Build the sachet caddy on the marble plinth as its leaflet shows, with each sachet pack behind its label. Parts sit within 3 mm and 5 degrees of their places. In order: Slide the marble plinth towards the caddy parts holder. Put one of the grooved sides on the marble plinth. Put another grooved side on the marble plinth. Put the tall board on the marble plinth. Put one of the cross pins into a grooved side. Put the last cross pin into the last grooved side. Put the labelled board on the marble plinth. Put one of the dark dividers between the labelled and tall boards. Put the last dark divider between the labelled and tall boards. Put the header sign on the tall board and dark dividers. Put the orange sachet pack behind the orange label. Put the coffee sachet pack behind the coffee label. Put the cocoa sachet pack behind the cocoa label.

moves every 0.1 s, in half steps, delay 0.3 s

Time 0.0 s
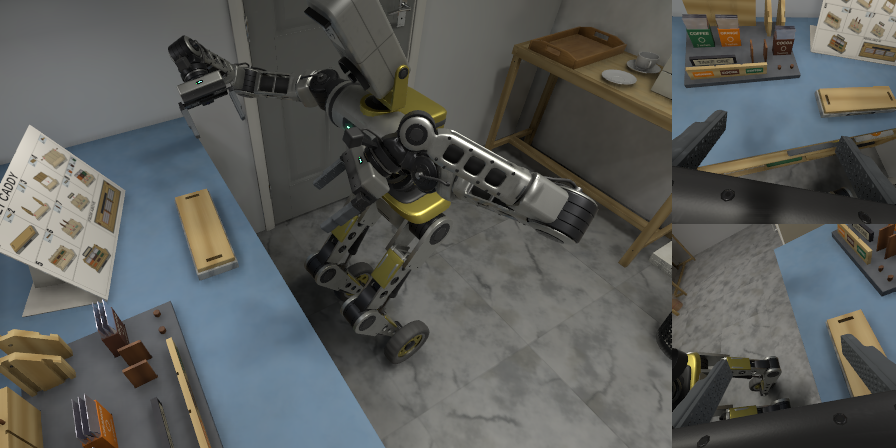C546 R433644475544557431411516457110e435658562 L497632390426566488486502599110e601624375

hold
B498500502
B493500508
B486500515
B478500523
B471499531
B464498538
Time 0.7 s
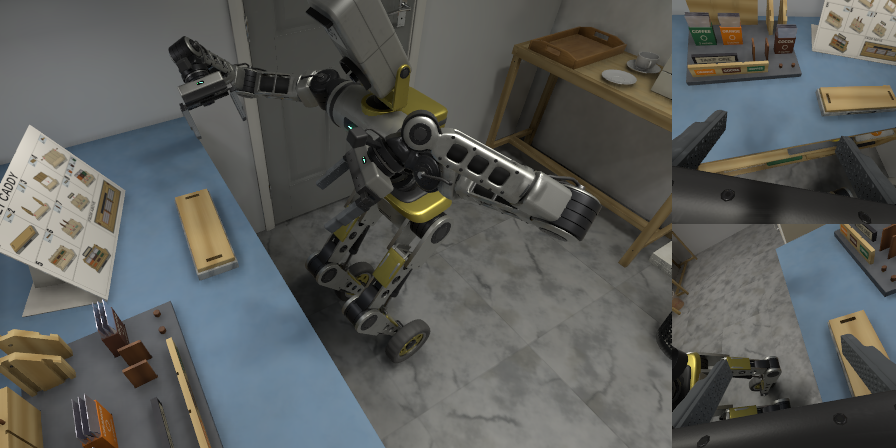C546 R435644474545557432412516455110e436658562 L500632390426566487485502599110e603624377

L502500501 B458498545
R503500499 B453498551
B448498556
L502498501 B443497561
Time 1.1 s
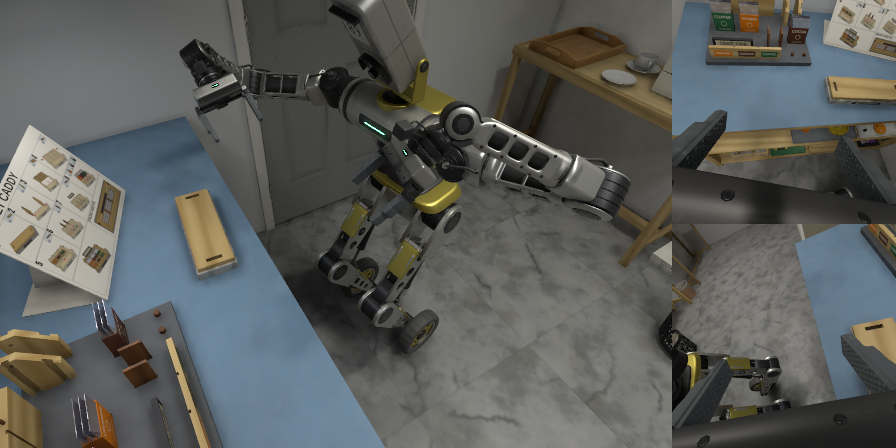C546 R448644472552557437417517447110e439658559 L521632395428566480475502597110e622624390

R499498502 B439496566
B436495570
R500500500 B433495573
B430495575
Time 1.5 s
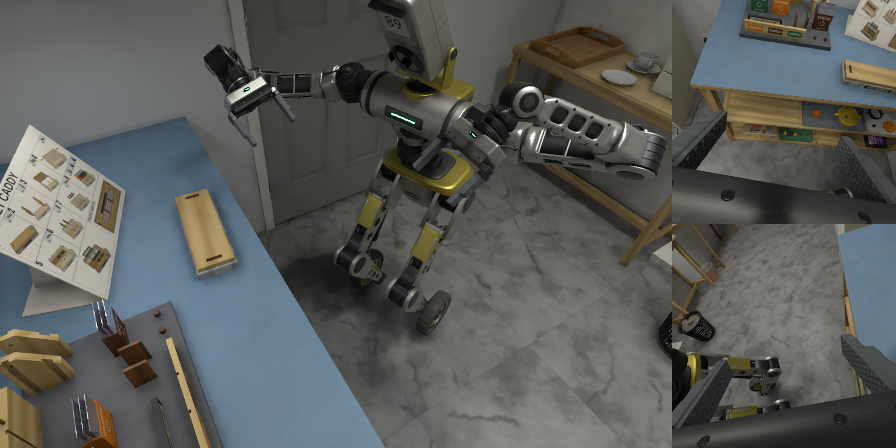C546 R468644470561557445426516435110e446658555 L551632405432566469461502592110e655624418

L502500501 B429495577
B429495578
B429495578
B429495576
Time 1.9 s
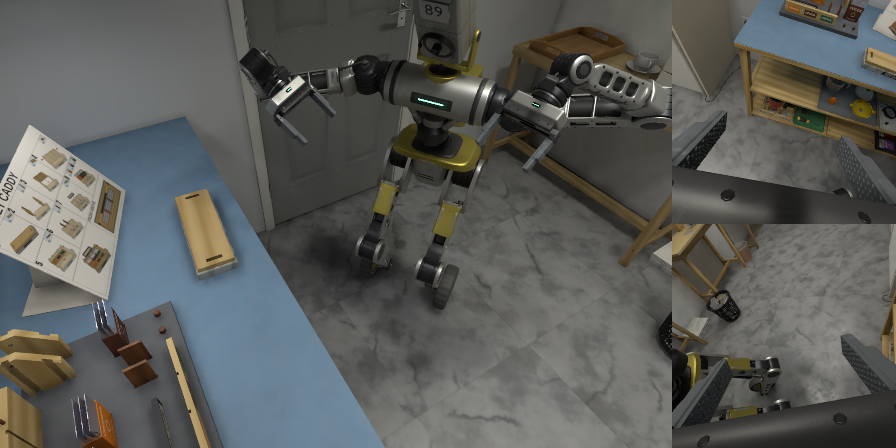C546 R499644474573557462444516419110e456658551 L597632432441566453439502579110e690624464

B430495575
B433496573
L498500499 B436496569
B440496565
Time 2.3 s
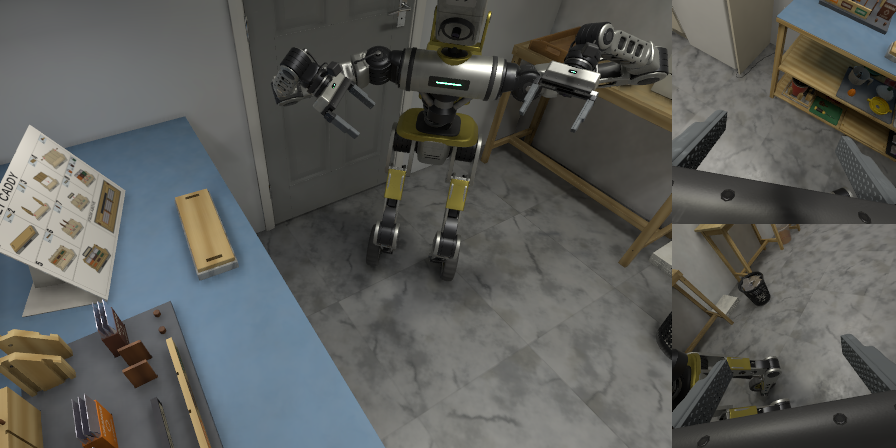C546 R528644485579557480465516408110e467658550 L632632467454566441422502563110e715625520

B444497561
B448498556
B453498550
R498500499 L498500499 B460498544
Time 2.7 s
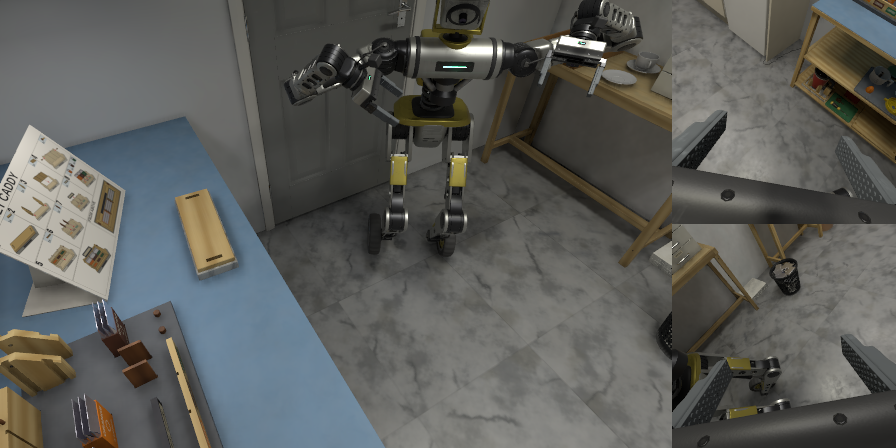C546 R550644500582557497485516403110e478658551 L656632503467566432411502545110e726625574

B466499537
B473499530
R500500500 B479500523
L499500497 B486500515
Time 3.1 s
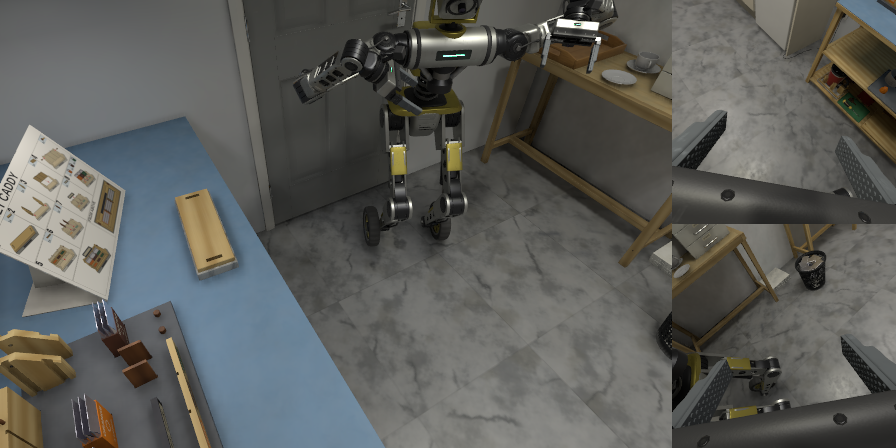C546 R563644513581557509499516401110e485658553 L667632532477566428405502532110e727625615

R498500499 L500502496 B493500507
B501500500
L499500497 B507500496
R501502498 B513500493
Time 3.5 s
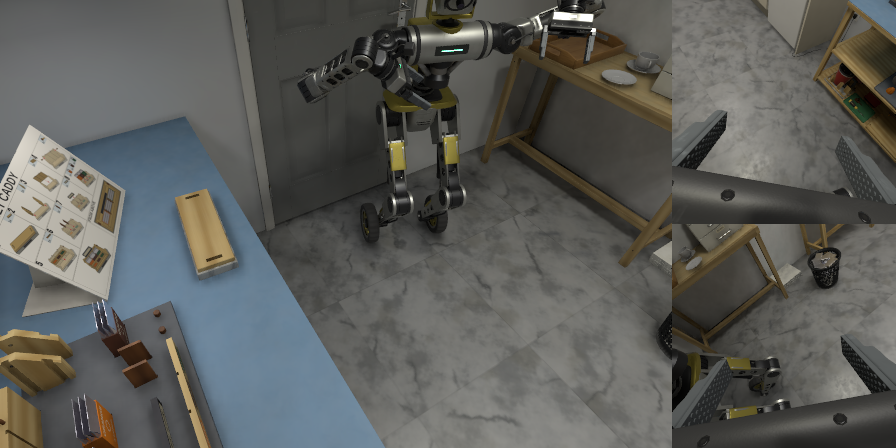C546 R568644519581557514505516401110e488658554 L671632544482566427403502526110e725624633

B519500489
B525500485
B530499482
B536499480
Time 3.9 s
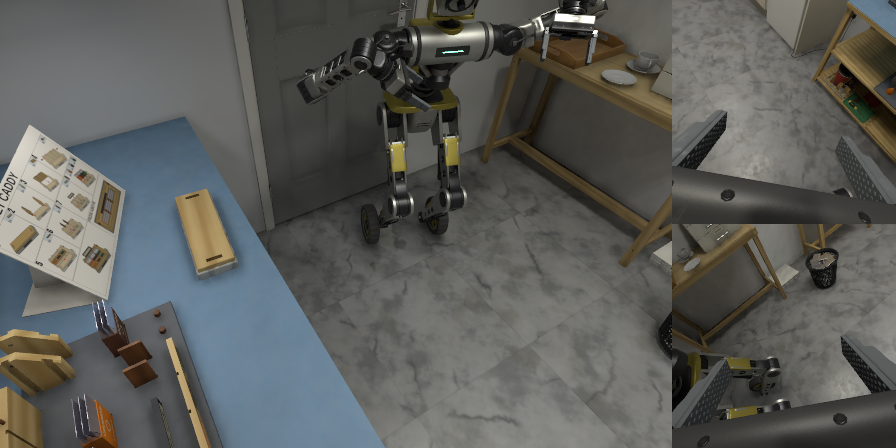C546 R567644516581557512503516401110e488658553 L671632539481566427404502527110e726624630

R498500499 B541499477
L499502497 B546499474
B551499471
B555499468
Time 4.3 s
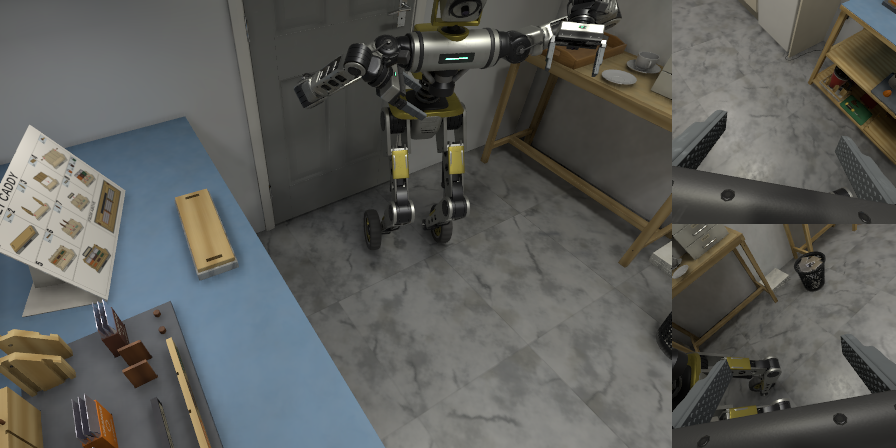C546 R563644504582557508498516401110e486658546 L668632521477566429406502533110e728624611

B559498466
B562498464
B565497462
B568497461
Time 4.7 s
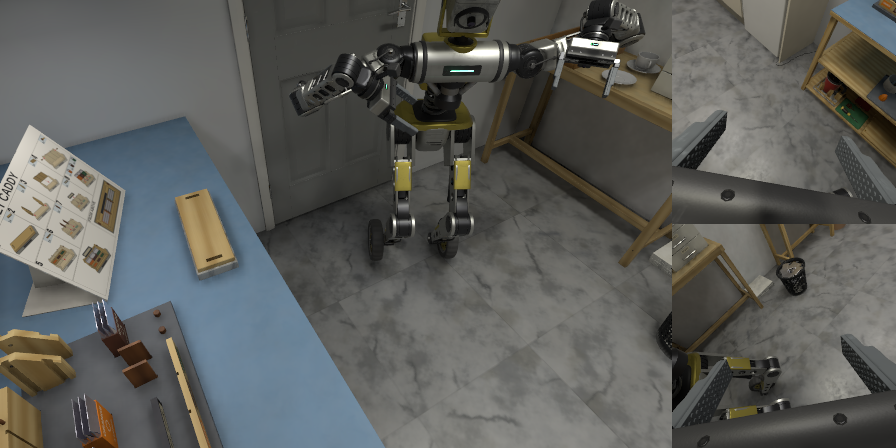C546 R557644487582557501490516402110e483658535 L663632497471566431408502540110e729624578

B570497460
B572498459
B573498458
B573497457
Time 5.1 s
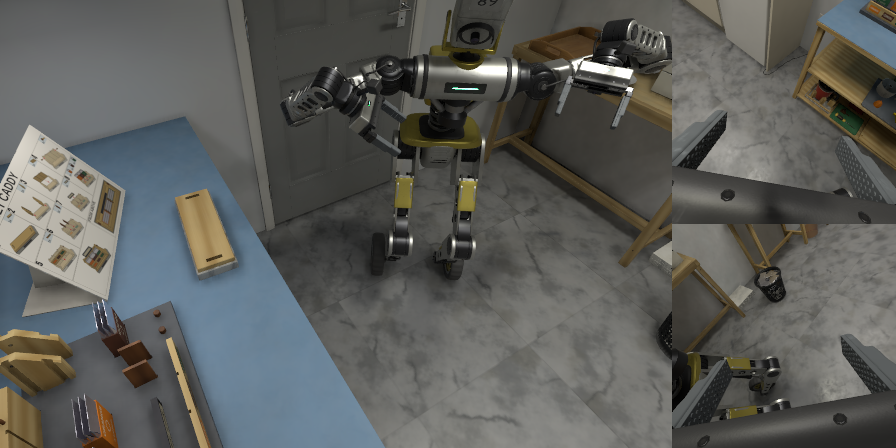C546 R543644462581557491478516404110e478658520 L649632458462566435414502552110e727624535

B573497457
B572497458
B572497459
B570497460
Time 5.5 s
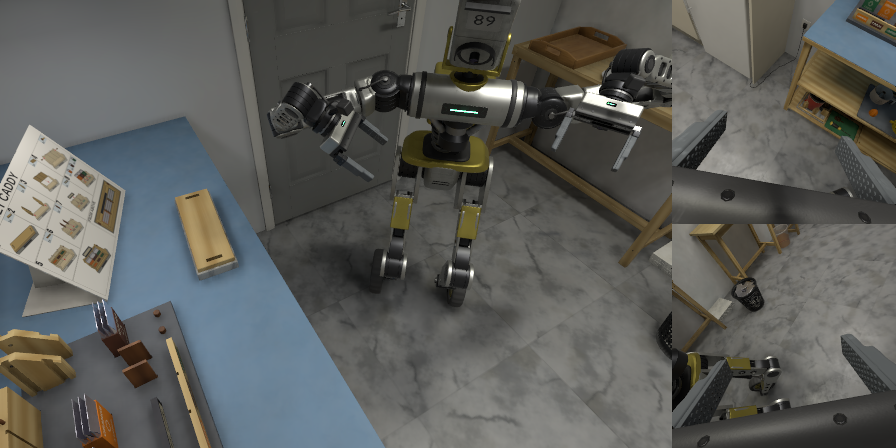C546 R529644441580557482467516407110e469658505 L634632425455566440421502561110e719624488

B568498461
B566498462
B563498463
B560498466
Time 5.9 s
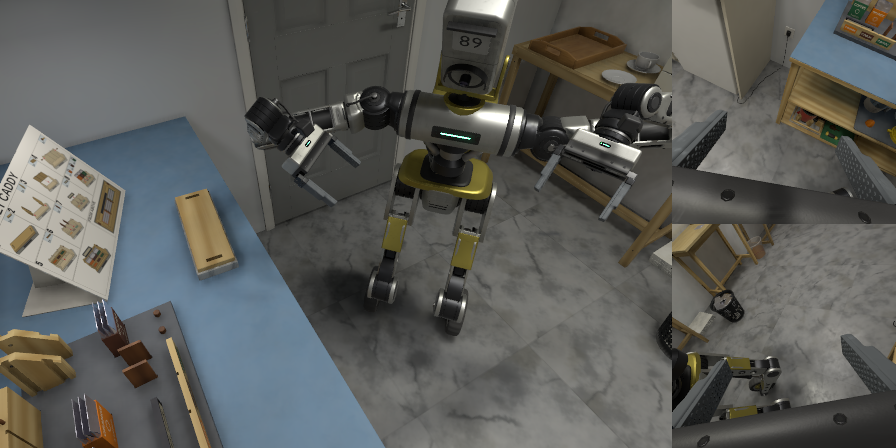C546 R508644418576557471454516413110e459658491 L610632387447566447430502571110e704624443

B556498468
B551498470
B547499473
B542500476
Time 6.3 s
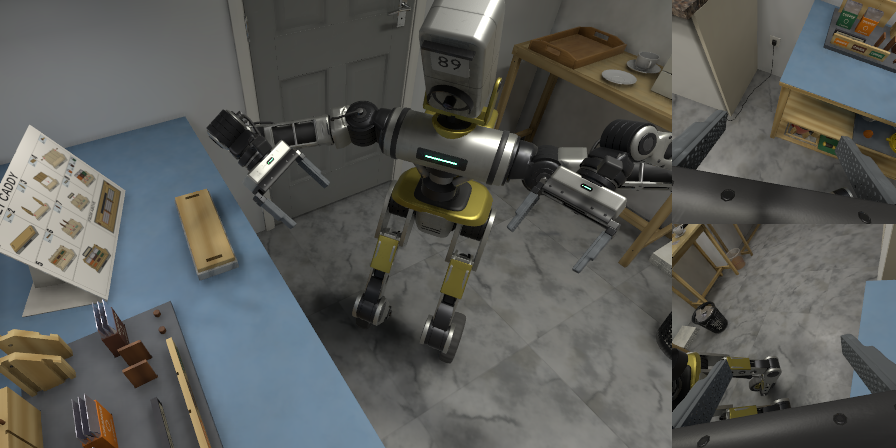C546 R490644402573557462445516418110e449658480 L588632360442566453438502579110e687624404

B537500479
B531499482
L502498501 B526499485
B520500488
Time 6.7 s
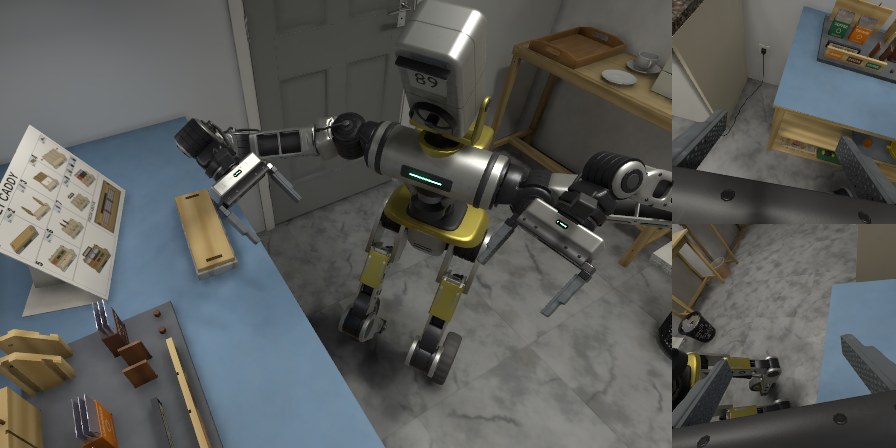C546 R476644391570557457439516423110e441658472 L570632342438566457445502583110e671624377

L502500501 B514500492
B508500495
hold
hold
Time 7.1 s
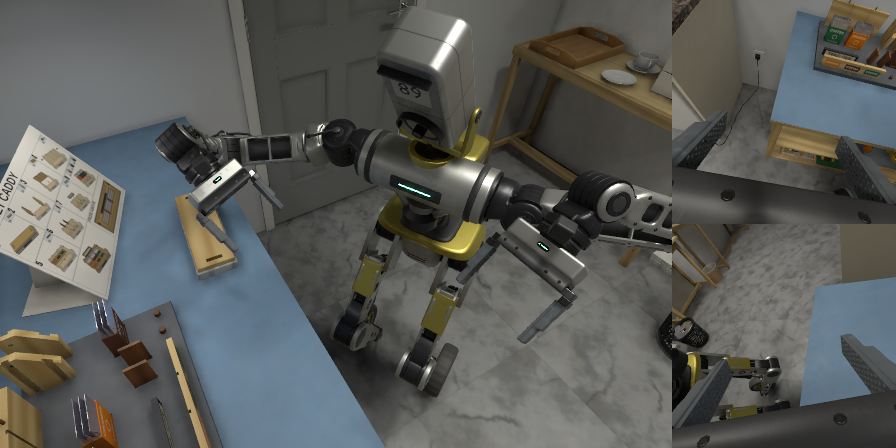C546 R468644386568557454435516425110e436658468 L560632333437566460448502586110e662624362

hold
hold
hold
R490514488503502503500
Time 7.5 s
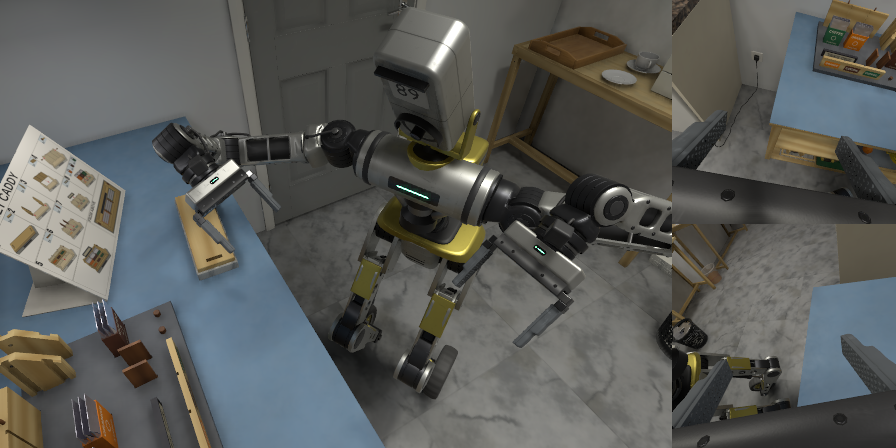C546 R467644386567557453435516426110e435658467 L559632332436566460449502586110e660624359

R478528473505504508500
R465542457508506512500
R455554449511510517460
R449562443512512519460
R446564439514512520460
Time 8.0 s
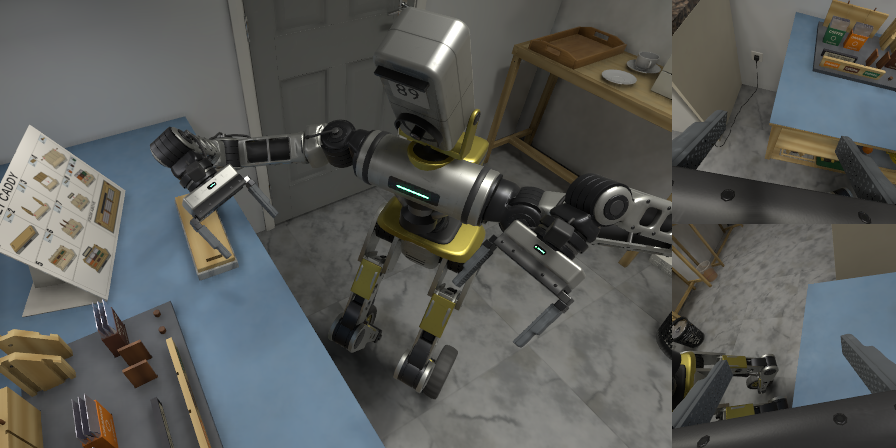C546 R464647383565560454433516427110e435659465 L559632332436566460449502586110e660624359

R444566437514510520464
R444566437514512520500
R444566437514512520500
R444566437513512522500
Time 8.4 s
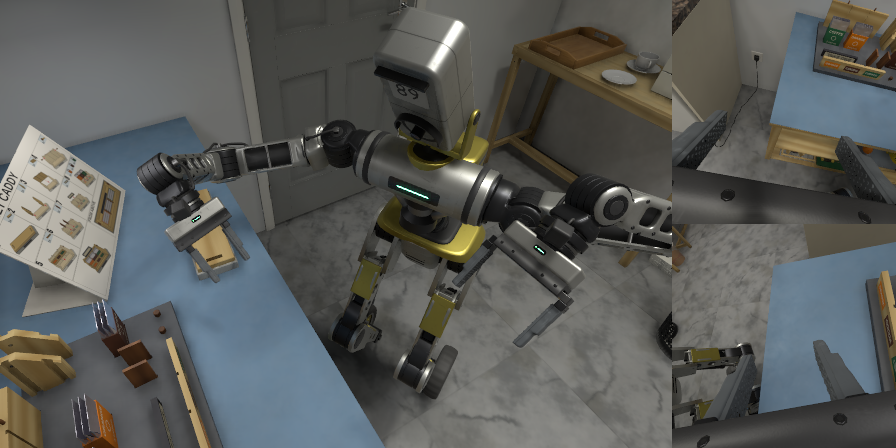C546 R454660371553572455426513434058e435660455 L559632332436566460449502586110e660624359

R444566437511512521500
R444564439511512521500
R447558442512510519500
R453552449511510517500
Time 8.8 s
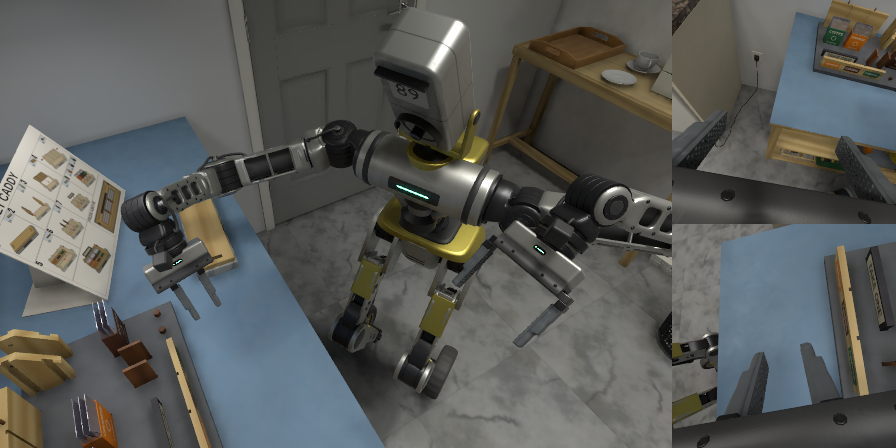C546 R442674358539583460420509441034e437659443 L559632332436566460449502586110e660624359

R463542461508508514500
R474528473505506510500
R486514486502504507500
R494504493
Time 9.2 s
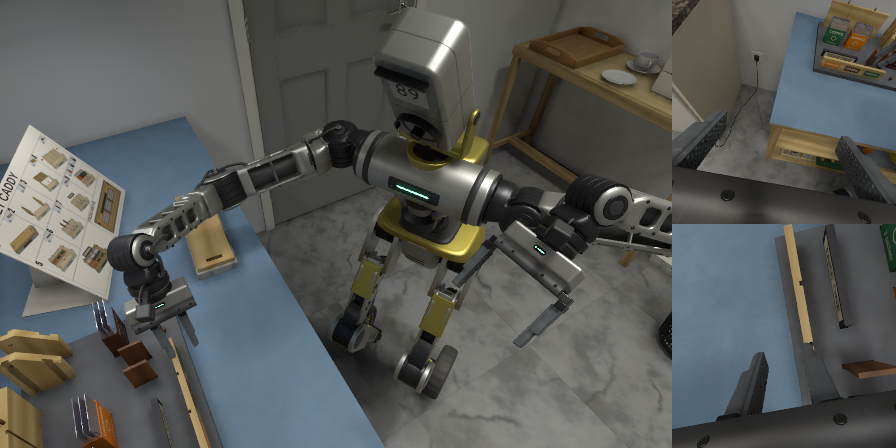C546 R431687345524591466415503448034e441657429 L559632332436566460449502586110e660624359

hold
hold
R505518493
R507538488
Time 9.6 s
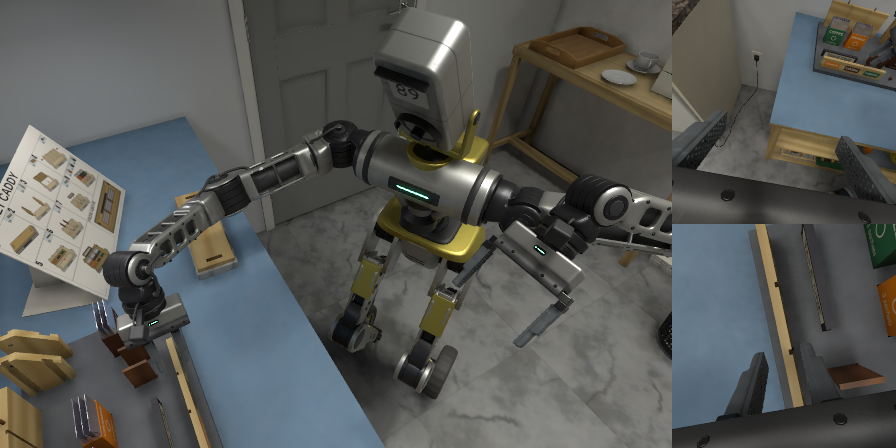C546 R427691342519593467413500450034e443656425 L559632332436566460449502586110e660624359

R504548489
R502548494
R501546498
R500542500
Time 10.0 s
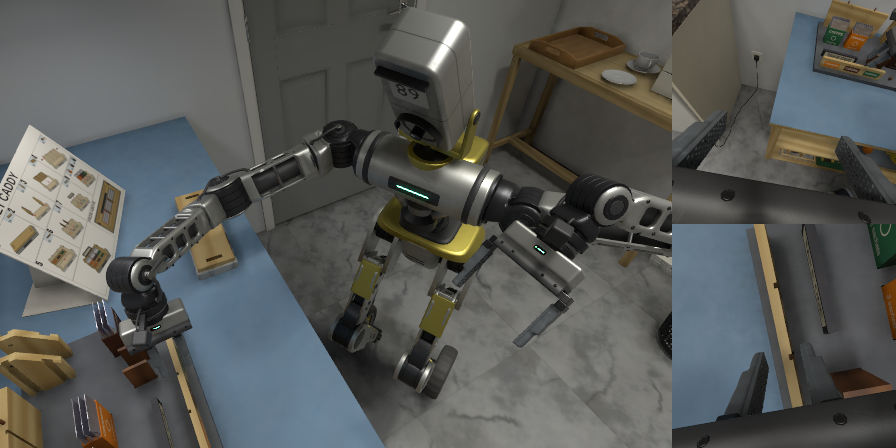C546 R428695340519593467413500450034e444658424 L559632332436566460449502586110e660624359

R500538500
R500534500
R500522500
hold
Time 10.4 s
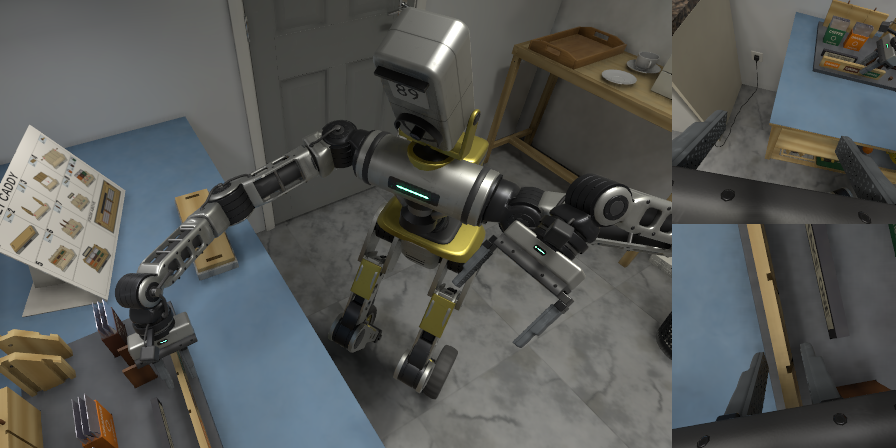C546 R428704339519593467413500450034e445662424 L559632332436566460449502586110e660624359

hold
R500498500500502500473
hold
hold
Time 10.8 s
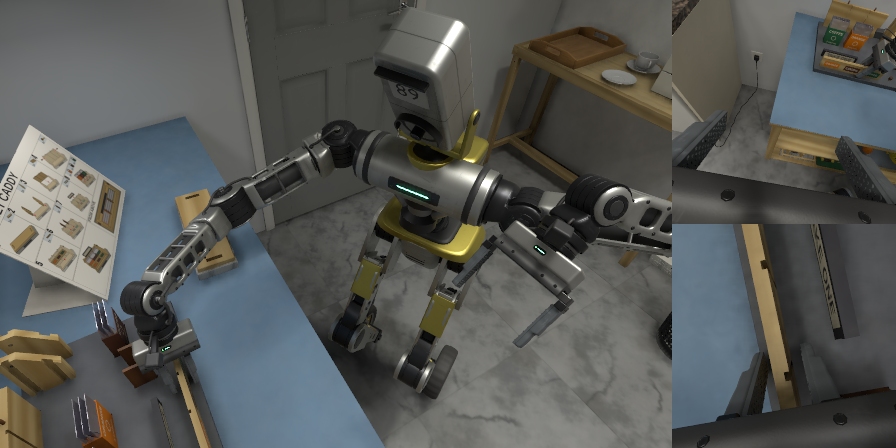C546 R428709339519593467413500450034e445664424 L559632332436566460449502586110e660624359

hold
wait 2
R518500509
R536500518
R552500526
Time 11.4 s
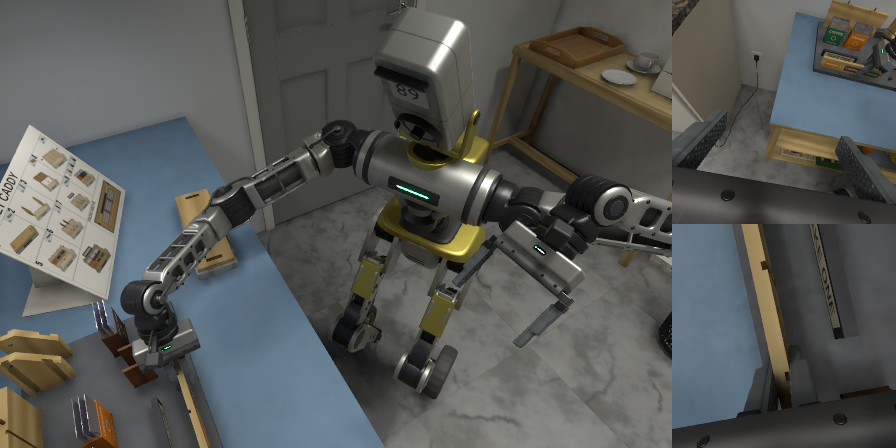C546 R428709339518593467413500451012e445664424 L559632332436566460449502586110e660624359

R558500528
R558500528503498497500
R556500527
R554500526501498498500
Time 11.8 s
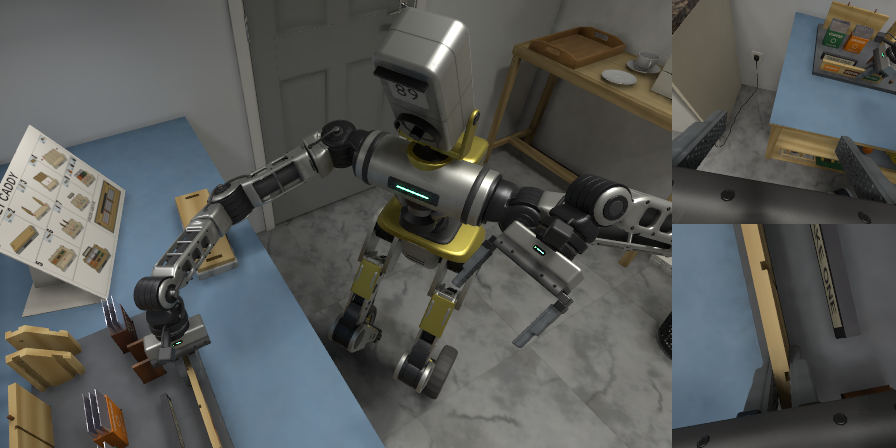C546 R434709342517593467413499451012e443667430 L558632332436566460449502586110e660624359

R554502528
R556502527
R556500527
R554500526
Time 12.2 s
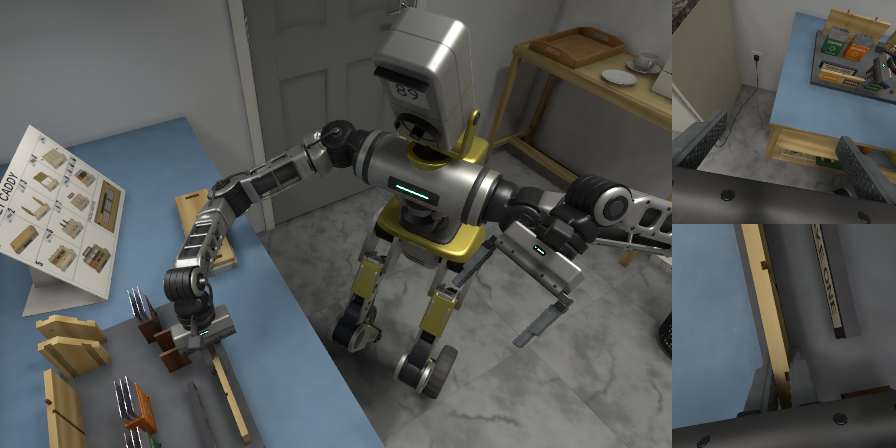C546 R445709348518593467413499451012e441669437 L558632332436566460449502586110e660624359

R554500526
R554500526
R554500526
R554500526
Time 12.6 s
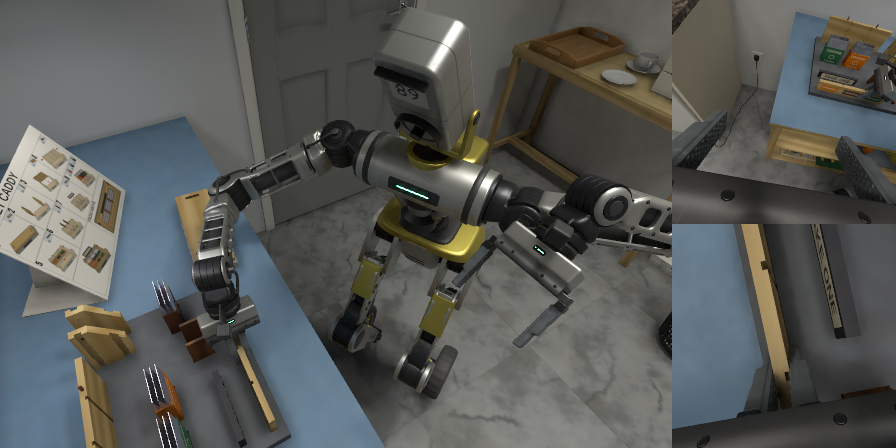C546 R457709354518593467413499451012e440671443 L558632332436566460449502586110e660624359

R554500526
R554500526
R554500526
R549500524
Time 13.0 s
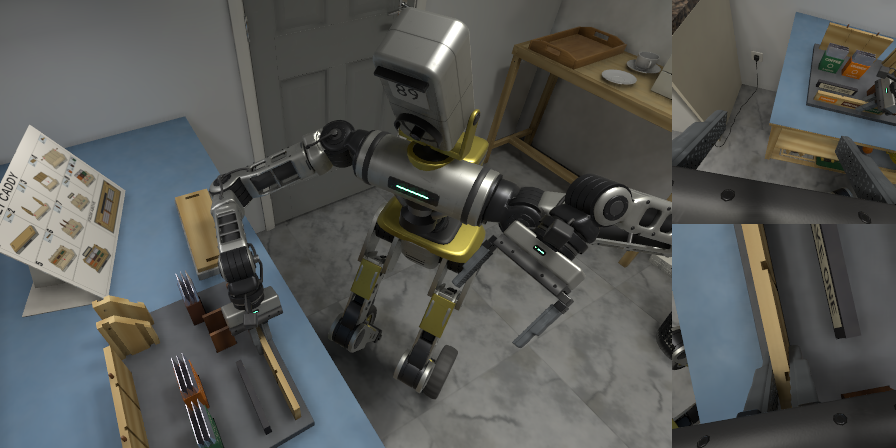C546 R468709359518593467413499451012e440672446 L558632332436566460449502586110e660624359

R540500519
R524500511
hold
hold
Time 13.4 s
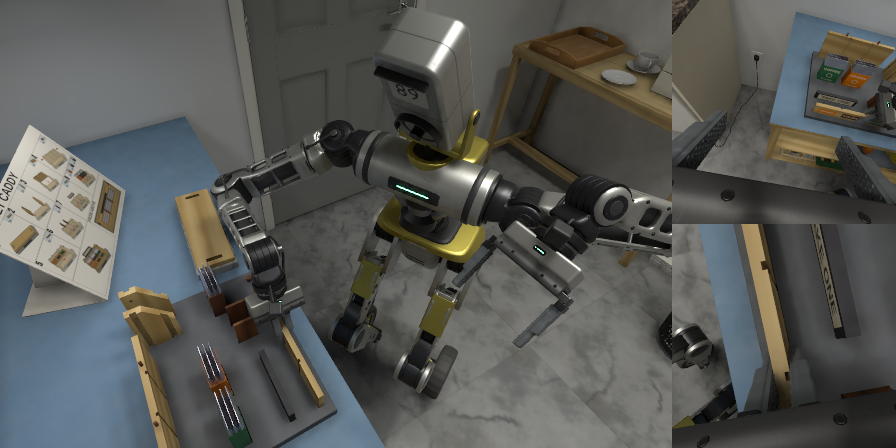C546 R479709365518593467413499451012e440674447 L558632332436566460449502586110e660624359

R503500499501500498522
hold
hold
hold
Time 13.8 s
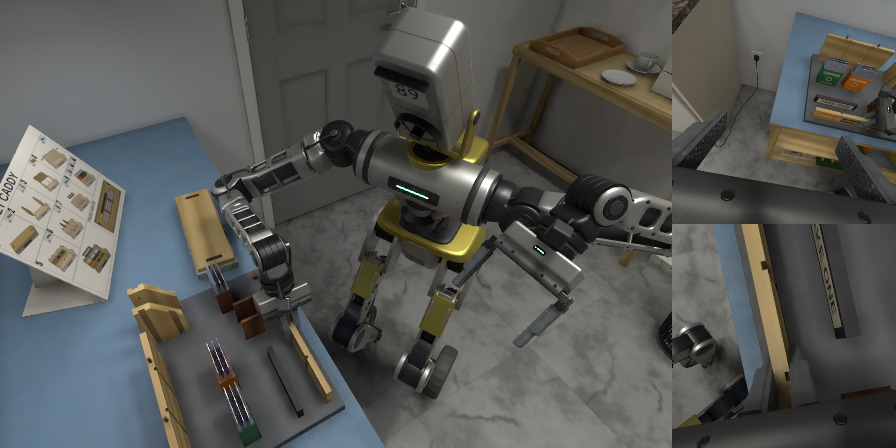C546 R481709366518593467413500451012e440674447 L558632332436566460449502586110e660624359

hold
hold
R500478500
R500454500
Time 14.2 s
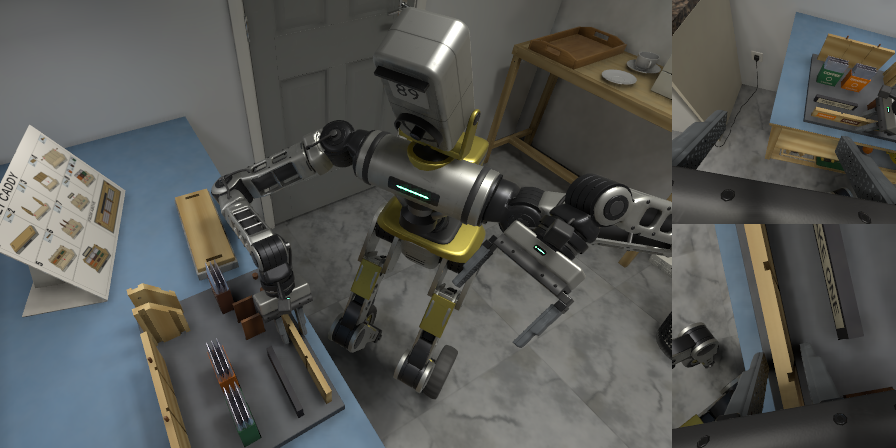C546 R482709366519593467413500451034e440674447 L559632332436566460449502586110e660624359

R499438502
R496432505
R479430522498500499500
R463432544494500498500
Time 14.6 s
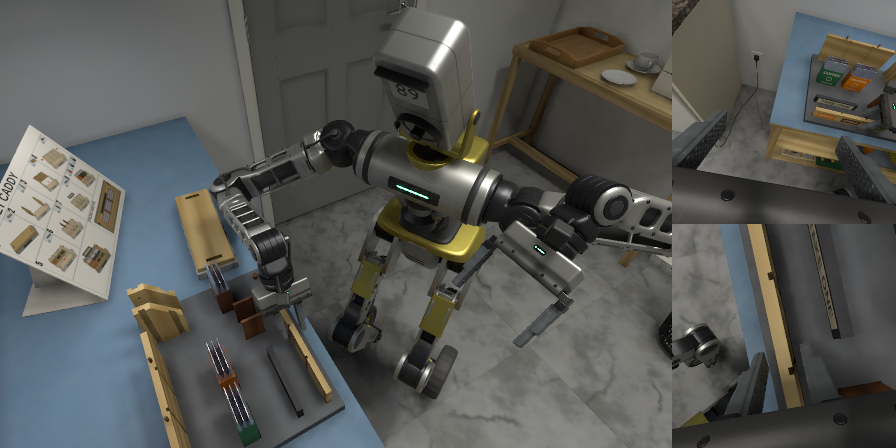C546 R482703366519593467413500451034e439672446 L559632332436566460449502586110e660624359

R449438562492500497500
R443444568493502495540
R439454573491502495540
R436462576491502495540
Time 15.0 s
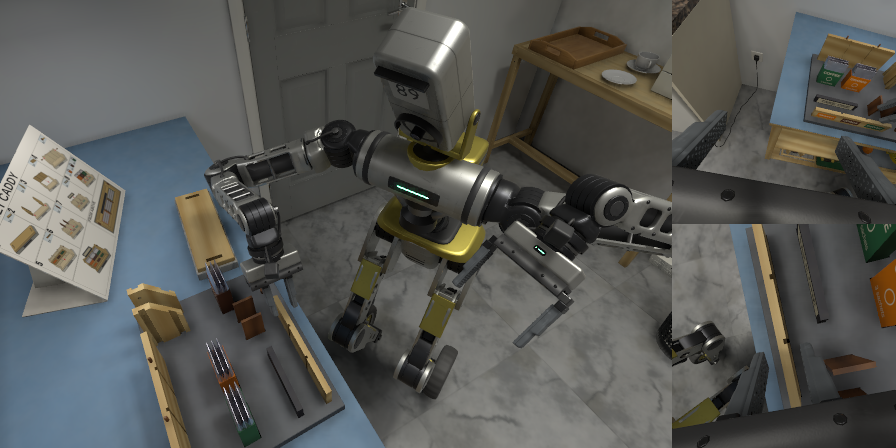C546 R476688373520591465413500451034e437666450 L559632332436566460449502586110e660624359

R435474578491502495536
R434486580491502495500
R432494581491502495500
R431496583491502495500
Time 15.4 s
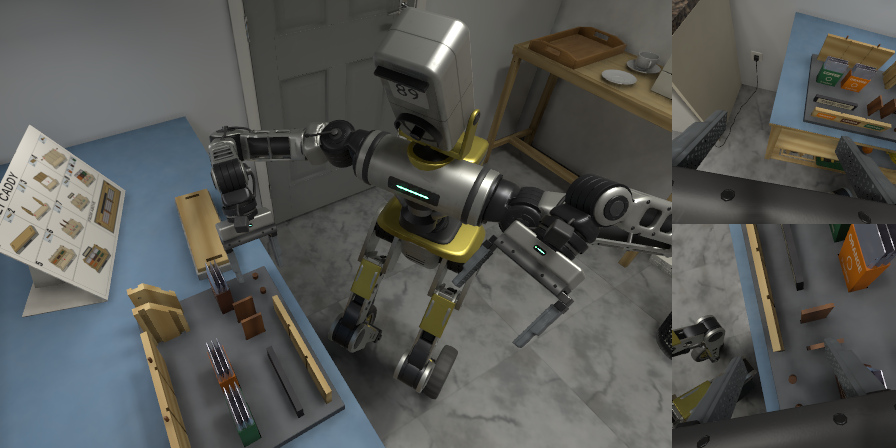C546 R463678389522588458412500453094e436658474 L559632332436566460449502586110e660624359

R431498583491502495500
R431500583491502497500e564438568
R431500583491502497500e554462550
R432500581491502495500
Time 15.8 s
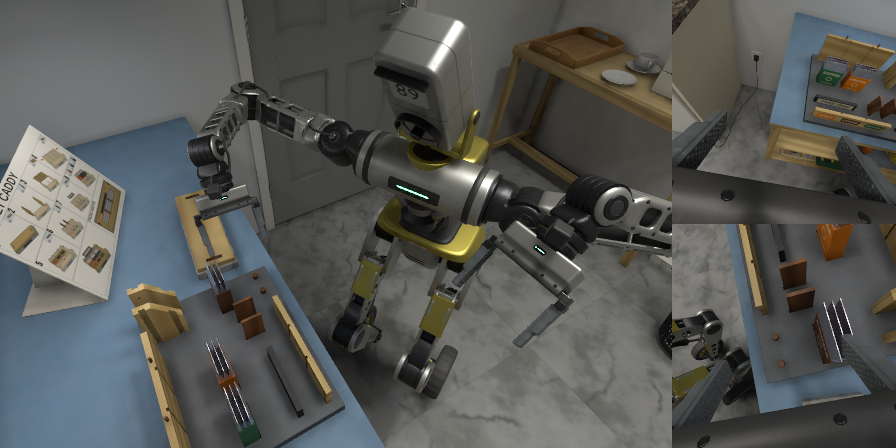C546 R448677407525584452411500454110e446641502 L559632332436566460449502586110e660624359

R434512580491502495500
R435524578491502497500
R437538577491500497500
R441550572493500495500
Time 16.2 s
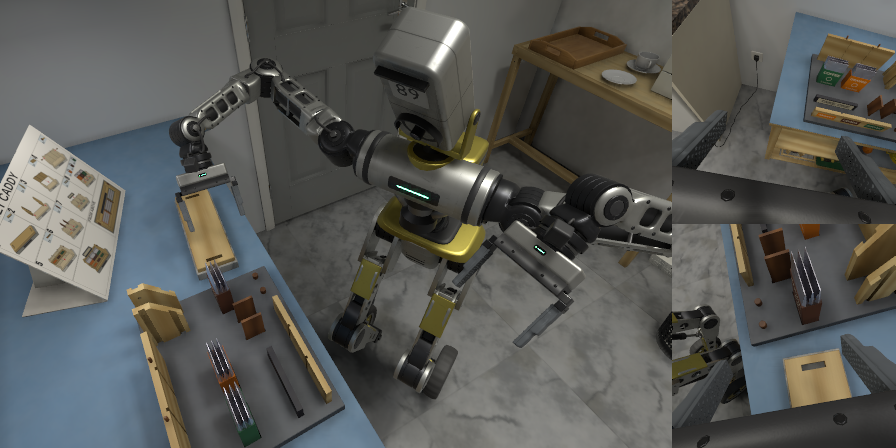C546 R433677425527579445410500456110e459630514 L559632332436566460449502586110e660624359

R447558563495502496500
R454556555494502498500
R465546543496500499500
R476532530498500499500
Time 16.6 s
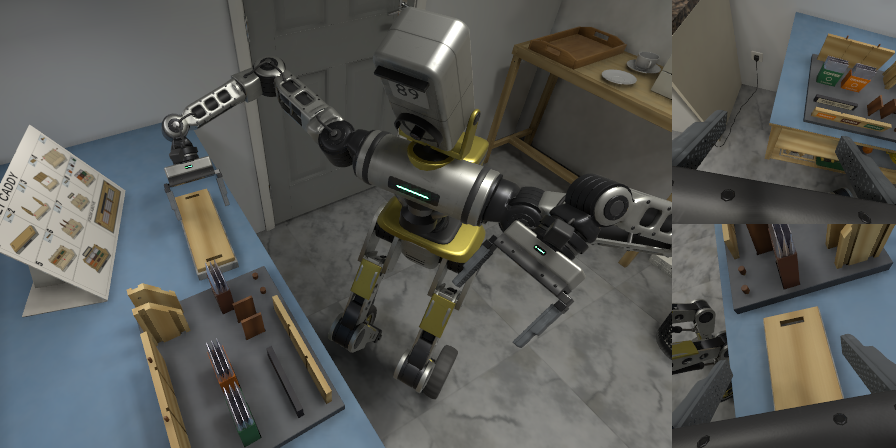C546 R420686441529574440410500457110e461631516 L559632332436566460449502586110e660624359

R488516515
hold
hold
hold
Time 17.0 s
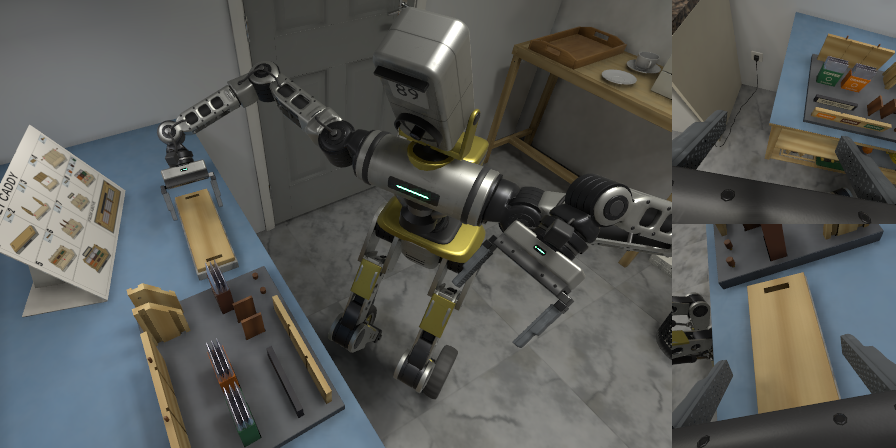C546 R413694450530572437410500457110e459634515 L558632332436566460449502586110e660624359

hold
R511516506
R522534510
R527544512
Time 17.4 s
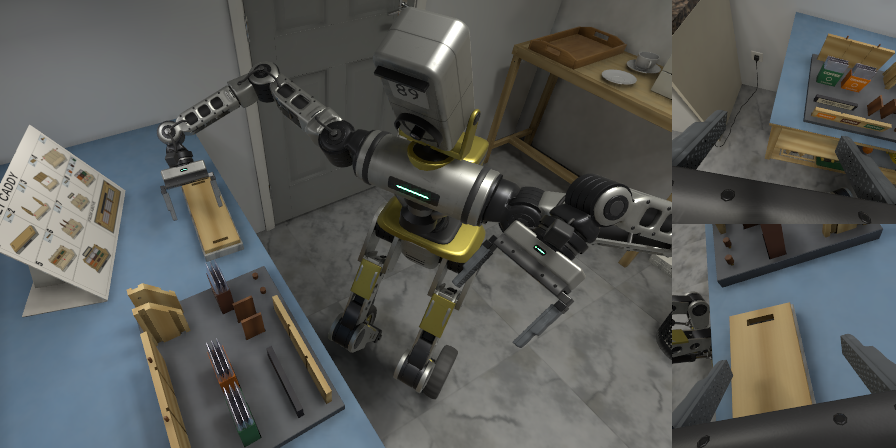C546 R413695450530572437410500457110e459634515 L559632332436566460449502586110e660624359

R526544510
R517540506
R506530502
R500520500
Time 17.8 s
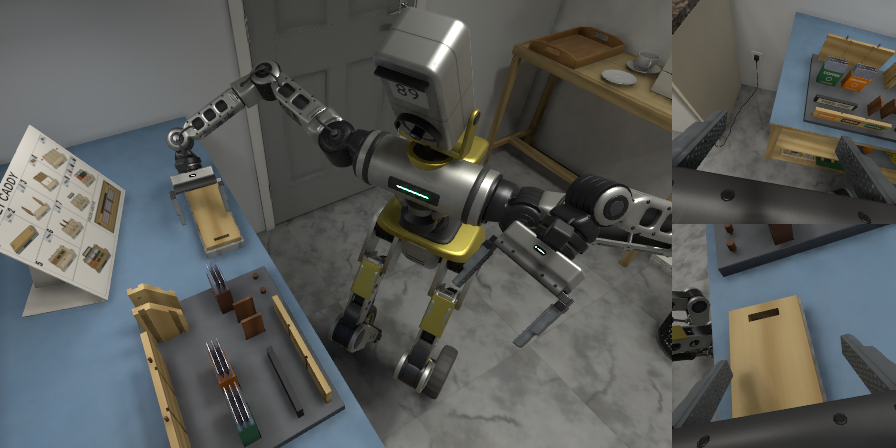C546 R418702452530572438410500457110e460633516 L559632332436566460449502586110e660624359

R500520500502500501476
R500520500
hold
hold
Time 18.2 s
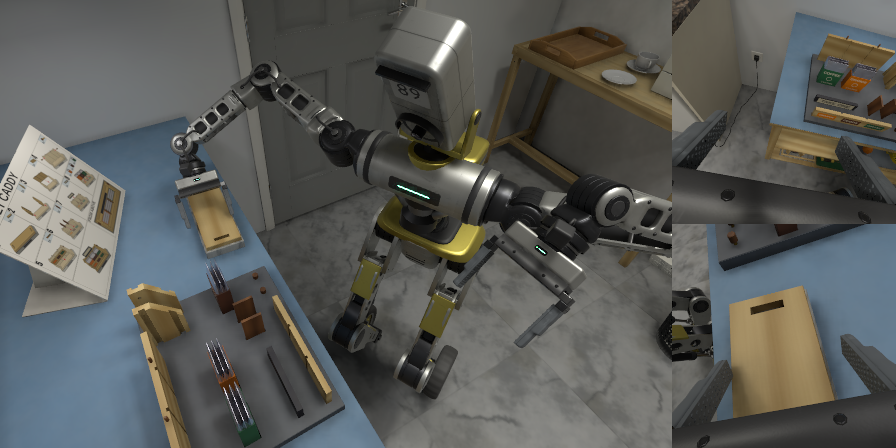C546 R419705452531571437410501457110e460634516 L559632332436566460449502586110e660624359

R491518497499500508500
hold
hold
R491500497498502510523
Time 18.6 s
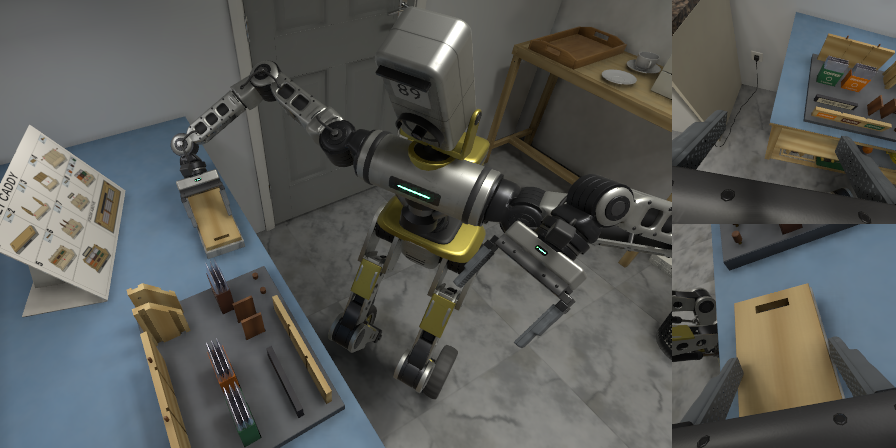C546 R420705453533571438410504457087e460634516 L559632332436566460449502586110e660624359

R489484500
R491478520500500506500
R490482543
R489492547
R492496540
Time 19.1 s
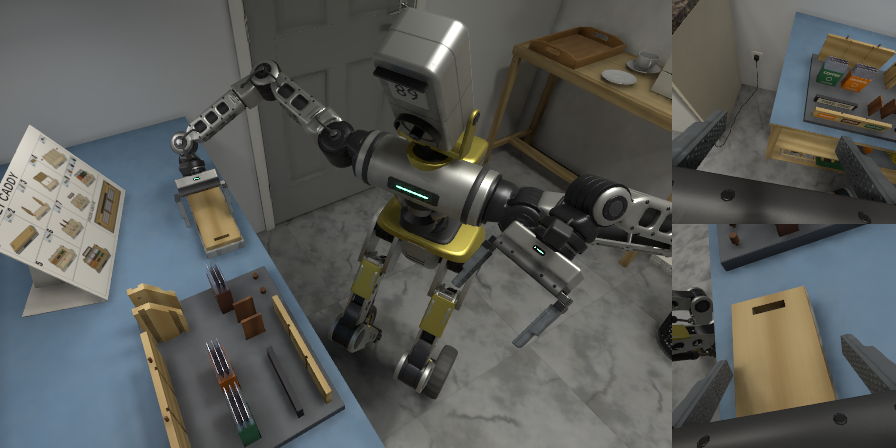C546 R419703453531572437410501457110e460633516 L558632332436566460449502586110e660624359

R496498522
hold
hold
hold
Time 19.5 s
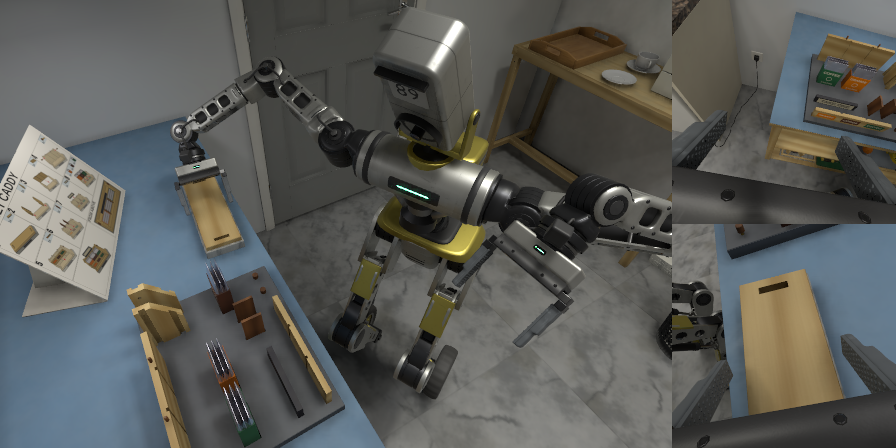C546 R417701462530572438410500457110e463632518 L558632332436566460449502586110e660624359

R500512500500498500500
R500524500
R499530497
R500526500
R500516500
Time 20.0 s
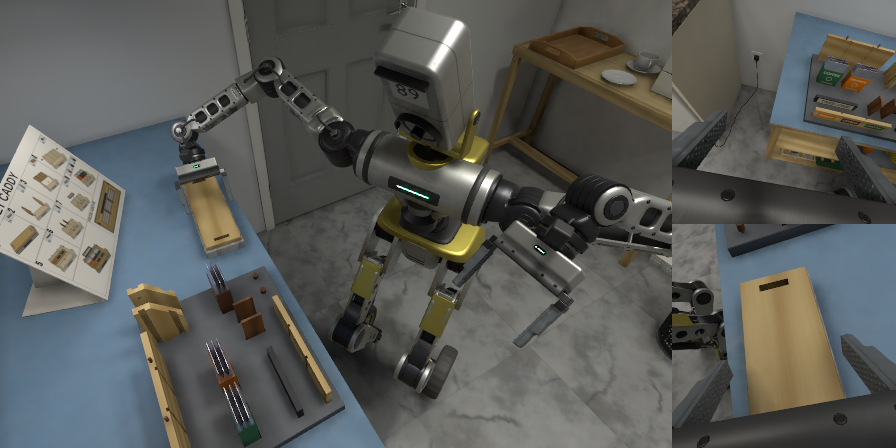C546 R417702463530572438410500457110e463632518 L559632332436566460449502586110e660624359

hold
hold
R500500500499500502475
hold
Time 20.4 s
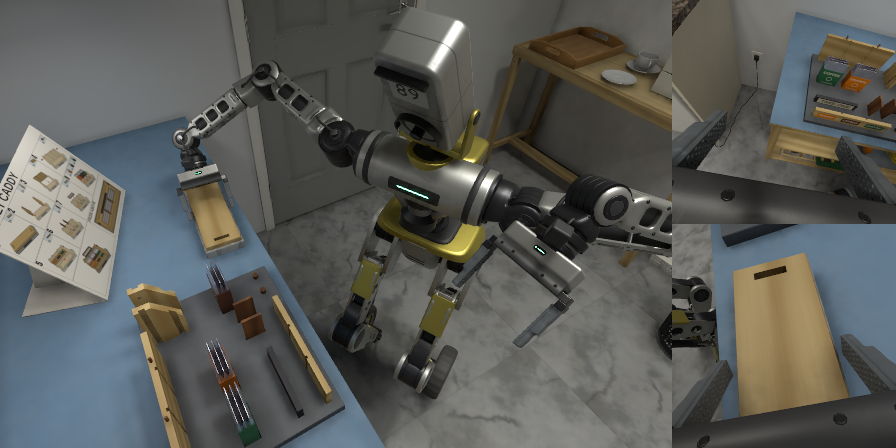C546 R417708463531572438410500456110e461634517 L559632332436566460449502586110e660624359

hold
hold
hold
hold
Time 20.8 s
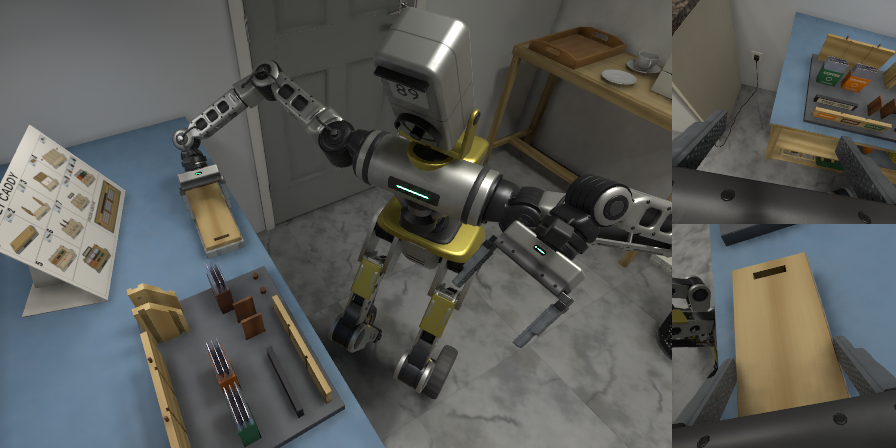C546 R417708463530572438410500456096e461634517 L559632332436566460449502586110e660624359

R497496497
R492494488500502500500
R481494472500504500500
R469494452500506500500
R463494439498508499500
R464494442498508499500
R464494442498508499500
R462494441498506499500
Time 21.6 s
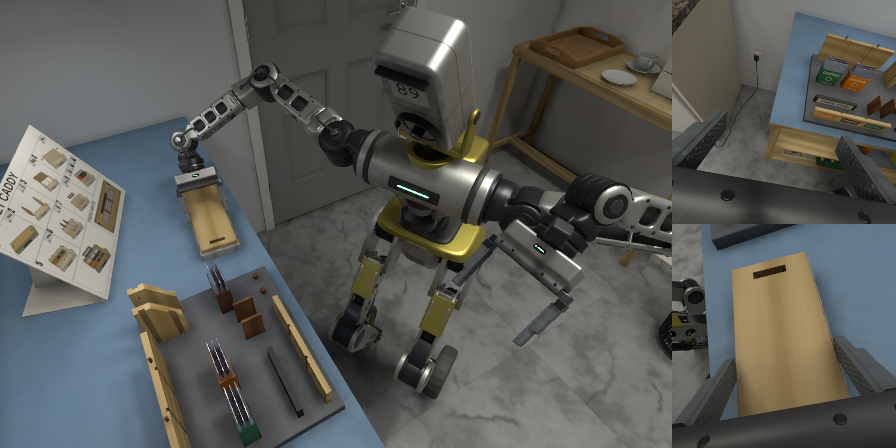C546 R415708460529573437409500458096e459635515 L559632333436566460449502586110e660624359

R463494439498506499500
R465494440498508499500
R465494440498508499500
R464494442496508499500
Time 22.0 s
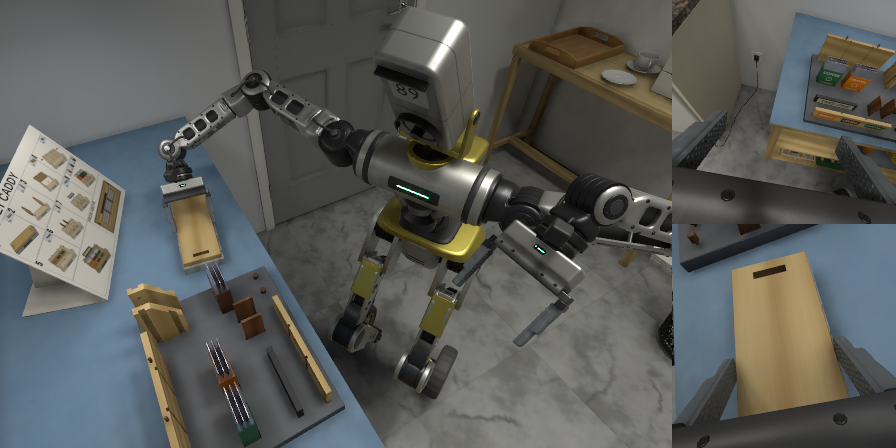C546 R407708448525573436407500463096e453639510 L559632333436566460449502586110e660624359

R466494447496506499500
R472492454496506499500
R484492468
R494492483
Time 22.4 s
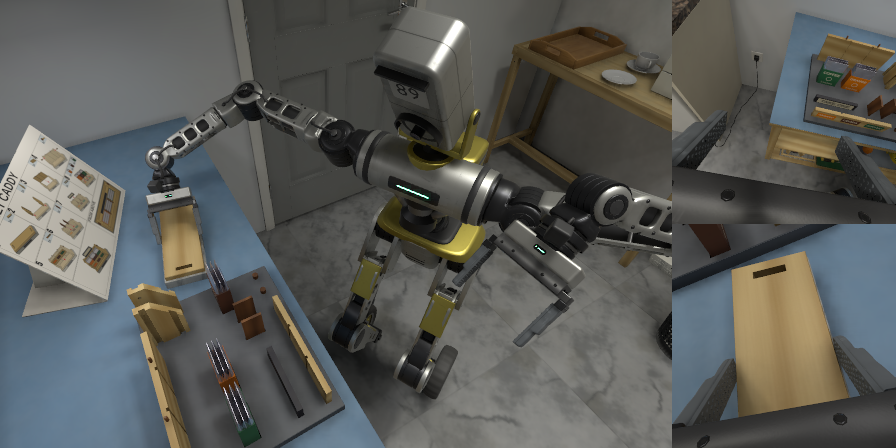C546 R400708437522573435405500468096e448643504 L559632333436566460449502586110e660624359

hold
hold
R497494490496500499514
hold
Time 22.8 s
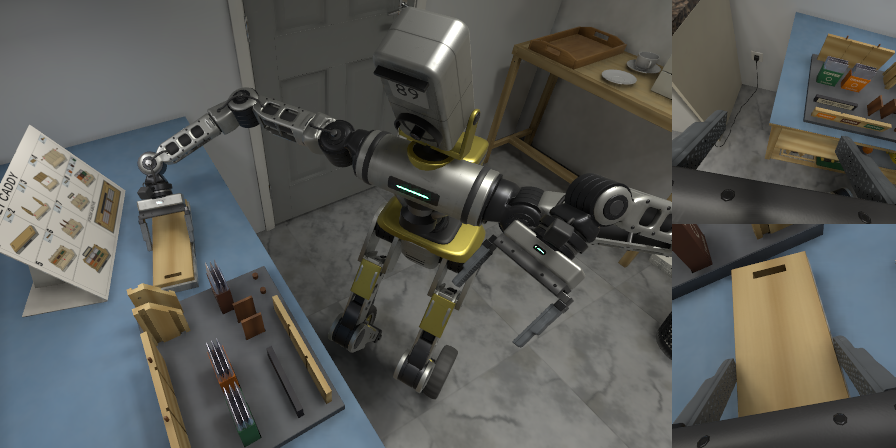C546 R396708432520573435405500470096e446645501 L558632332436566460449502586110e660624359

R500498496
hold
hold
hold
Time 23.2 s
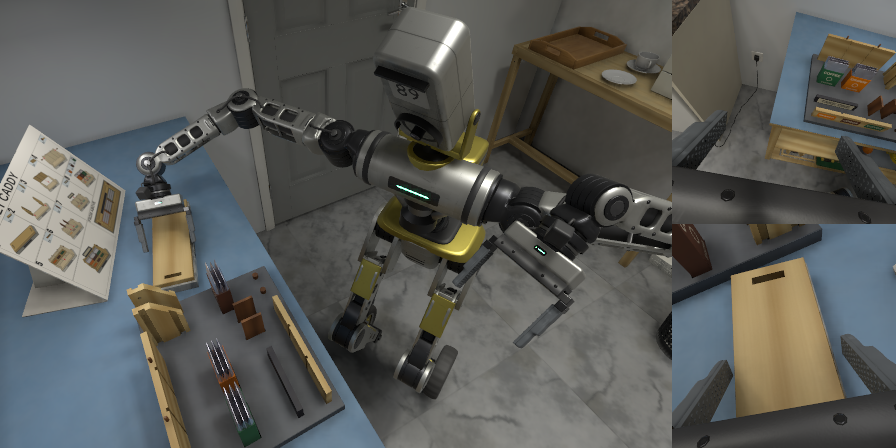C546 R396707431520572434405500470110e445646500 L559632332436566460449502586110e660624359

R500476500
R501454496500502500500
R505450481500514500500
R511458464500528500500
R515468454500536500500
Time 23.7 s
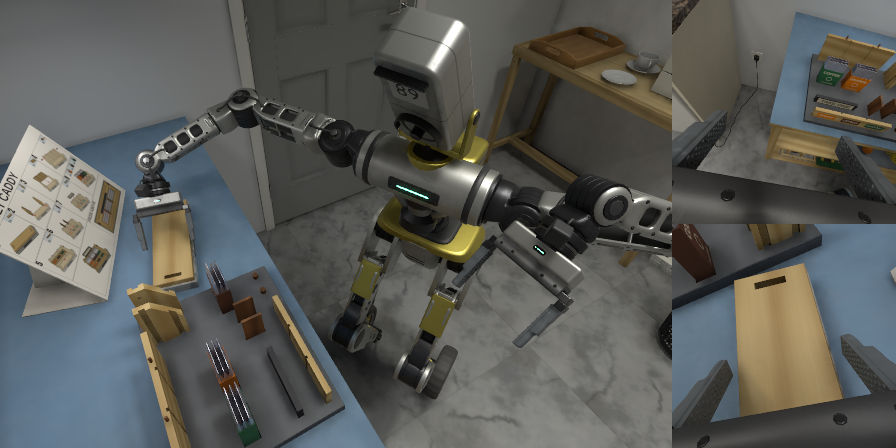C546 R396703431521572433404500470110e445645501 L558632332436566460449502586110e660624359

R515476452500538500460e516488521
R514478450500538500460e513492516
R514476450500540500460e509490510
R515476452500540500468e506490507
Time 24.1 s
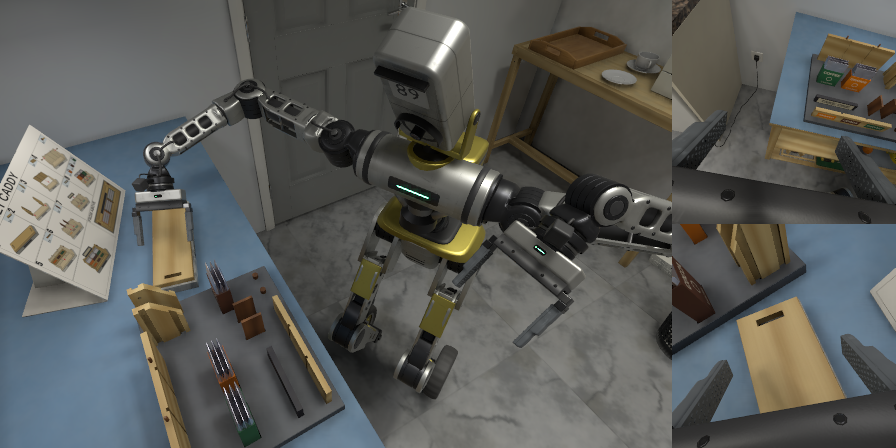C546 R399695423506572431400500491109e449641506 L559632332436566460449502586110e660624359

R515476452498538499500
R515476452498538499500
R517480453500540500500
R517478453500540500500
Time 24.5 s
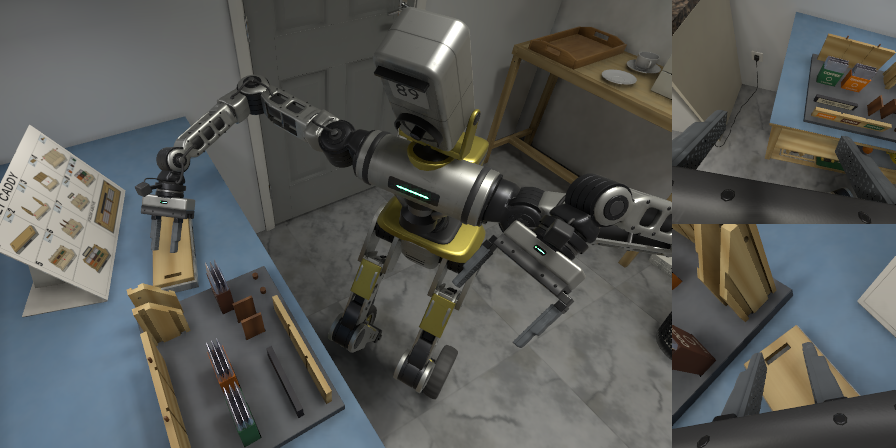C546 R401691413488572432401499517038e451640508 L559632332436566460449502586110e660624359

R515478452498540499500
R515478454498540499500
R514476456499540502500
R514476456499540502500
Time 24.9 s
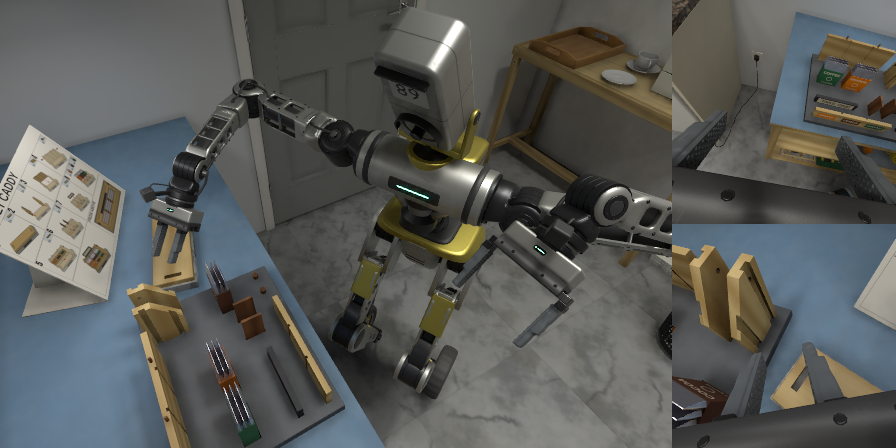C546 R405686403469572438410499544038e448640504 L559632332436566460449502586110e660624359

R515476454498540499500
R516478457498538499500
R516480463500536500500
R513486471500528500500
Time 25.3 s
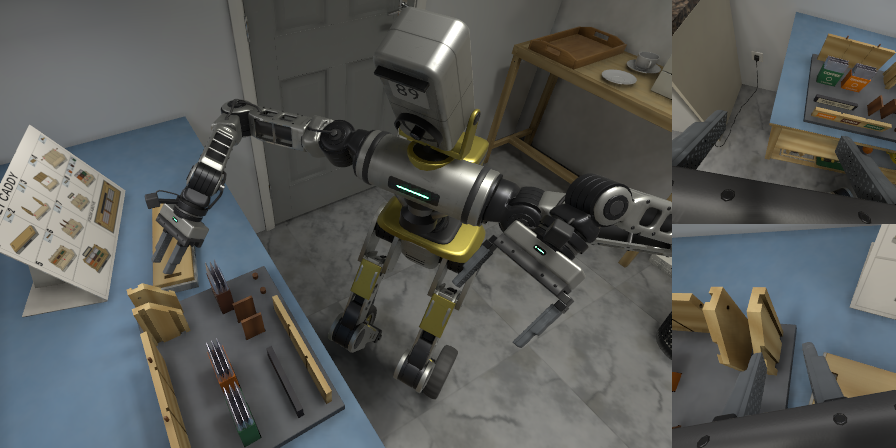C546 R409680392450571451429500571038e441649493 L559632332436566460449502586110e660624359

R509490480500518500500
R503496491502510501500
hold
hold
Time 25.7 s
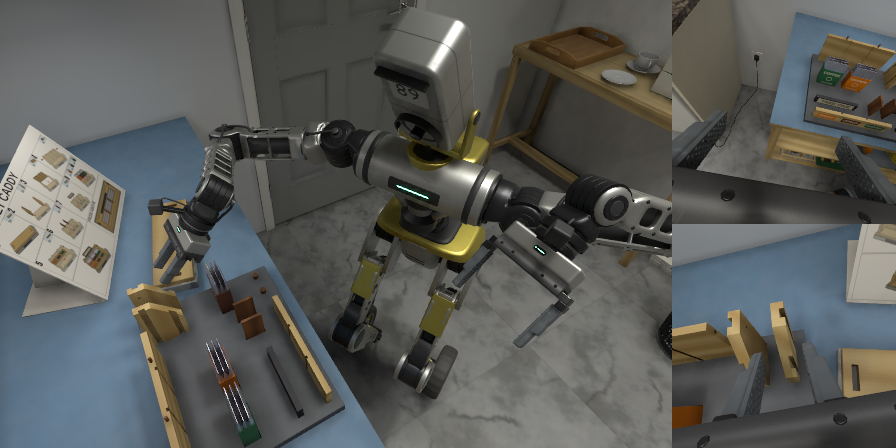C546 R412676384440571463448501585038e436656475 L559632332436566460449502586110e660624359

hold
hold
R489516494
R479532488
R469544484
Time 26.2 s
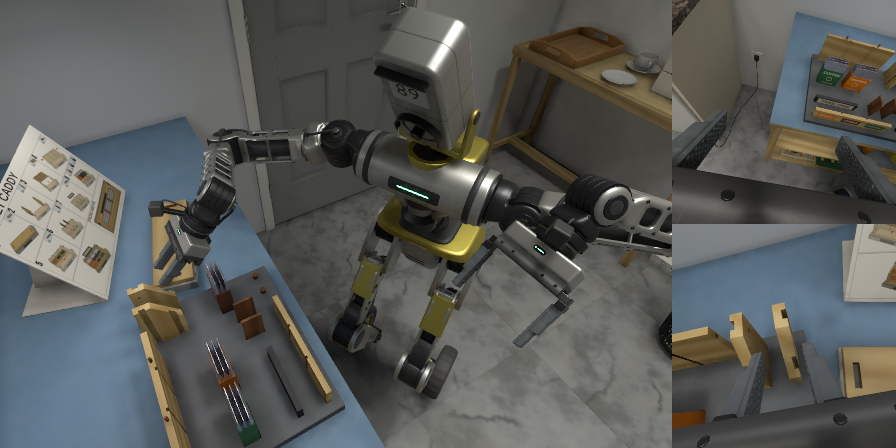C546 R412676384439571465450500587038e435657471 L559632332436566460449502586110e660624359

R466546483497500501500
R468544484
R475536487
R481526489
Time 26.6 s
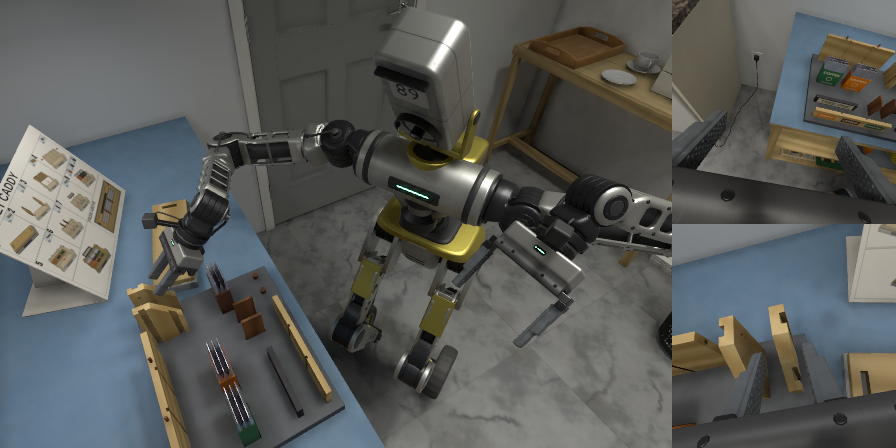C546 R408682381439571465450500587038e435659470 L559632332436566460449502586110e660624359

R486520493
hold
R498502499
hold
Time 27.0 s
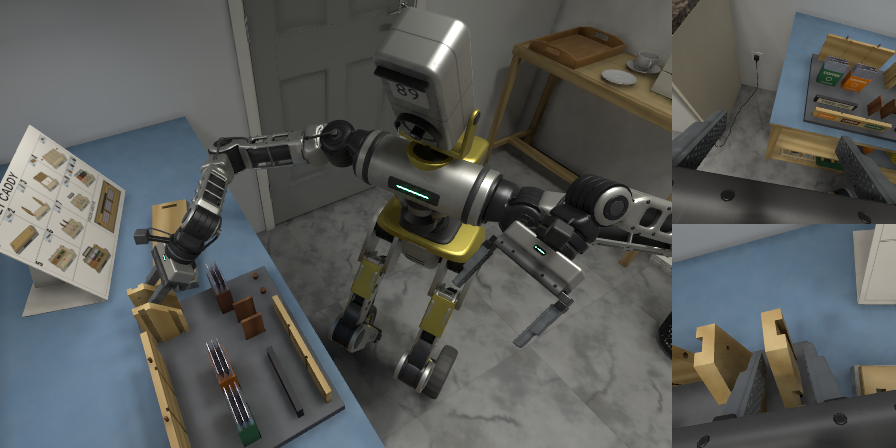C546 R402690378439571465450500587038e436662469 L559632332436566460449502586110e660624359

R500500500500500500471
hold
hold
hold
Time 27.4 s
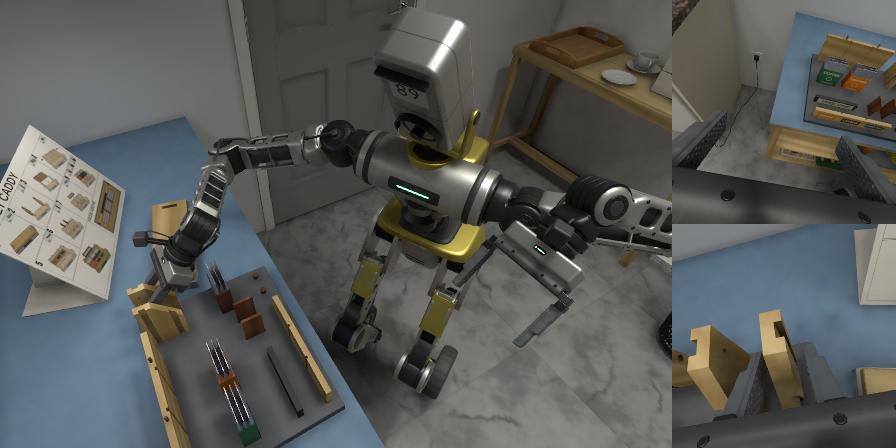C546 R401691378439570465450500587035e436663469 L559632332436566460449502586110e660624359

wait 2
R500482500
R500460500
R500438500
R501422503500502500500
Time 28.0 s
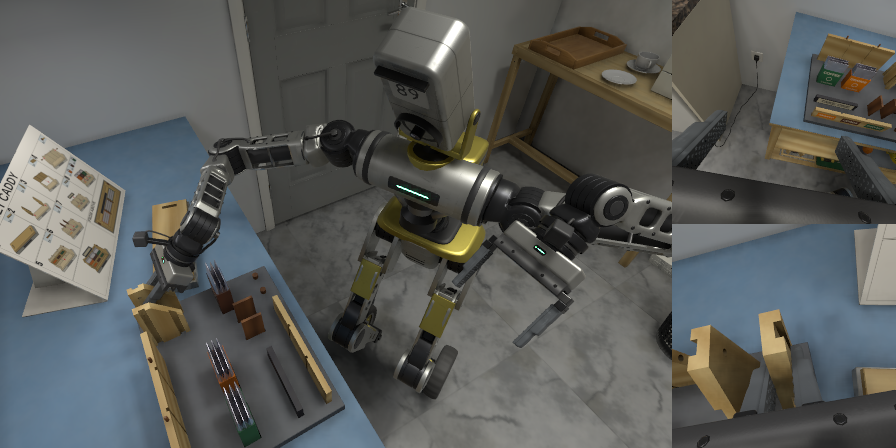C546 R401691378439571465450500587015e436663469 L559632332436566460449502586110e660624359

R506408513500504500500e493466489
R516406527500508500500
R530438558500516500500
R543480586500524500500
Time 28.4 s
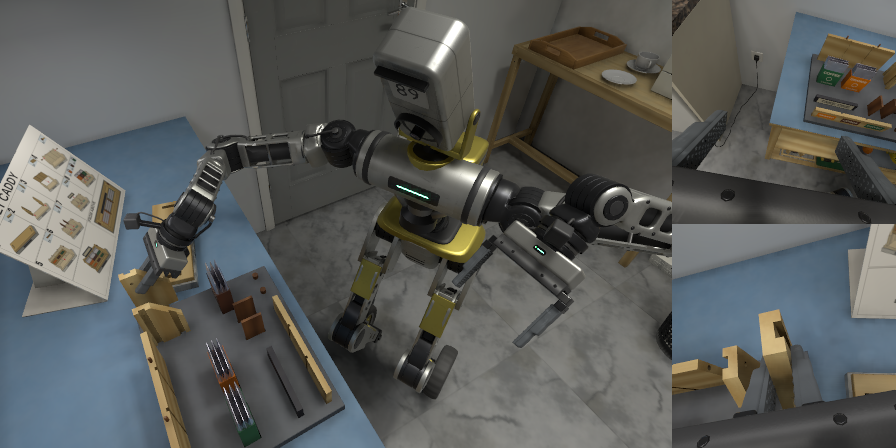C546 R402676378438571465451500587015e435659467 L558632332436566460449502586110e660624359

R543512591500524500500
R538528576500522500500
R524540545
R510544519503506499500
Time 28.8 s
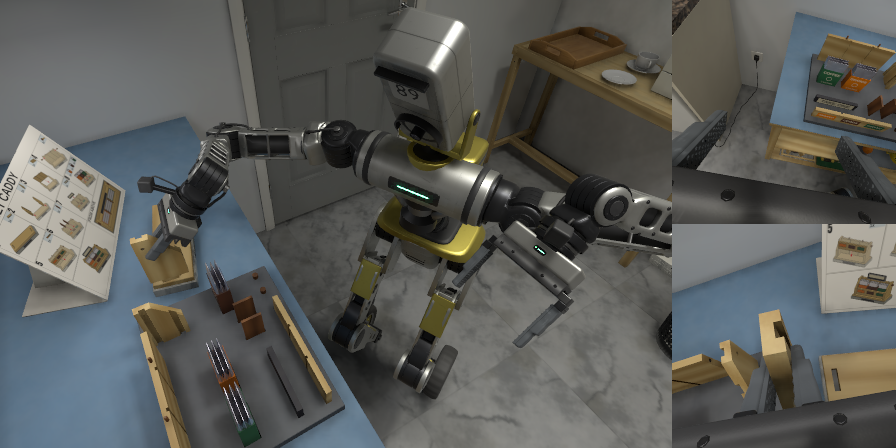C546 R408666390435570472461500592015e435654472 L559632332436566460449502586110e660624359

R502530505
R500510500500500500500
hold
hold
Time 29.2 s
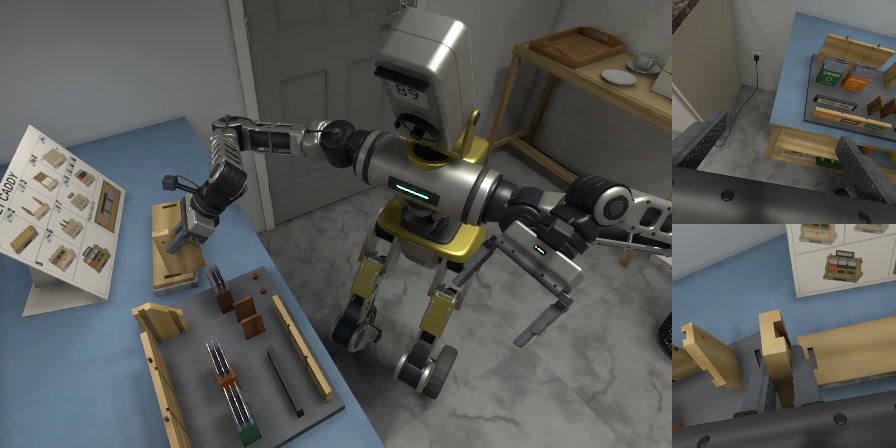C546 R413674401432570479471500596015e437653481 L559632332436566460449502586110e660624359

R485508507
R467518514
R456524516
R451524516
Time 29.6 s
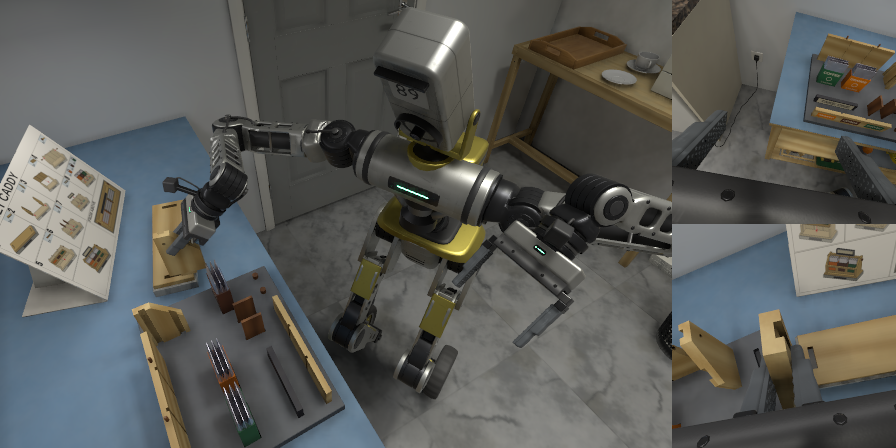C546 R413674401432570479470500595015e437654481 L559632332436566460449502586110e660624359

R456524516
R465522513
R480518508
R493514502
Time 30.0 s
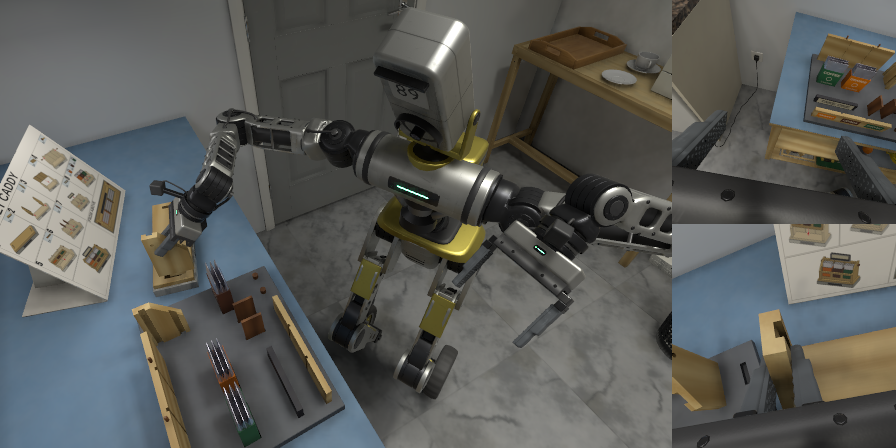C546 R403679404432570479470500596015e438652487 L559632332436566460449502586110e660624359

R500512500
R502514501
R502516501
R500516500
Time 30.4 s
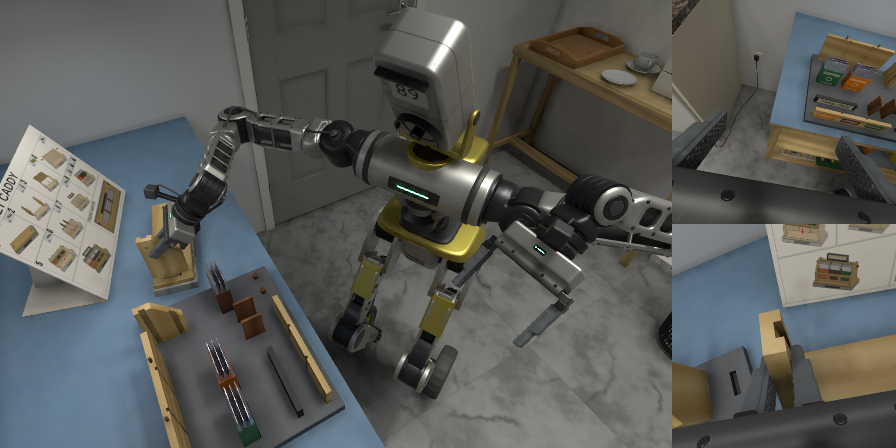C546 R399683406432570479470500595015e439651489 L559632332436566460449502586110e660624359

hold
hold
hold
R500504500500500500517
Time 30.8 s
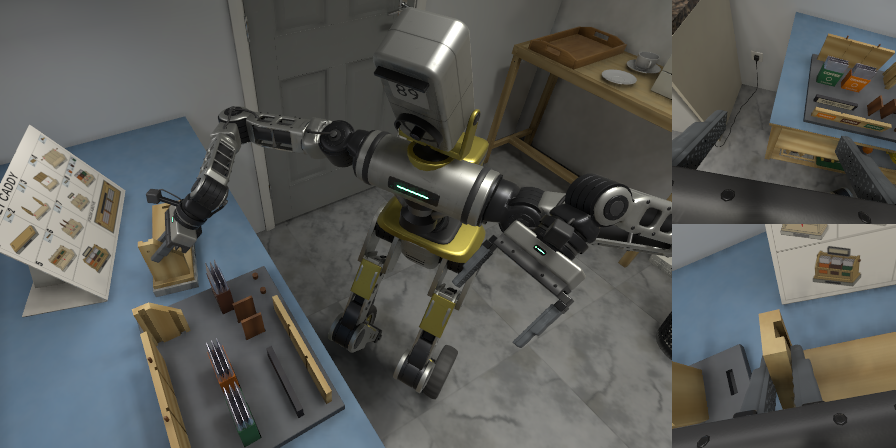C546 R399686406432570479470500596015e440652489 L559632332436566460449502586110e660624359

hold
hold
hold
hold
hold
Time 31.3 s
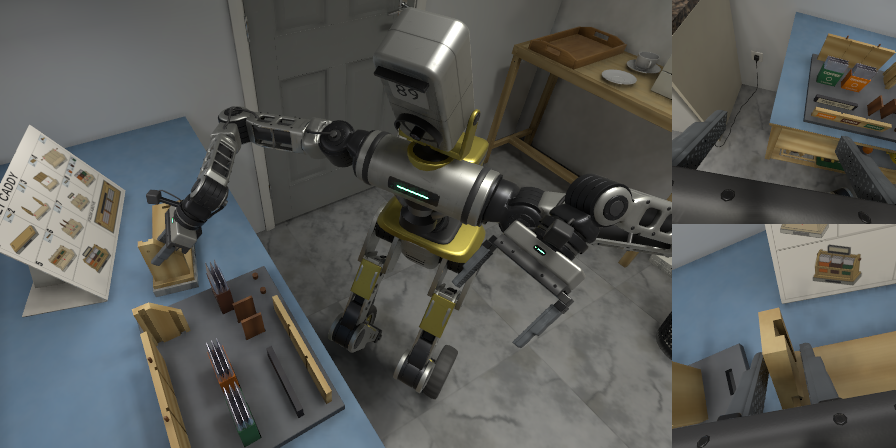C546 R399687406432570479470500595032e440652489 L559632332436566460449502586110e660624359

R510482502
R519462505
R523450508
R525444507
R528442504
R531446492501498498506
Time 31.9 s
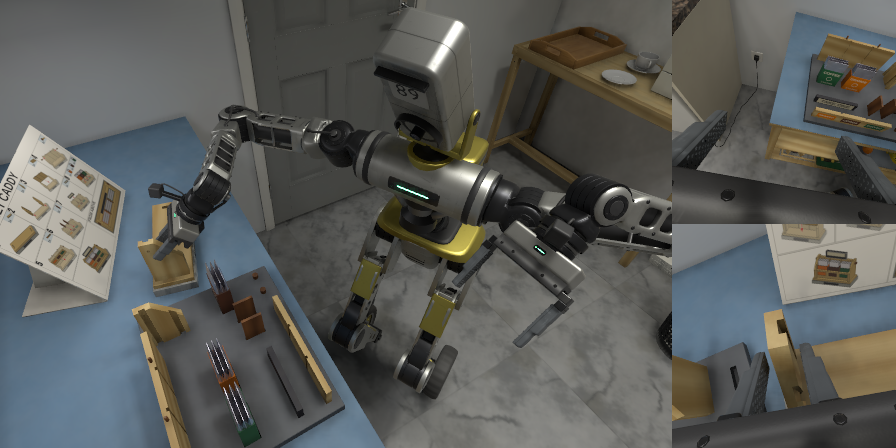C546 R402681406432570479470500596032e440651490 L559632332436566460449502586110e660624359

R529474455502492494500
R526504418503486491500e475526416
R524518400504484489500
R527520399504482489500
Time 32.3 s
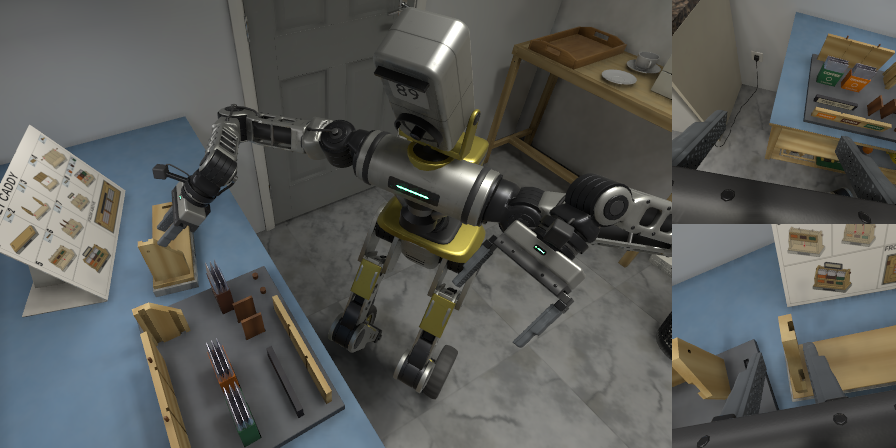C546 R408670406433571478469500595038e439650488 L559632332436566460449502586110e660624359

R526520405503482491500
R523516415503486492500
R518512434502490494500
R513508454501492496500
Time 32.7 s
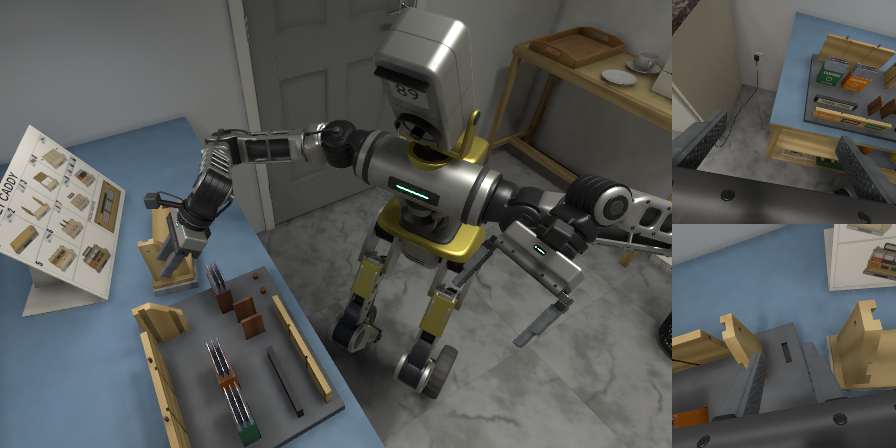C546 R414673384442577472457500590038e434656469 L559632332436566460449502586110e660624359

R506504477
R503502492500498500500
hold
hold
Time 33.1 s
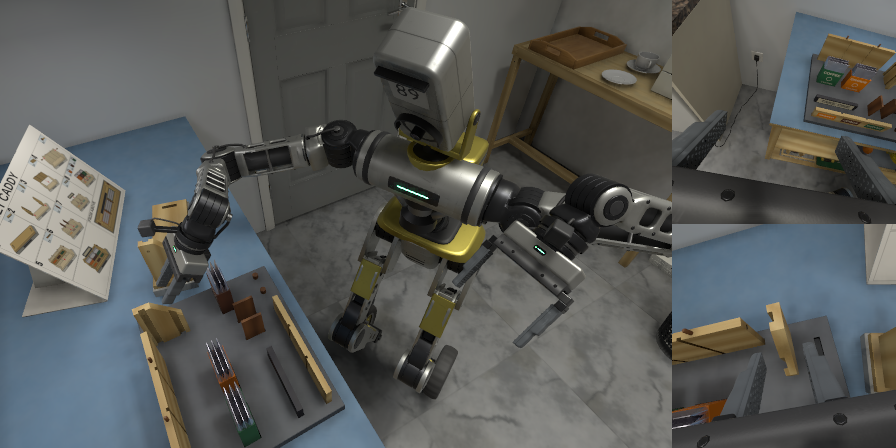C546 R417676371448580470451501587038e435659455 L559632332436566460449502586110e660624359

R491514497
R480532491
R473544486
R472548483
R474544484
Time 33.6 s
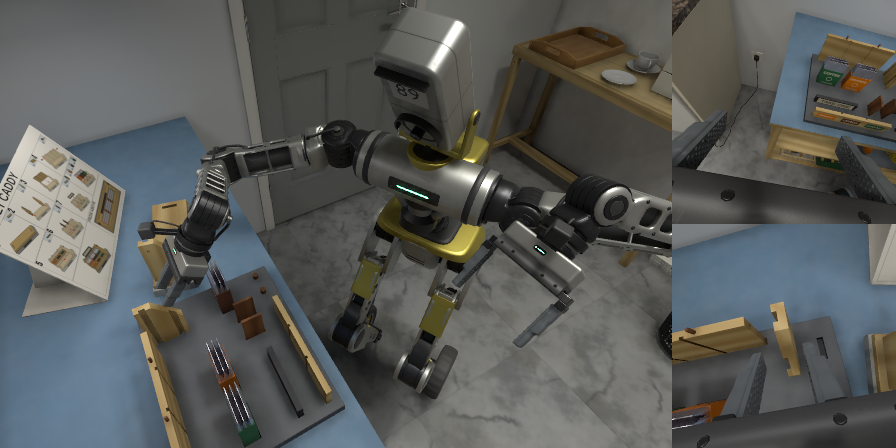C546 R417677371448580470450500587038e435659454 L559632332436566460449502586110e660624359

R479536488
R484526492
R488520493500500500500
R493512495
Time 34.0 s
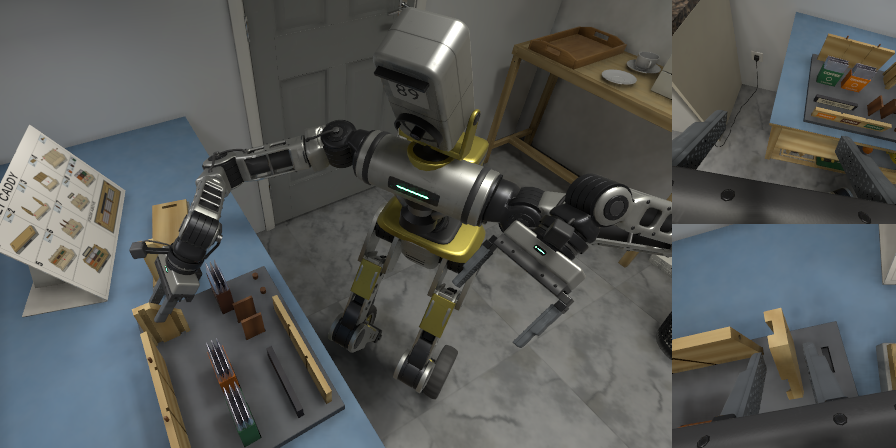C546 R411687367448580470451500587038e435663453 L559632332436566460449502586110e660624359

hold
hold
R500498500500500500471
hold
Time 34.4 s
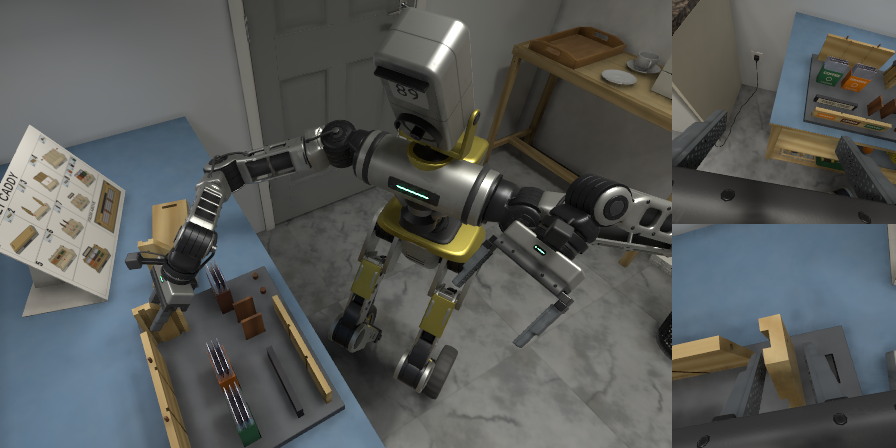C546 R408691366448580470451500587038e436664453 L559632332436566460449502586110e660624359

hold
hold
hold
hold
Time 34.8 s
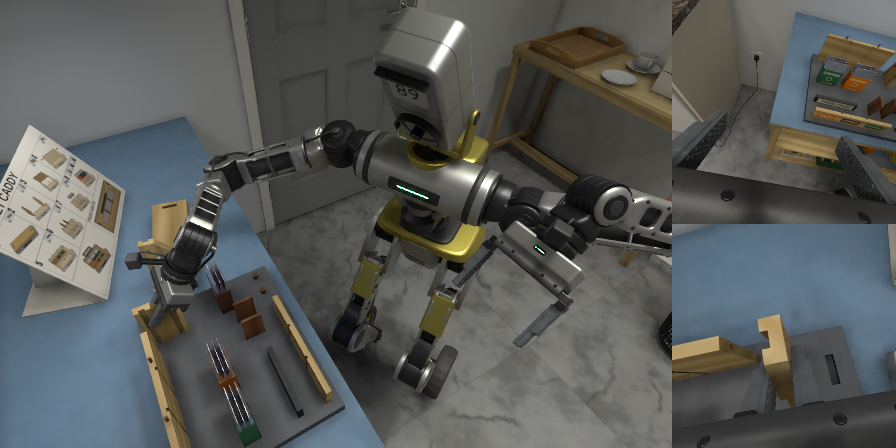C546 R408691366448580470451500587015e436664453 L559632332436566460449502586110e660624359

R500482500
R501462503
R500444511500502500500
R498432523500506500500
R495416537498508499500
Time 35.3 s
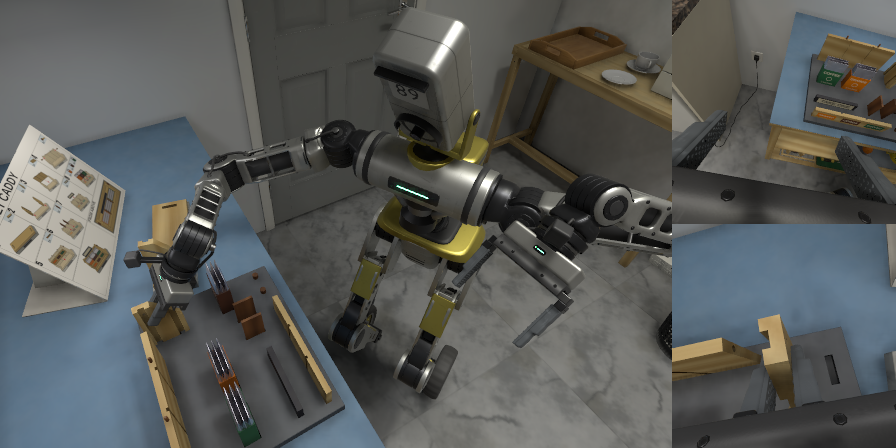C546 R408689366448580470450500587016e436664453 L558632332436566460449502586110e660624359

R494406545498510499500
R494404551500512500500
R494404551500512500500
R493406553500512500500e496456511
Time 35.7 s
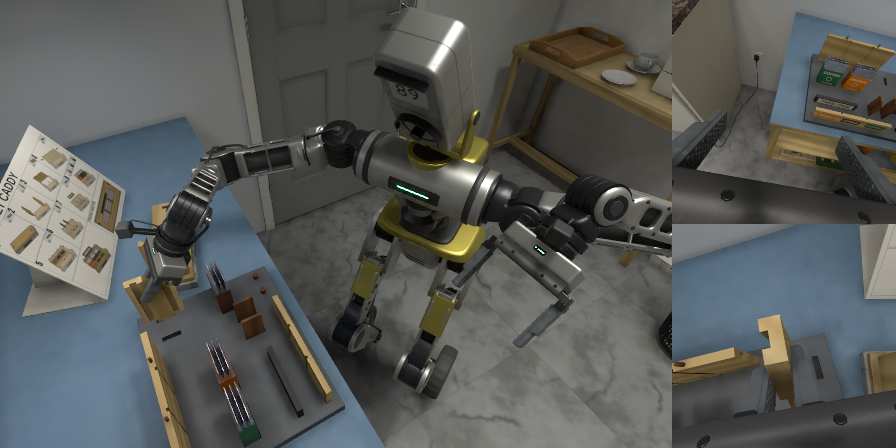C546 R408673372447580471454501589016e435658453 L559632332436566460449502586110e660624359

R493410559500514500500e497444525 Le500500500
R493420572497516501500e500438540
R490436584497518501500e503452556
R490464596498520499500e506474570
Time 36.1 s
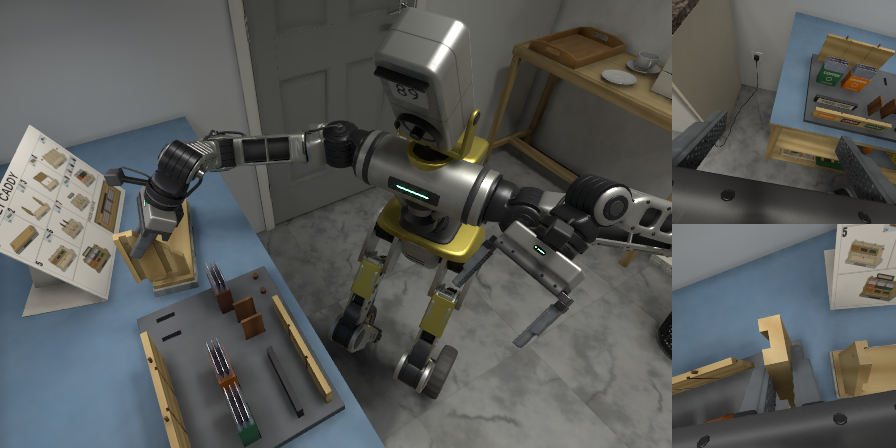C546 R407652383444580476462502593016e434650456 L559632332436566460449502586110e660624359

R489488605498518499500
R490500609500514500500
R490500609501508498500
R490500607
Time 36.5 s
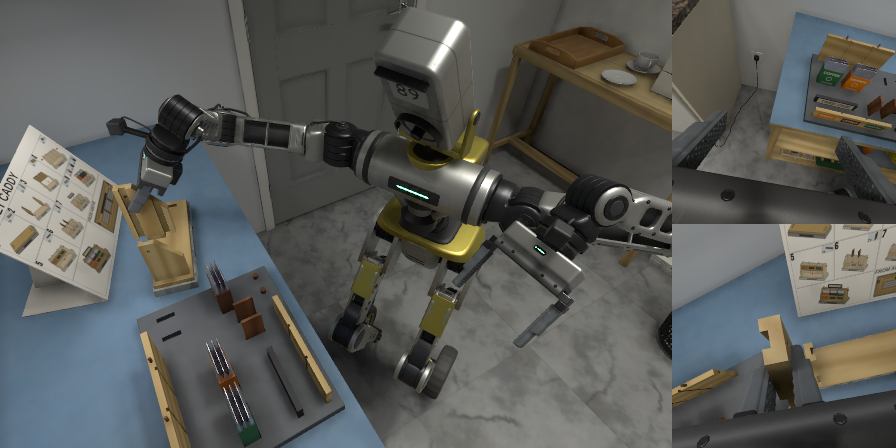C546 R405641403441579483476503597016e434640468 L559632332436566460449502586110e660624359

R490502607
R491512605502498501500
R492524602503496499500
R491544593503494499500
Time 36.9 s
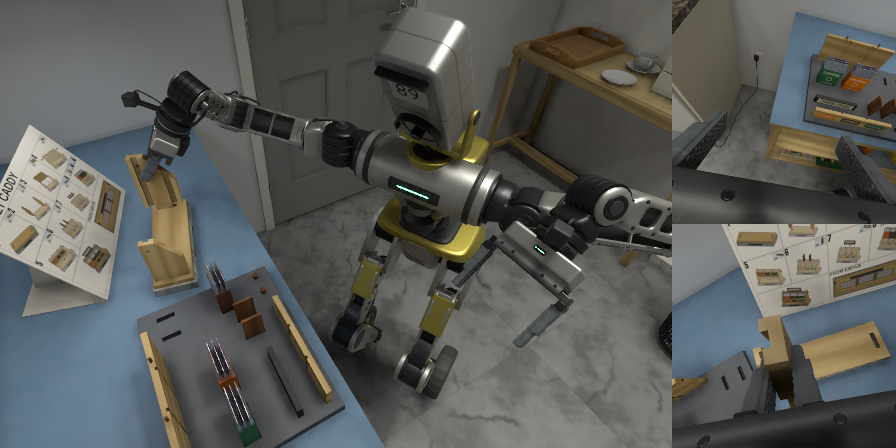C546 R403641426441579485480503598015e439642488 L559632332436566460449502586110e660624359

R493564583503494499500
R495580571502492501500
R495586560502492501500e581514564 Le500500500
R495584554503494499500e569514549
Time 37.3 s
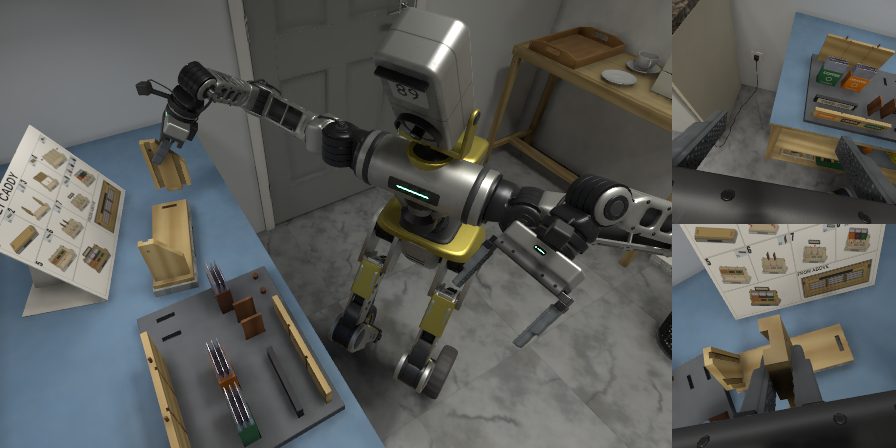C546 R401648448441580485477502597015e452644510 L559632332436566460449502586110e660624359

R495578547501494498500e560514535 Le500500500
R499562536500496500500
R500542523500498500500
R500520513
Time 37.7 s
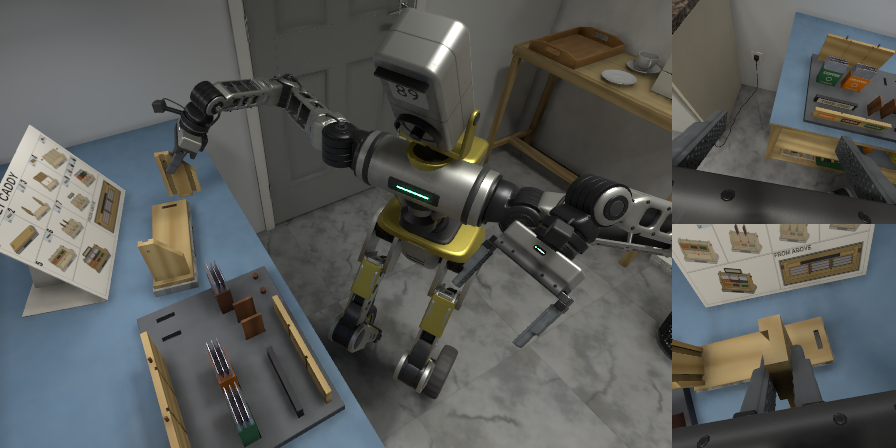C546 R400667461442580483472500596015e470646524 L559632332436566460449502586110e660624359

R500506506
hold
hold
R480506503
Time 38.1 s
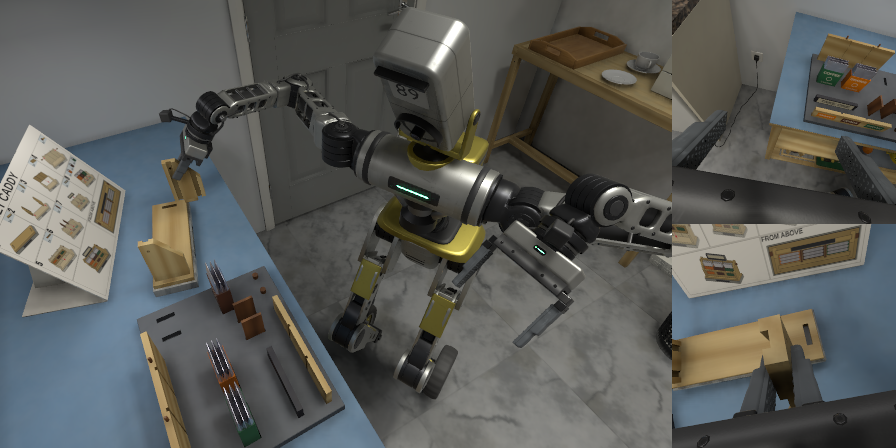C546 R399674465443580482471501596015e477648528 L559632332436566460449502586110e660624359

R457514506
R444520507
R441522510501500503500
R441520510e472504483
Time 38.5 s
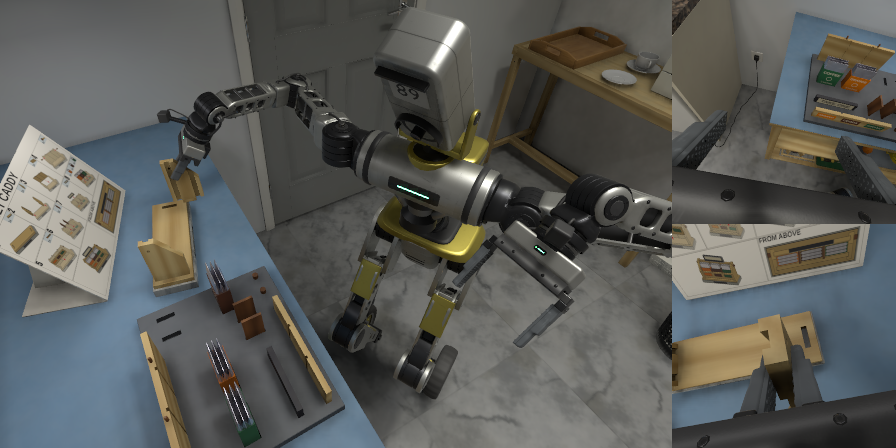C546 R397675466443580482471501596015e476648528 L559632332436566460449502586110e660624359

R447520510e472504483
R466518506500500500500e484504490
R484516503
R496514500
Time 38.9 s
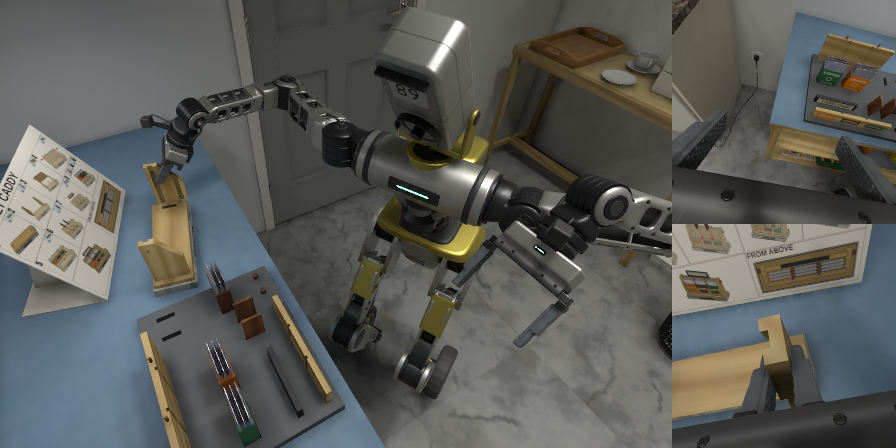C546 R385680468442580482471500596015e470647524 L559632332436566460449502586110e660624359

R500516500
R502518501
R500516500
R500510500
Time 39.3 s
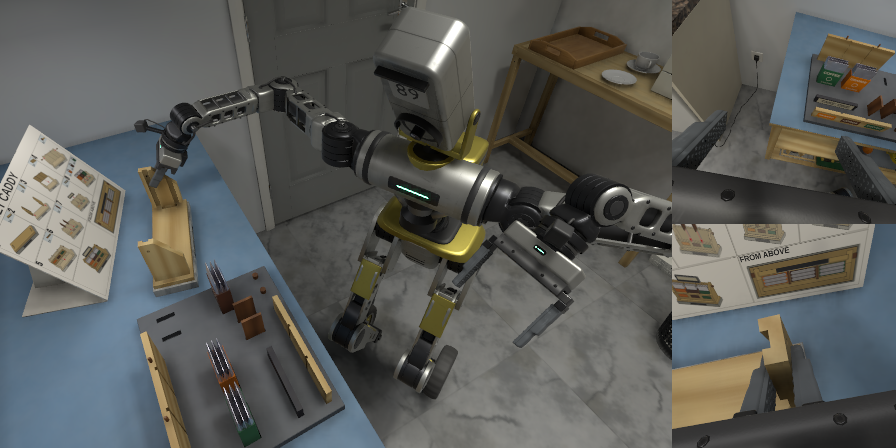C546 R380683468442580482470500596015e468648523 L559632332436566460449502586110e660624359

hold
hold
R502504501500500500517
hold
hold
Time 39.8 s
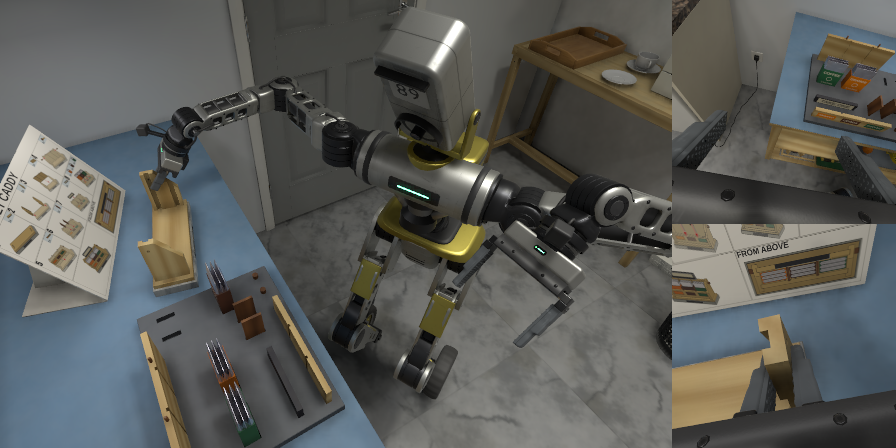C546 R380686468442580482471500596015e468648523 L559632332436566460449502586110e660624359

hold
hold
hold
R508480503
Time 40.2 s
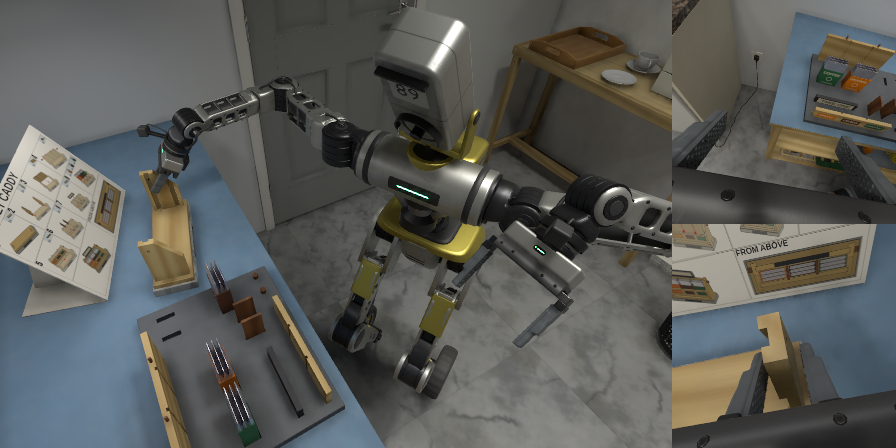C546 R381687468442580482471500596032e468648523 L559632332436566460449502586110e660624359

R518460504
R525448507
R527444508
R529440496501496498500e507504505
R532442478500488500500
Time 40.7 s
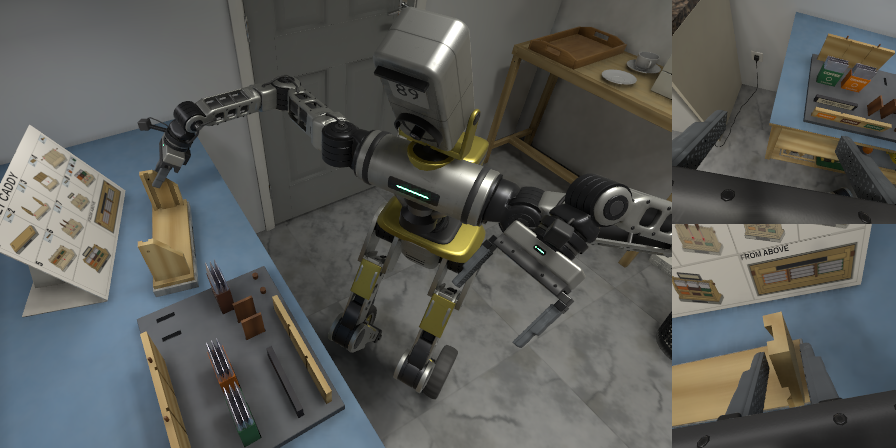C546 R383681469442580482471500596032e470647524 L559632332436566460449502586110e660624359

R528456442498478499500
R524474411498468499500
R522484395497464501500
R524486396497462501500
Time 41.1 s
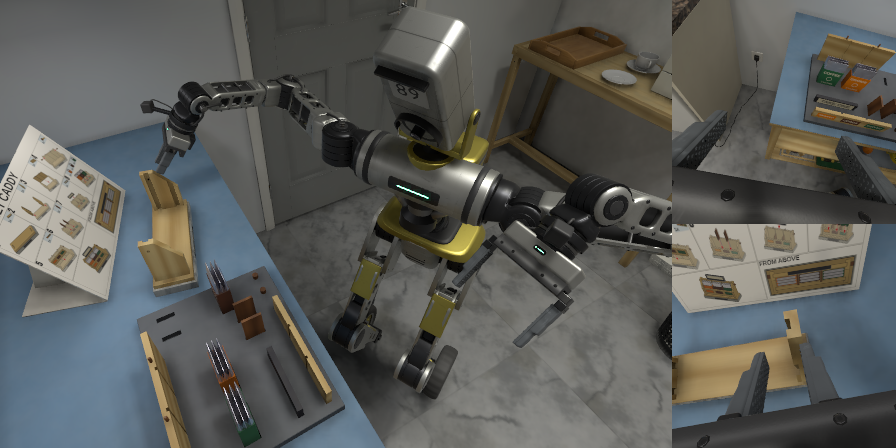C546 R390669466443579479465500594032e471647525 L559632332436566460449502586110e660624359

R524488396497462501500
R524490394496462500500e454500464
R524494394496462500500e454502457
R525496396497462501500
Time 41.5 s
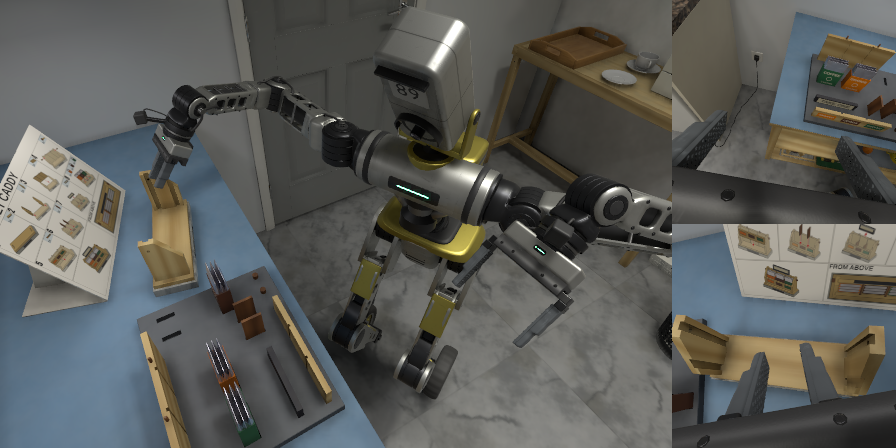C546 R395665444451579463441501581032e463646520 L559632332436566460449502586110e660624359

R525496396497462501500
R525498398496462500500
R525500398496462500500
R527500397497464501500
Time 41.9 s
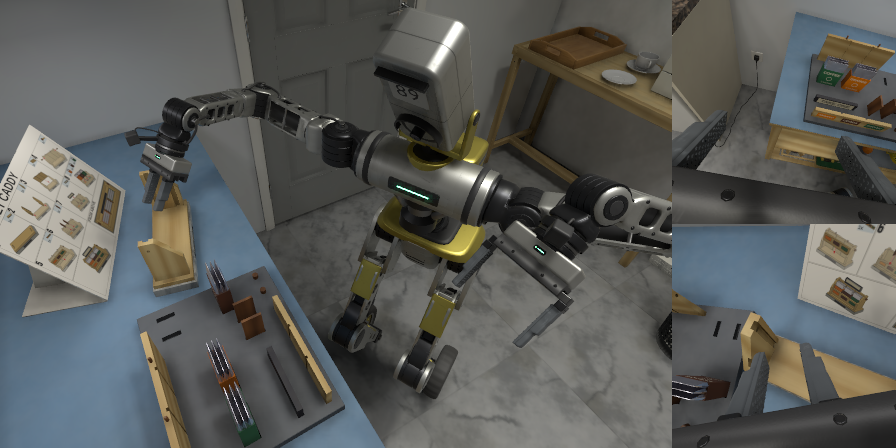C546 R400664421463578449420502560032e453646511 L559632332436566460449502586110e660624359

R527500397497464501500
R527500399495462502500
R526500401496462500500e471492423
R527498399497462501500
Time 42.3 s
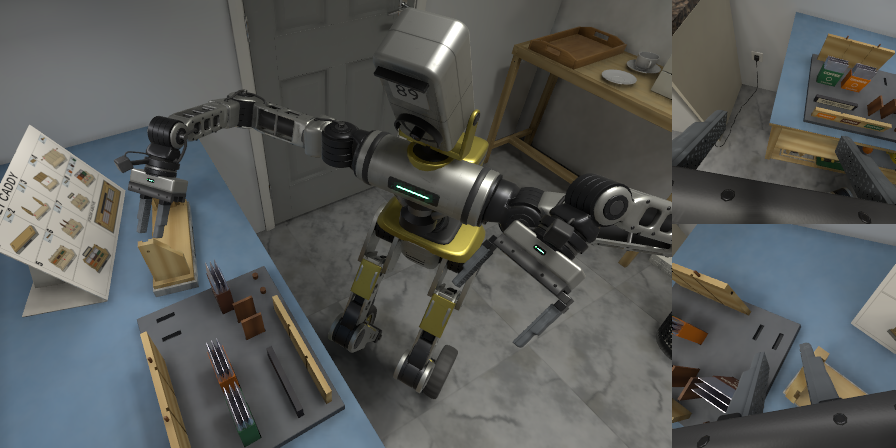C546 R406663398479576439407503536032e443645497 L559632332436566460449502586110e660624359

R527498399497464503500
R528506402496464500500
R528512402496462500500
R528518402497462501500
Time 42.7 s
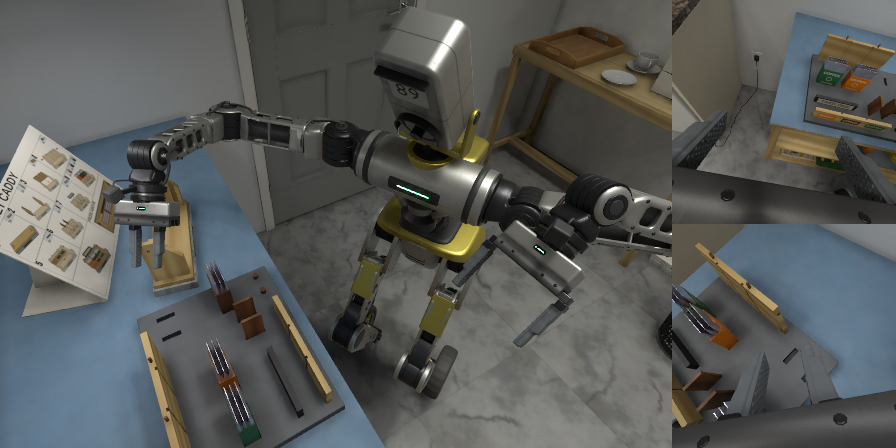C546 R411663376497575434400502507032e436644480 L559632332436566460449502586110e660624359

R528524402497464501500
R527532403497464501500
R523536408495466502500
R520534418495468502500
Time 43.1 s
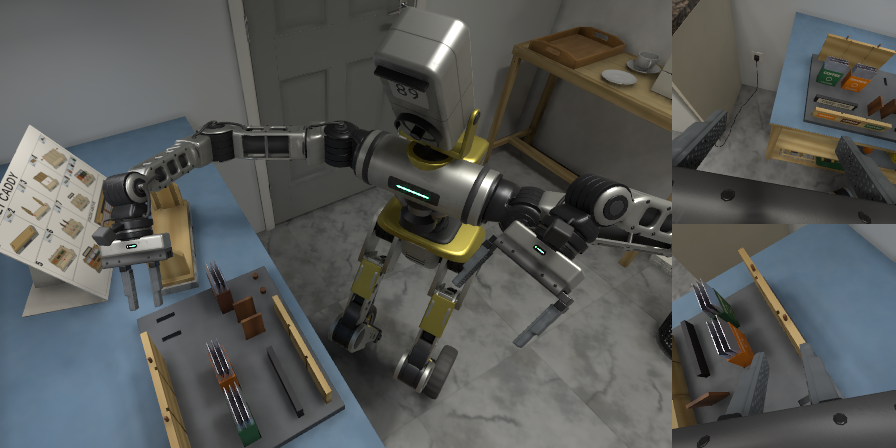C546 R417666355516573434402502479032e433644459 L559632332436566460449502586110e660624359

R517528438497476501500
R512520455499484502500
R504510478499492502500
hold
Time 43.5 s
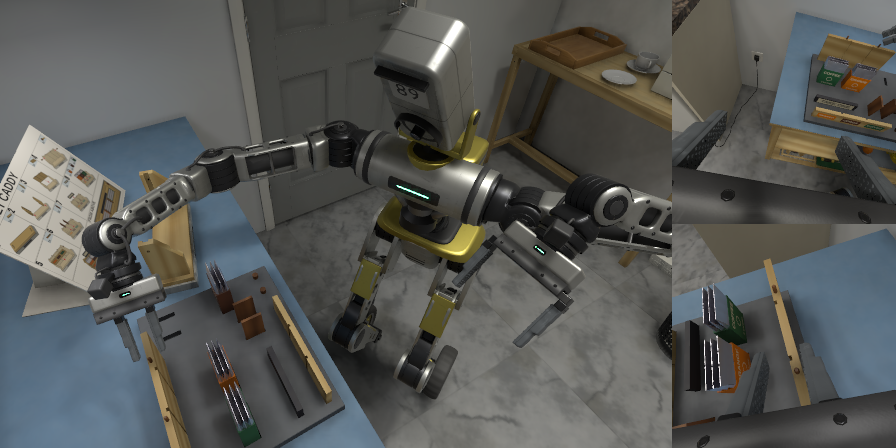C546 R423674336532572438411501455032e438647435 L559632332436566460449502586110e660624359

R497500501
hold
R501504498
R505518493
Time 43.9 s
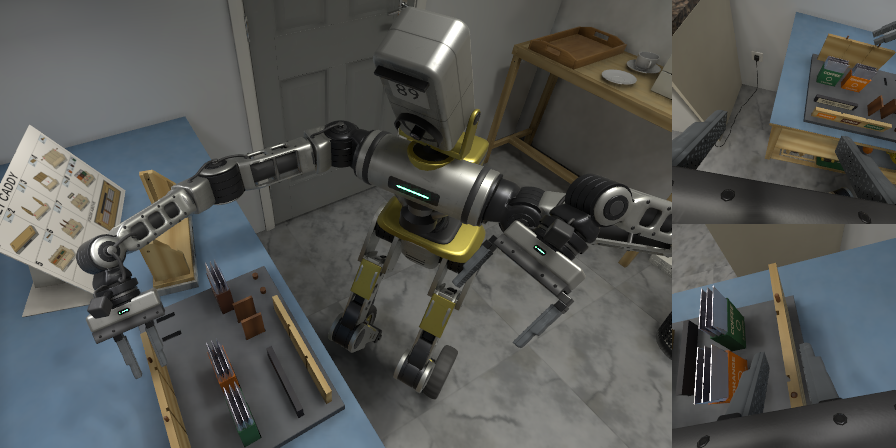C546 R424676332535572440413500450032e442647425 L559632332436566460449502586110e660624359

R508532484
R510542478
R510546478500502500500
R509540482
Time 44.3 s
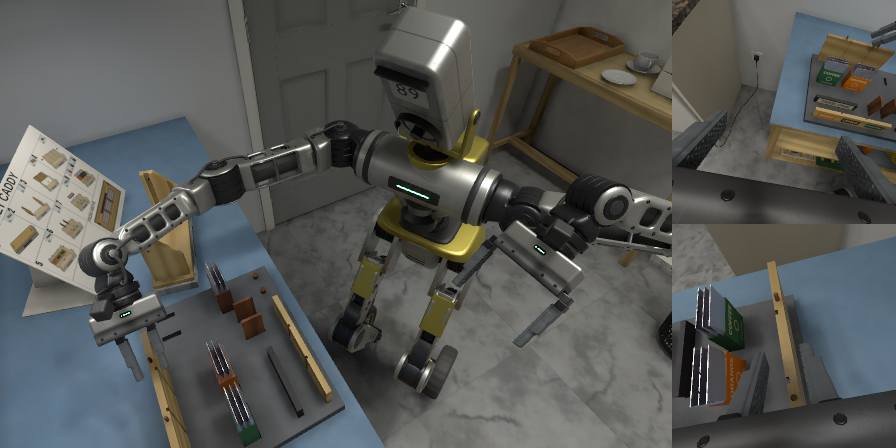C546 R424678331534572440413500450032e442648425 L559632332436566460449502586110e660624359

R507528488
R505514493
hold
hold
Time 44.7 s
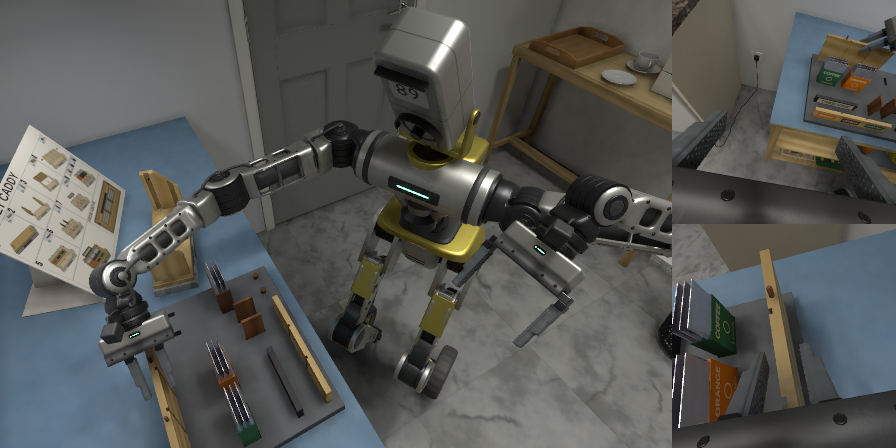C546 R426687326534572440413500451032e444651422 L559632332436566460449502586110e660624359

R500500500500500500474
hold
hold
hold
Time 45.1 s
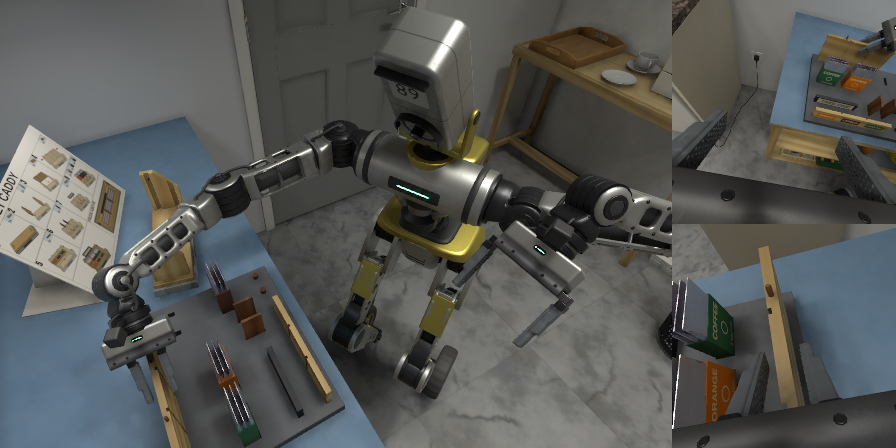C546 R427688326534572440413500451032e445652421 L559632332436566460449502586110e660624359

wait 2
R500482500
R499464504
R494448515
R489442530500498500500
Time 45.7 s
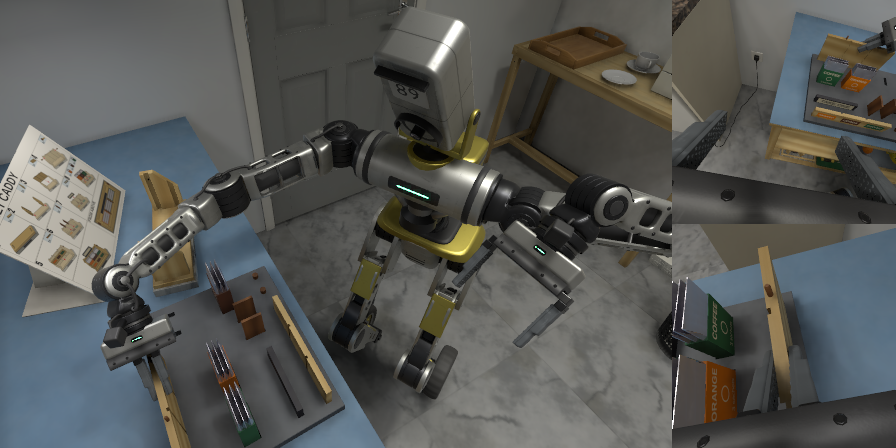C546 R427688326534572440413500451012e445652421 L559632332436566460449502586110e660624359

R483436551
R480432567498496499500
R476434570498496499500
R479440563
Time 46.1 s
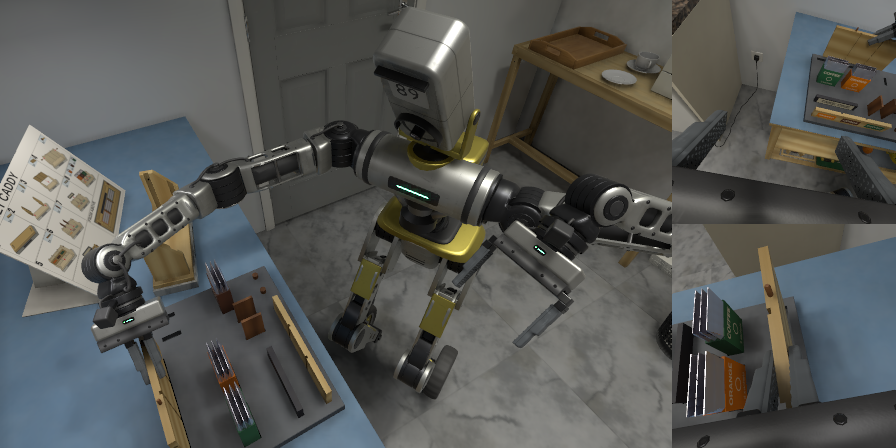C546 R425677330534572440413500450012e443648424 L558632332436566460449502586110e660624359

R486452548500498500500
R489466534
R494482517501498498500
hold
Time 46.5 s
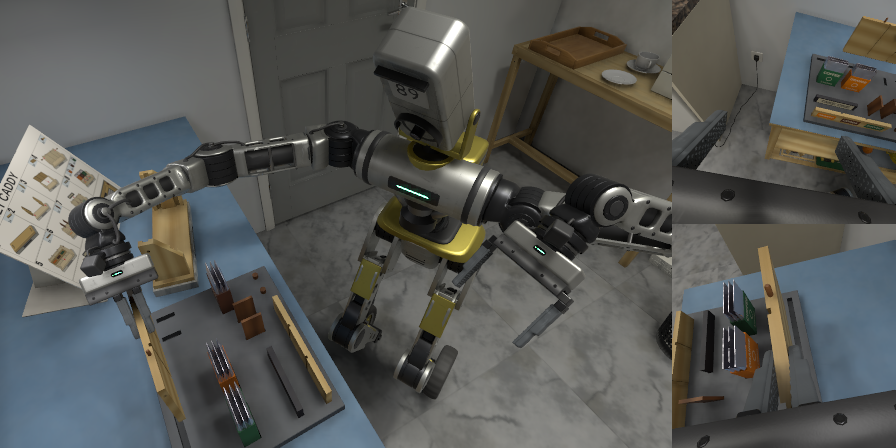C546 R420664344535572440414500449012e437644436 L559632332436566460449502586110e660624359

hold
hold
hold
R500490500e499486504 L500492500e500492500
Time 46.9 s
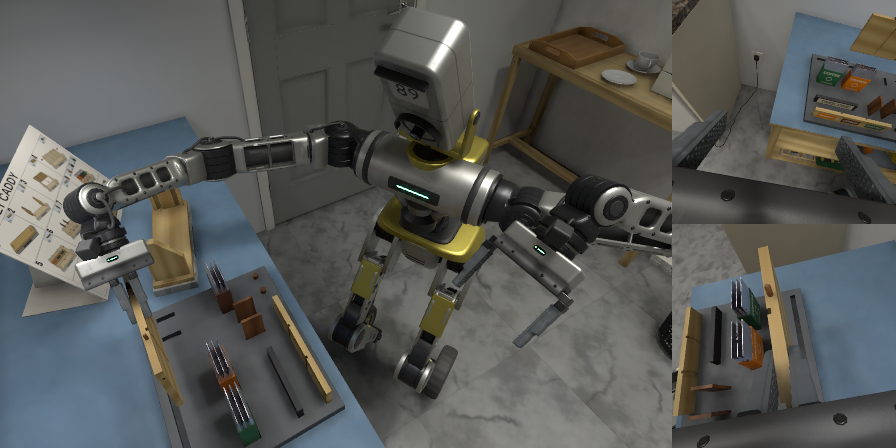C546 R419660348537572441415500448012e437642438 L558632332436566460449502586110e660624359

R500476500e499470504 L500476500e500476500
R499458502e499458504 L502460501e500460500
R499450502e500452500 L500450500e499452502
R500446500e501452498 L500446500e499448504
R500450500e501456498 L500452500e499452502
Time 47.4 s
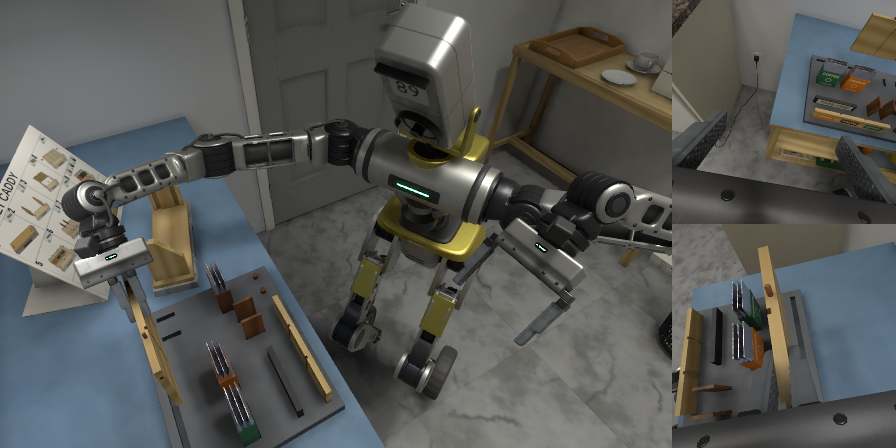C546 R419658348536572441415500448012e437639438 L558630332436566460449502586110e660621359

R500452500e500456500 L500456500e500456500
R500458500e499458502 L500458500e500458500
R500458500e499458502 L499458502e500458500
R502464501e499462504 L499466502e501464498
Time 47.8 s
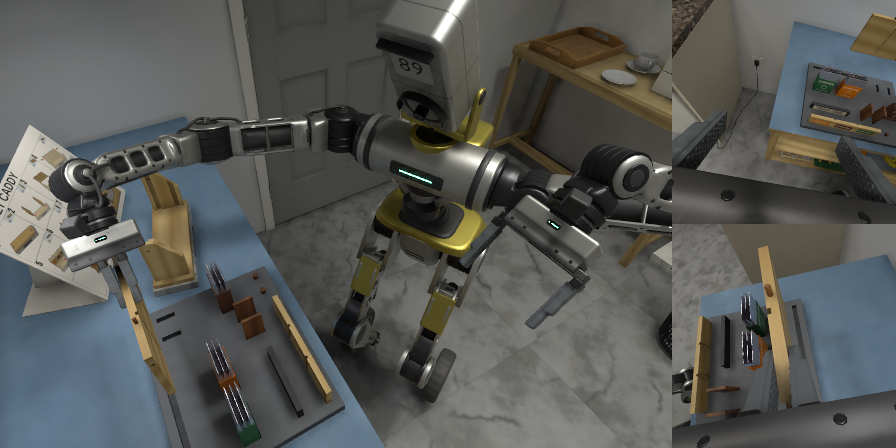C546 R419647348536572441415500448012e437628438 L559618332436566460449502586110e660611360

R500478500e498474506 L502480501e501478496
R500494500
hold
hold
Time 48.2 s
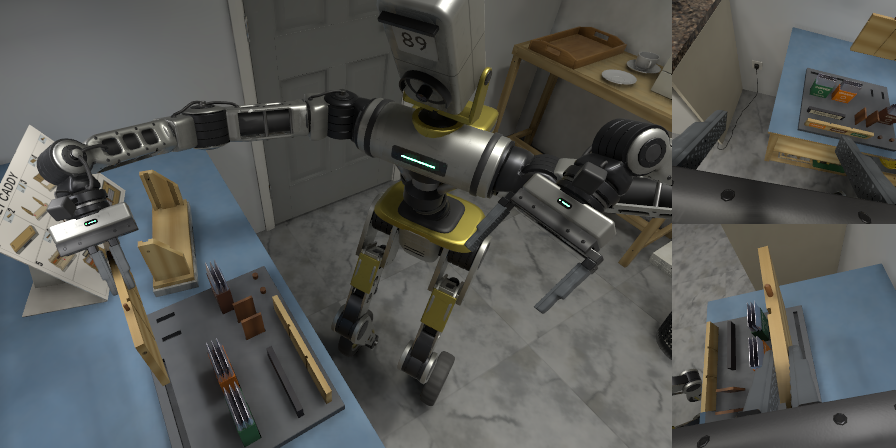C546 R419639348536572441415500448012e437619438 L558610332436566460449502586110e660602360

L500498500
hold
B500500496
B500500483
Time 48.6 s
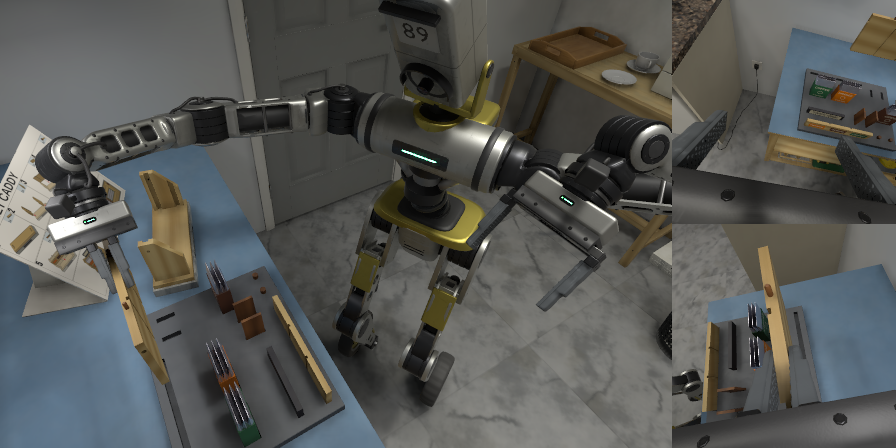C546 R419638348536572441415500448012e437618439 L559609332436566460449502586110e660601359

B501500465
R496498505 L497500501 B502500450
L496500500 B503500440
B503500437
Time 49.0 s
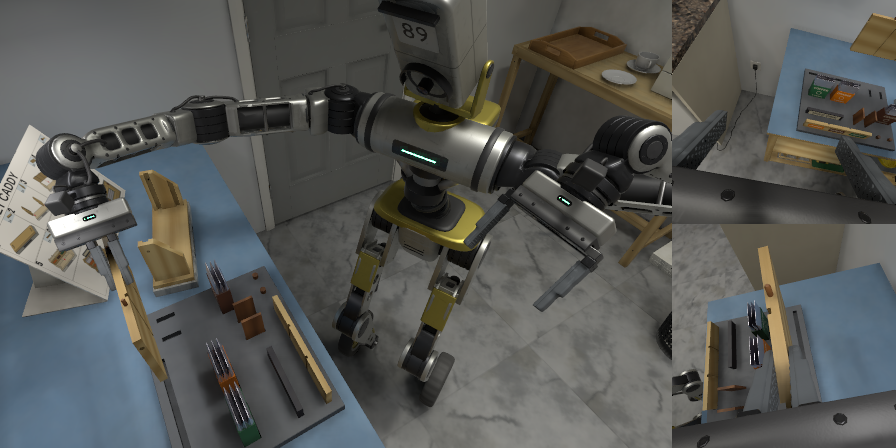C546 R419637349536572441414500449012e437618441 L558609332436566461450502586110e658601357

B503500439
B503500447
B502500461
B501500479
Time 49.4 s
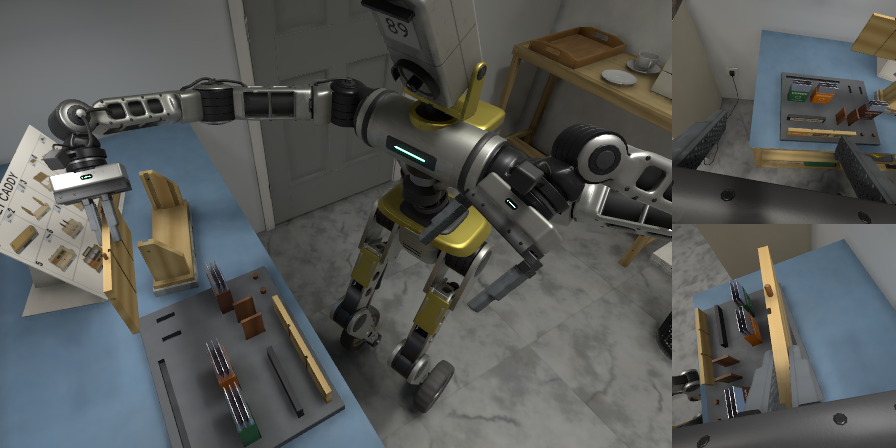C546 R404637376525572435406500465012e438618462 L537609334430566473466502594110e642600341

R503498497 L504500500
hold
hold
hold
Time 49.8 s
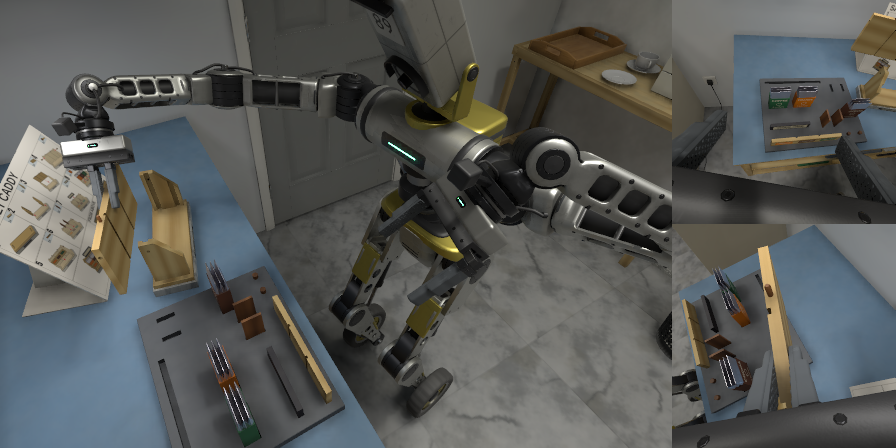C546 R396637395516572433403500477012e441618476 L524609337427566482478502597110e629600332

hold
R500502523
R501504549500498500500
R499506578
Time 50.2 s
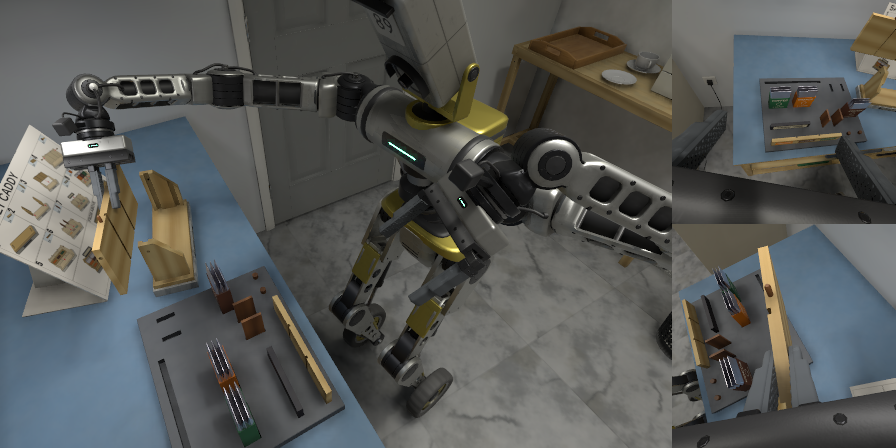C546 R397637394517572433403500476012e441618475 L524609337427566482478502597110e629601332

R499508596500496500500
R499512606500494500500
R501510607
R500510604500496500500
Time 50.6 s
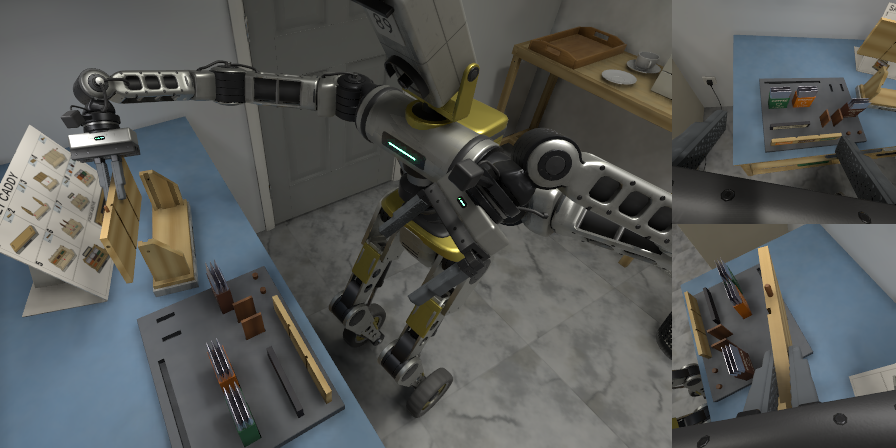C546 R397638404517572433403500476012e442620484 L524609337427566482478502597110e629601332

R501510596500496500500
R500508575500496500500
R500504551
R499500525
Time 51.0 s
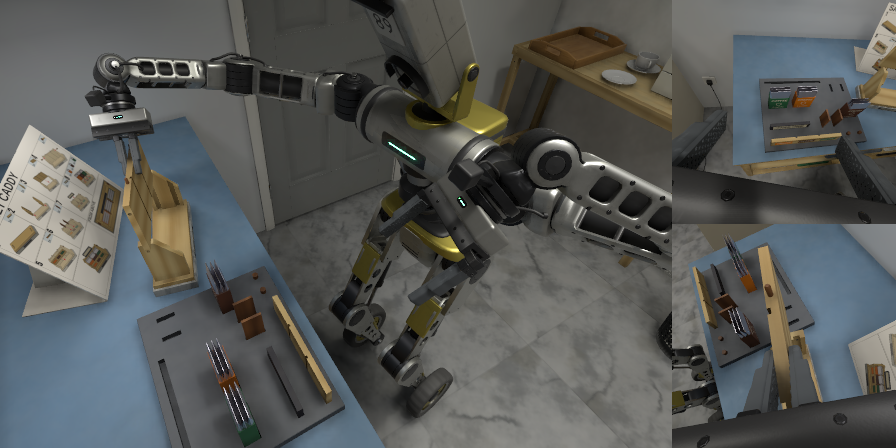C546 R397641427519572433404500473012e445622500 L524609337427566482478502597110e629601331

R499500508
hold
hold
R483506494503500499500
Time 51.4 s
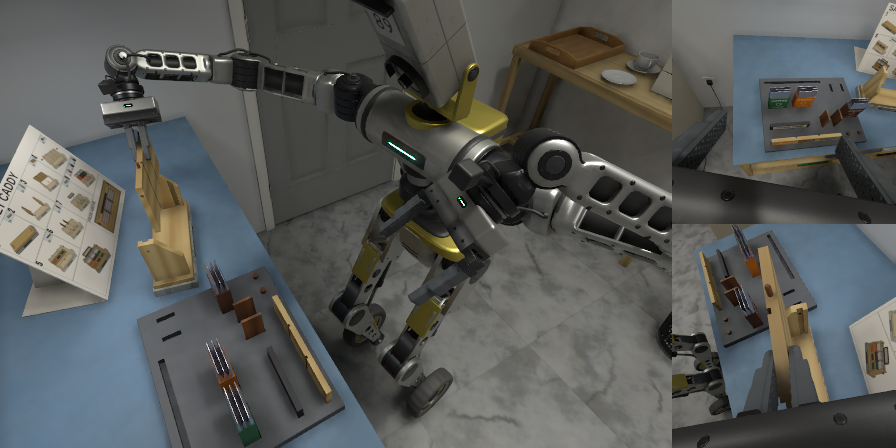C546 R397642439520572434404500471012e448623506 L524609337427566482478502597110e629601331

R468510488504500500500
R464512482504500501500
R469512486
R481510493502500501500
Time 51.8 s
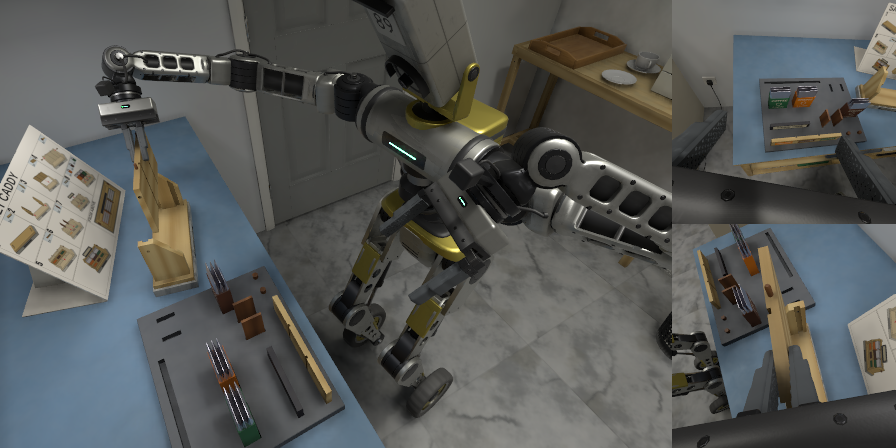C546 R394643438520573435404501471012e447623504 L524609337427566482478502597110e629601332

R494508500
R500508500
R500508500
R501504496
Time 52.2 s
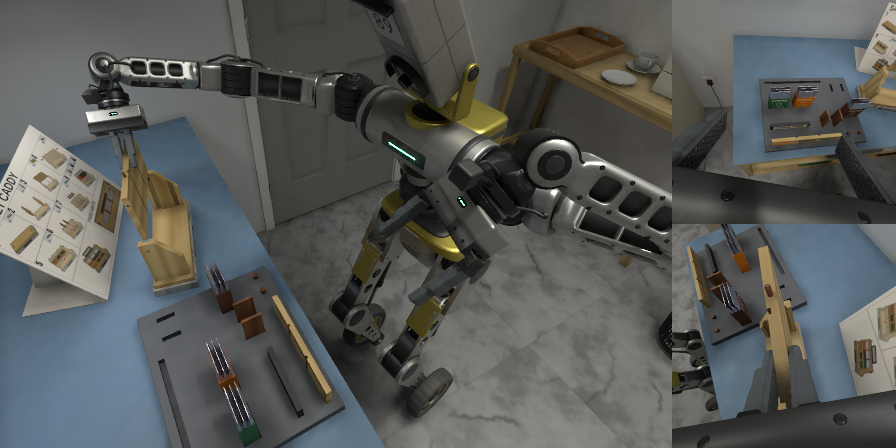C546 R389646436520574436404501471012e444622495 L524609337427566482478502597110e629601332

R503502492
R503500497498500499500
R501502503496500499500
R499502504496500499500
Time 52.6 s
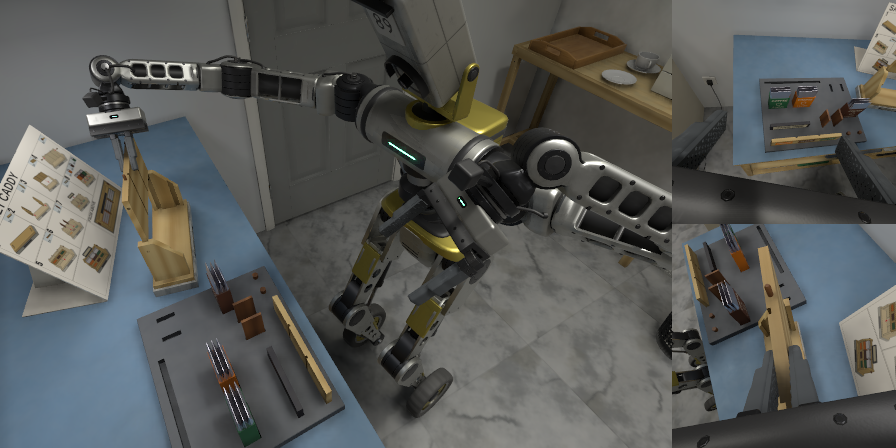C546 R389647435520574436404501471012e444622495 L524609337427566482478502597110e629601332

R499504504496500499500
R499508504
R498510506
R499508504
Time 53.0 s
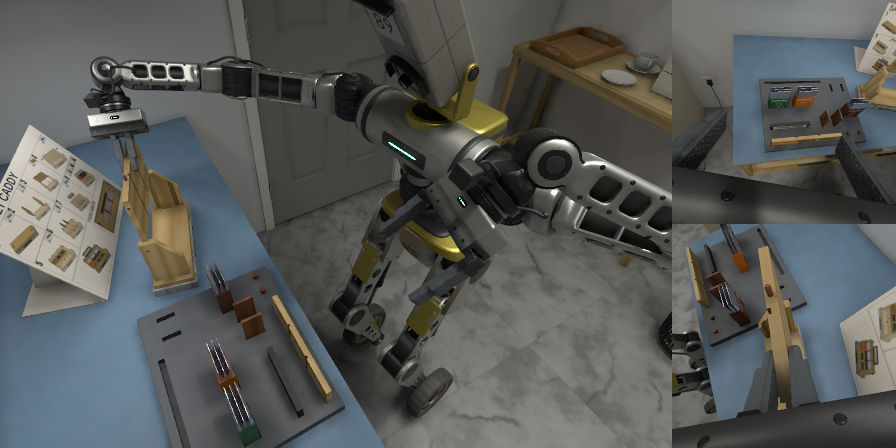C546 R389648436520573435404501471012e444623495 L524609337427566482478502597110e629601332

hold
hold
hold
R501492498494500498500
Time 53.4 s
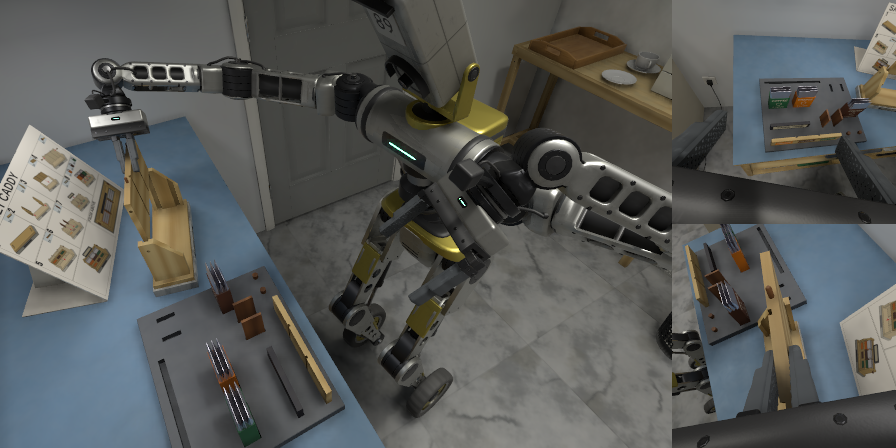C546 R389649436520573435404501471012e444623496 L524609337427566482478502597110e629601331

R501482498491500497500
R501476498490500498500
R501478498492500499500
R500486500
hold
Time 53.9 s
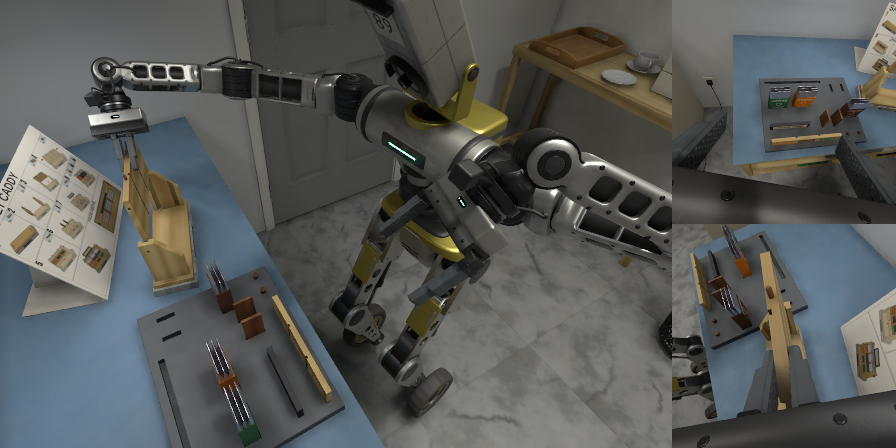C546 R389647436521570432404501471012e444623496 L524609337427566482478502597110e629601332

hold
hold
hold
hold
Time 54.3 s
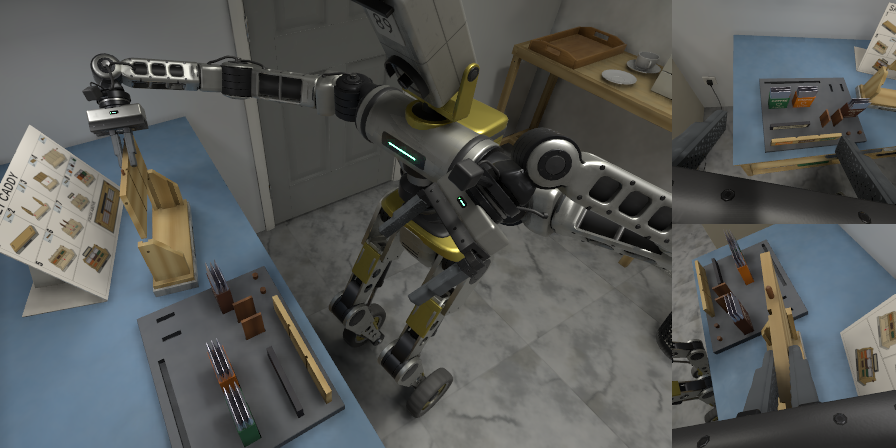C546 R389645436521568430404500471012e444623496 L524609337427566482478502597110e629601332

hold
hold
R501500498502500501500
R501502496506500502500
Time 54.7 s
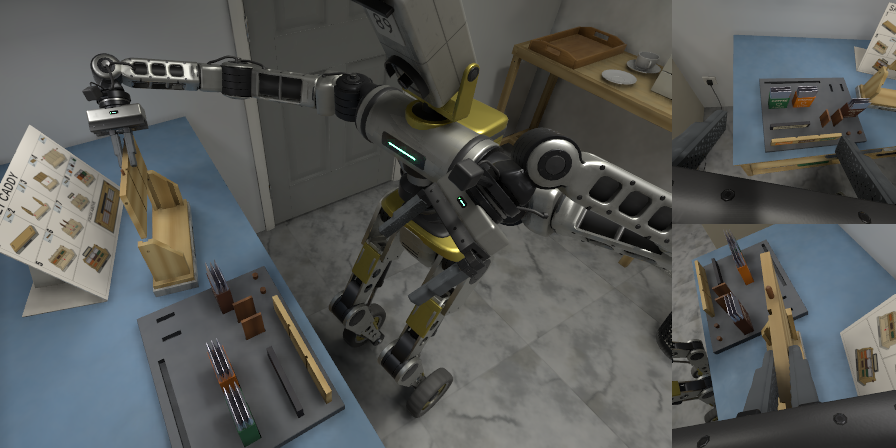C546 R389645436521568430404500471012e444623496 L524609337427566482478502597110e629601332

R501504496
R501508498
R500510500
R502508501
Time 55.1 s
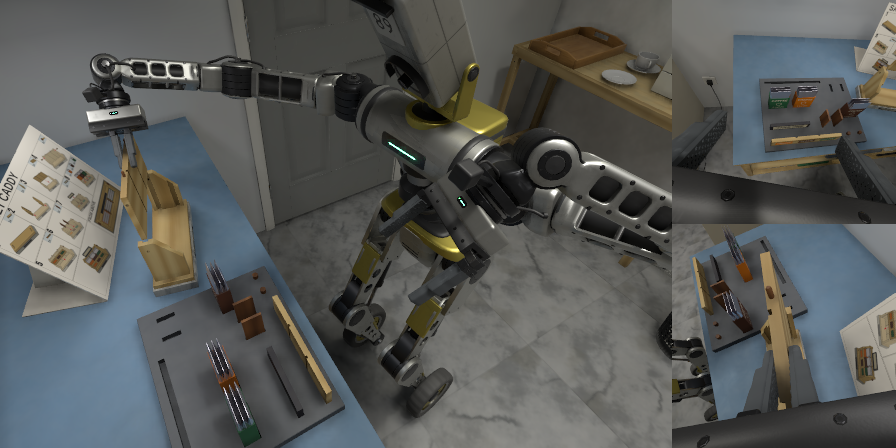C546 R389645436521570432404500471012e444623496 L524609337427566482478502597110e629601332

R503504497
R502500494
R501500496498500499500
R500502500
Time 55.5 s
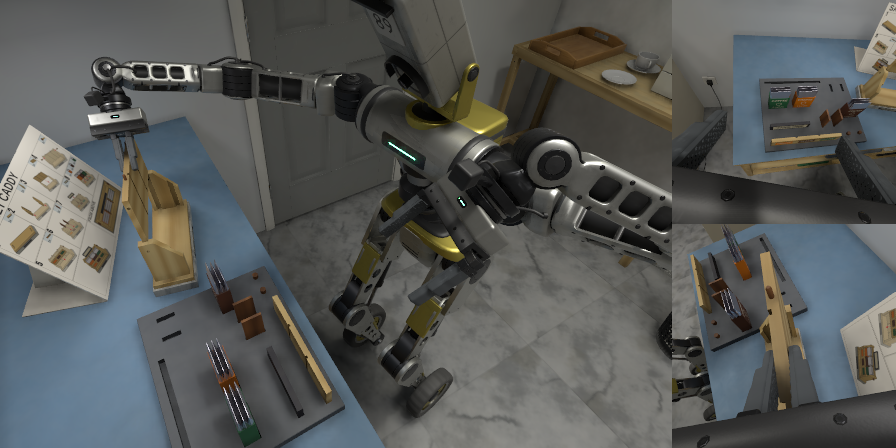C546 R389647435521570432404500471012e444624496 L524609337427566482478502597110e629601332

R499504504496500499500
R499504504494500498500
R499508504
R498510506
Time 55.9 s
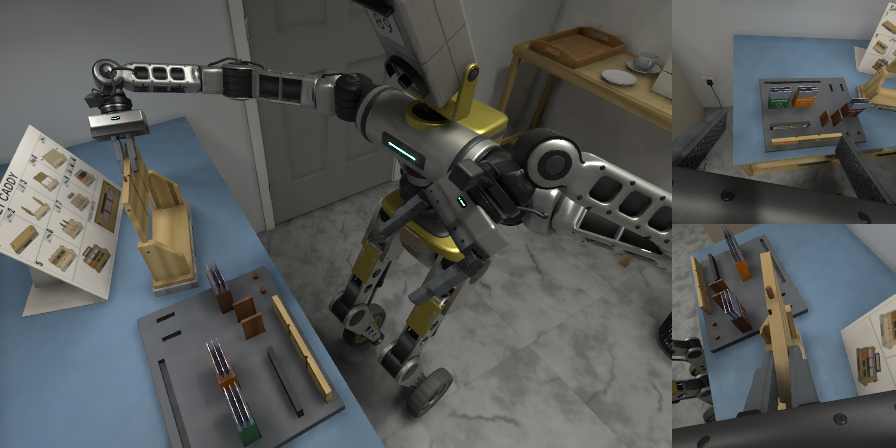C546 R389648435521570431404500471012e444624496 L524609337427566482478502597110e629601332

R499508504
hold
hold
hold
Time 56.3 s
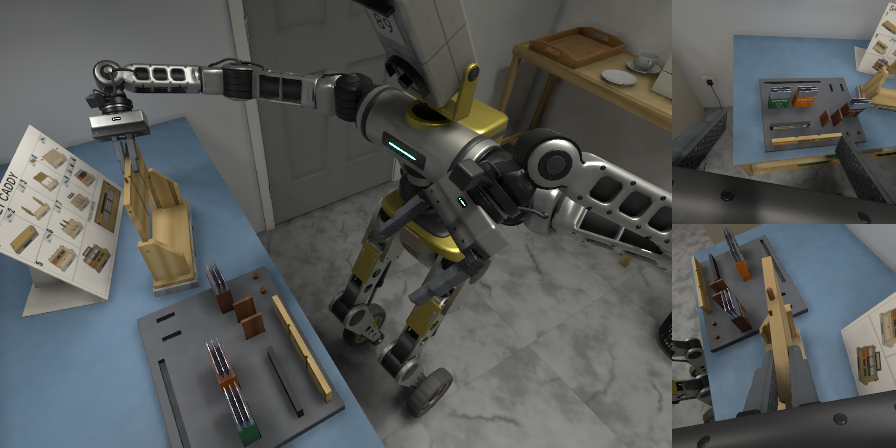C546 R389649436521569431404500471012e444624496 L524609337427566482478502597110e629601331

R500492500494500500500
R500482500490500498500
R500476500489500496500
R500476500492500497500
R501484498496500499500
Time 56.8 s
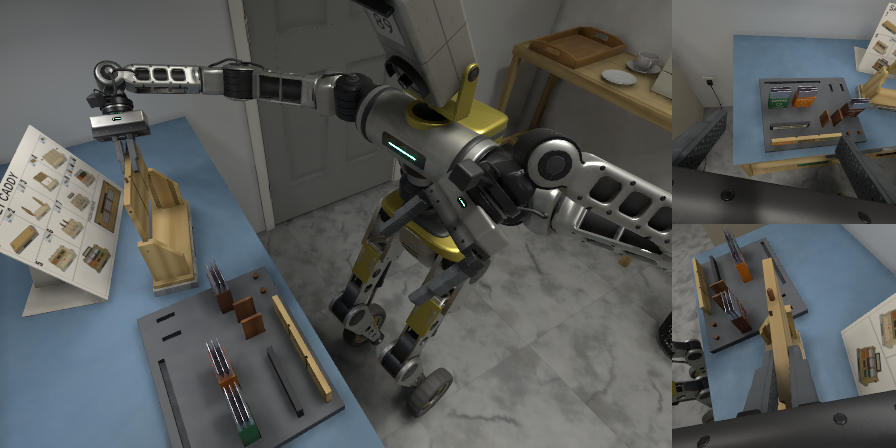C546 R389648436521567429404500471012e444625497 L524609337427566482478502597110e629601331

hold
R500498500
hold
hold
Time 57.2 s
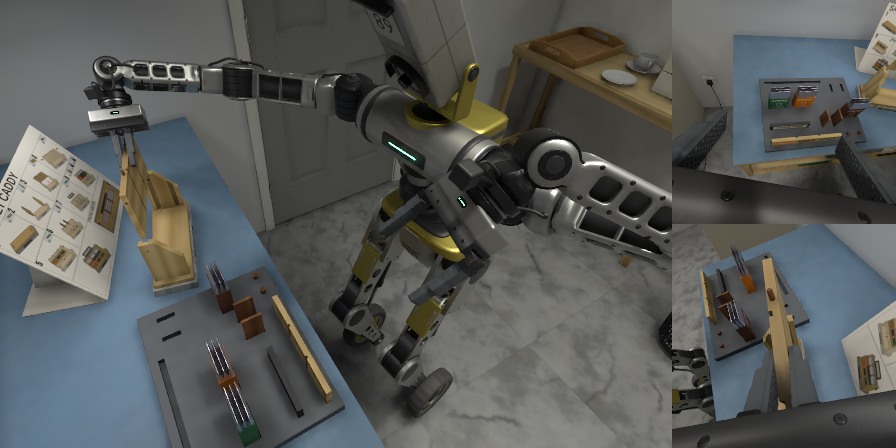C546 R389644436523563426404500471012e444624496 L524609337427566482478502597110e629601332

hold
hold
hold
R501500498502498501500
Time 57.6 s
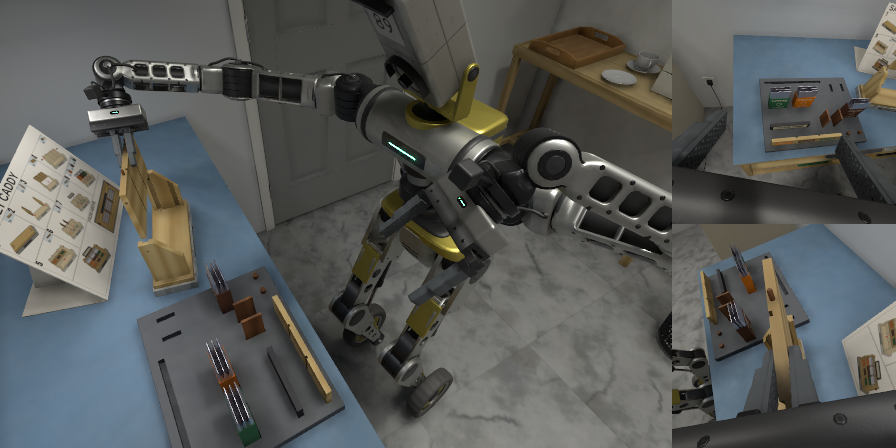C546 R389644436523563426404500471012e444624496 L524609337427566482478502597110e629601332

R501502496504498501500
R501506496504500501500
R500508500
R499508502
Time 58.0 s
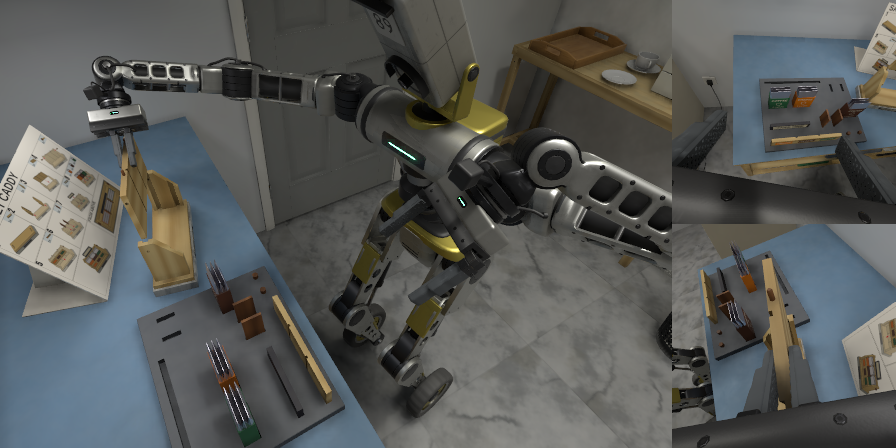C546 R389645435523564427405500470012e444624496 L524609337427566482478502597110e629601332

R500508500
R501504496
R502502494
hold
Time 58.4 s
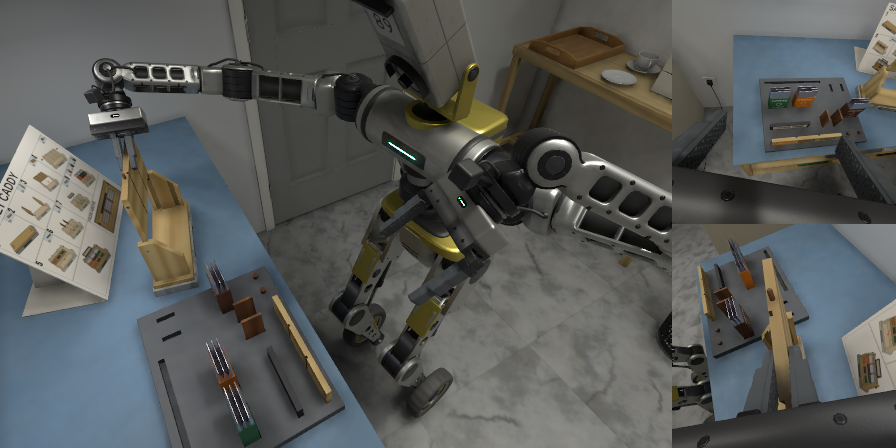C546 R389646435522565427404500471012e444624496 L524609337427566482478502597110e629601332

R500502500496500500500
R499504502
R498504506496500499500
R498504506
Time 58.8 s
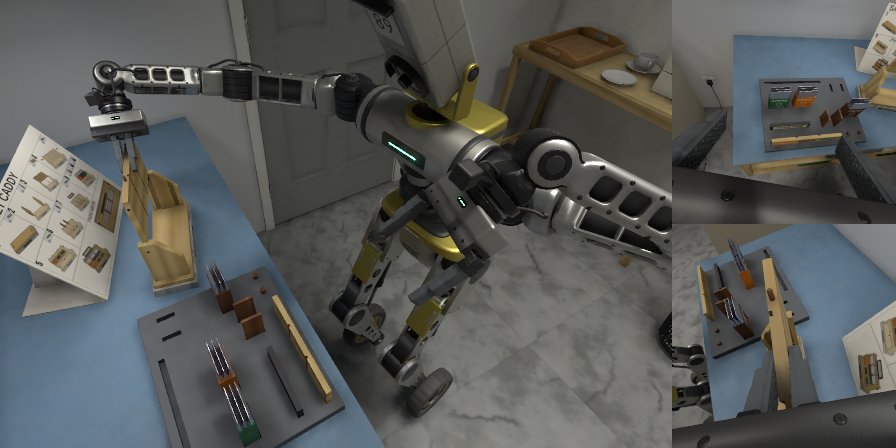C546 R389647434523565427404500470012e444625496 L524609337427566482478502597110e629601332

R499506504
R501504503
hold
R500500500
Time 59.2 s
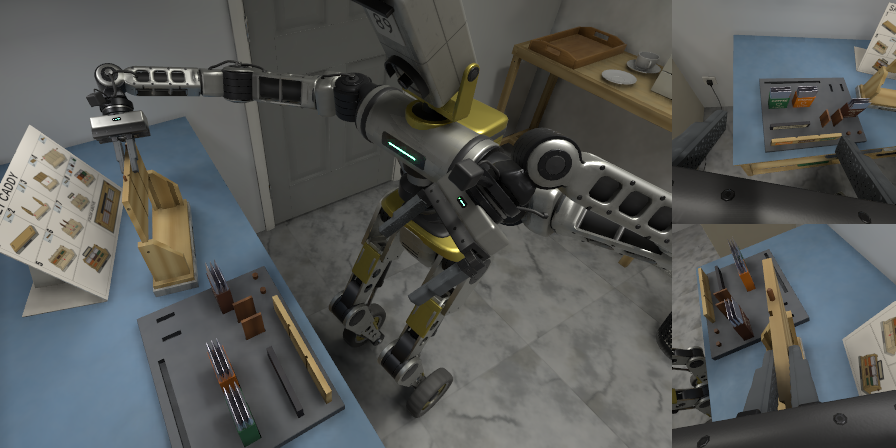C546 R389648435523563426405500470012e444626496 L524609337427566482478502597110e629601332

hold
R500502500
R500522500
R502544501
R502562501
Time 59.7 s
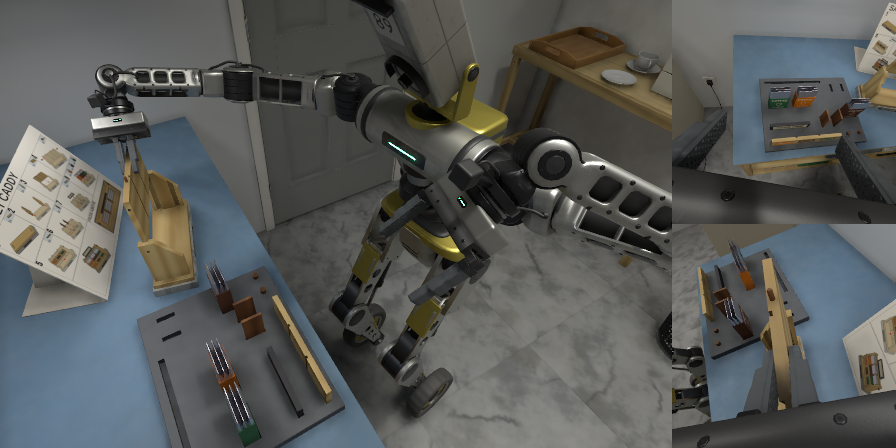C546 R389649435523563426404500470012e444626496 L524609337427566482478502597110e629601332

R499570502
R499572502
R500570500
R500566500
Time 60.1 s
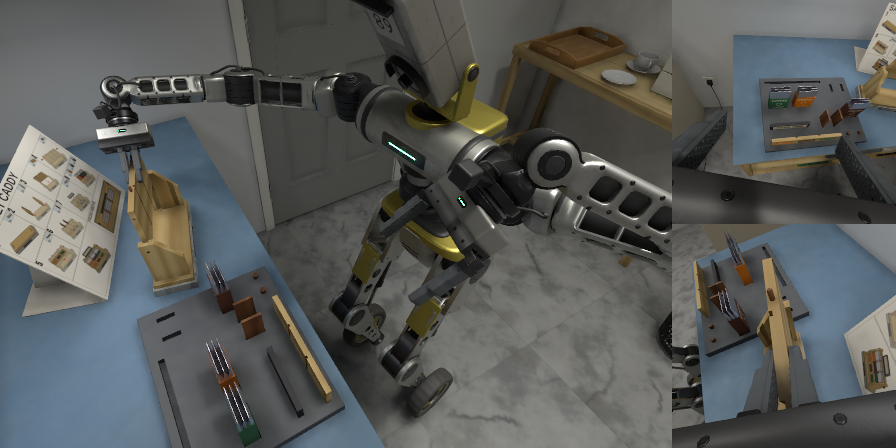C546 R389656435523563426404500470012e445630498 L524609337427566482478502597110e629601332

R502558501e500514494
R502542501
R500524500
R500512500
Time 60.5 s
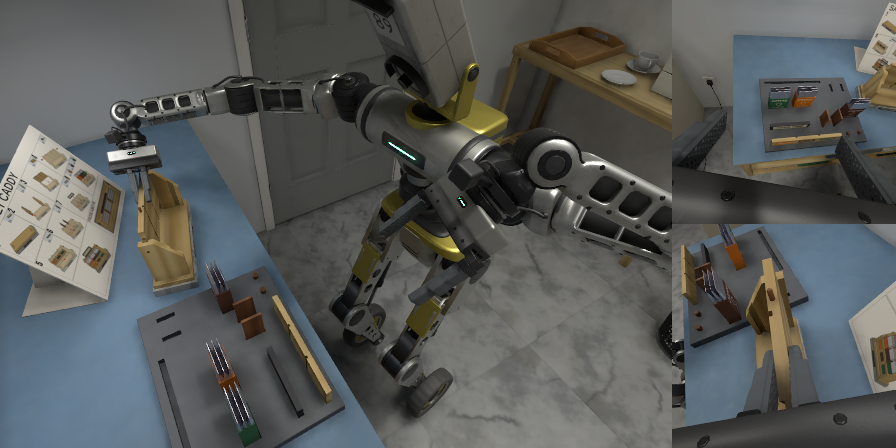C546 R389673436523563426405500470012e445635496 L524609337427566482478502597110e629601332

hold
hold
R500504500500500500516
hold
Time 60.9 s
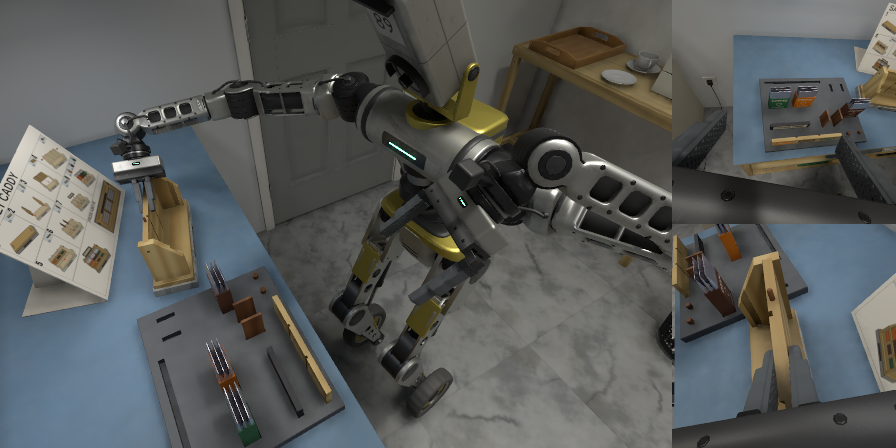C546 R389679435523563426404500470012e445637495 L524609337427566482478502597110e629601331

hold
hold
hold
R502504501
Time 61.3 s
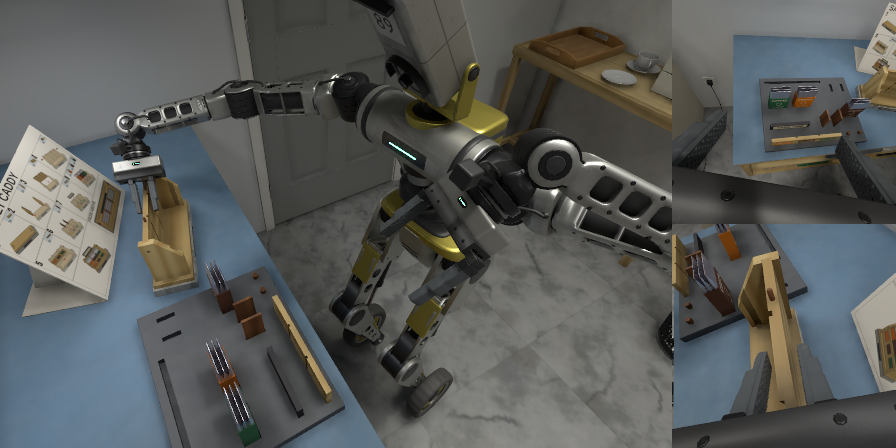C546 R389679435522563426404499471028e445637496 L524609337427566482478502597110e629601331

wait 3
R500484500
R502462501
R508442501
R519442501498502499500
R546470502498504499500
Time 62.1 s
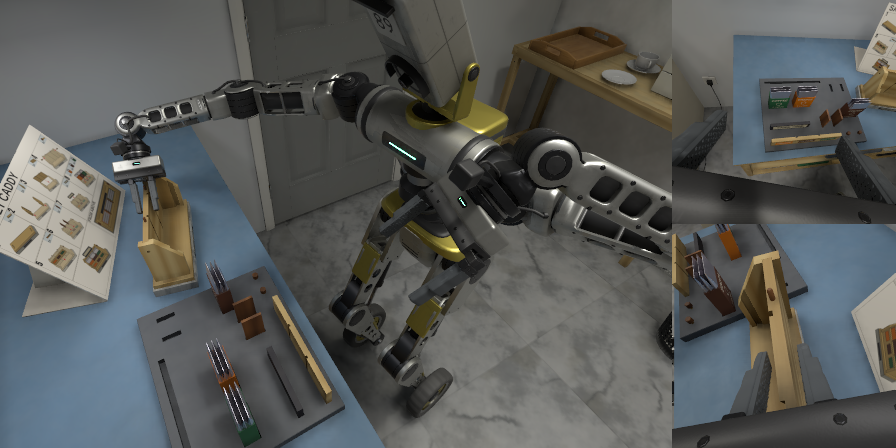C546 R389678435523563426404499470028e445636496 L524609337427566482478502597110e629601331

R571500503498504499500
R590518505496504499500
R597524502496506499508
R601528497496508499500
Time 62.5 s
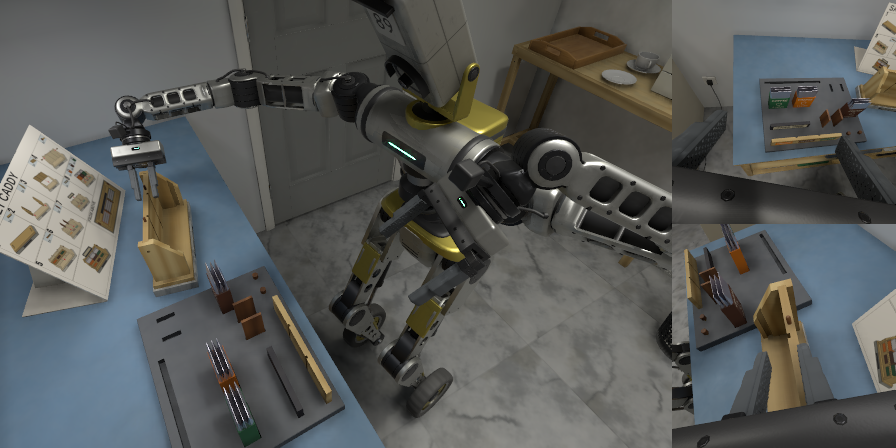C546 R392668435522563425404499472028e448633505 L524609337427566482478502597110e629601331

R602530491496508499500
R598534483496508499500
R593538473496508499500
R590540465496510499500
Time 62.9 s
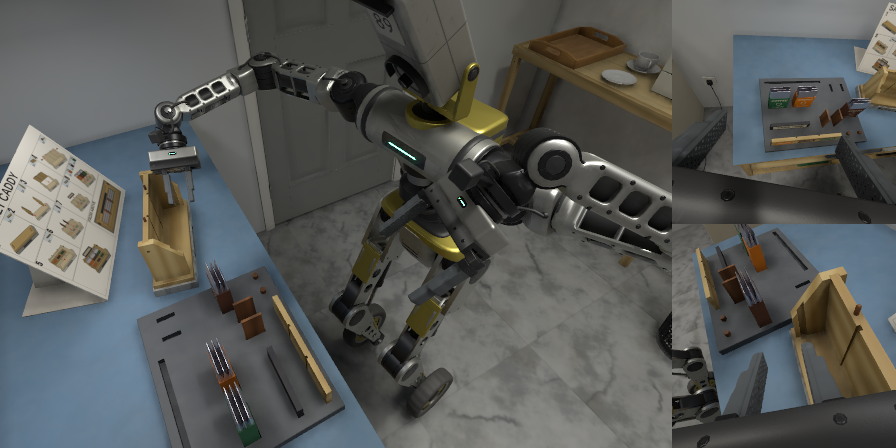C546 R411672436519561423403499476036e460629523 L524609337427566482478502597110e629601331

R589542462496510499500
R587542462496510499500
R585540461496510499500
R568532465496508499500
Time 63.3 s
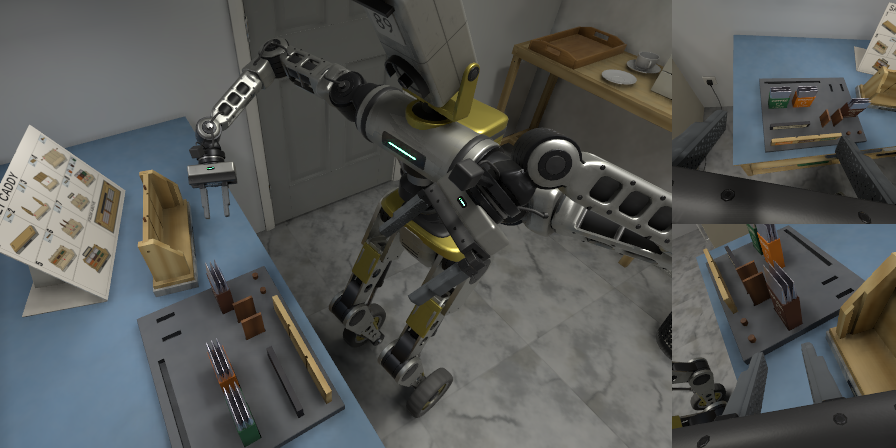C546 R435681430513559420401499484036e466624530 L524609337427566482478502597110e629601331

R542522473496506500500
R527518478497504501500
R524518477498504499500
R524518477498504499500
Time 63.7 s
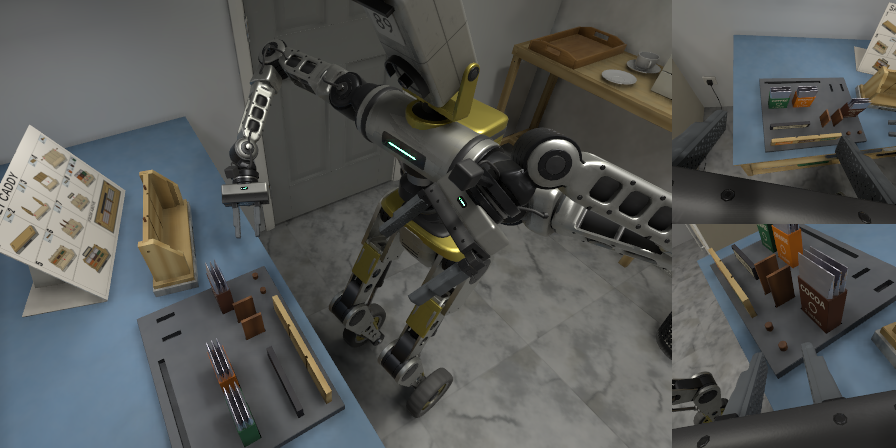C546 R452689422507557418400500491036e465626529 L524609337427566482478502597110e629601331

R520516475498504499500
R516516469498504499500
R511518464498504499500
R508520462500506500500
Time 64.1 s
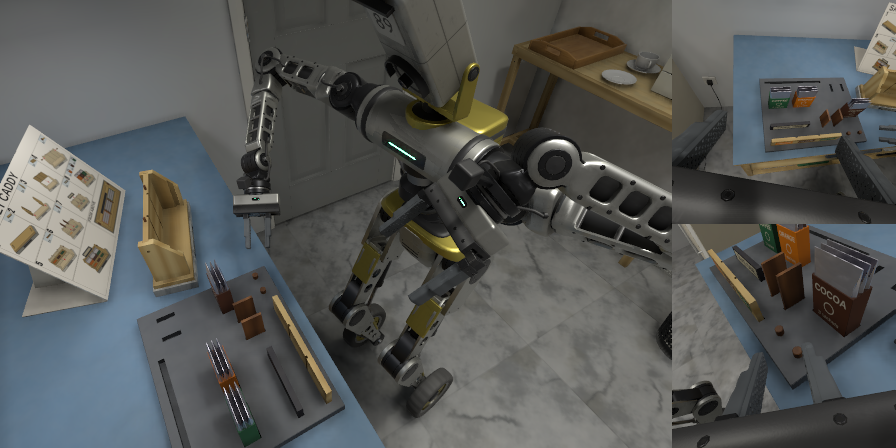C546 R458693417505555417400499494036e463630526 L524609337427566482478502597110e629601331

R504520461500506500500
R499518463498506499500
R499514468498506499500
R500508483
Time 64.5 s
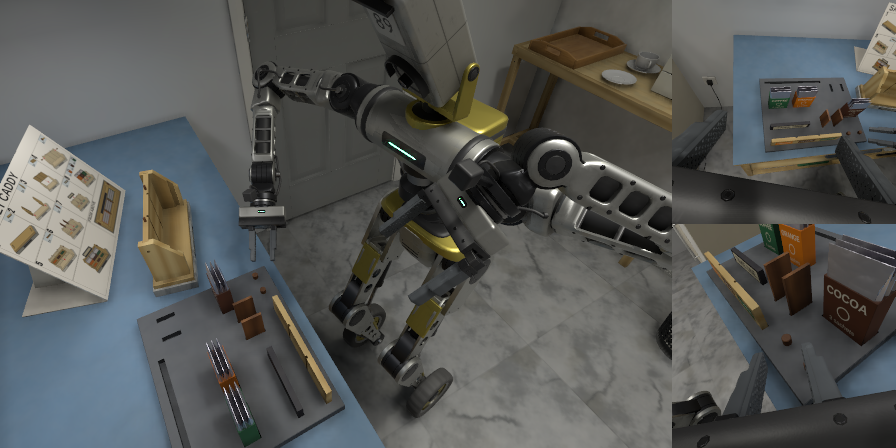C546 R461697409502554416400500497036e461639522 L524609337427566482478502597110e629601331

hold
R498500499
hold
R500504496
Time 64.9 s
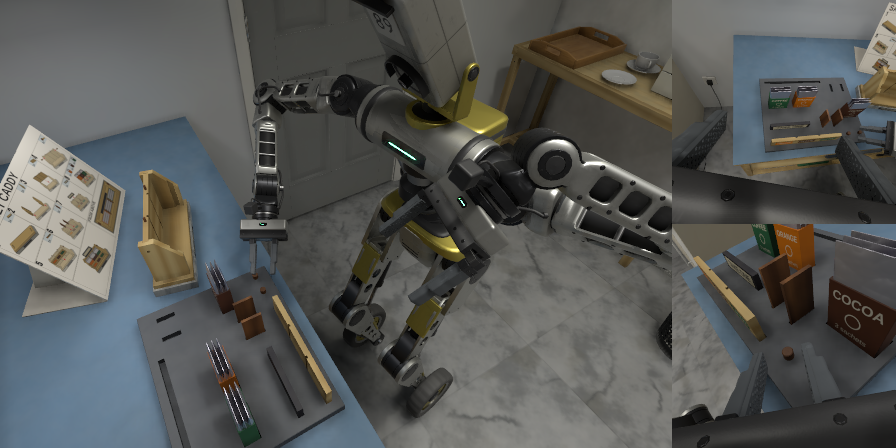C546 R461700403500553415400500501036e460648518 L524609337427566482478502597110e629601331

R501520481
R501532468
R500534466
R500528472
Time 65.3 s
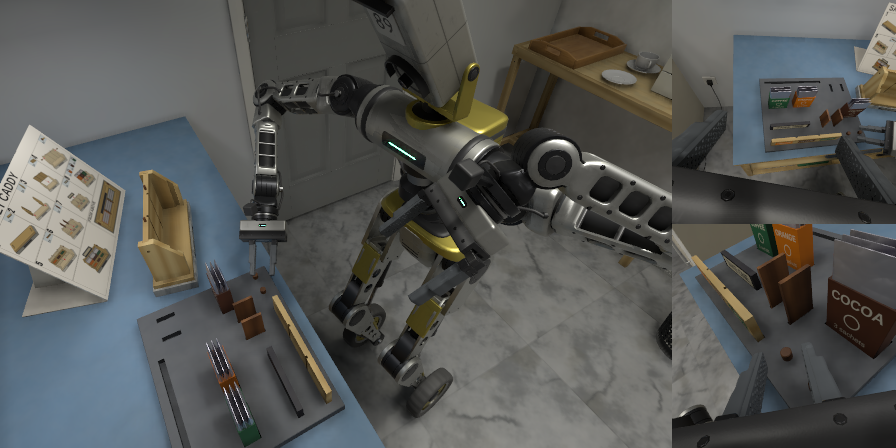C546 R460701402499553415400500501036e460648517 L524609337427566482478502597110e629601331

R501516485
hold
hold
R500500500500500500472
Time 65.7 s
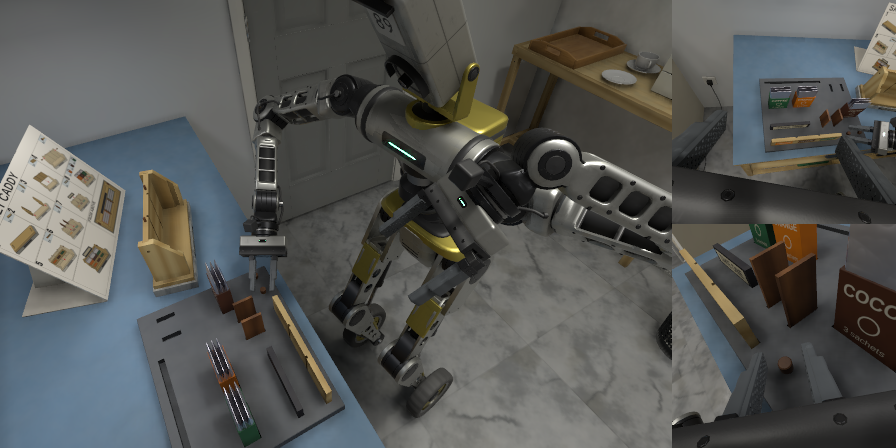C546 R461707395500553415400500501036e460656511 L524609337427566482478502597110e629601331

hold
hold
hold
hold
R500498500500500500495
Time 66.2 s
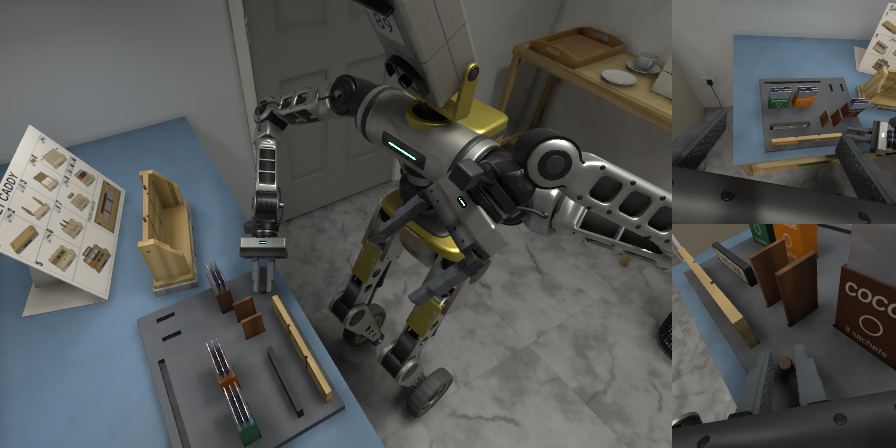C546 R461708395499553415400500501013e460657511 L524609337427566482478502597110e629601331

hold
hold
R500482500
R498464499
R492448499504500501500
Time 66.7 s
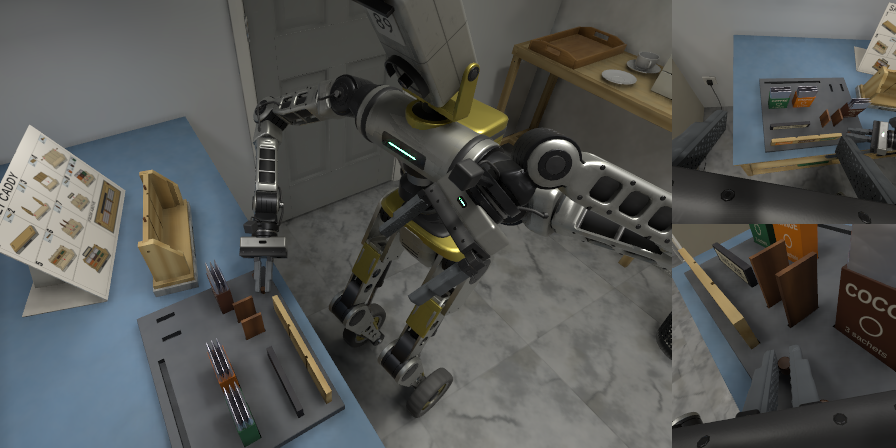C546 R461707395499553415400500501013e460657511 L524609337427566482478502597110e629601331

R484436496509502505500
R475422493518502509500
R462412492527504512500
R455408490533504514500
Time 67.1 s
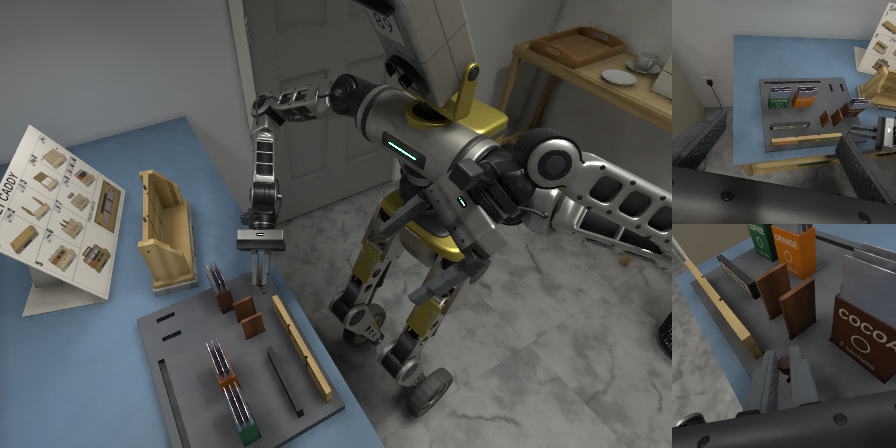C546 R459699395499555416400499501013e459654511 L524609337427566482478502597110e629601331

R455416490535504515500
R452432491534506517500
R452450493534506517500
R450472492537506516500e471472429
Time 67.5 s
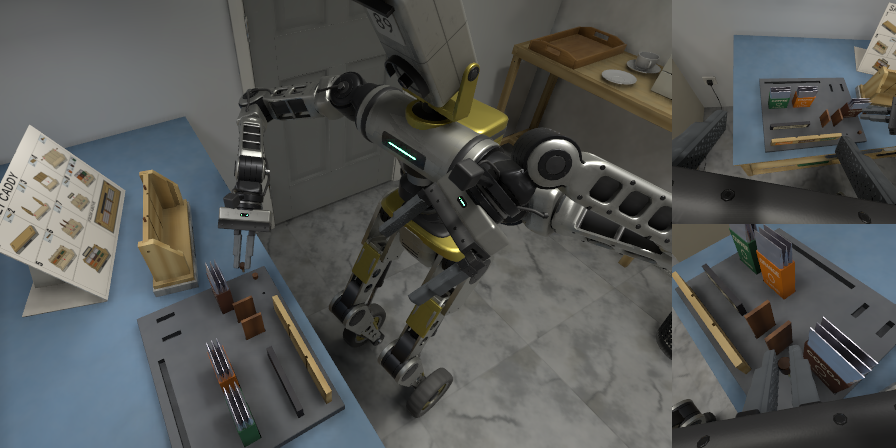C546 R453682393492568427400491502013e452647505 L524609337427566482478502597110e629601331

R450492492537504516500
R450500492534504517500
R451502495534506517500
R451502495536506518500
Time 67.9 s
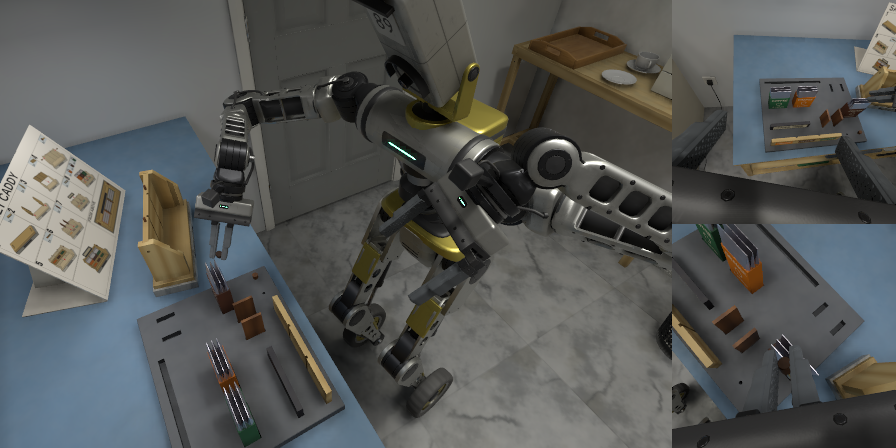C546 R441671391479584451403477502013e445642490 L524609337427566482478502597110e629601332

R452502493536506518500
R452500493534504517500
R450498492534504517500
R450498492534506517500
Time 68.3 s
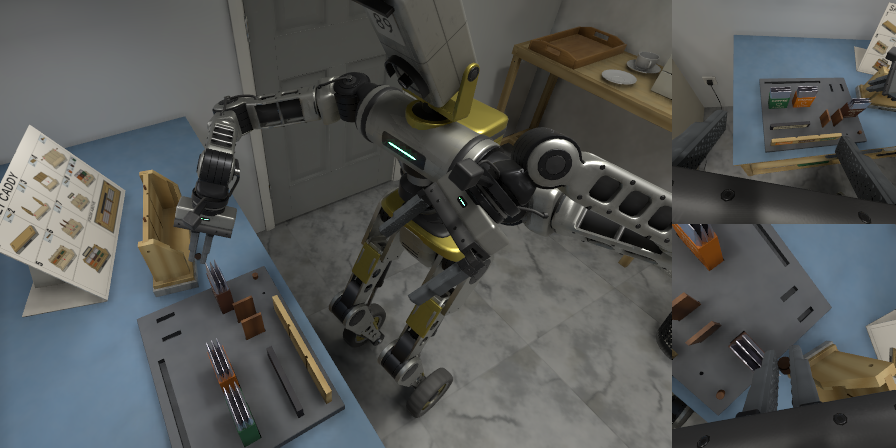C546 R431671390469591472406467498013e442637476 L524609337427566482478502597110e629601332

R452498493534506517500
R452498493534504517500
R452498493534504517500
R452498491534504517500
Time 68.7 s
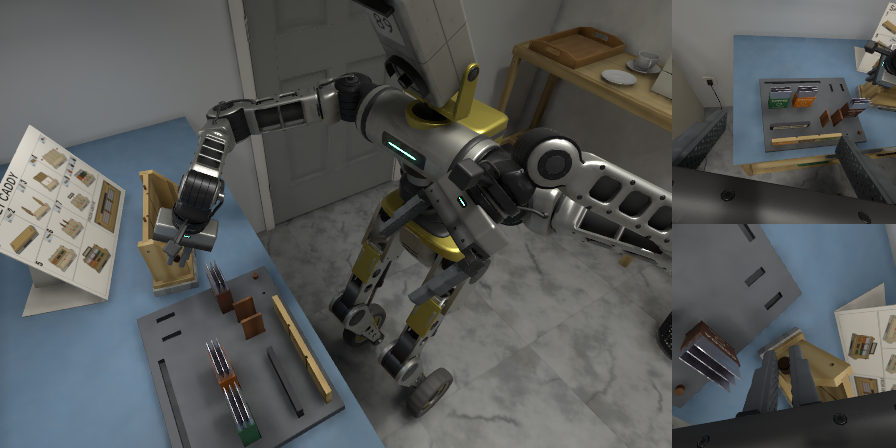C546 R419671388456590501411456490013e443633461 L524609337427566482477502597110e629601332

R453502493532504516500
R458522504529504515500
R463544514521502512500
R476552519512500507500
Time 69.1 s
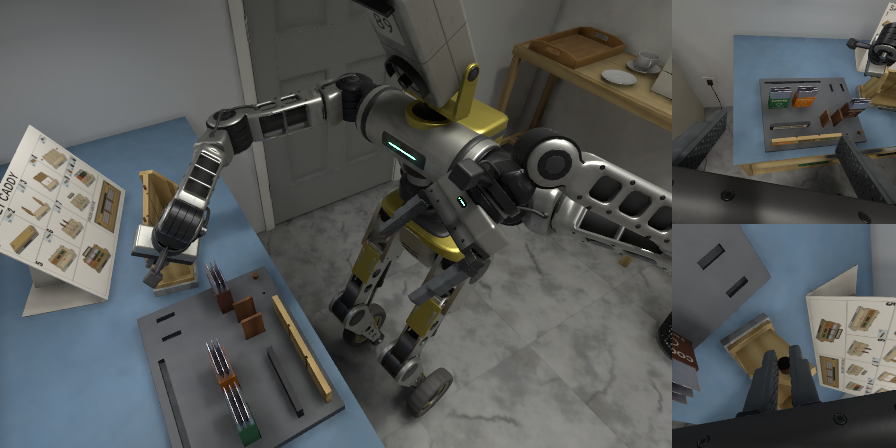C546 R408671387446580526416449481013e446629446 L524609337427566482477502597110e629601332

R487544517
R496526511
hold
hold
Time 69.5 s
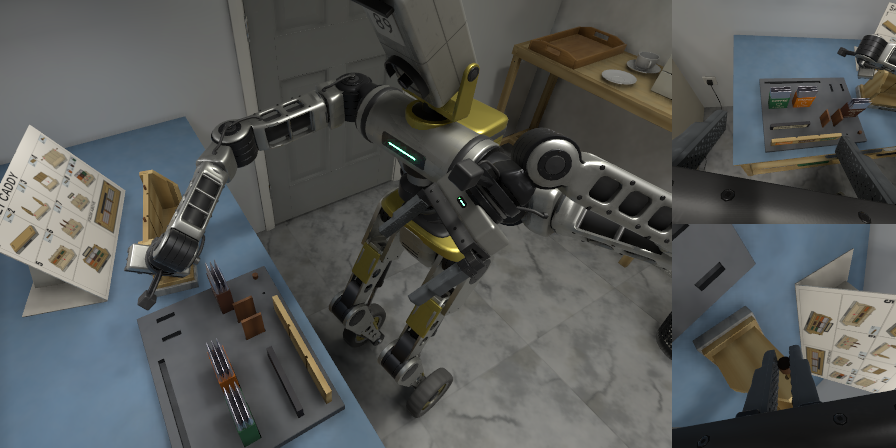C546 R402679390441572537419447475013e450631439 L524609337427566482478502597110e629601332

hold
R495500513501502498500
R493500525
R494500523
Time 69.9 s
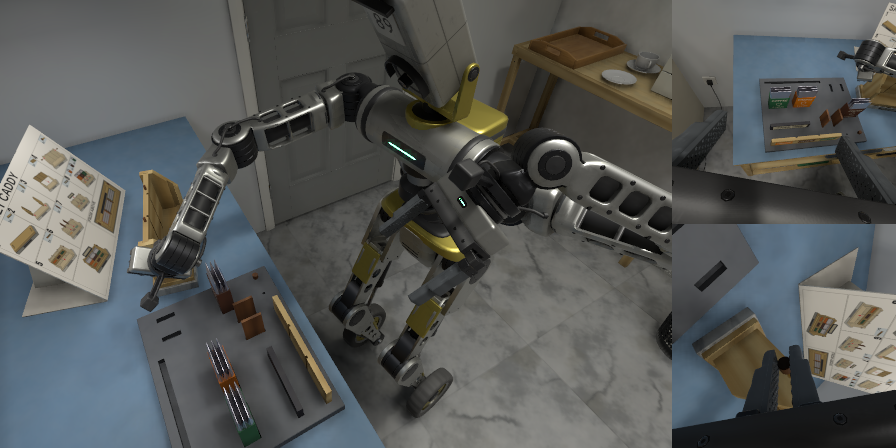C546 R402681391441572537419447475013e450633440 L524609337427566482478502597110e629601332

R496500516
R496500511
R496500511
hold
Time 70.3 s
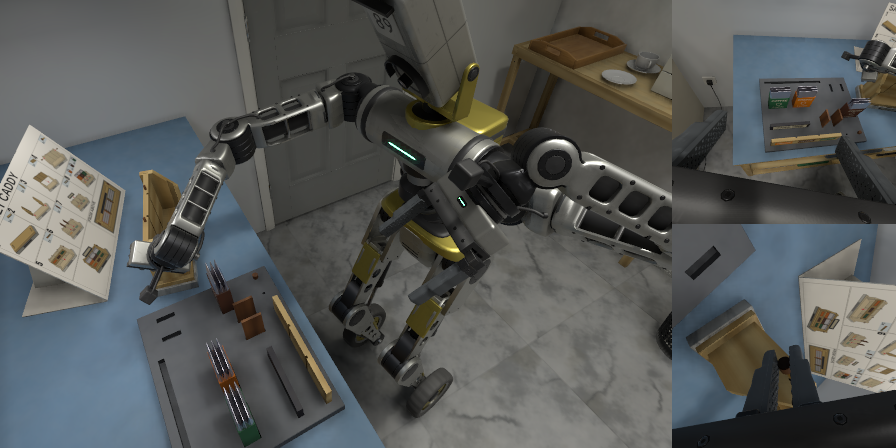C546 R400681395442572537419447475013e448633444 L524609337427566482478502597110e629601331

R499500504
hold
hold
R499500504
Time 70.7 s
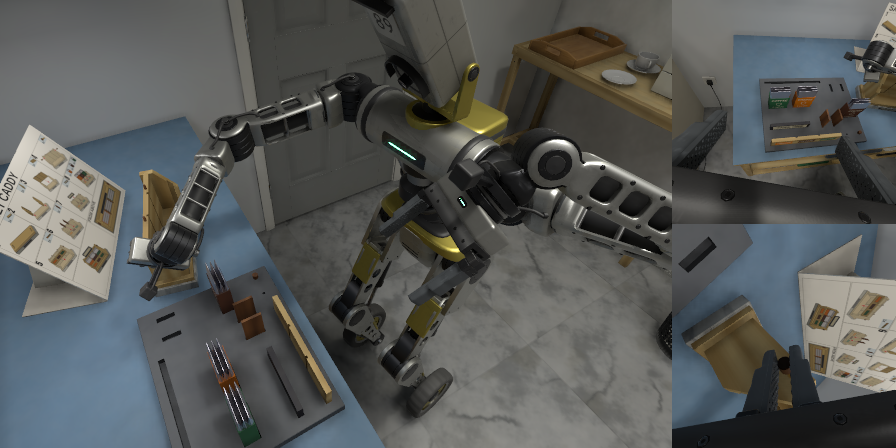C546 R400681397442572538419447475013e447633446 L524609337427566482478502597110e629601331

R497500508
R496500511
R496500511
R497500514
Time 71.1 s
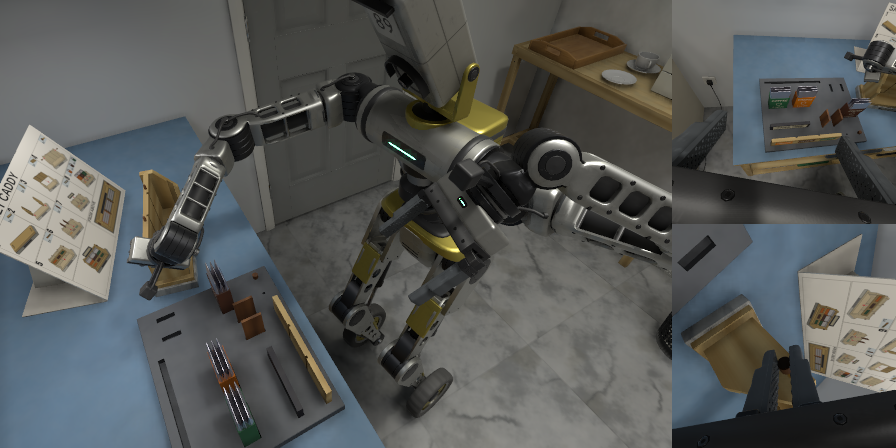C546 R400681397442572538419447475013e447633446 L524609337427566482478502597110e629601331

R497500514
hold
hold
hold
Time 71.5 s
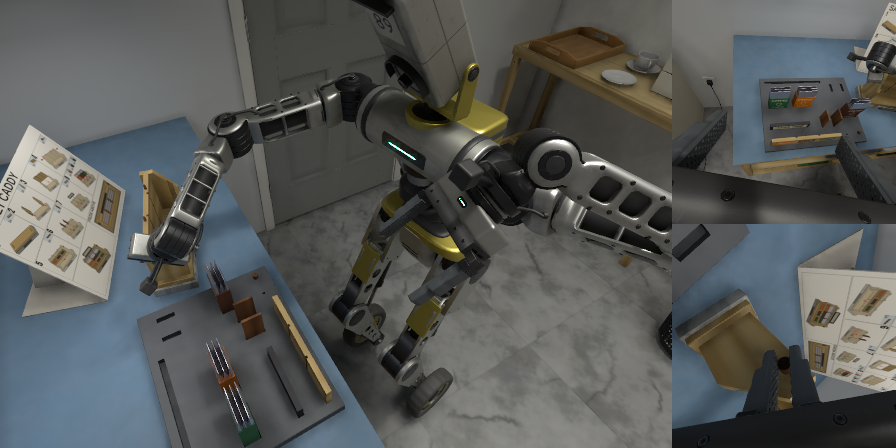C546 R399681400442572537419447475013e446633449 L524609337427566482478502597110e629601332

hold
R500500500500500500510
R500500500500500500507
R501500498
R506498485
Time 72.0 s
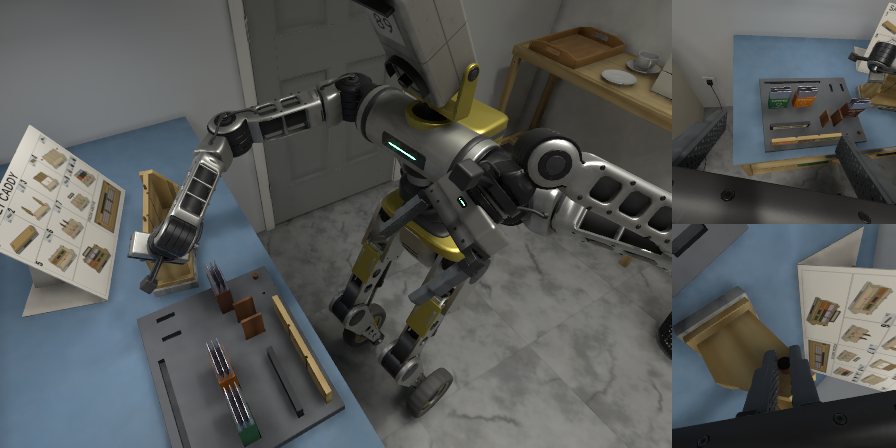C546 R399681400442572538419447475013e445632450 L524609337427566482478502597110e629601331

R509494471
R496488475
R483486487
R483490500
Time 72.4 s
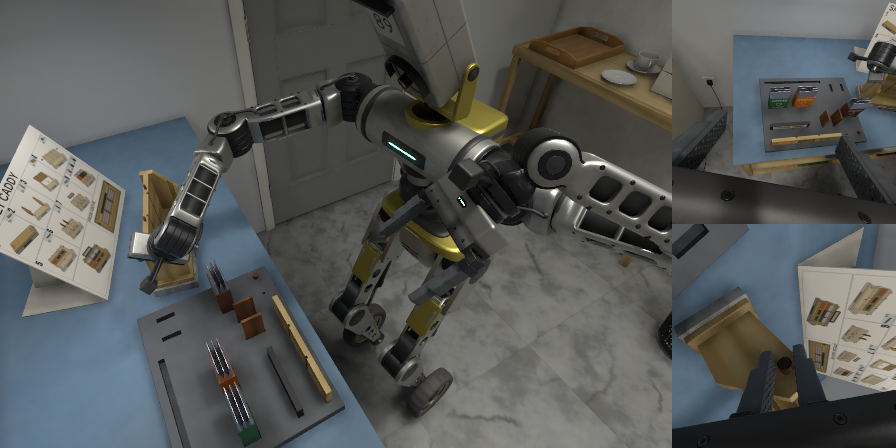C546 R399681399442572538419447475020e446632449 L524609337427566482478502597110e629601332

R491496507
R497500509
R497500508
hold
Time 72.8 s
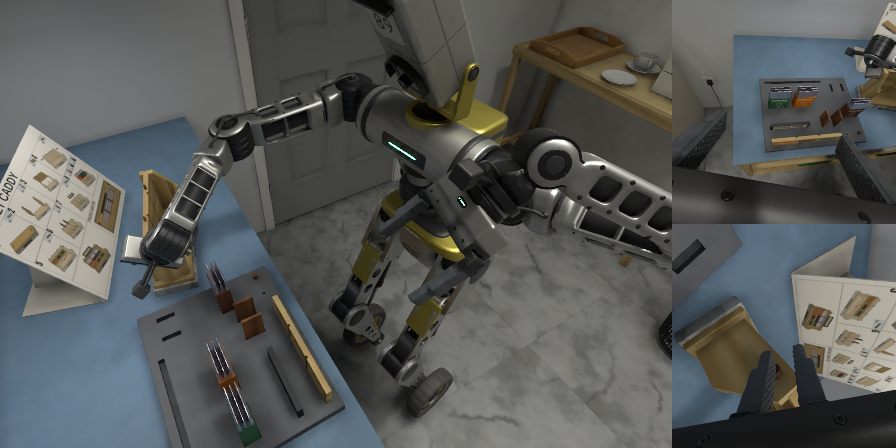C546 R397679396442572538419447475020e447631445 L524609337427566482478502597110e629601332

hold
hold
R501500496
R505500491
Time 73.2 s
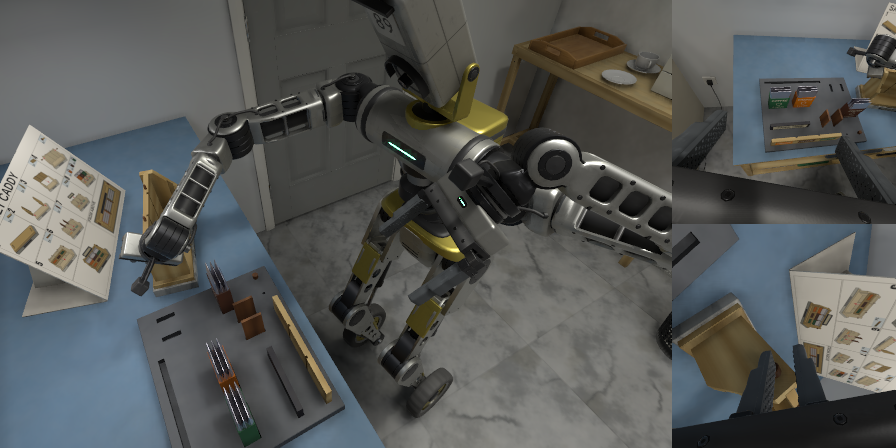C546 R396679397442572538419447475020e447631446 L524609337427566482478502597110e629601332

R514496480
R521486472
R526464469494500498500
R531450475488498493500
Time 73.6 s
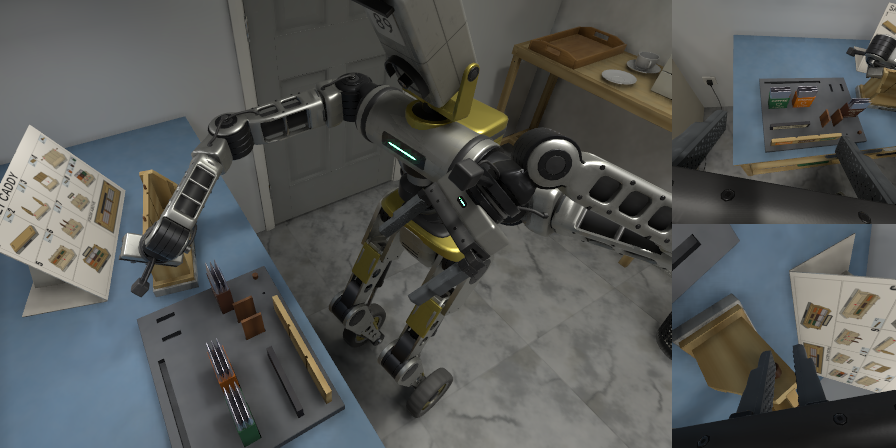C546 R397679397442572538419447475020e447631445 L524609337427566482478502597110e629601332

R539476493479498488500
R546512513471498485516
R549528522468498482500
R550526525465496481500
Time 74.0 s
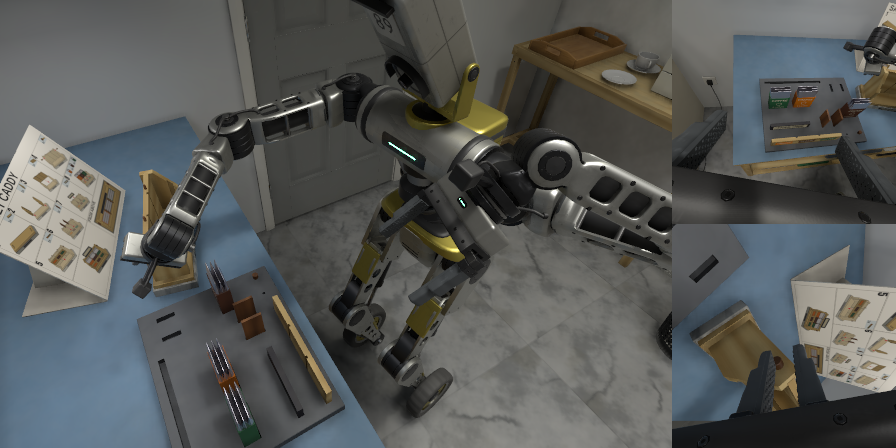C546 R403672391443575534418448477020e448628443 L524609337427566482478502597110e629601331

R553518524465496481500
R553512524466498481500
R554506522466498481500
R554504522466498481500
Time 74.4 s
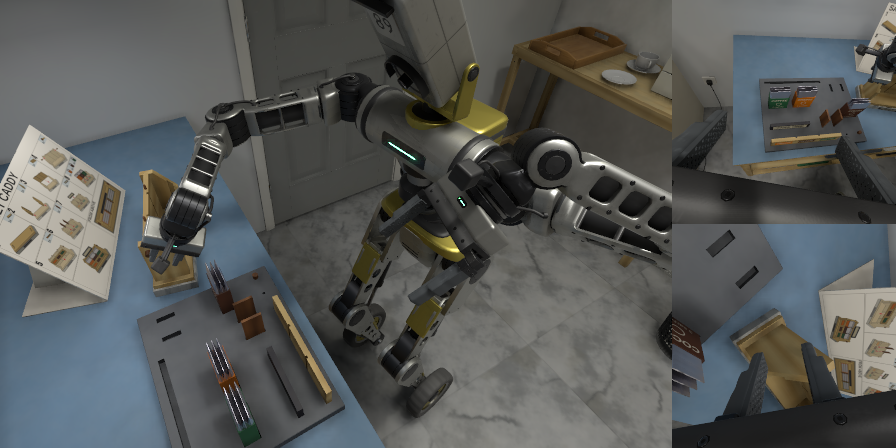C546 R412675393451586517413453485036e443631459 L524609337427566482478502597110e629601331

R552502521466496481500
R552502521467496479500
R551500523467496479500
R551500523466496481500
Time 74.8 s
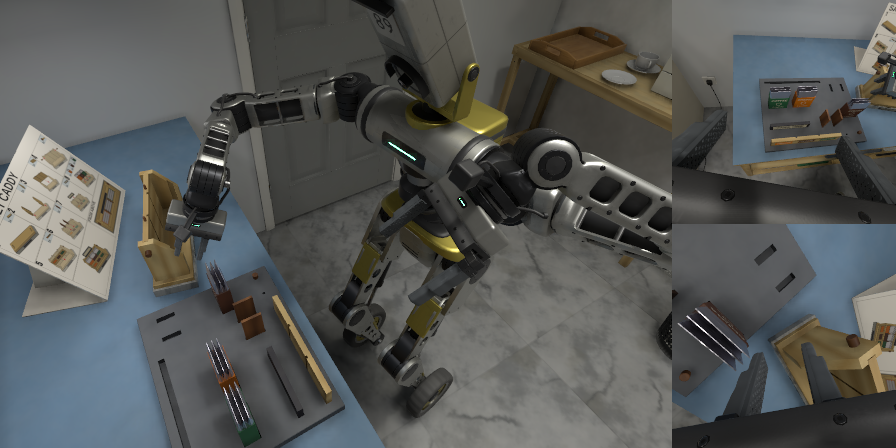C546 R425677399464593489407464495036e442635476 L524609337427566482478502597110e629601331

R554510522466498481500
R554522522466498481500
R551544523466496481500
R551564523466496481500
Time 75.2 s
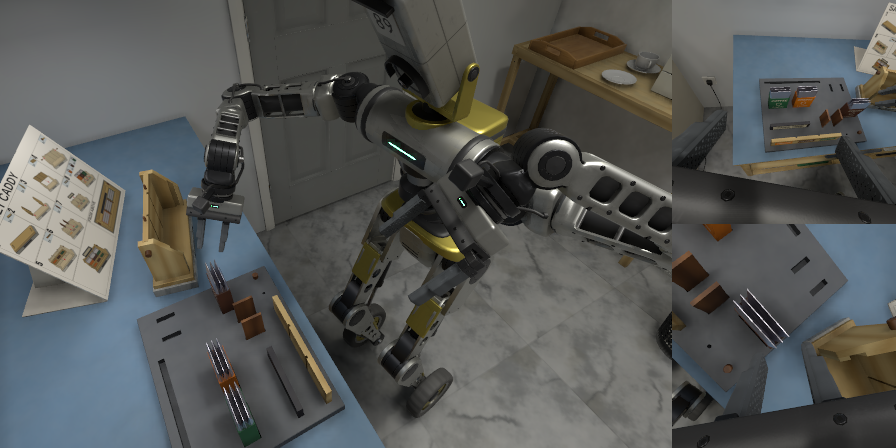C546 R436677404478591465403477500036e445638494 L524609337427566482478502597110e629601331

R547574522468496482500
R542576520471496485500
R531562514478498490500
R522544510486498493500
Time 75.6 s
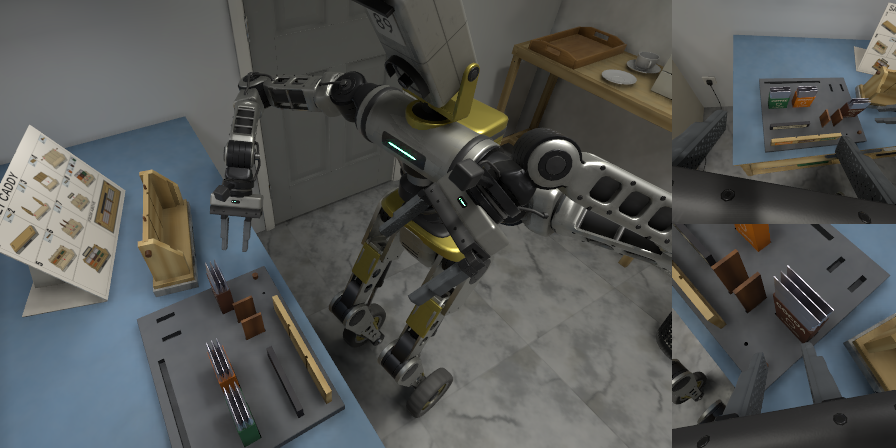C546 R447686409491581443400491502036e453638512 L524609337427566482478502597110e629601331

R511522504
hold
hold
R500500500
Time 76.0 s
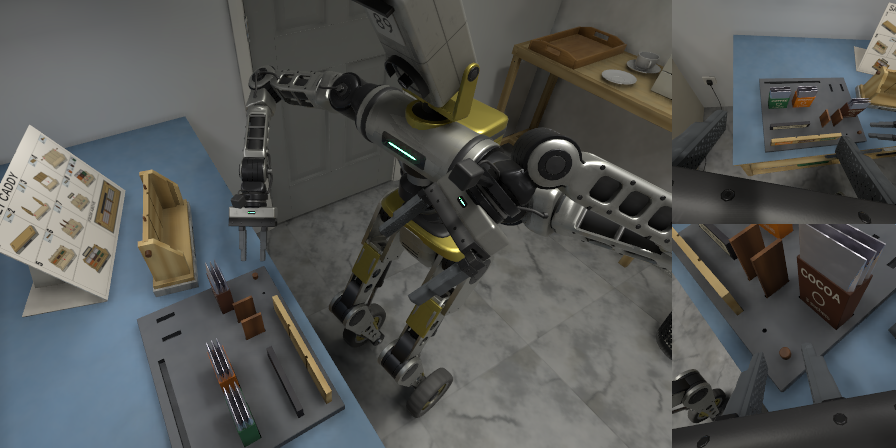C546 R455699412499571430400499501036e459639520 L524609337427566482478502597110e629601331

R499504497
R499518487
R498532476
R498536471
R498530476498502499500
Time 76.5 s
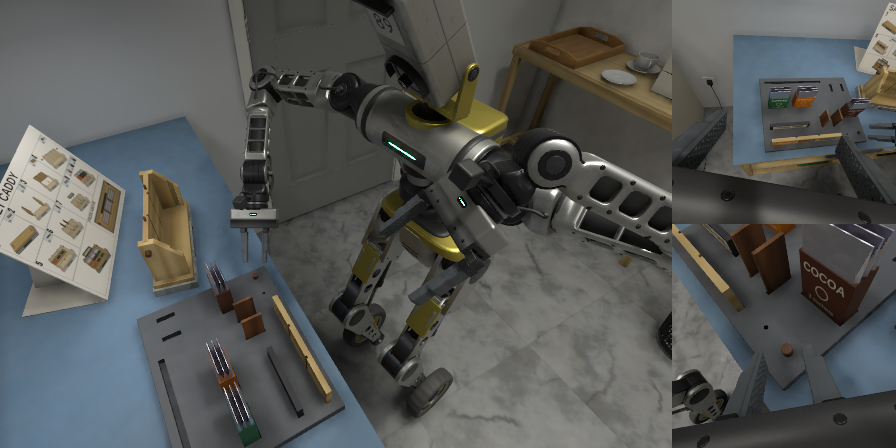C546 R455700412499571429400500501036e459639519 L524609337427566482478502597110e629601332

R500518487
R501506496500500500500
hold
R500498500500500500472
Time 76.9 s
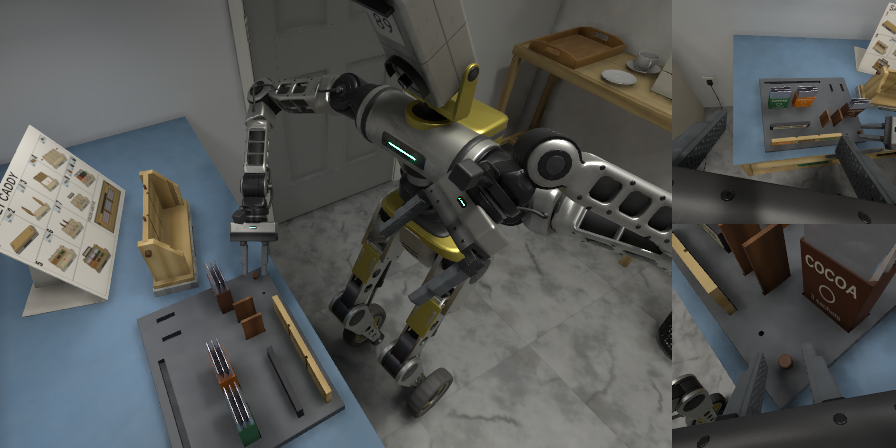C546 R455706407500571429400500501036e457646514 L524609337427566482478502597110e629601332

hold
hold
hold
hold
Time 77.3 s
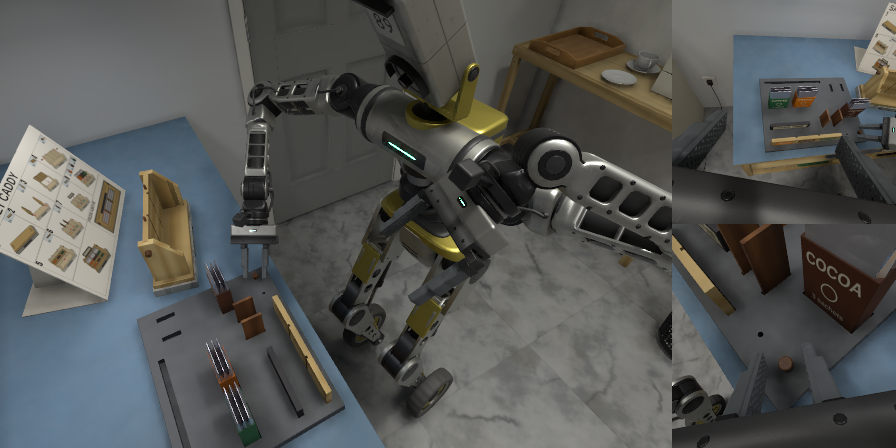C546 R455708406499571429400500501034e457647514 L524609337427566482478502597110e629601332

hold
R500484500
R499466502
R498458512498504495500
R496460528493508489500
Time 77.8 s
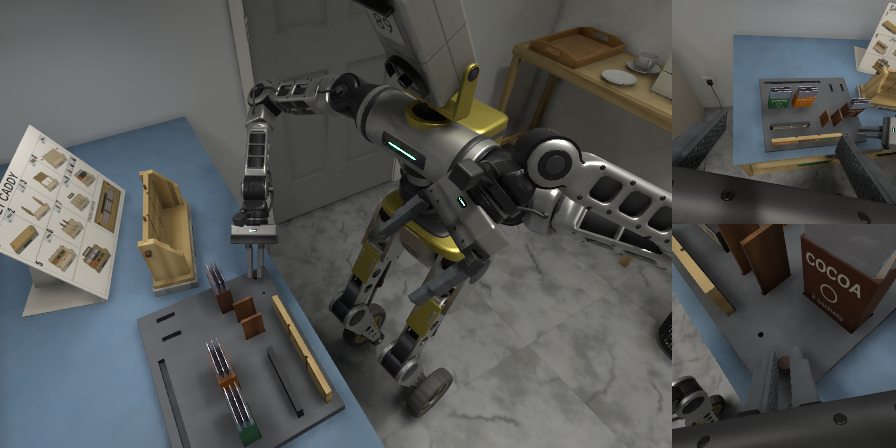C546 R455708406499570429400500501013e457647514 L524609337427566482478502597110e629601332

R497468550489512483500
R496478563487516478500
R494484556487516478500
R493488542489512483500
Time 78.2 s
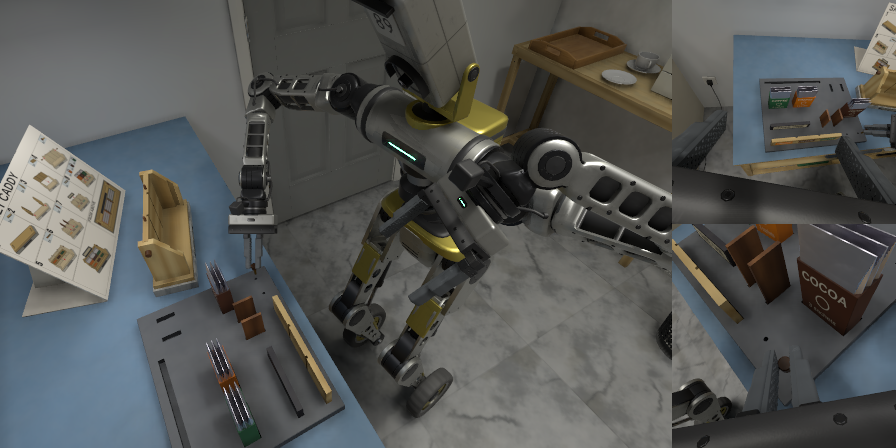C546 R454700409500569428400504504013e458641518 L524609337427566482478502597110e629601331

R494490534492510486500
R494490534492510486500
R493492531492510486500
R489492530493510489500
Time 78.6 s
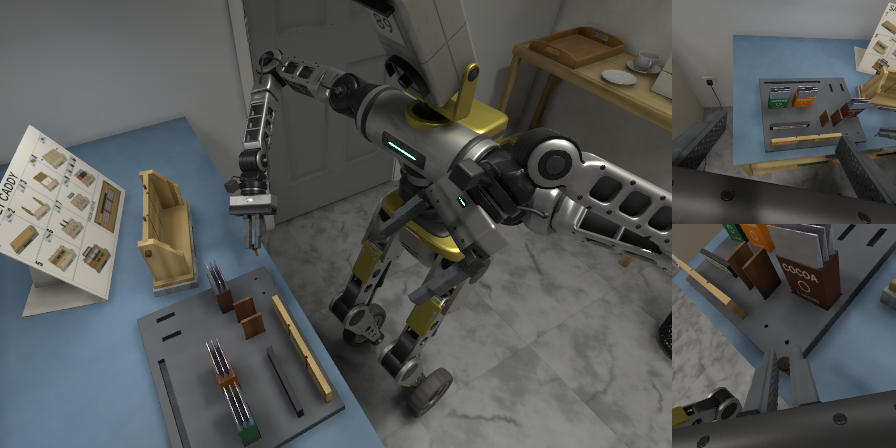C546 R453696421501562421403520514013e464629528 L524609337427566482478502597110e629601331

R488490527493508489500
R488492527493508489500
R484490531492510486500
R474484542488514481500
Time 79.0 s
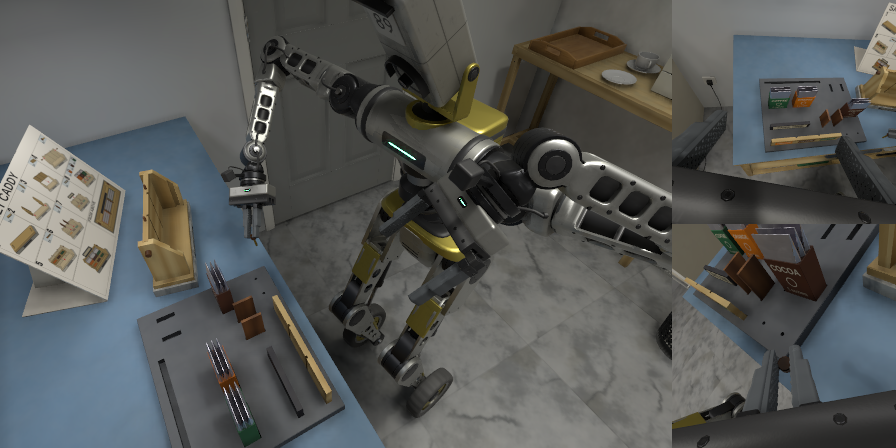C546 R451694428501558418407529520013e468623531 L524609337427566482478502597110e629601331

R462480550484520475500
R453478553482522474500
R447478551482522474500
R445478550483520472500
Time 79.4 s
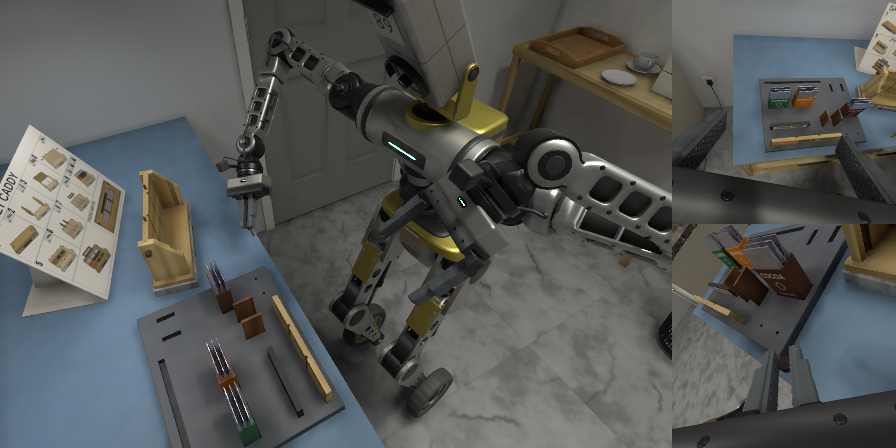C546 R448692434500553415411539524013e472619534 L524609337427566482478502597110e629601331

R445478550483520472500
R447480551484522475500
R445480550484522475500
R445480552484520473500
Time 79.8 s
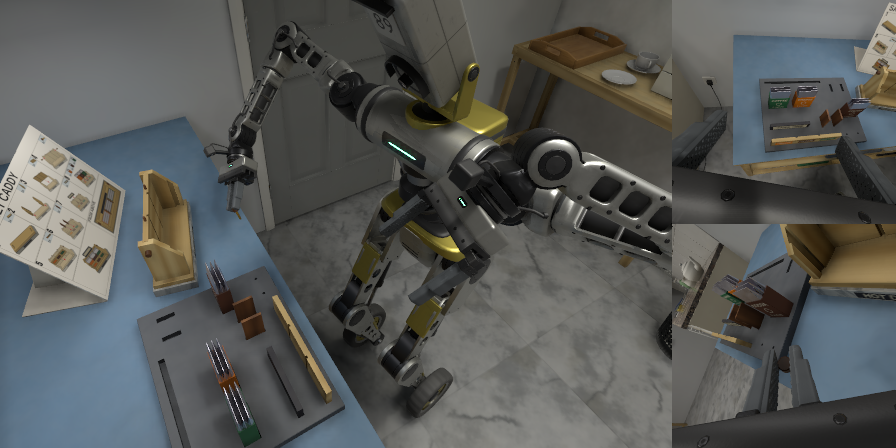C546 R436687447495541409427561531013e476616537 L524609337427566482478502597110e629601331

R445480552484520473500
R445480550484522473500
R445480550483522472500
R443482551482520474500
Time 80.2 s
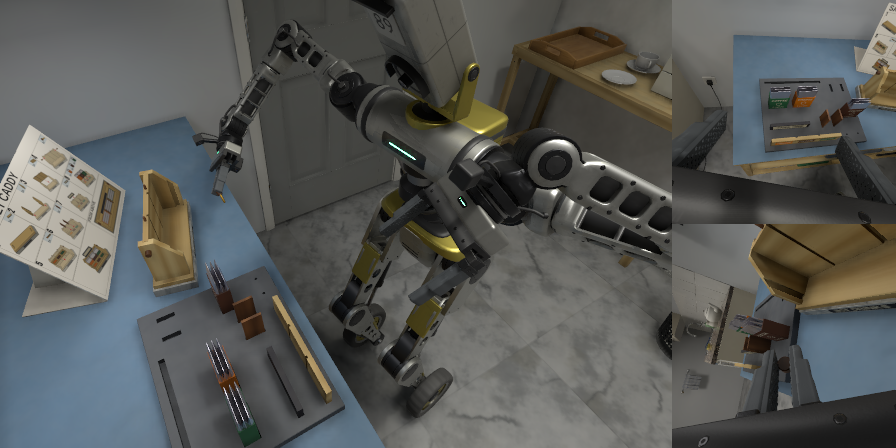C546 R425682458488531406447578533013e476616537 L524609337427566482478502597110e629601331

R439482550484520475500
R432482545484522473500
R423480540484522473500
R416480537484522475500
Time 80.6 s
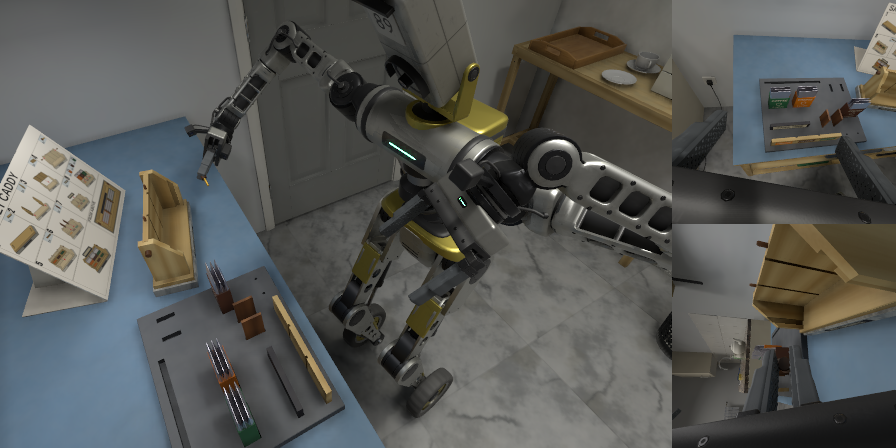C546 R412678470478522405469591528013e475616536 L524609337427566482478502597110e629601331

R408482534484522475500
R403482530483522472500
R404492522484520473500
R418516508487518478500
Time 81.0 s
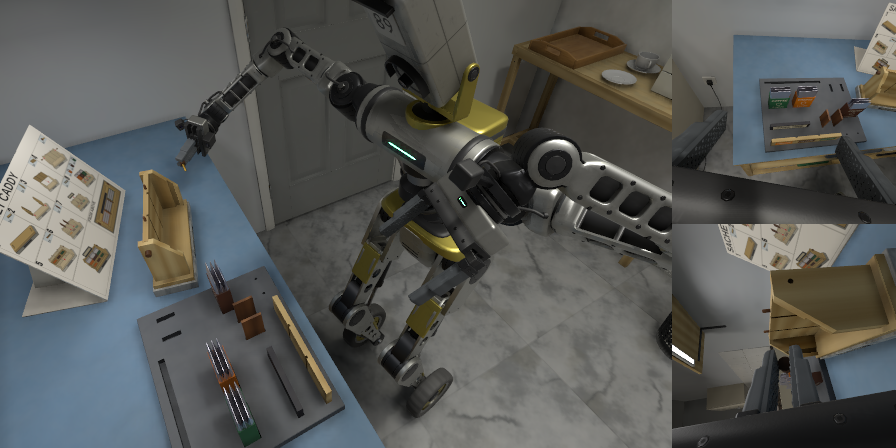C546 R396673479467516407492598520013e471620534 L524609337427566482478502597110e629601331

R438538494491516484500
R471546487495510492500
R494538487
R501522492
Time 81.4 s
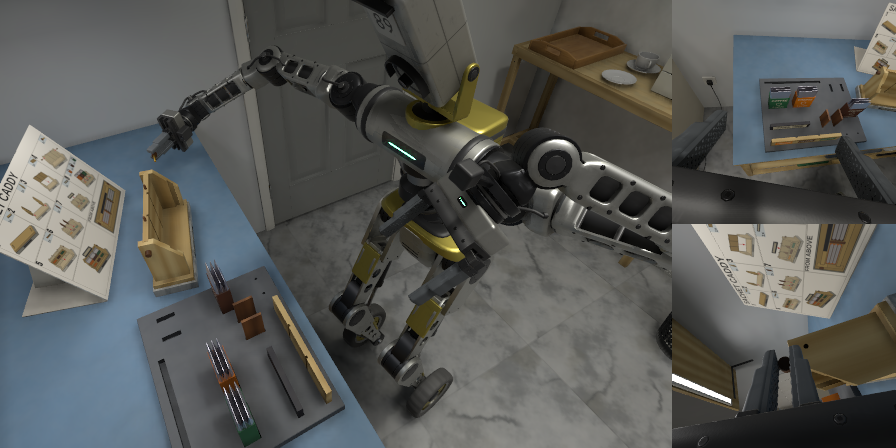C546 R376673484457513411513599508013e463630526 L524609337427566482478502597110e629601331

hold
hold
hold
R505498487
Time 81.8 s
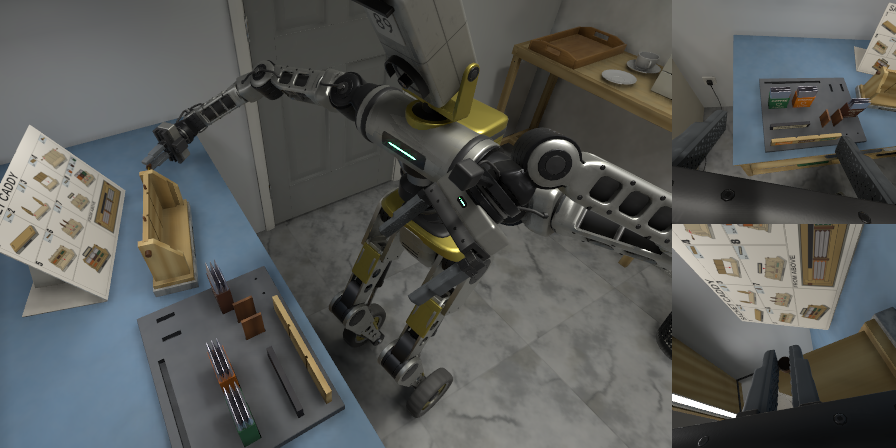C546 R373680482454512412517598504013e459636521 L524609337427566482478502597110e629601331

R507498475500498500500
R507498475
R504500482
R504500489
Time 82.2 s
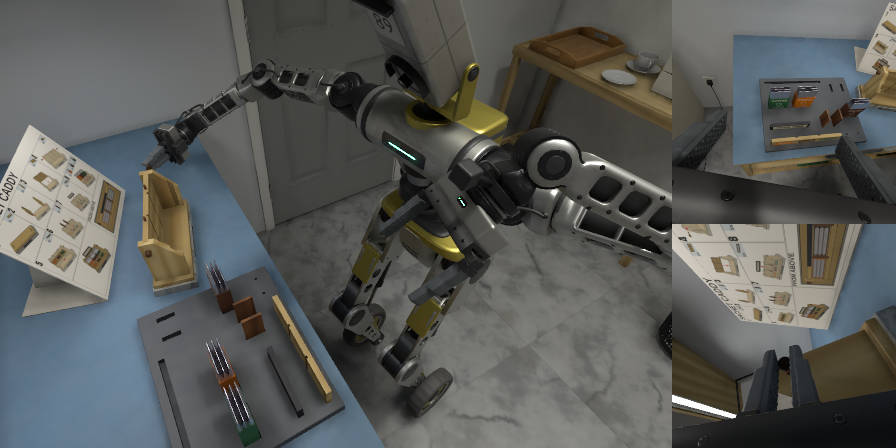C546 R373680480454512412517598505013e460636522 L524609337427566482478502597110e629601332

R504500489
hold
hold
hold
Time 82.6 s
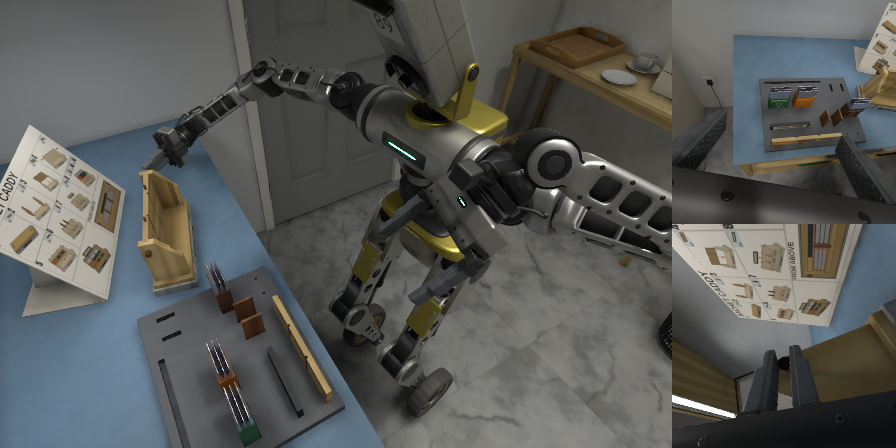C546 R374680476454512412517598505013e460634523 L524609337427566482478502597110e629601332

R502502494
R503502491
R502502488
R502502488
R503502486
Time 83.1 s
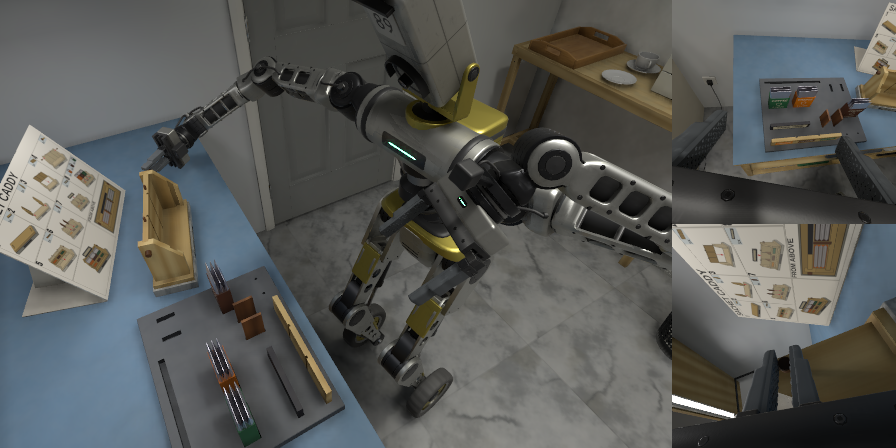C546 R375680475454512412517598505013e460634523 L524609337427566482478502597110e629601332

R505500487
R503502491
hold
hold
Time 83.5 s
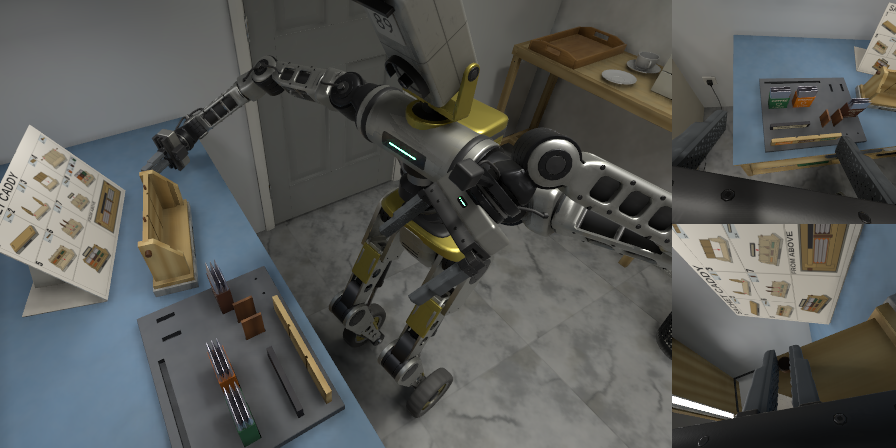C546 R375680473454512412517598505013e461634523 L524609337427566482478502597110e629601332

R500500500502500501510
R500500500502500501507
R499498504
R494500517
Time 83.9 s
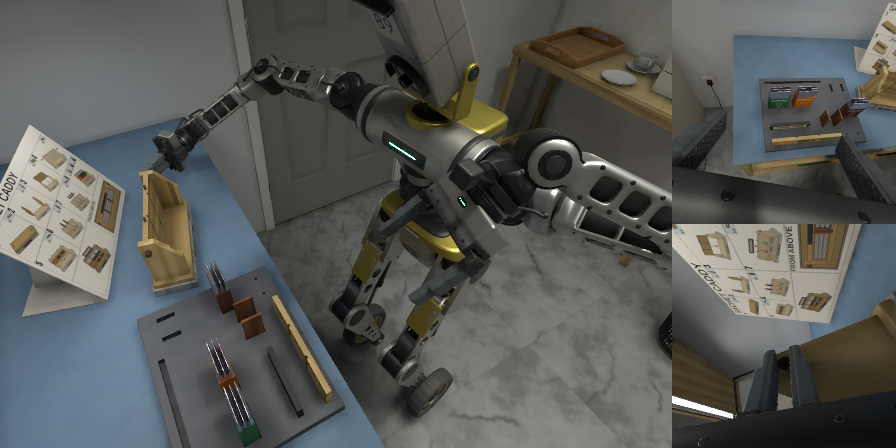C546 R376680471454512412517598505013e461633524 L524609337427566482478502597110e629601331

R492502527
R499514521e491504490
R504524508e492508488
R503518497
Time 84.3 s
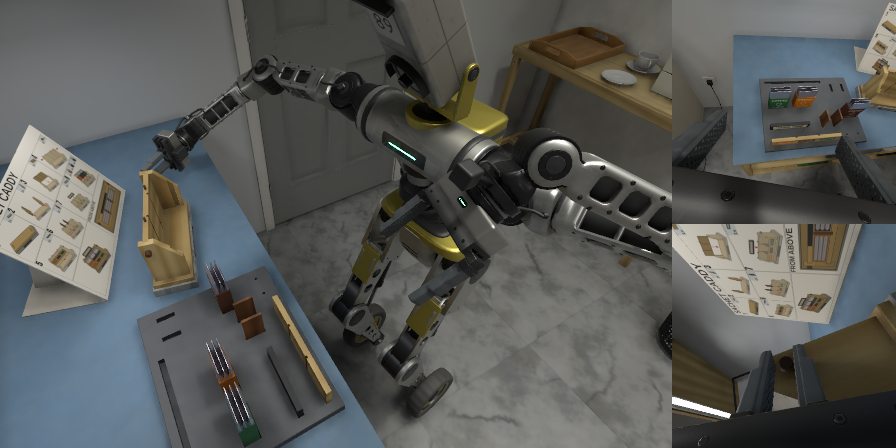C546 R375680473454512412516599505020e461634523 L524609337427566482478502597110e629601331

R505510493
R503500491
R500498494
R500500496
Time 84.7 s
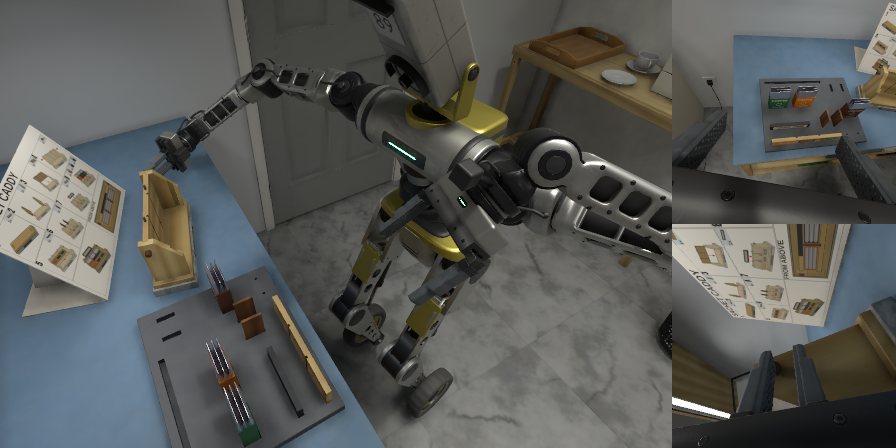C546 R375684475454512412516598505020e459635522 L524609337427566482478502597110e629601331

R501500498
hold
hold
R499500504
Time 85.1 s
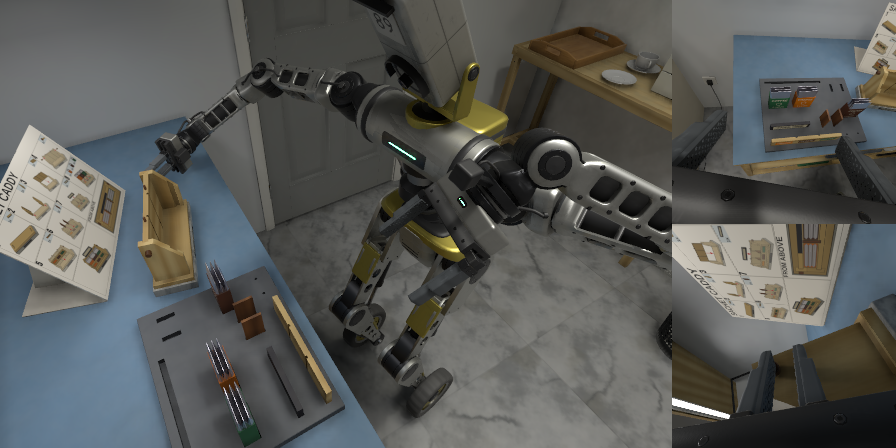C546 R376684474454512412516598505020e460635522 L524609337427566482478502597110e629601331

R497498509
R493488519
R492474527
R497448531501498503500
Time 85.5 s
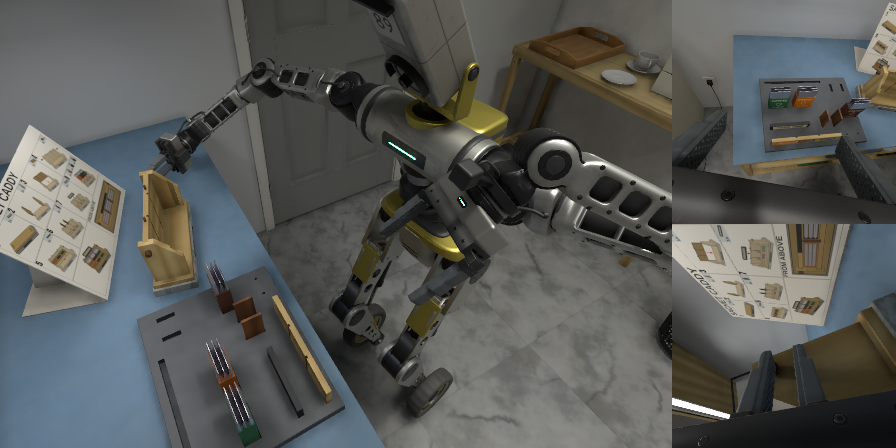C546 R376683474454512412516598505020e460635522 L524609337427566482478502597110e629601331

R511432523504492506500
R544448497509484510500
R575478470513476516500
R588494458516472519500
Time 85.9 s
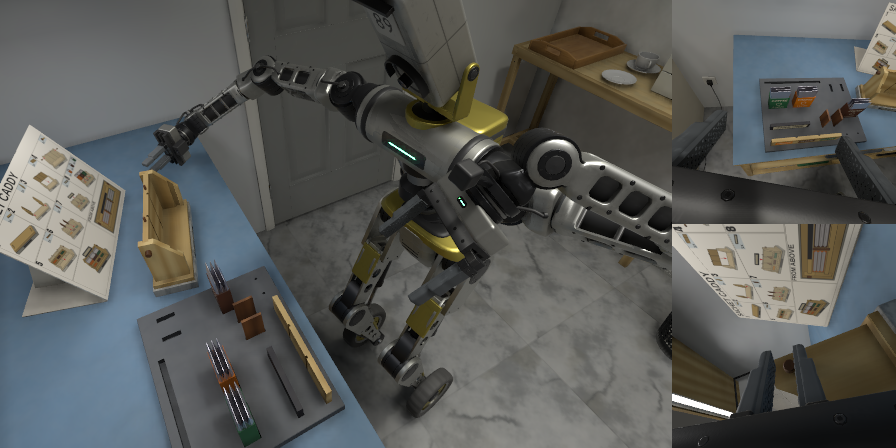C546 R375678479455513412516599506020e461632524 L524609337427566482478502597110e629601331

R589498456516470519500
R589500454516470519500
R589504454516470519500
R586502453516470521500
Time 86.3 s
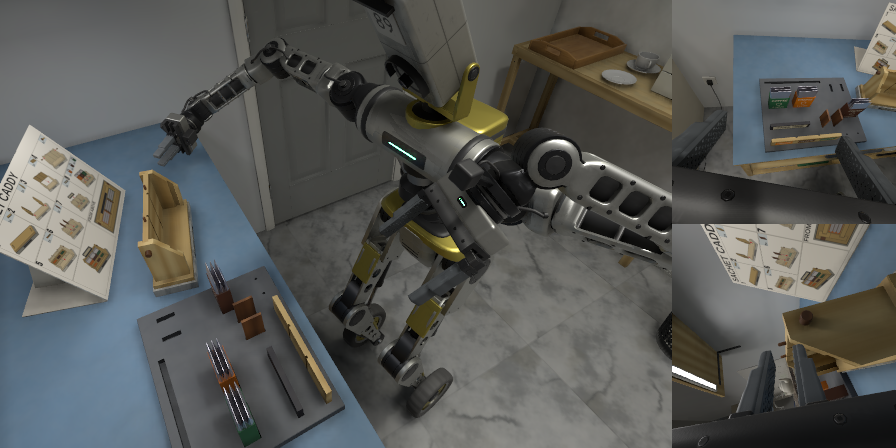C546 R388670475467517407504598517020e468624531 L524609337427566482478502597110e629601331

R579502453516470521514e522488515
R574504450516472519500
R571502447516472519500
R567504446516470519500
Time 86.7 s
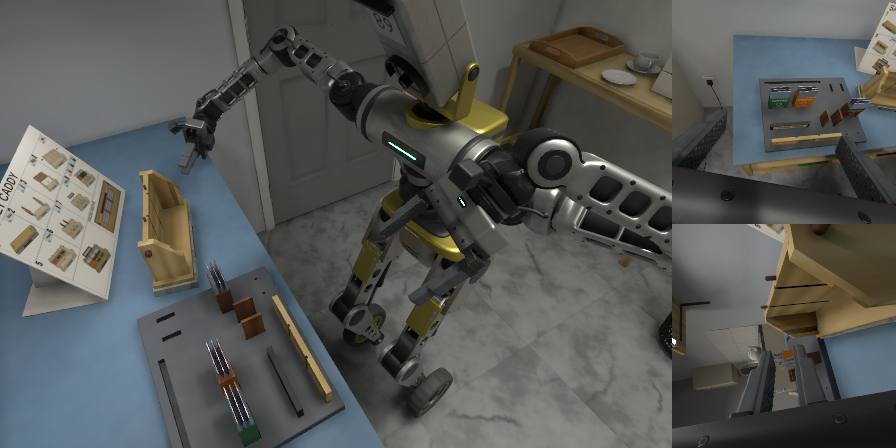C546 R407671465485525405484595528020e474618536 L524609337427566482478502597110e629601331

R561504444516470519500
R558504442515472518500
R558504442515472518500
R555504444516472519500
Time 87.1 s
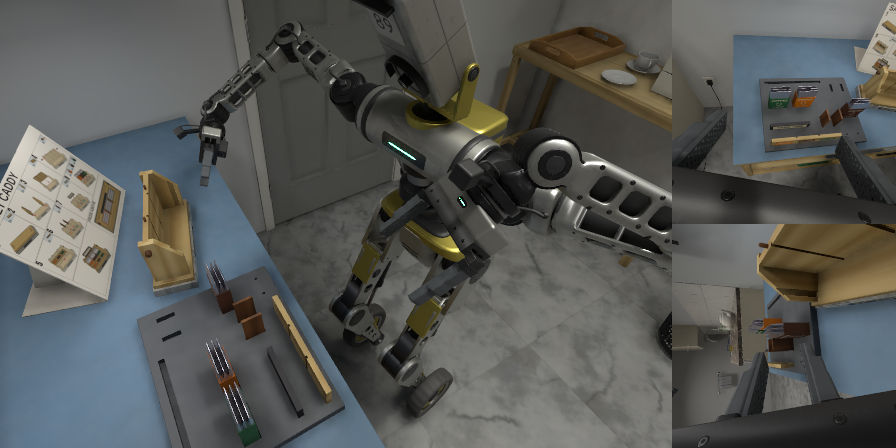C546 R423671454500536407464587534034e476616537 L524609337427566482478502597110e629601332

R553504443516472519500
R555504444516472519500
R555504444516472519500
R555506444516472519500
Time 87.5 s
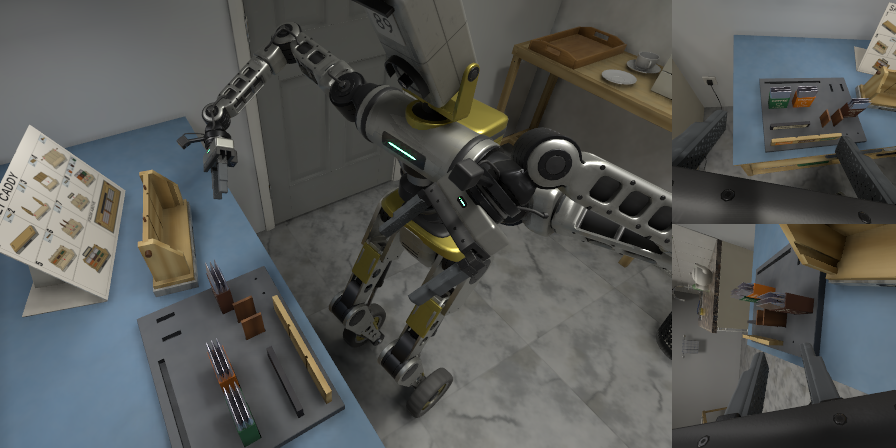C546 R434672442512547412447578534034e474617536 L524609337427566482478502597110e629601332

R555506444516472519500
R552504445516472519500
R552504447516472519500
R550504446516472519500
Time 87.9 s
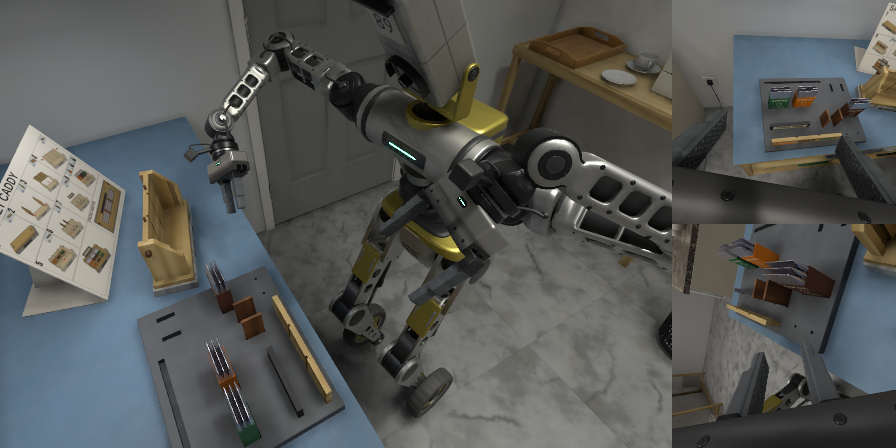C546 R447673428523561424428563529034e468621531 L524609337427566482478502597110e629601332

R551504444516472521500e449540426
R551504444516472521500e449534413
R551504444516472519500e452530405
R550504446516472519500
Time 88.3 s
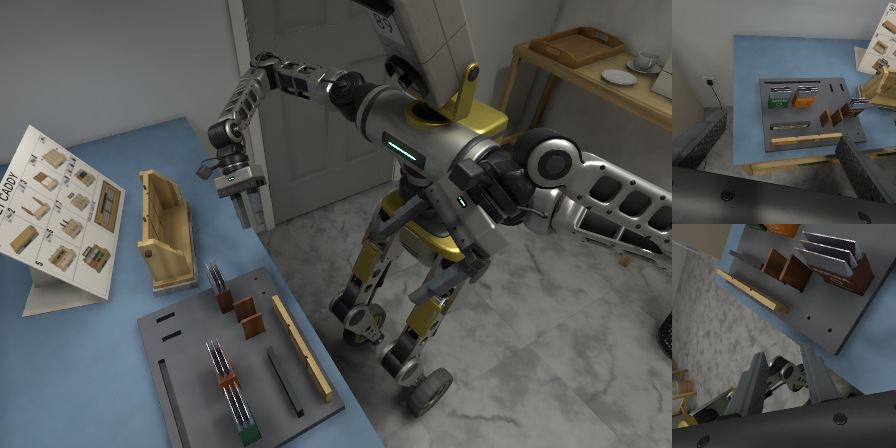C546 R458674416528573438415549519034e458631521 L524609337427566482478502597110e629601332

R548504445516472519500
R545510442516472519500
R541514441516472519500
R535518438516474521500
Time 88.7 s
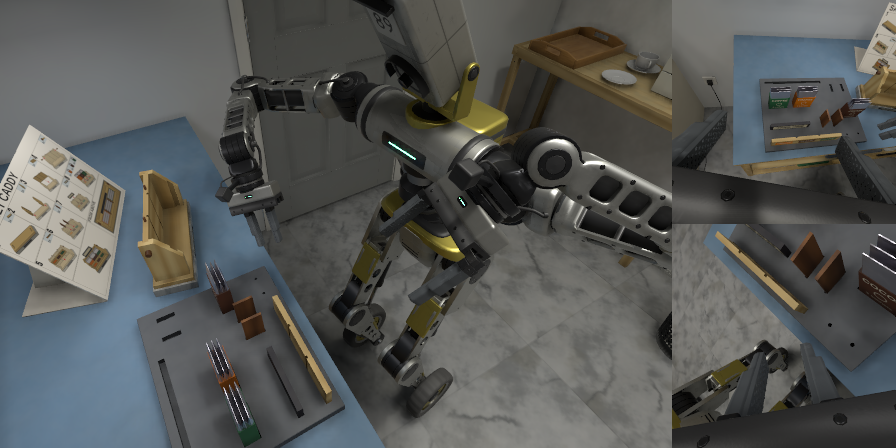C546 R469675404528584454406534505034e447638500 L524609337427566482478502597110e629600331

R532524435516472521500
R528530431516472519500
R520536429516472519500
R516540427514472520500
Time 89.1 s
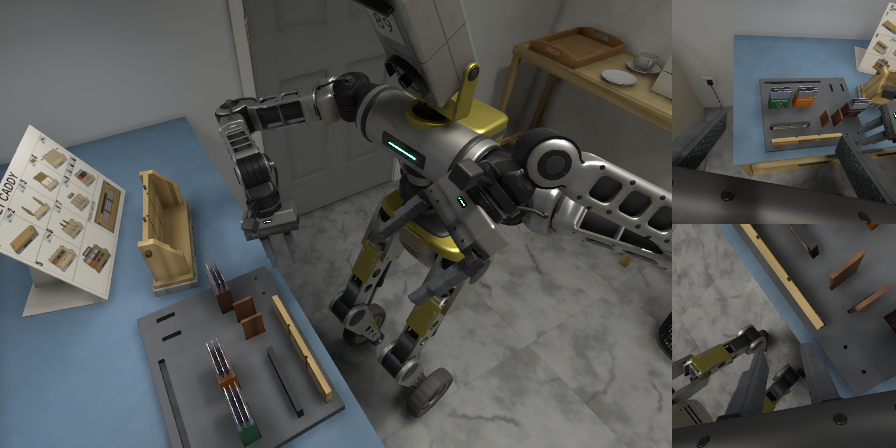C546 R478678391522593471403520488034e443640474 L524609337427566482477502597110e629600331

R514542426514472520500
R511540429515474518500
R509538435513476516500
R506530449510482512500
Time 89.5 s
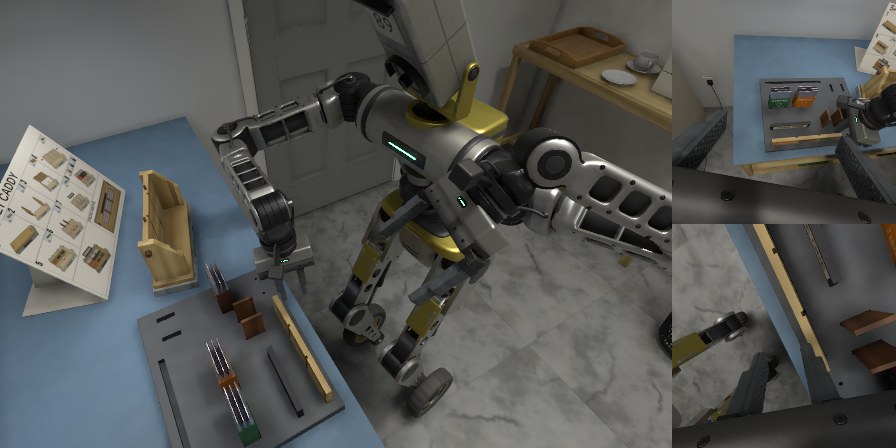C546 R483686375513598487405508469034e447640448 L524609337427566482477502597110e629600331

R502520465507488511500
R501510481502494505500
hold
hold
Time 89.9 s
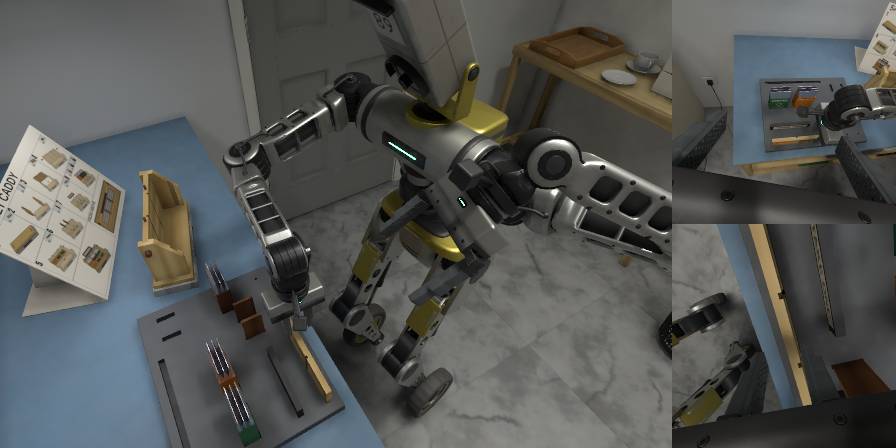C546 R485694362503600499412502453034e458639429 L524609337427566482477502597110e629600331

hold
R500516500
R500534500
R502538501
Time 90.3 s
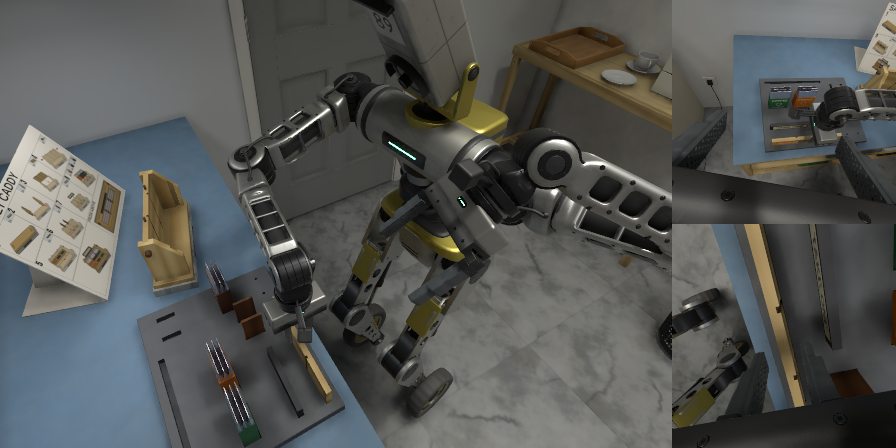C546 R485695359500600501413500451034e460639427 L524609337427566482478502597110e629601331

R500530500
R500518500
R500506500
hold
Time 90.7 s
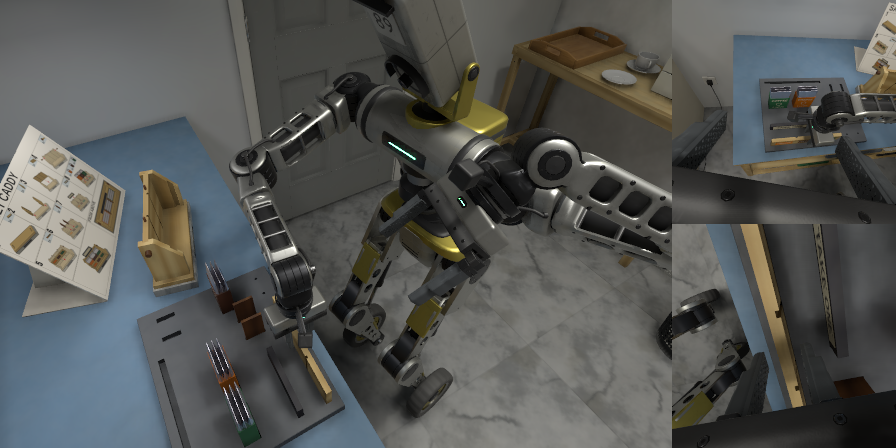C546 R485700359500600500413501451034e461641427 L524609337427566482478502597110e629601331

R500500500498498499473
hold
R500500500500500500500
hold
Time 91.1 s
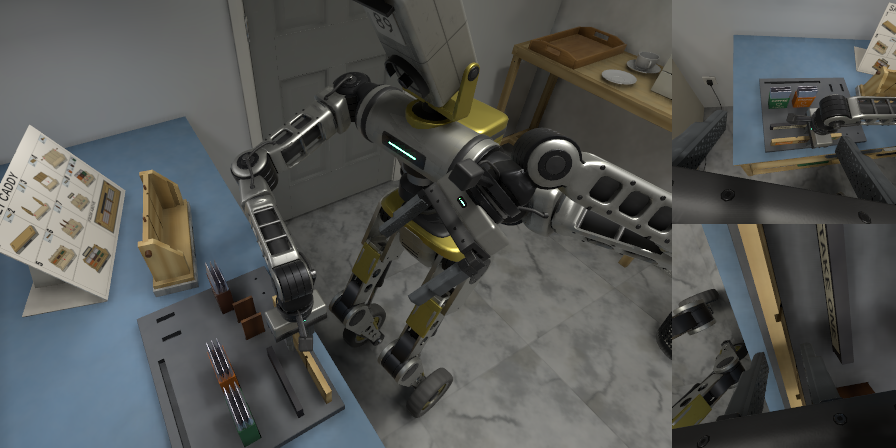C546 R485703359500600500413500451034e461642427 L524609337427566482478502597110e629601331

hold
R500500500500500500495
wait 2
R500482500
R500462500
R499440502
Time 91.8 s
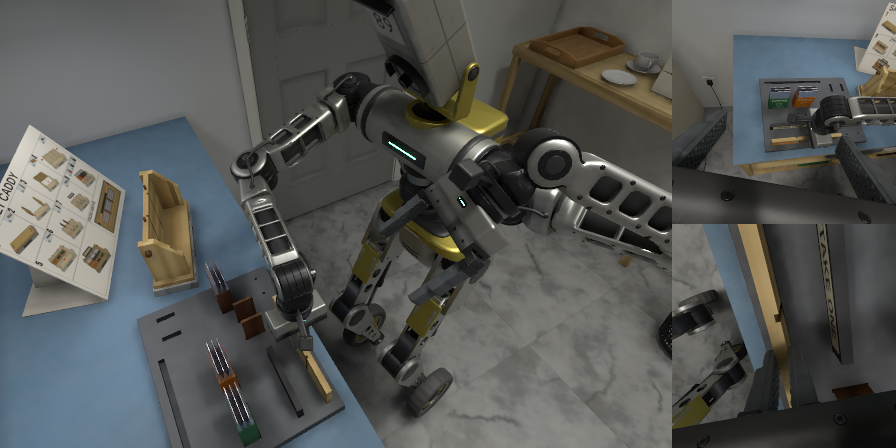C546 R485703359500600500413500451011e461642427 L524609337427566482478502597110e629601331

R495428509497500501500
R479424528489504507500
R462432552481506510500
R447450570477506511500
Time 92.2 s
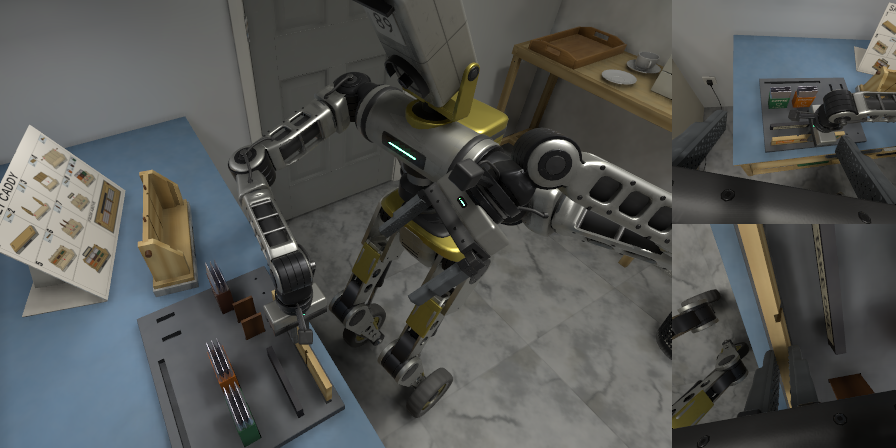C546 R485695360500600500413500451011e460639427 L524609337427566482478502597110e629601331

R440470580476506513500
R438480586479506511500
R440482589485506507500
R440484589490508503500
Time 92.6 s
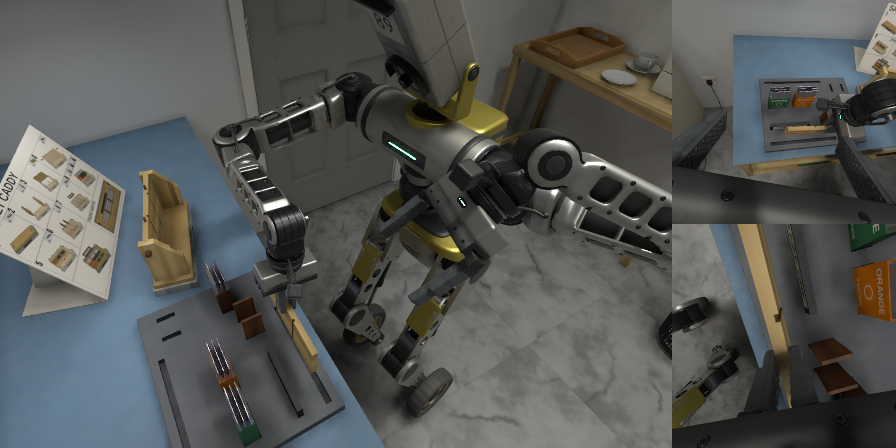C546 R478681370494599487412488454011e449632441 L524609337427566482478502597110e629601331

R439486590495506502500
R439488590497506501500
R439488590501506498500
R439488590504506495500
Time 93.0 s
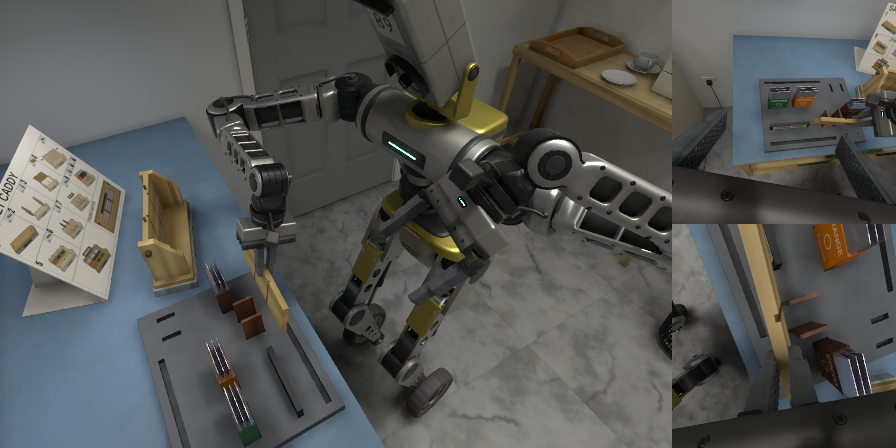C546 R465677389487596475411477461011e442631468 L524609337427566482478502597110e629601331

R438488592508504496500
R435488589510504495500
R430488585511506493500
R423486576512506492500
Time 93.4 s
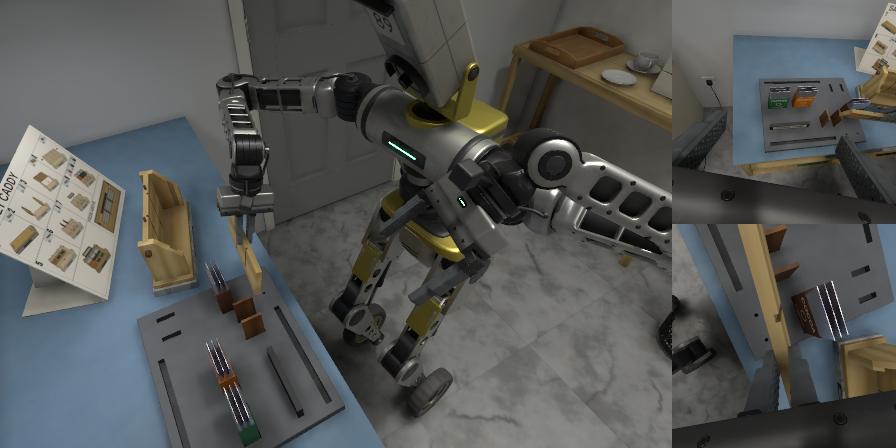C546 R451674409487596475409478465011e444629493 L524609337427566482478502597110e629601331

R417484569514504492500
R410482559514504492500
R405482548514506492500e493488489
R407482538515506493500e484486473
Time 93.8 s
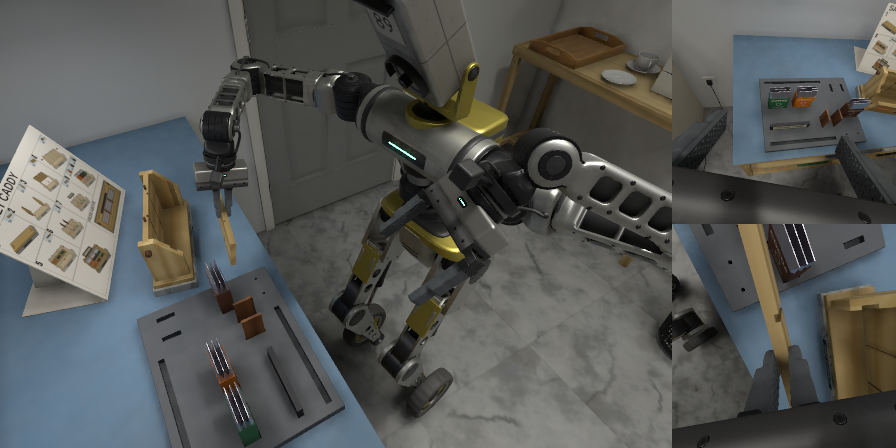C546 R436672427491598483407485467011e449627508 L524609337427566482478502597110e629601331

R412482529515504493500
R430486521513502494500
R452490514508502496500
R476494506
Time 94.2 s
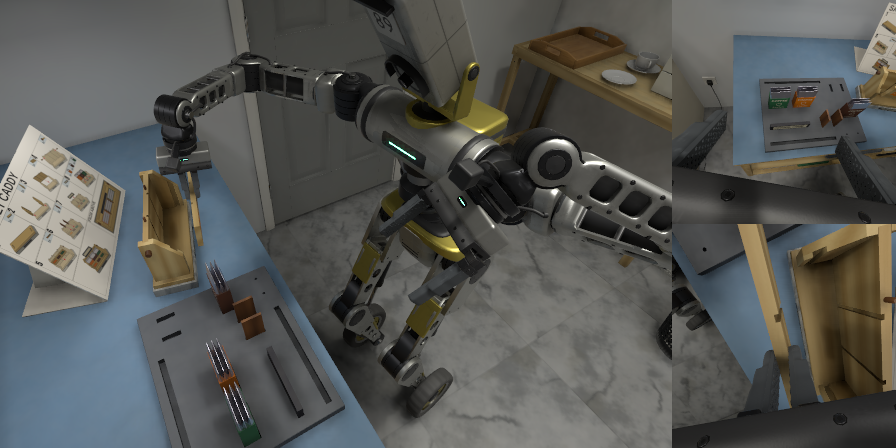C546 R416668438497600493405495469011e448624507 L524609337427566482478502597110e629601331

R491498501
hold
hold
hold
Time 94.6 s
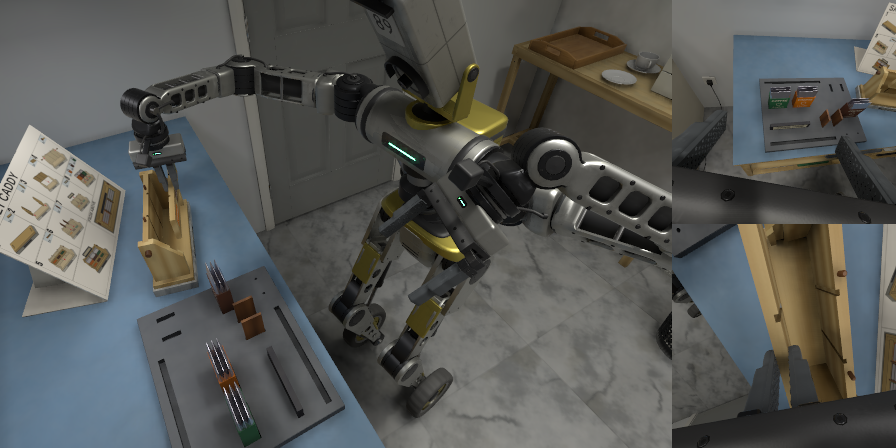C546 R405665442501600499404500470011e446623501 L524609337427566482478502597110e629601332

hold
R501500498
hold
R501500498
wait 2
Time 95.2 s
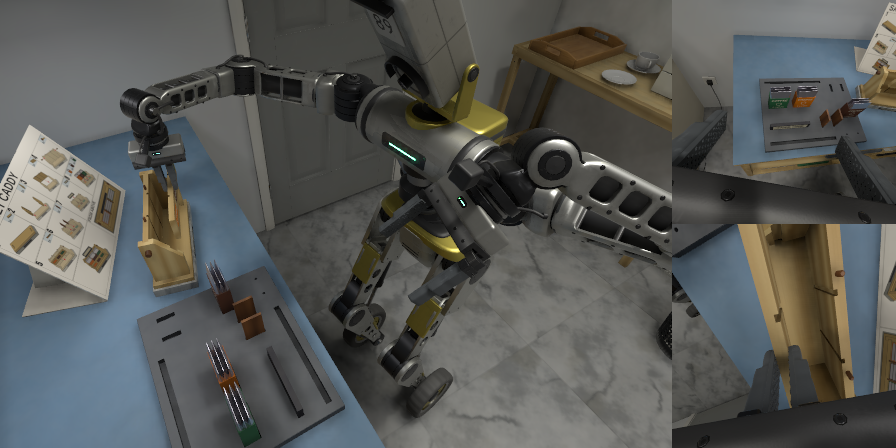C546 R405665442500600499404500470011e446623501 L524609337427566482478502597110e629601332

hold
R488508498502502501500
R476516495502506501500
R481522495
R492522499500502500500
R497520501
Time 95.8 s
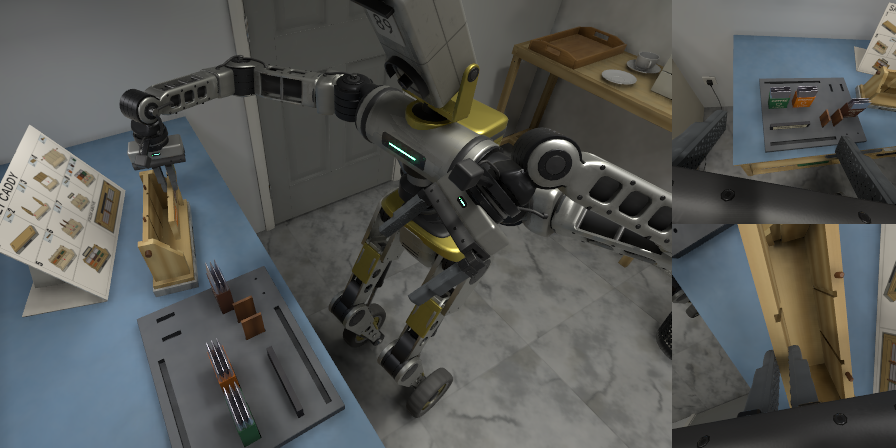C546 R404666441500600499404500471011e445623500 L524609337427566482478502597110e629601332

R500518500
R501510496
R502502494
R500500496500498500500
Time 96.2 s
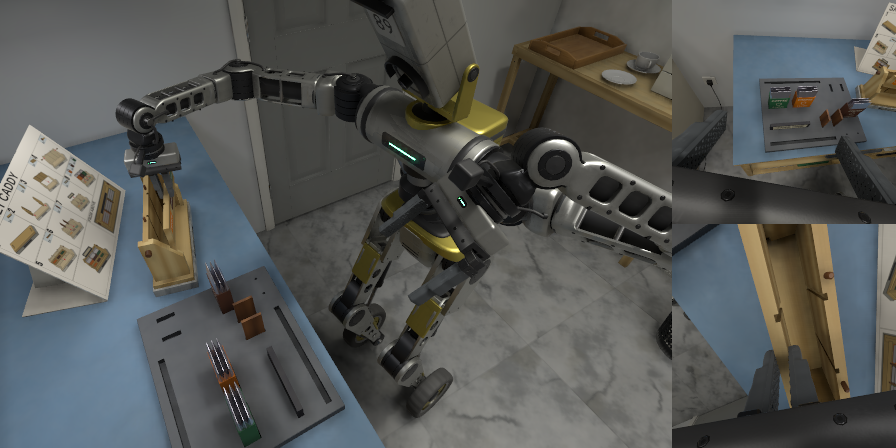C546 R402671441500600500404500473011e445625498 L524609337427566482478502597110e629601332

R497500497500496500500
R494502498500496500500
R494504498500496500500
R497508501
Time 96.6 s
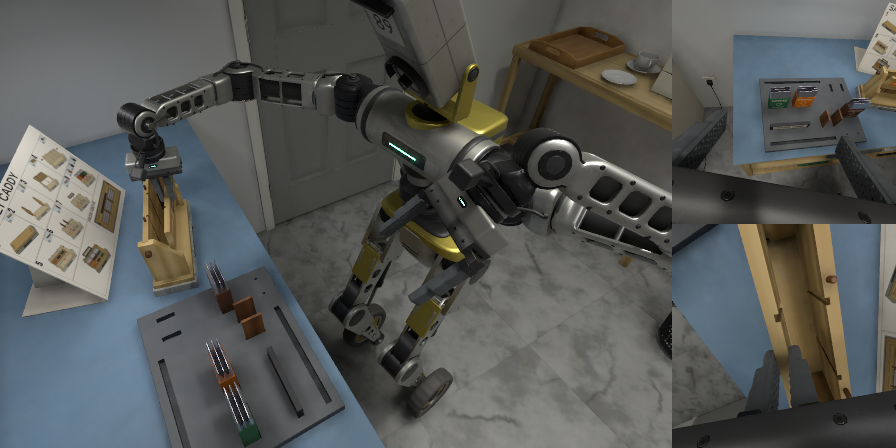C546 R402672440500600500404500473011e445625497 L524609337427566482478502597110e629601332

R499510502
R499510502
R500510500
R500510500
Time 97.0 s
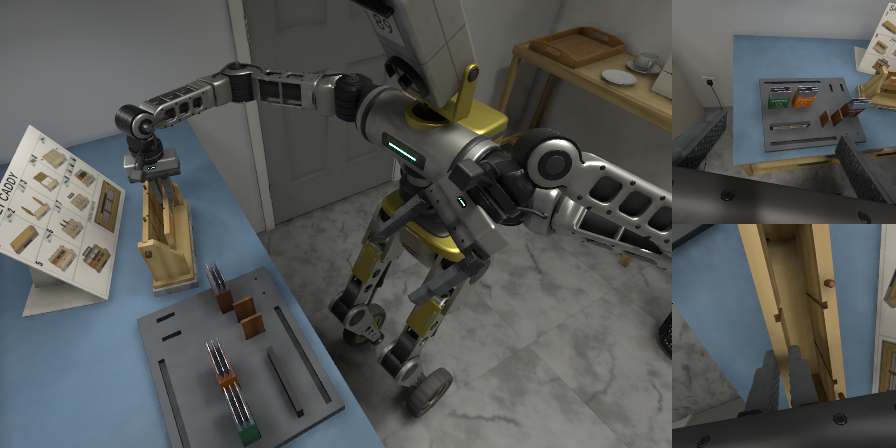C546 R401674440500600500405500470011e444626497 L524609337427566482478502597110e629601332

R500510500
R500506500
hold
hold
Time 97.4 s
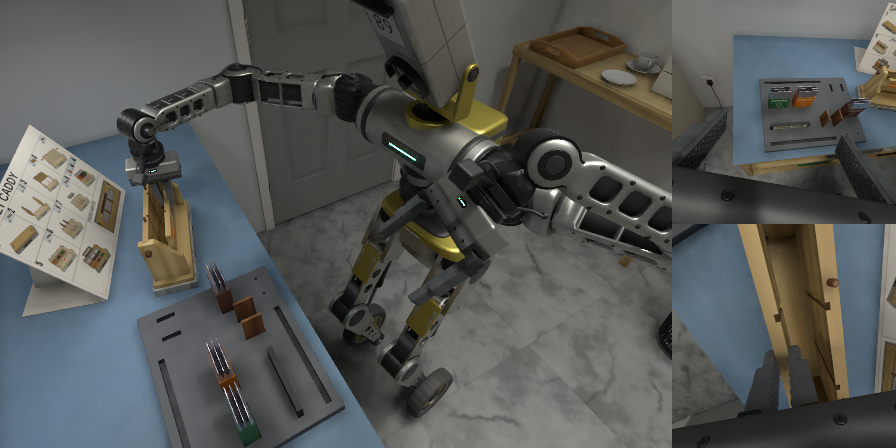C546 R401676440500600500405500470011e445626497 L524609337427566482478502597110e629601332

R500518500
R500538500
R499552502
R500556500
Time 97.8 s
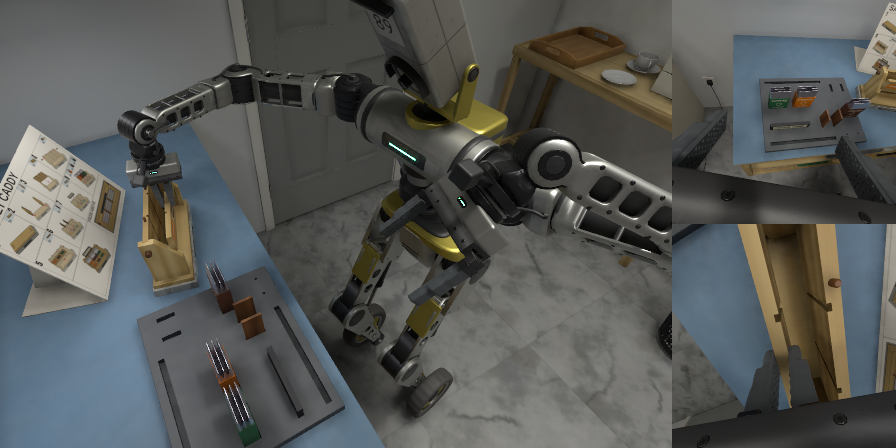C546 R401677440500600500405500470011e445627497 L524609337427566482478502597110e629601332

R500552500
R500544500
R500530500
R500520500
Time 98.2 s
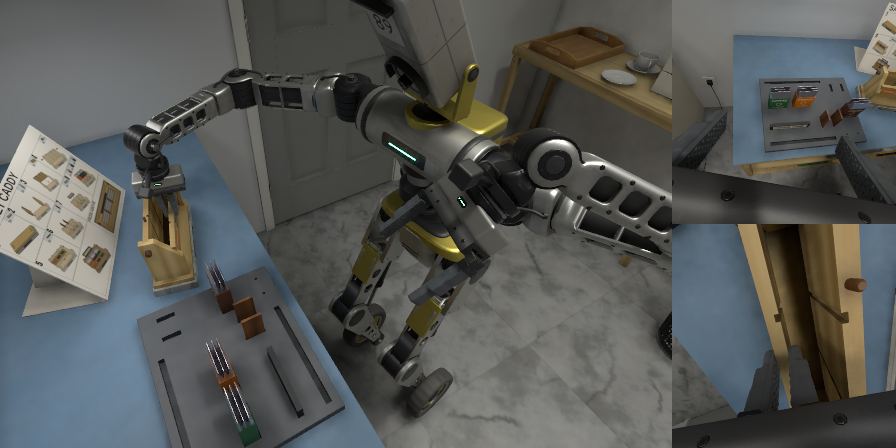C546 R400687440500600500405500470011e445630497 L524609337427566482478502597110e629601332

R500510500
hold
hold
R500504500500500500517
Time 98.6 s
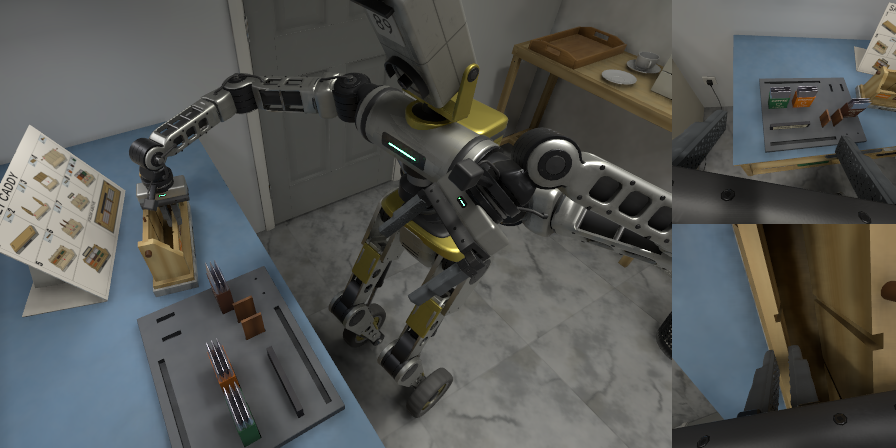C546 R400694440500600500405500470011e445633496 L524609337427566482478502597110e629601332

hold
hold
hold
hold
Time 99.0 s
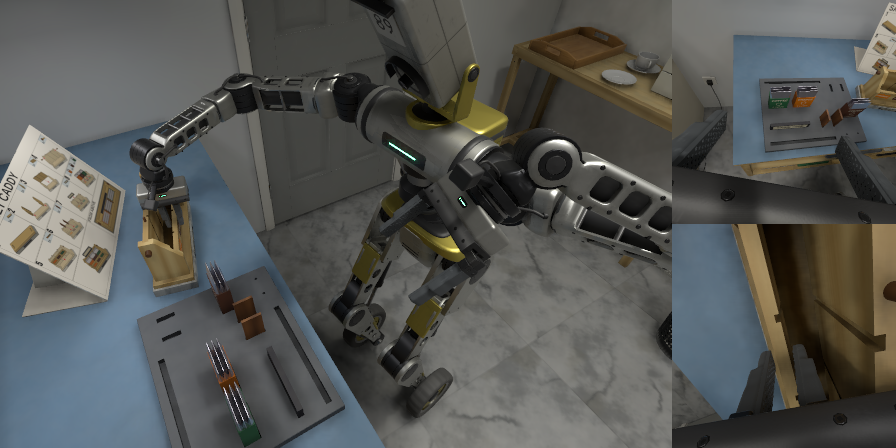C546 R400695440500600500405500470028e445633496 L524609337427566482478502597110e629601332

hold
R500478500
R503456499
R504440495497502501500
R509438486492506504500
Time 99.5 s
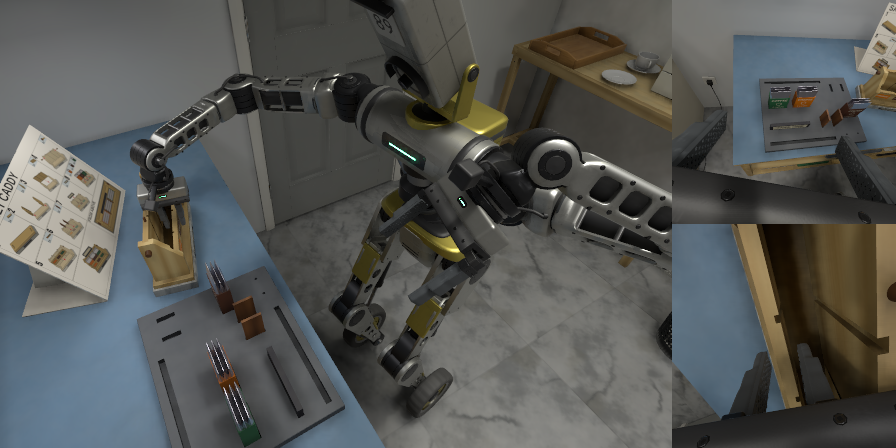C546 R400695440500600500405500470028e445633496 L524609337427566482478502597110e629601332

R521454472486514508500
R534474459481520512500
R539484453476524513500
R540486451474524512500
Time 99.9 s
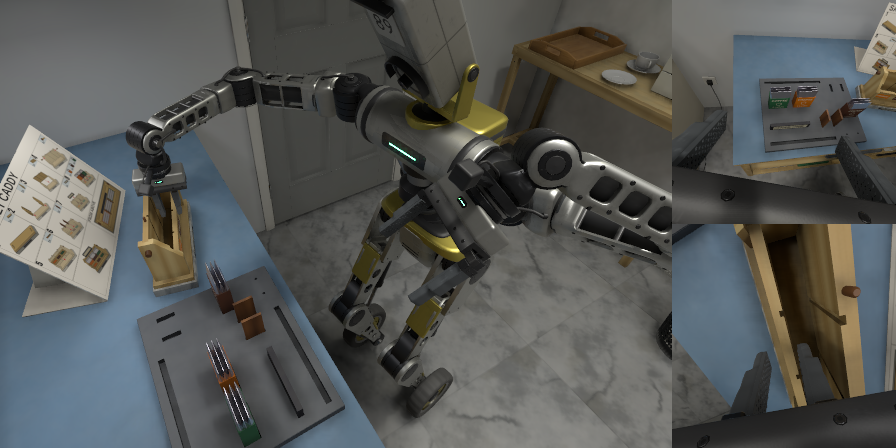C546 R402682438498600496404497474028e445629498 L524609337427566482478502597110e629601332

R538488450474524512500
R536488447474524512500
R535492445474524512500e502498505
R535494445472524511500
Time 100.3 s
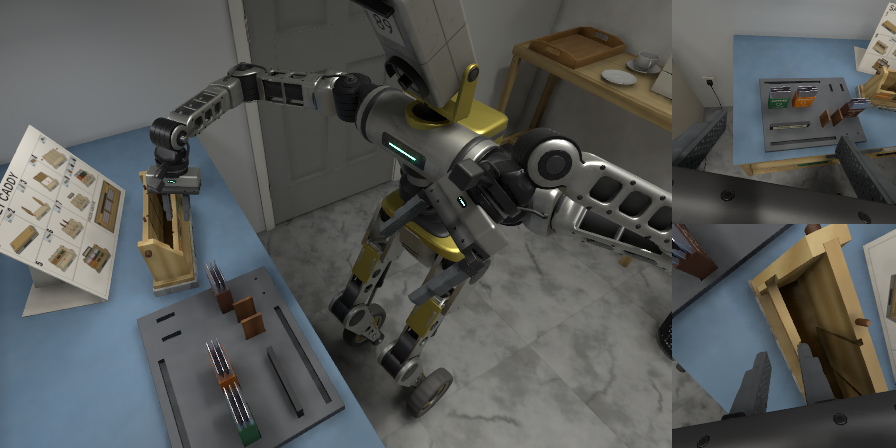C546 R410678428486597480402484492028e447629504 L524609337427566482478502597110e629601332

R535494445473524509500
R536496443474524507500
R539496440474526507500
R545498442475528506500
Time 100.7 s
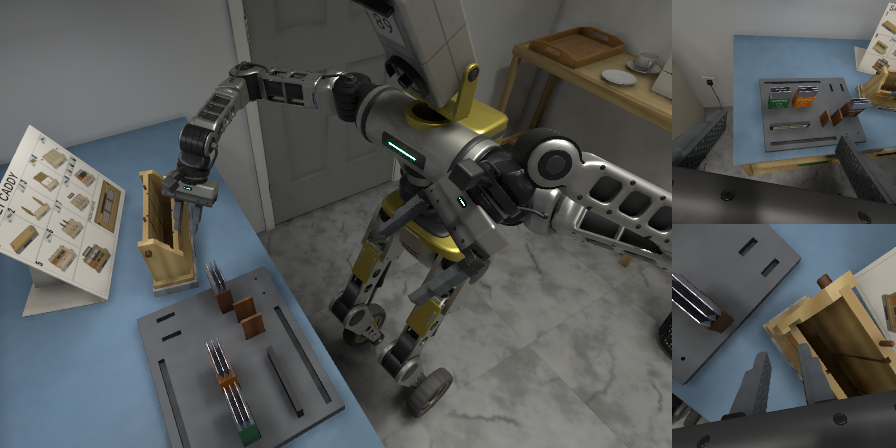C546 R417677417474591467404476512028e448629505 L524609337427566482478502597110e629601332

R549496441475530504500
R554498441478530501500
R560498441482532496500
R566500443483532494500
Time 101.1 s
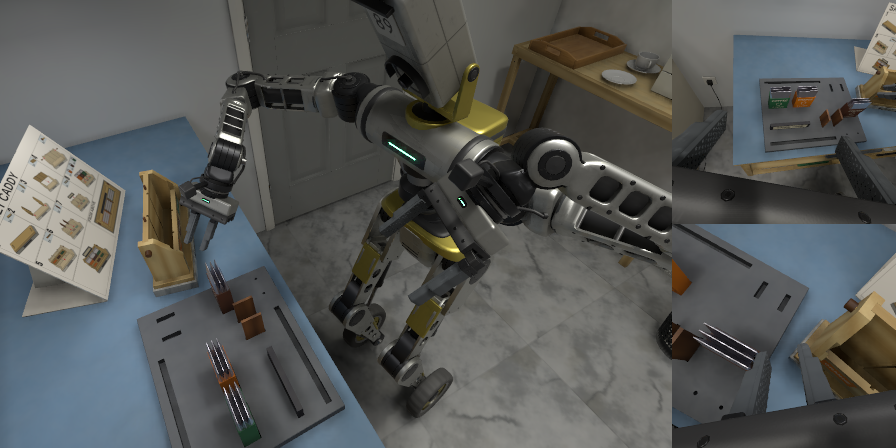C546 R427676403460580456410476538028e446633501 L524609337427566482478502597110e629601332

R569504447486532491500e494526406
R571514447490534488500e499524397
R569524447492534486500e509530395
R566536448496532488500
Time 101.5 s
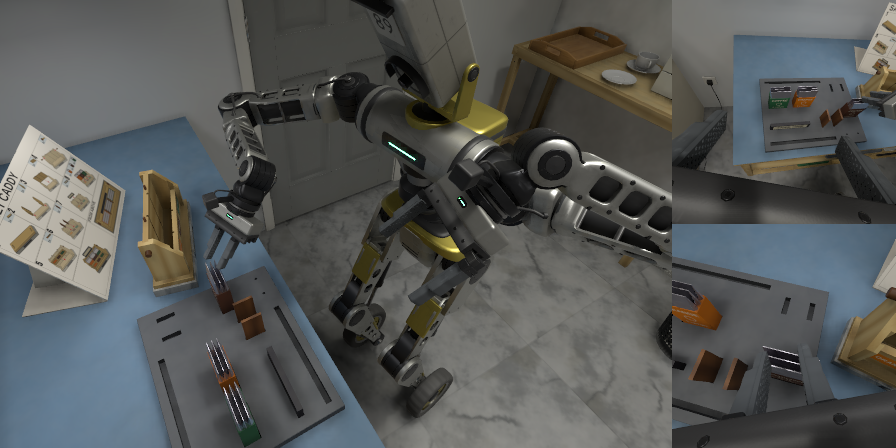C546 R441676390452576456421485560028e444640485 L524609337427566482478502597110e629601332

R561540450498532489500e524522400
R556542452498528489500e522500412
R542534462497522490500e519490432
R529524474498516495500e513488454
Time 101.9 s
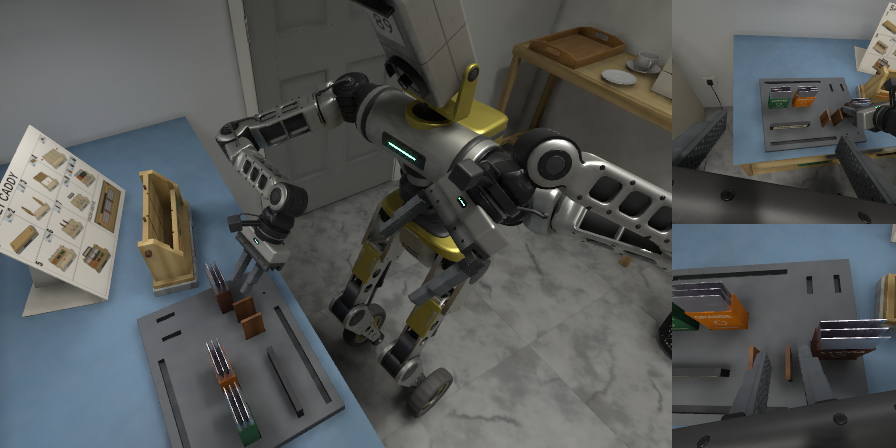C546 R455682379449578464438495578028e445646463 L524609337427566482478502597110e629601332

R515514488499508497500e506492477
R503504497501502498500
hold
hold
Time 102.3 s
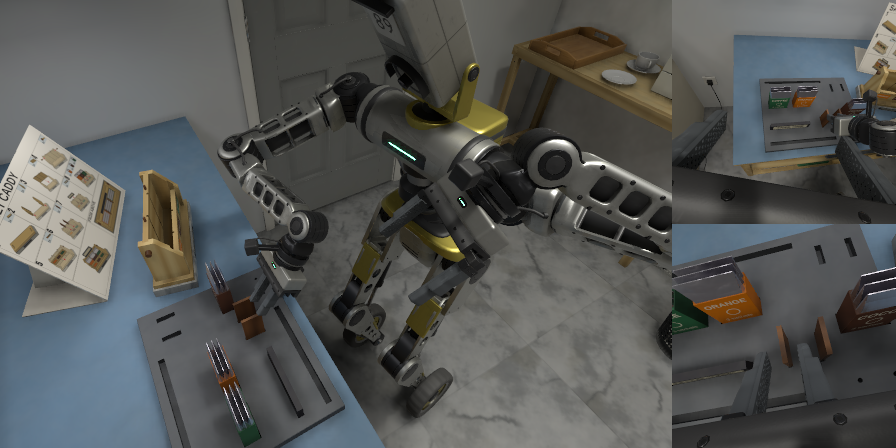C546 R463688371448581471451500587028e450645447 L524609337427566482478502597110e629601332

hold
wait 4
R492512497
R486526493
R480536491
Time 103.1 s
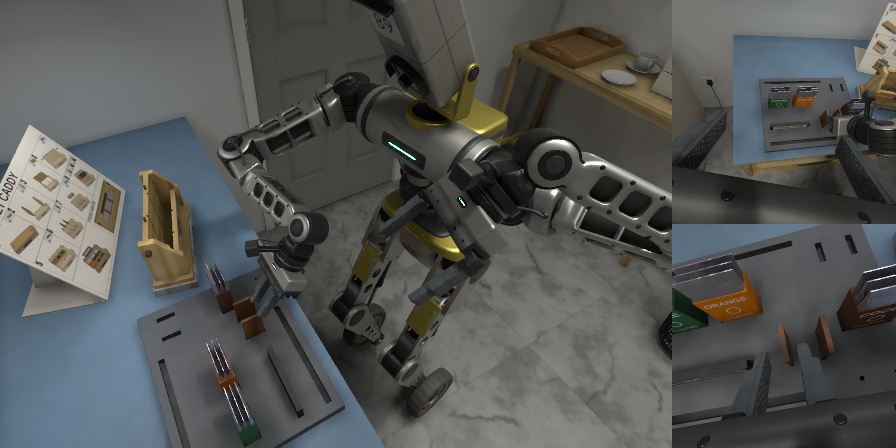C546 R463688371449581471451500587028e450645446 L524609337427566482478502597110e629601332

R479538488
R481532489
R488522493
R494510498
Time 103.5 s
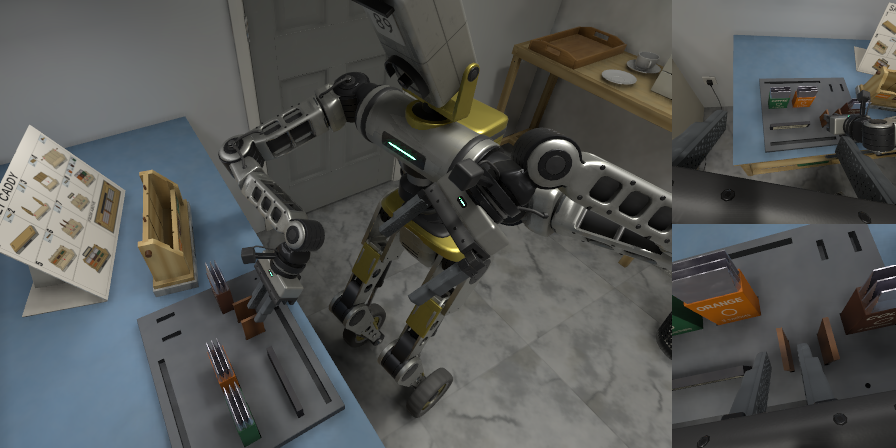C546 R461693370449581472451500587028e450647447 L524609337427566482478502597110e629601332

R498504499
hold
R500500500500500500472
hold
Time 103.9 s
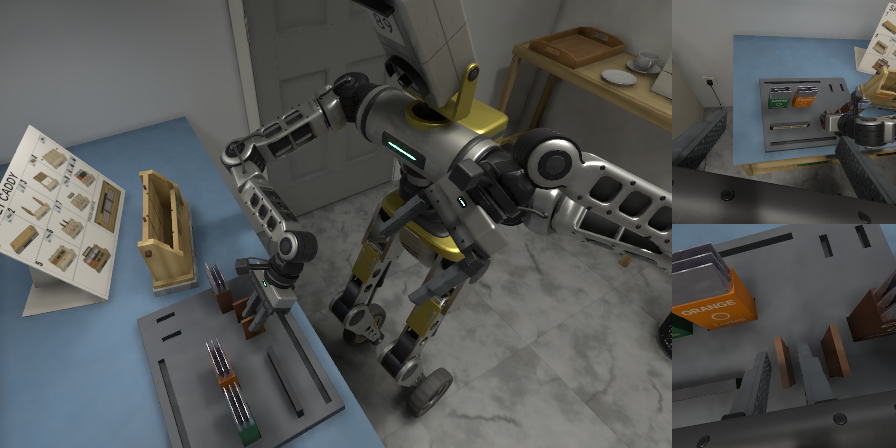C546 R458698369449581472451500587028e451648447 L524609337427566482478502597110e629601332

hold
hold
hold
hold
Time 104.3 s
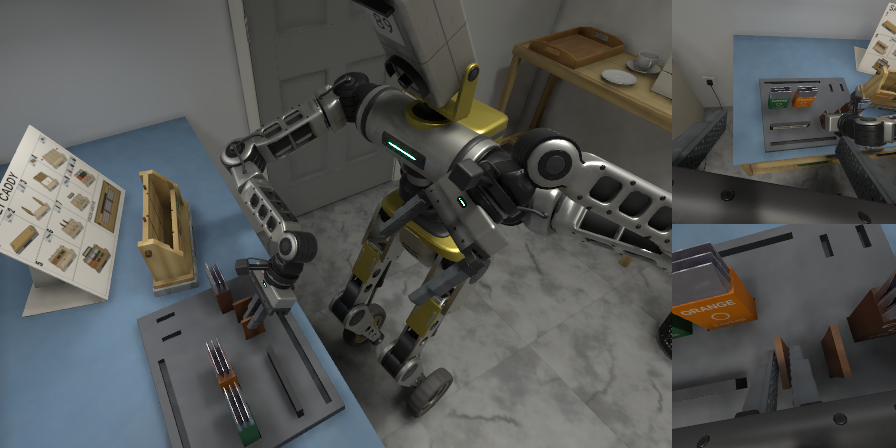C546 R458698368449581471451500587013e451649447 L524609337427566482478502597110e629601332

R500482500
R500464500
R498446499
R498434499
R496418505
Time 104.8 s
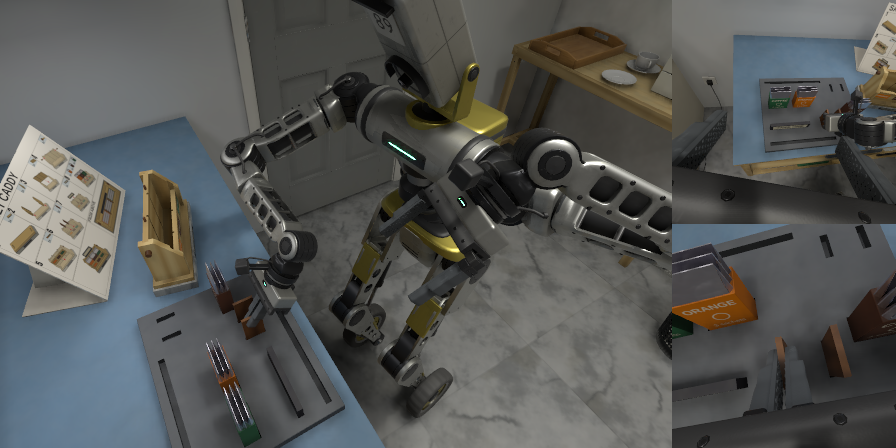C546 R458697368449581471451500587005e451648447 L524609337427566482478502597110e629601332

R490406511
R476406525500502500500
R462418539500506500500
R448440555500506500500
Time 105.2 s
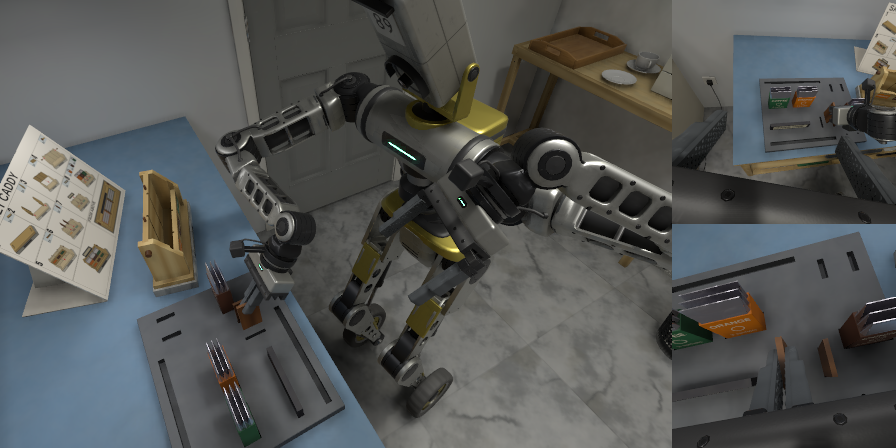C546 R457683369449581471451500587005e449642447 L524609337427566482478502597110e629601332

R436462568500508500500
R430474574500508500500e481480587
R428480574500508500500
R430482574500508500500
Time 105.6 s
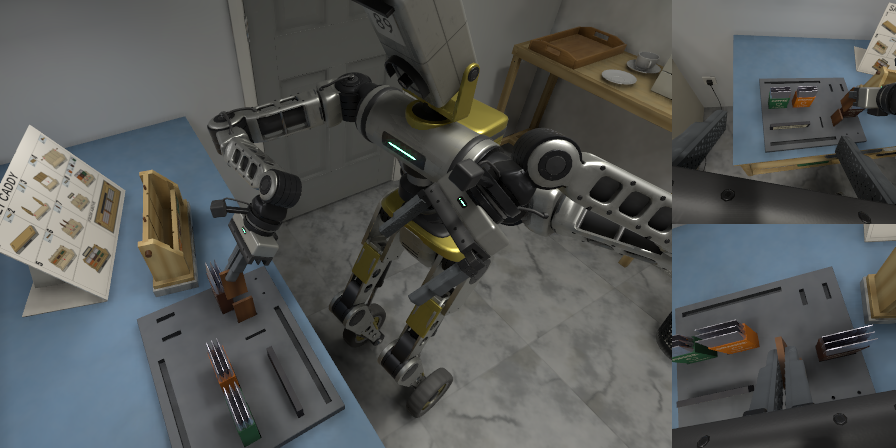C546 R450665377448581473453500588005e444633455 L524609337427566482478502597110e629601331

R429484576500508500500
R429482576500510500500
R427482576502510501500
R428482574502508501500
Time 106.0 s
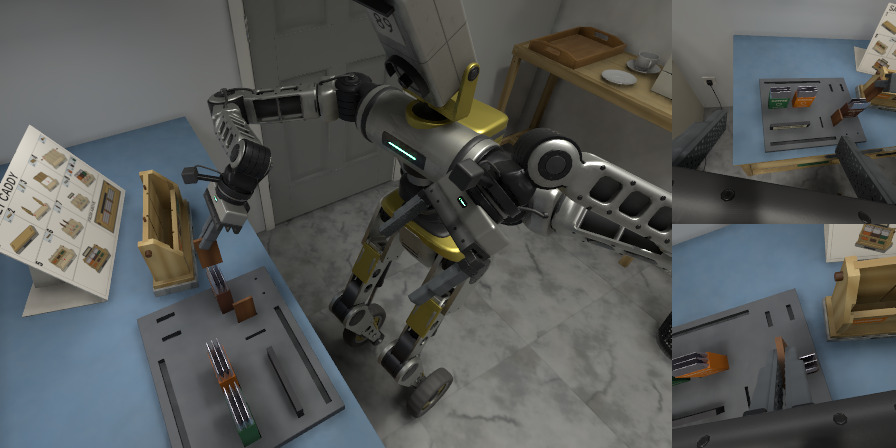C546 R434660393447581475459500591005e441630474 L524609337427566482478502597110e629601331

R430482574500508500500
R435484572500508500500
R440486563500508500500
R454488549500506500500
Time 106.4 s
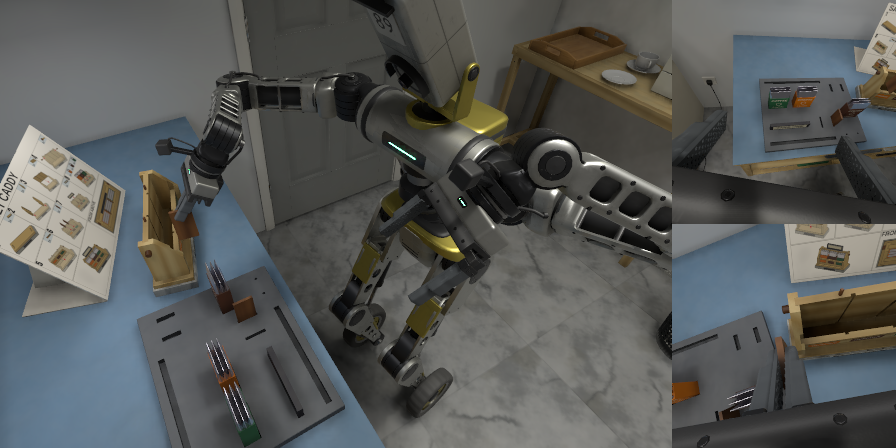C546 R419656410445581479465500594005e443628491 L524609337427566482478502597110e629601331

R467490532
R483496517
R496500505500502500500
R500500500
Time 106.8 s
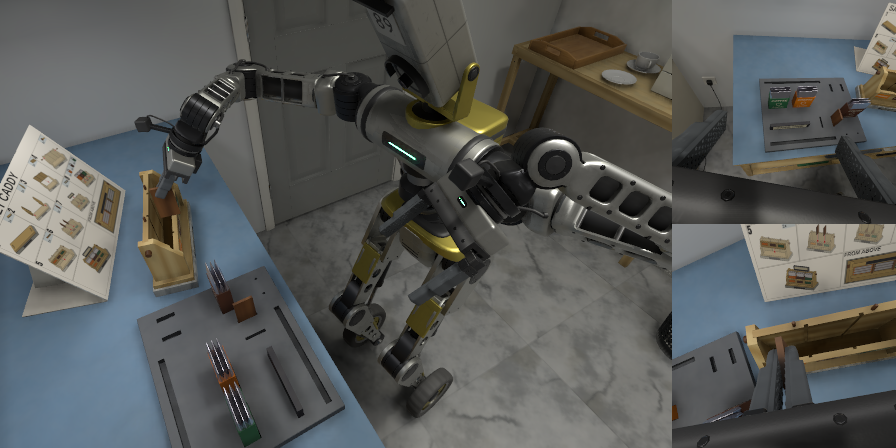C546 R406653424444581482470500595005e447627503 L524609337427566482478502597110e629601331

hold
R497500501
R483506505
R469514508
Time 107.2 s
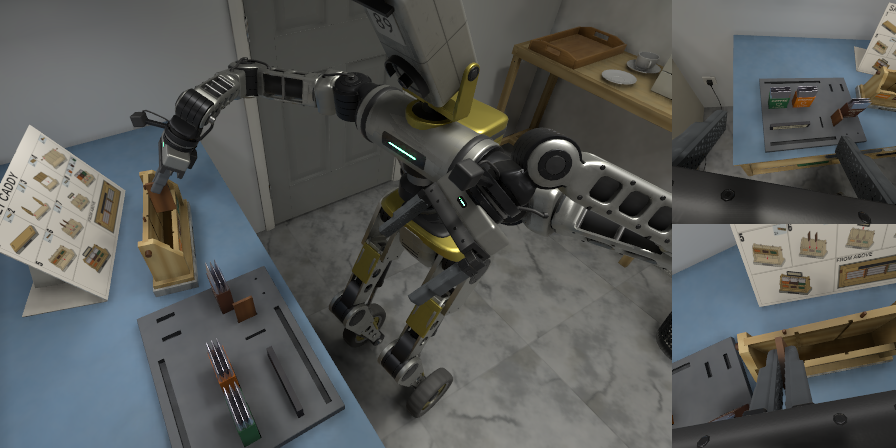C546 R404653426444581483471500596005e447627504 L524609337427566482478502597110e629601331

R465518508
R469518508
R483516506
R495514502
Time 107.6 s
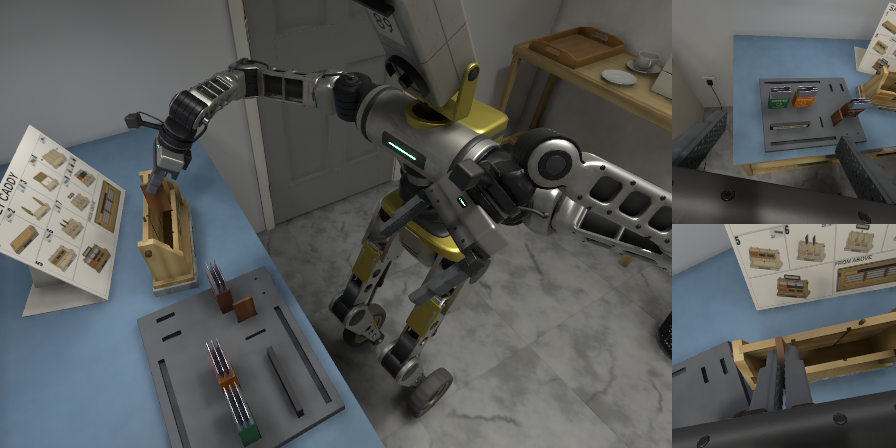C546 R400654427444581483471500596005e447627504 L524609337427566482478502597110e629601331

R498512499
R501512498
R500508500e500494500
hold
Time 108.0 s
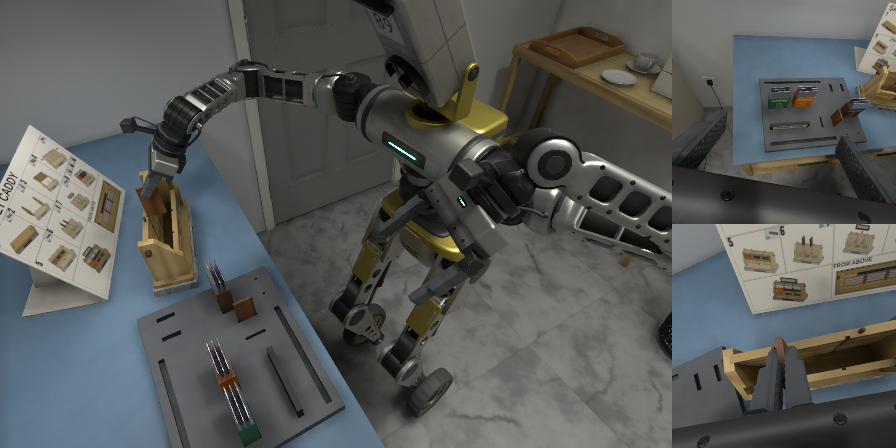C546 R396658428444581483471500596005e448628505 L524609337427566482478502597110e629601331

hold
hold
R500520500
R500540500
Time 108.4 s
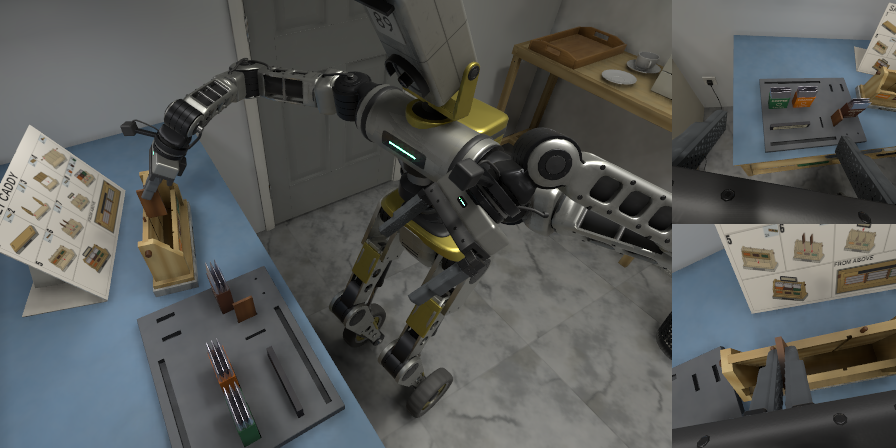C546 R396659428444581483471500596005e448627505 L524609337427566482478502597110e629600331

R500554500
R498554499
R498546499
R498532499
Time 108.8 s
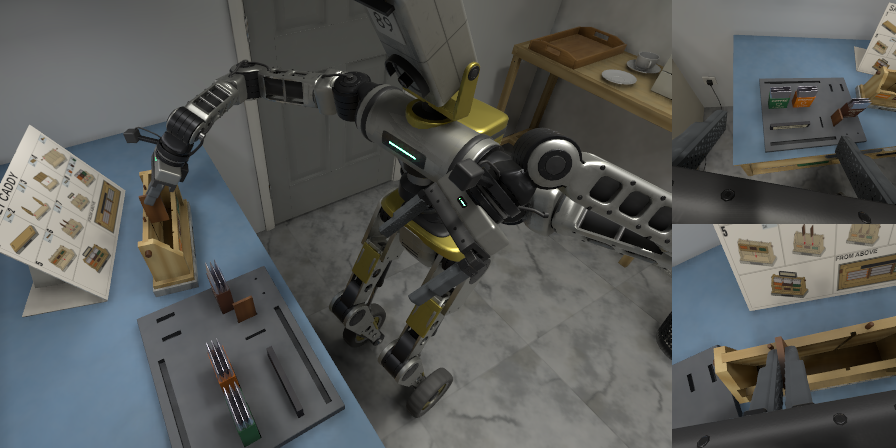C546 R396665428444581483471500596005e448629506 L524609337427566482478502597110e629601331

R498520499
R500516500
R500516500
R500520500
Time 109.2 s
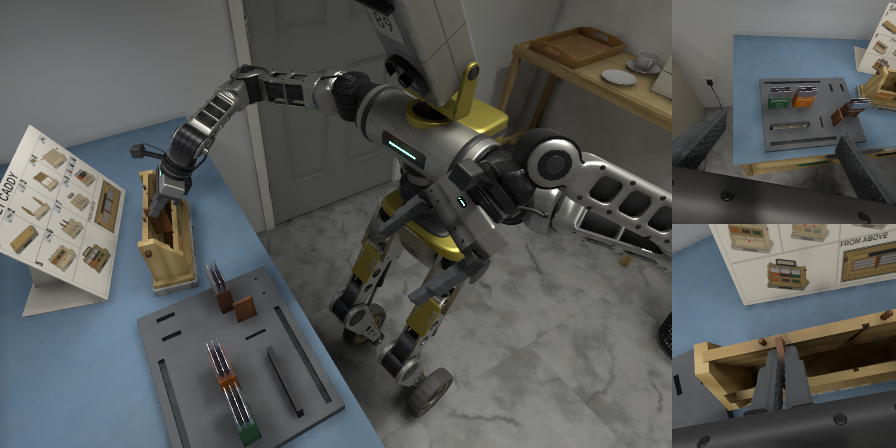C546 R396674428444581483471500596005e449631506 L524609337427566482478502597110e629601331

R502534501
R502548501
R502550501
R502546501
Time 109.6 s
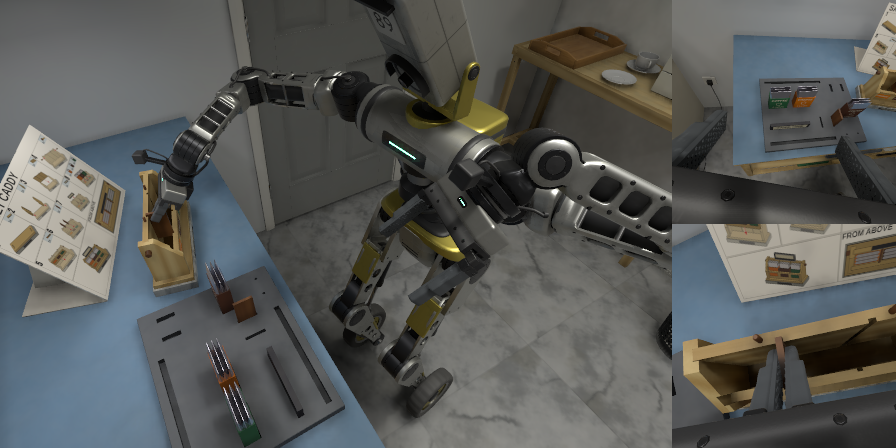C546 R396678428444581483471500596005e449633506 L524609337427566482478502597110e629601331

R500534500
R500522500
R500510500
hold
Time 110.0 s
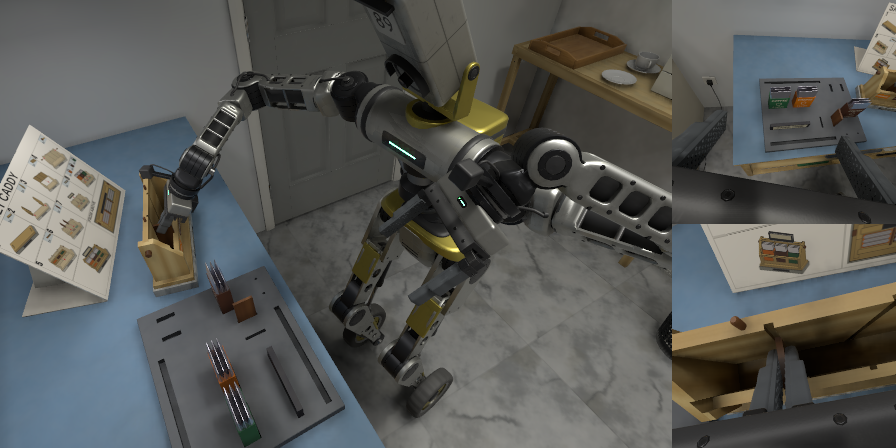C546 R396688428444581483471500596005e449636506 L524609337427566482478502597110e629601331

hold
R500504500500498500517
hold
hold
R500498500
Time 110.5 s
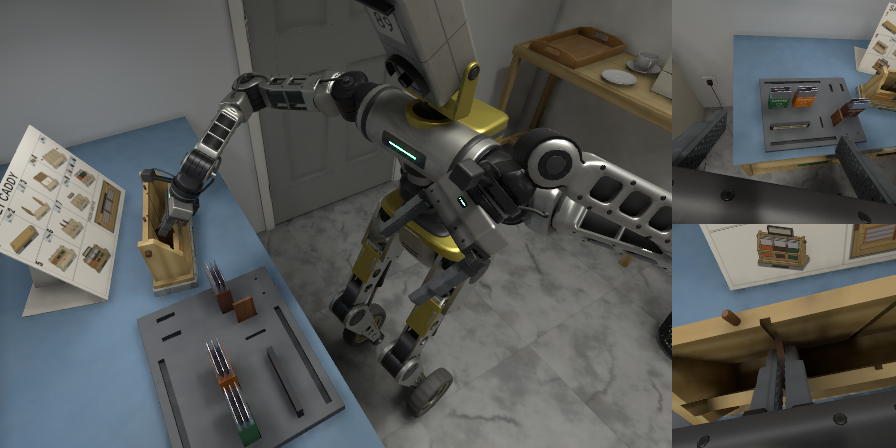C546 R396690428444581483471500596005e449637505 L524609337427566482478502597110e629601331

hold
hold
hold
R511480504
R524462509
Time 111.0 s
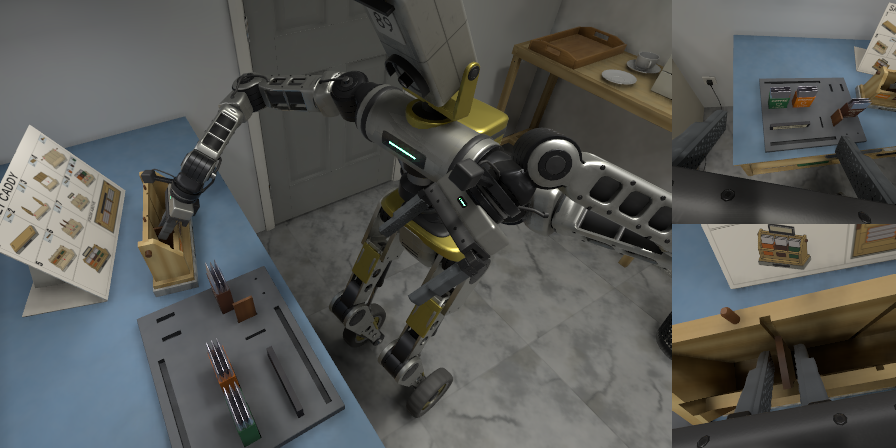C546 R396690428444581482470500595022e449637506 L524609337427566482478502597110e629601331

R533448510
R541448504
R556458480500498500500e495486496
R569470453500494500506
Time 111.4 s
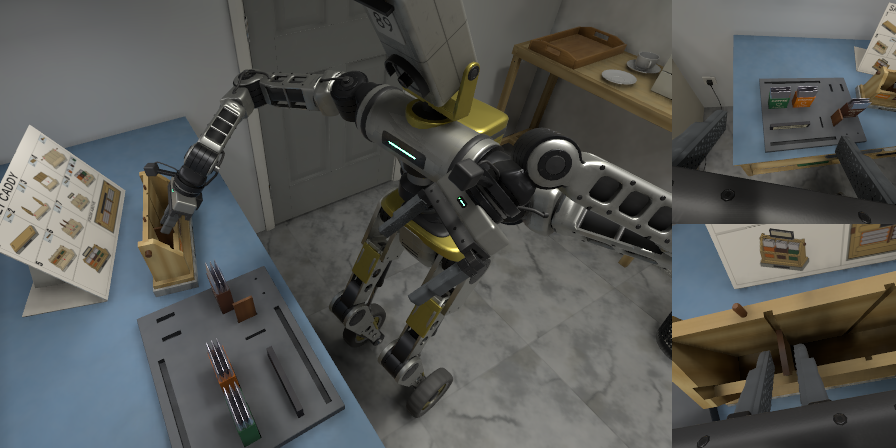C546 R400685429444581482470500595022e450635507 L524609337427566482478502597110e629601331

R578482433500492500500
R580492423500490500500
R579496418500490500500
R579500418501490498500
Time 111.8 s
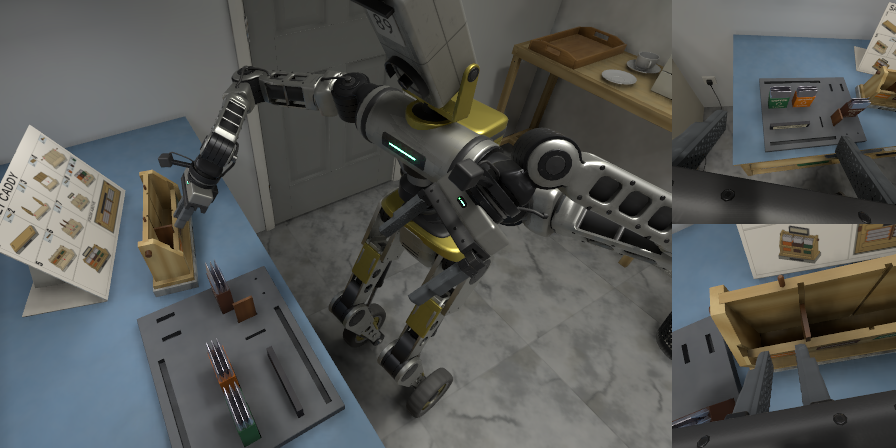C546 R413676423444581480467500594028e449633507 L524609337427566482478502597110e629601332

R580500421500490500500e483510408
R583502424500490500500
R586512429500490500500
R584524435500490500500
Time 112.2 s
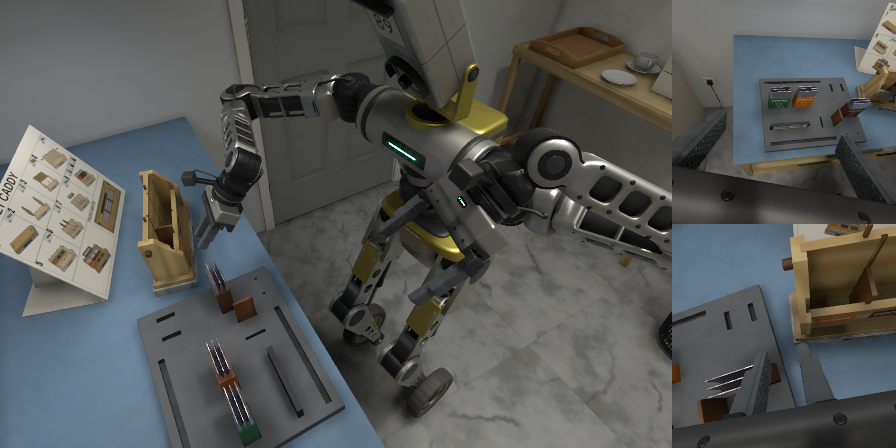C546 R428676407446581477461500592028e444637491 L524609337427566482478502597110e629601332

R575540442500492500500
R564552449501494498500
R547548460501494498500
R531534473
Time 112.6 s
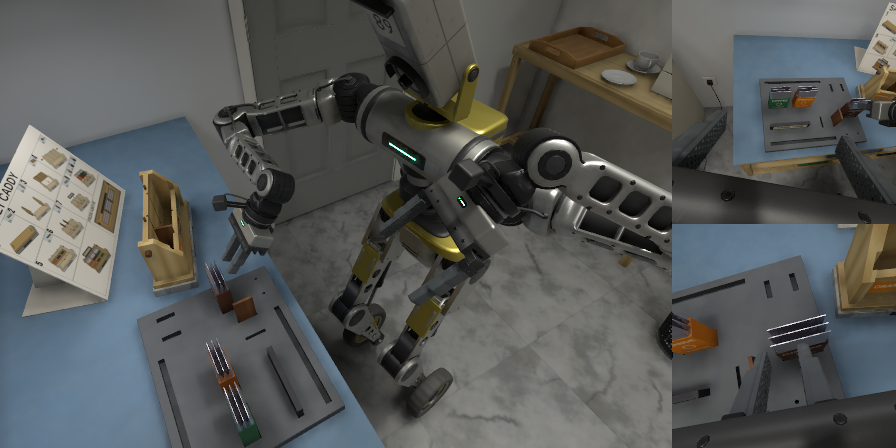C546 R448679390448581473454500589028e443641471 L524609337427566482478502597110e629601332

R516516487
hold
hold
hold
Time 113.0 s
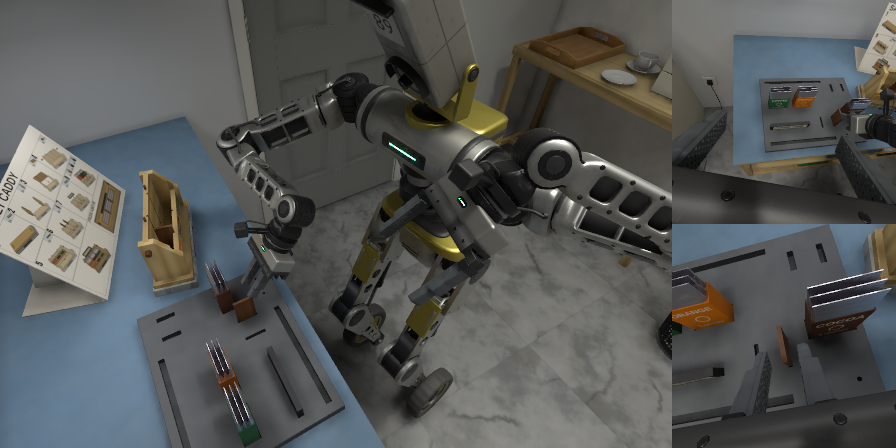C546 R457688382449581472451500587028e446647459 L524609337427566482478502597110e629601332

R491514495500498500500
R484528492
R478536490
R477536487
R481532489497500501500
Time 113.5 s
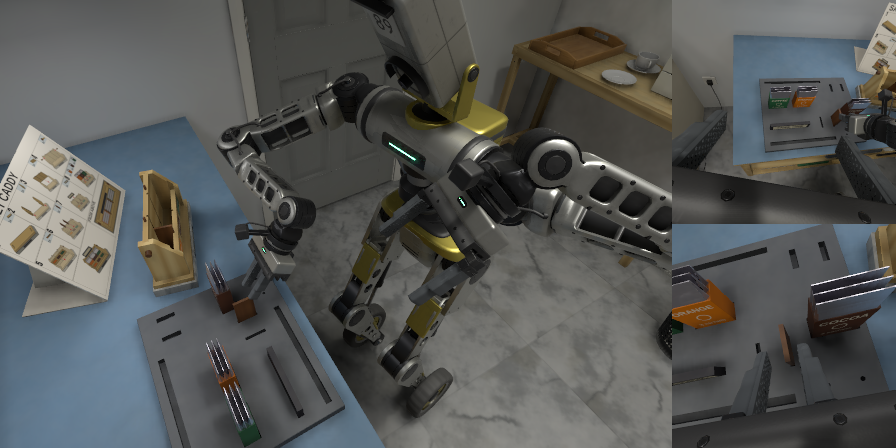C546 R457689382449581471451500587028e447648459 L524609337427566482478502597110e629601332

R488524491
R493512495
hold
hold
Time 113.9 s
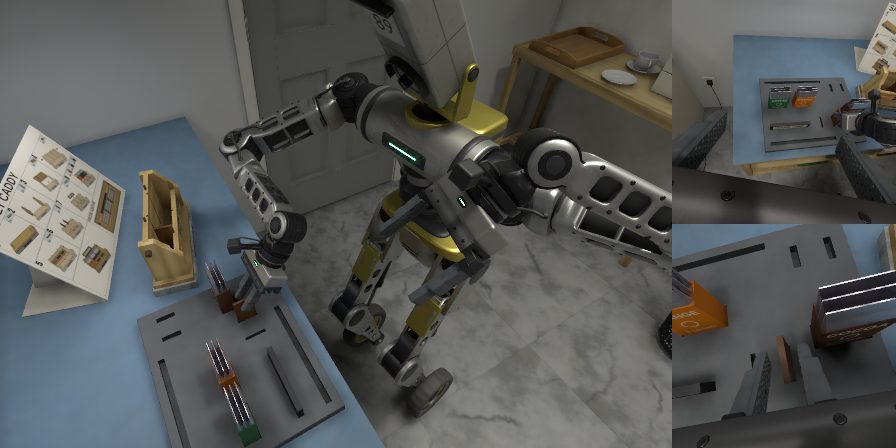C546 R452697379449581471450500587028e447650460 L524609337427566482478502597110e629601332

R502500501500500500472
hold
hold
R500500500
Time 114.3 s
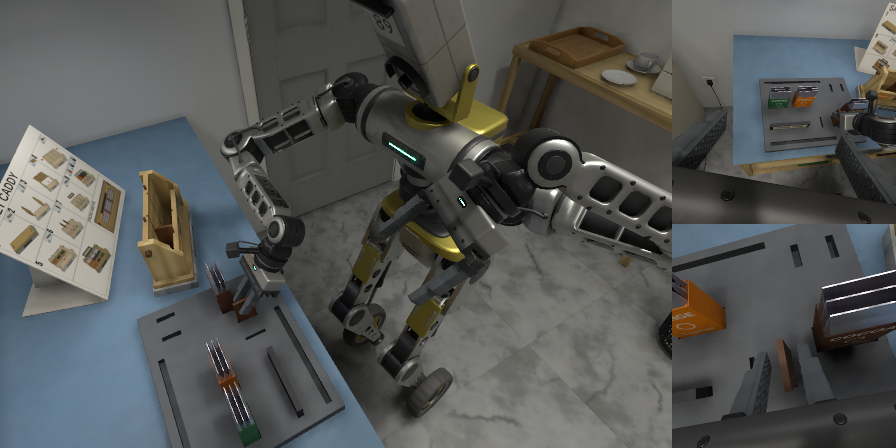C546 R451698379449581470450500587028e448651460 L524609337427566482478502597110e629601332

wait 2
R500482500
R500464500
R500446500e489466496
R498434499e489464494
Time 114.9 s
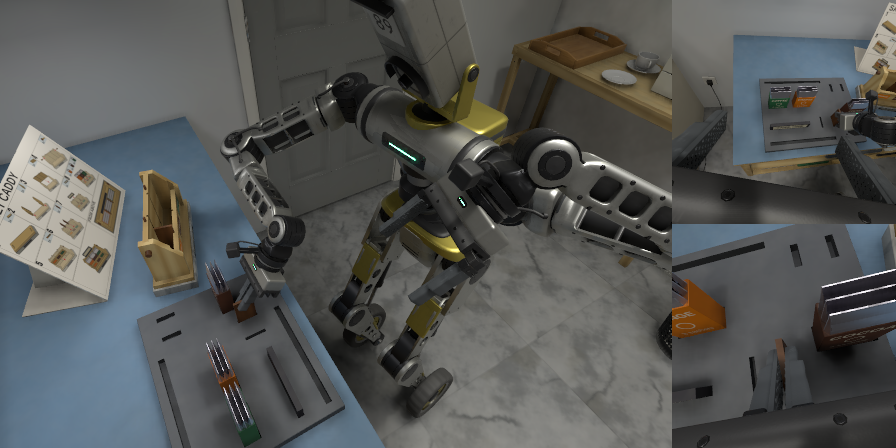C546 R451698379449581470450500587005e448651460 L524609337427566482478502597110e629601332

R497416501e489462494
R495404507e489456496
R486402516
R475408527500502500500
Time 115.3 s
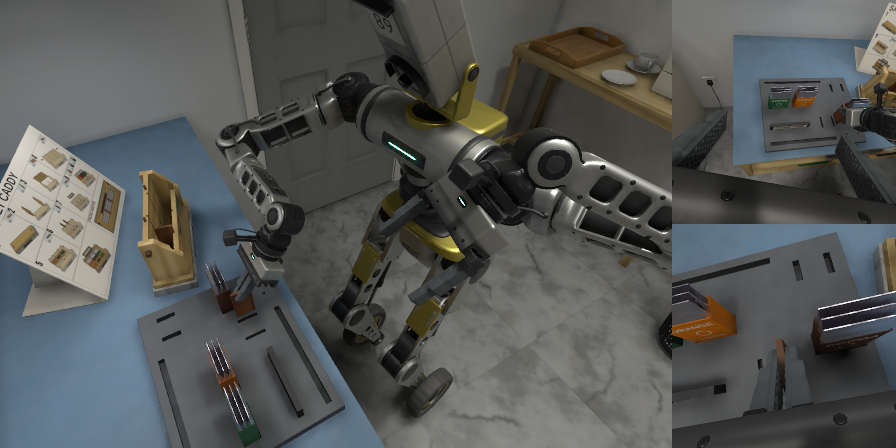C546 R451689379449580470450501587005e446645459 L524609337427566482478502597110e629601332

R459428547500506500500
R445450563500508500500
R434474574500508500500
R431492577500506500500
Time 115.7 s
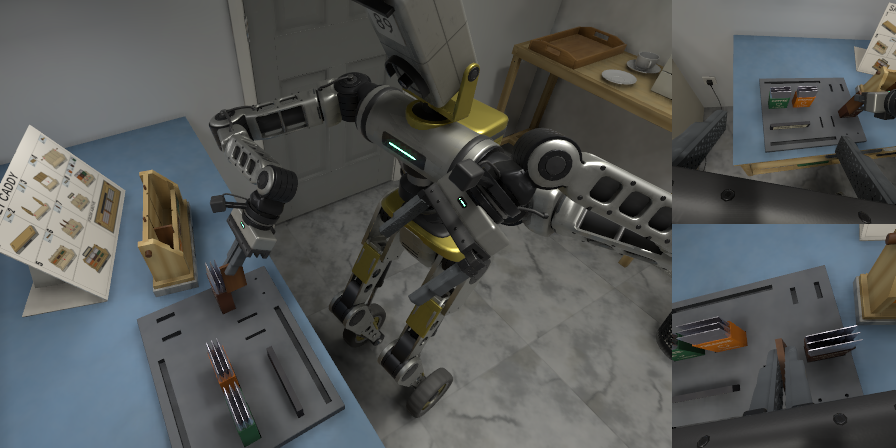C546 R448667382449581470451501587005e443636461 L524609337427566482478502597110e629601331

R432500579502508501500
R432500581502508501500
R432502581500508500500
R433502582500508500500
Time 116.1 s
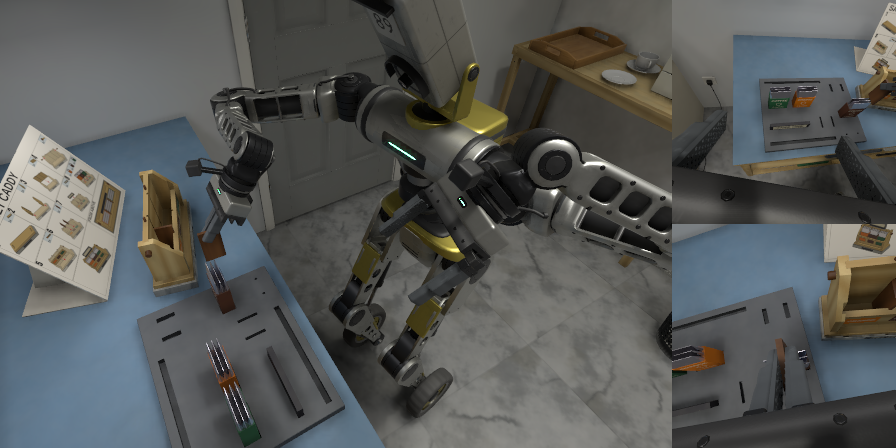C546 R435660397447581473455501589005e442632479 L524609337427566482478502597110e629601331

R435500583500508500500
R435498583500508500500
R437490583500508500500
R438480582500508500500
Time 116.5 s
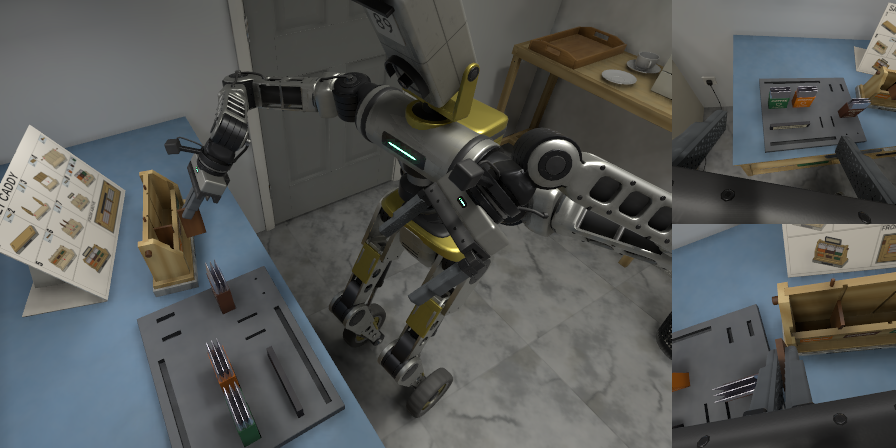C546 R421660415446581476461500592005e446631499 L524609337427566482478502597110e629601331

R443474575500508500500
R449472564501506503500
R460476549501504503500
R472482535500504500500
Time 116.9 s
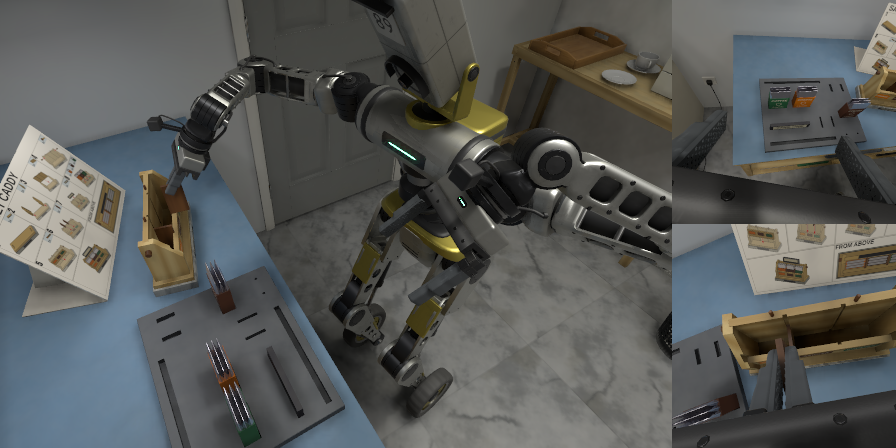C546 R407658434445581480466501594005e453628514 L524609337427566482478502597110e629601331

R485490518
hold
hold
hold
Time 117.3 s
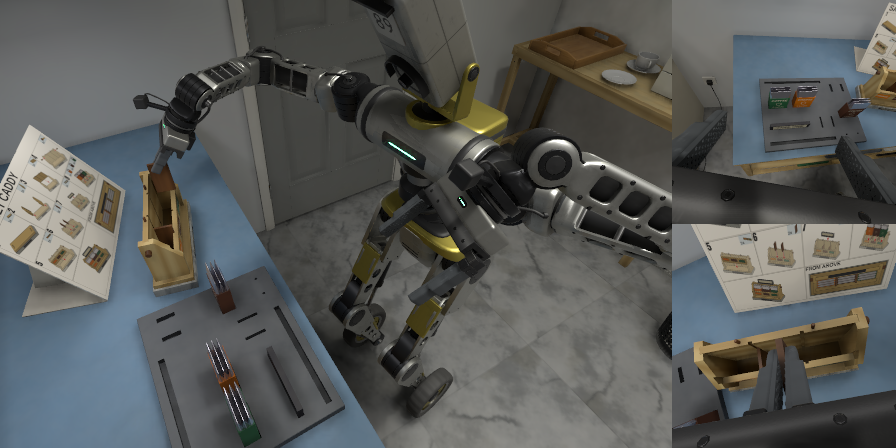C546 R398653444443580482469500595005e456625519 L524609337427566482478502597110e629601331

hold
R483508505
R467514509
R464518510
R469518508
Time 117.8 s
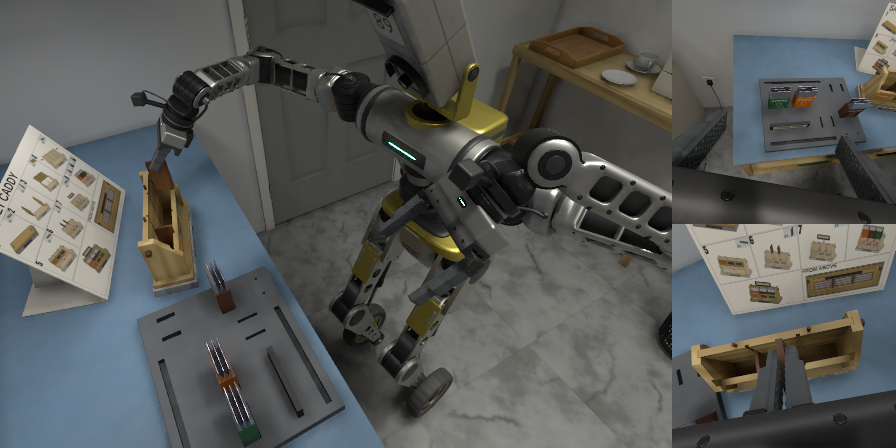C546 R397653445443581482470500595005e456625520 L524609337427566482478502597110e629601332

R481514506
R495512502
R500512500
R500514500
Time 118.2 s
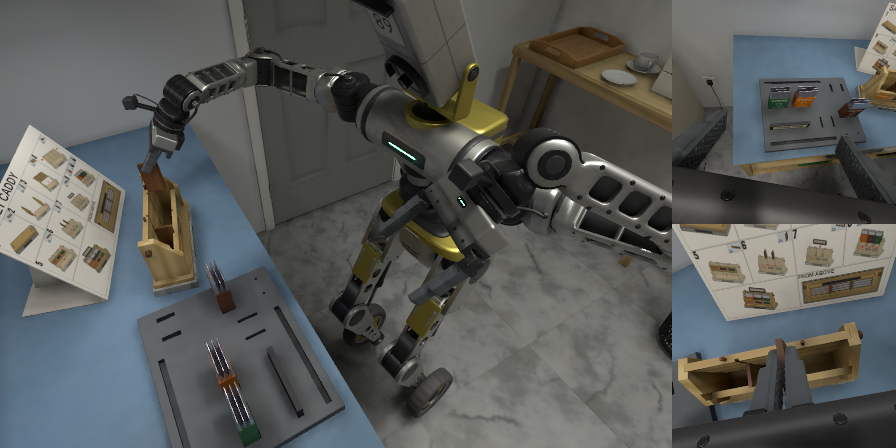C546 R391656447444581482470500595005e456626519 L524609337427566482478502597110e629601332

hold
R500502500
hold
hold
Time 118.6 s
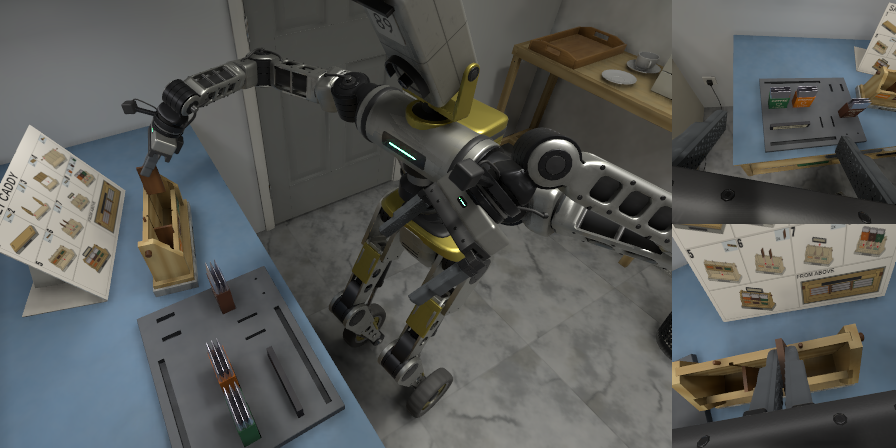C546 R390659448444581482470500595005e456627519 L524609337427566482478502597110e629601332

R500520500
R500540500
R498554499
R498556499e501502503
R498546499
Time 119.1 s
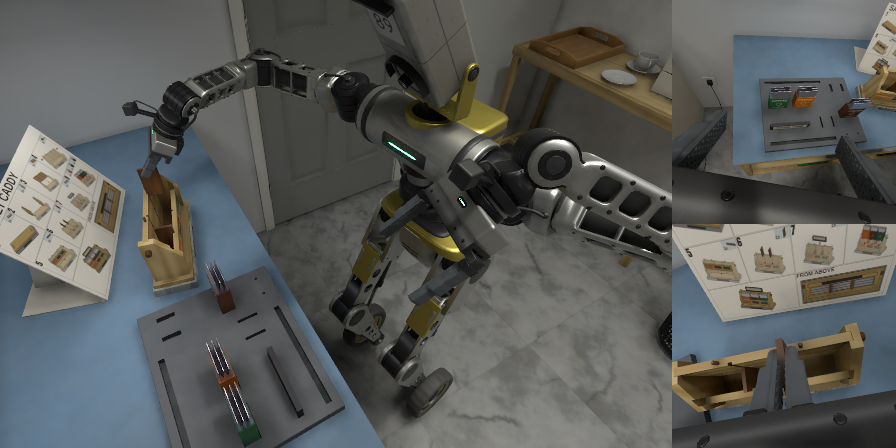C546 R390661448443581482470500595005e456627519 L524609337427566482478502597110e629601332

R498530499
R500520500
R500516500
R500516500
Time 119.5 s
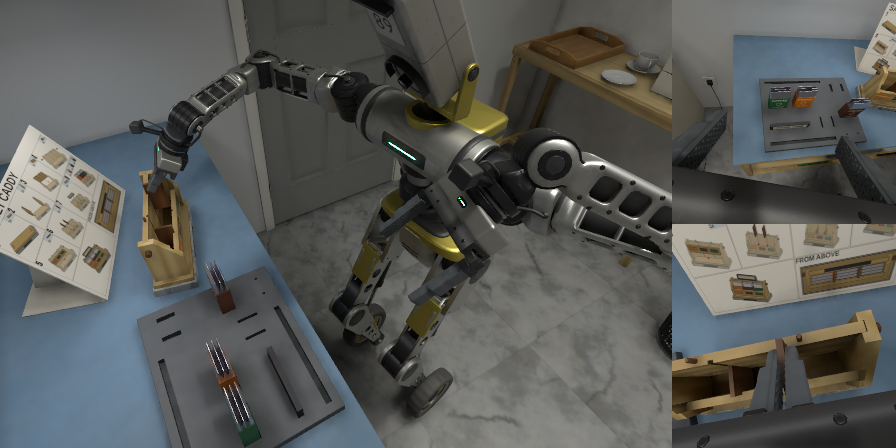C546 R389672447443580482470500595005e457628520 L524609337427566482478502597110e629601332

R500520500
R502534501
R502548501
R502552501
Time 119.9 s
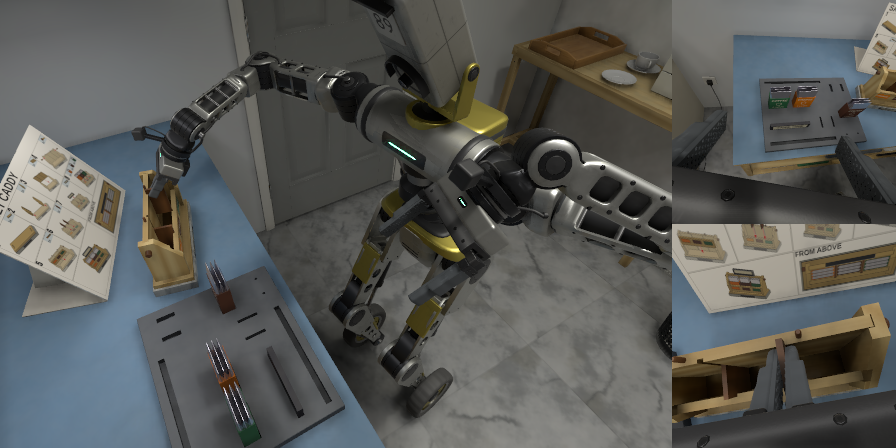C546 R389676448444581482470500595005e457629520 L524609337427566482478502597110e629601332

R500544500
R500534500
R500522500
R500510500
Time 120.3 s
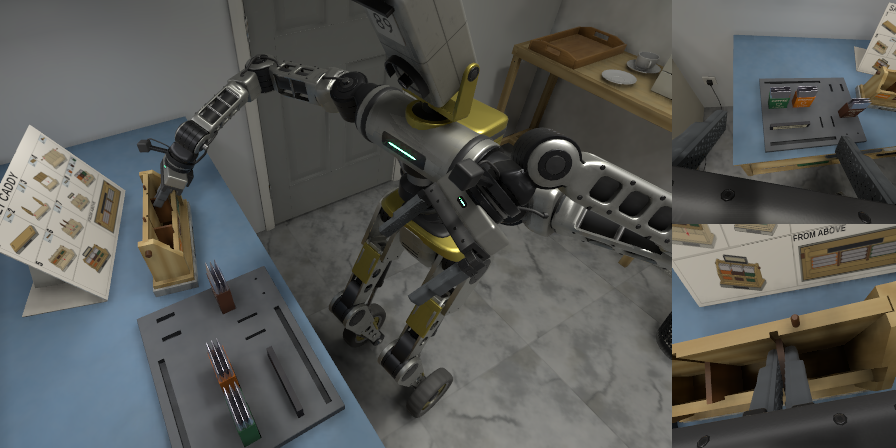C546 R389685448444581482470500595005e457630519 L524609337427566482478502597110e629601332

hold
hold
R500502500500500500517
hold
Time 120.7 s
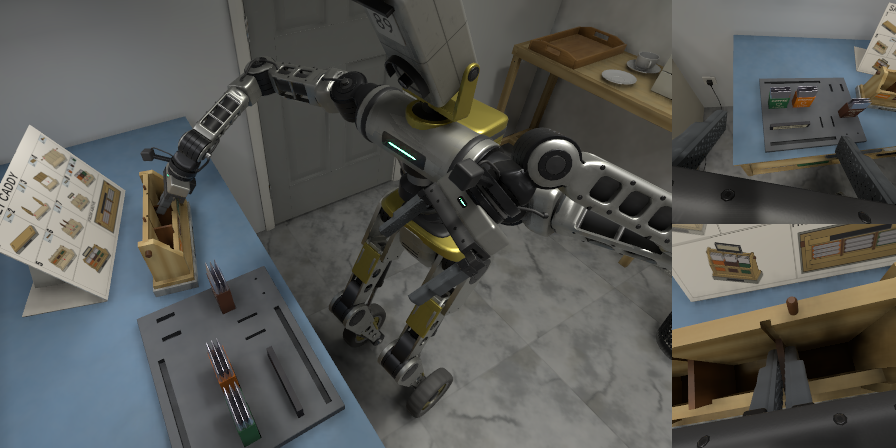C546 R389690448443580482470500595005e456632518 L524609337427566482478502597110e629601332

hold
hold
hold
hold
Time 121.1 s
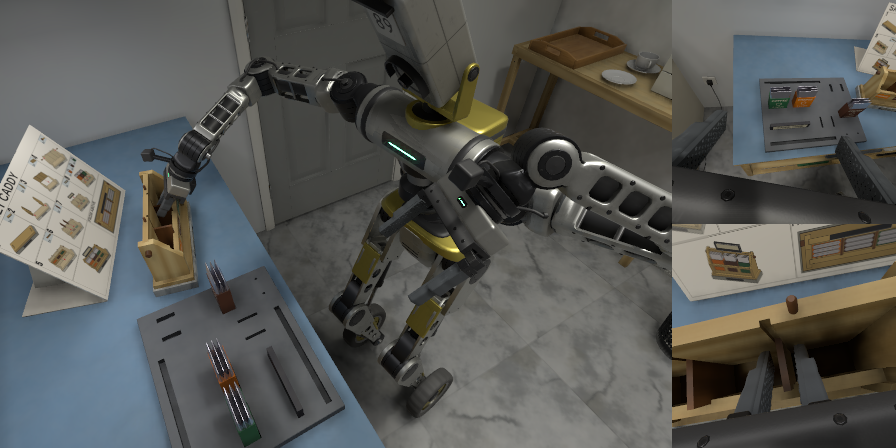C546 R389690448443580482470500595022e456632518 L524609337427566482478502597110e629601331

R512482502
R523464506
R530452511
R537450505500498500500
R546456481498488499500
R551464455498476499500
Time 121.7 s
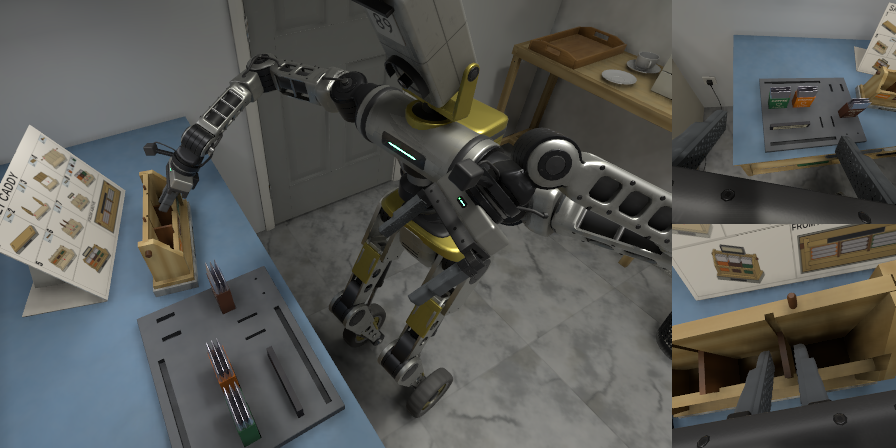C546 R392686448443580482470500595022e457630520 L524609337427566482478502597110e629601332

R554476435497468501500
R554484424497464501500
R554490422497462501500
R554492422497462501512
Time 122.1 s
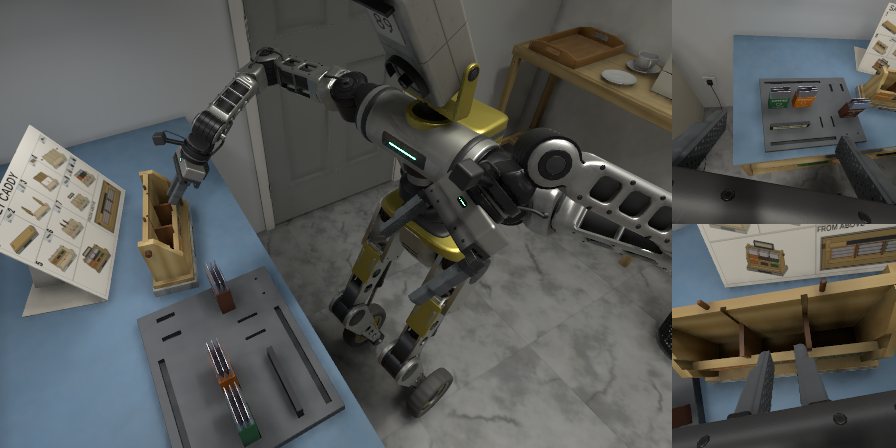C546 R403676443446580474459501591022e460627523 L524609337427566482478502597110e629601332

R555492420497464501500e477504470
R557494421496464500500e477508464
R556496423496464500500e478514462
R556500425498462499500e478518462
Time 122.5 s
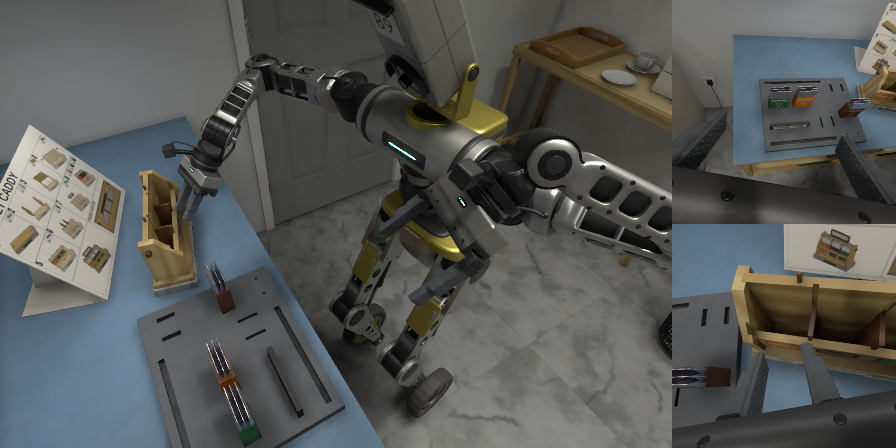C546 R415674426454579459435502576034e457630519 L524609337427566482478502597110e629601332

R556498423497462501500e476514455
R556500423496464500500
R557500425496464500500
R557500425497464501500
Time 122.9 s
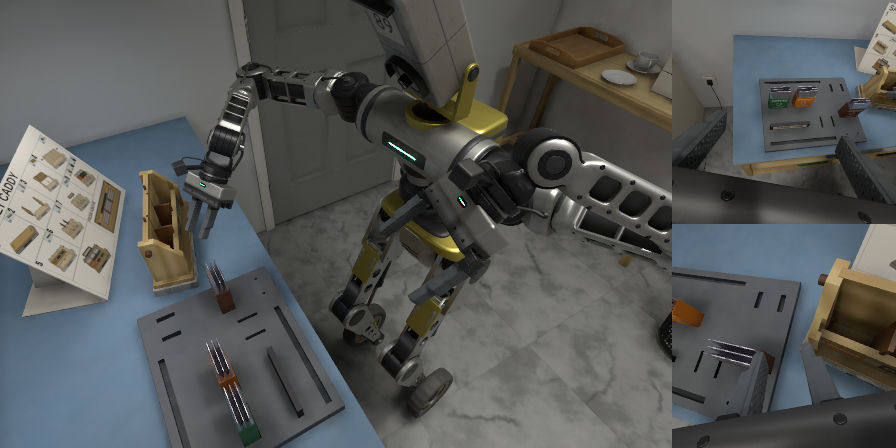C546 R427673408467578446417503555034e451632511 L524609337427566482478502597110e629601332

R557500425497462501500
R557498425496462500500
R557498425496464500500
R557500427497464501500
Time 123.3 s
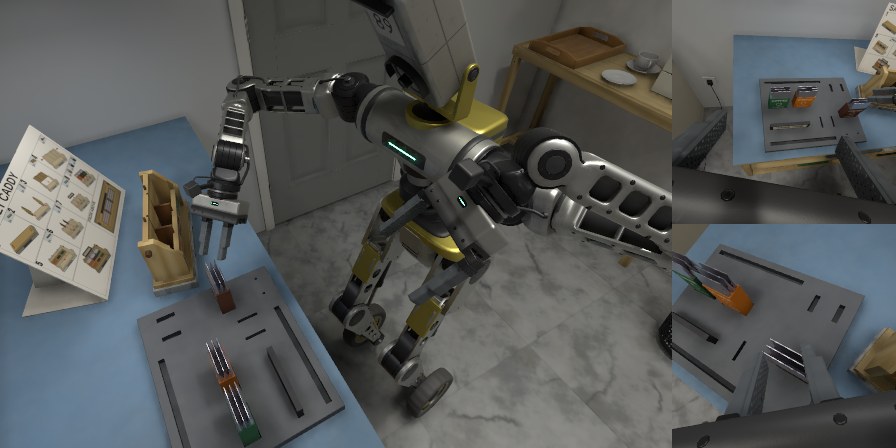C546 R439673392483576438405503530034e447636500 L524609337427566482478502597110e629601332

R557506427497464501500e491508431
R557516427496464500500e496510430
R559530428496464500500
R558542430497464501500
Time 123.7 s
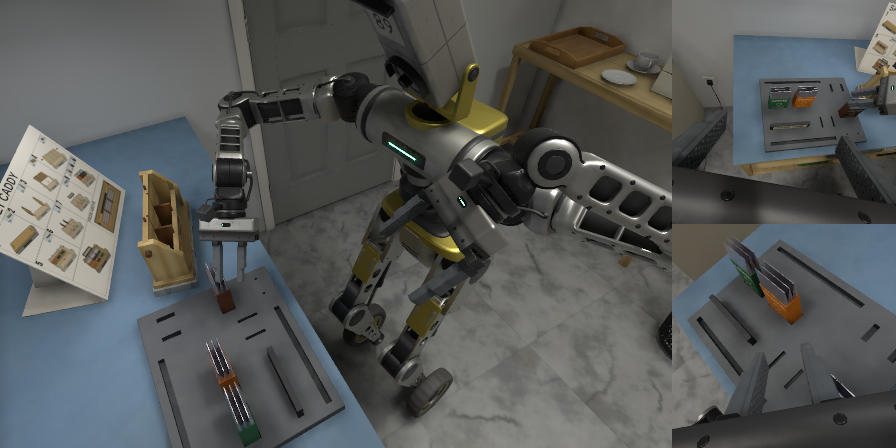C546 R450673377498575434400503506034e443639485 L524609337427566482478502597110e629601332

R555556431497464501500
R552564434496466500500
R547566443496470500500
R541564451497474501500
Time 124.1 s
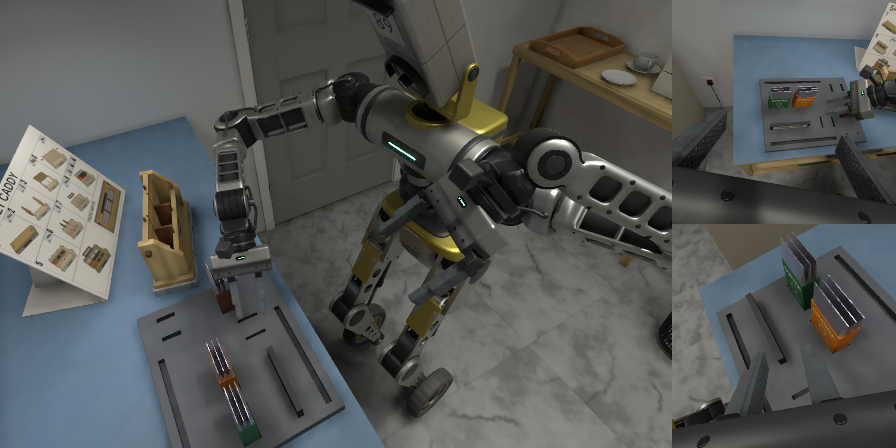C546 R464680360518573435403502475034e444643469 L524609337427566482478502597110e629601332

R532550461497480501500
R522534474497486501500
R511518487
R503506497499498502500
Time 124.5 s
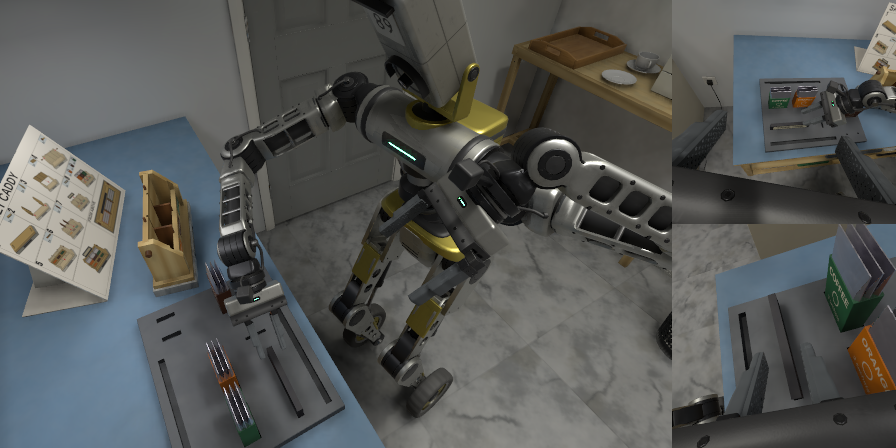C546 R474694347532572439411501454034e449651454 L524609337427566482478502597110e629601332

hold
hold
R503512492
R506526485
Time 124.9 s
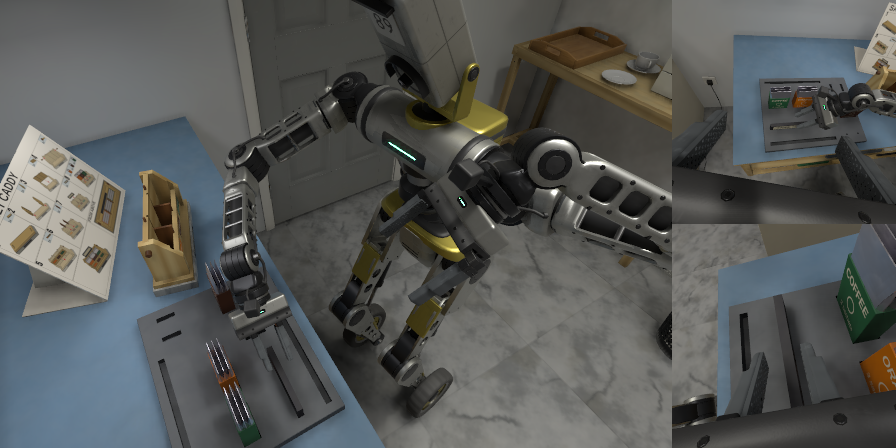C546 R476698345534572439413500450034e452653450 L524609337427566482478502597110e629601332

R509538482
R509540482
R510534484
R507524488
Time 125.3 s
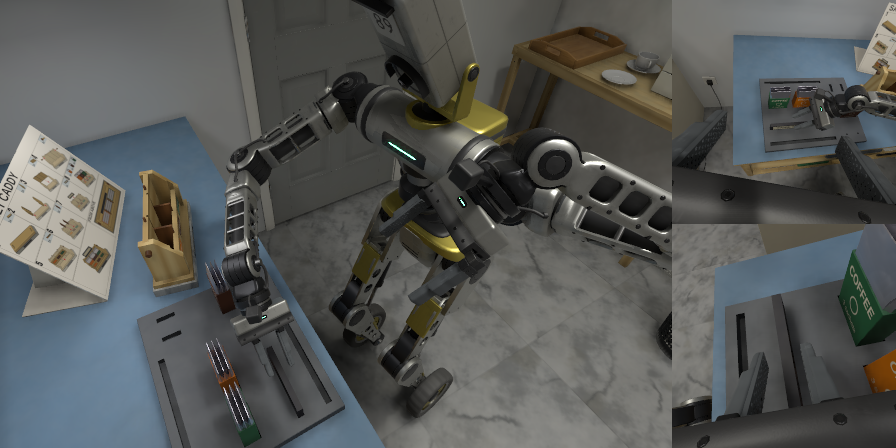C546 R477701343534572439413500450034e453655448 L524609337427566482478502597110e629601332

R503514492
hold
hold
R500498500500500500473
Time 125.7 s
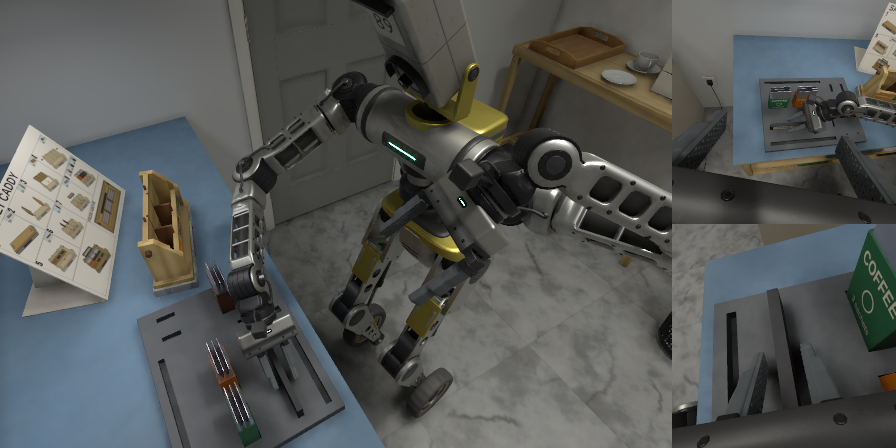C546 R479708340534572440413500450034e456658445 L524609337427566482478502597110e629601332

hold
R500500500
hold
hold
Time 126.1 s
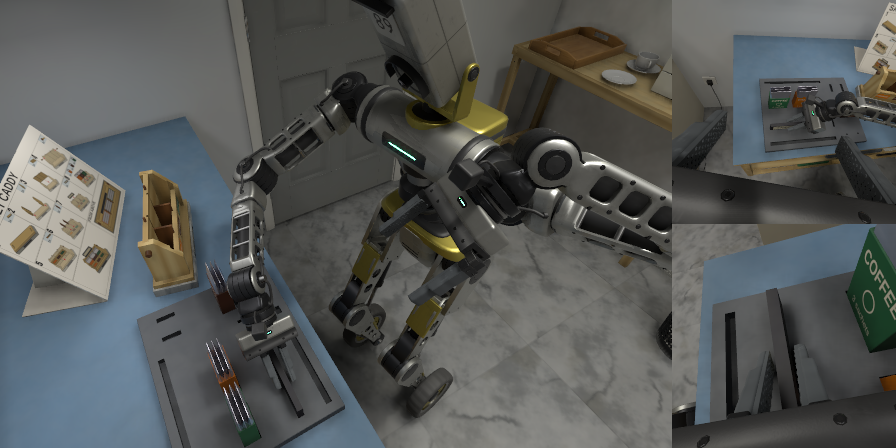C546 R479708339534572439413500450011e457658444 L524609337427566482478502597110e629601332

R500500500500500500495
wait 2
R500482500
R499462502
R498444512500502500500
R495438530
R487442559501502498500
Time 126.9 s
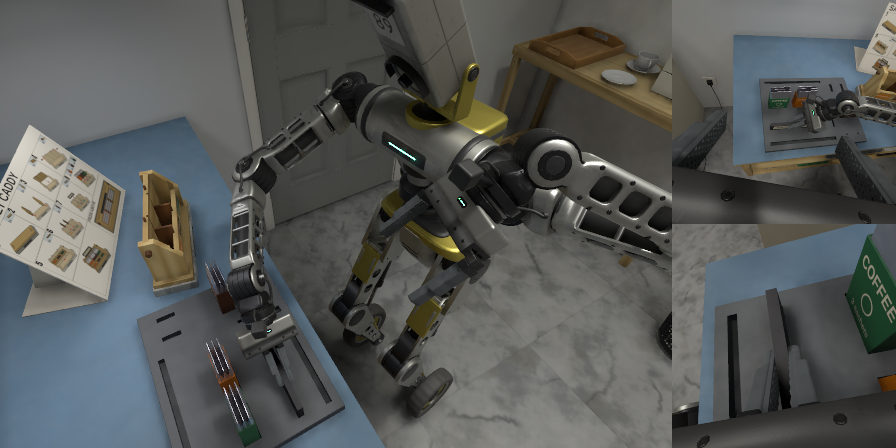C546 R479706339534572439413500450011e456658444 L524609337427566482478502597110e629601332

R483452587501504498500
R479462603500504500500
R478468607500504500500
R474472605503504499500
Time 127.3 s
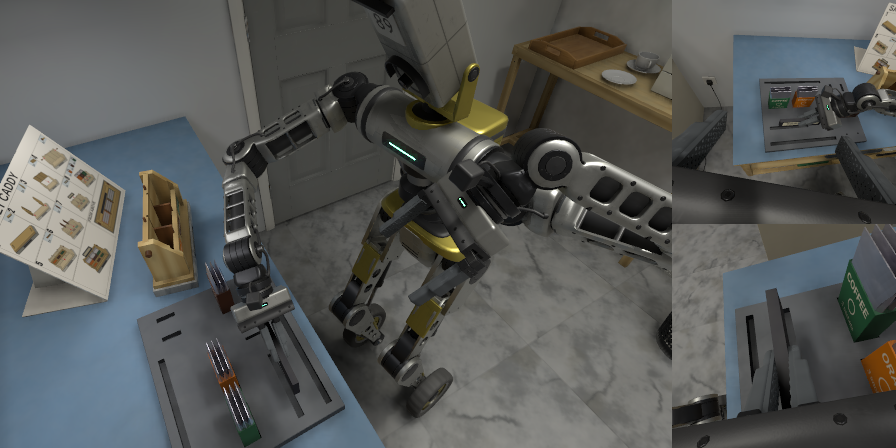C546 R477693349533572439412500452011e450652452 L524609337427566482478502597110e629601332

R468472603503504499500
R461472601501504498500e500466604
R455472599501504498500
R448470596500504500500
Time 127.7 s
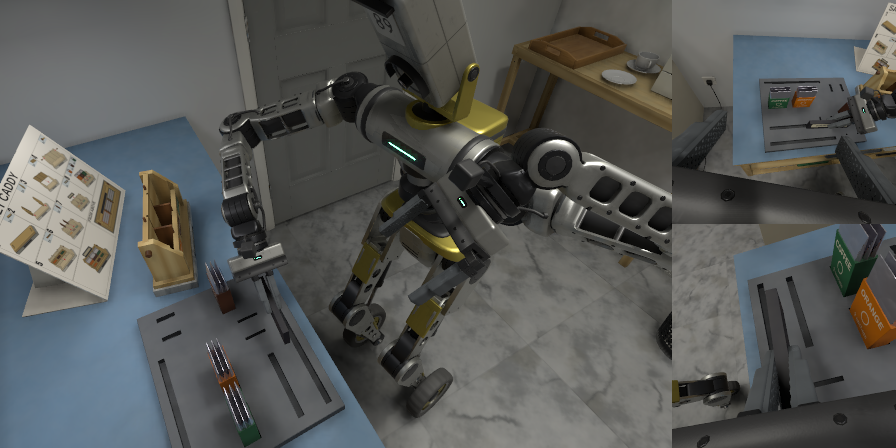C546 R472686372530572438410500456011e445647475 L524609337427566482478502597110e629601331

R443472592500506500500
R436472587
R430472585500504500500
R424470579500506500500
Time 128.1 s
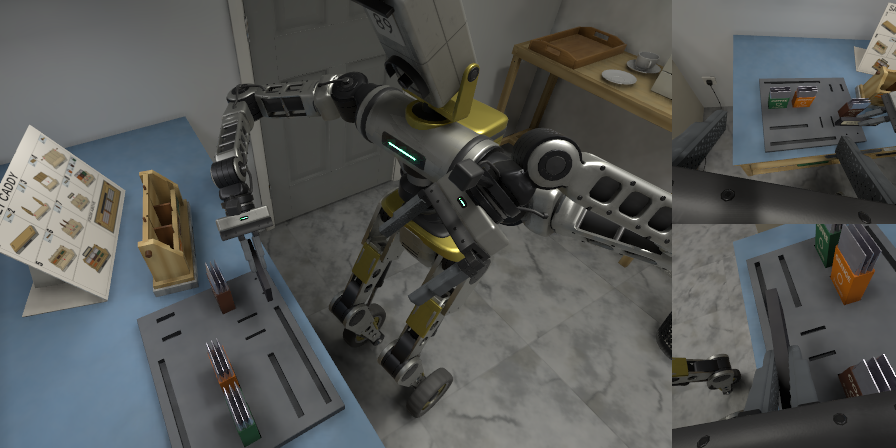C546 R461679393528572437409500459011e447640497 L524609337427566482478502597110e629601332

R419472575501506498500
R417472569501504498500
R412472566500504500500
R408472560499506502500
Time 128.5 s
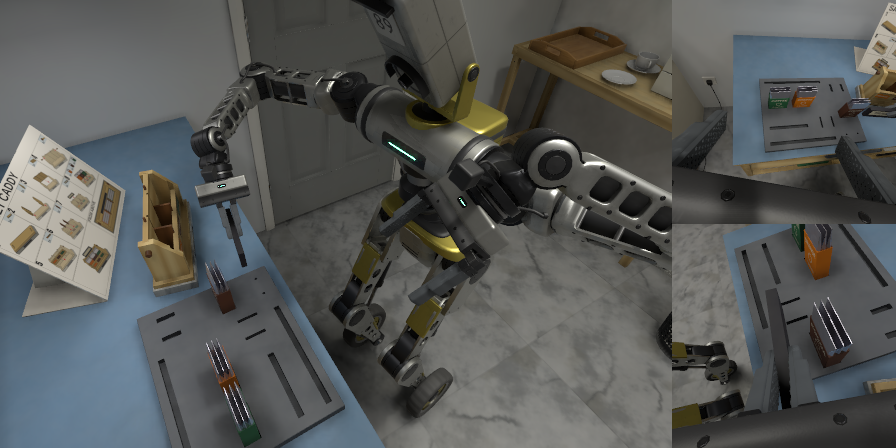C546 R446673411525572435407500463011e453633514 L524609337427566482478502597110e629601332

R405470555
R403472549500504500500
R401474542500504500500
R403474537502506501500e475500463
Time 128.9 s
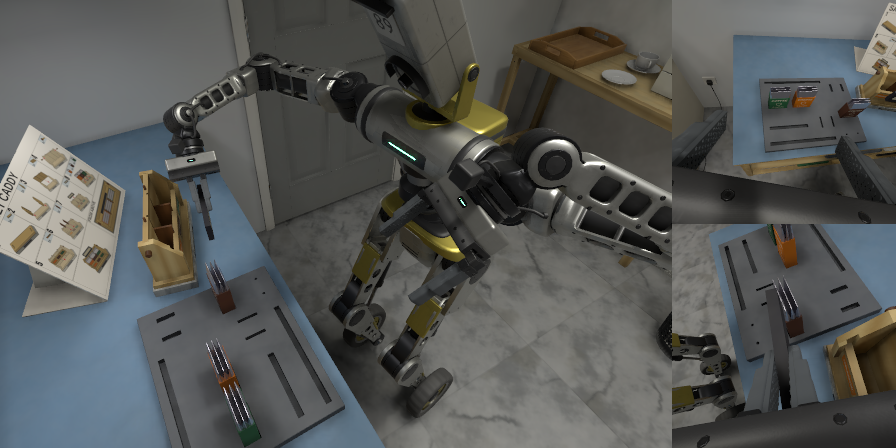C546 R427667425523572434406500466011e457630519 L524609337427566482478502597110e629601332

R412476531e472496455
R430482523
R450490514500502500500
R475494506
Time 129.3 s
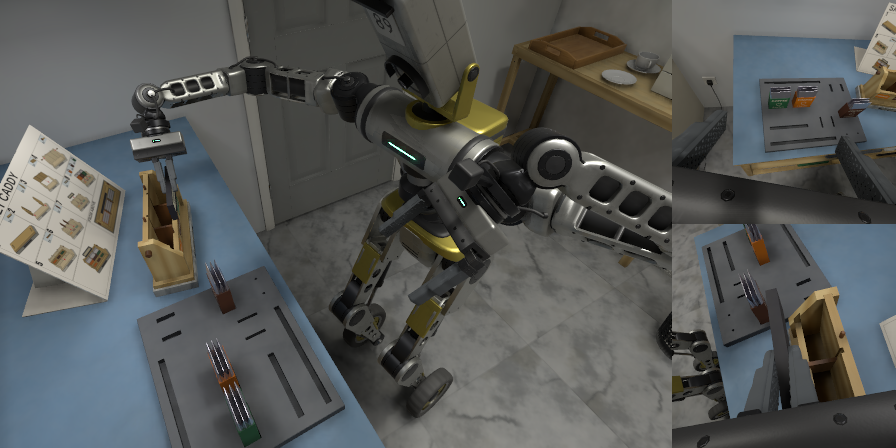C546 R406661434522572434405500469011e453630514 L524609337427566482478502597110e629601332

R493498502
hold
hold
R482508496
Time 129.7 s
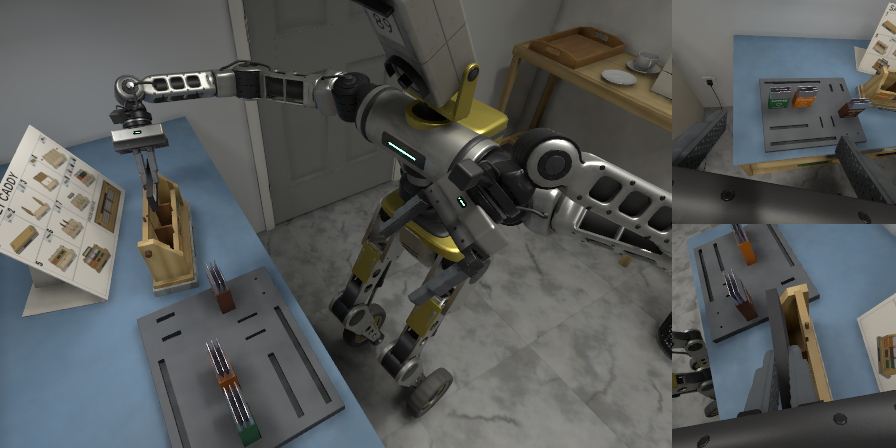C546 R397658437521571433405500470011e449630507 L524609337427566482478502597110e629601332

R466516489502500501500
R462520486
R468520488
R483516494
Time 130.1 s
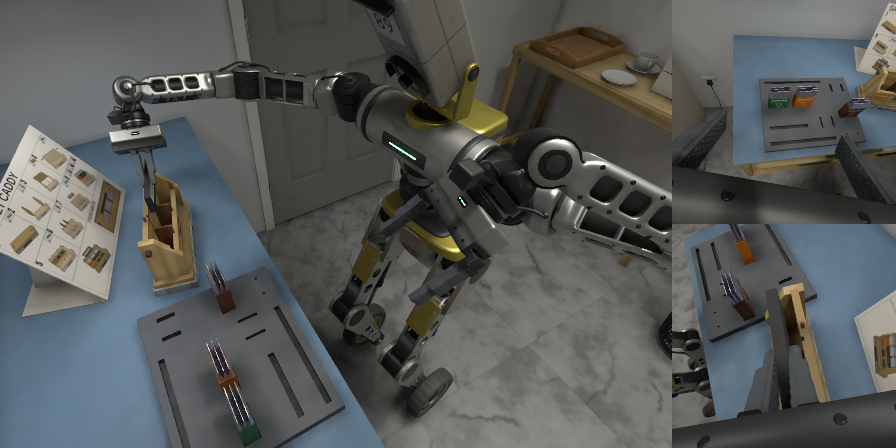C546 R394659437521572433405500470011e448630505 L524609337427566482478502597110e629601332

R494514498
R497514501
R500514500
R500516500
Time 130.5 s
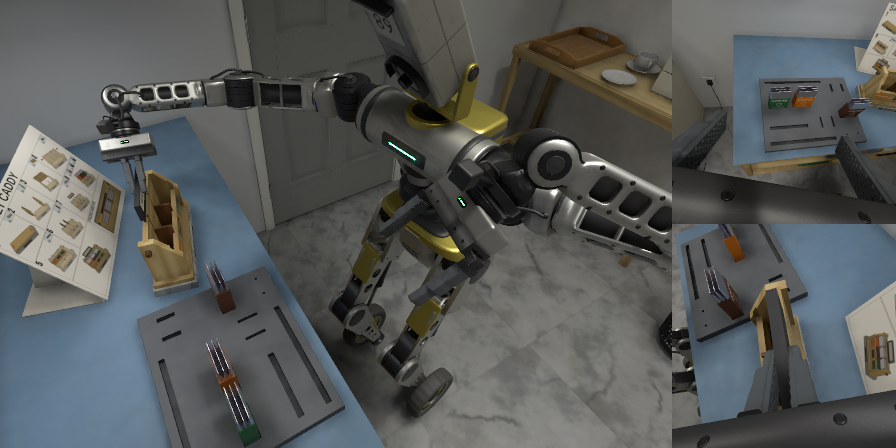C546 R389663435521572434405500470011e445631496 L524609337427566482478502597110e629601332

R500514500
R500510500
hold
hold
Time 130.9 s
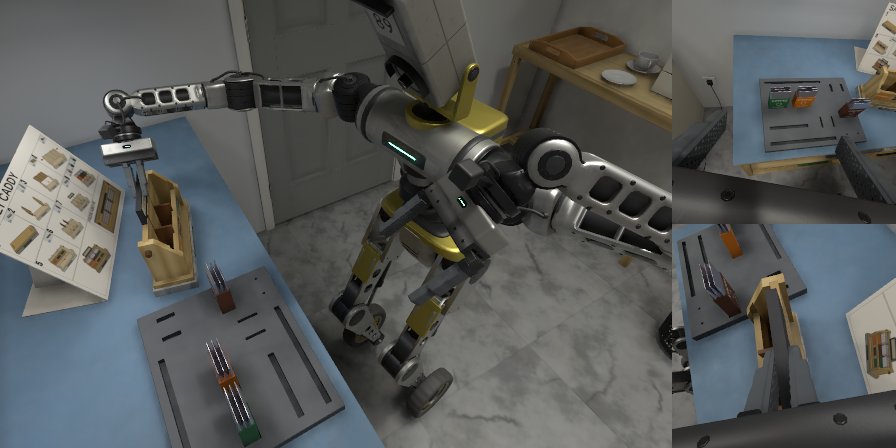C546 R389667435521572434405500470011e445632496 L524609337427566482478502597110e629601332

R500502500502500501517
hold
hold
hold
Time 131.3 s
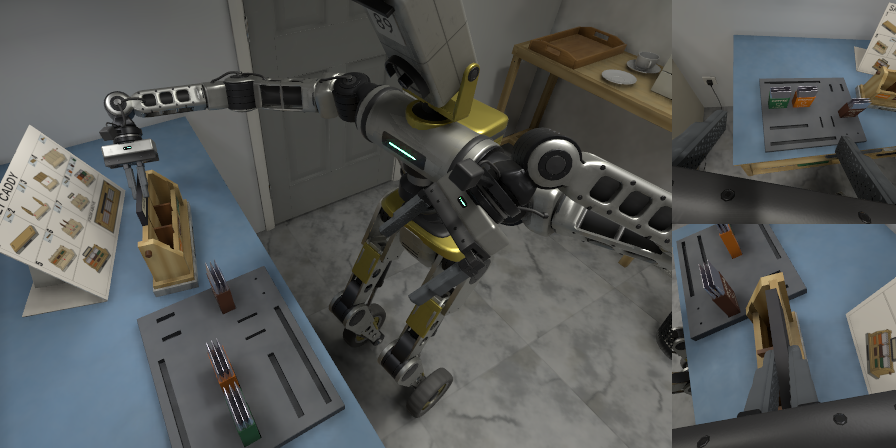C546 R389667435521572434405500470011e445632496 L524609337427566482478502597110e629601332

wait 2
R500480500
R501458496500502500500
R513448481500510500500
R529450462500518500500
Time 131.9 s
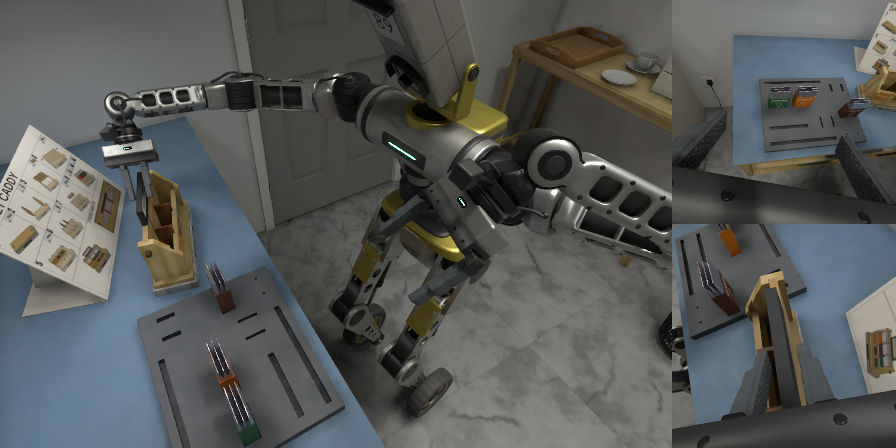C546 R389668435520572434405500470028e445632497 L524609337427566482478502597110e629601332

R546464440500526500500
R556478425498532499540
R562486418498536499540
R562488418498536499540
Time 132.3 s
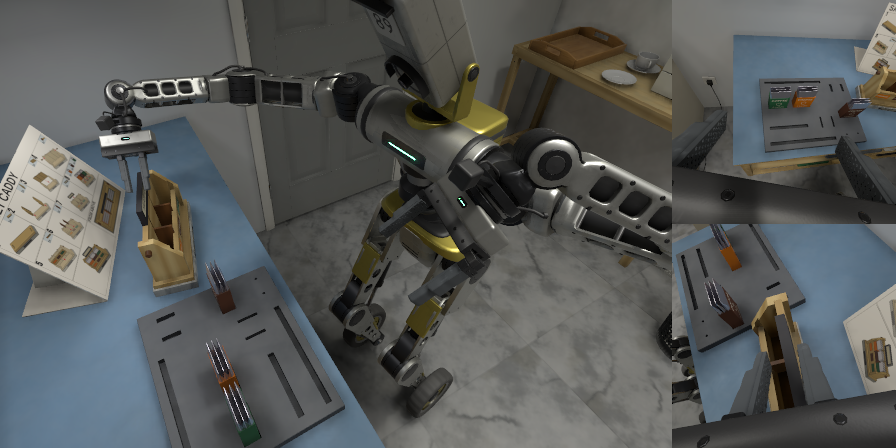C546 R391659432517573433403500475028e446630501 L524609337427566482478502597110e629601332

R562492418498536499525
R562496418498536499500e492488486
R562498418498534499500e486490469
R562498418498536499500
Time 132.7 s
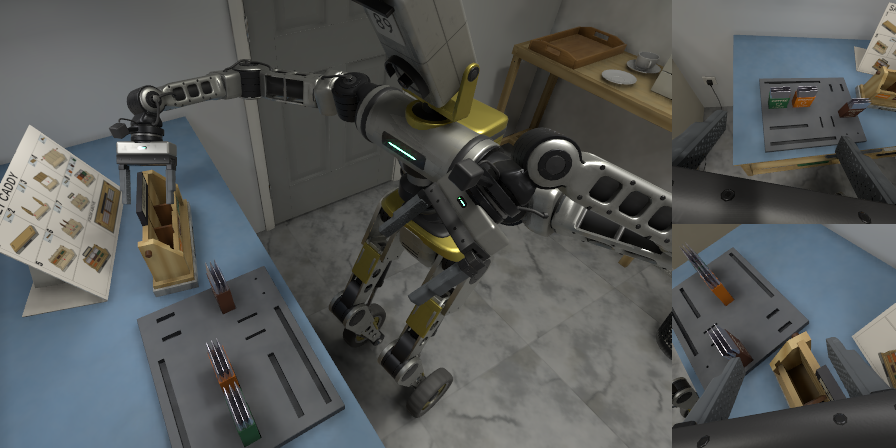C546 R405654414498572431400500503089e449629507 L524609337427566482478502597110e629601332

R564500419498536499500
R561500420500536500500
R561500422500536500500
R561500422498538499500
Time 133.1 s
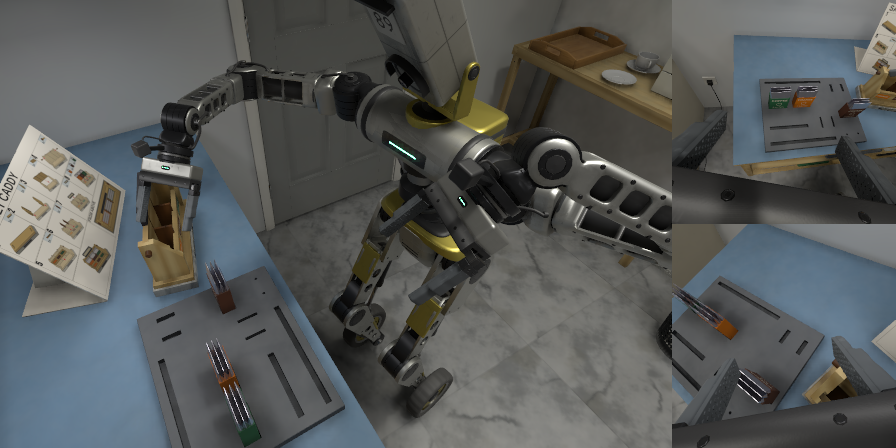C546 R418653396480572433404500529093e446628501 L524609337427566482478502597110e629600331

R561506422498538499500
R560512424499536502500e501496375
R559528428499534502500
R555544431500532500500
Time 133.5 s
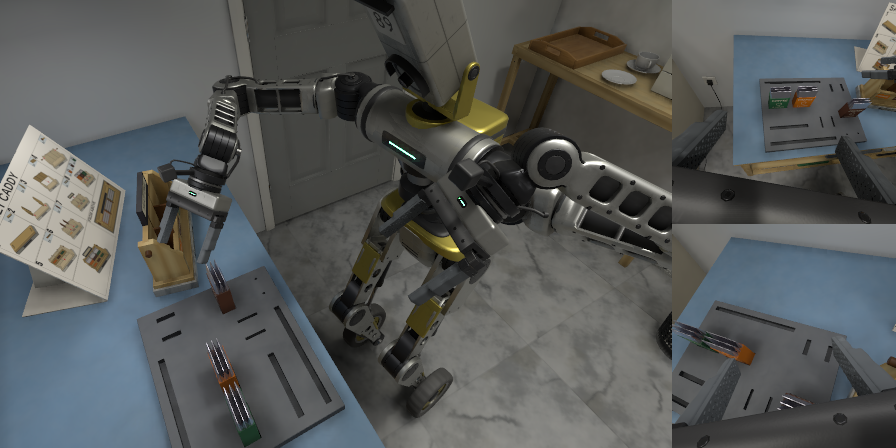C546 R432654378463572441415500553093e441629481 L524609337427566482478502597110e629600331

R553558437498530499500
R549566443498526499500
R544568450500524500500
R537566456500520500500
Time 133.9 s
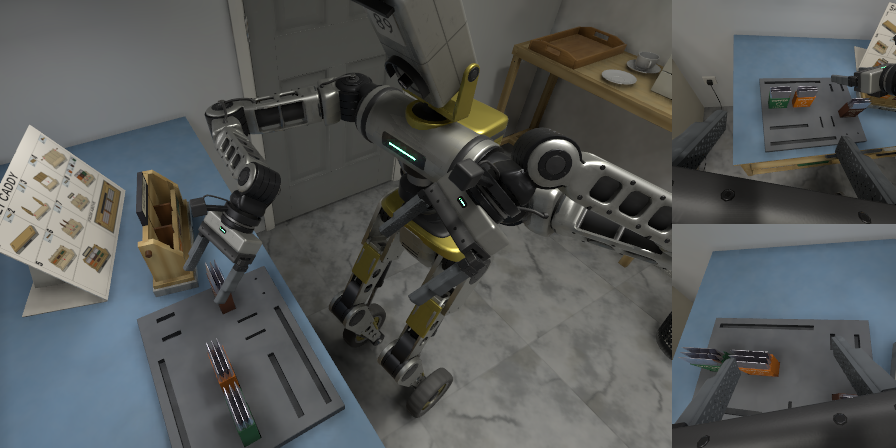C546 R444659362448571452432499573093e444630454 L524609337427566482478502597110e629601332

R530552466500516500500
R521536478500510500500e526506465
R511518487e511494483
R504504495498502499500
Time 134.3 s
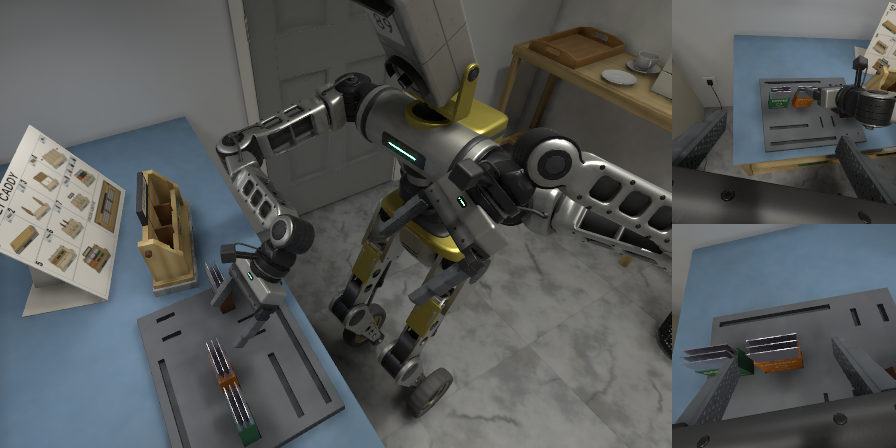C546 R454674351440571462446500584093e453638435 L524609337427566482477502597110e629601332

hold
R499498502500500500500
R497502501
R491512495
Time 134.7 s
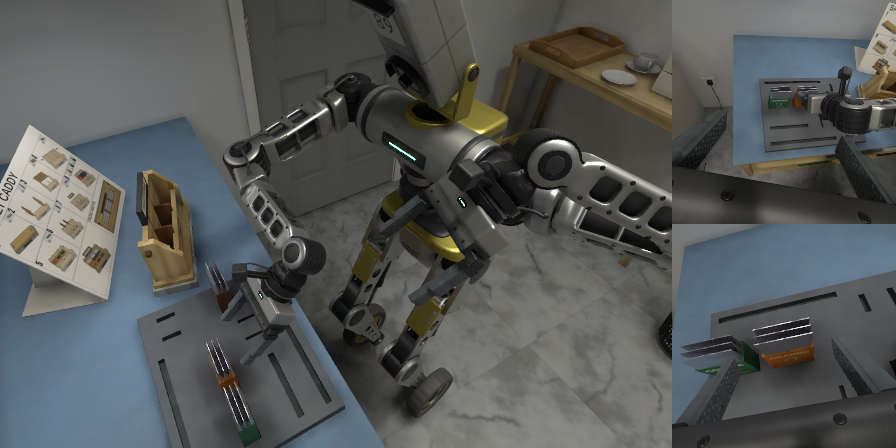C546 R457679348438571465451500587093e457638430 L524609337427566482478502597110e629601332

R484522490
R481528489
R479532488
R481528489
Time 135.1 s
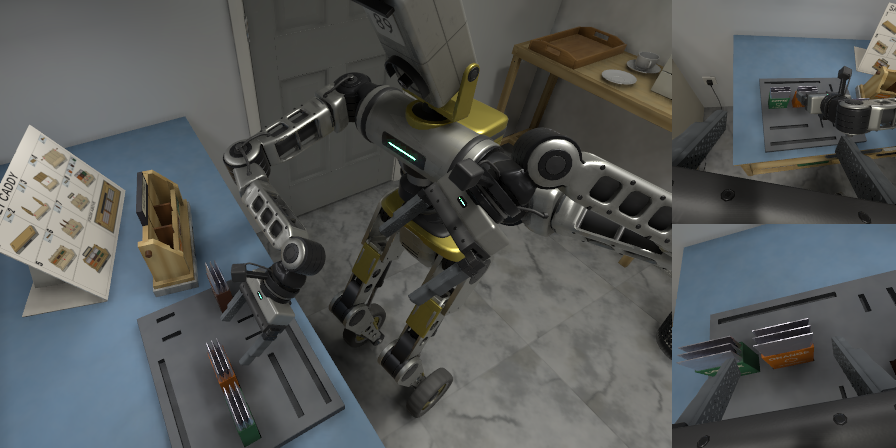C546 R456679347438571466451500587093e457639430 L524609337427566482478502597110e629601332

R486520491
R493510495
hold
hold
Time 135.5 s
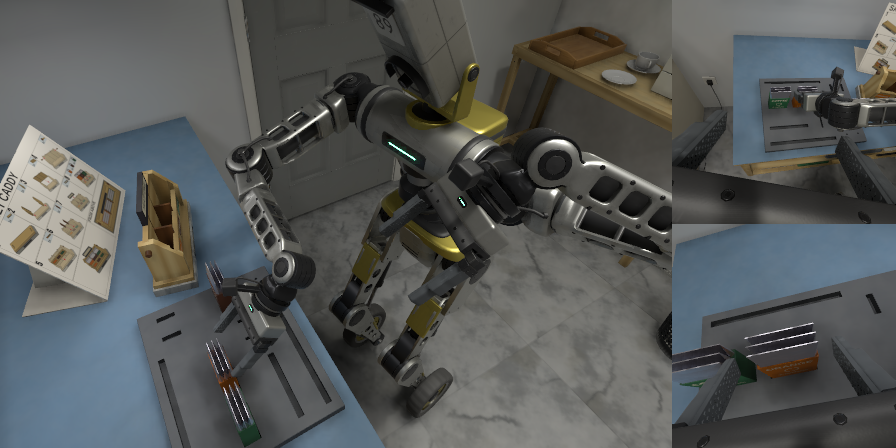C546 R451686345438571466451500587093e458641430 L524609337427566482478502597110e629601332

R499500502500500500497
hold
hold
hold
hold
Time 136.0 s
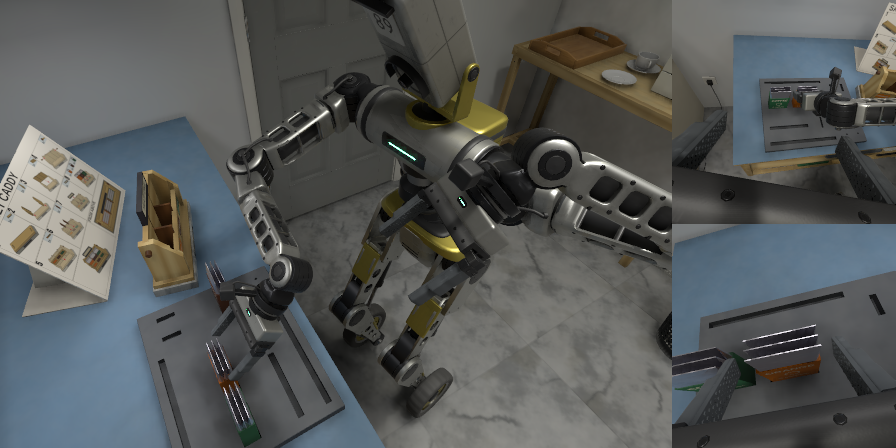C546 R450687344438571465451500587093e458642430 L524609337427566482478502597110e629601332

R500500500500500500497
hold
R500500500500500500497
hold
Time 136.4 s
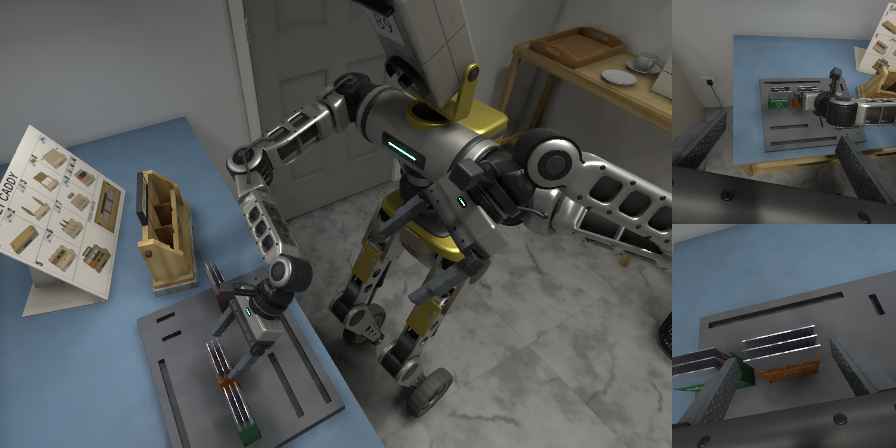C546 R450687344438571465451500587090e458642430 L524609337427566482478502597110e629601332

R500500500500500500497
hold
R500500500500500500497
hold
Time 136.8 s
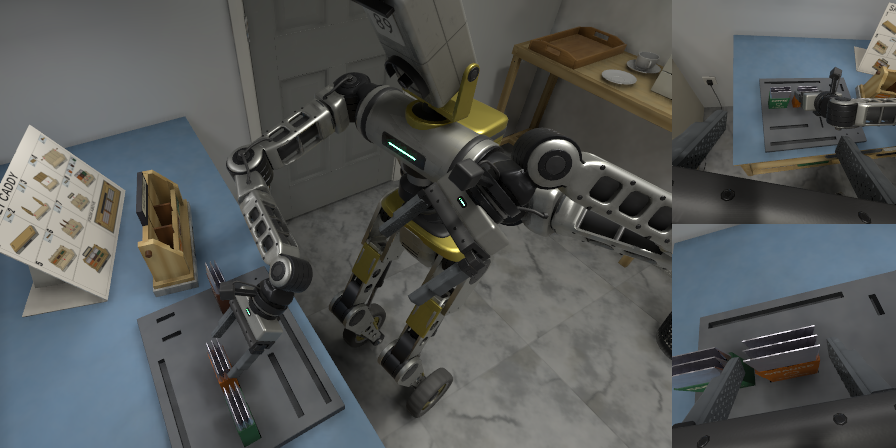C546 R450687344438571465451500587084e458642430 L524609337427566482478502597110e629601332

R500500500500500500497
hold
R500500500500500500497
hold
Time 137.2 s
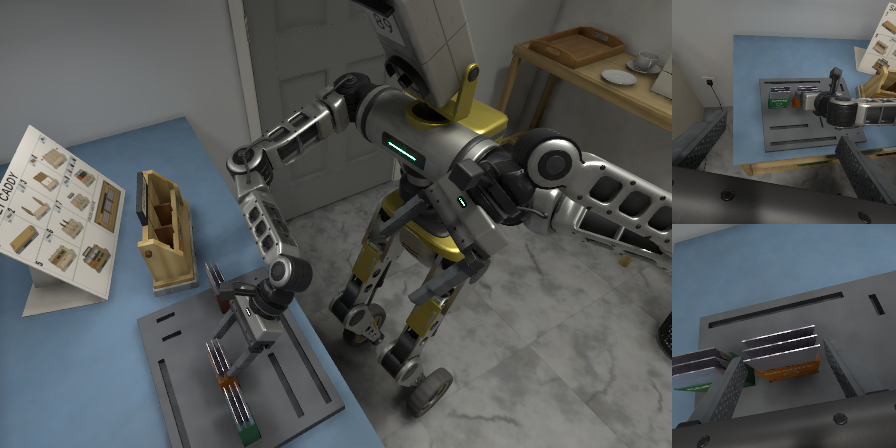C546 R450687344438571465451500587078e458642430 L524609337427566482478502597110e629601332

R500500500500500500497
hold
R500500500500500500497
hold
R500500500500500500497
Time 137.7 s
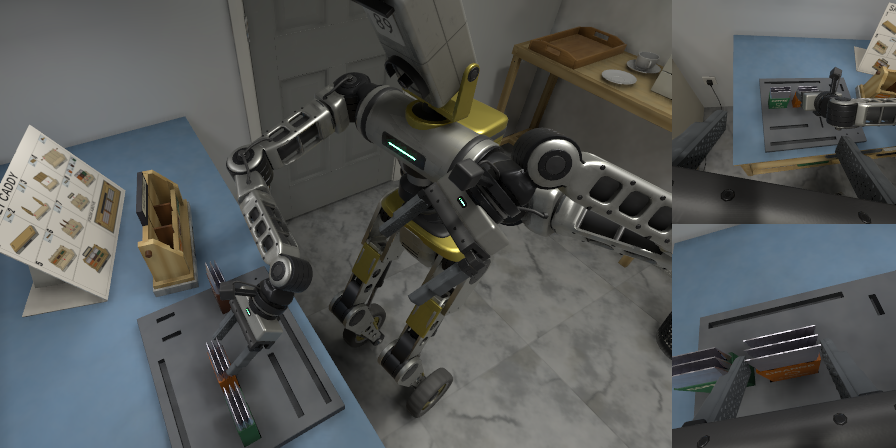C546 R450687344438571465451500587071e458642430 L524609337427566482478502597110e629601332

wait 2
R501484498500500500497
R500466500
R497448509
R487440523500502500500
R477430539500504500500
R471424551500504500500
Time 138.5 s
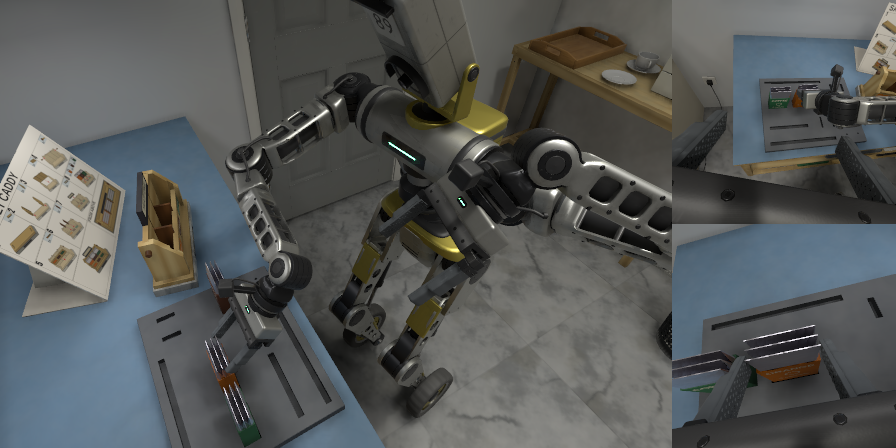C546 R451684344438571465451500587070e458640430 L524609337427566482478502597110e629601332

R465422560500506500500
R463426565500506500500
R461436571500506500500
R456446578500506500500
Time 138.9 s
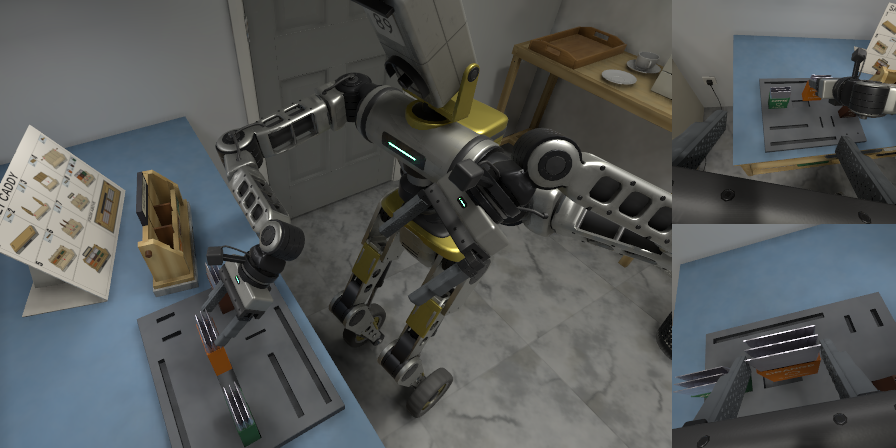C546 R446669352438571467453500588070e452633437 L524609337427566482478502597110e629601332

R452460585502508501500
R450472588502508501500
R450480590500508500500
R450480590500508500500e487488593
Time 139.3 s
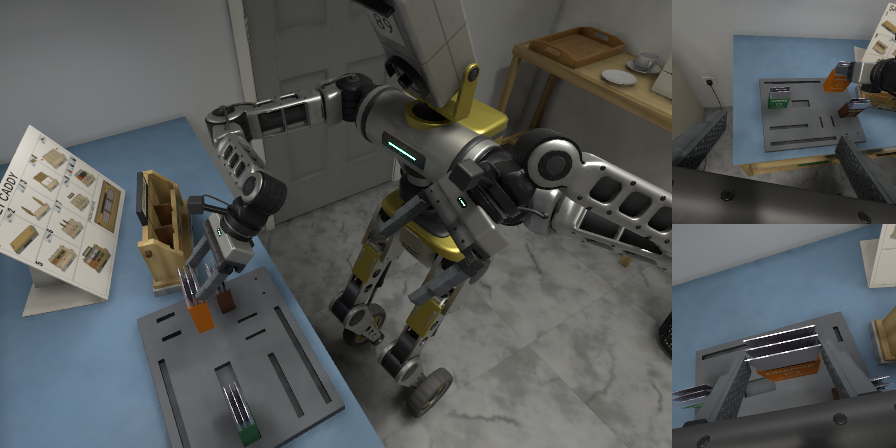C546 R438655367437571469456500590070e445627450 L524609337427566482478502597110e629601332

R450482590500508500500
R450480590500508500500
R450480590500508500500
R450480588502506501500
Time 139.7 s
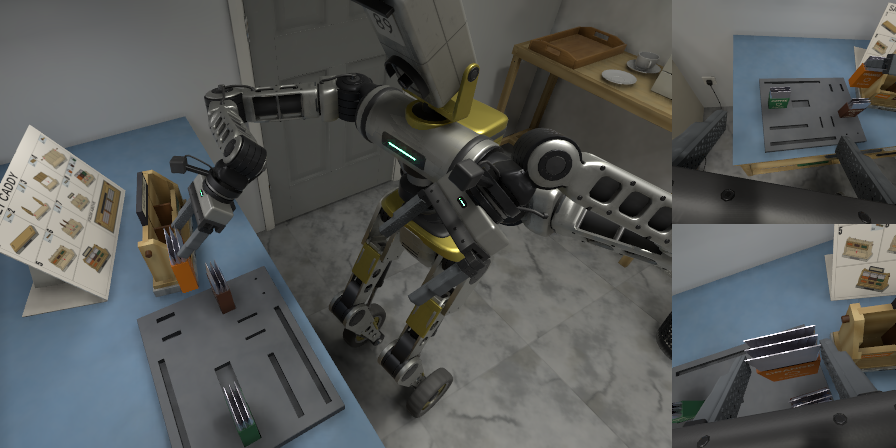C546 R427649387435571473462500592070e441625469 L524609337427566482478502597110e629601332

R454482583502506501500
R460484575500506500500
R468488558500506500500
R477492540
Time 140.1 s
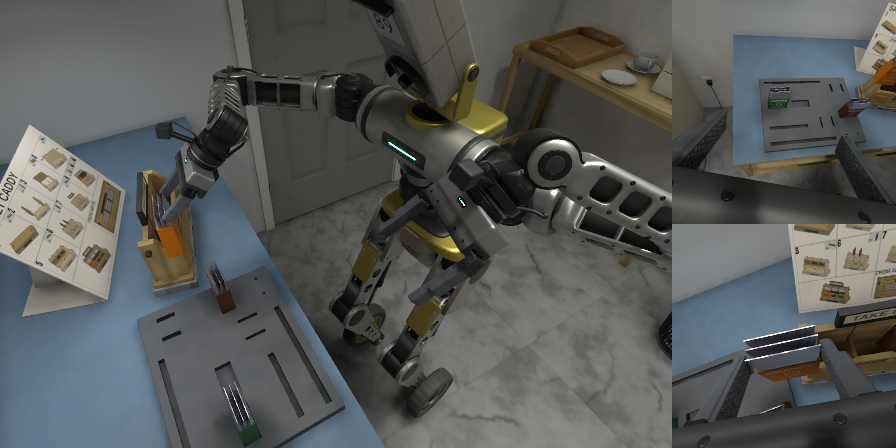C546 R416645407433571476466500594070e442624489 L524609337427566482478502597110e629601332

R488496521
R497498508500502500500
hold
hold
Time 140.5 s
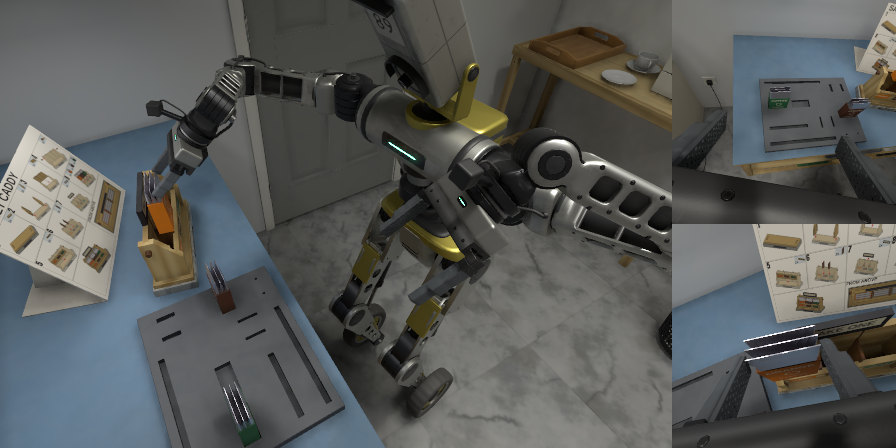C546 R409642420433571479470500595070e446623501 L524609337427566482478502597110e629601332

R483512494
R467526490
R471546491
R485556494e501512503
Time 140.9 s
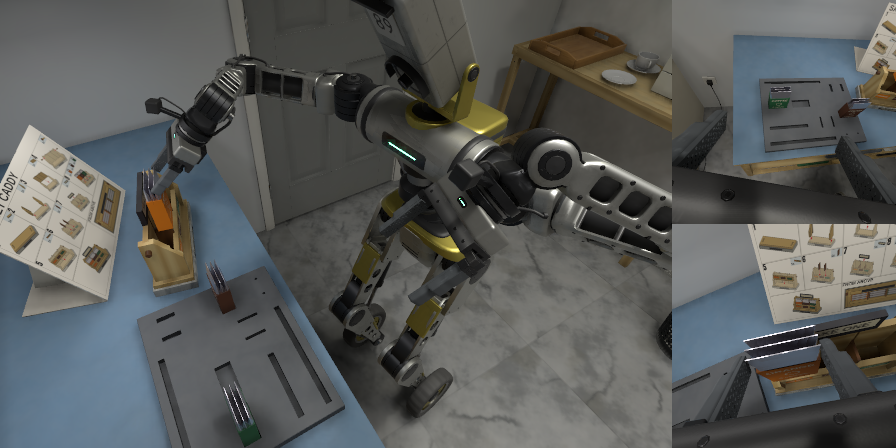C546 R409642421432571479471500596070e446623501 L524609337427566482478502597110e629601332

R494552498e504512508
R497540501e504512508
R500532500e502510505
R500526500e501508503
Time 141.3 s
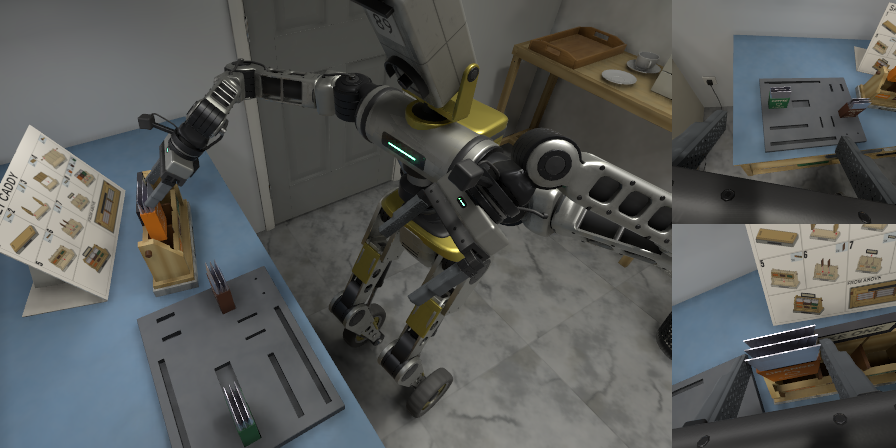C546 R404651419433571479471500596070e446626501 L524609337427566482478502597110e629601332

R500512500e501504503
Re500500500
hold
hold
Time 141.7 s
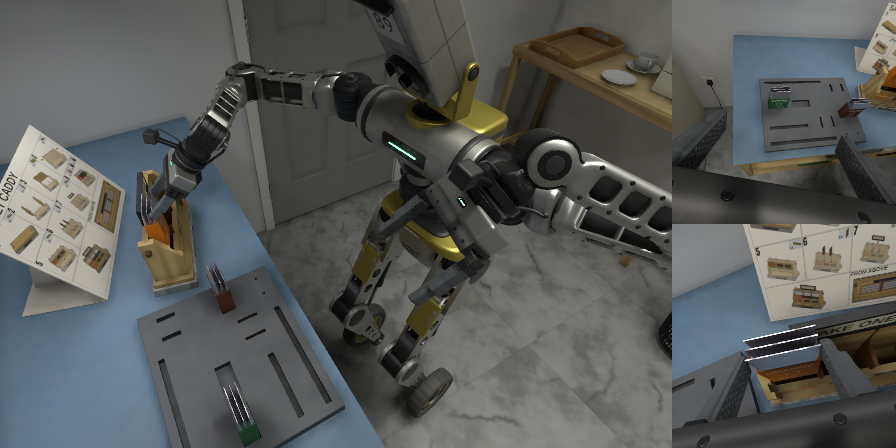C546 R403658419432571479471500596070e446628502 L524609337427566482478502597110e629601331

hold
hold
R500514500
R501526498
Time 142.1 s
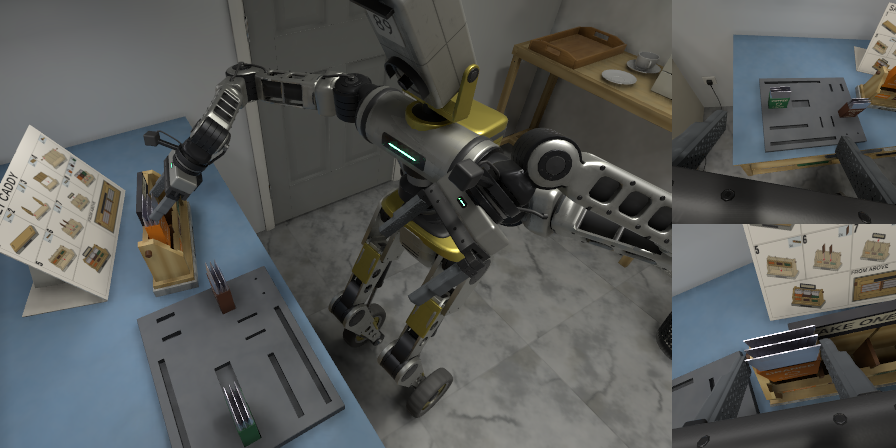C546 R403659419432571479471500596070e446628502 L524609337427566482478502597110e629601332

R500532500
R500532500
R500544500
R501554498
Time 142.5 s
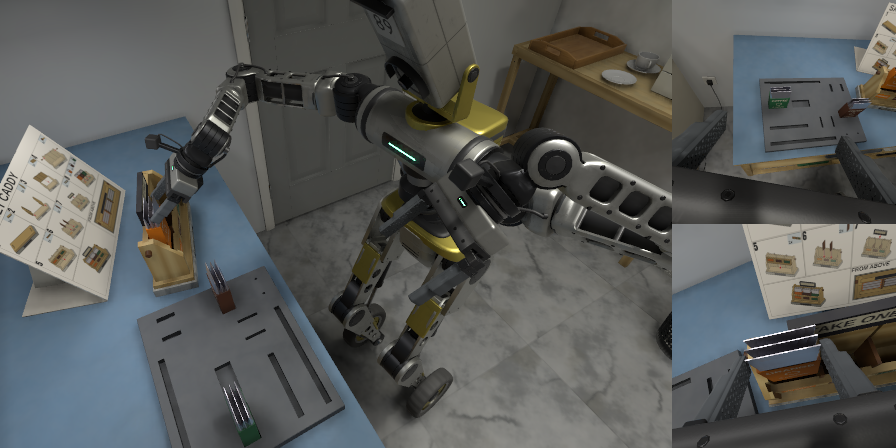C546 R403662419432571479471500596070e447629502 L524609337427566482478502597110e629601332

R501550498
R500538500
R502528501
R502518501
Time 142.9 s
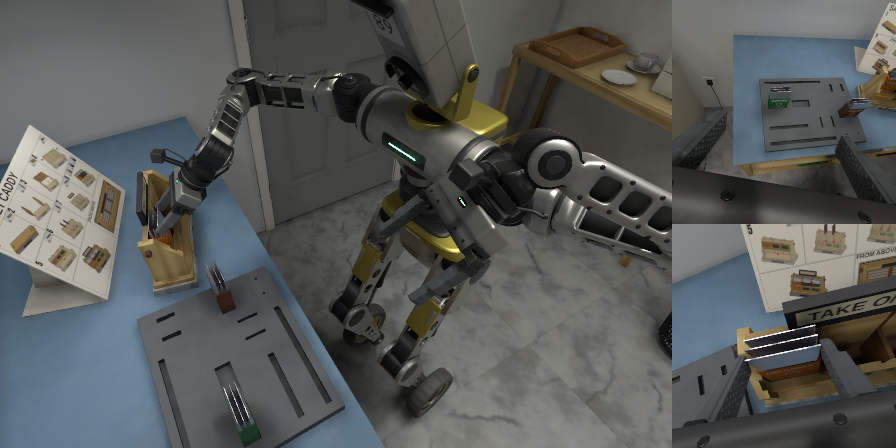C546 R403671419432571479471500596070e447632502 L524609337427566482478502597110e629601332

R500510500
hold
hold
hold
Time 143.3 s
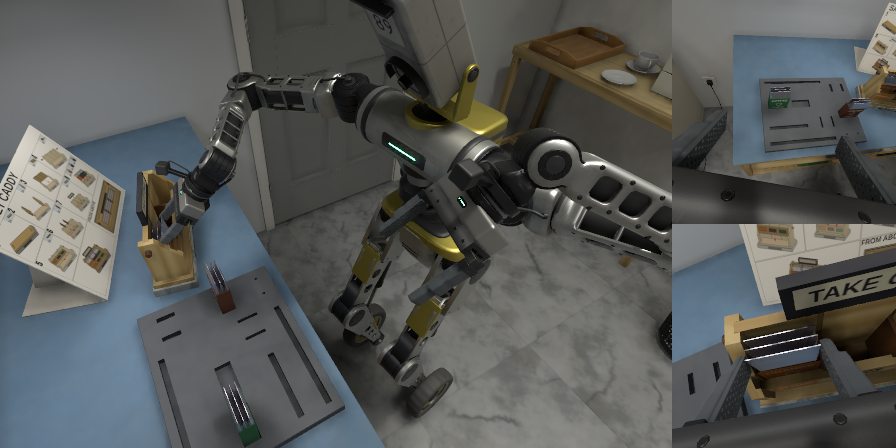C546 R403678419432571479471500596070e447634502 L524609337427566482478502597110e629601332

R500498500500500500506
hold
R500500500
hold
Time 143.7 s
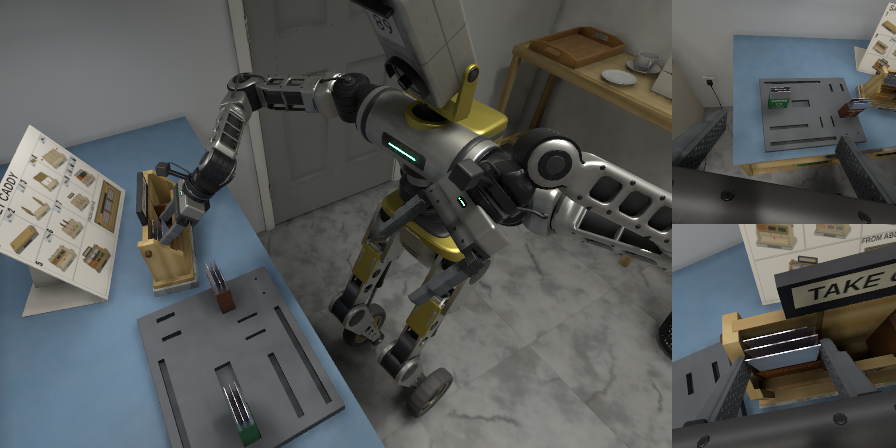C546 R403678419432571479471500596075e447635502 L524609337427566482478502597110e629601332

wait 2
R515484506
R529466509
R530450498501502498500
R525446479502504494460e487482472
R510454444502506490460e475482429
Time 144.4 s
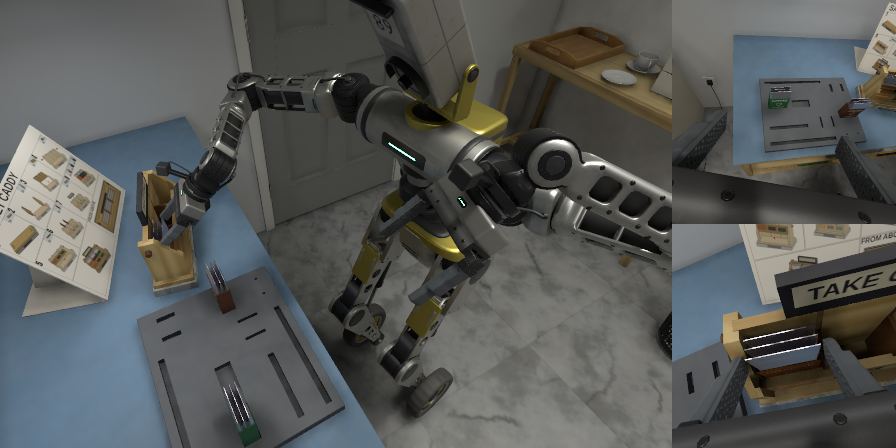C546 R404677419432571479471500596076e447634502 L524609337427566482478502597110e629601332

R495474415504510484460
R489502402506512483466
R487524408504512484500
R481546435502508488500
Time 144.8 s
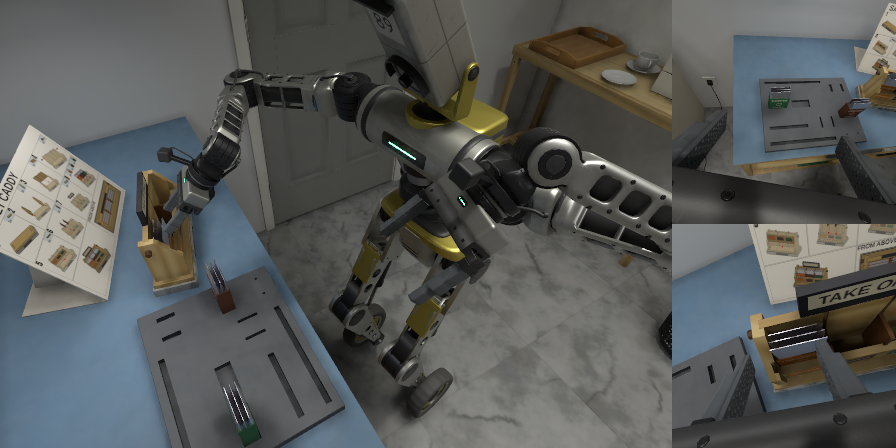C546 R409667416434573481473500596062e445631496 L524609337427566482478502597110e629600332

R471562464502504494500
R467558486501502498500
R474542497
R485522501
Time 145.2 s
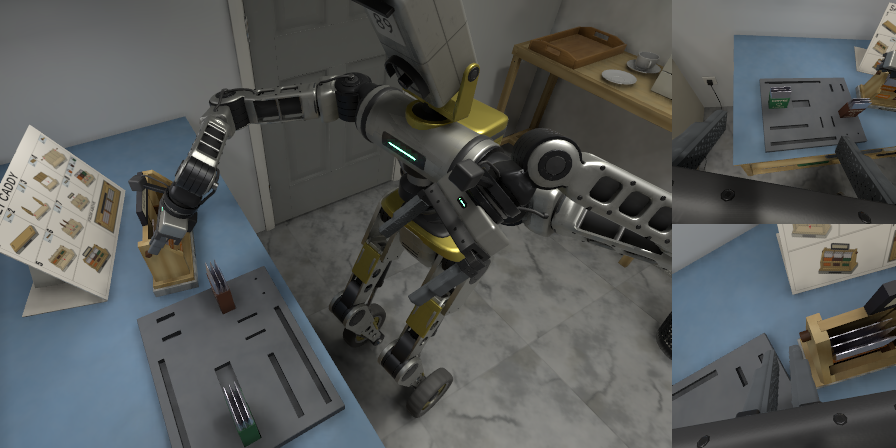C546 R406670395443581489481500598012e441632473 L524609337427566482477502597110e629601332

hold
hold
hold
R497502509
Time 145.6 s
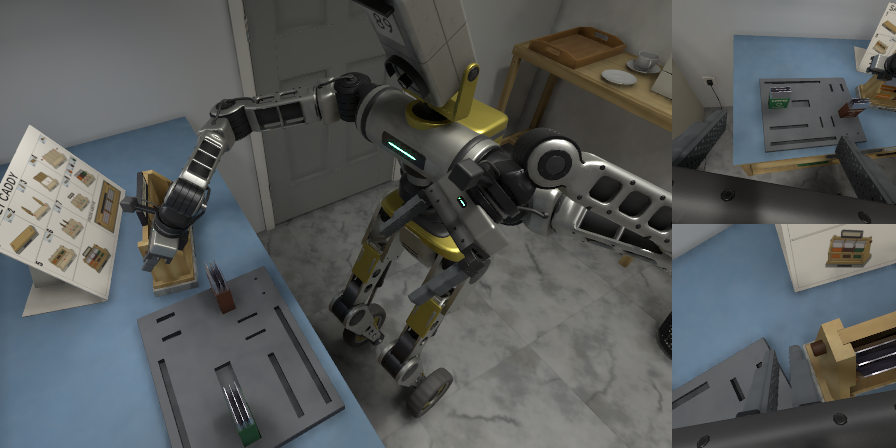C546 R401679393444582490482500598012e442636470 L524609337427566482478502597110e629601332

R496502516
R496500516
R498500512
R498500506
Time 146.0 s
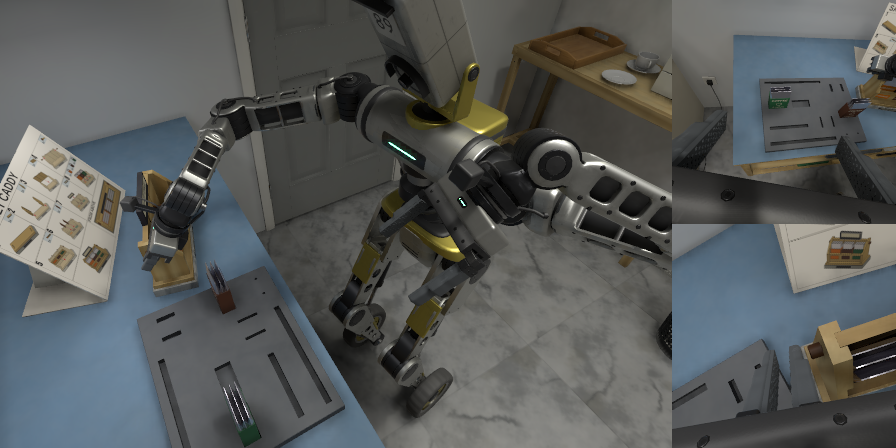C546 R400680395443582490482500598012e442636471 L524609337427566482478502597110e629601332

hold
R499502502500502500500
hold
hold
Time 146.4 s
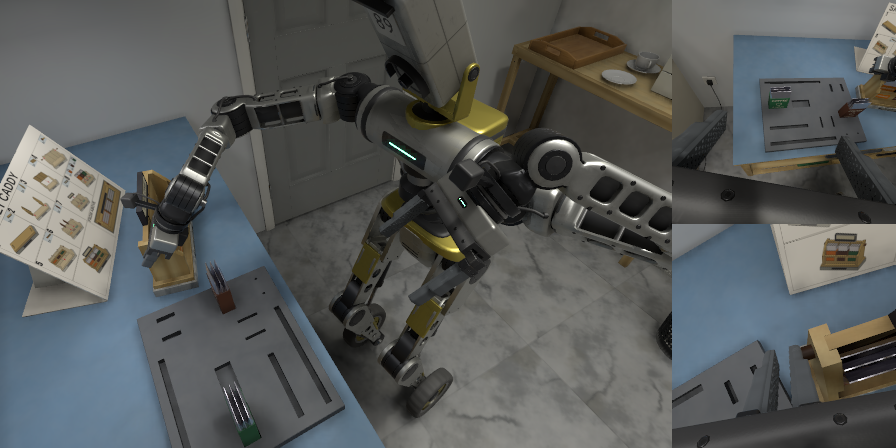C546 R400680396443582489482500598012e442636474 L524609337427566482478502597110e629601332

R501500498
R505496493
R515484488
R527470484
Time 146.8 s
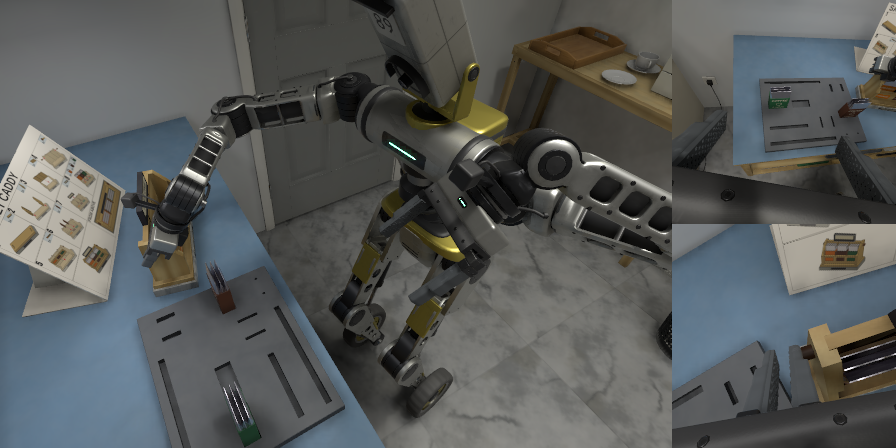C546 R400680396443582490482500598012e442636474 L524609337427566482478502597110e629601332

R546462474499498502500
R561464461499494502500
R570482443499492504500
R572500426498490506540
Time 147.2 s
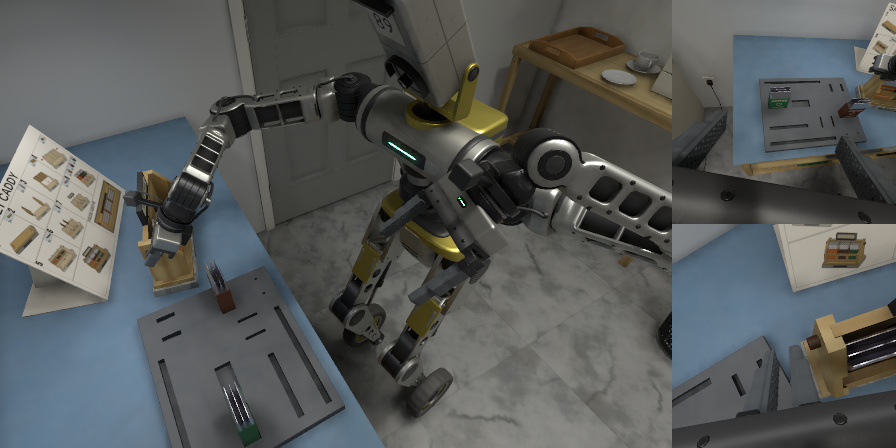C546 R404676394443582490483500598012e442635472 L524609337427566482478502597110e629601332

R573510418498488506540e512502432
R572508420498488506540
R574508421498488506540
R575510419498488506532
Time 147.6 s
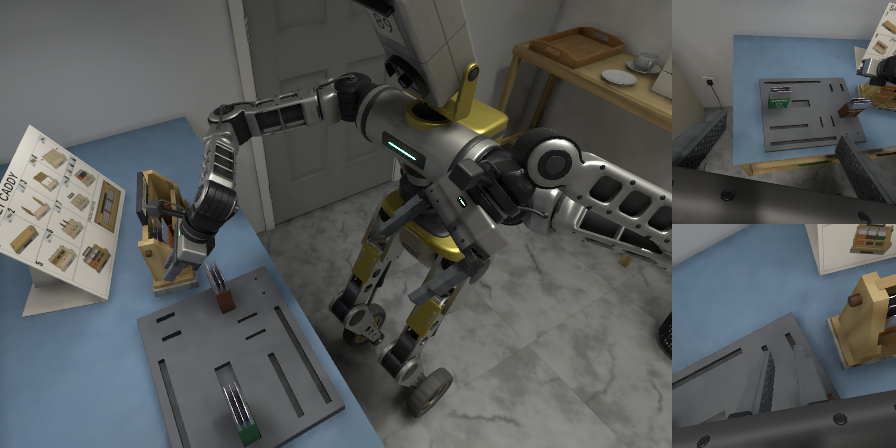C546 R420673380441580485476500597036e443635462 L524609337427566482478502597110e629601332

R575508419498488506500
R574508421498488506500
R574508421498490506500
R572508420498490506500
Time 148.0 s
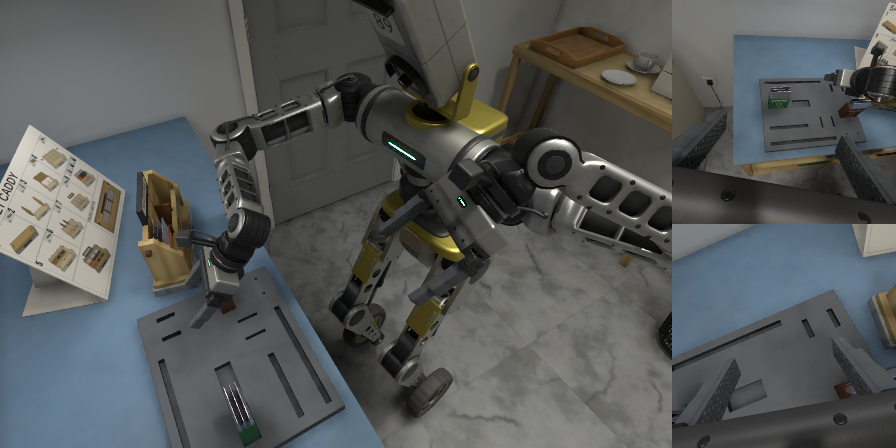C546 R435675362440577479467501595093e448636446 L524609337427566482478502597110e629601332

R575508419498488506500
R574508421496488505500
R570506426496488505500e561490437
R564506432499488504500e559478445
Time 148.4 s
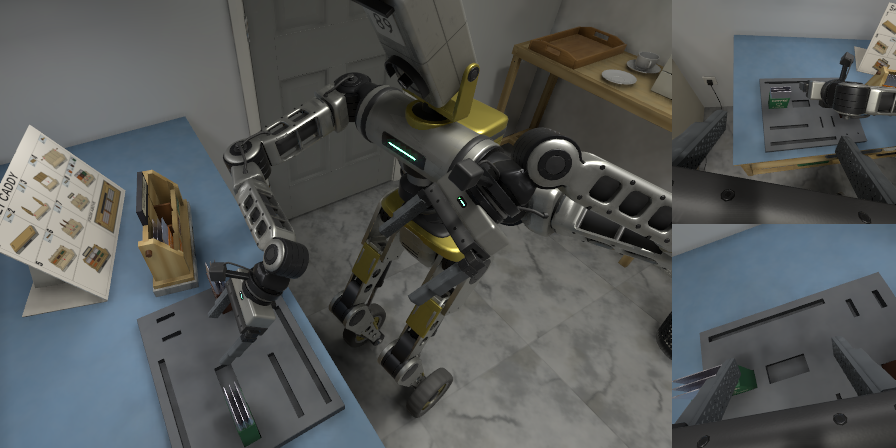C546 R451676345438574473460500592093e458637429 L524609337427566482477502597110e629601332

R550504446499492504500e552484457
R535502464497494501500
R517500483497496501500
R504502495
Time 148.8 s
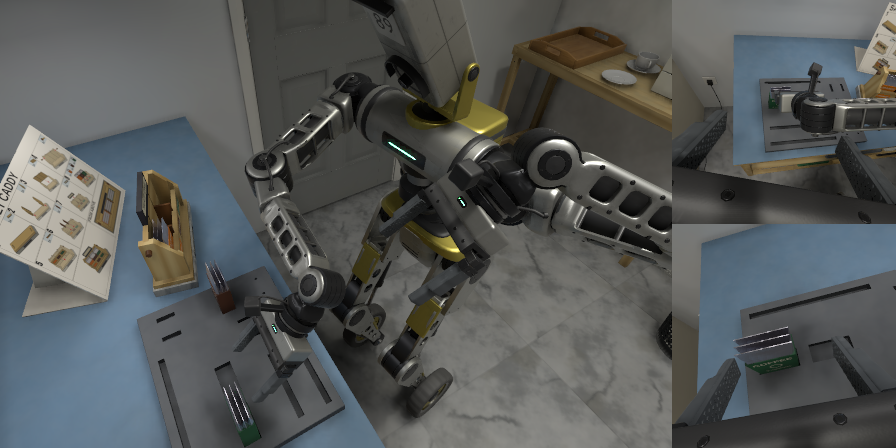C546 R466678329438571467453500588093e471635415 L524609337427566482478502597110e629601332

R501502498500500500500
R500500500
R498500499
R491510497
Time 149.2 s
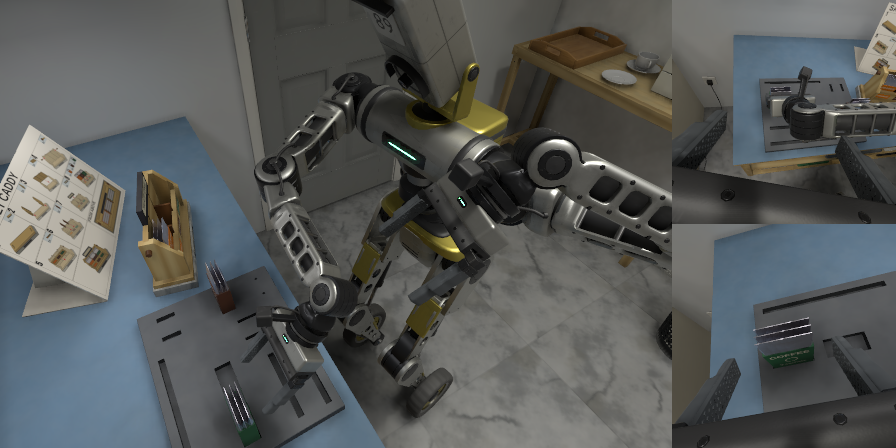C546 R469678326438570465451500587093e476634412 L524609337427566482478502597110e629601332

R484522492
R481530489
R479532488
R481530489
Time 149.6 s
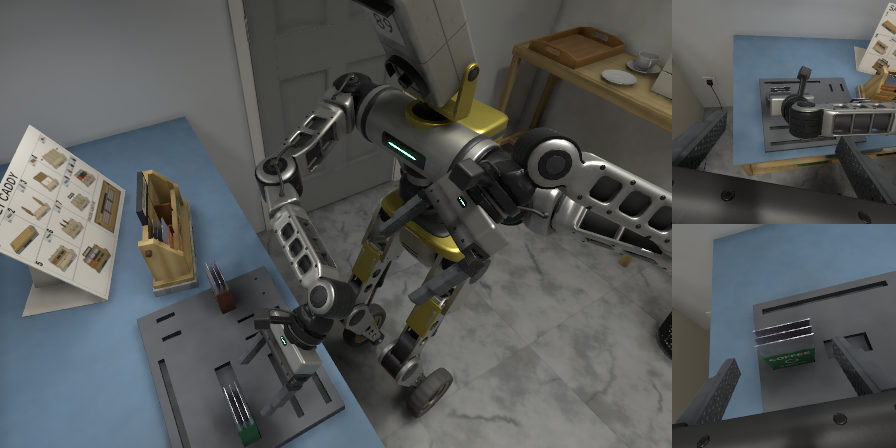C546 R468679325438570465451500587093e476635412 L524609337427566482478502597110e629601332

R486522493
R493510495
hold
R500500500
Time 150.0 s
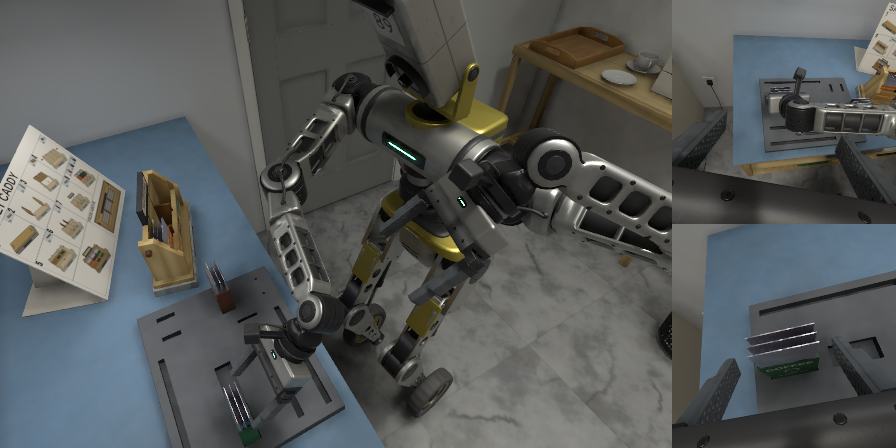C546 R464686323438571465451500587093e478638411 L524609337427566482478502597110e629601332

R499500502501500498497
hold
R500500500500500500497
hold
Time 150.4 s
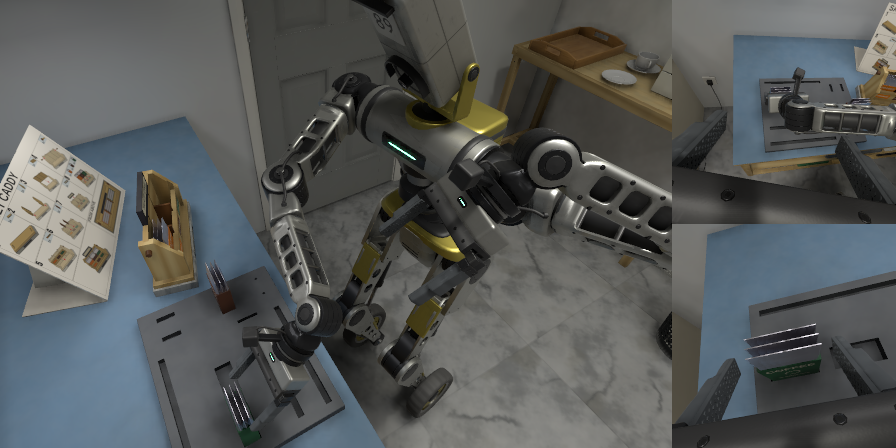C546 R463687322438571465451500587092e479638411 L524609337427566482478502597110e629601332

R500500500500500500497
hold
R500500500500500500497
R500500500
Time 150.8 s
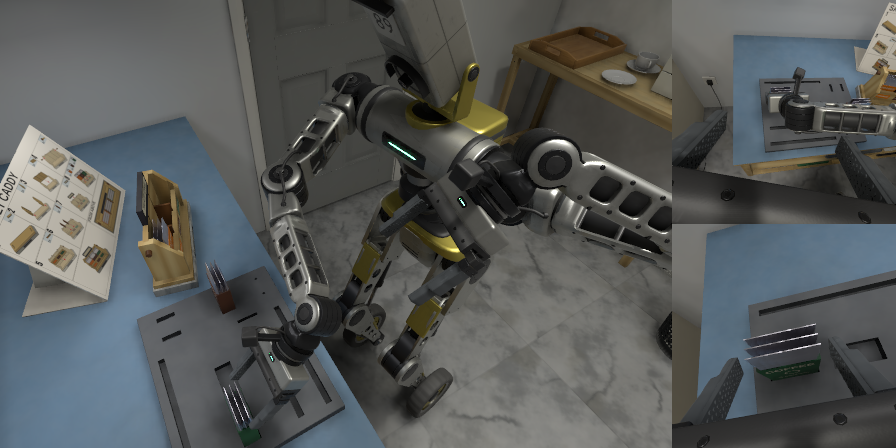C546 R463687322439571465451500587084e479638411 L524609337427566482478502597110e629601332

R500500500500500500497
hold
R500500500500500500497
hold
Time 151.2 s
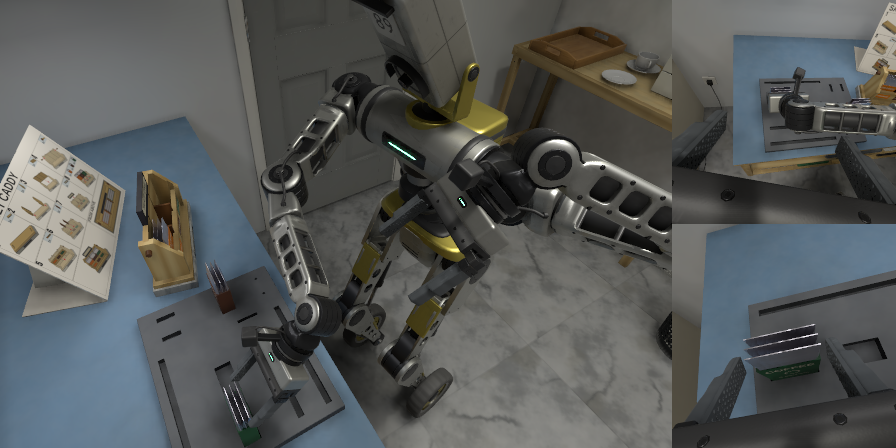C546 R463687322439571465451500587078e479638411 L524609337427566482478502597110e629601332

R500500500500500500497
hold
R500500500500500500497
hold
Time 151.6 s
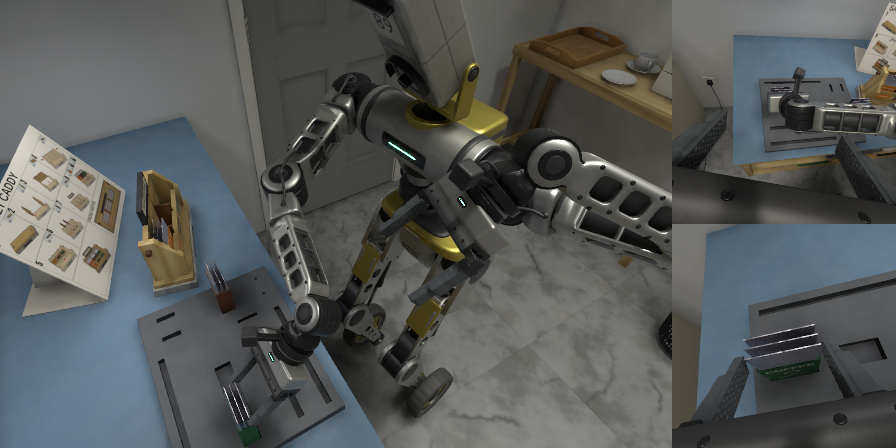C546 R463687322439571465451500587075e479638411 L524609337427566482478502597110e629601332

R500500500500500500497
hold
R500500500500500500497
hold
R500500500500500500497
R500498500
R500482500
R499462502
R493446514
R484436531500502500500
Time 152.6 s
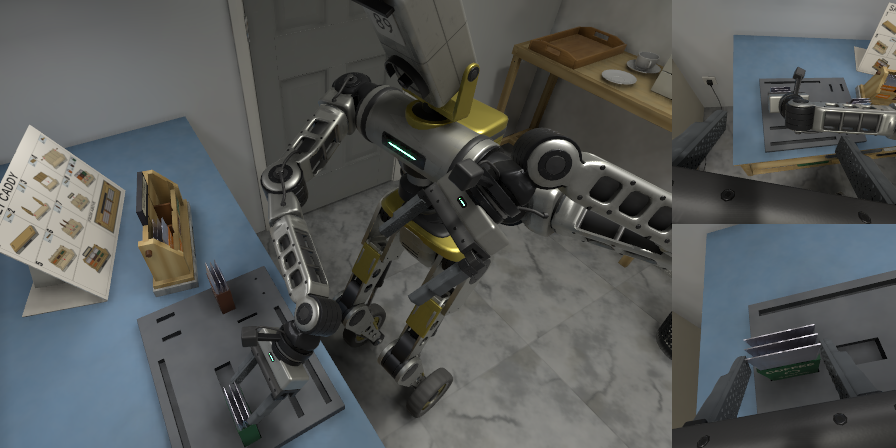C546 R463687322439571465451500587071e479638411 L524609337427566482478502597110e629601332

R476428549
R471422562500502500500
R467418567500504500500
R466418569
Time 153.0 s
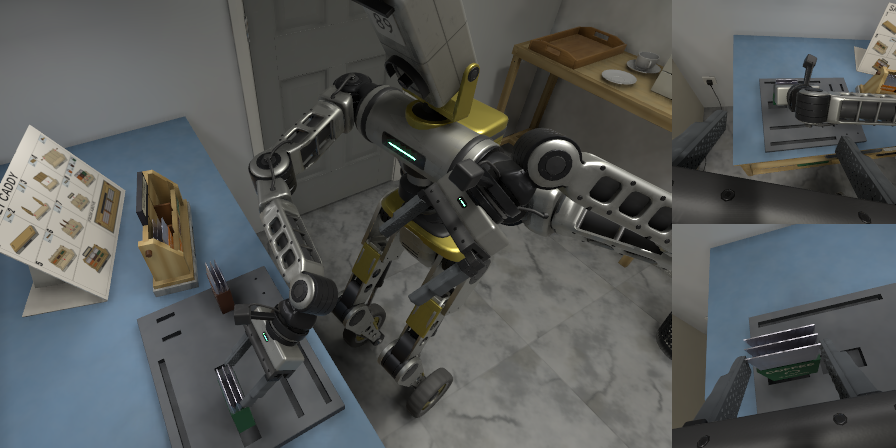C546 R461674327438571466451500587070e473633413 L524609337427566482478502597110e629601332

R463422572502504501500
R462426575502504501500
R459436581500504500500
R457450588500506500500
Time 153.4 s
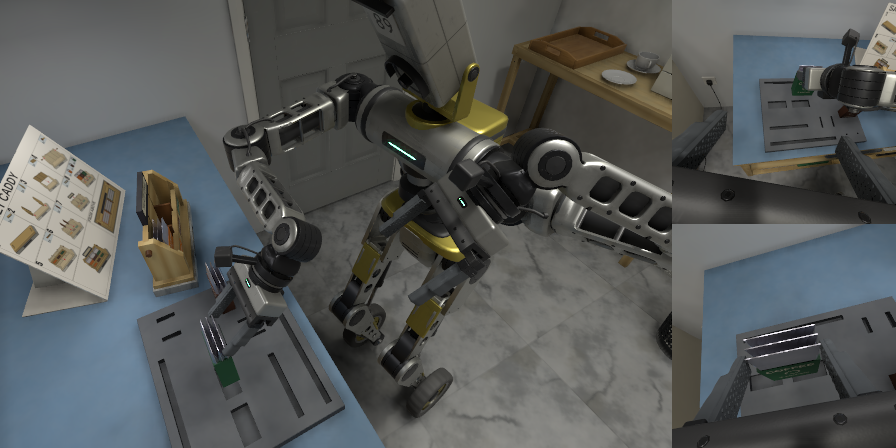C546 R454657342438571466453500588070e460625424 L524609337427566482478502597110e629601332

R454466596
R451480599500504500500
R450492601500506500500
R450500601503506499500
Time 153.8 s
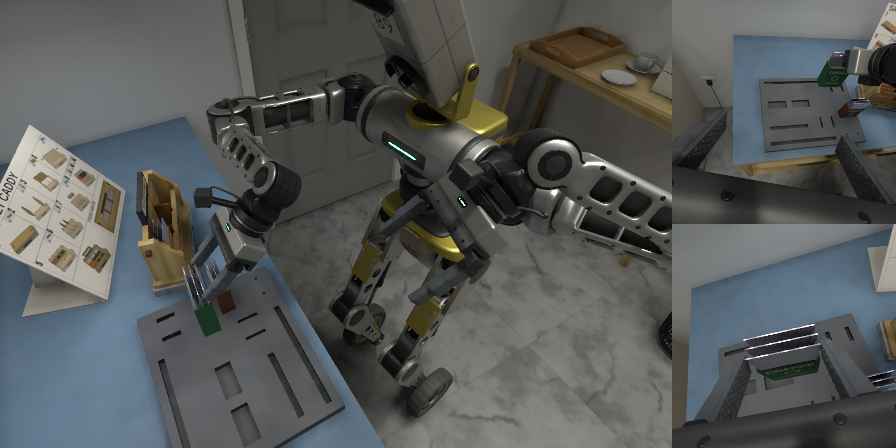C546 R445644360437571469456500590070e450619439 L524609337427566482478502597110e629601332

R450502601503506499500
R452502602500506500500
R452500602500504500500
R450500601500504500500
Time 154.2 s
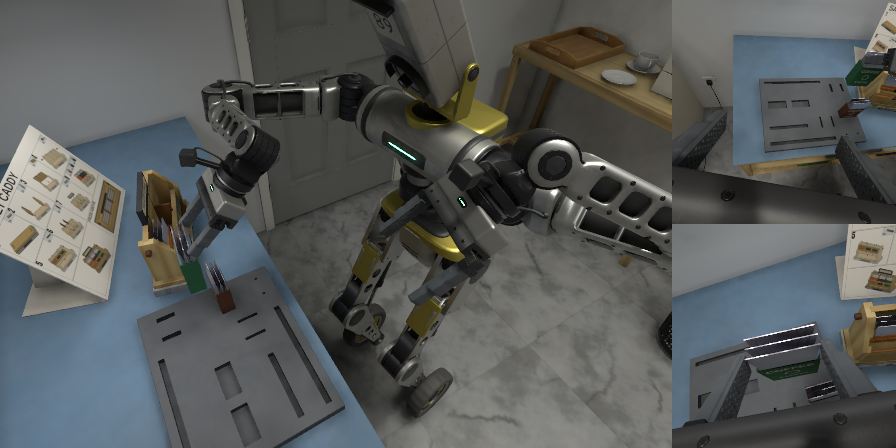C546 R435642382436571471459500591070e442619460 L524609337427566482478502597110e629601332

R451500599500506500500
R453500600
R453500600502504501500e533498606
R452500602502506501500e540496600
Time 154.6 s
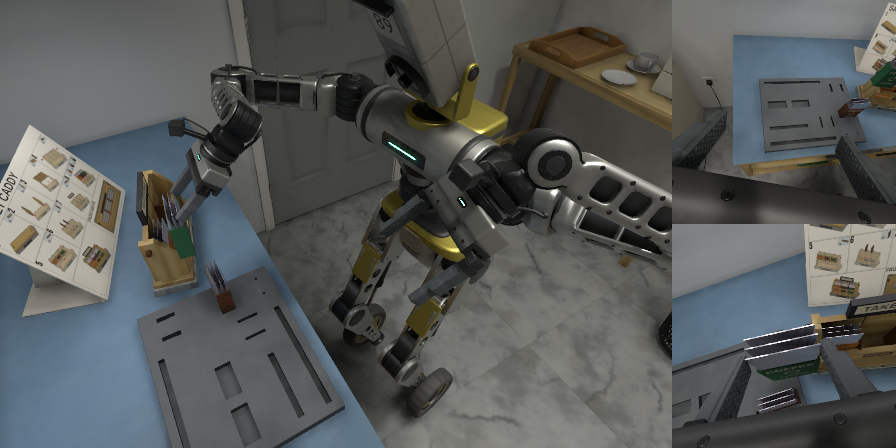C546 R424643404435571473462501592070e441621484 L524609337427566482478502597110e629601332

R450498601500506500500e548500596
R453498600500506500500e552500590
R453500600
R453500600500504500500
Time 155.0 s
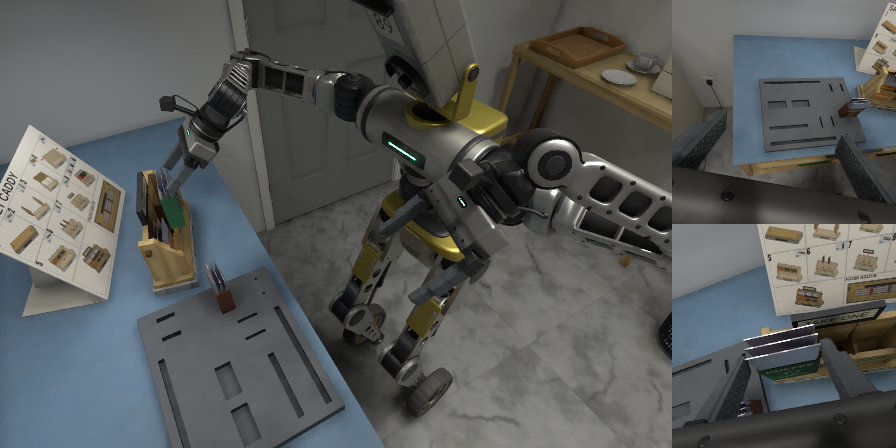C546 R414642426434571475465500594070e448622507 L524609337427566482478502597110e629601332

R454500596500506500500
R457498587
R467498567500504500500
R478498547
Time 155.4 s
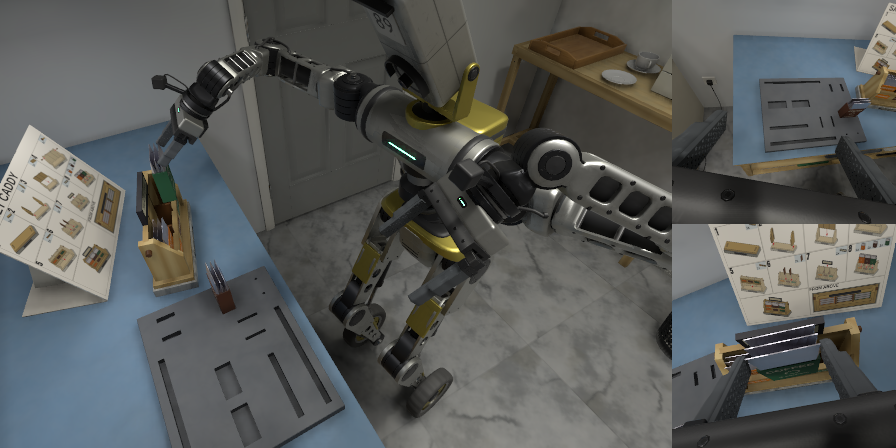C546 R405643445433571477468500595070e461622525 L524609337427566482478502597110e629601331

R489500524
R495500507
hold
hold
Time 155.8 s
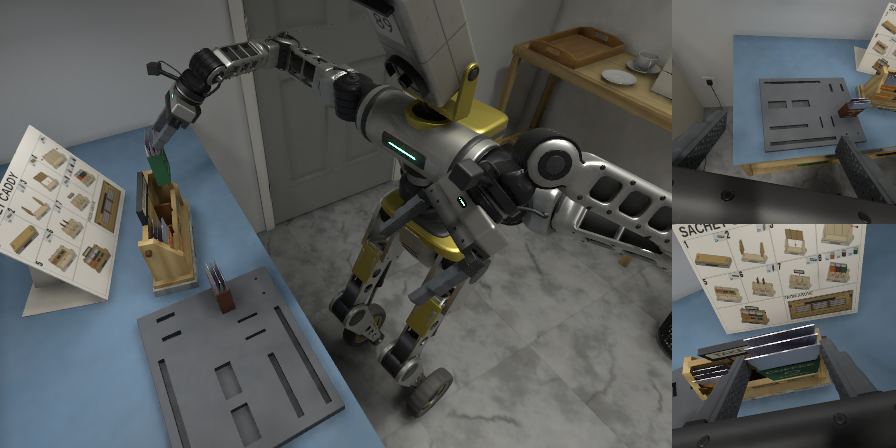C546 R397642461433571479471500596070e469621532 L524609337427566482478502597110e629601331

R485510494
R469526491
R472546490
R483556494
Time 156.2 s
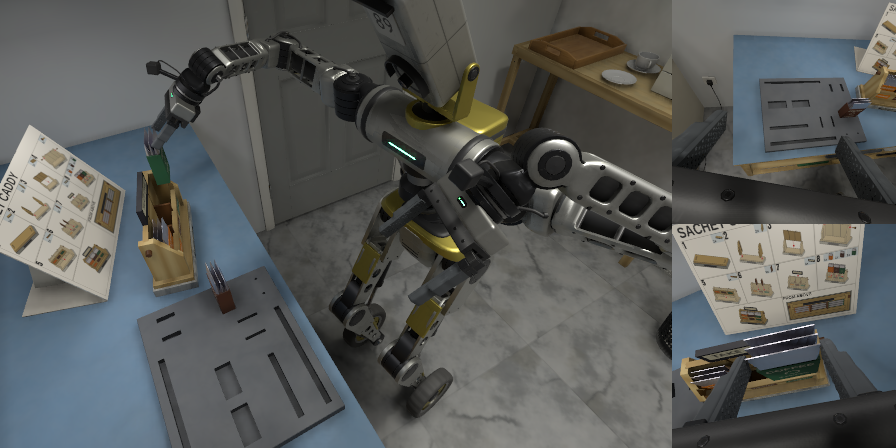C546 R396642461432571479471500596070e470621533 L524609337427566482478502597110e629601332

R494552498
R498542499
R500532500
R499524502
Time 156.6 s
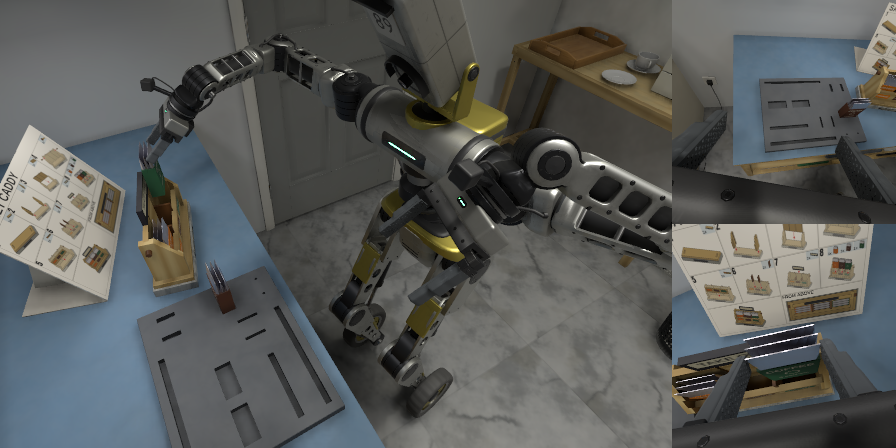C546 R391653459433571479471500596070e467622531 L524609337427566482478502597110e629601332

R500512500
R502504501
hold
hold
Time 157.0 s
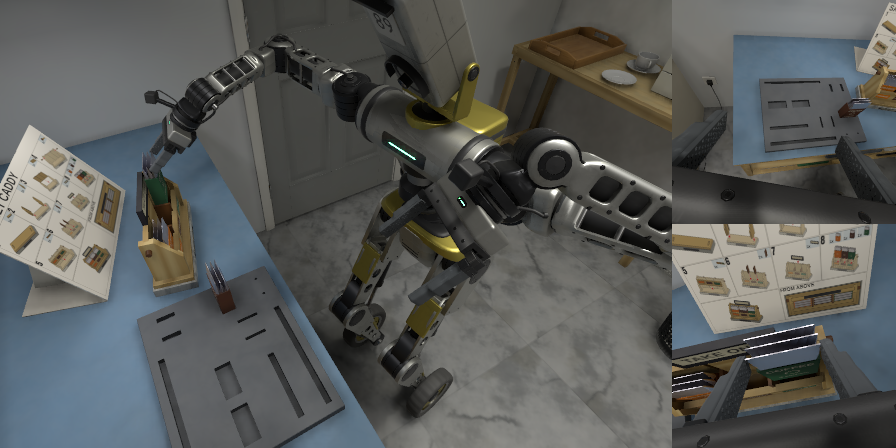C546 R391659459432571479471500596070e468622531 L524609337427566482478502597110e629601332

R500514500
R500526500
R500530500
R500532500
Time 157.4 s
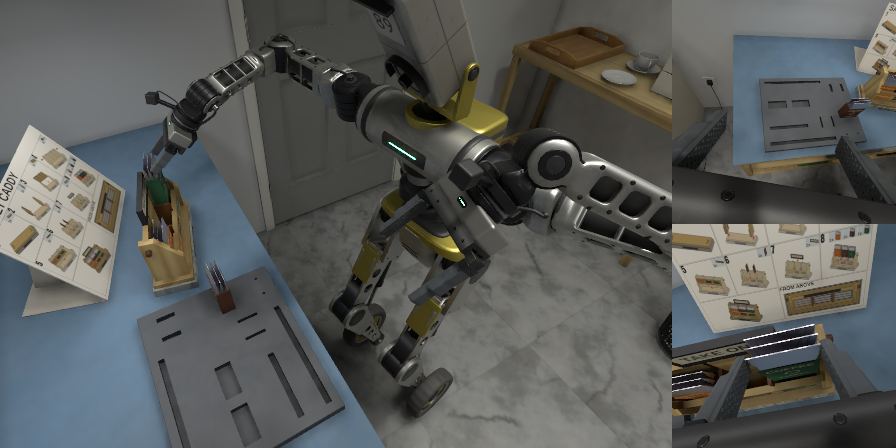C546 R391659459432571479471500596070e468622531 L524609337427566482478502597110e629601332

R499544502
R499552502
R499550502
R500540500
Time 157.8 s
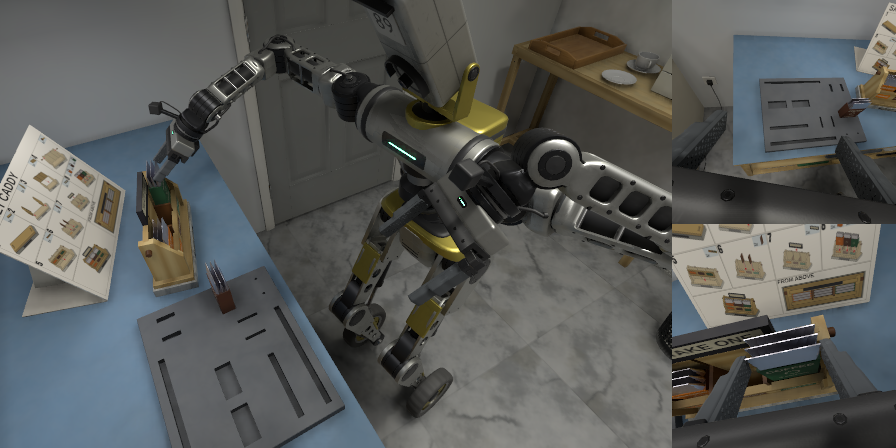C546 R391667459432571479471500596070e468622531 L524609337427566482478502597110e629601332

R502528501
R502518501
R500508500
hold
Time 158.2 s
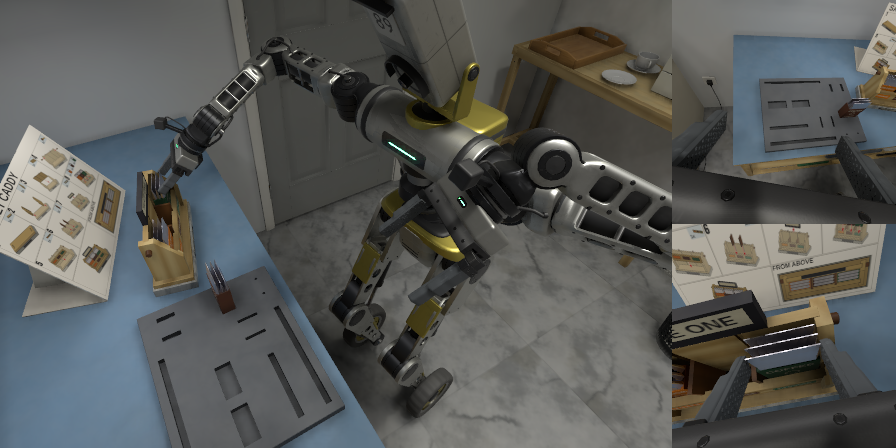C546 R391677460432571479471500596070e467623530 L524609337427566482478502597110e629601332

hold
hold
R500500500500500500506
hold
hold
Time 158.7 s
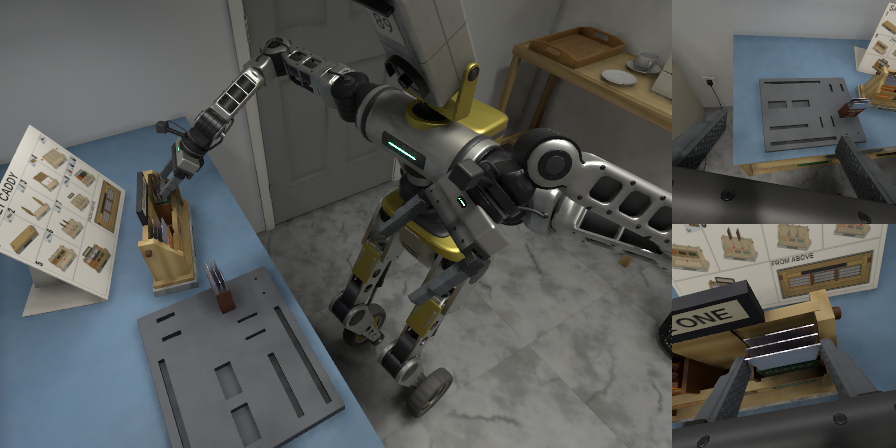C546 R391678460432571479471500596070e466623530 L524609337427566482478502597110e629601332

hold
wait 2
R514486503
R526468510
R525452520500498500500
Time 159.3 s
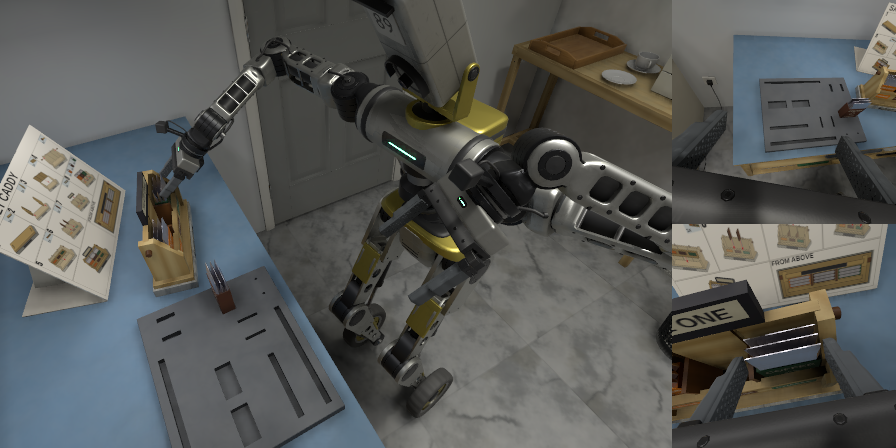C546 R391678460432571479471500596076e466623530 L524609337427566482478502597110e629601332

R511448534500496500460e535490528
R481460553500492500460e535496526
R451480569500488500460
R438504575500486500476
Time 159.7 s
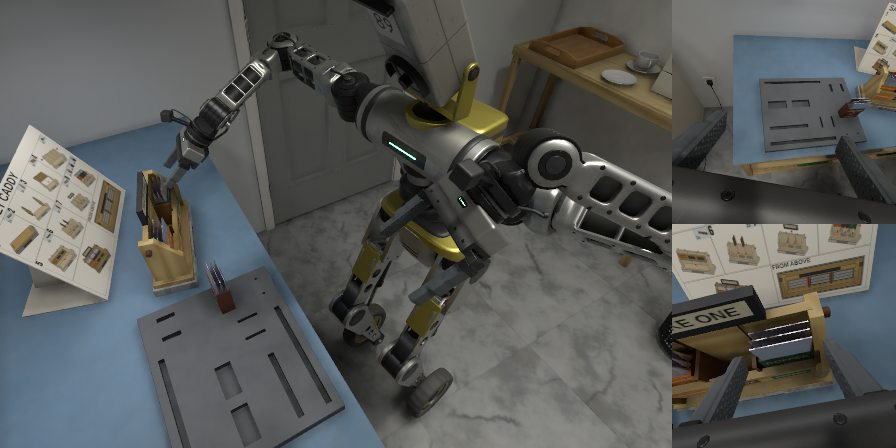C546 R395671463433571478470500595076e471621533 L524609337427566482478502597110e629601332

R438524569500488500500
R444544541500492500500
R451556512502496501500
R462550492502498501500
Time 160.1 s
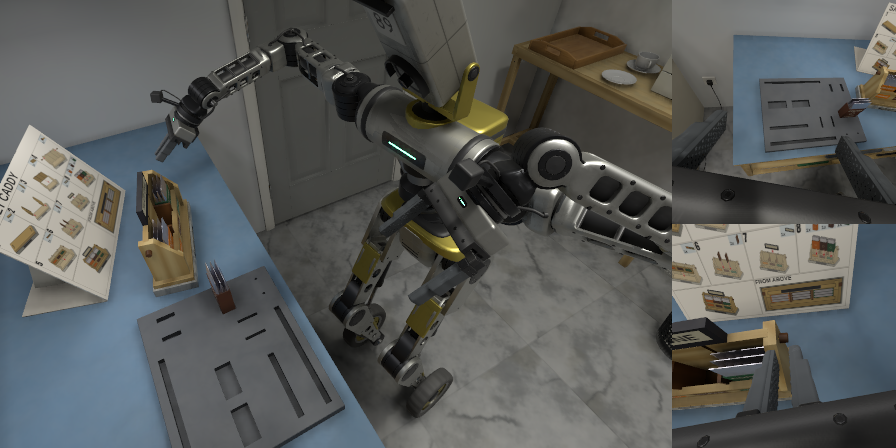C546 R385668477435571473462500592012e477620538 L524609337427566482478502597110e629601331

R473534486
R487518489
R495506496
hold
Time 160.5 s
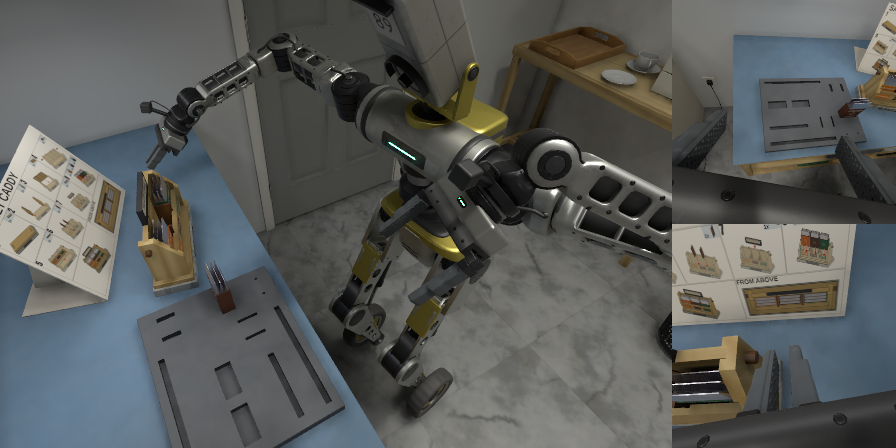C546 R375679480436571471459500591012e471622534 L524609337427566482478502597110e629601331

hold
R503500491
R506498485
R504498484
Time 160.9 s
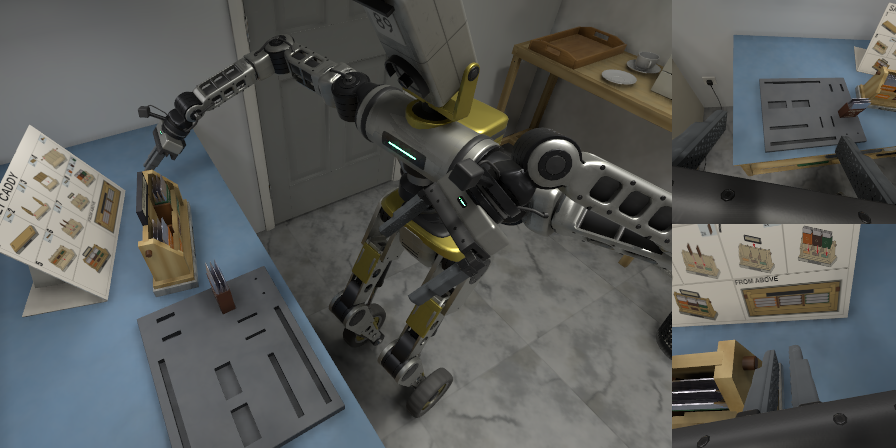C546 R374680479435571471459500591012e469623532 L524609337427566482478502597110e629601331

R502500488
hold
hold
hold
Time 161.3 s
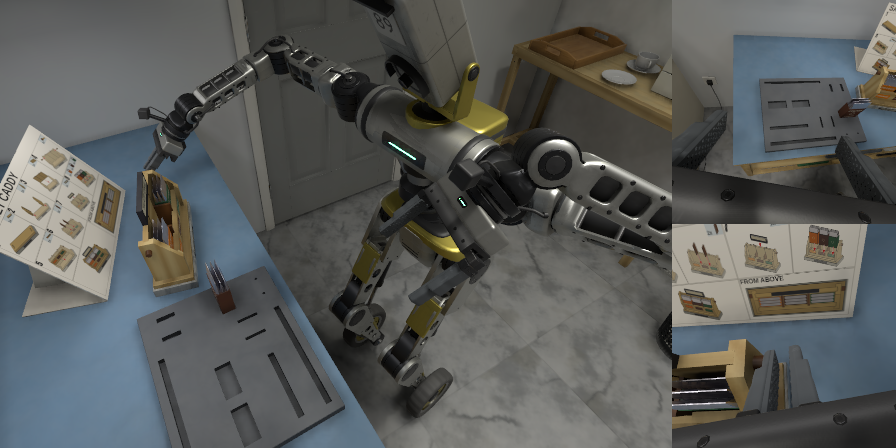C546 R375680476435571471459500591012e468623532 L524609337427566482478502597110e629601331

R501500503
R503496510
R511484521
R524472526
R553468518
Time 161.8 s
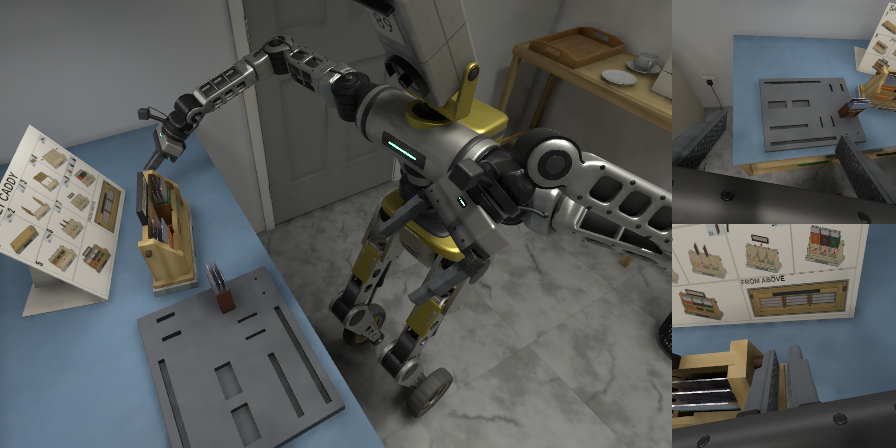C546 R375680476435571471459500591012e468623532 L524609337427566482478502597110e629601331

R578472501
R593484479500498500500
R598498459498496499540e543494522
R592506440498496499540e522504510
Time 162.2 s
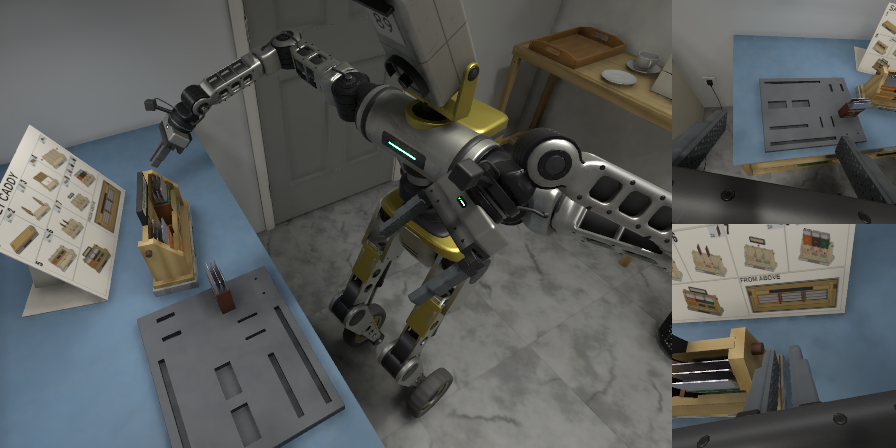C546 R381675480435571471459500591012e475620536 L524609337427566482478502597110e629601331

R577506424500498500540
R550508405501498498540
R526508395
R515508390500496500500
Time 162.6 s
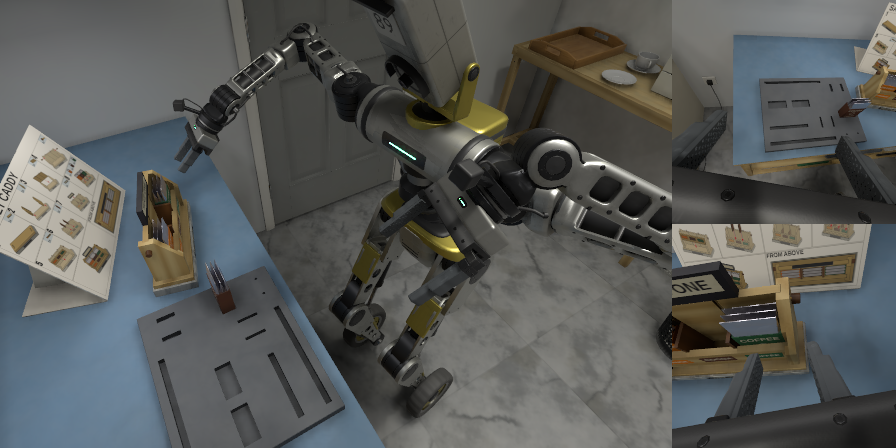C546 R402673472436570470457500590052e484618541 L524609337427566482478502597110e629601332

R517506391
R534506397500496500500
R556506406
R578506427500498500500
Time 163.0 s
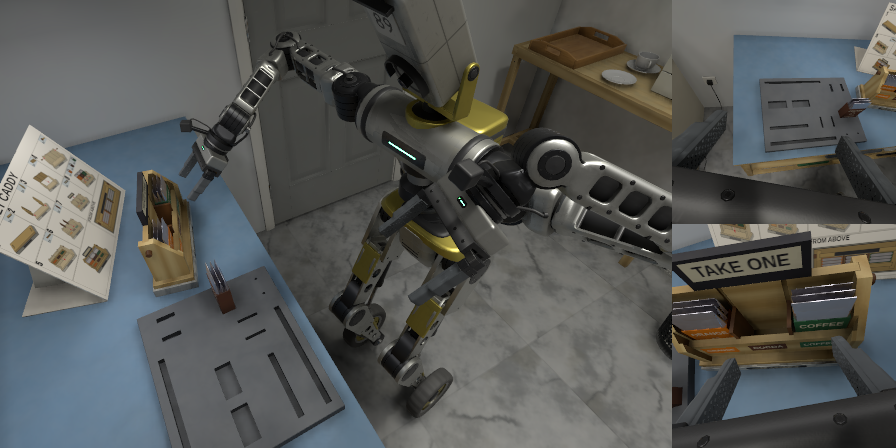C546 R409675451437571469456500590092e471622534 L524609337427566482478502597110e629601331

R593504445500498500500
R601504456
R601504458498498499500e462518435
R584504439500496500500
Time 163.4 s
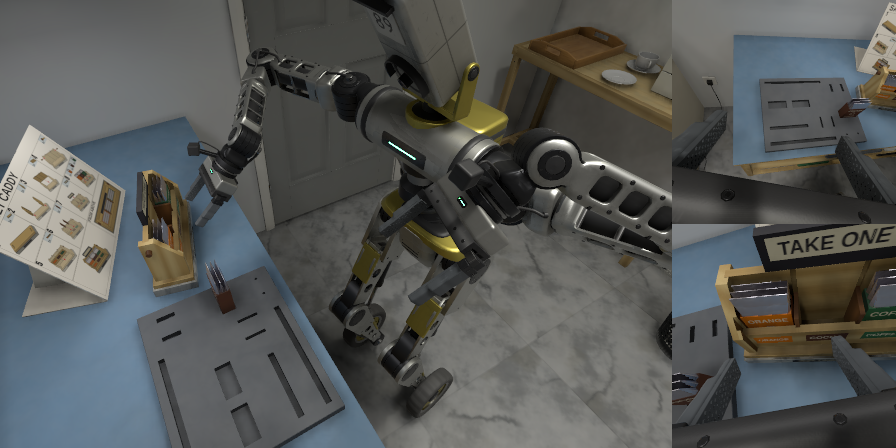C546 R421676431437571468454500589092e457627520 L524609337427566482478502597110e629601332

R562504418
R537508407501498498500
R518506406
R504504425500498500500
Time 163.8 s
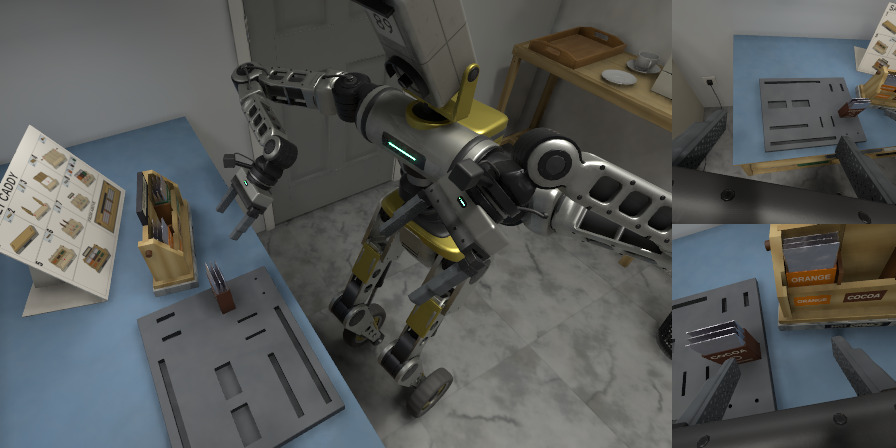C546 R441677420437570466452500588092e448632505 L524609337427566482478502597110e629601332

R498502448
R497500473
hold
hold
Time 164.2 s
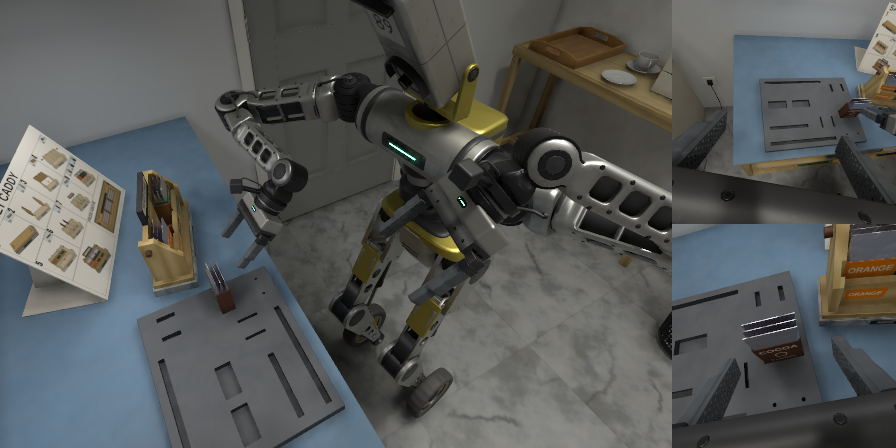C546 R446678401438571466452500588092e443637481 L524609337427566482477502597110e629601332

hold
R493512495500498500500e499496504
R484524490
R476530489
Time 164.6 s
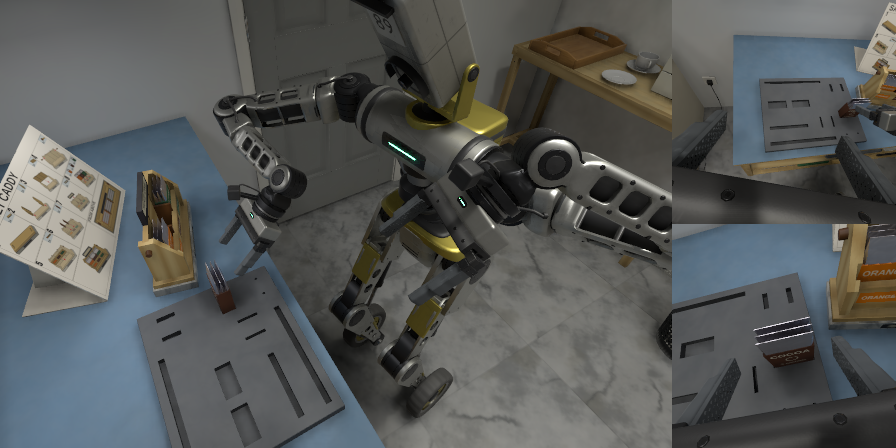C546 R446678397438571466451500587092e442638478 L524609337427566482478502597110e629601332

R477534487
R481528489
R488522493
R492512497
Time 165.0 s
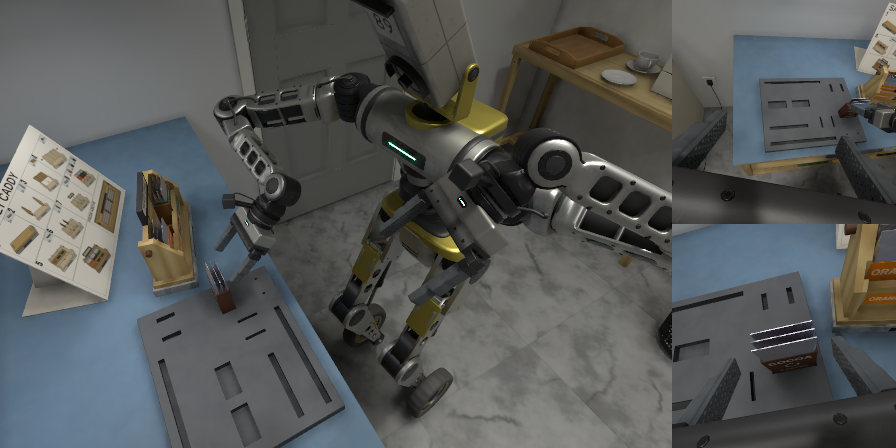C546 R442683395438571465451500587092e443638478 L524609337427566482478502597110e629601332

hold
hold
R500500500500500500497
hold
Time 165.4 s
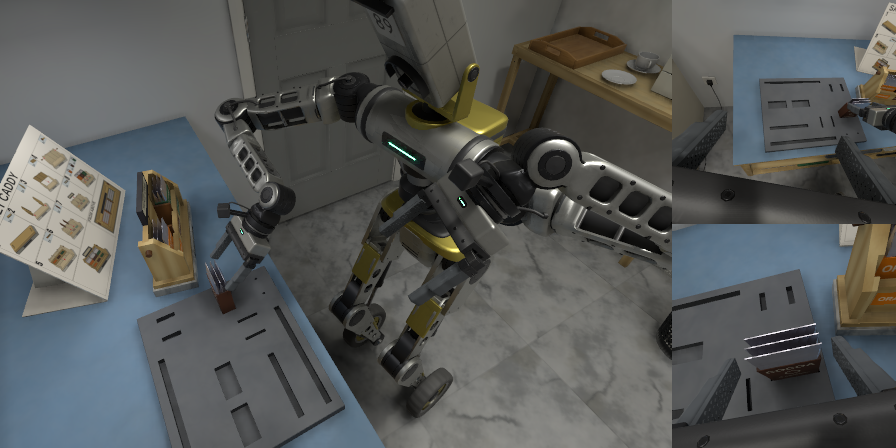C546 R440687394438571465451500587092e443640478 L524609337427566482478502597110e629601332

R500500500500500500497
hold
R500500500500500500497
hold
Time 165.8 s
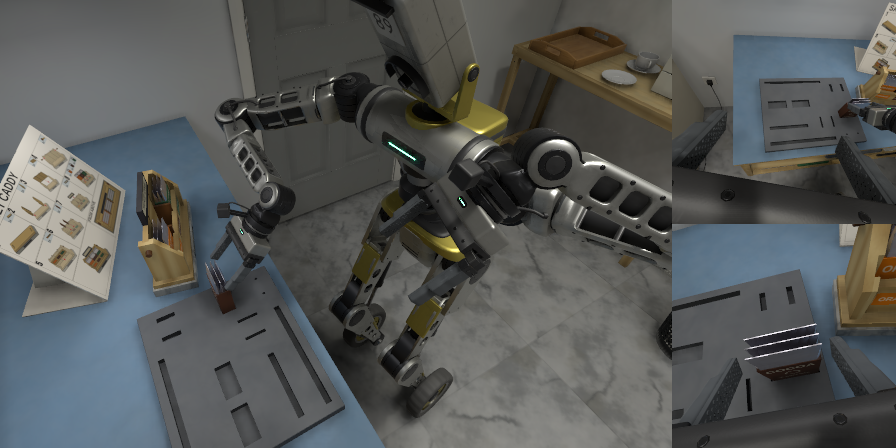C546 R440687394439571465450500587086e443640478 L524609337427566482478502597110e629601332

R500500500500500500497
hold
R500500500500500500497
hold
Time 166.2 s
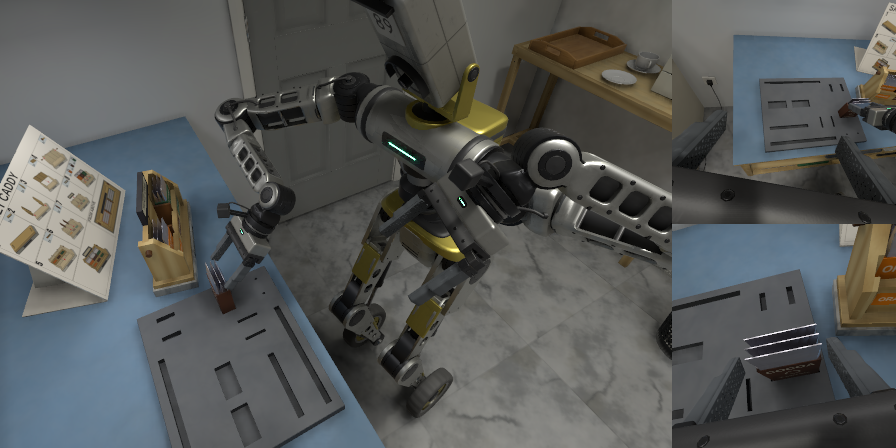C546 R440687394439571465450500587080e443640478 L524609337427566482478502597110e629601332

R500500500500500500497
hold
R500500500500500500497
hold
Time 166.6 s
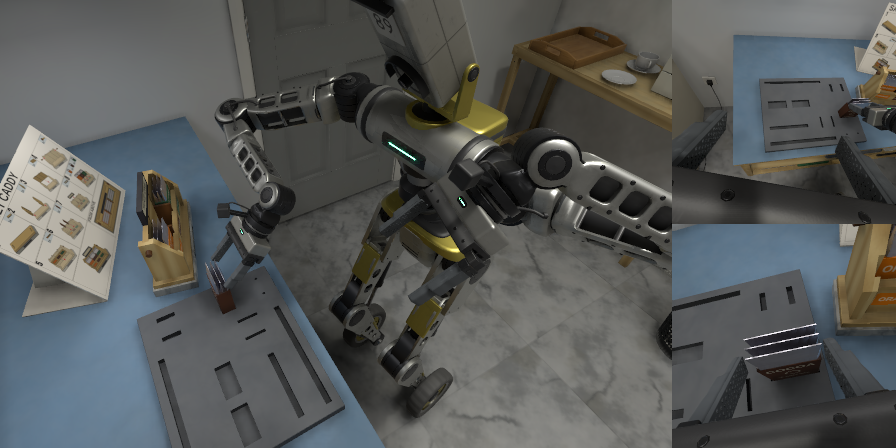C546 R440687394439571465450500587074e443640478 L524609337427566482478502597110e629601332

R500500500500500500497
hold
R500500500500500500497
R500500500500500500497
hold
R500500500500500500497
hold
R500496500
R500482500
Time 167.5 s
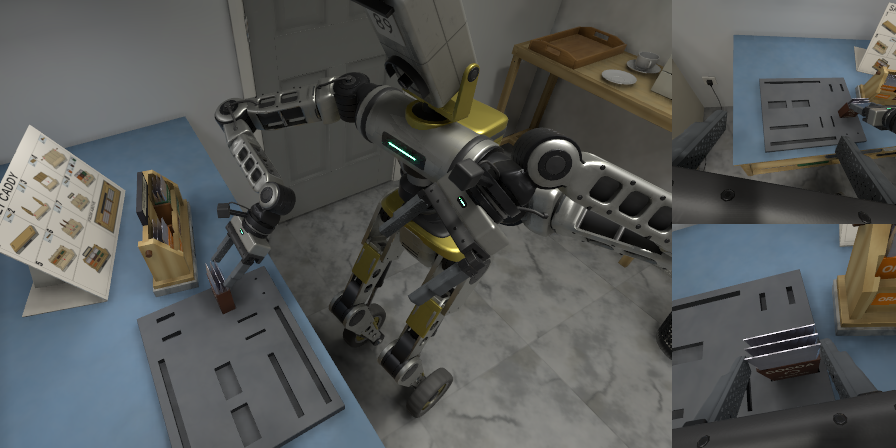C546 R440687394438571465450500587071e443640478 L524609337427566482478502597110e629601332

R501466503
R505452515
R510442529498502499500
R514434550500504500500
R513428562500506500500e500458547
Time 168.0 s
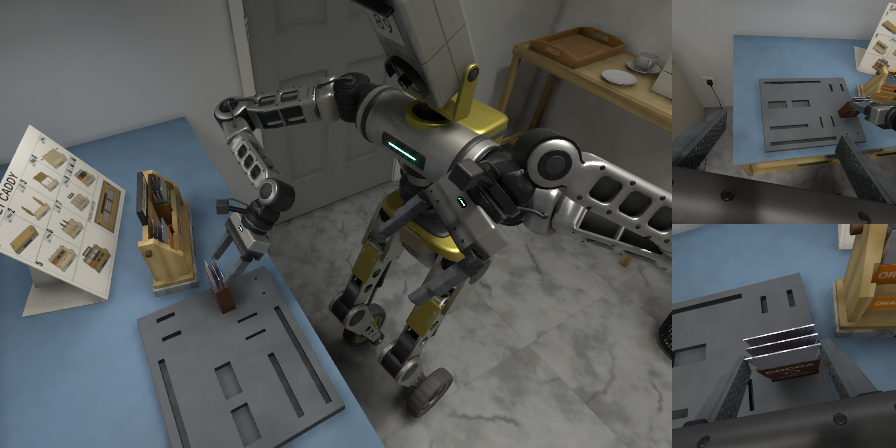C546 R440683394439571465451500587071e443639478 L524609337427566482478502597110e629601332

R491426559500506500500
R462430546500508500500
R432450524500508500500
R412468512500508500500
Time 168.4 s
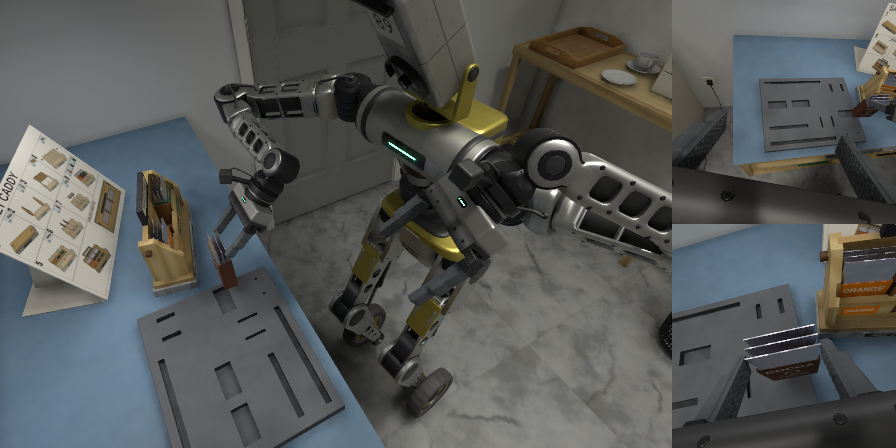C546 R443669404438571466453501588071e442632486 L524609337427566482478502597110e629601332

R424472538500508500500
R450470573500510500500
R478470594499510502500
R492472597499508502500
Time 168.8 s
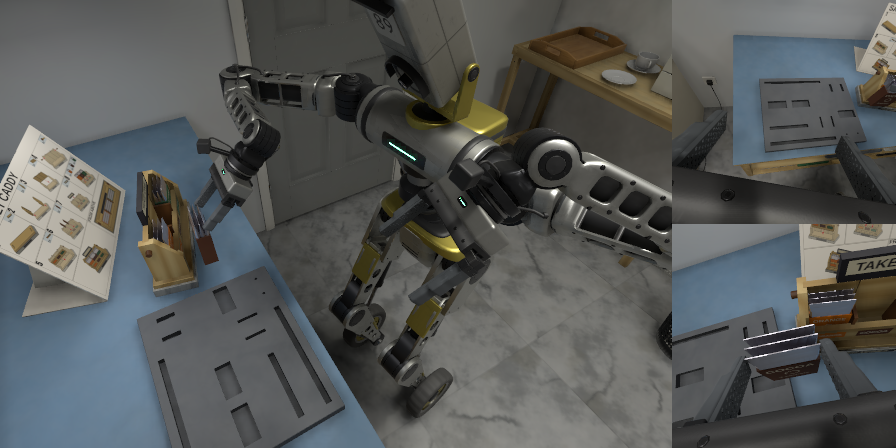C546 R430658411436571470458501591071e444626496 L524609337427566482478502597110e629601332

R476470589500508500500
R448464572500508500500
R429464548502508501500
R424470527502506501500
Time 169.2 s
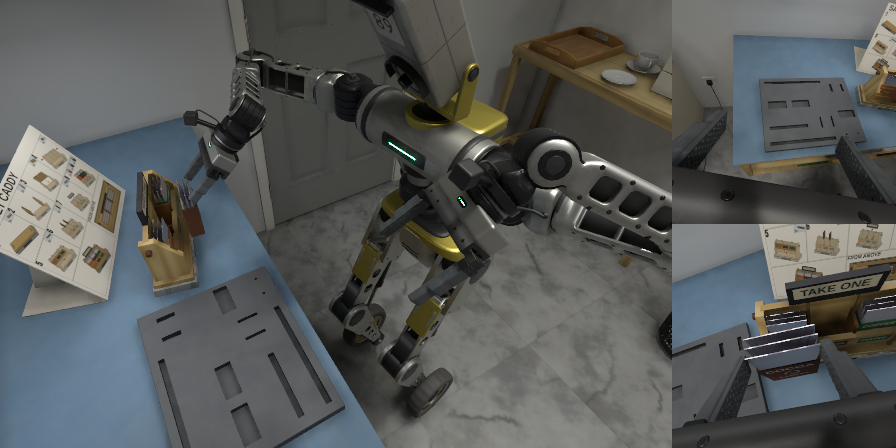C546 R423652429434571474464501593071e453624514 L524609337427566482478502597110e629601332

R436476511500504500500
R454482504500504500500
R477490500
hold
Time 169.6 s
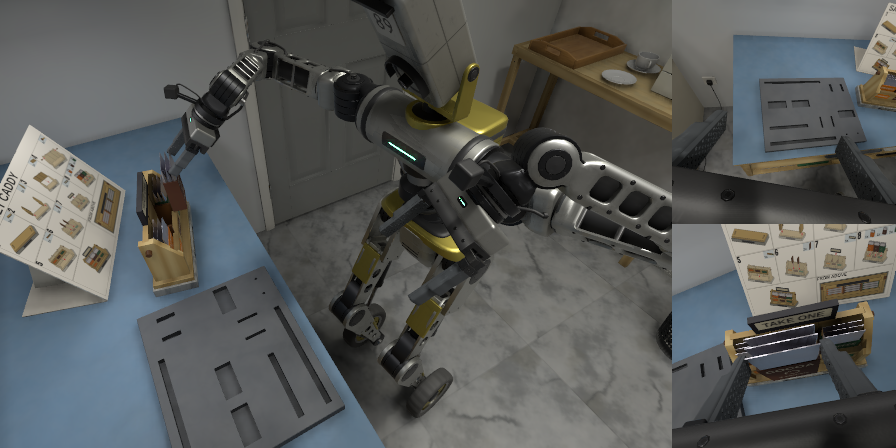C546 R409645440433571478469500595071e458622522 L524609337427566482478502597110e629601332

R500500500
hold
R498502499
R482512496499500502500
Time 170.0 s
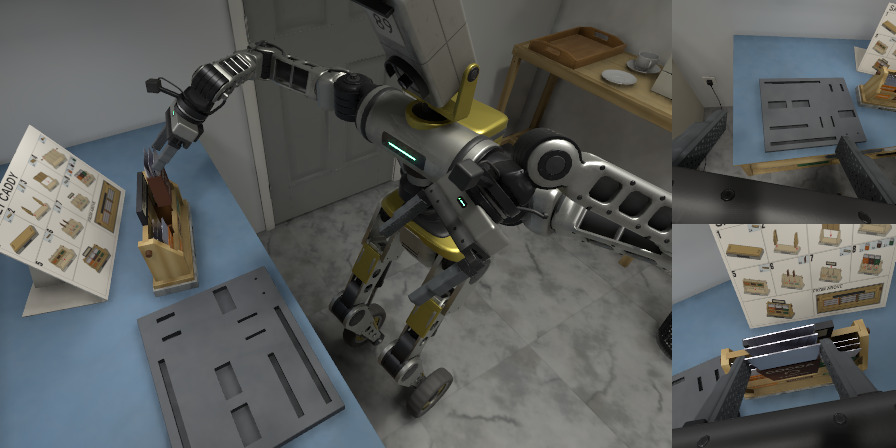C546 R403642441433571479470500595071e457622520 L524609337427566482478502597110e629601332

R469526491
R473544492
R485556494
R492554499
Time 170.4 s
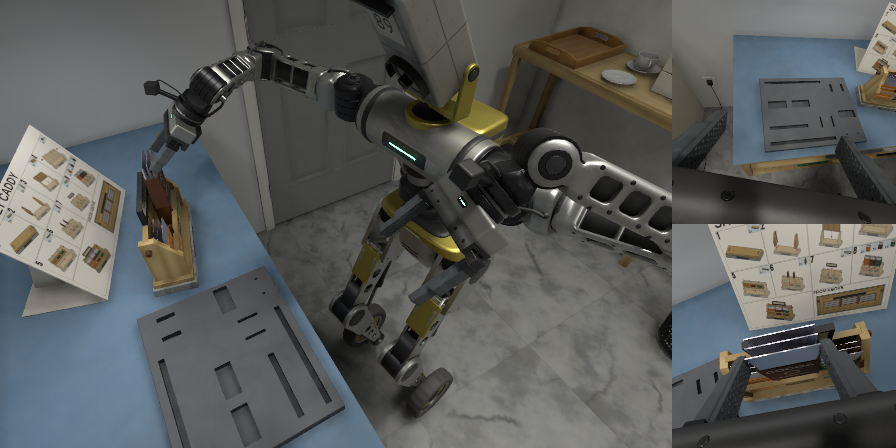C546 R401644440432570479470500595071e457622520 L524609337427566482478502597110e629601332

R497542501
R500532500e500498504
R501522498
R500510500
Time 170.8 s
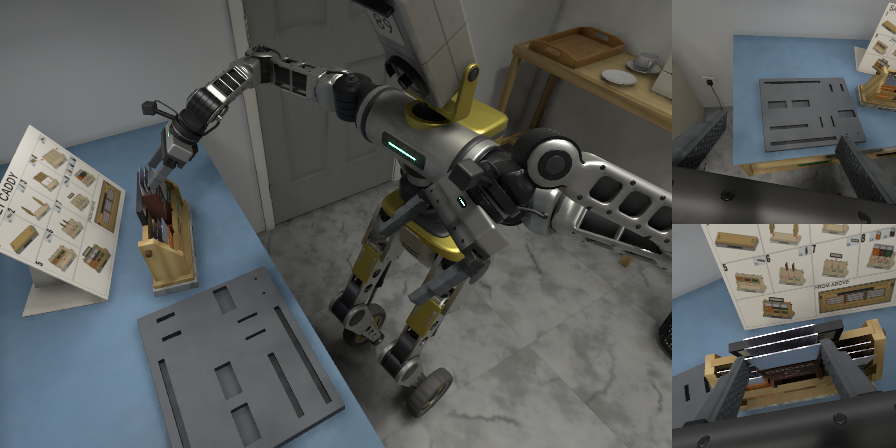C546 R397655439432570479470500595071e456624519 L524609337427566482478502597110e629601332

hold
hold
R500500500
R500502500
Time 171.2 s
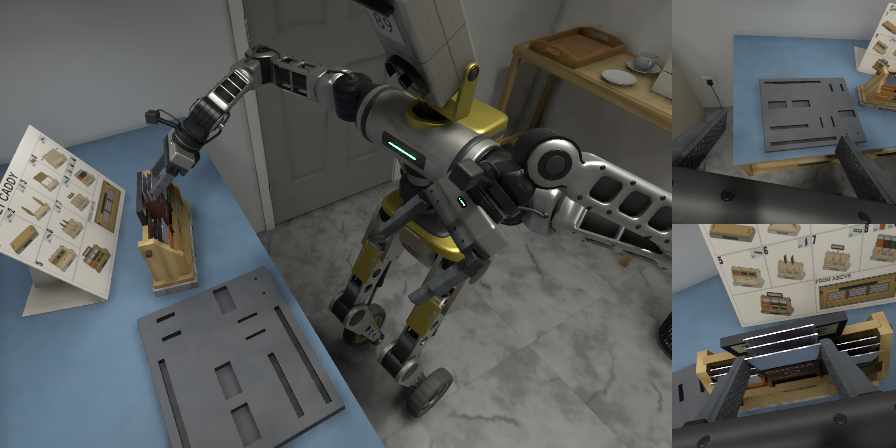C546 R397659439432570479470500595071e457624520 L524609337427566482478502597110e629601332

R500514500
R500526500
R500530500
R500532500
R500542500
R500554500
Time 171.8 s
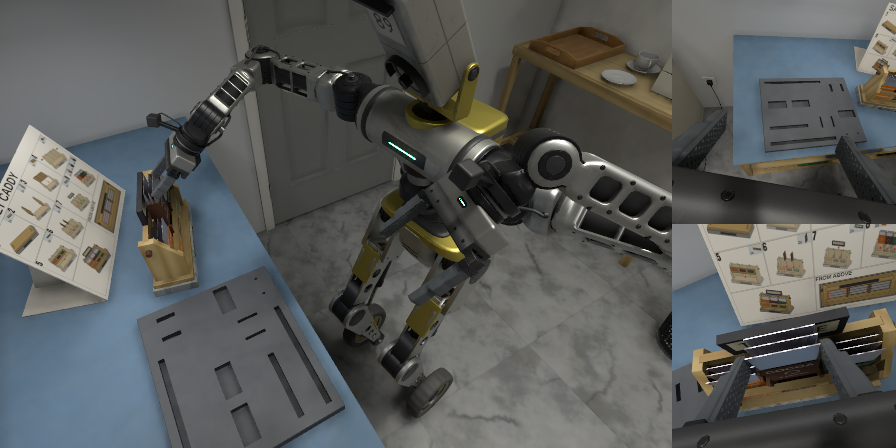C546 R397661439432570479470500595071e457625520 L524609337427566482478502597110e629601332

R502550501
R503538499
R501528498
R500520500
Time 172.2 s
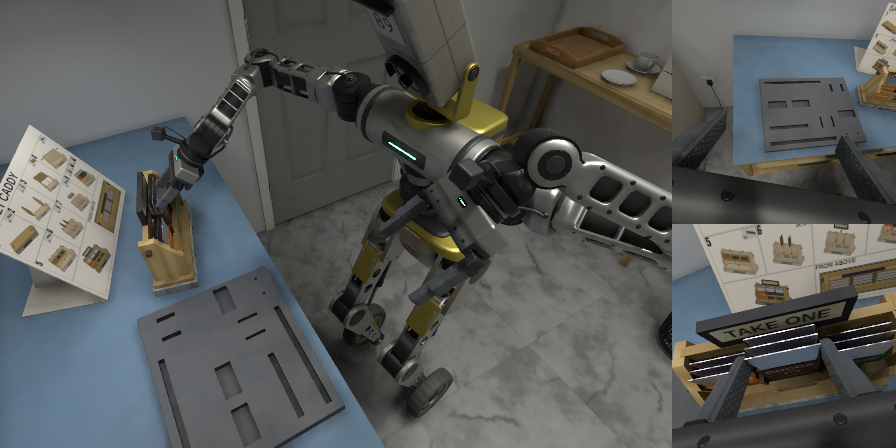C546 R397671439432570479470500595071e456627519 L524609337427566482478502597110e629601332

hold
R500502500
R500500500
hold
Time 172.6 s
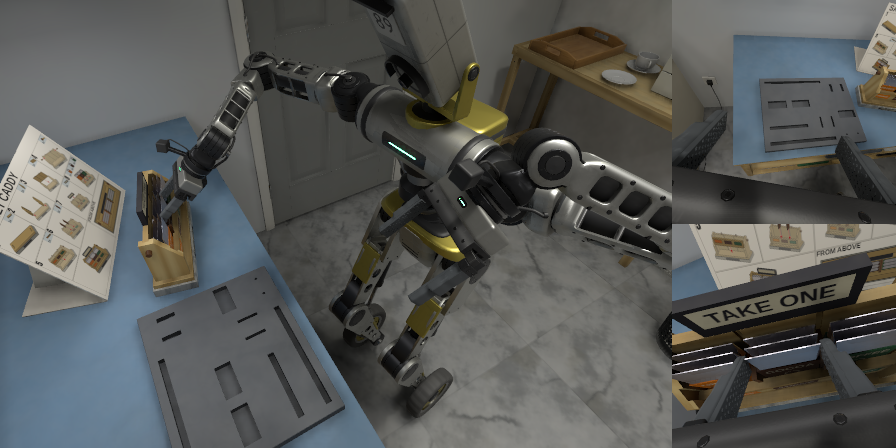C546 R397678439432570479470500595071e456628519 L524609337427566482478502597110e629601332

R500500500500500500490
R500500500500500500490
R500500500500500500504
hold
hold
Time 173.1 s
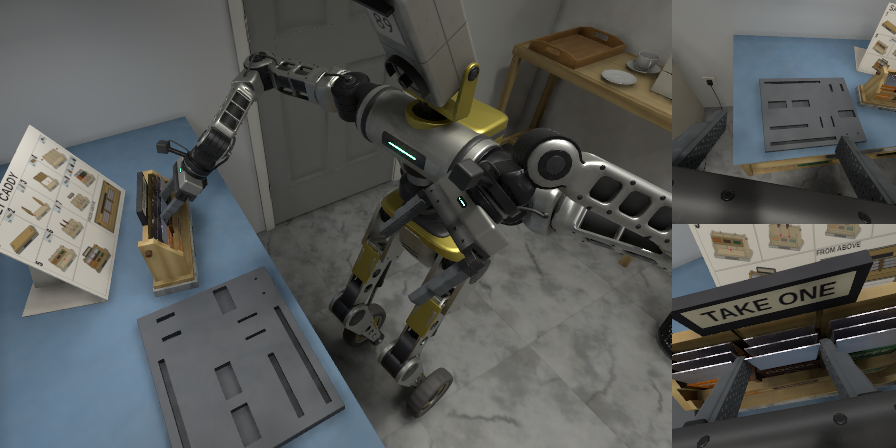C546 R397678439432570479470500595070e456628519 L524609337427566482478502597110e629601332

hold
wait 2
R513486505
R529468509500500500536
R539452510499500504500
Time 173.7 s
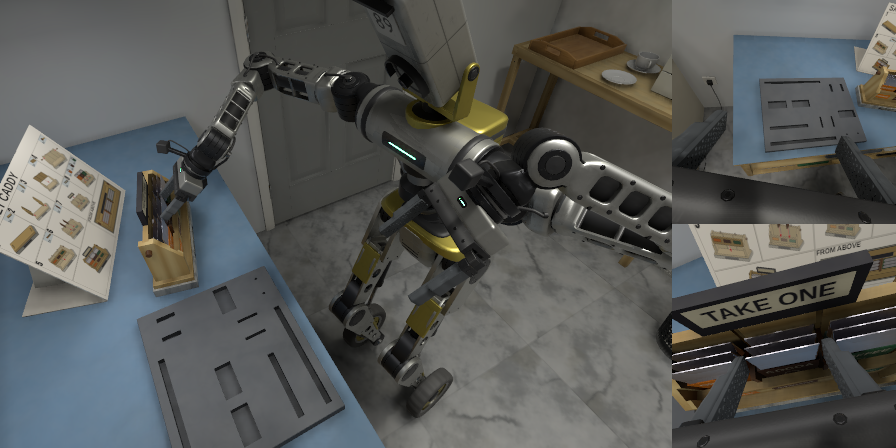C546 R397678439432570479470500595074e456628519 L524609337427566482478502597110e629601332

R544442508497500508500
R546434502495500513500
R544432497495500519500
R534440495495500519500
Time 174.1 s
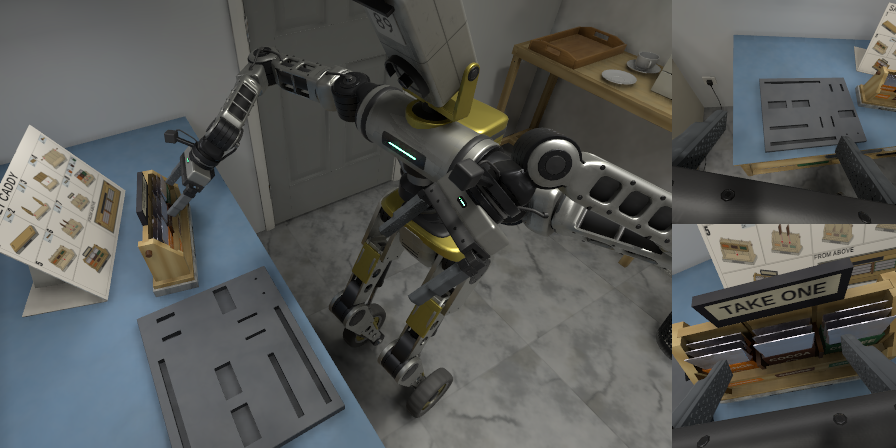C546 R404671441431569478470500595110e458626522 L524609337427566482478502597110e629601332

R522458498495500513500
R511480498
R504494500499500502500
hold
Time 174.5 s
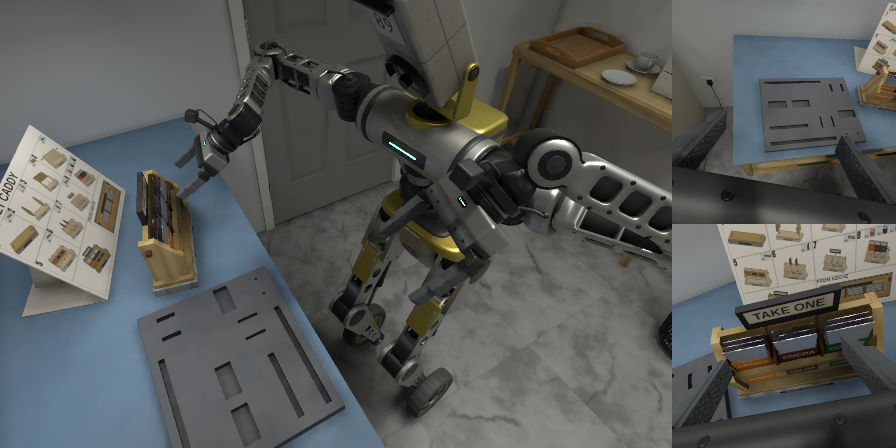C546 R412657440423559476470500595110e462624526 L524609337427566482478502597110e629601332

hold
B500500501
B500500510
B500500526
R499500497 L503500499 B500500544
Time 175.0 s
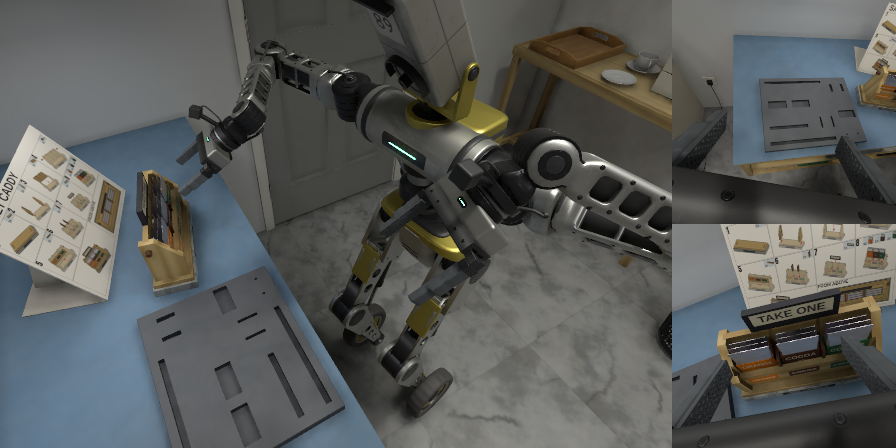C546 R413656440422557475470501595110e462624526 L524609337427566482478502597110e629601332

R500500496 B500500556
B500500563
B500500563
B500500557
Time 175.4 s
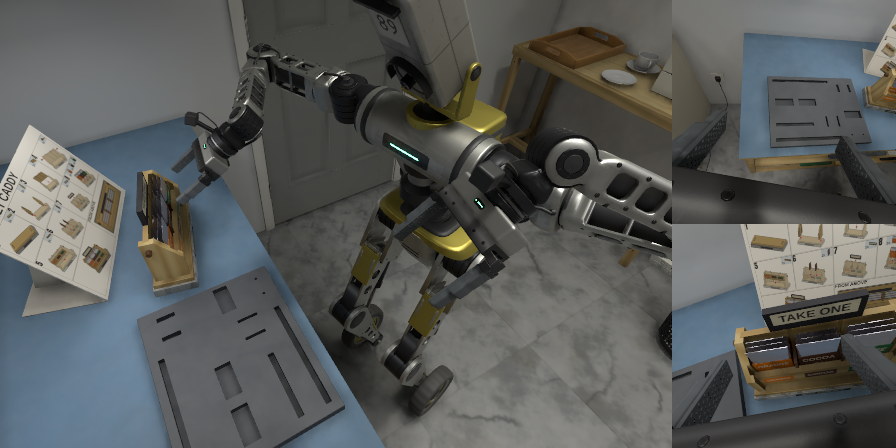C546 R413656430424557470463501593110e456624519 L532609335429566477471502596110e637601337

B500500545
B500500529
R499500502 B500500512
R499500504 L497500501
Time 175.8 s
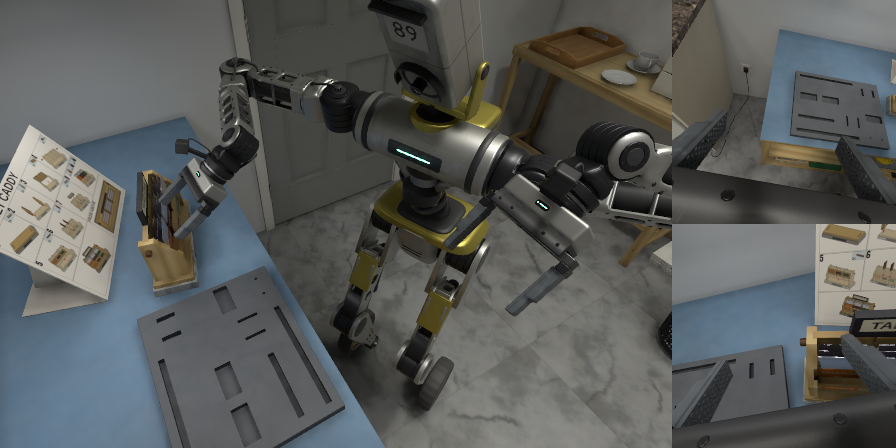C546 R418656402431557456447500585110e443624498 L552609331434566464453502588110e654601353

hold
hold
hold
R510508495503492499500
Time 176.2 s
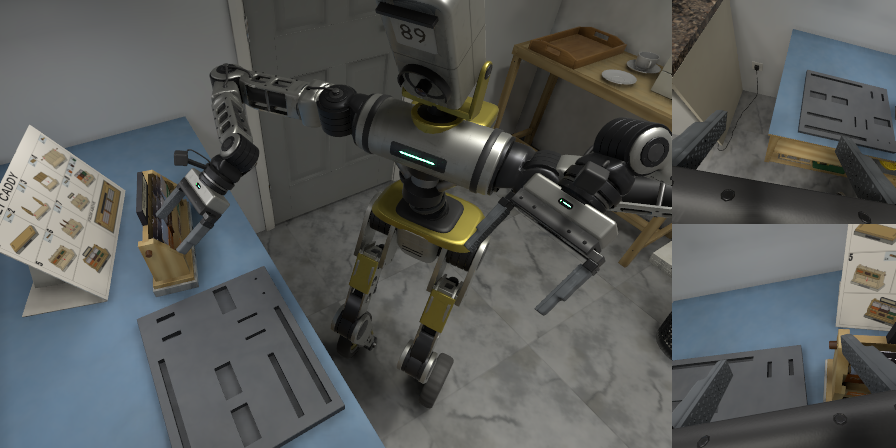C546 R420656395433557452442500582110e440624492 L557609331436566460449502586110e659601358

R523516489504484500500
R534526483507476498500
R541534477510470497497
R543538471511466498500
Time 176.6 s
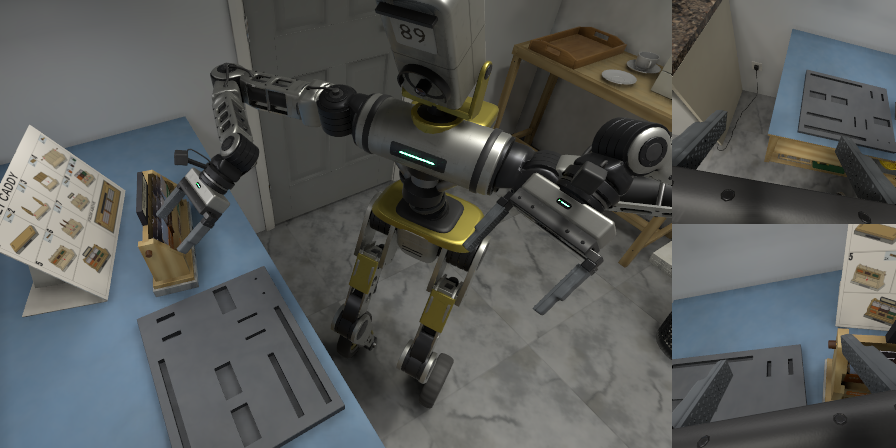C546 R420656395434558451441500580110e440624492 L557609331436566460449502586110e659601358

R539538463511464498497
R526538452511464498500
R516538446511464498497
R518540447512464496500
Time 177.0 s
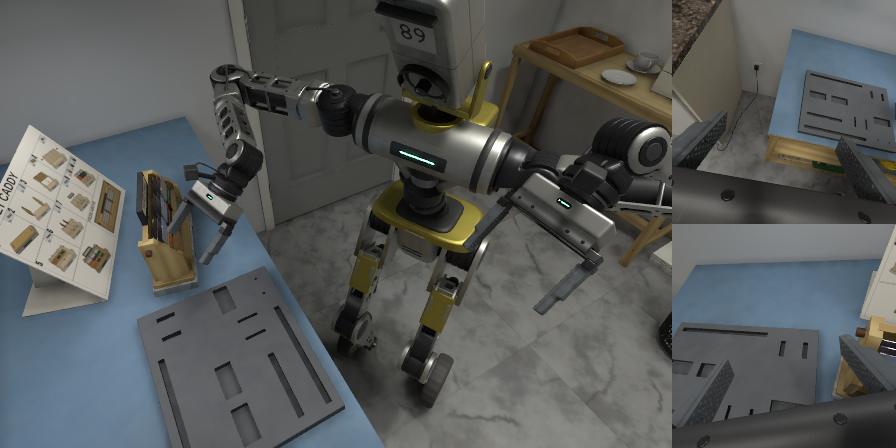C546 R429663390446562443425496566107e440625491 L557609331436566460449502586110e659601358

R526538454512464496497
R540538466511464498500
R553538479510466497497
R564538489510466497500
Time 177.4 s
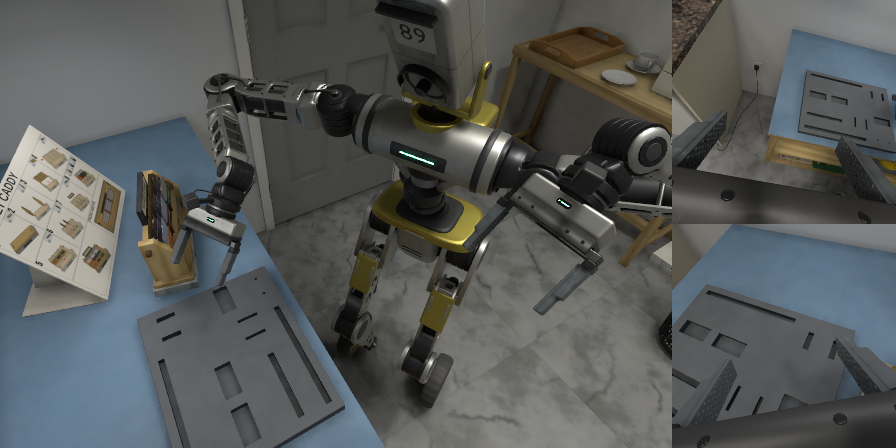C546 R433672379464569437410493543101e437628484 L557609331436566460449502586110e659601358

R572538497511464498497
R580538504511464498500e496502477
R583540507511464498497e496506477
R583538507511464498500
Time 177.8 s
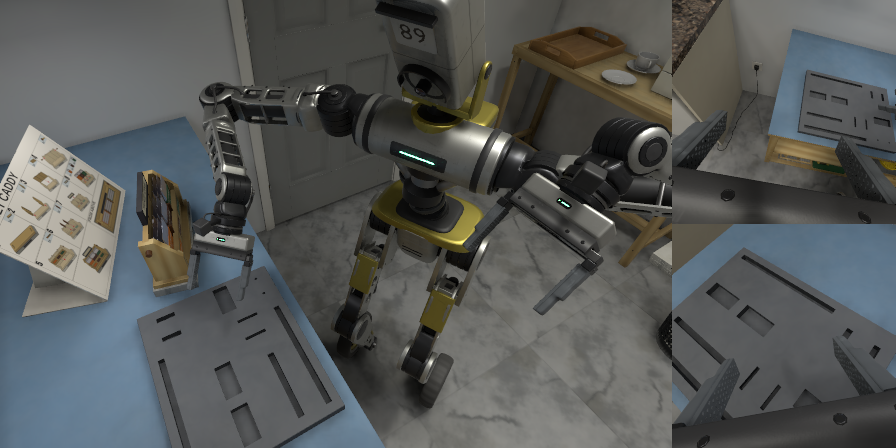C546 R444680374483574435402492517095e435631478 L557609331436566460449502586110e659601358

R579538506512464496497
R572538501512464496500
R568538495511464498497
R560536492511466498500
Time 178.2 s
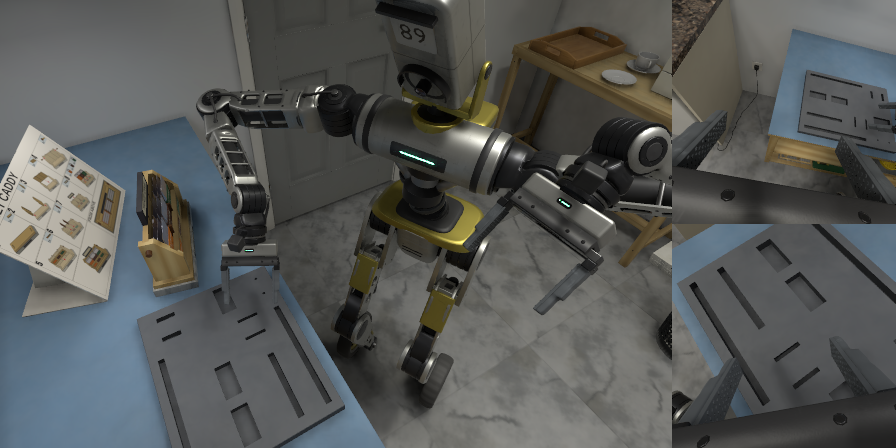C546 R462689375501580440401493489089e434633473 L557609331436566460449502586110e659601358

R550532491511470498497
R537526492508478496500
R525518494505484498497
R513508499
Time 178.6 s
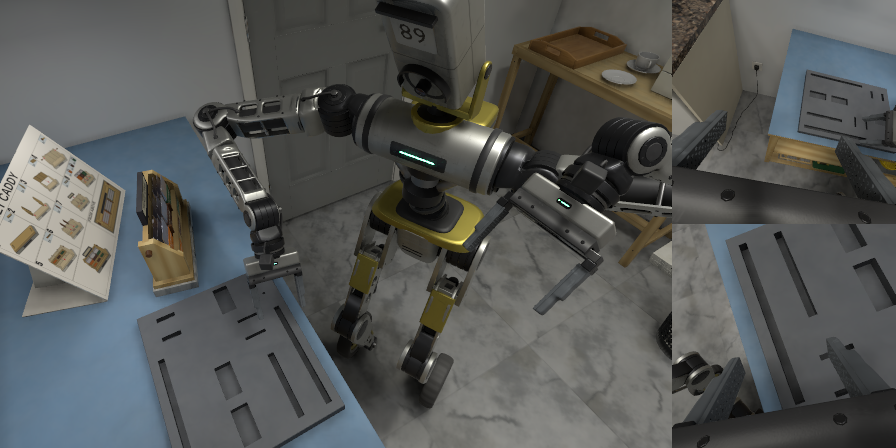C546 R477697374518585450407497462083e434637464 L557609331436566460449502586110e659601358

R503502499500498500497
hold
R500500500500500500497
hold
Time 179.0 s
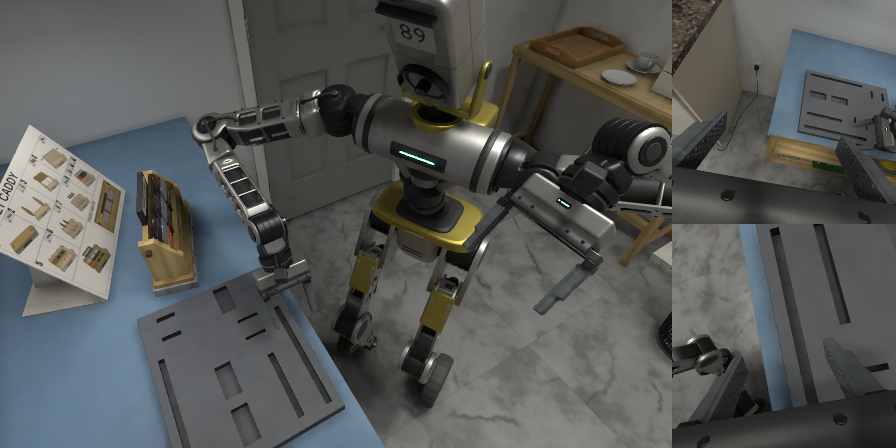C546 R483701373525587456413500451077e434639458 L557609331436566460449502586110e659601358

R500500500500500500497
hold
R500500500500500500497
R500500500500500500460
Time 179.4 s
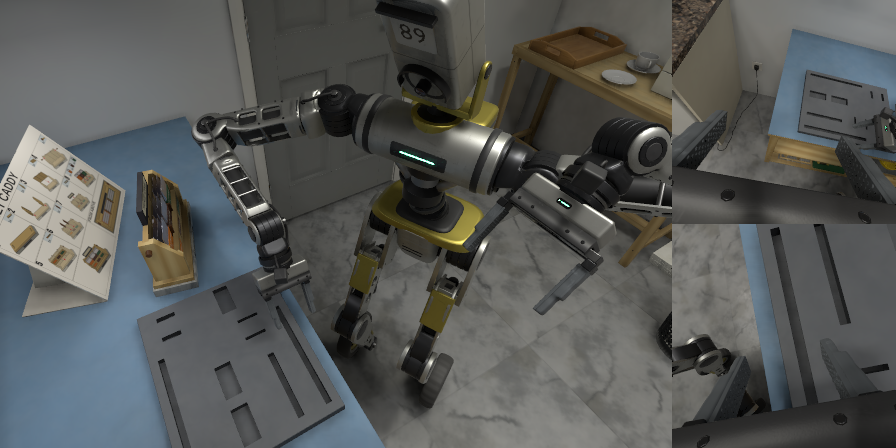C546 R483701372525586456413500451071e434639458 L557609331436566460449502586110e659601358

R501510498500500500460
R503524492500500500489e501504485
R506536489
R505542487
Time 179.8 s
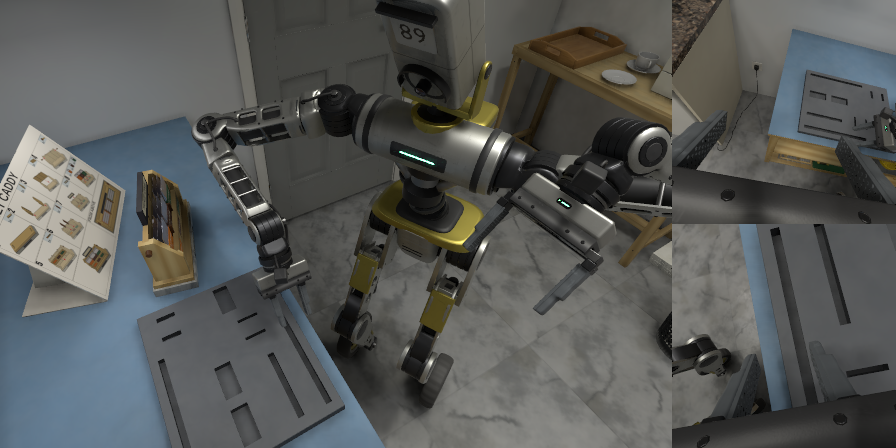C546 R483701372525586456413500451035e434639458 L557609331436566460449502586110e659601358

R505538491
R501528496502500501500
R500516500
R500506500
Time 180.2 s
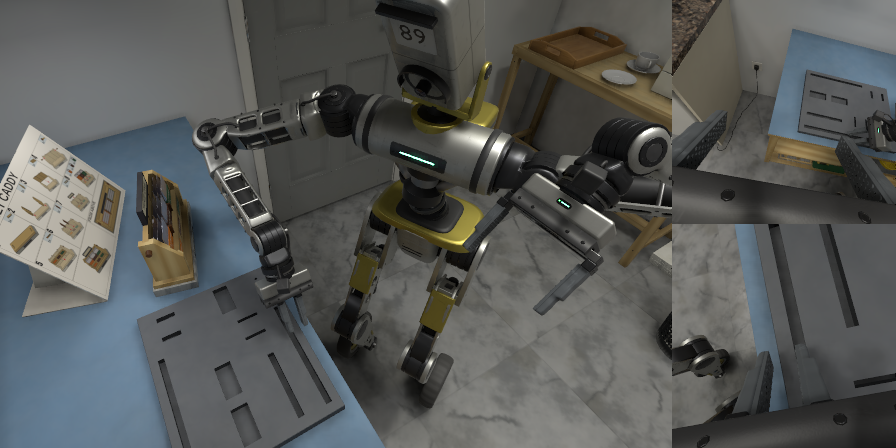C546 R484708370525586456413500451024e435641454 L557609331436566460449502586110e659601358

R500502500
R500500500500500500485
hold
hold
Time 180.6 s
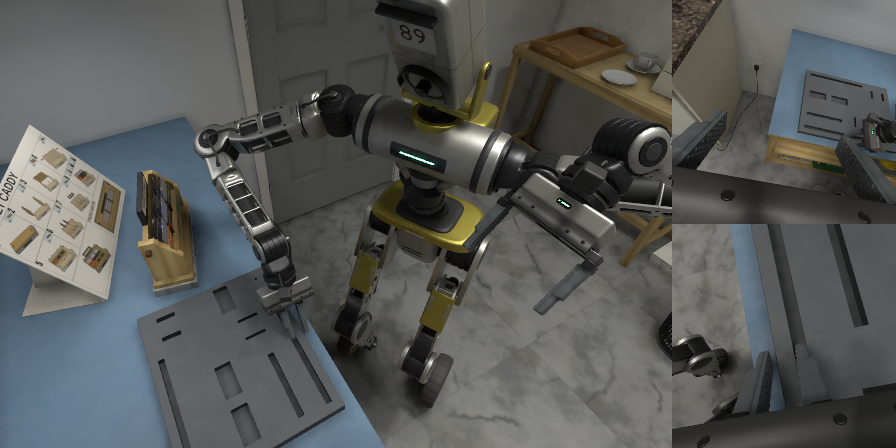C546 R484712370525587457413500451024e435643453 L557609331436566460449502586110e659601358

hold
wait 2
R482500491
R463500480
R443500470
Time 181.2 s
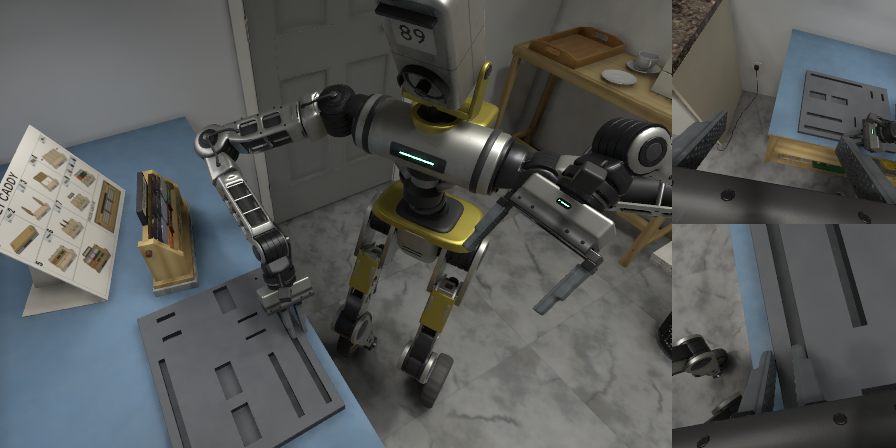C546 R484712370525587457413500451018e435643453 L557609331436566460449502586110e659601358

R439500469
R435500469
R435500469
R435500468
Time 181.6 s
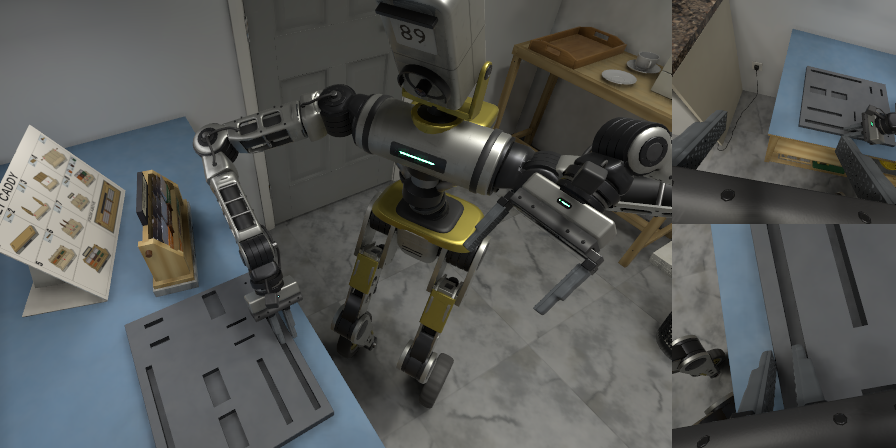C546 R478712367526587458414501450018e435642452 L557609331436566460449502586110e659601358

R435500468
R435500468
R436500470
R439500469
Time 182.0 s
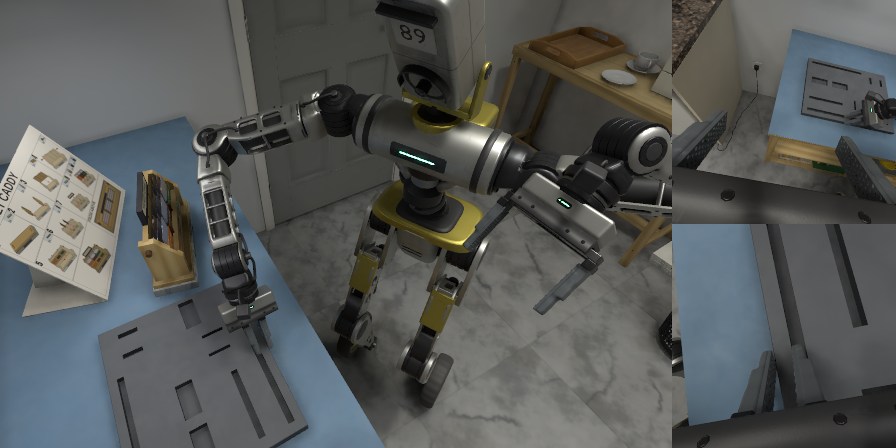C546 R464712360526587458414501450018e435642450 L557609331436566460449502586110e659601358

R439500469
R439500469
R438500471
R440500472
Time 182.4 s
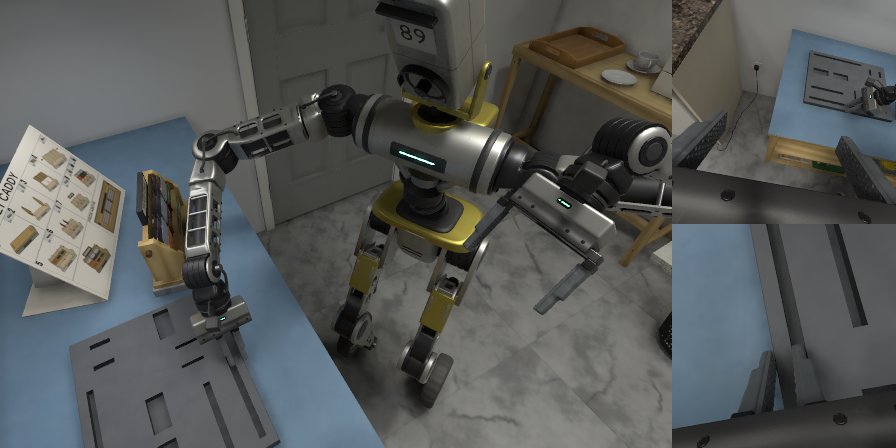C546 R451712353526587458414501450018e436643446 L557609331436566460449502586110e659601358

R443500470
R448500472
R459500478
R476500489
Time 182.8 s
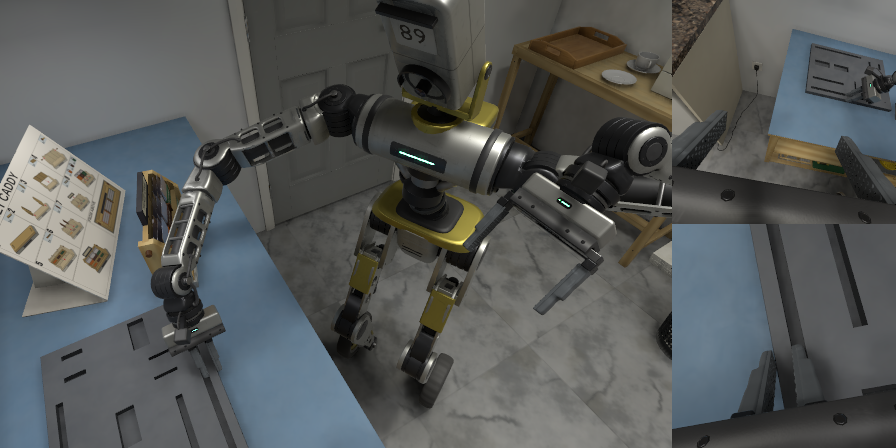C546 R439712348526587458414501450018e438644439 L557609331436566460449502586110e659601358

R491500497
hold
hold
R496500500499502502510
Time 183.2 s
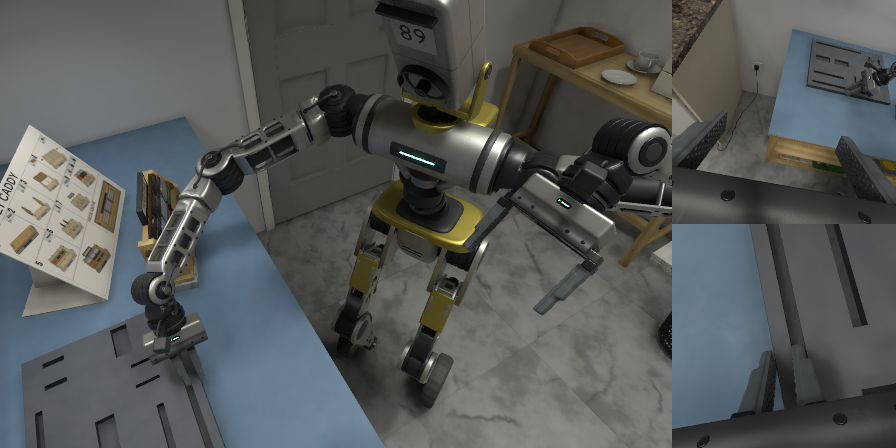C546 R431712343526587457413501450018e441645432 L557609331436566460449502586110e659601358

R496500500499502502504
hold
hold
hold
hold
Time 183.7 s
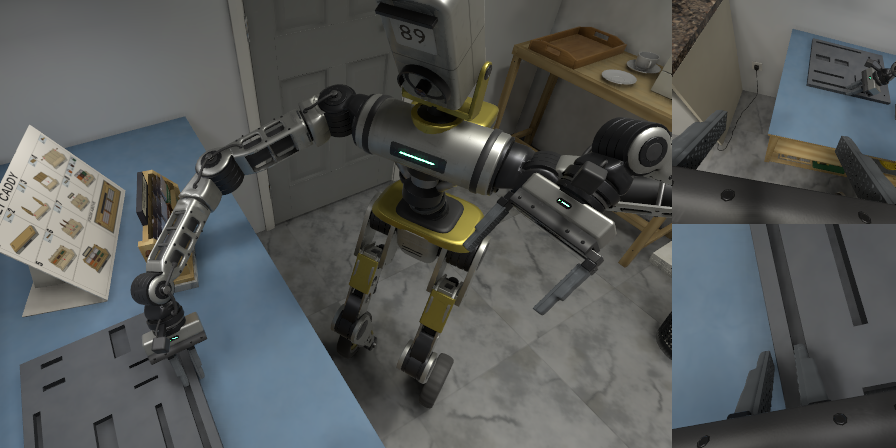C546 R431712343525587457413501451022e440645432 L557609331436566460449502586110e659601358

R502480501
R508458503500500500540
R522438510500500500540e480460531
R539428523500500500540
R546426526500500500540
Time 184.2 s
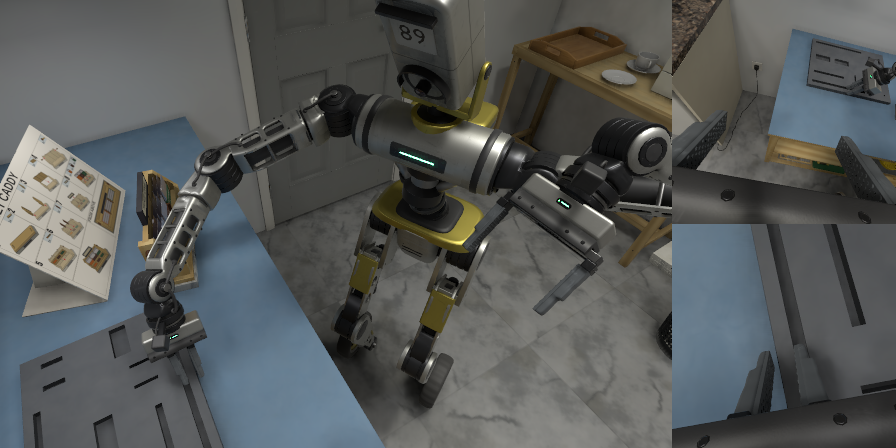C546 R431709343525587457413500451022e440644433 L557609331436566460449502586110e659601358

R546432526500500500539
R537446520
R526462516
R514480507501498498500
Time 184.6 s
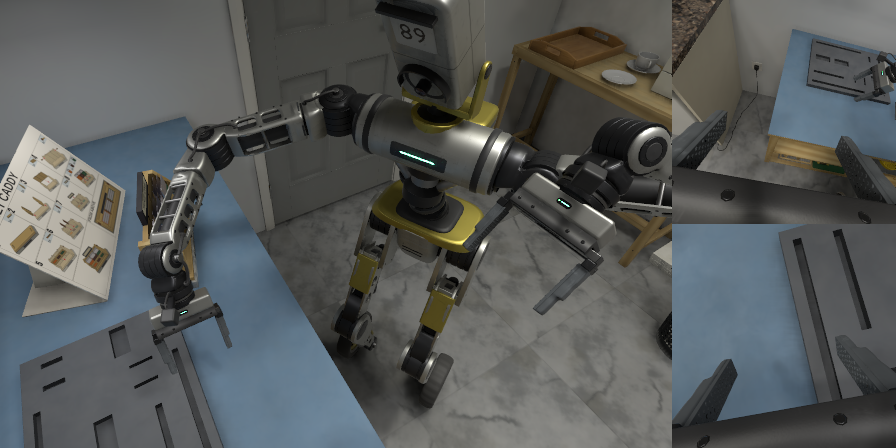C546 R439694348524587457413500451110e435636441 L557609331436566460449502586110e659601358

hold
hold
hold
hold
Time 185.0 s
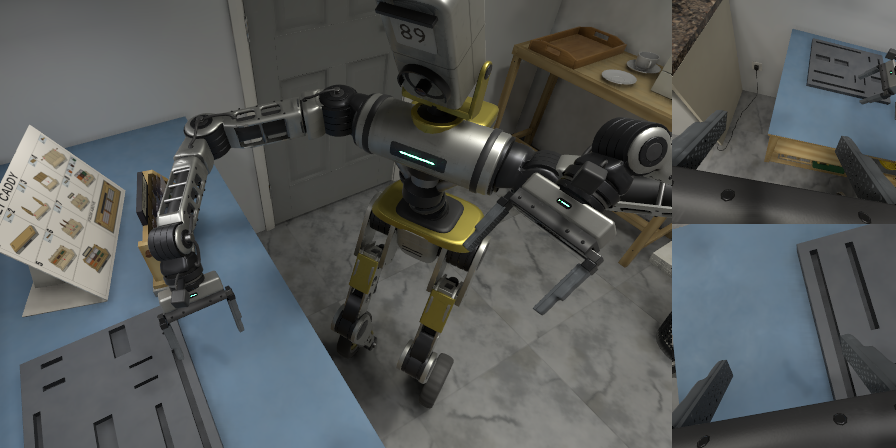C546 R444687351524587457413500451110e434632446 L557609331436566460449502586110e659601358

hold
hold
hold
hold
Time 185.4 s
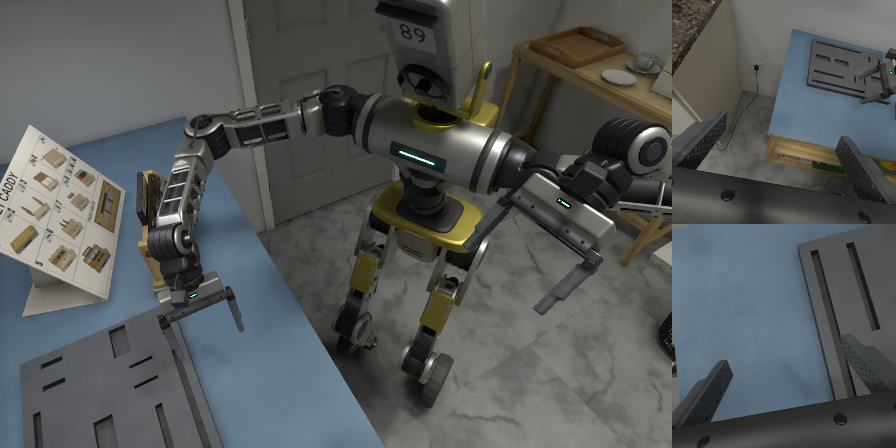C546 R444687350525587457413500451110e434632446 L557609331436566460449502586110e659601358

hold
hold
hold
hold
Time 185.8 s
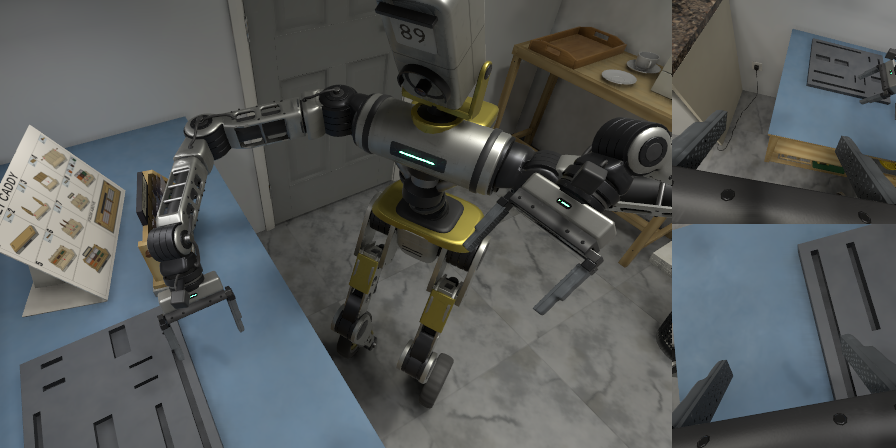C546 R444687350525587457413500451110e434632446 L557609331436566460449502586110e659601358

done
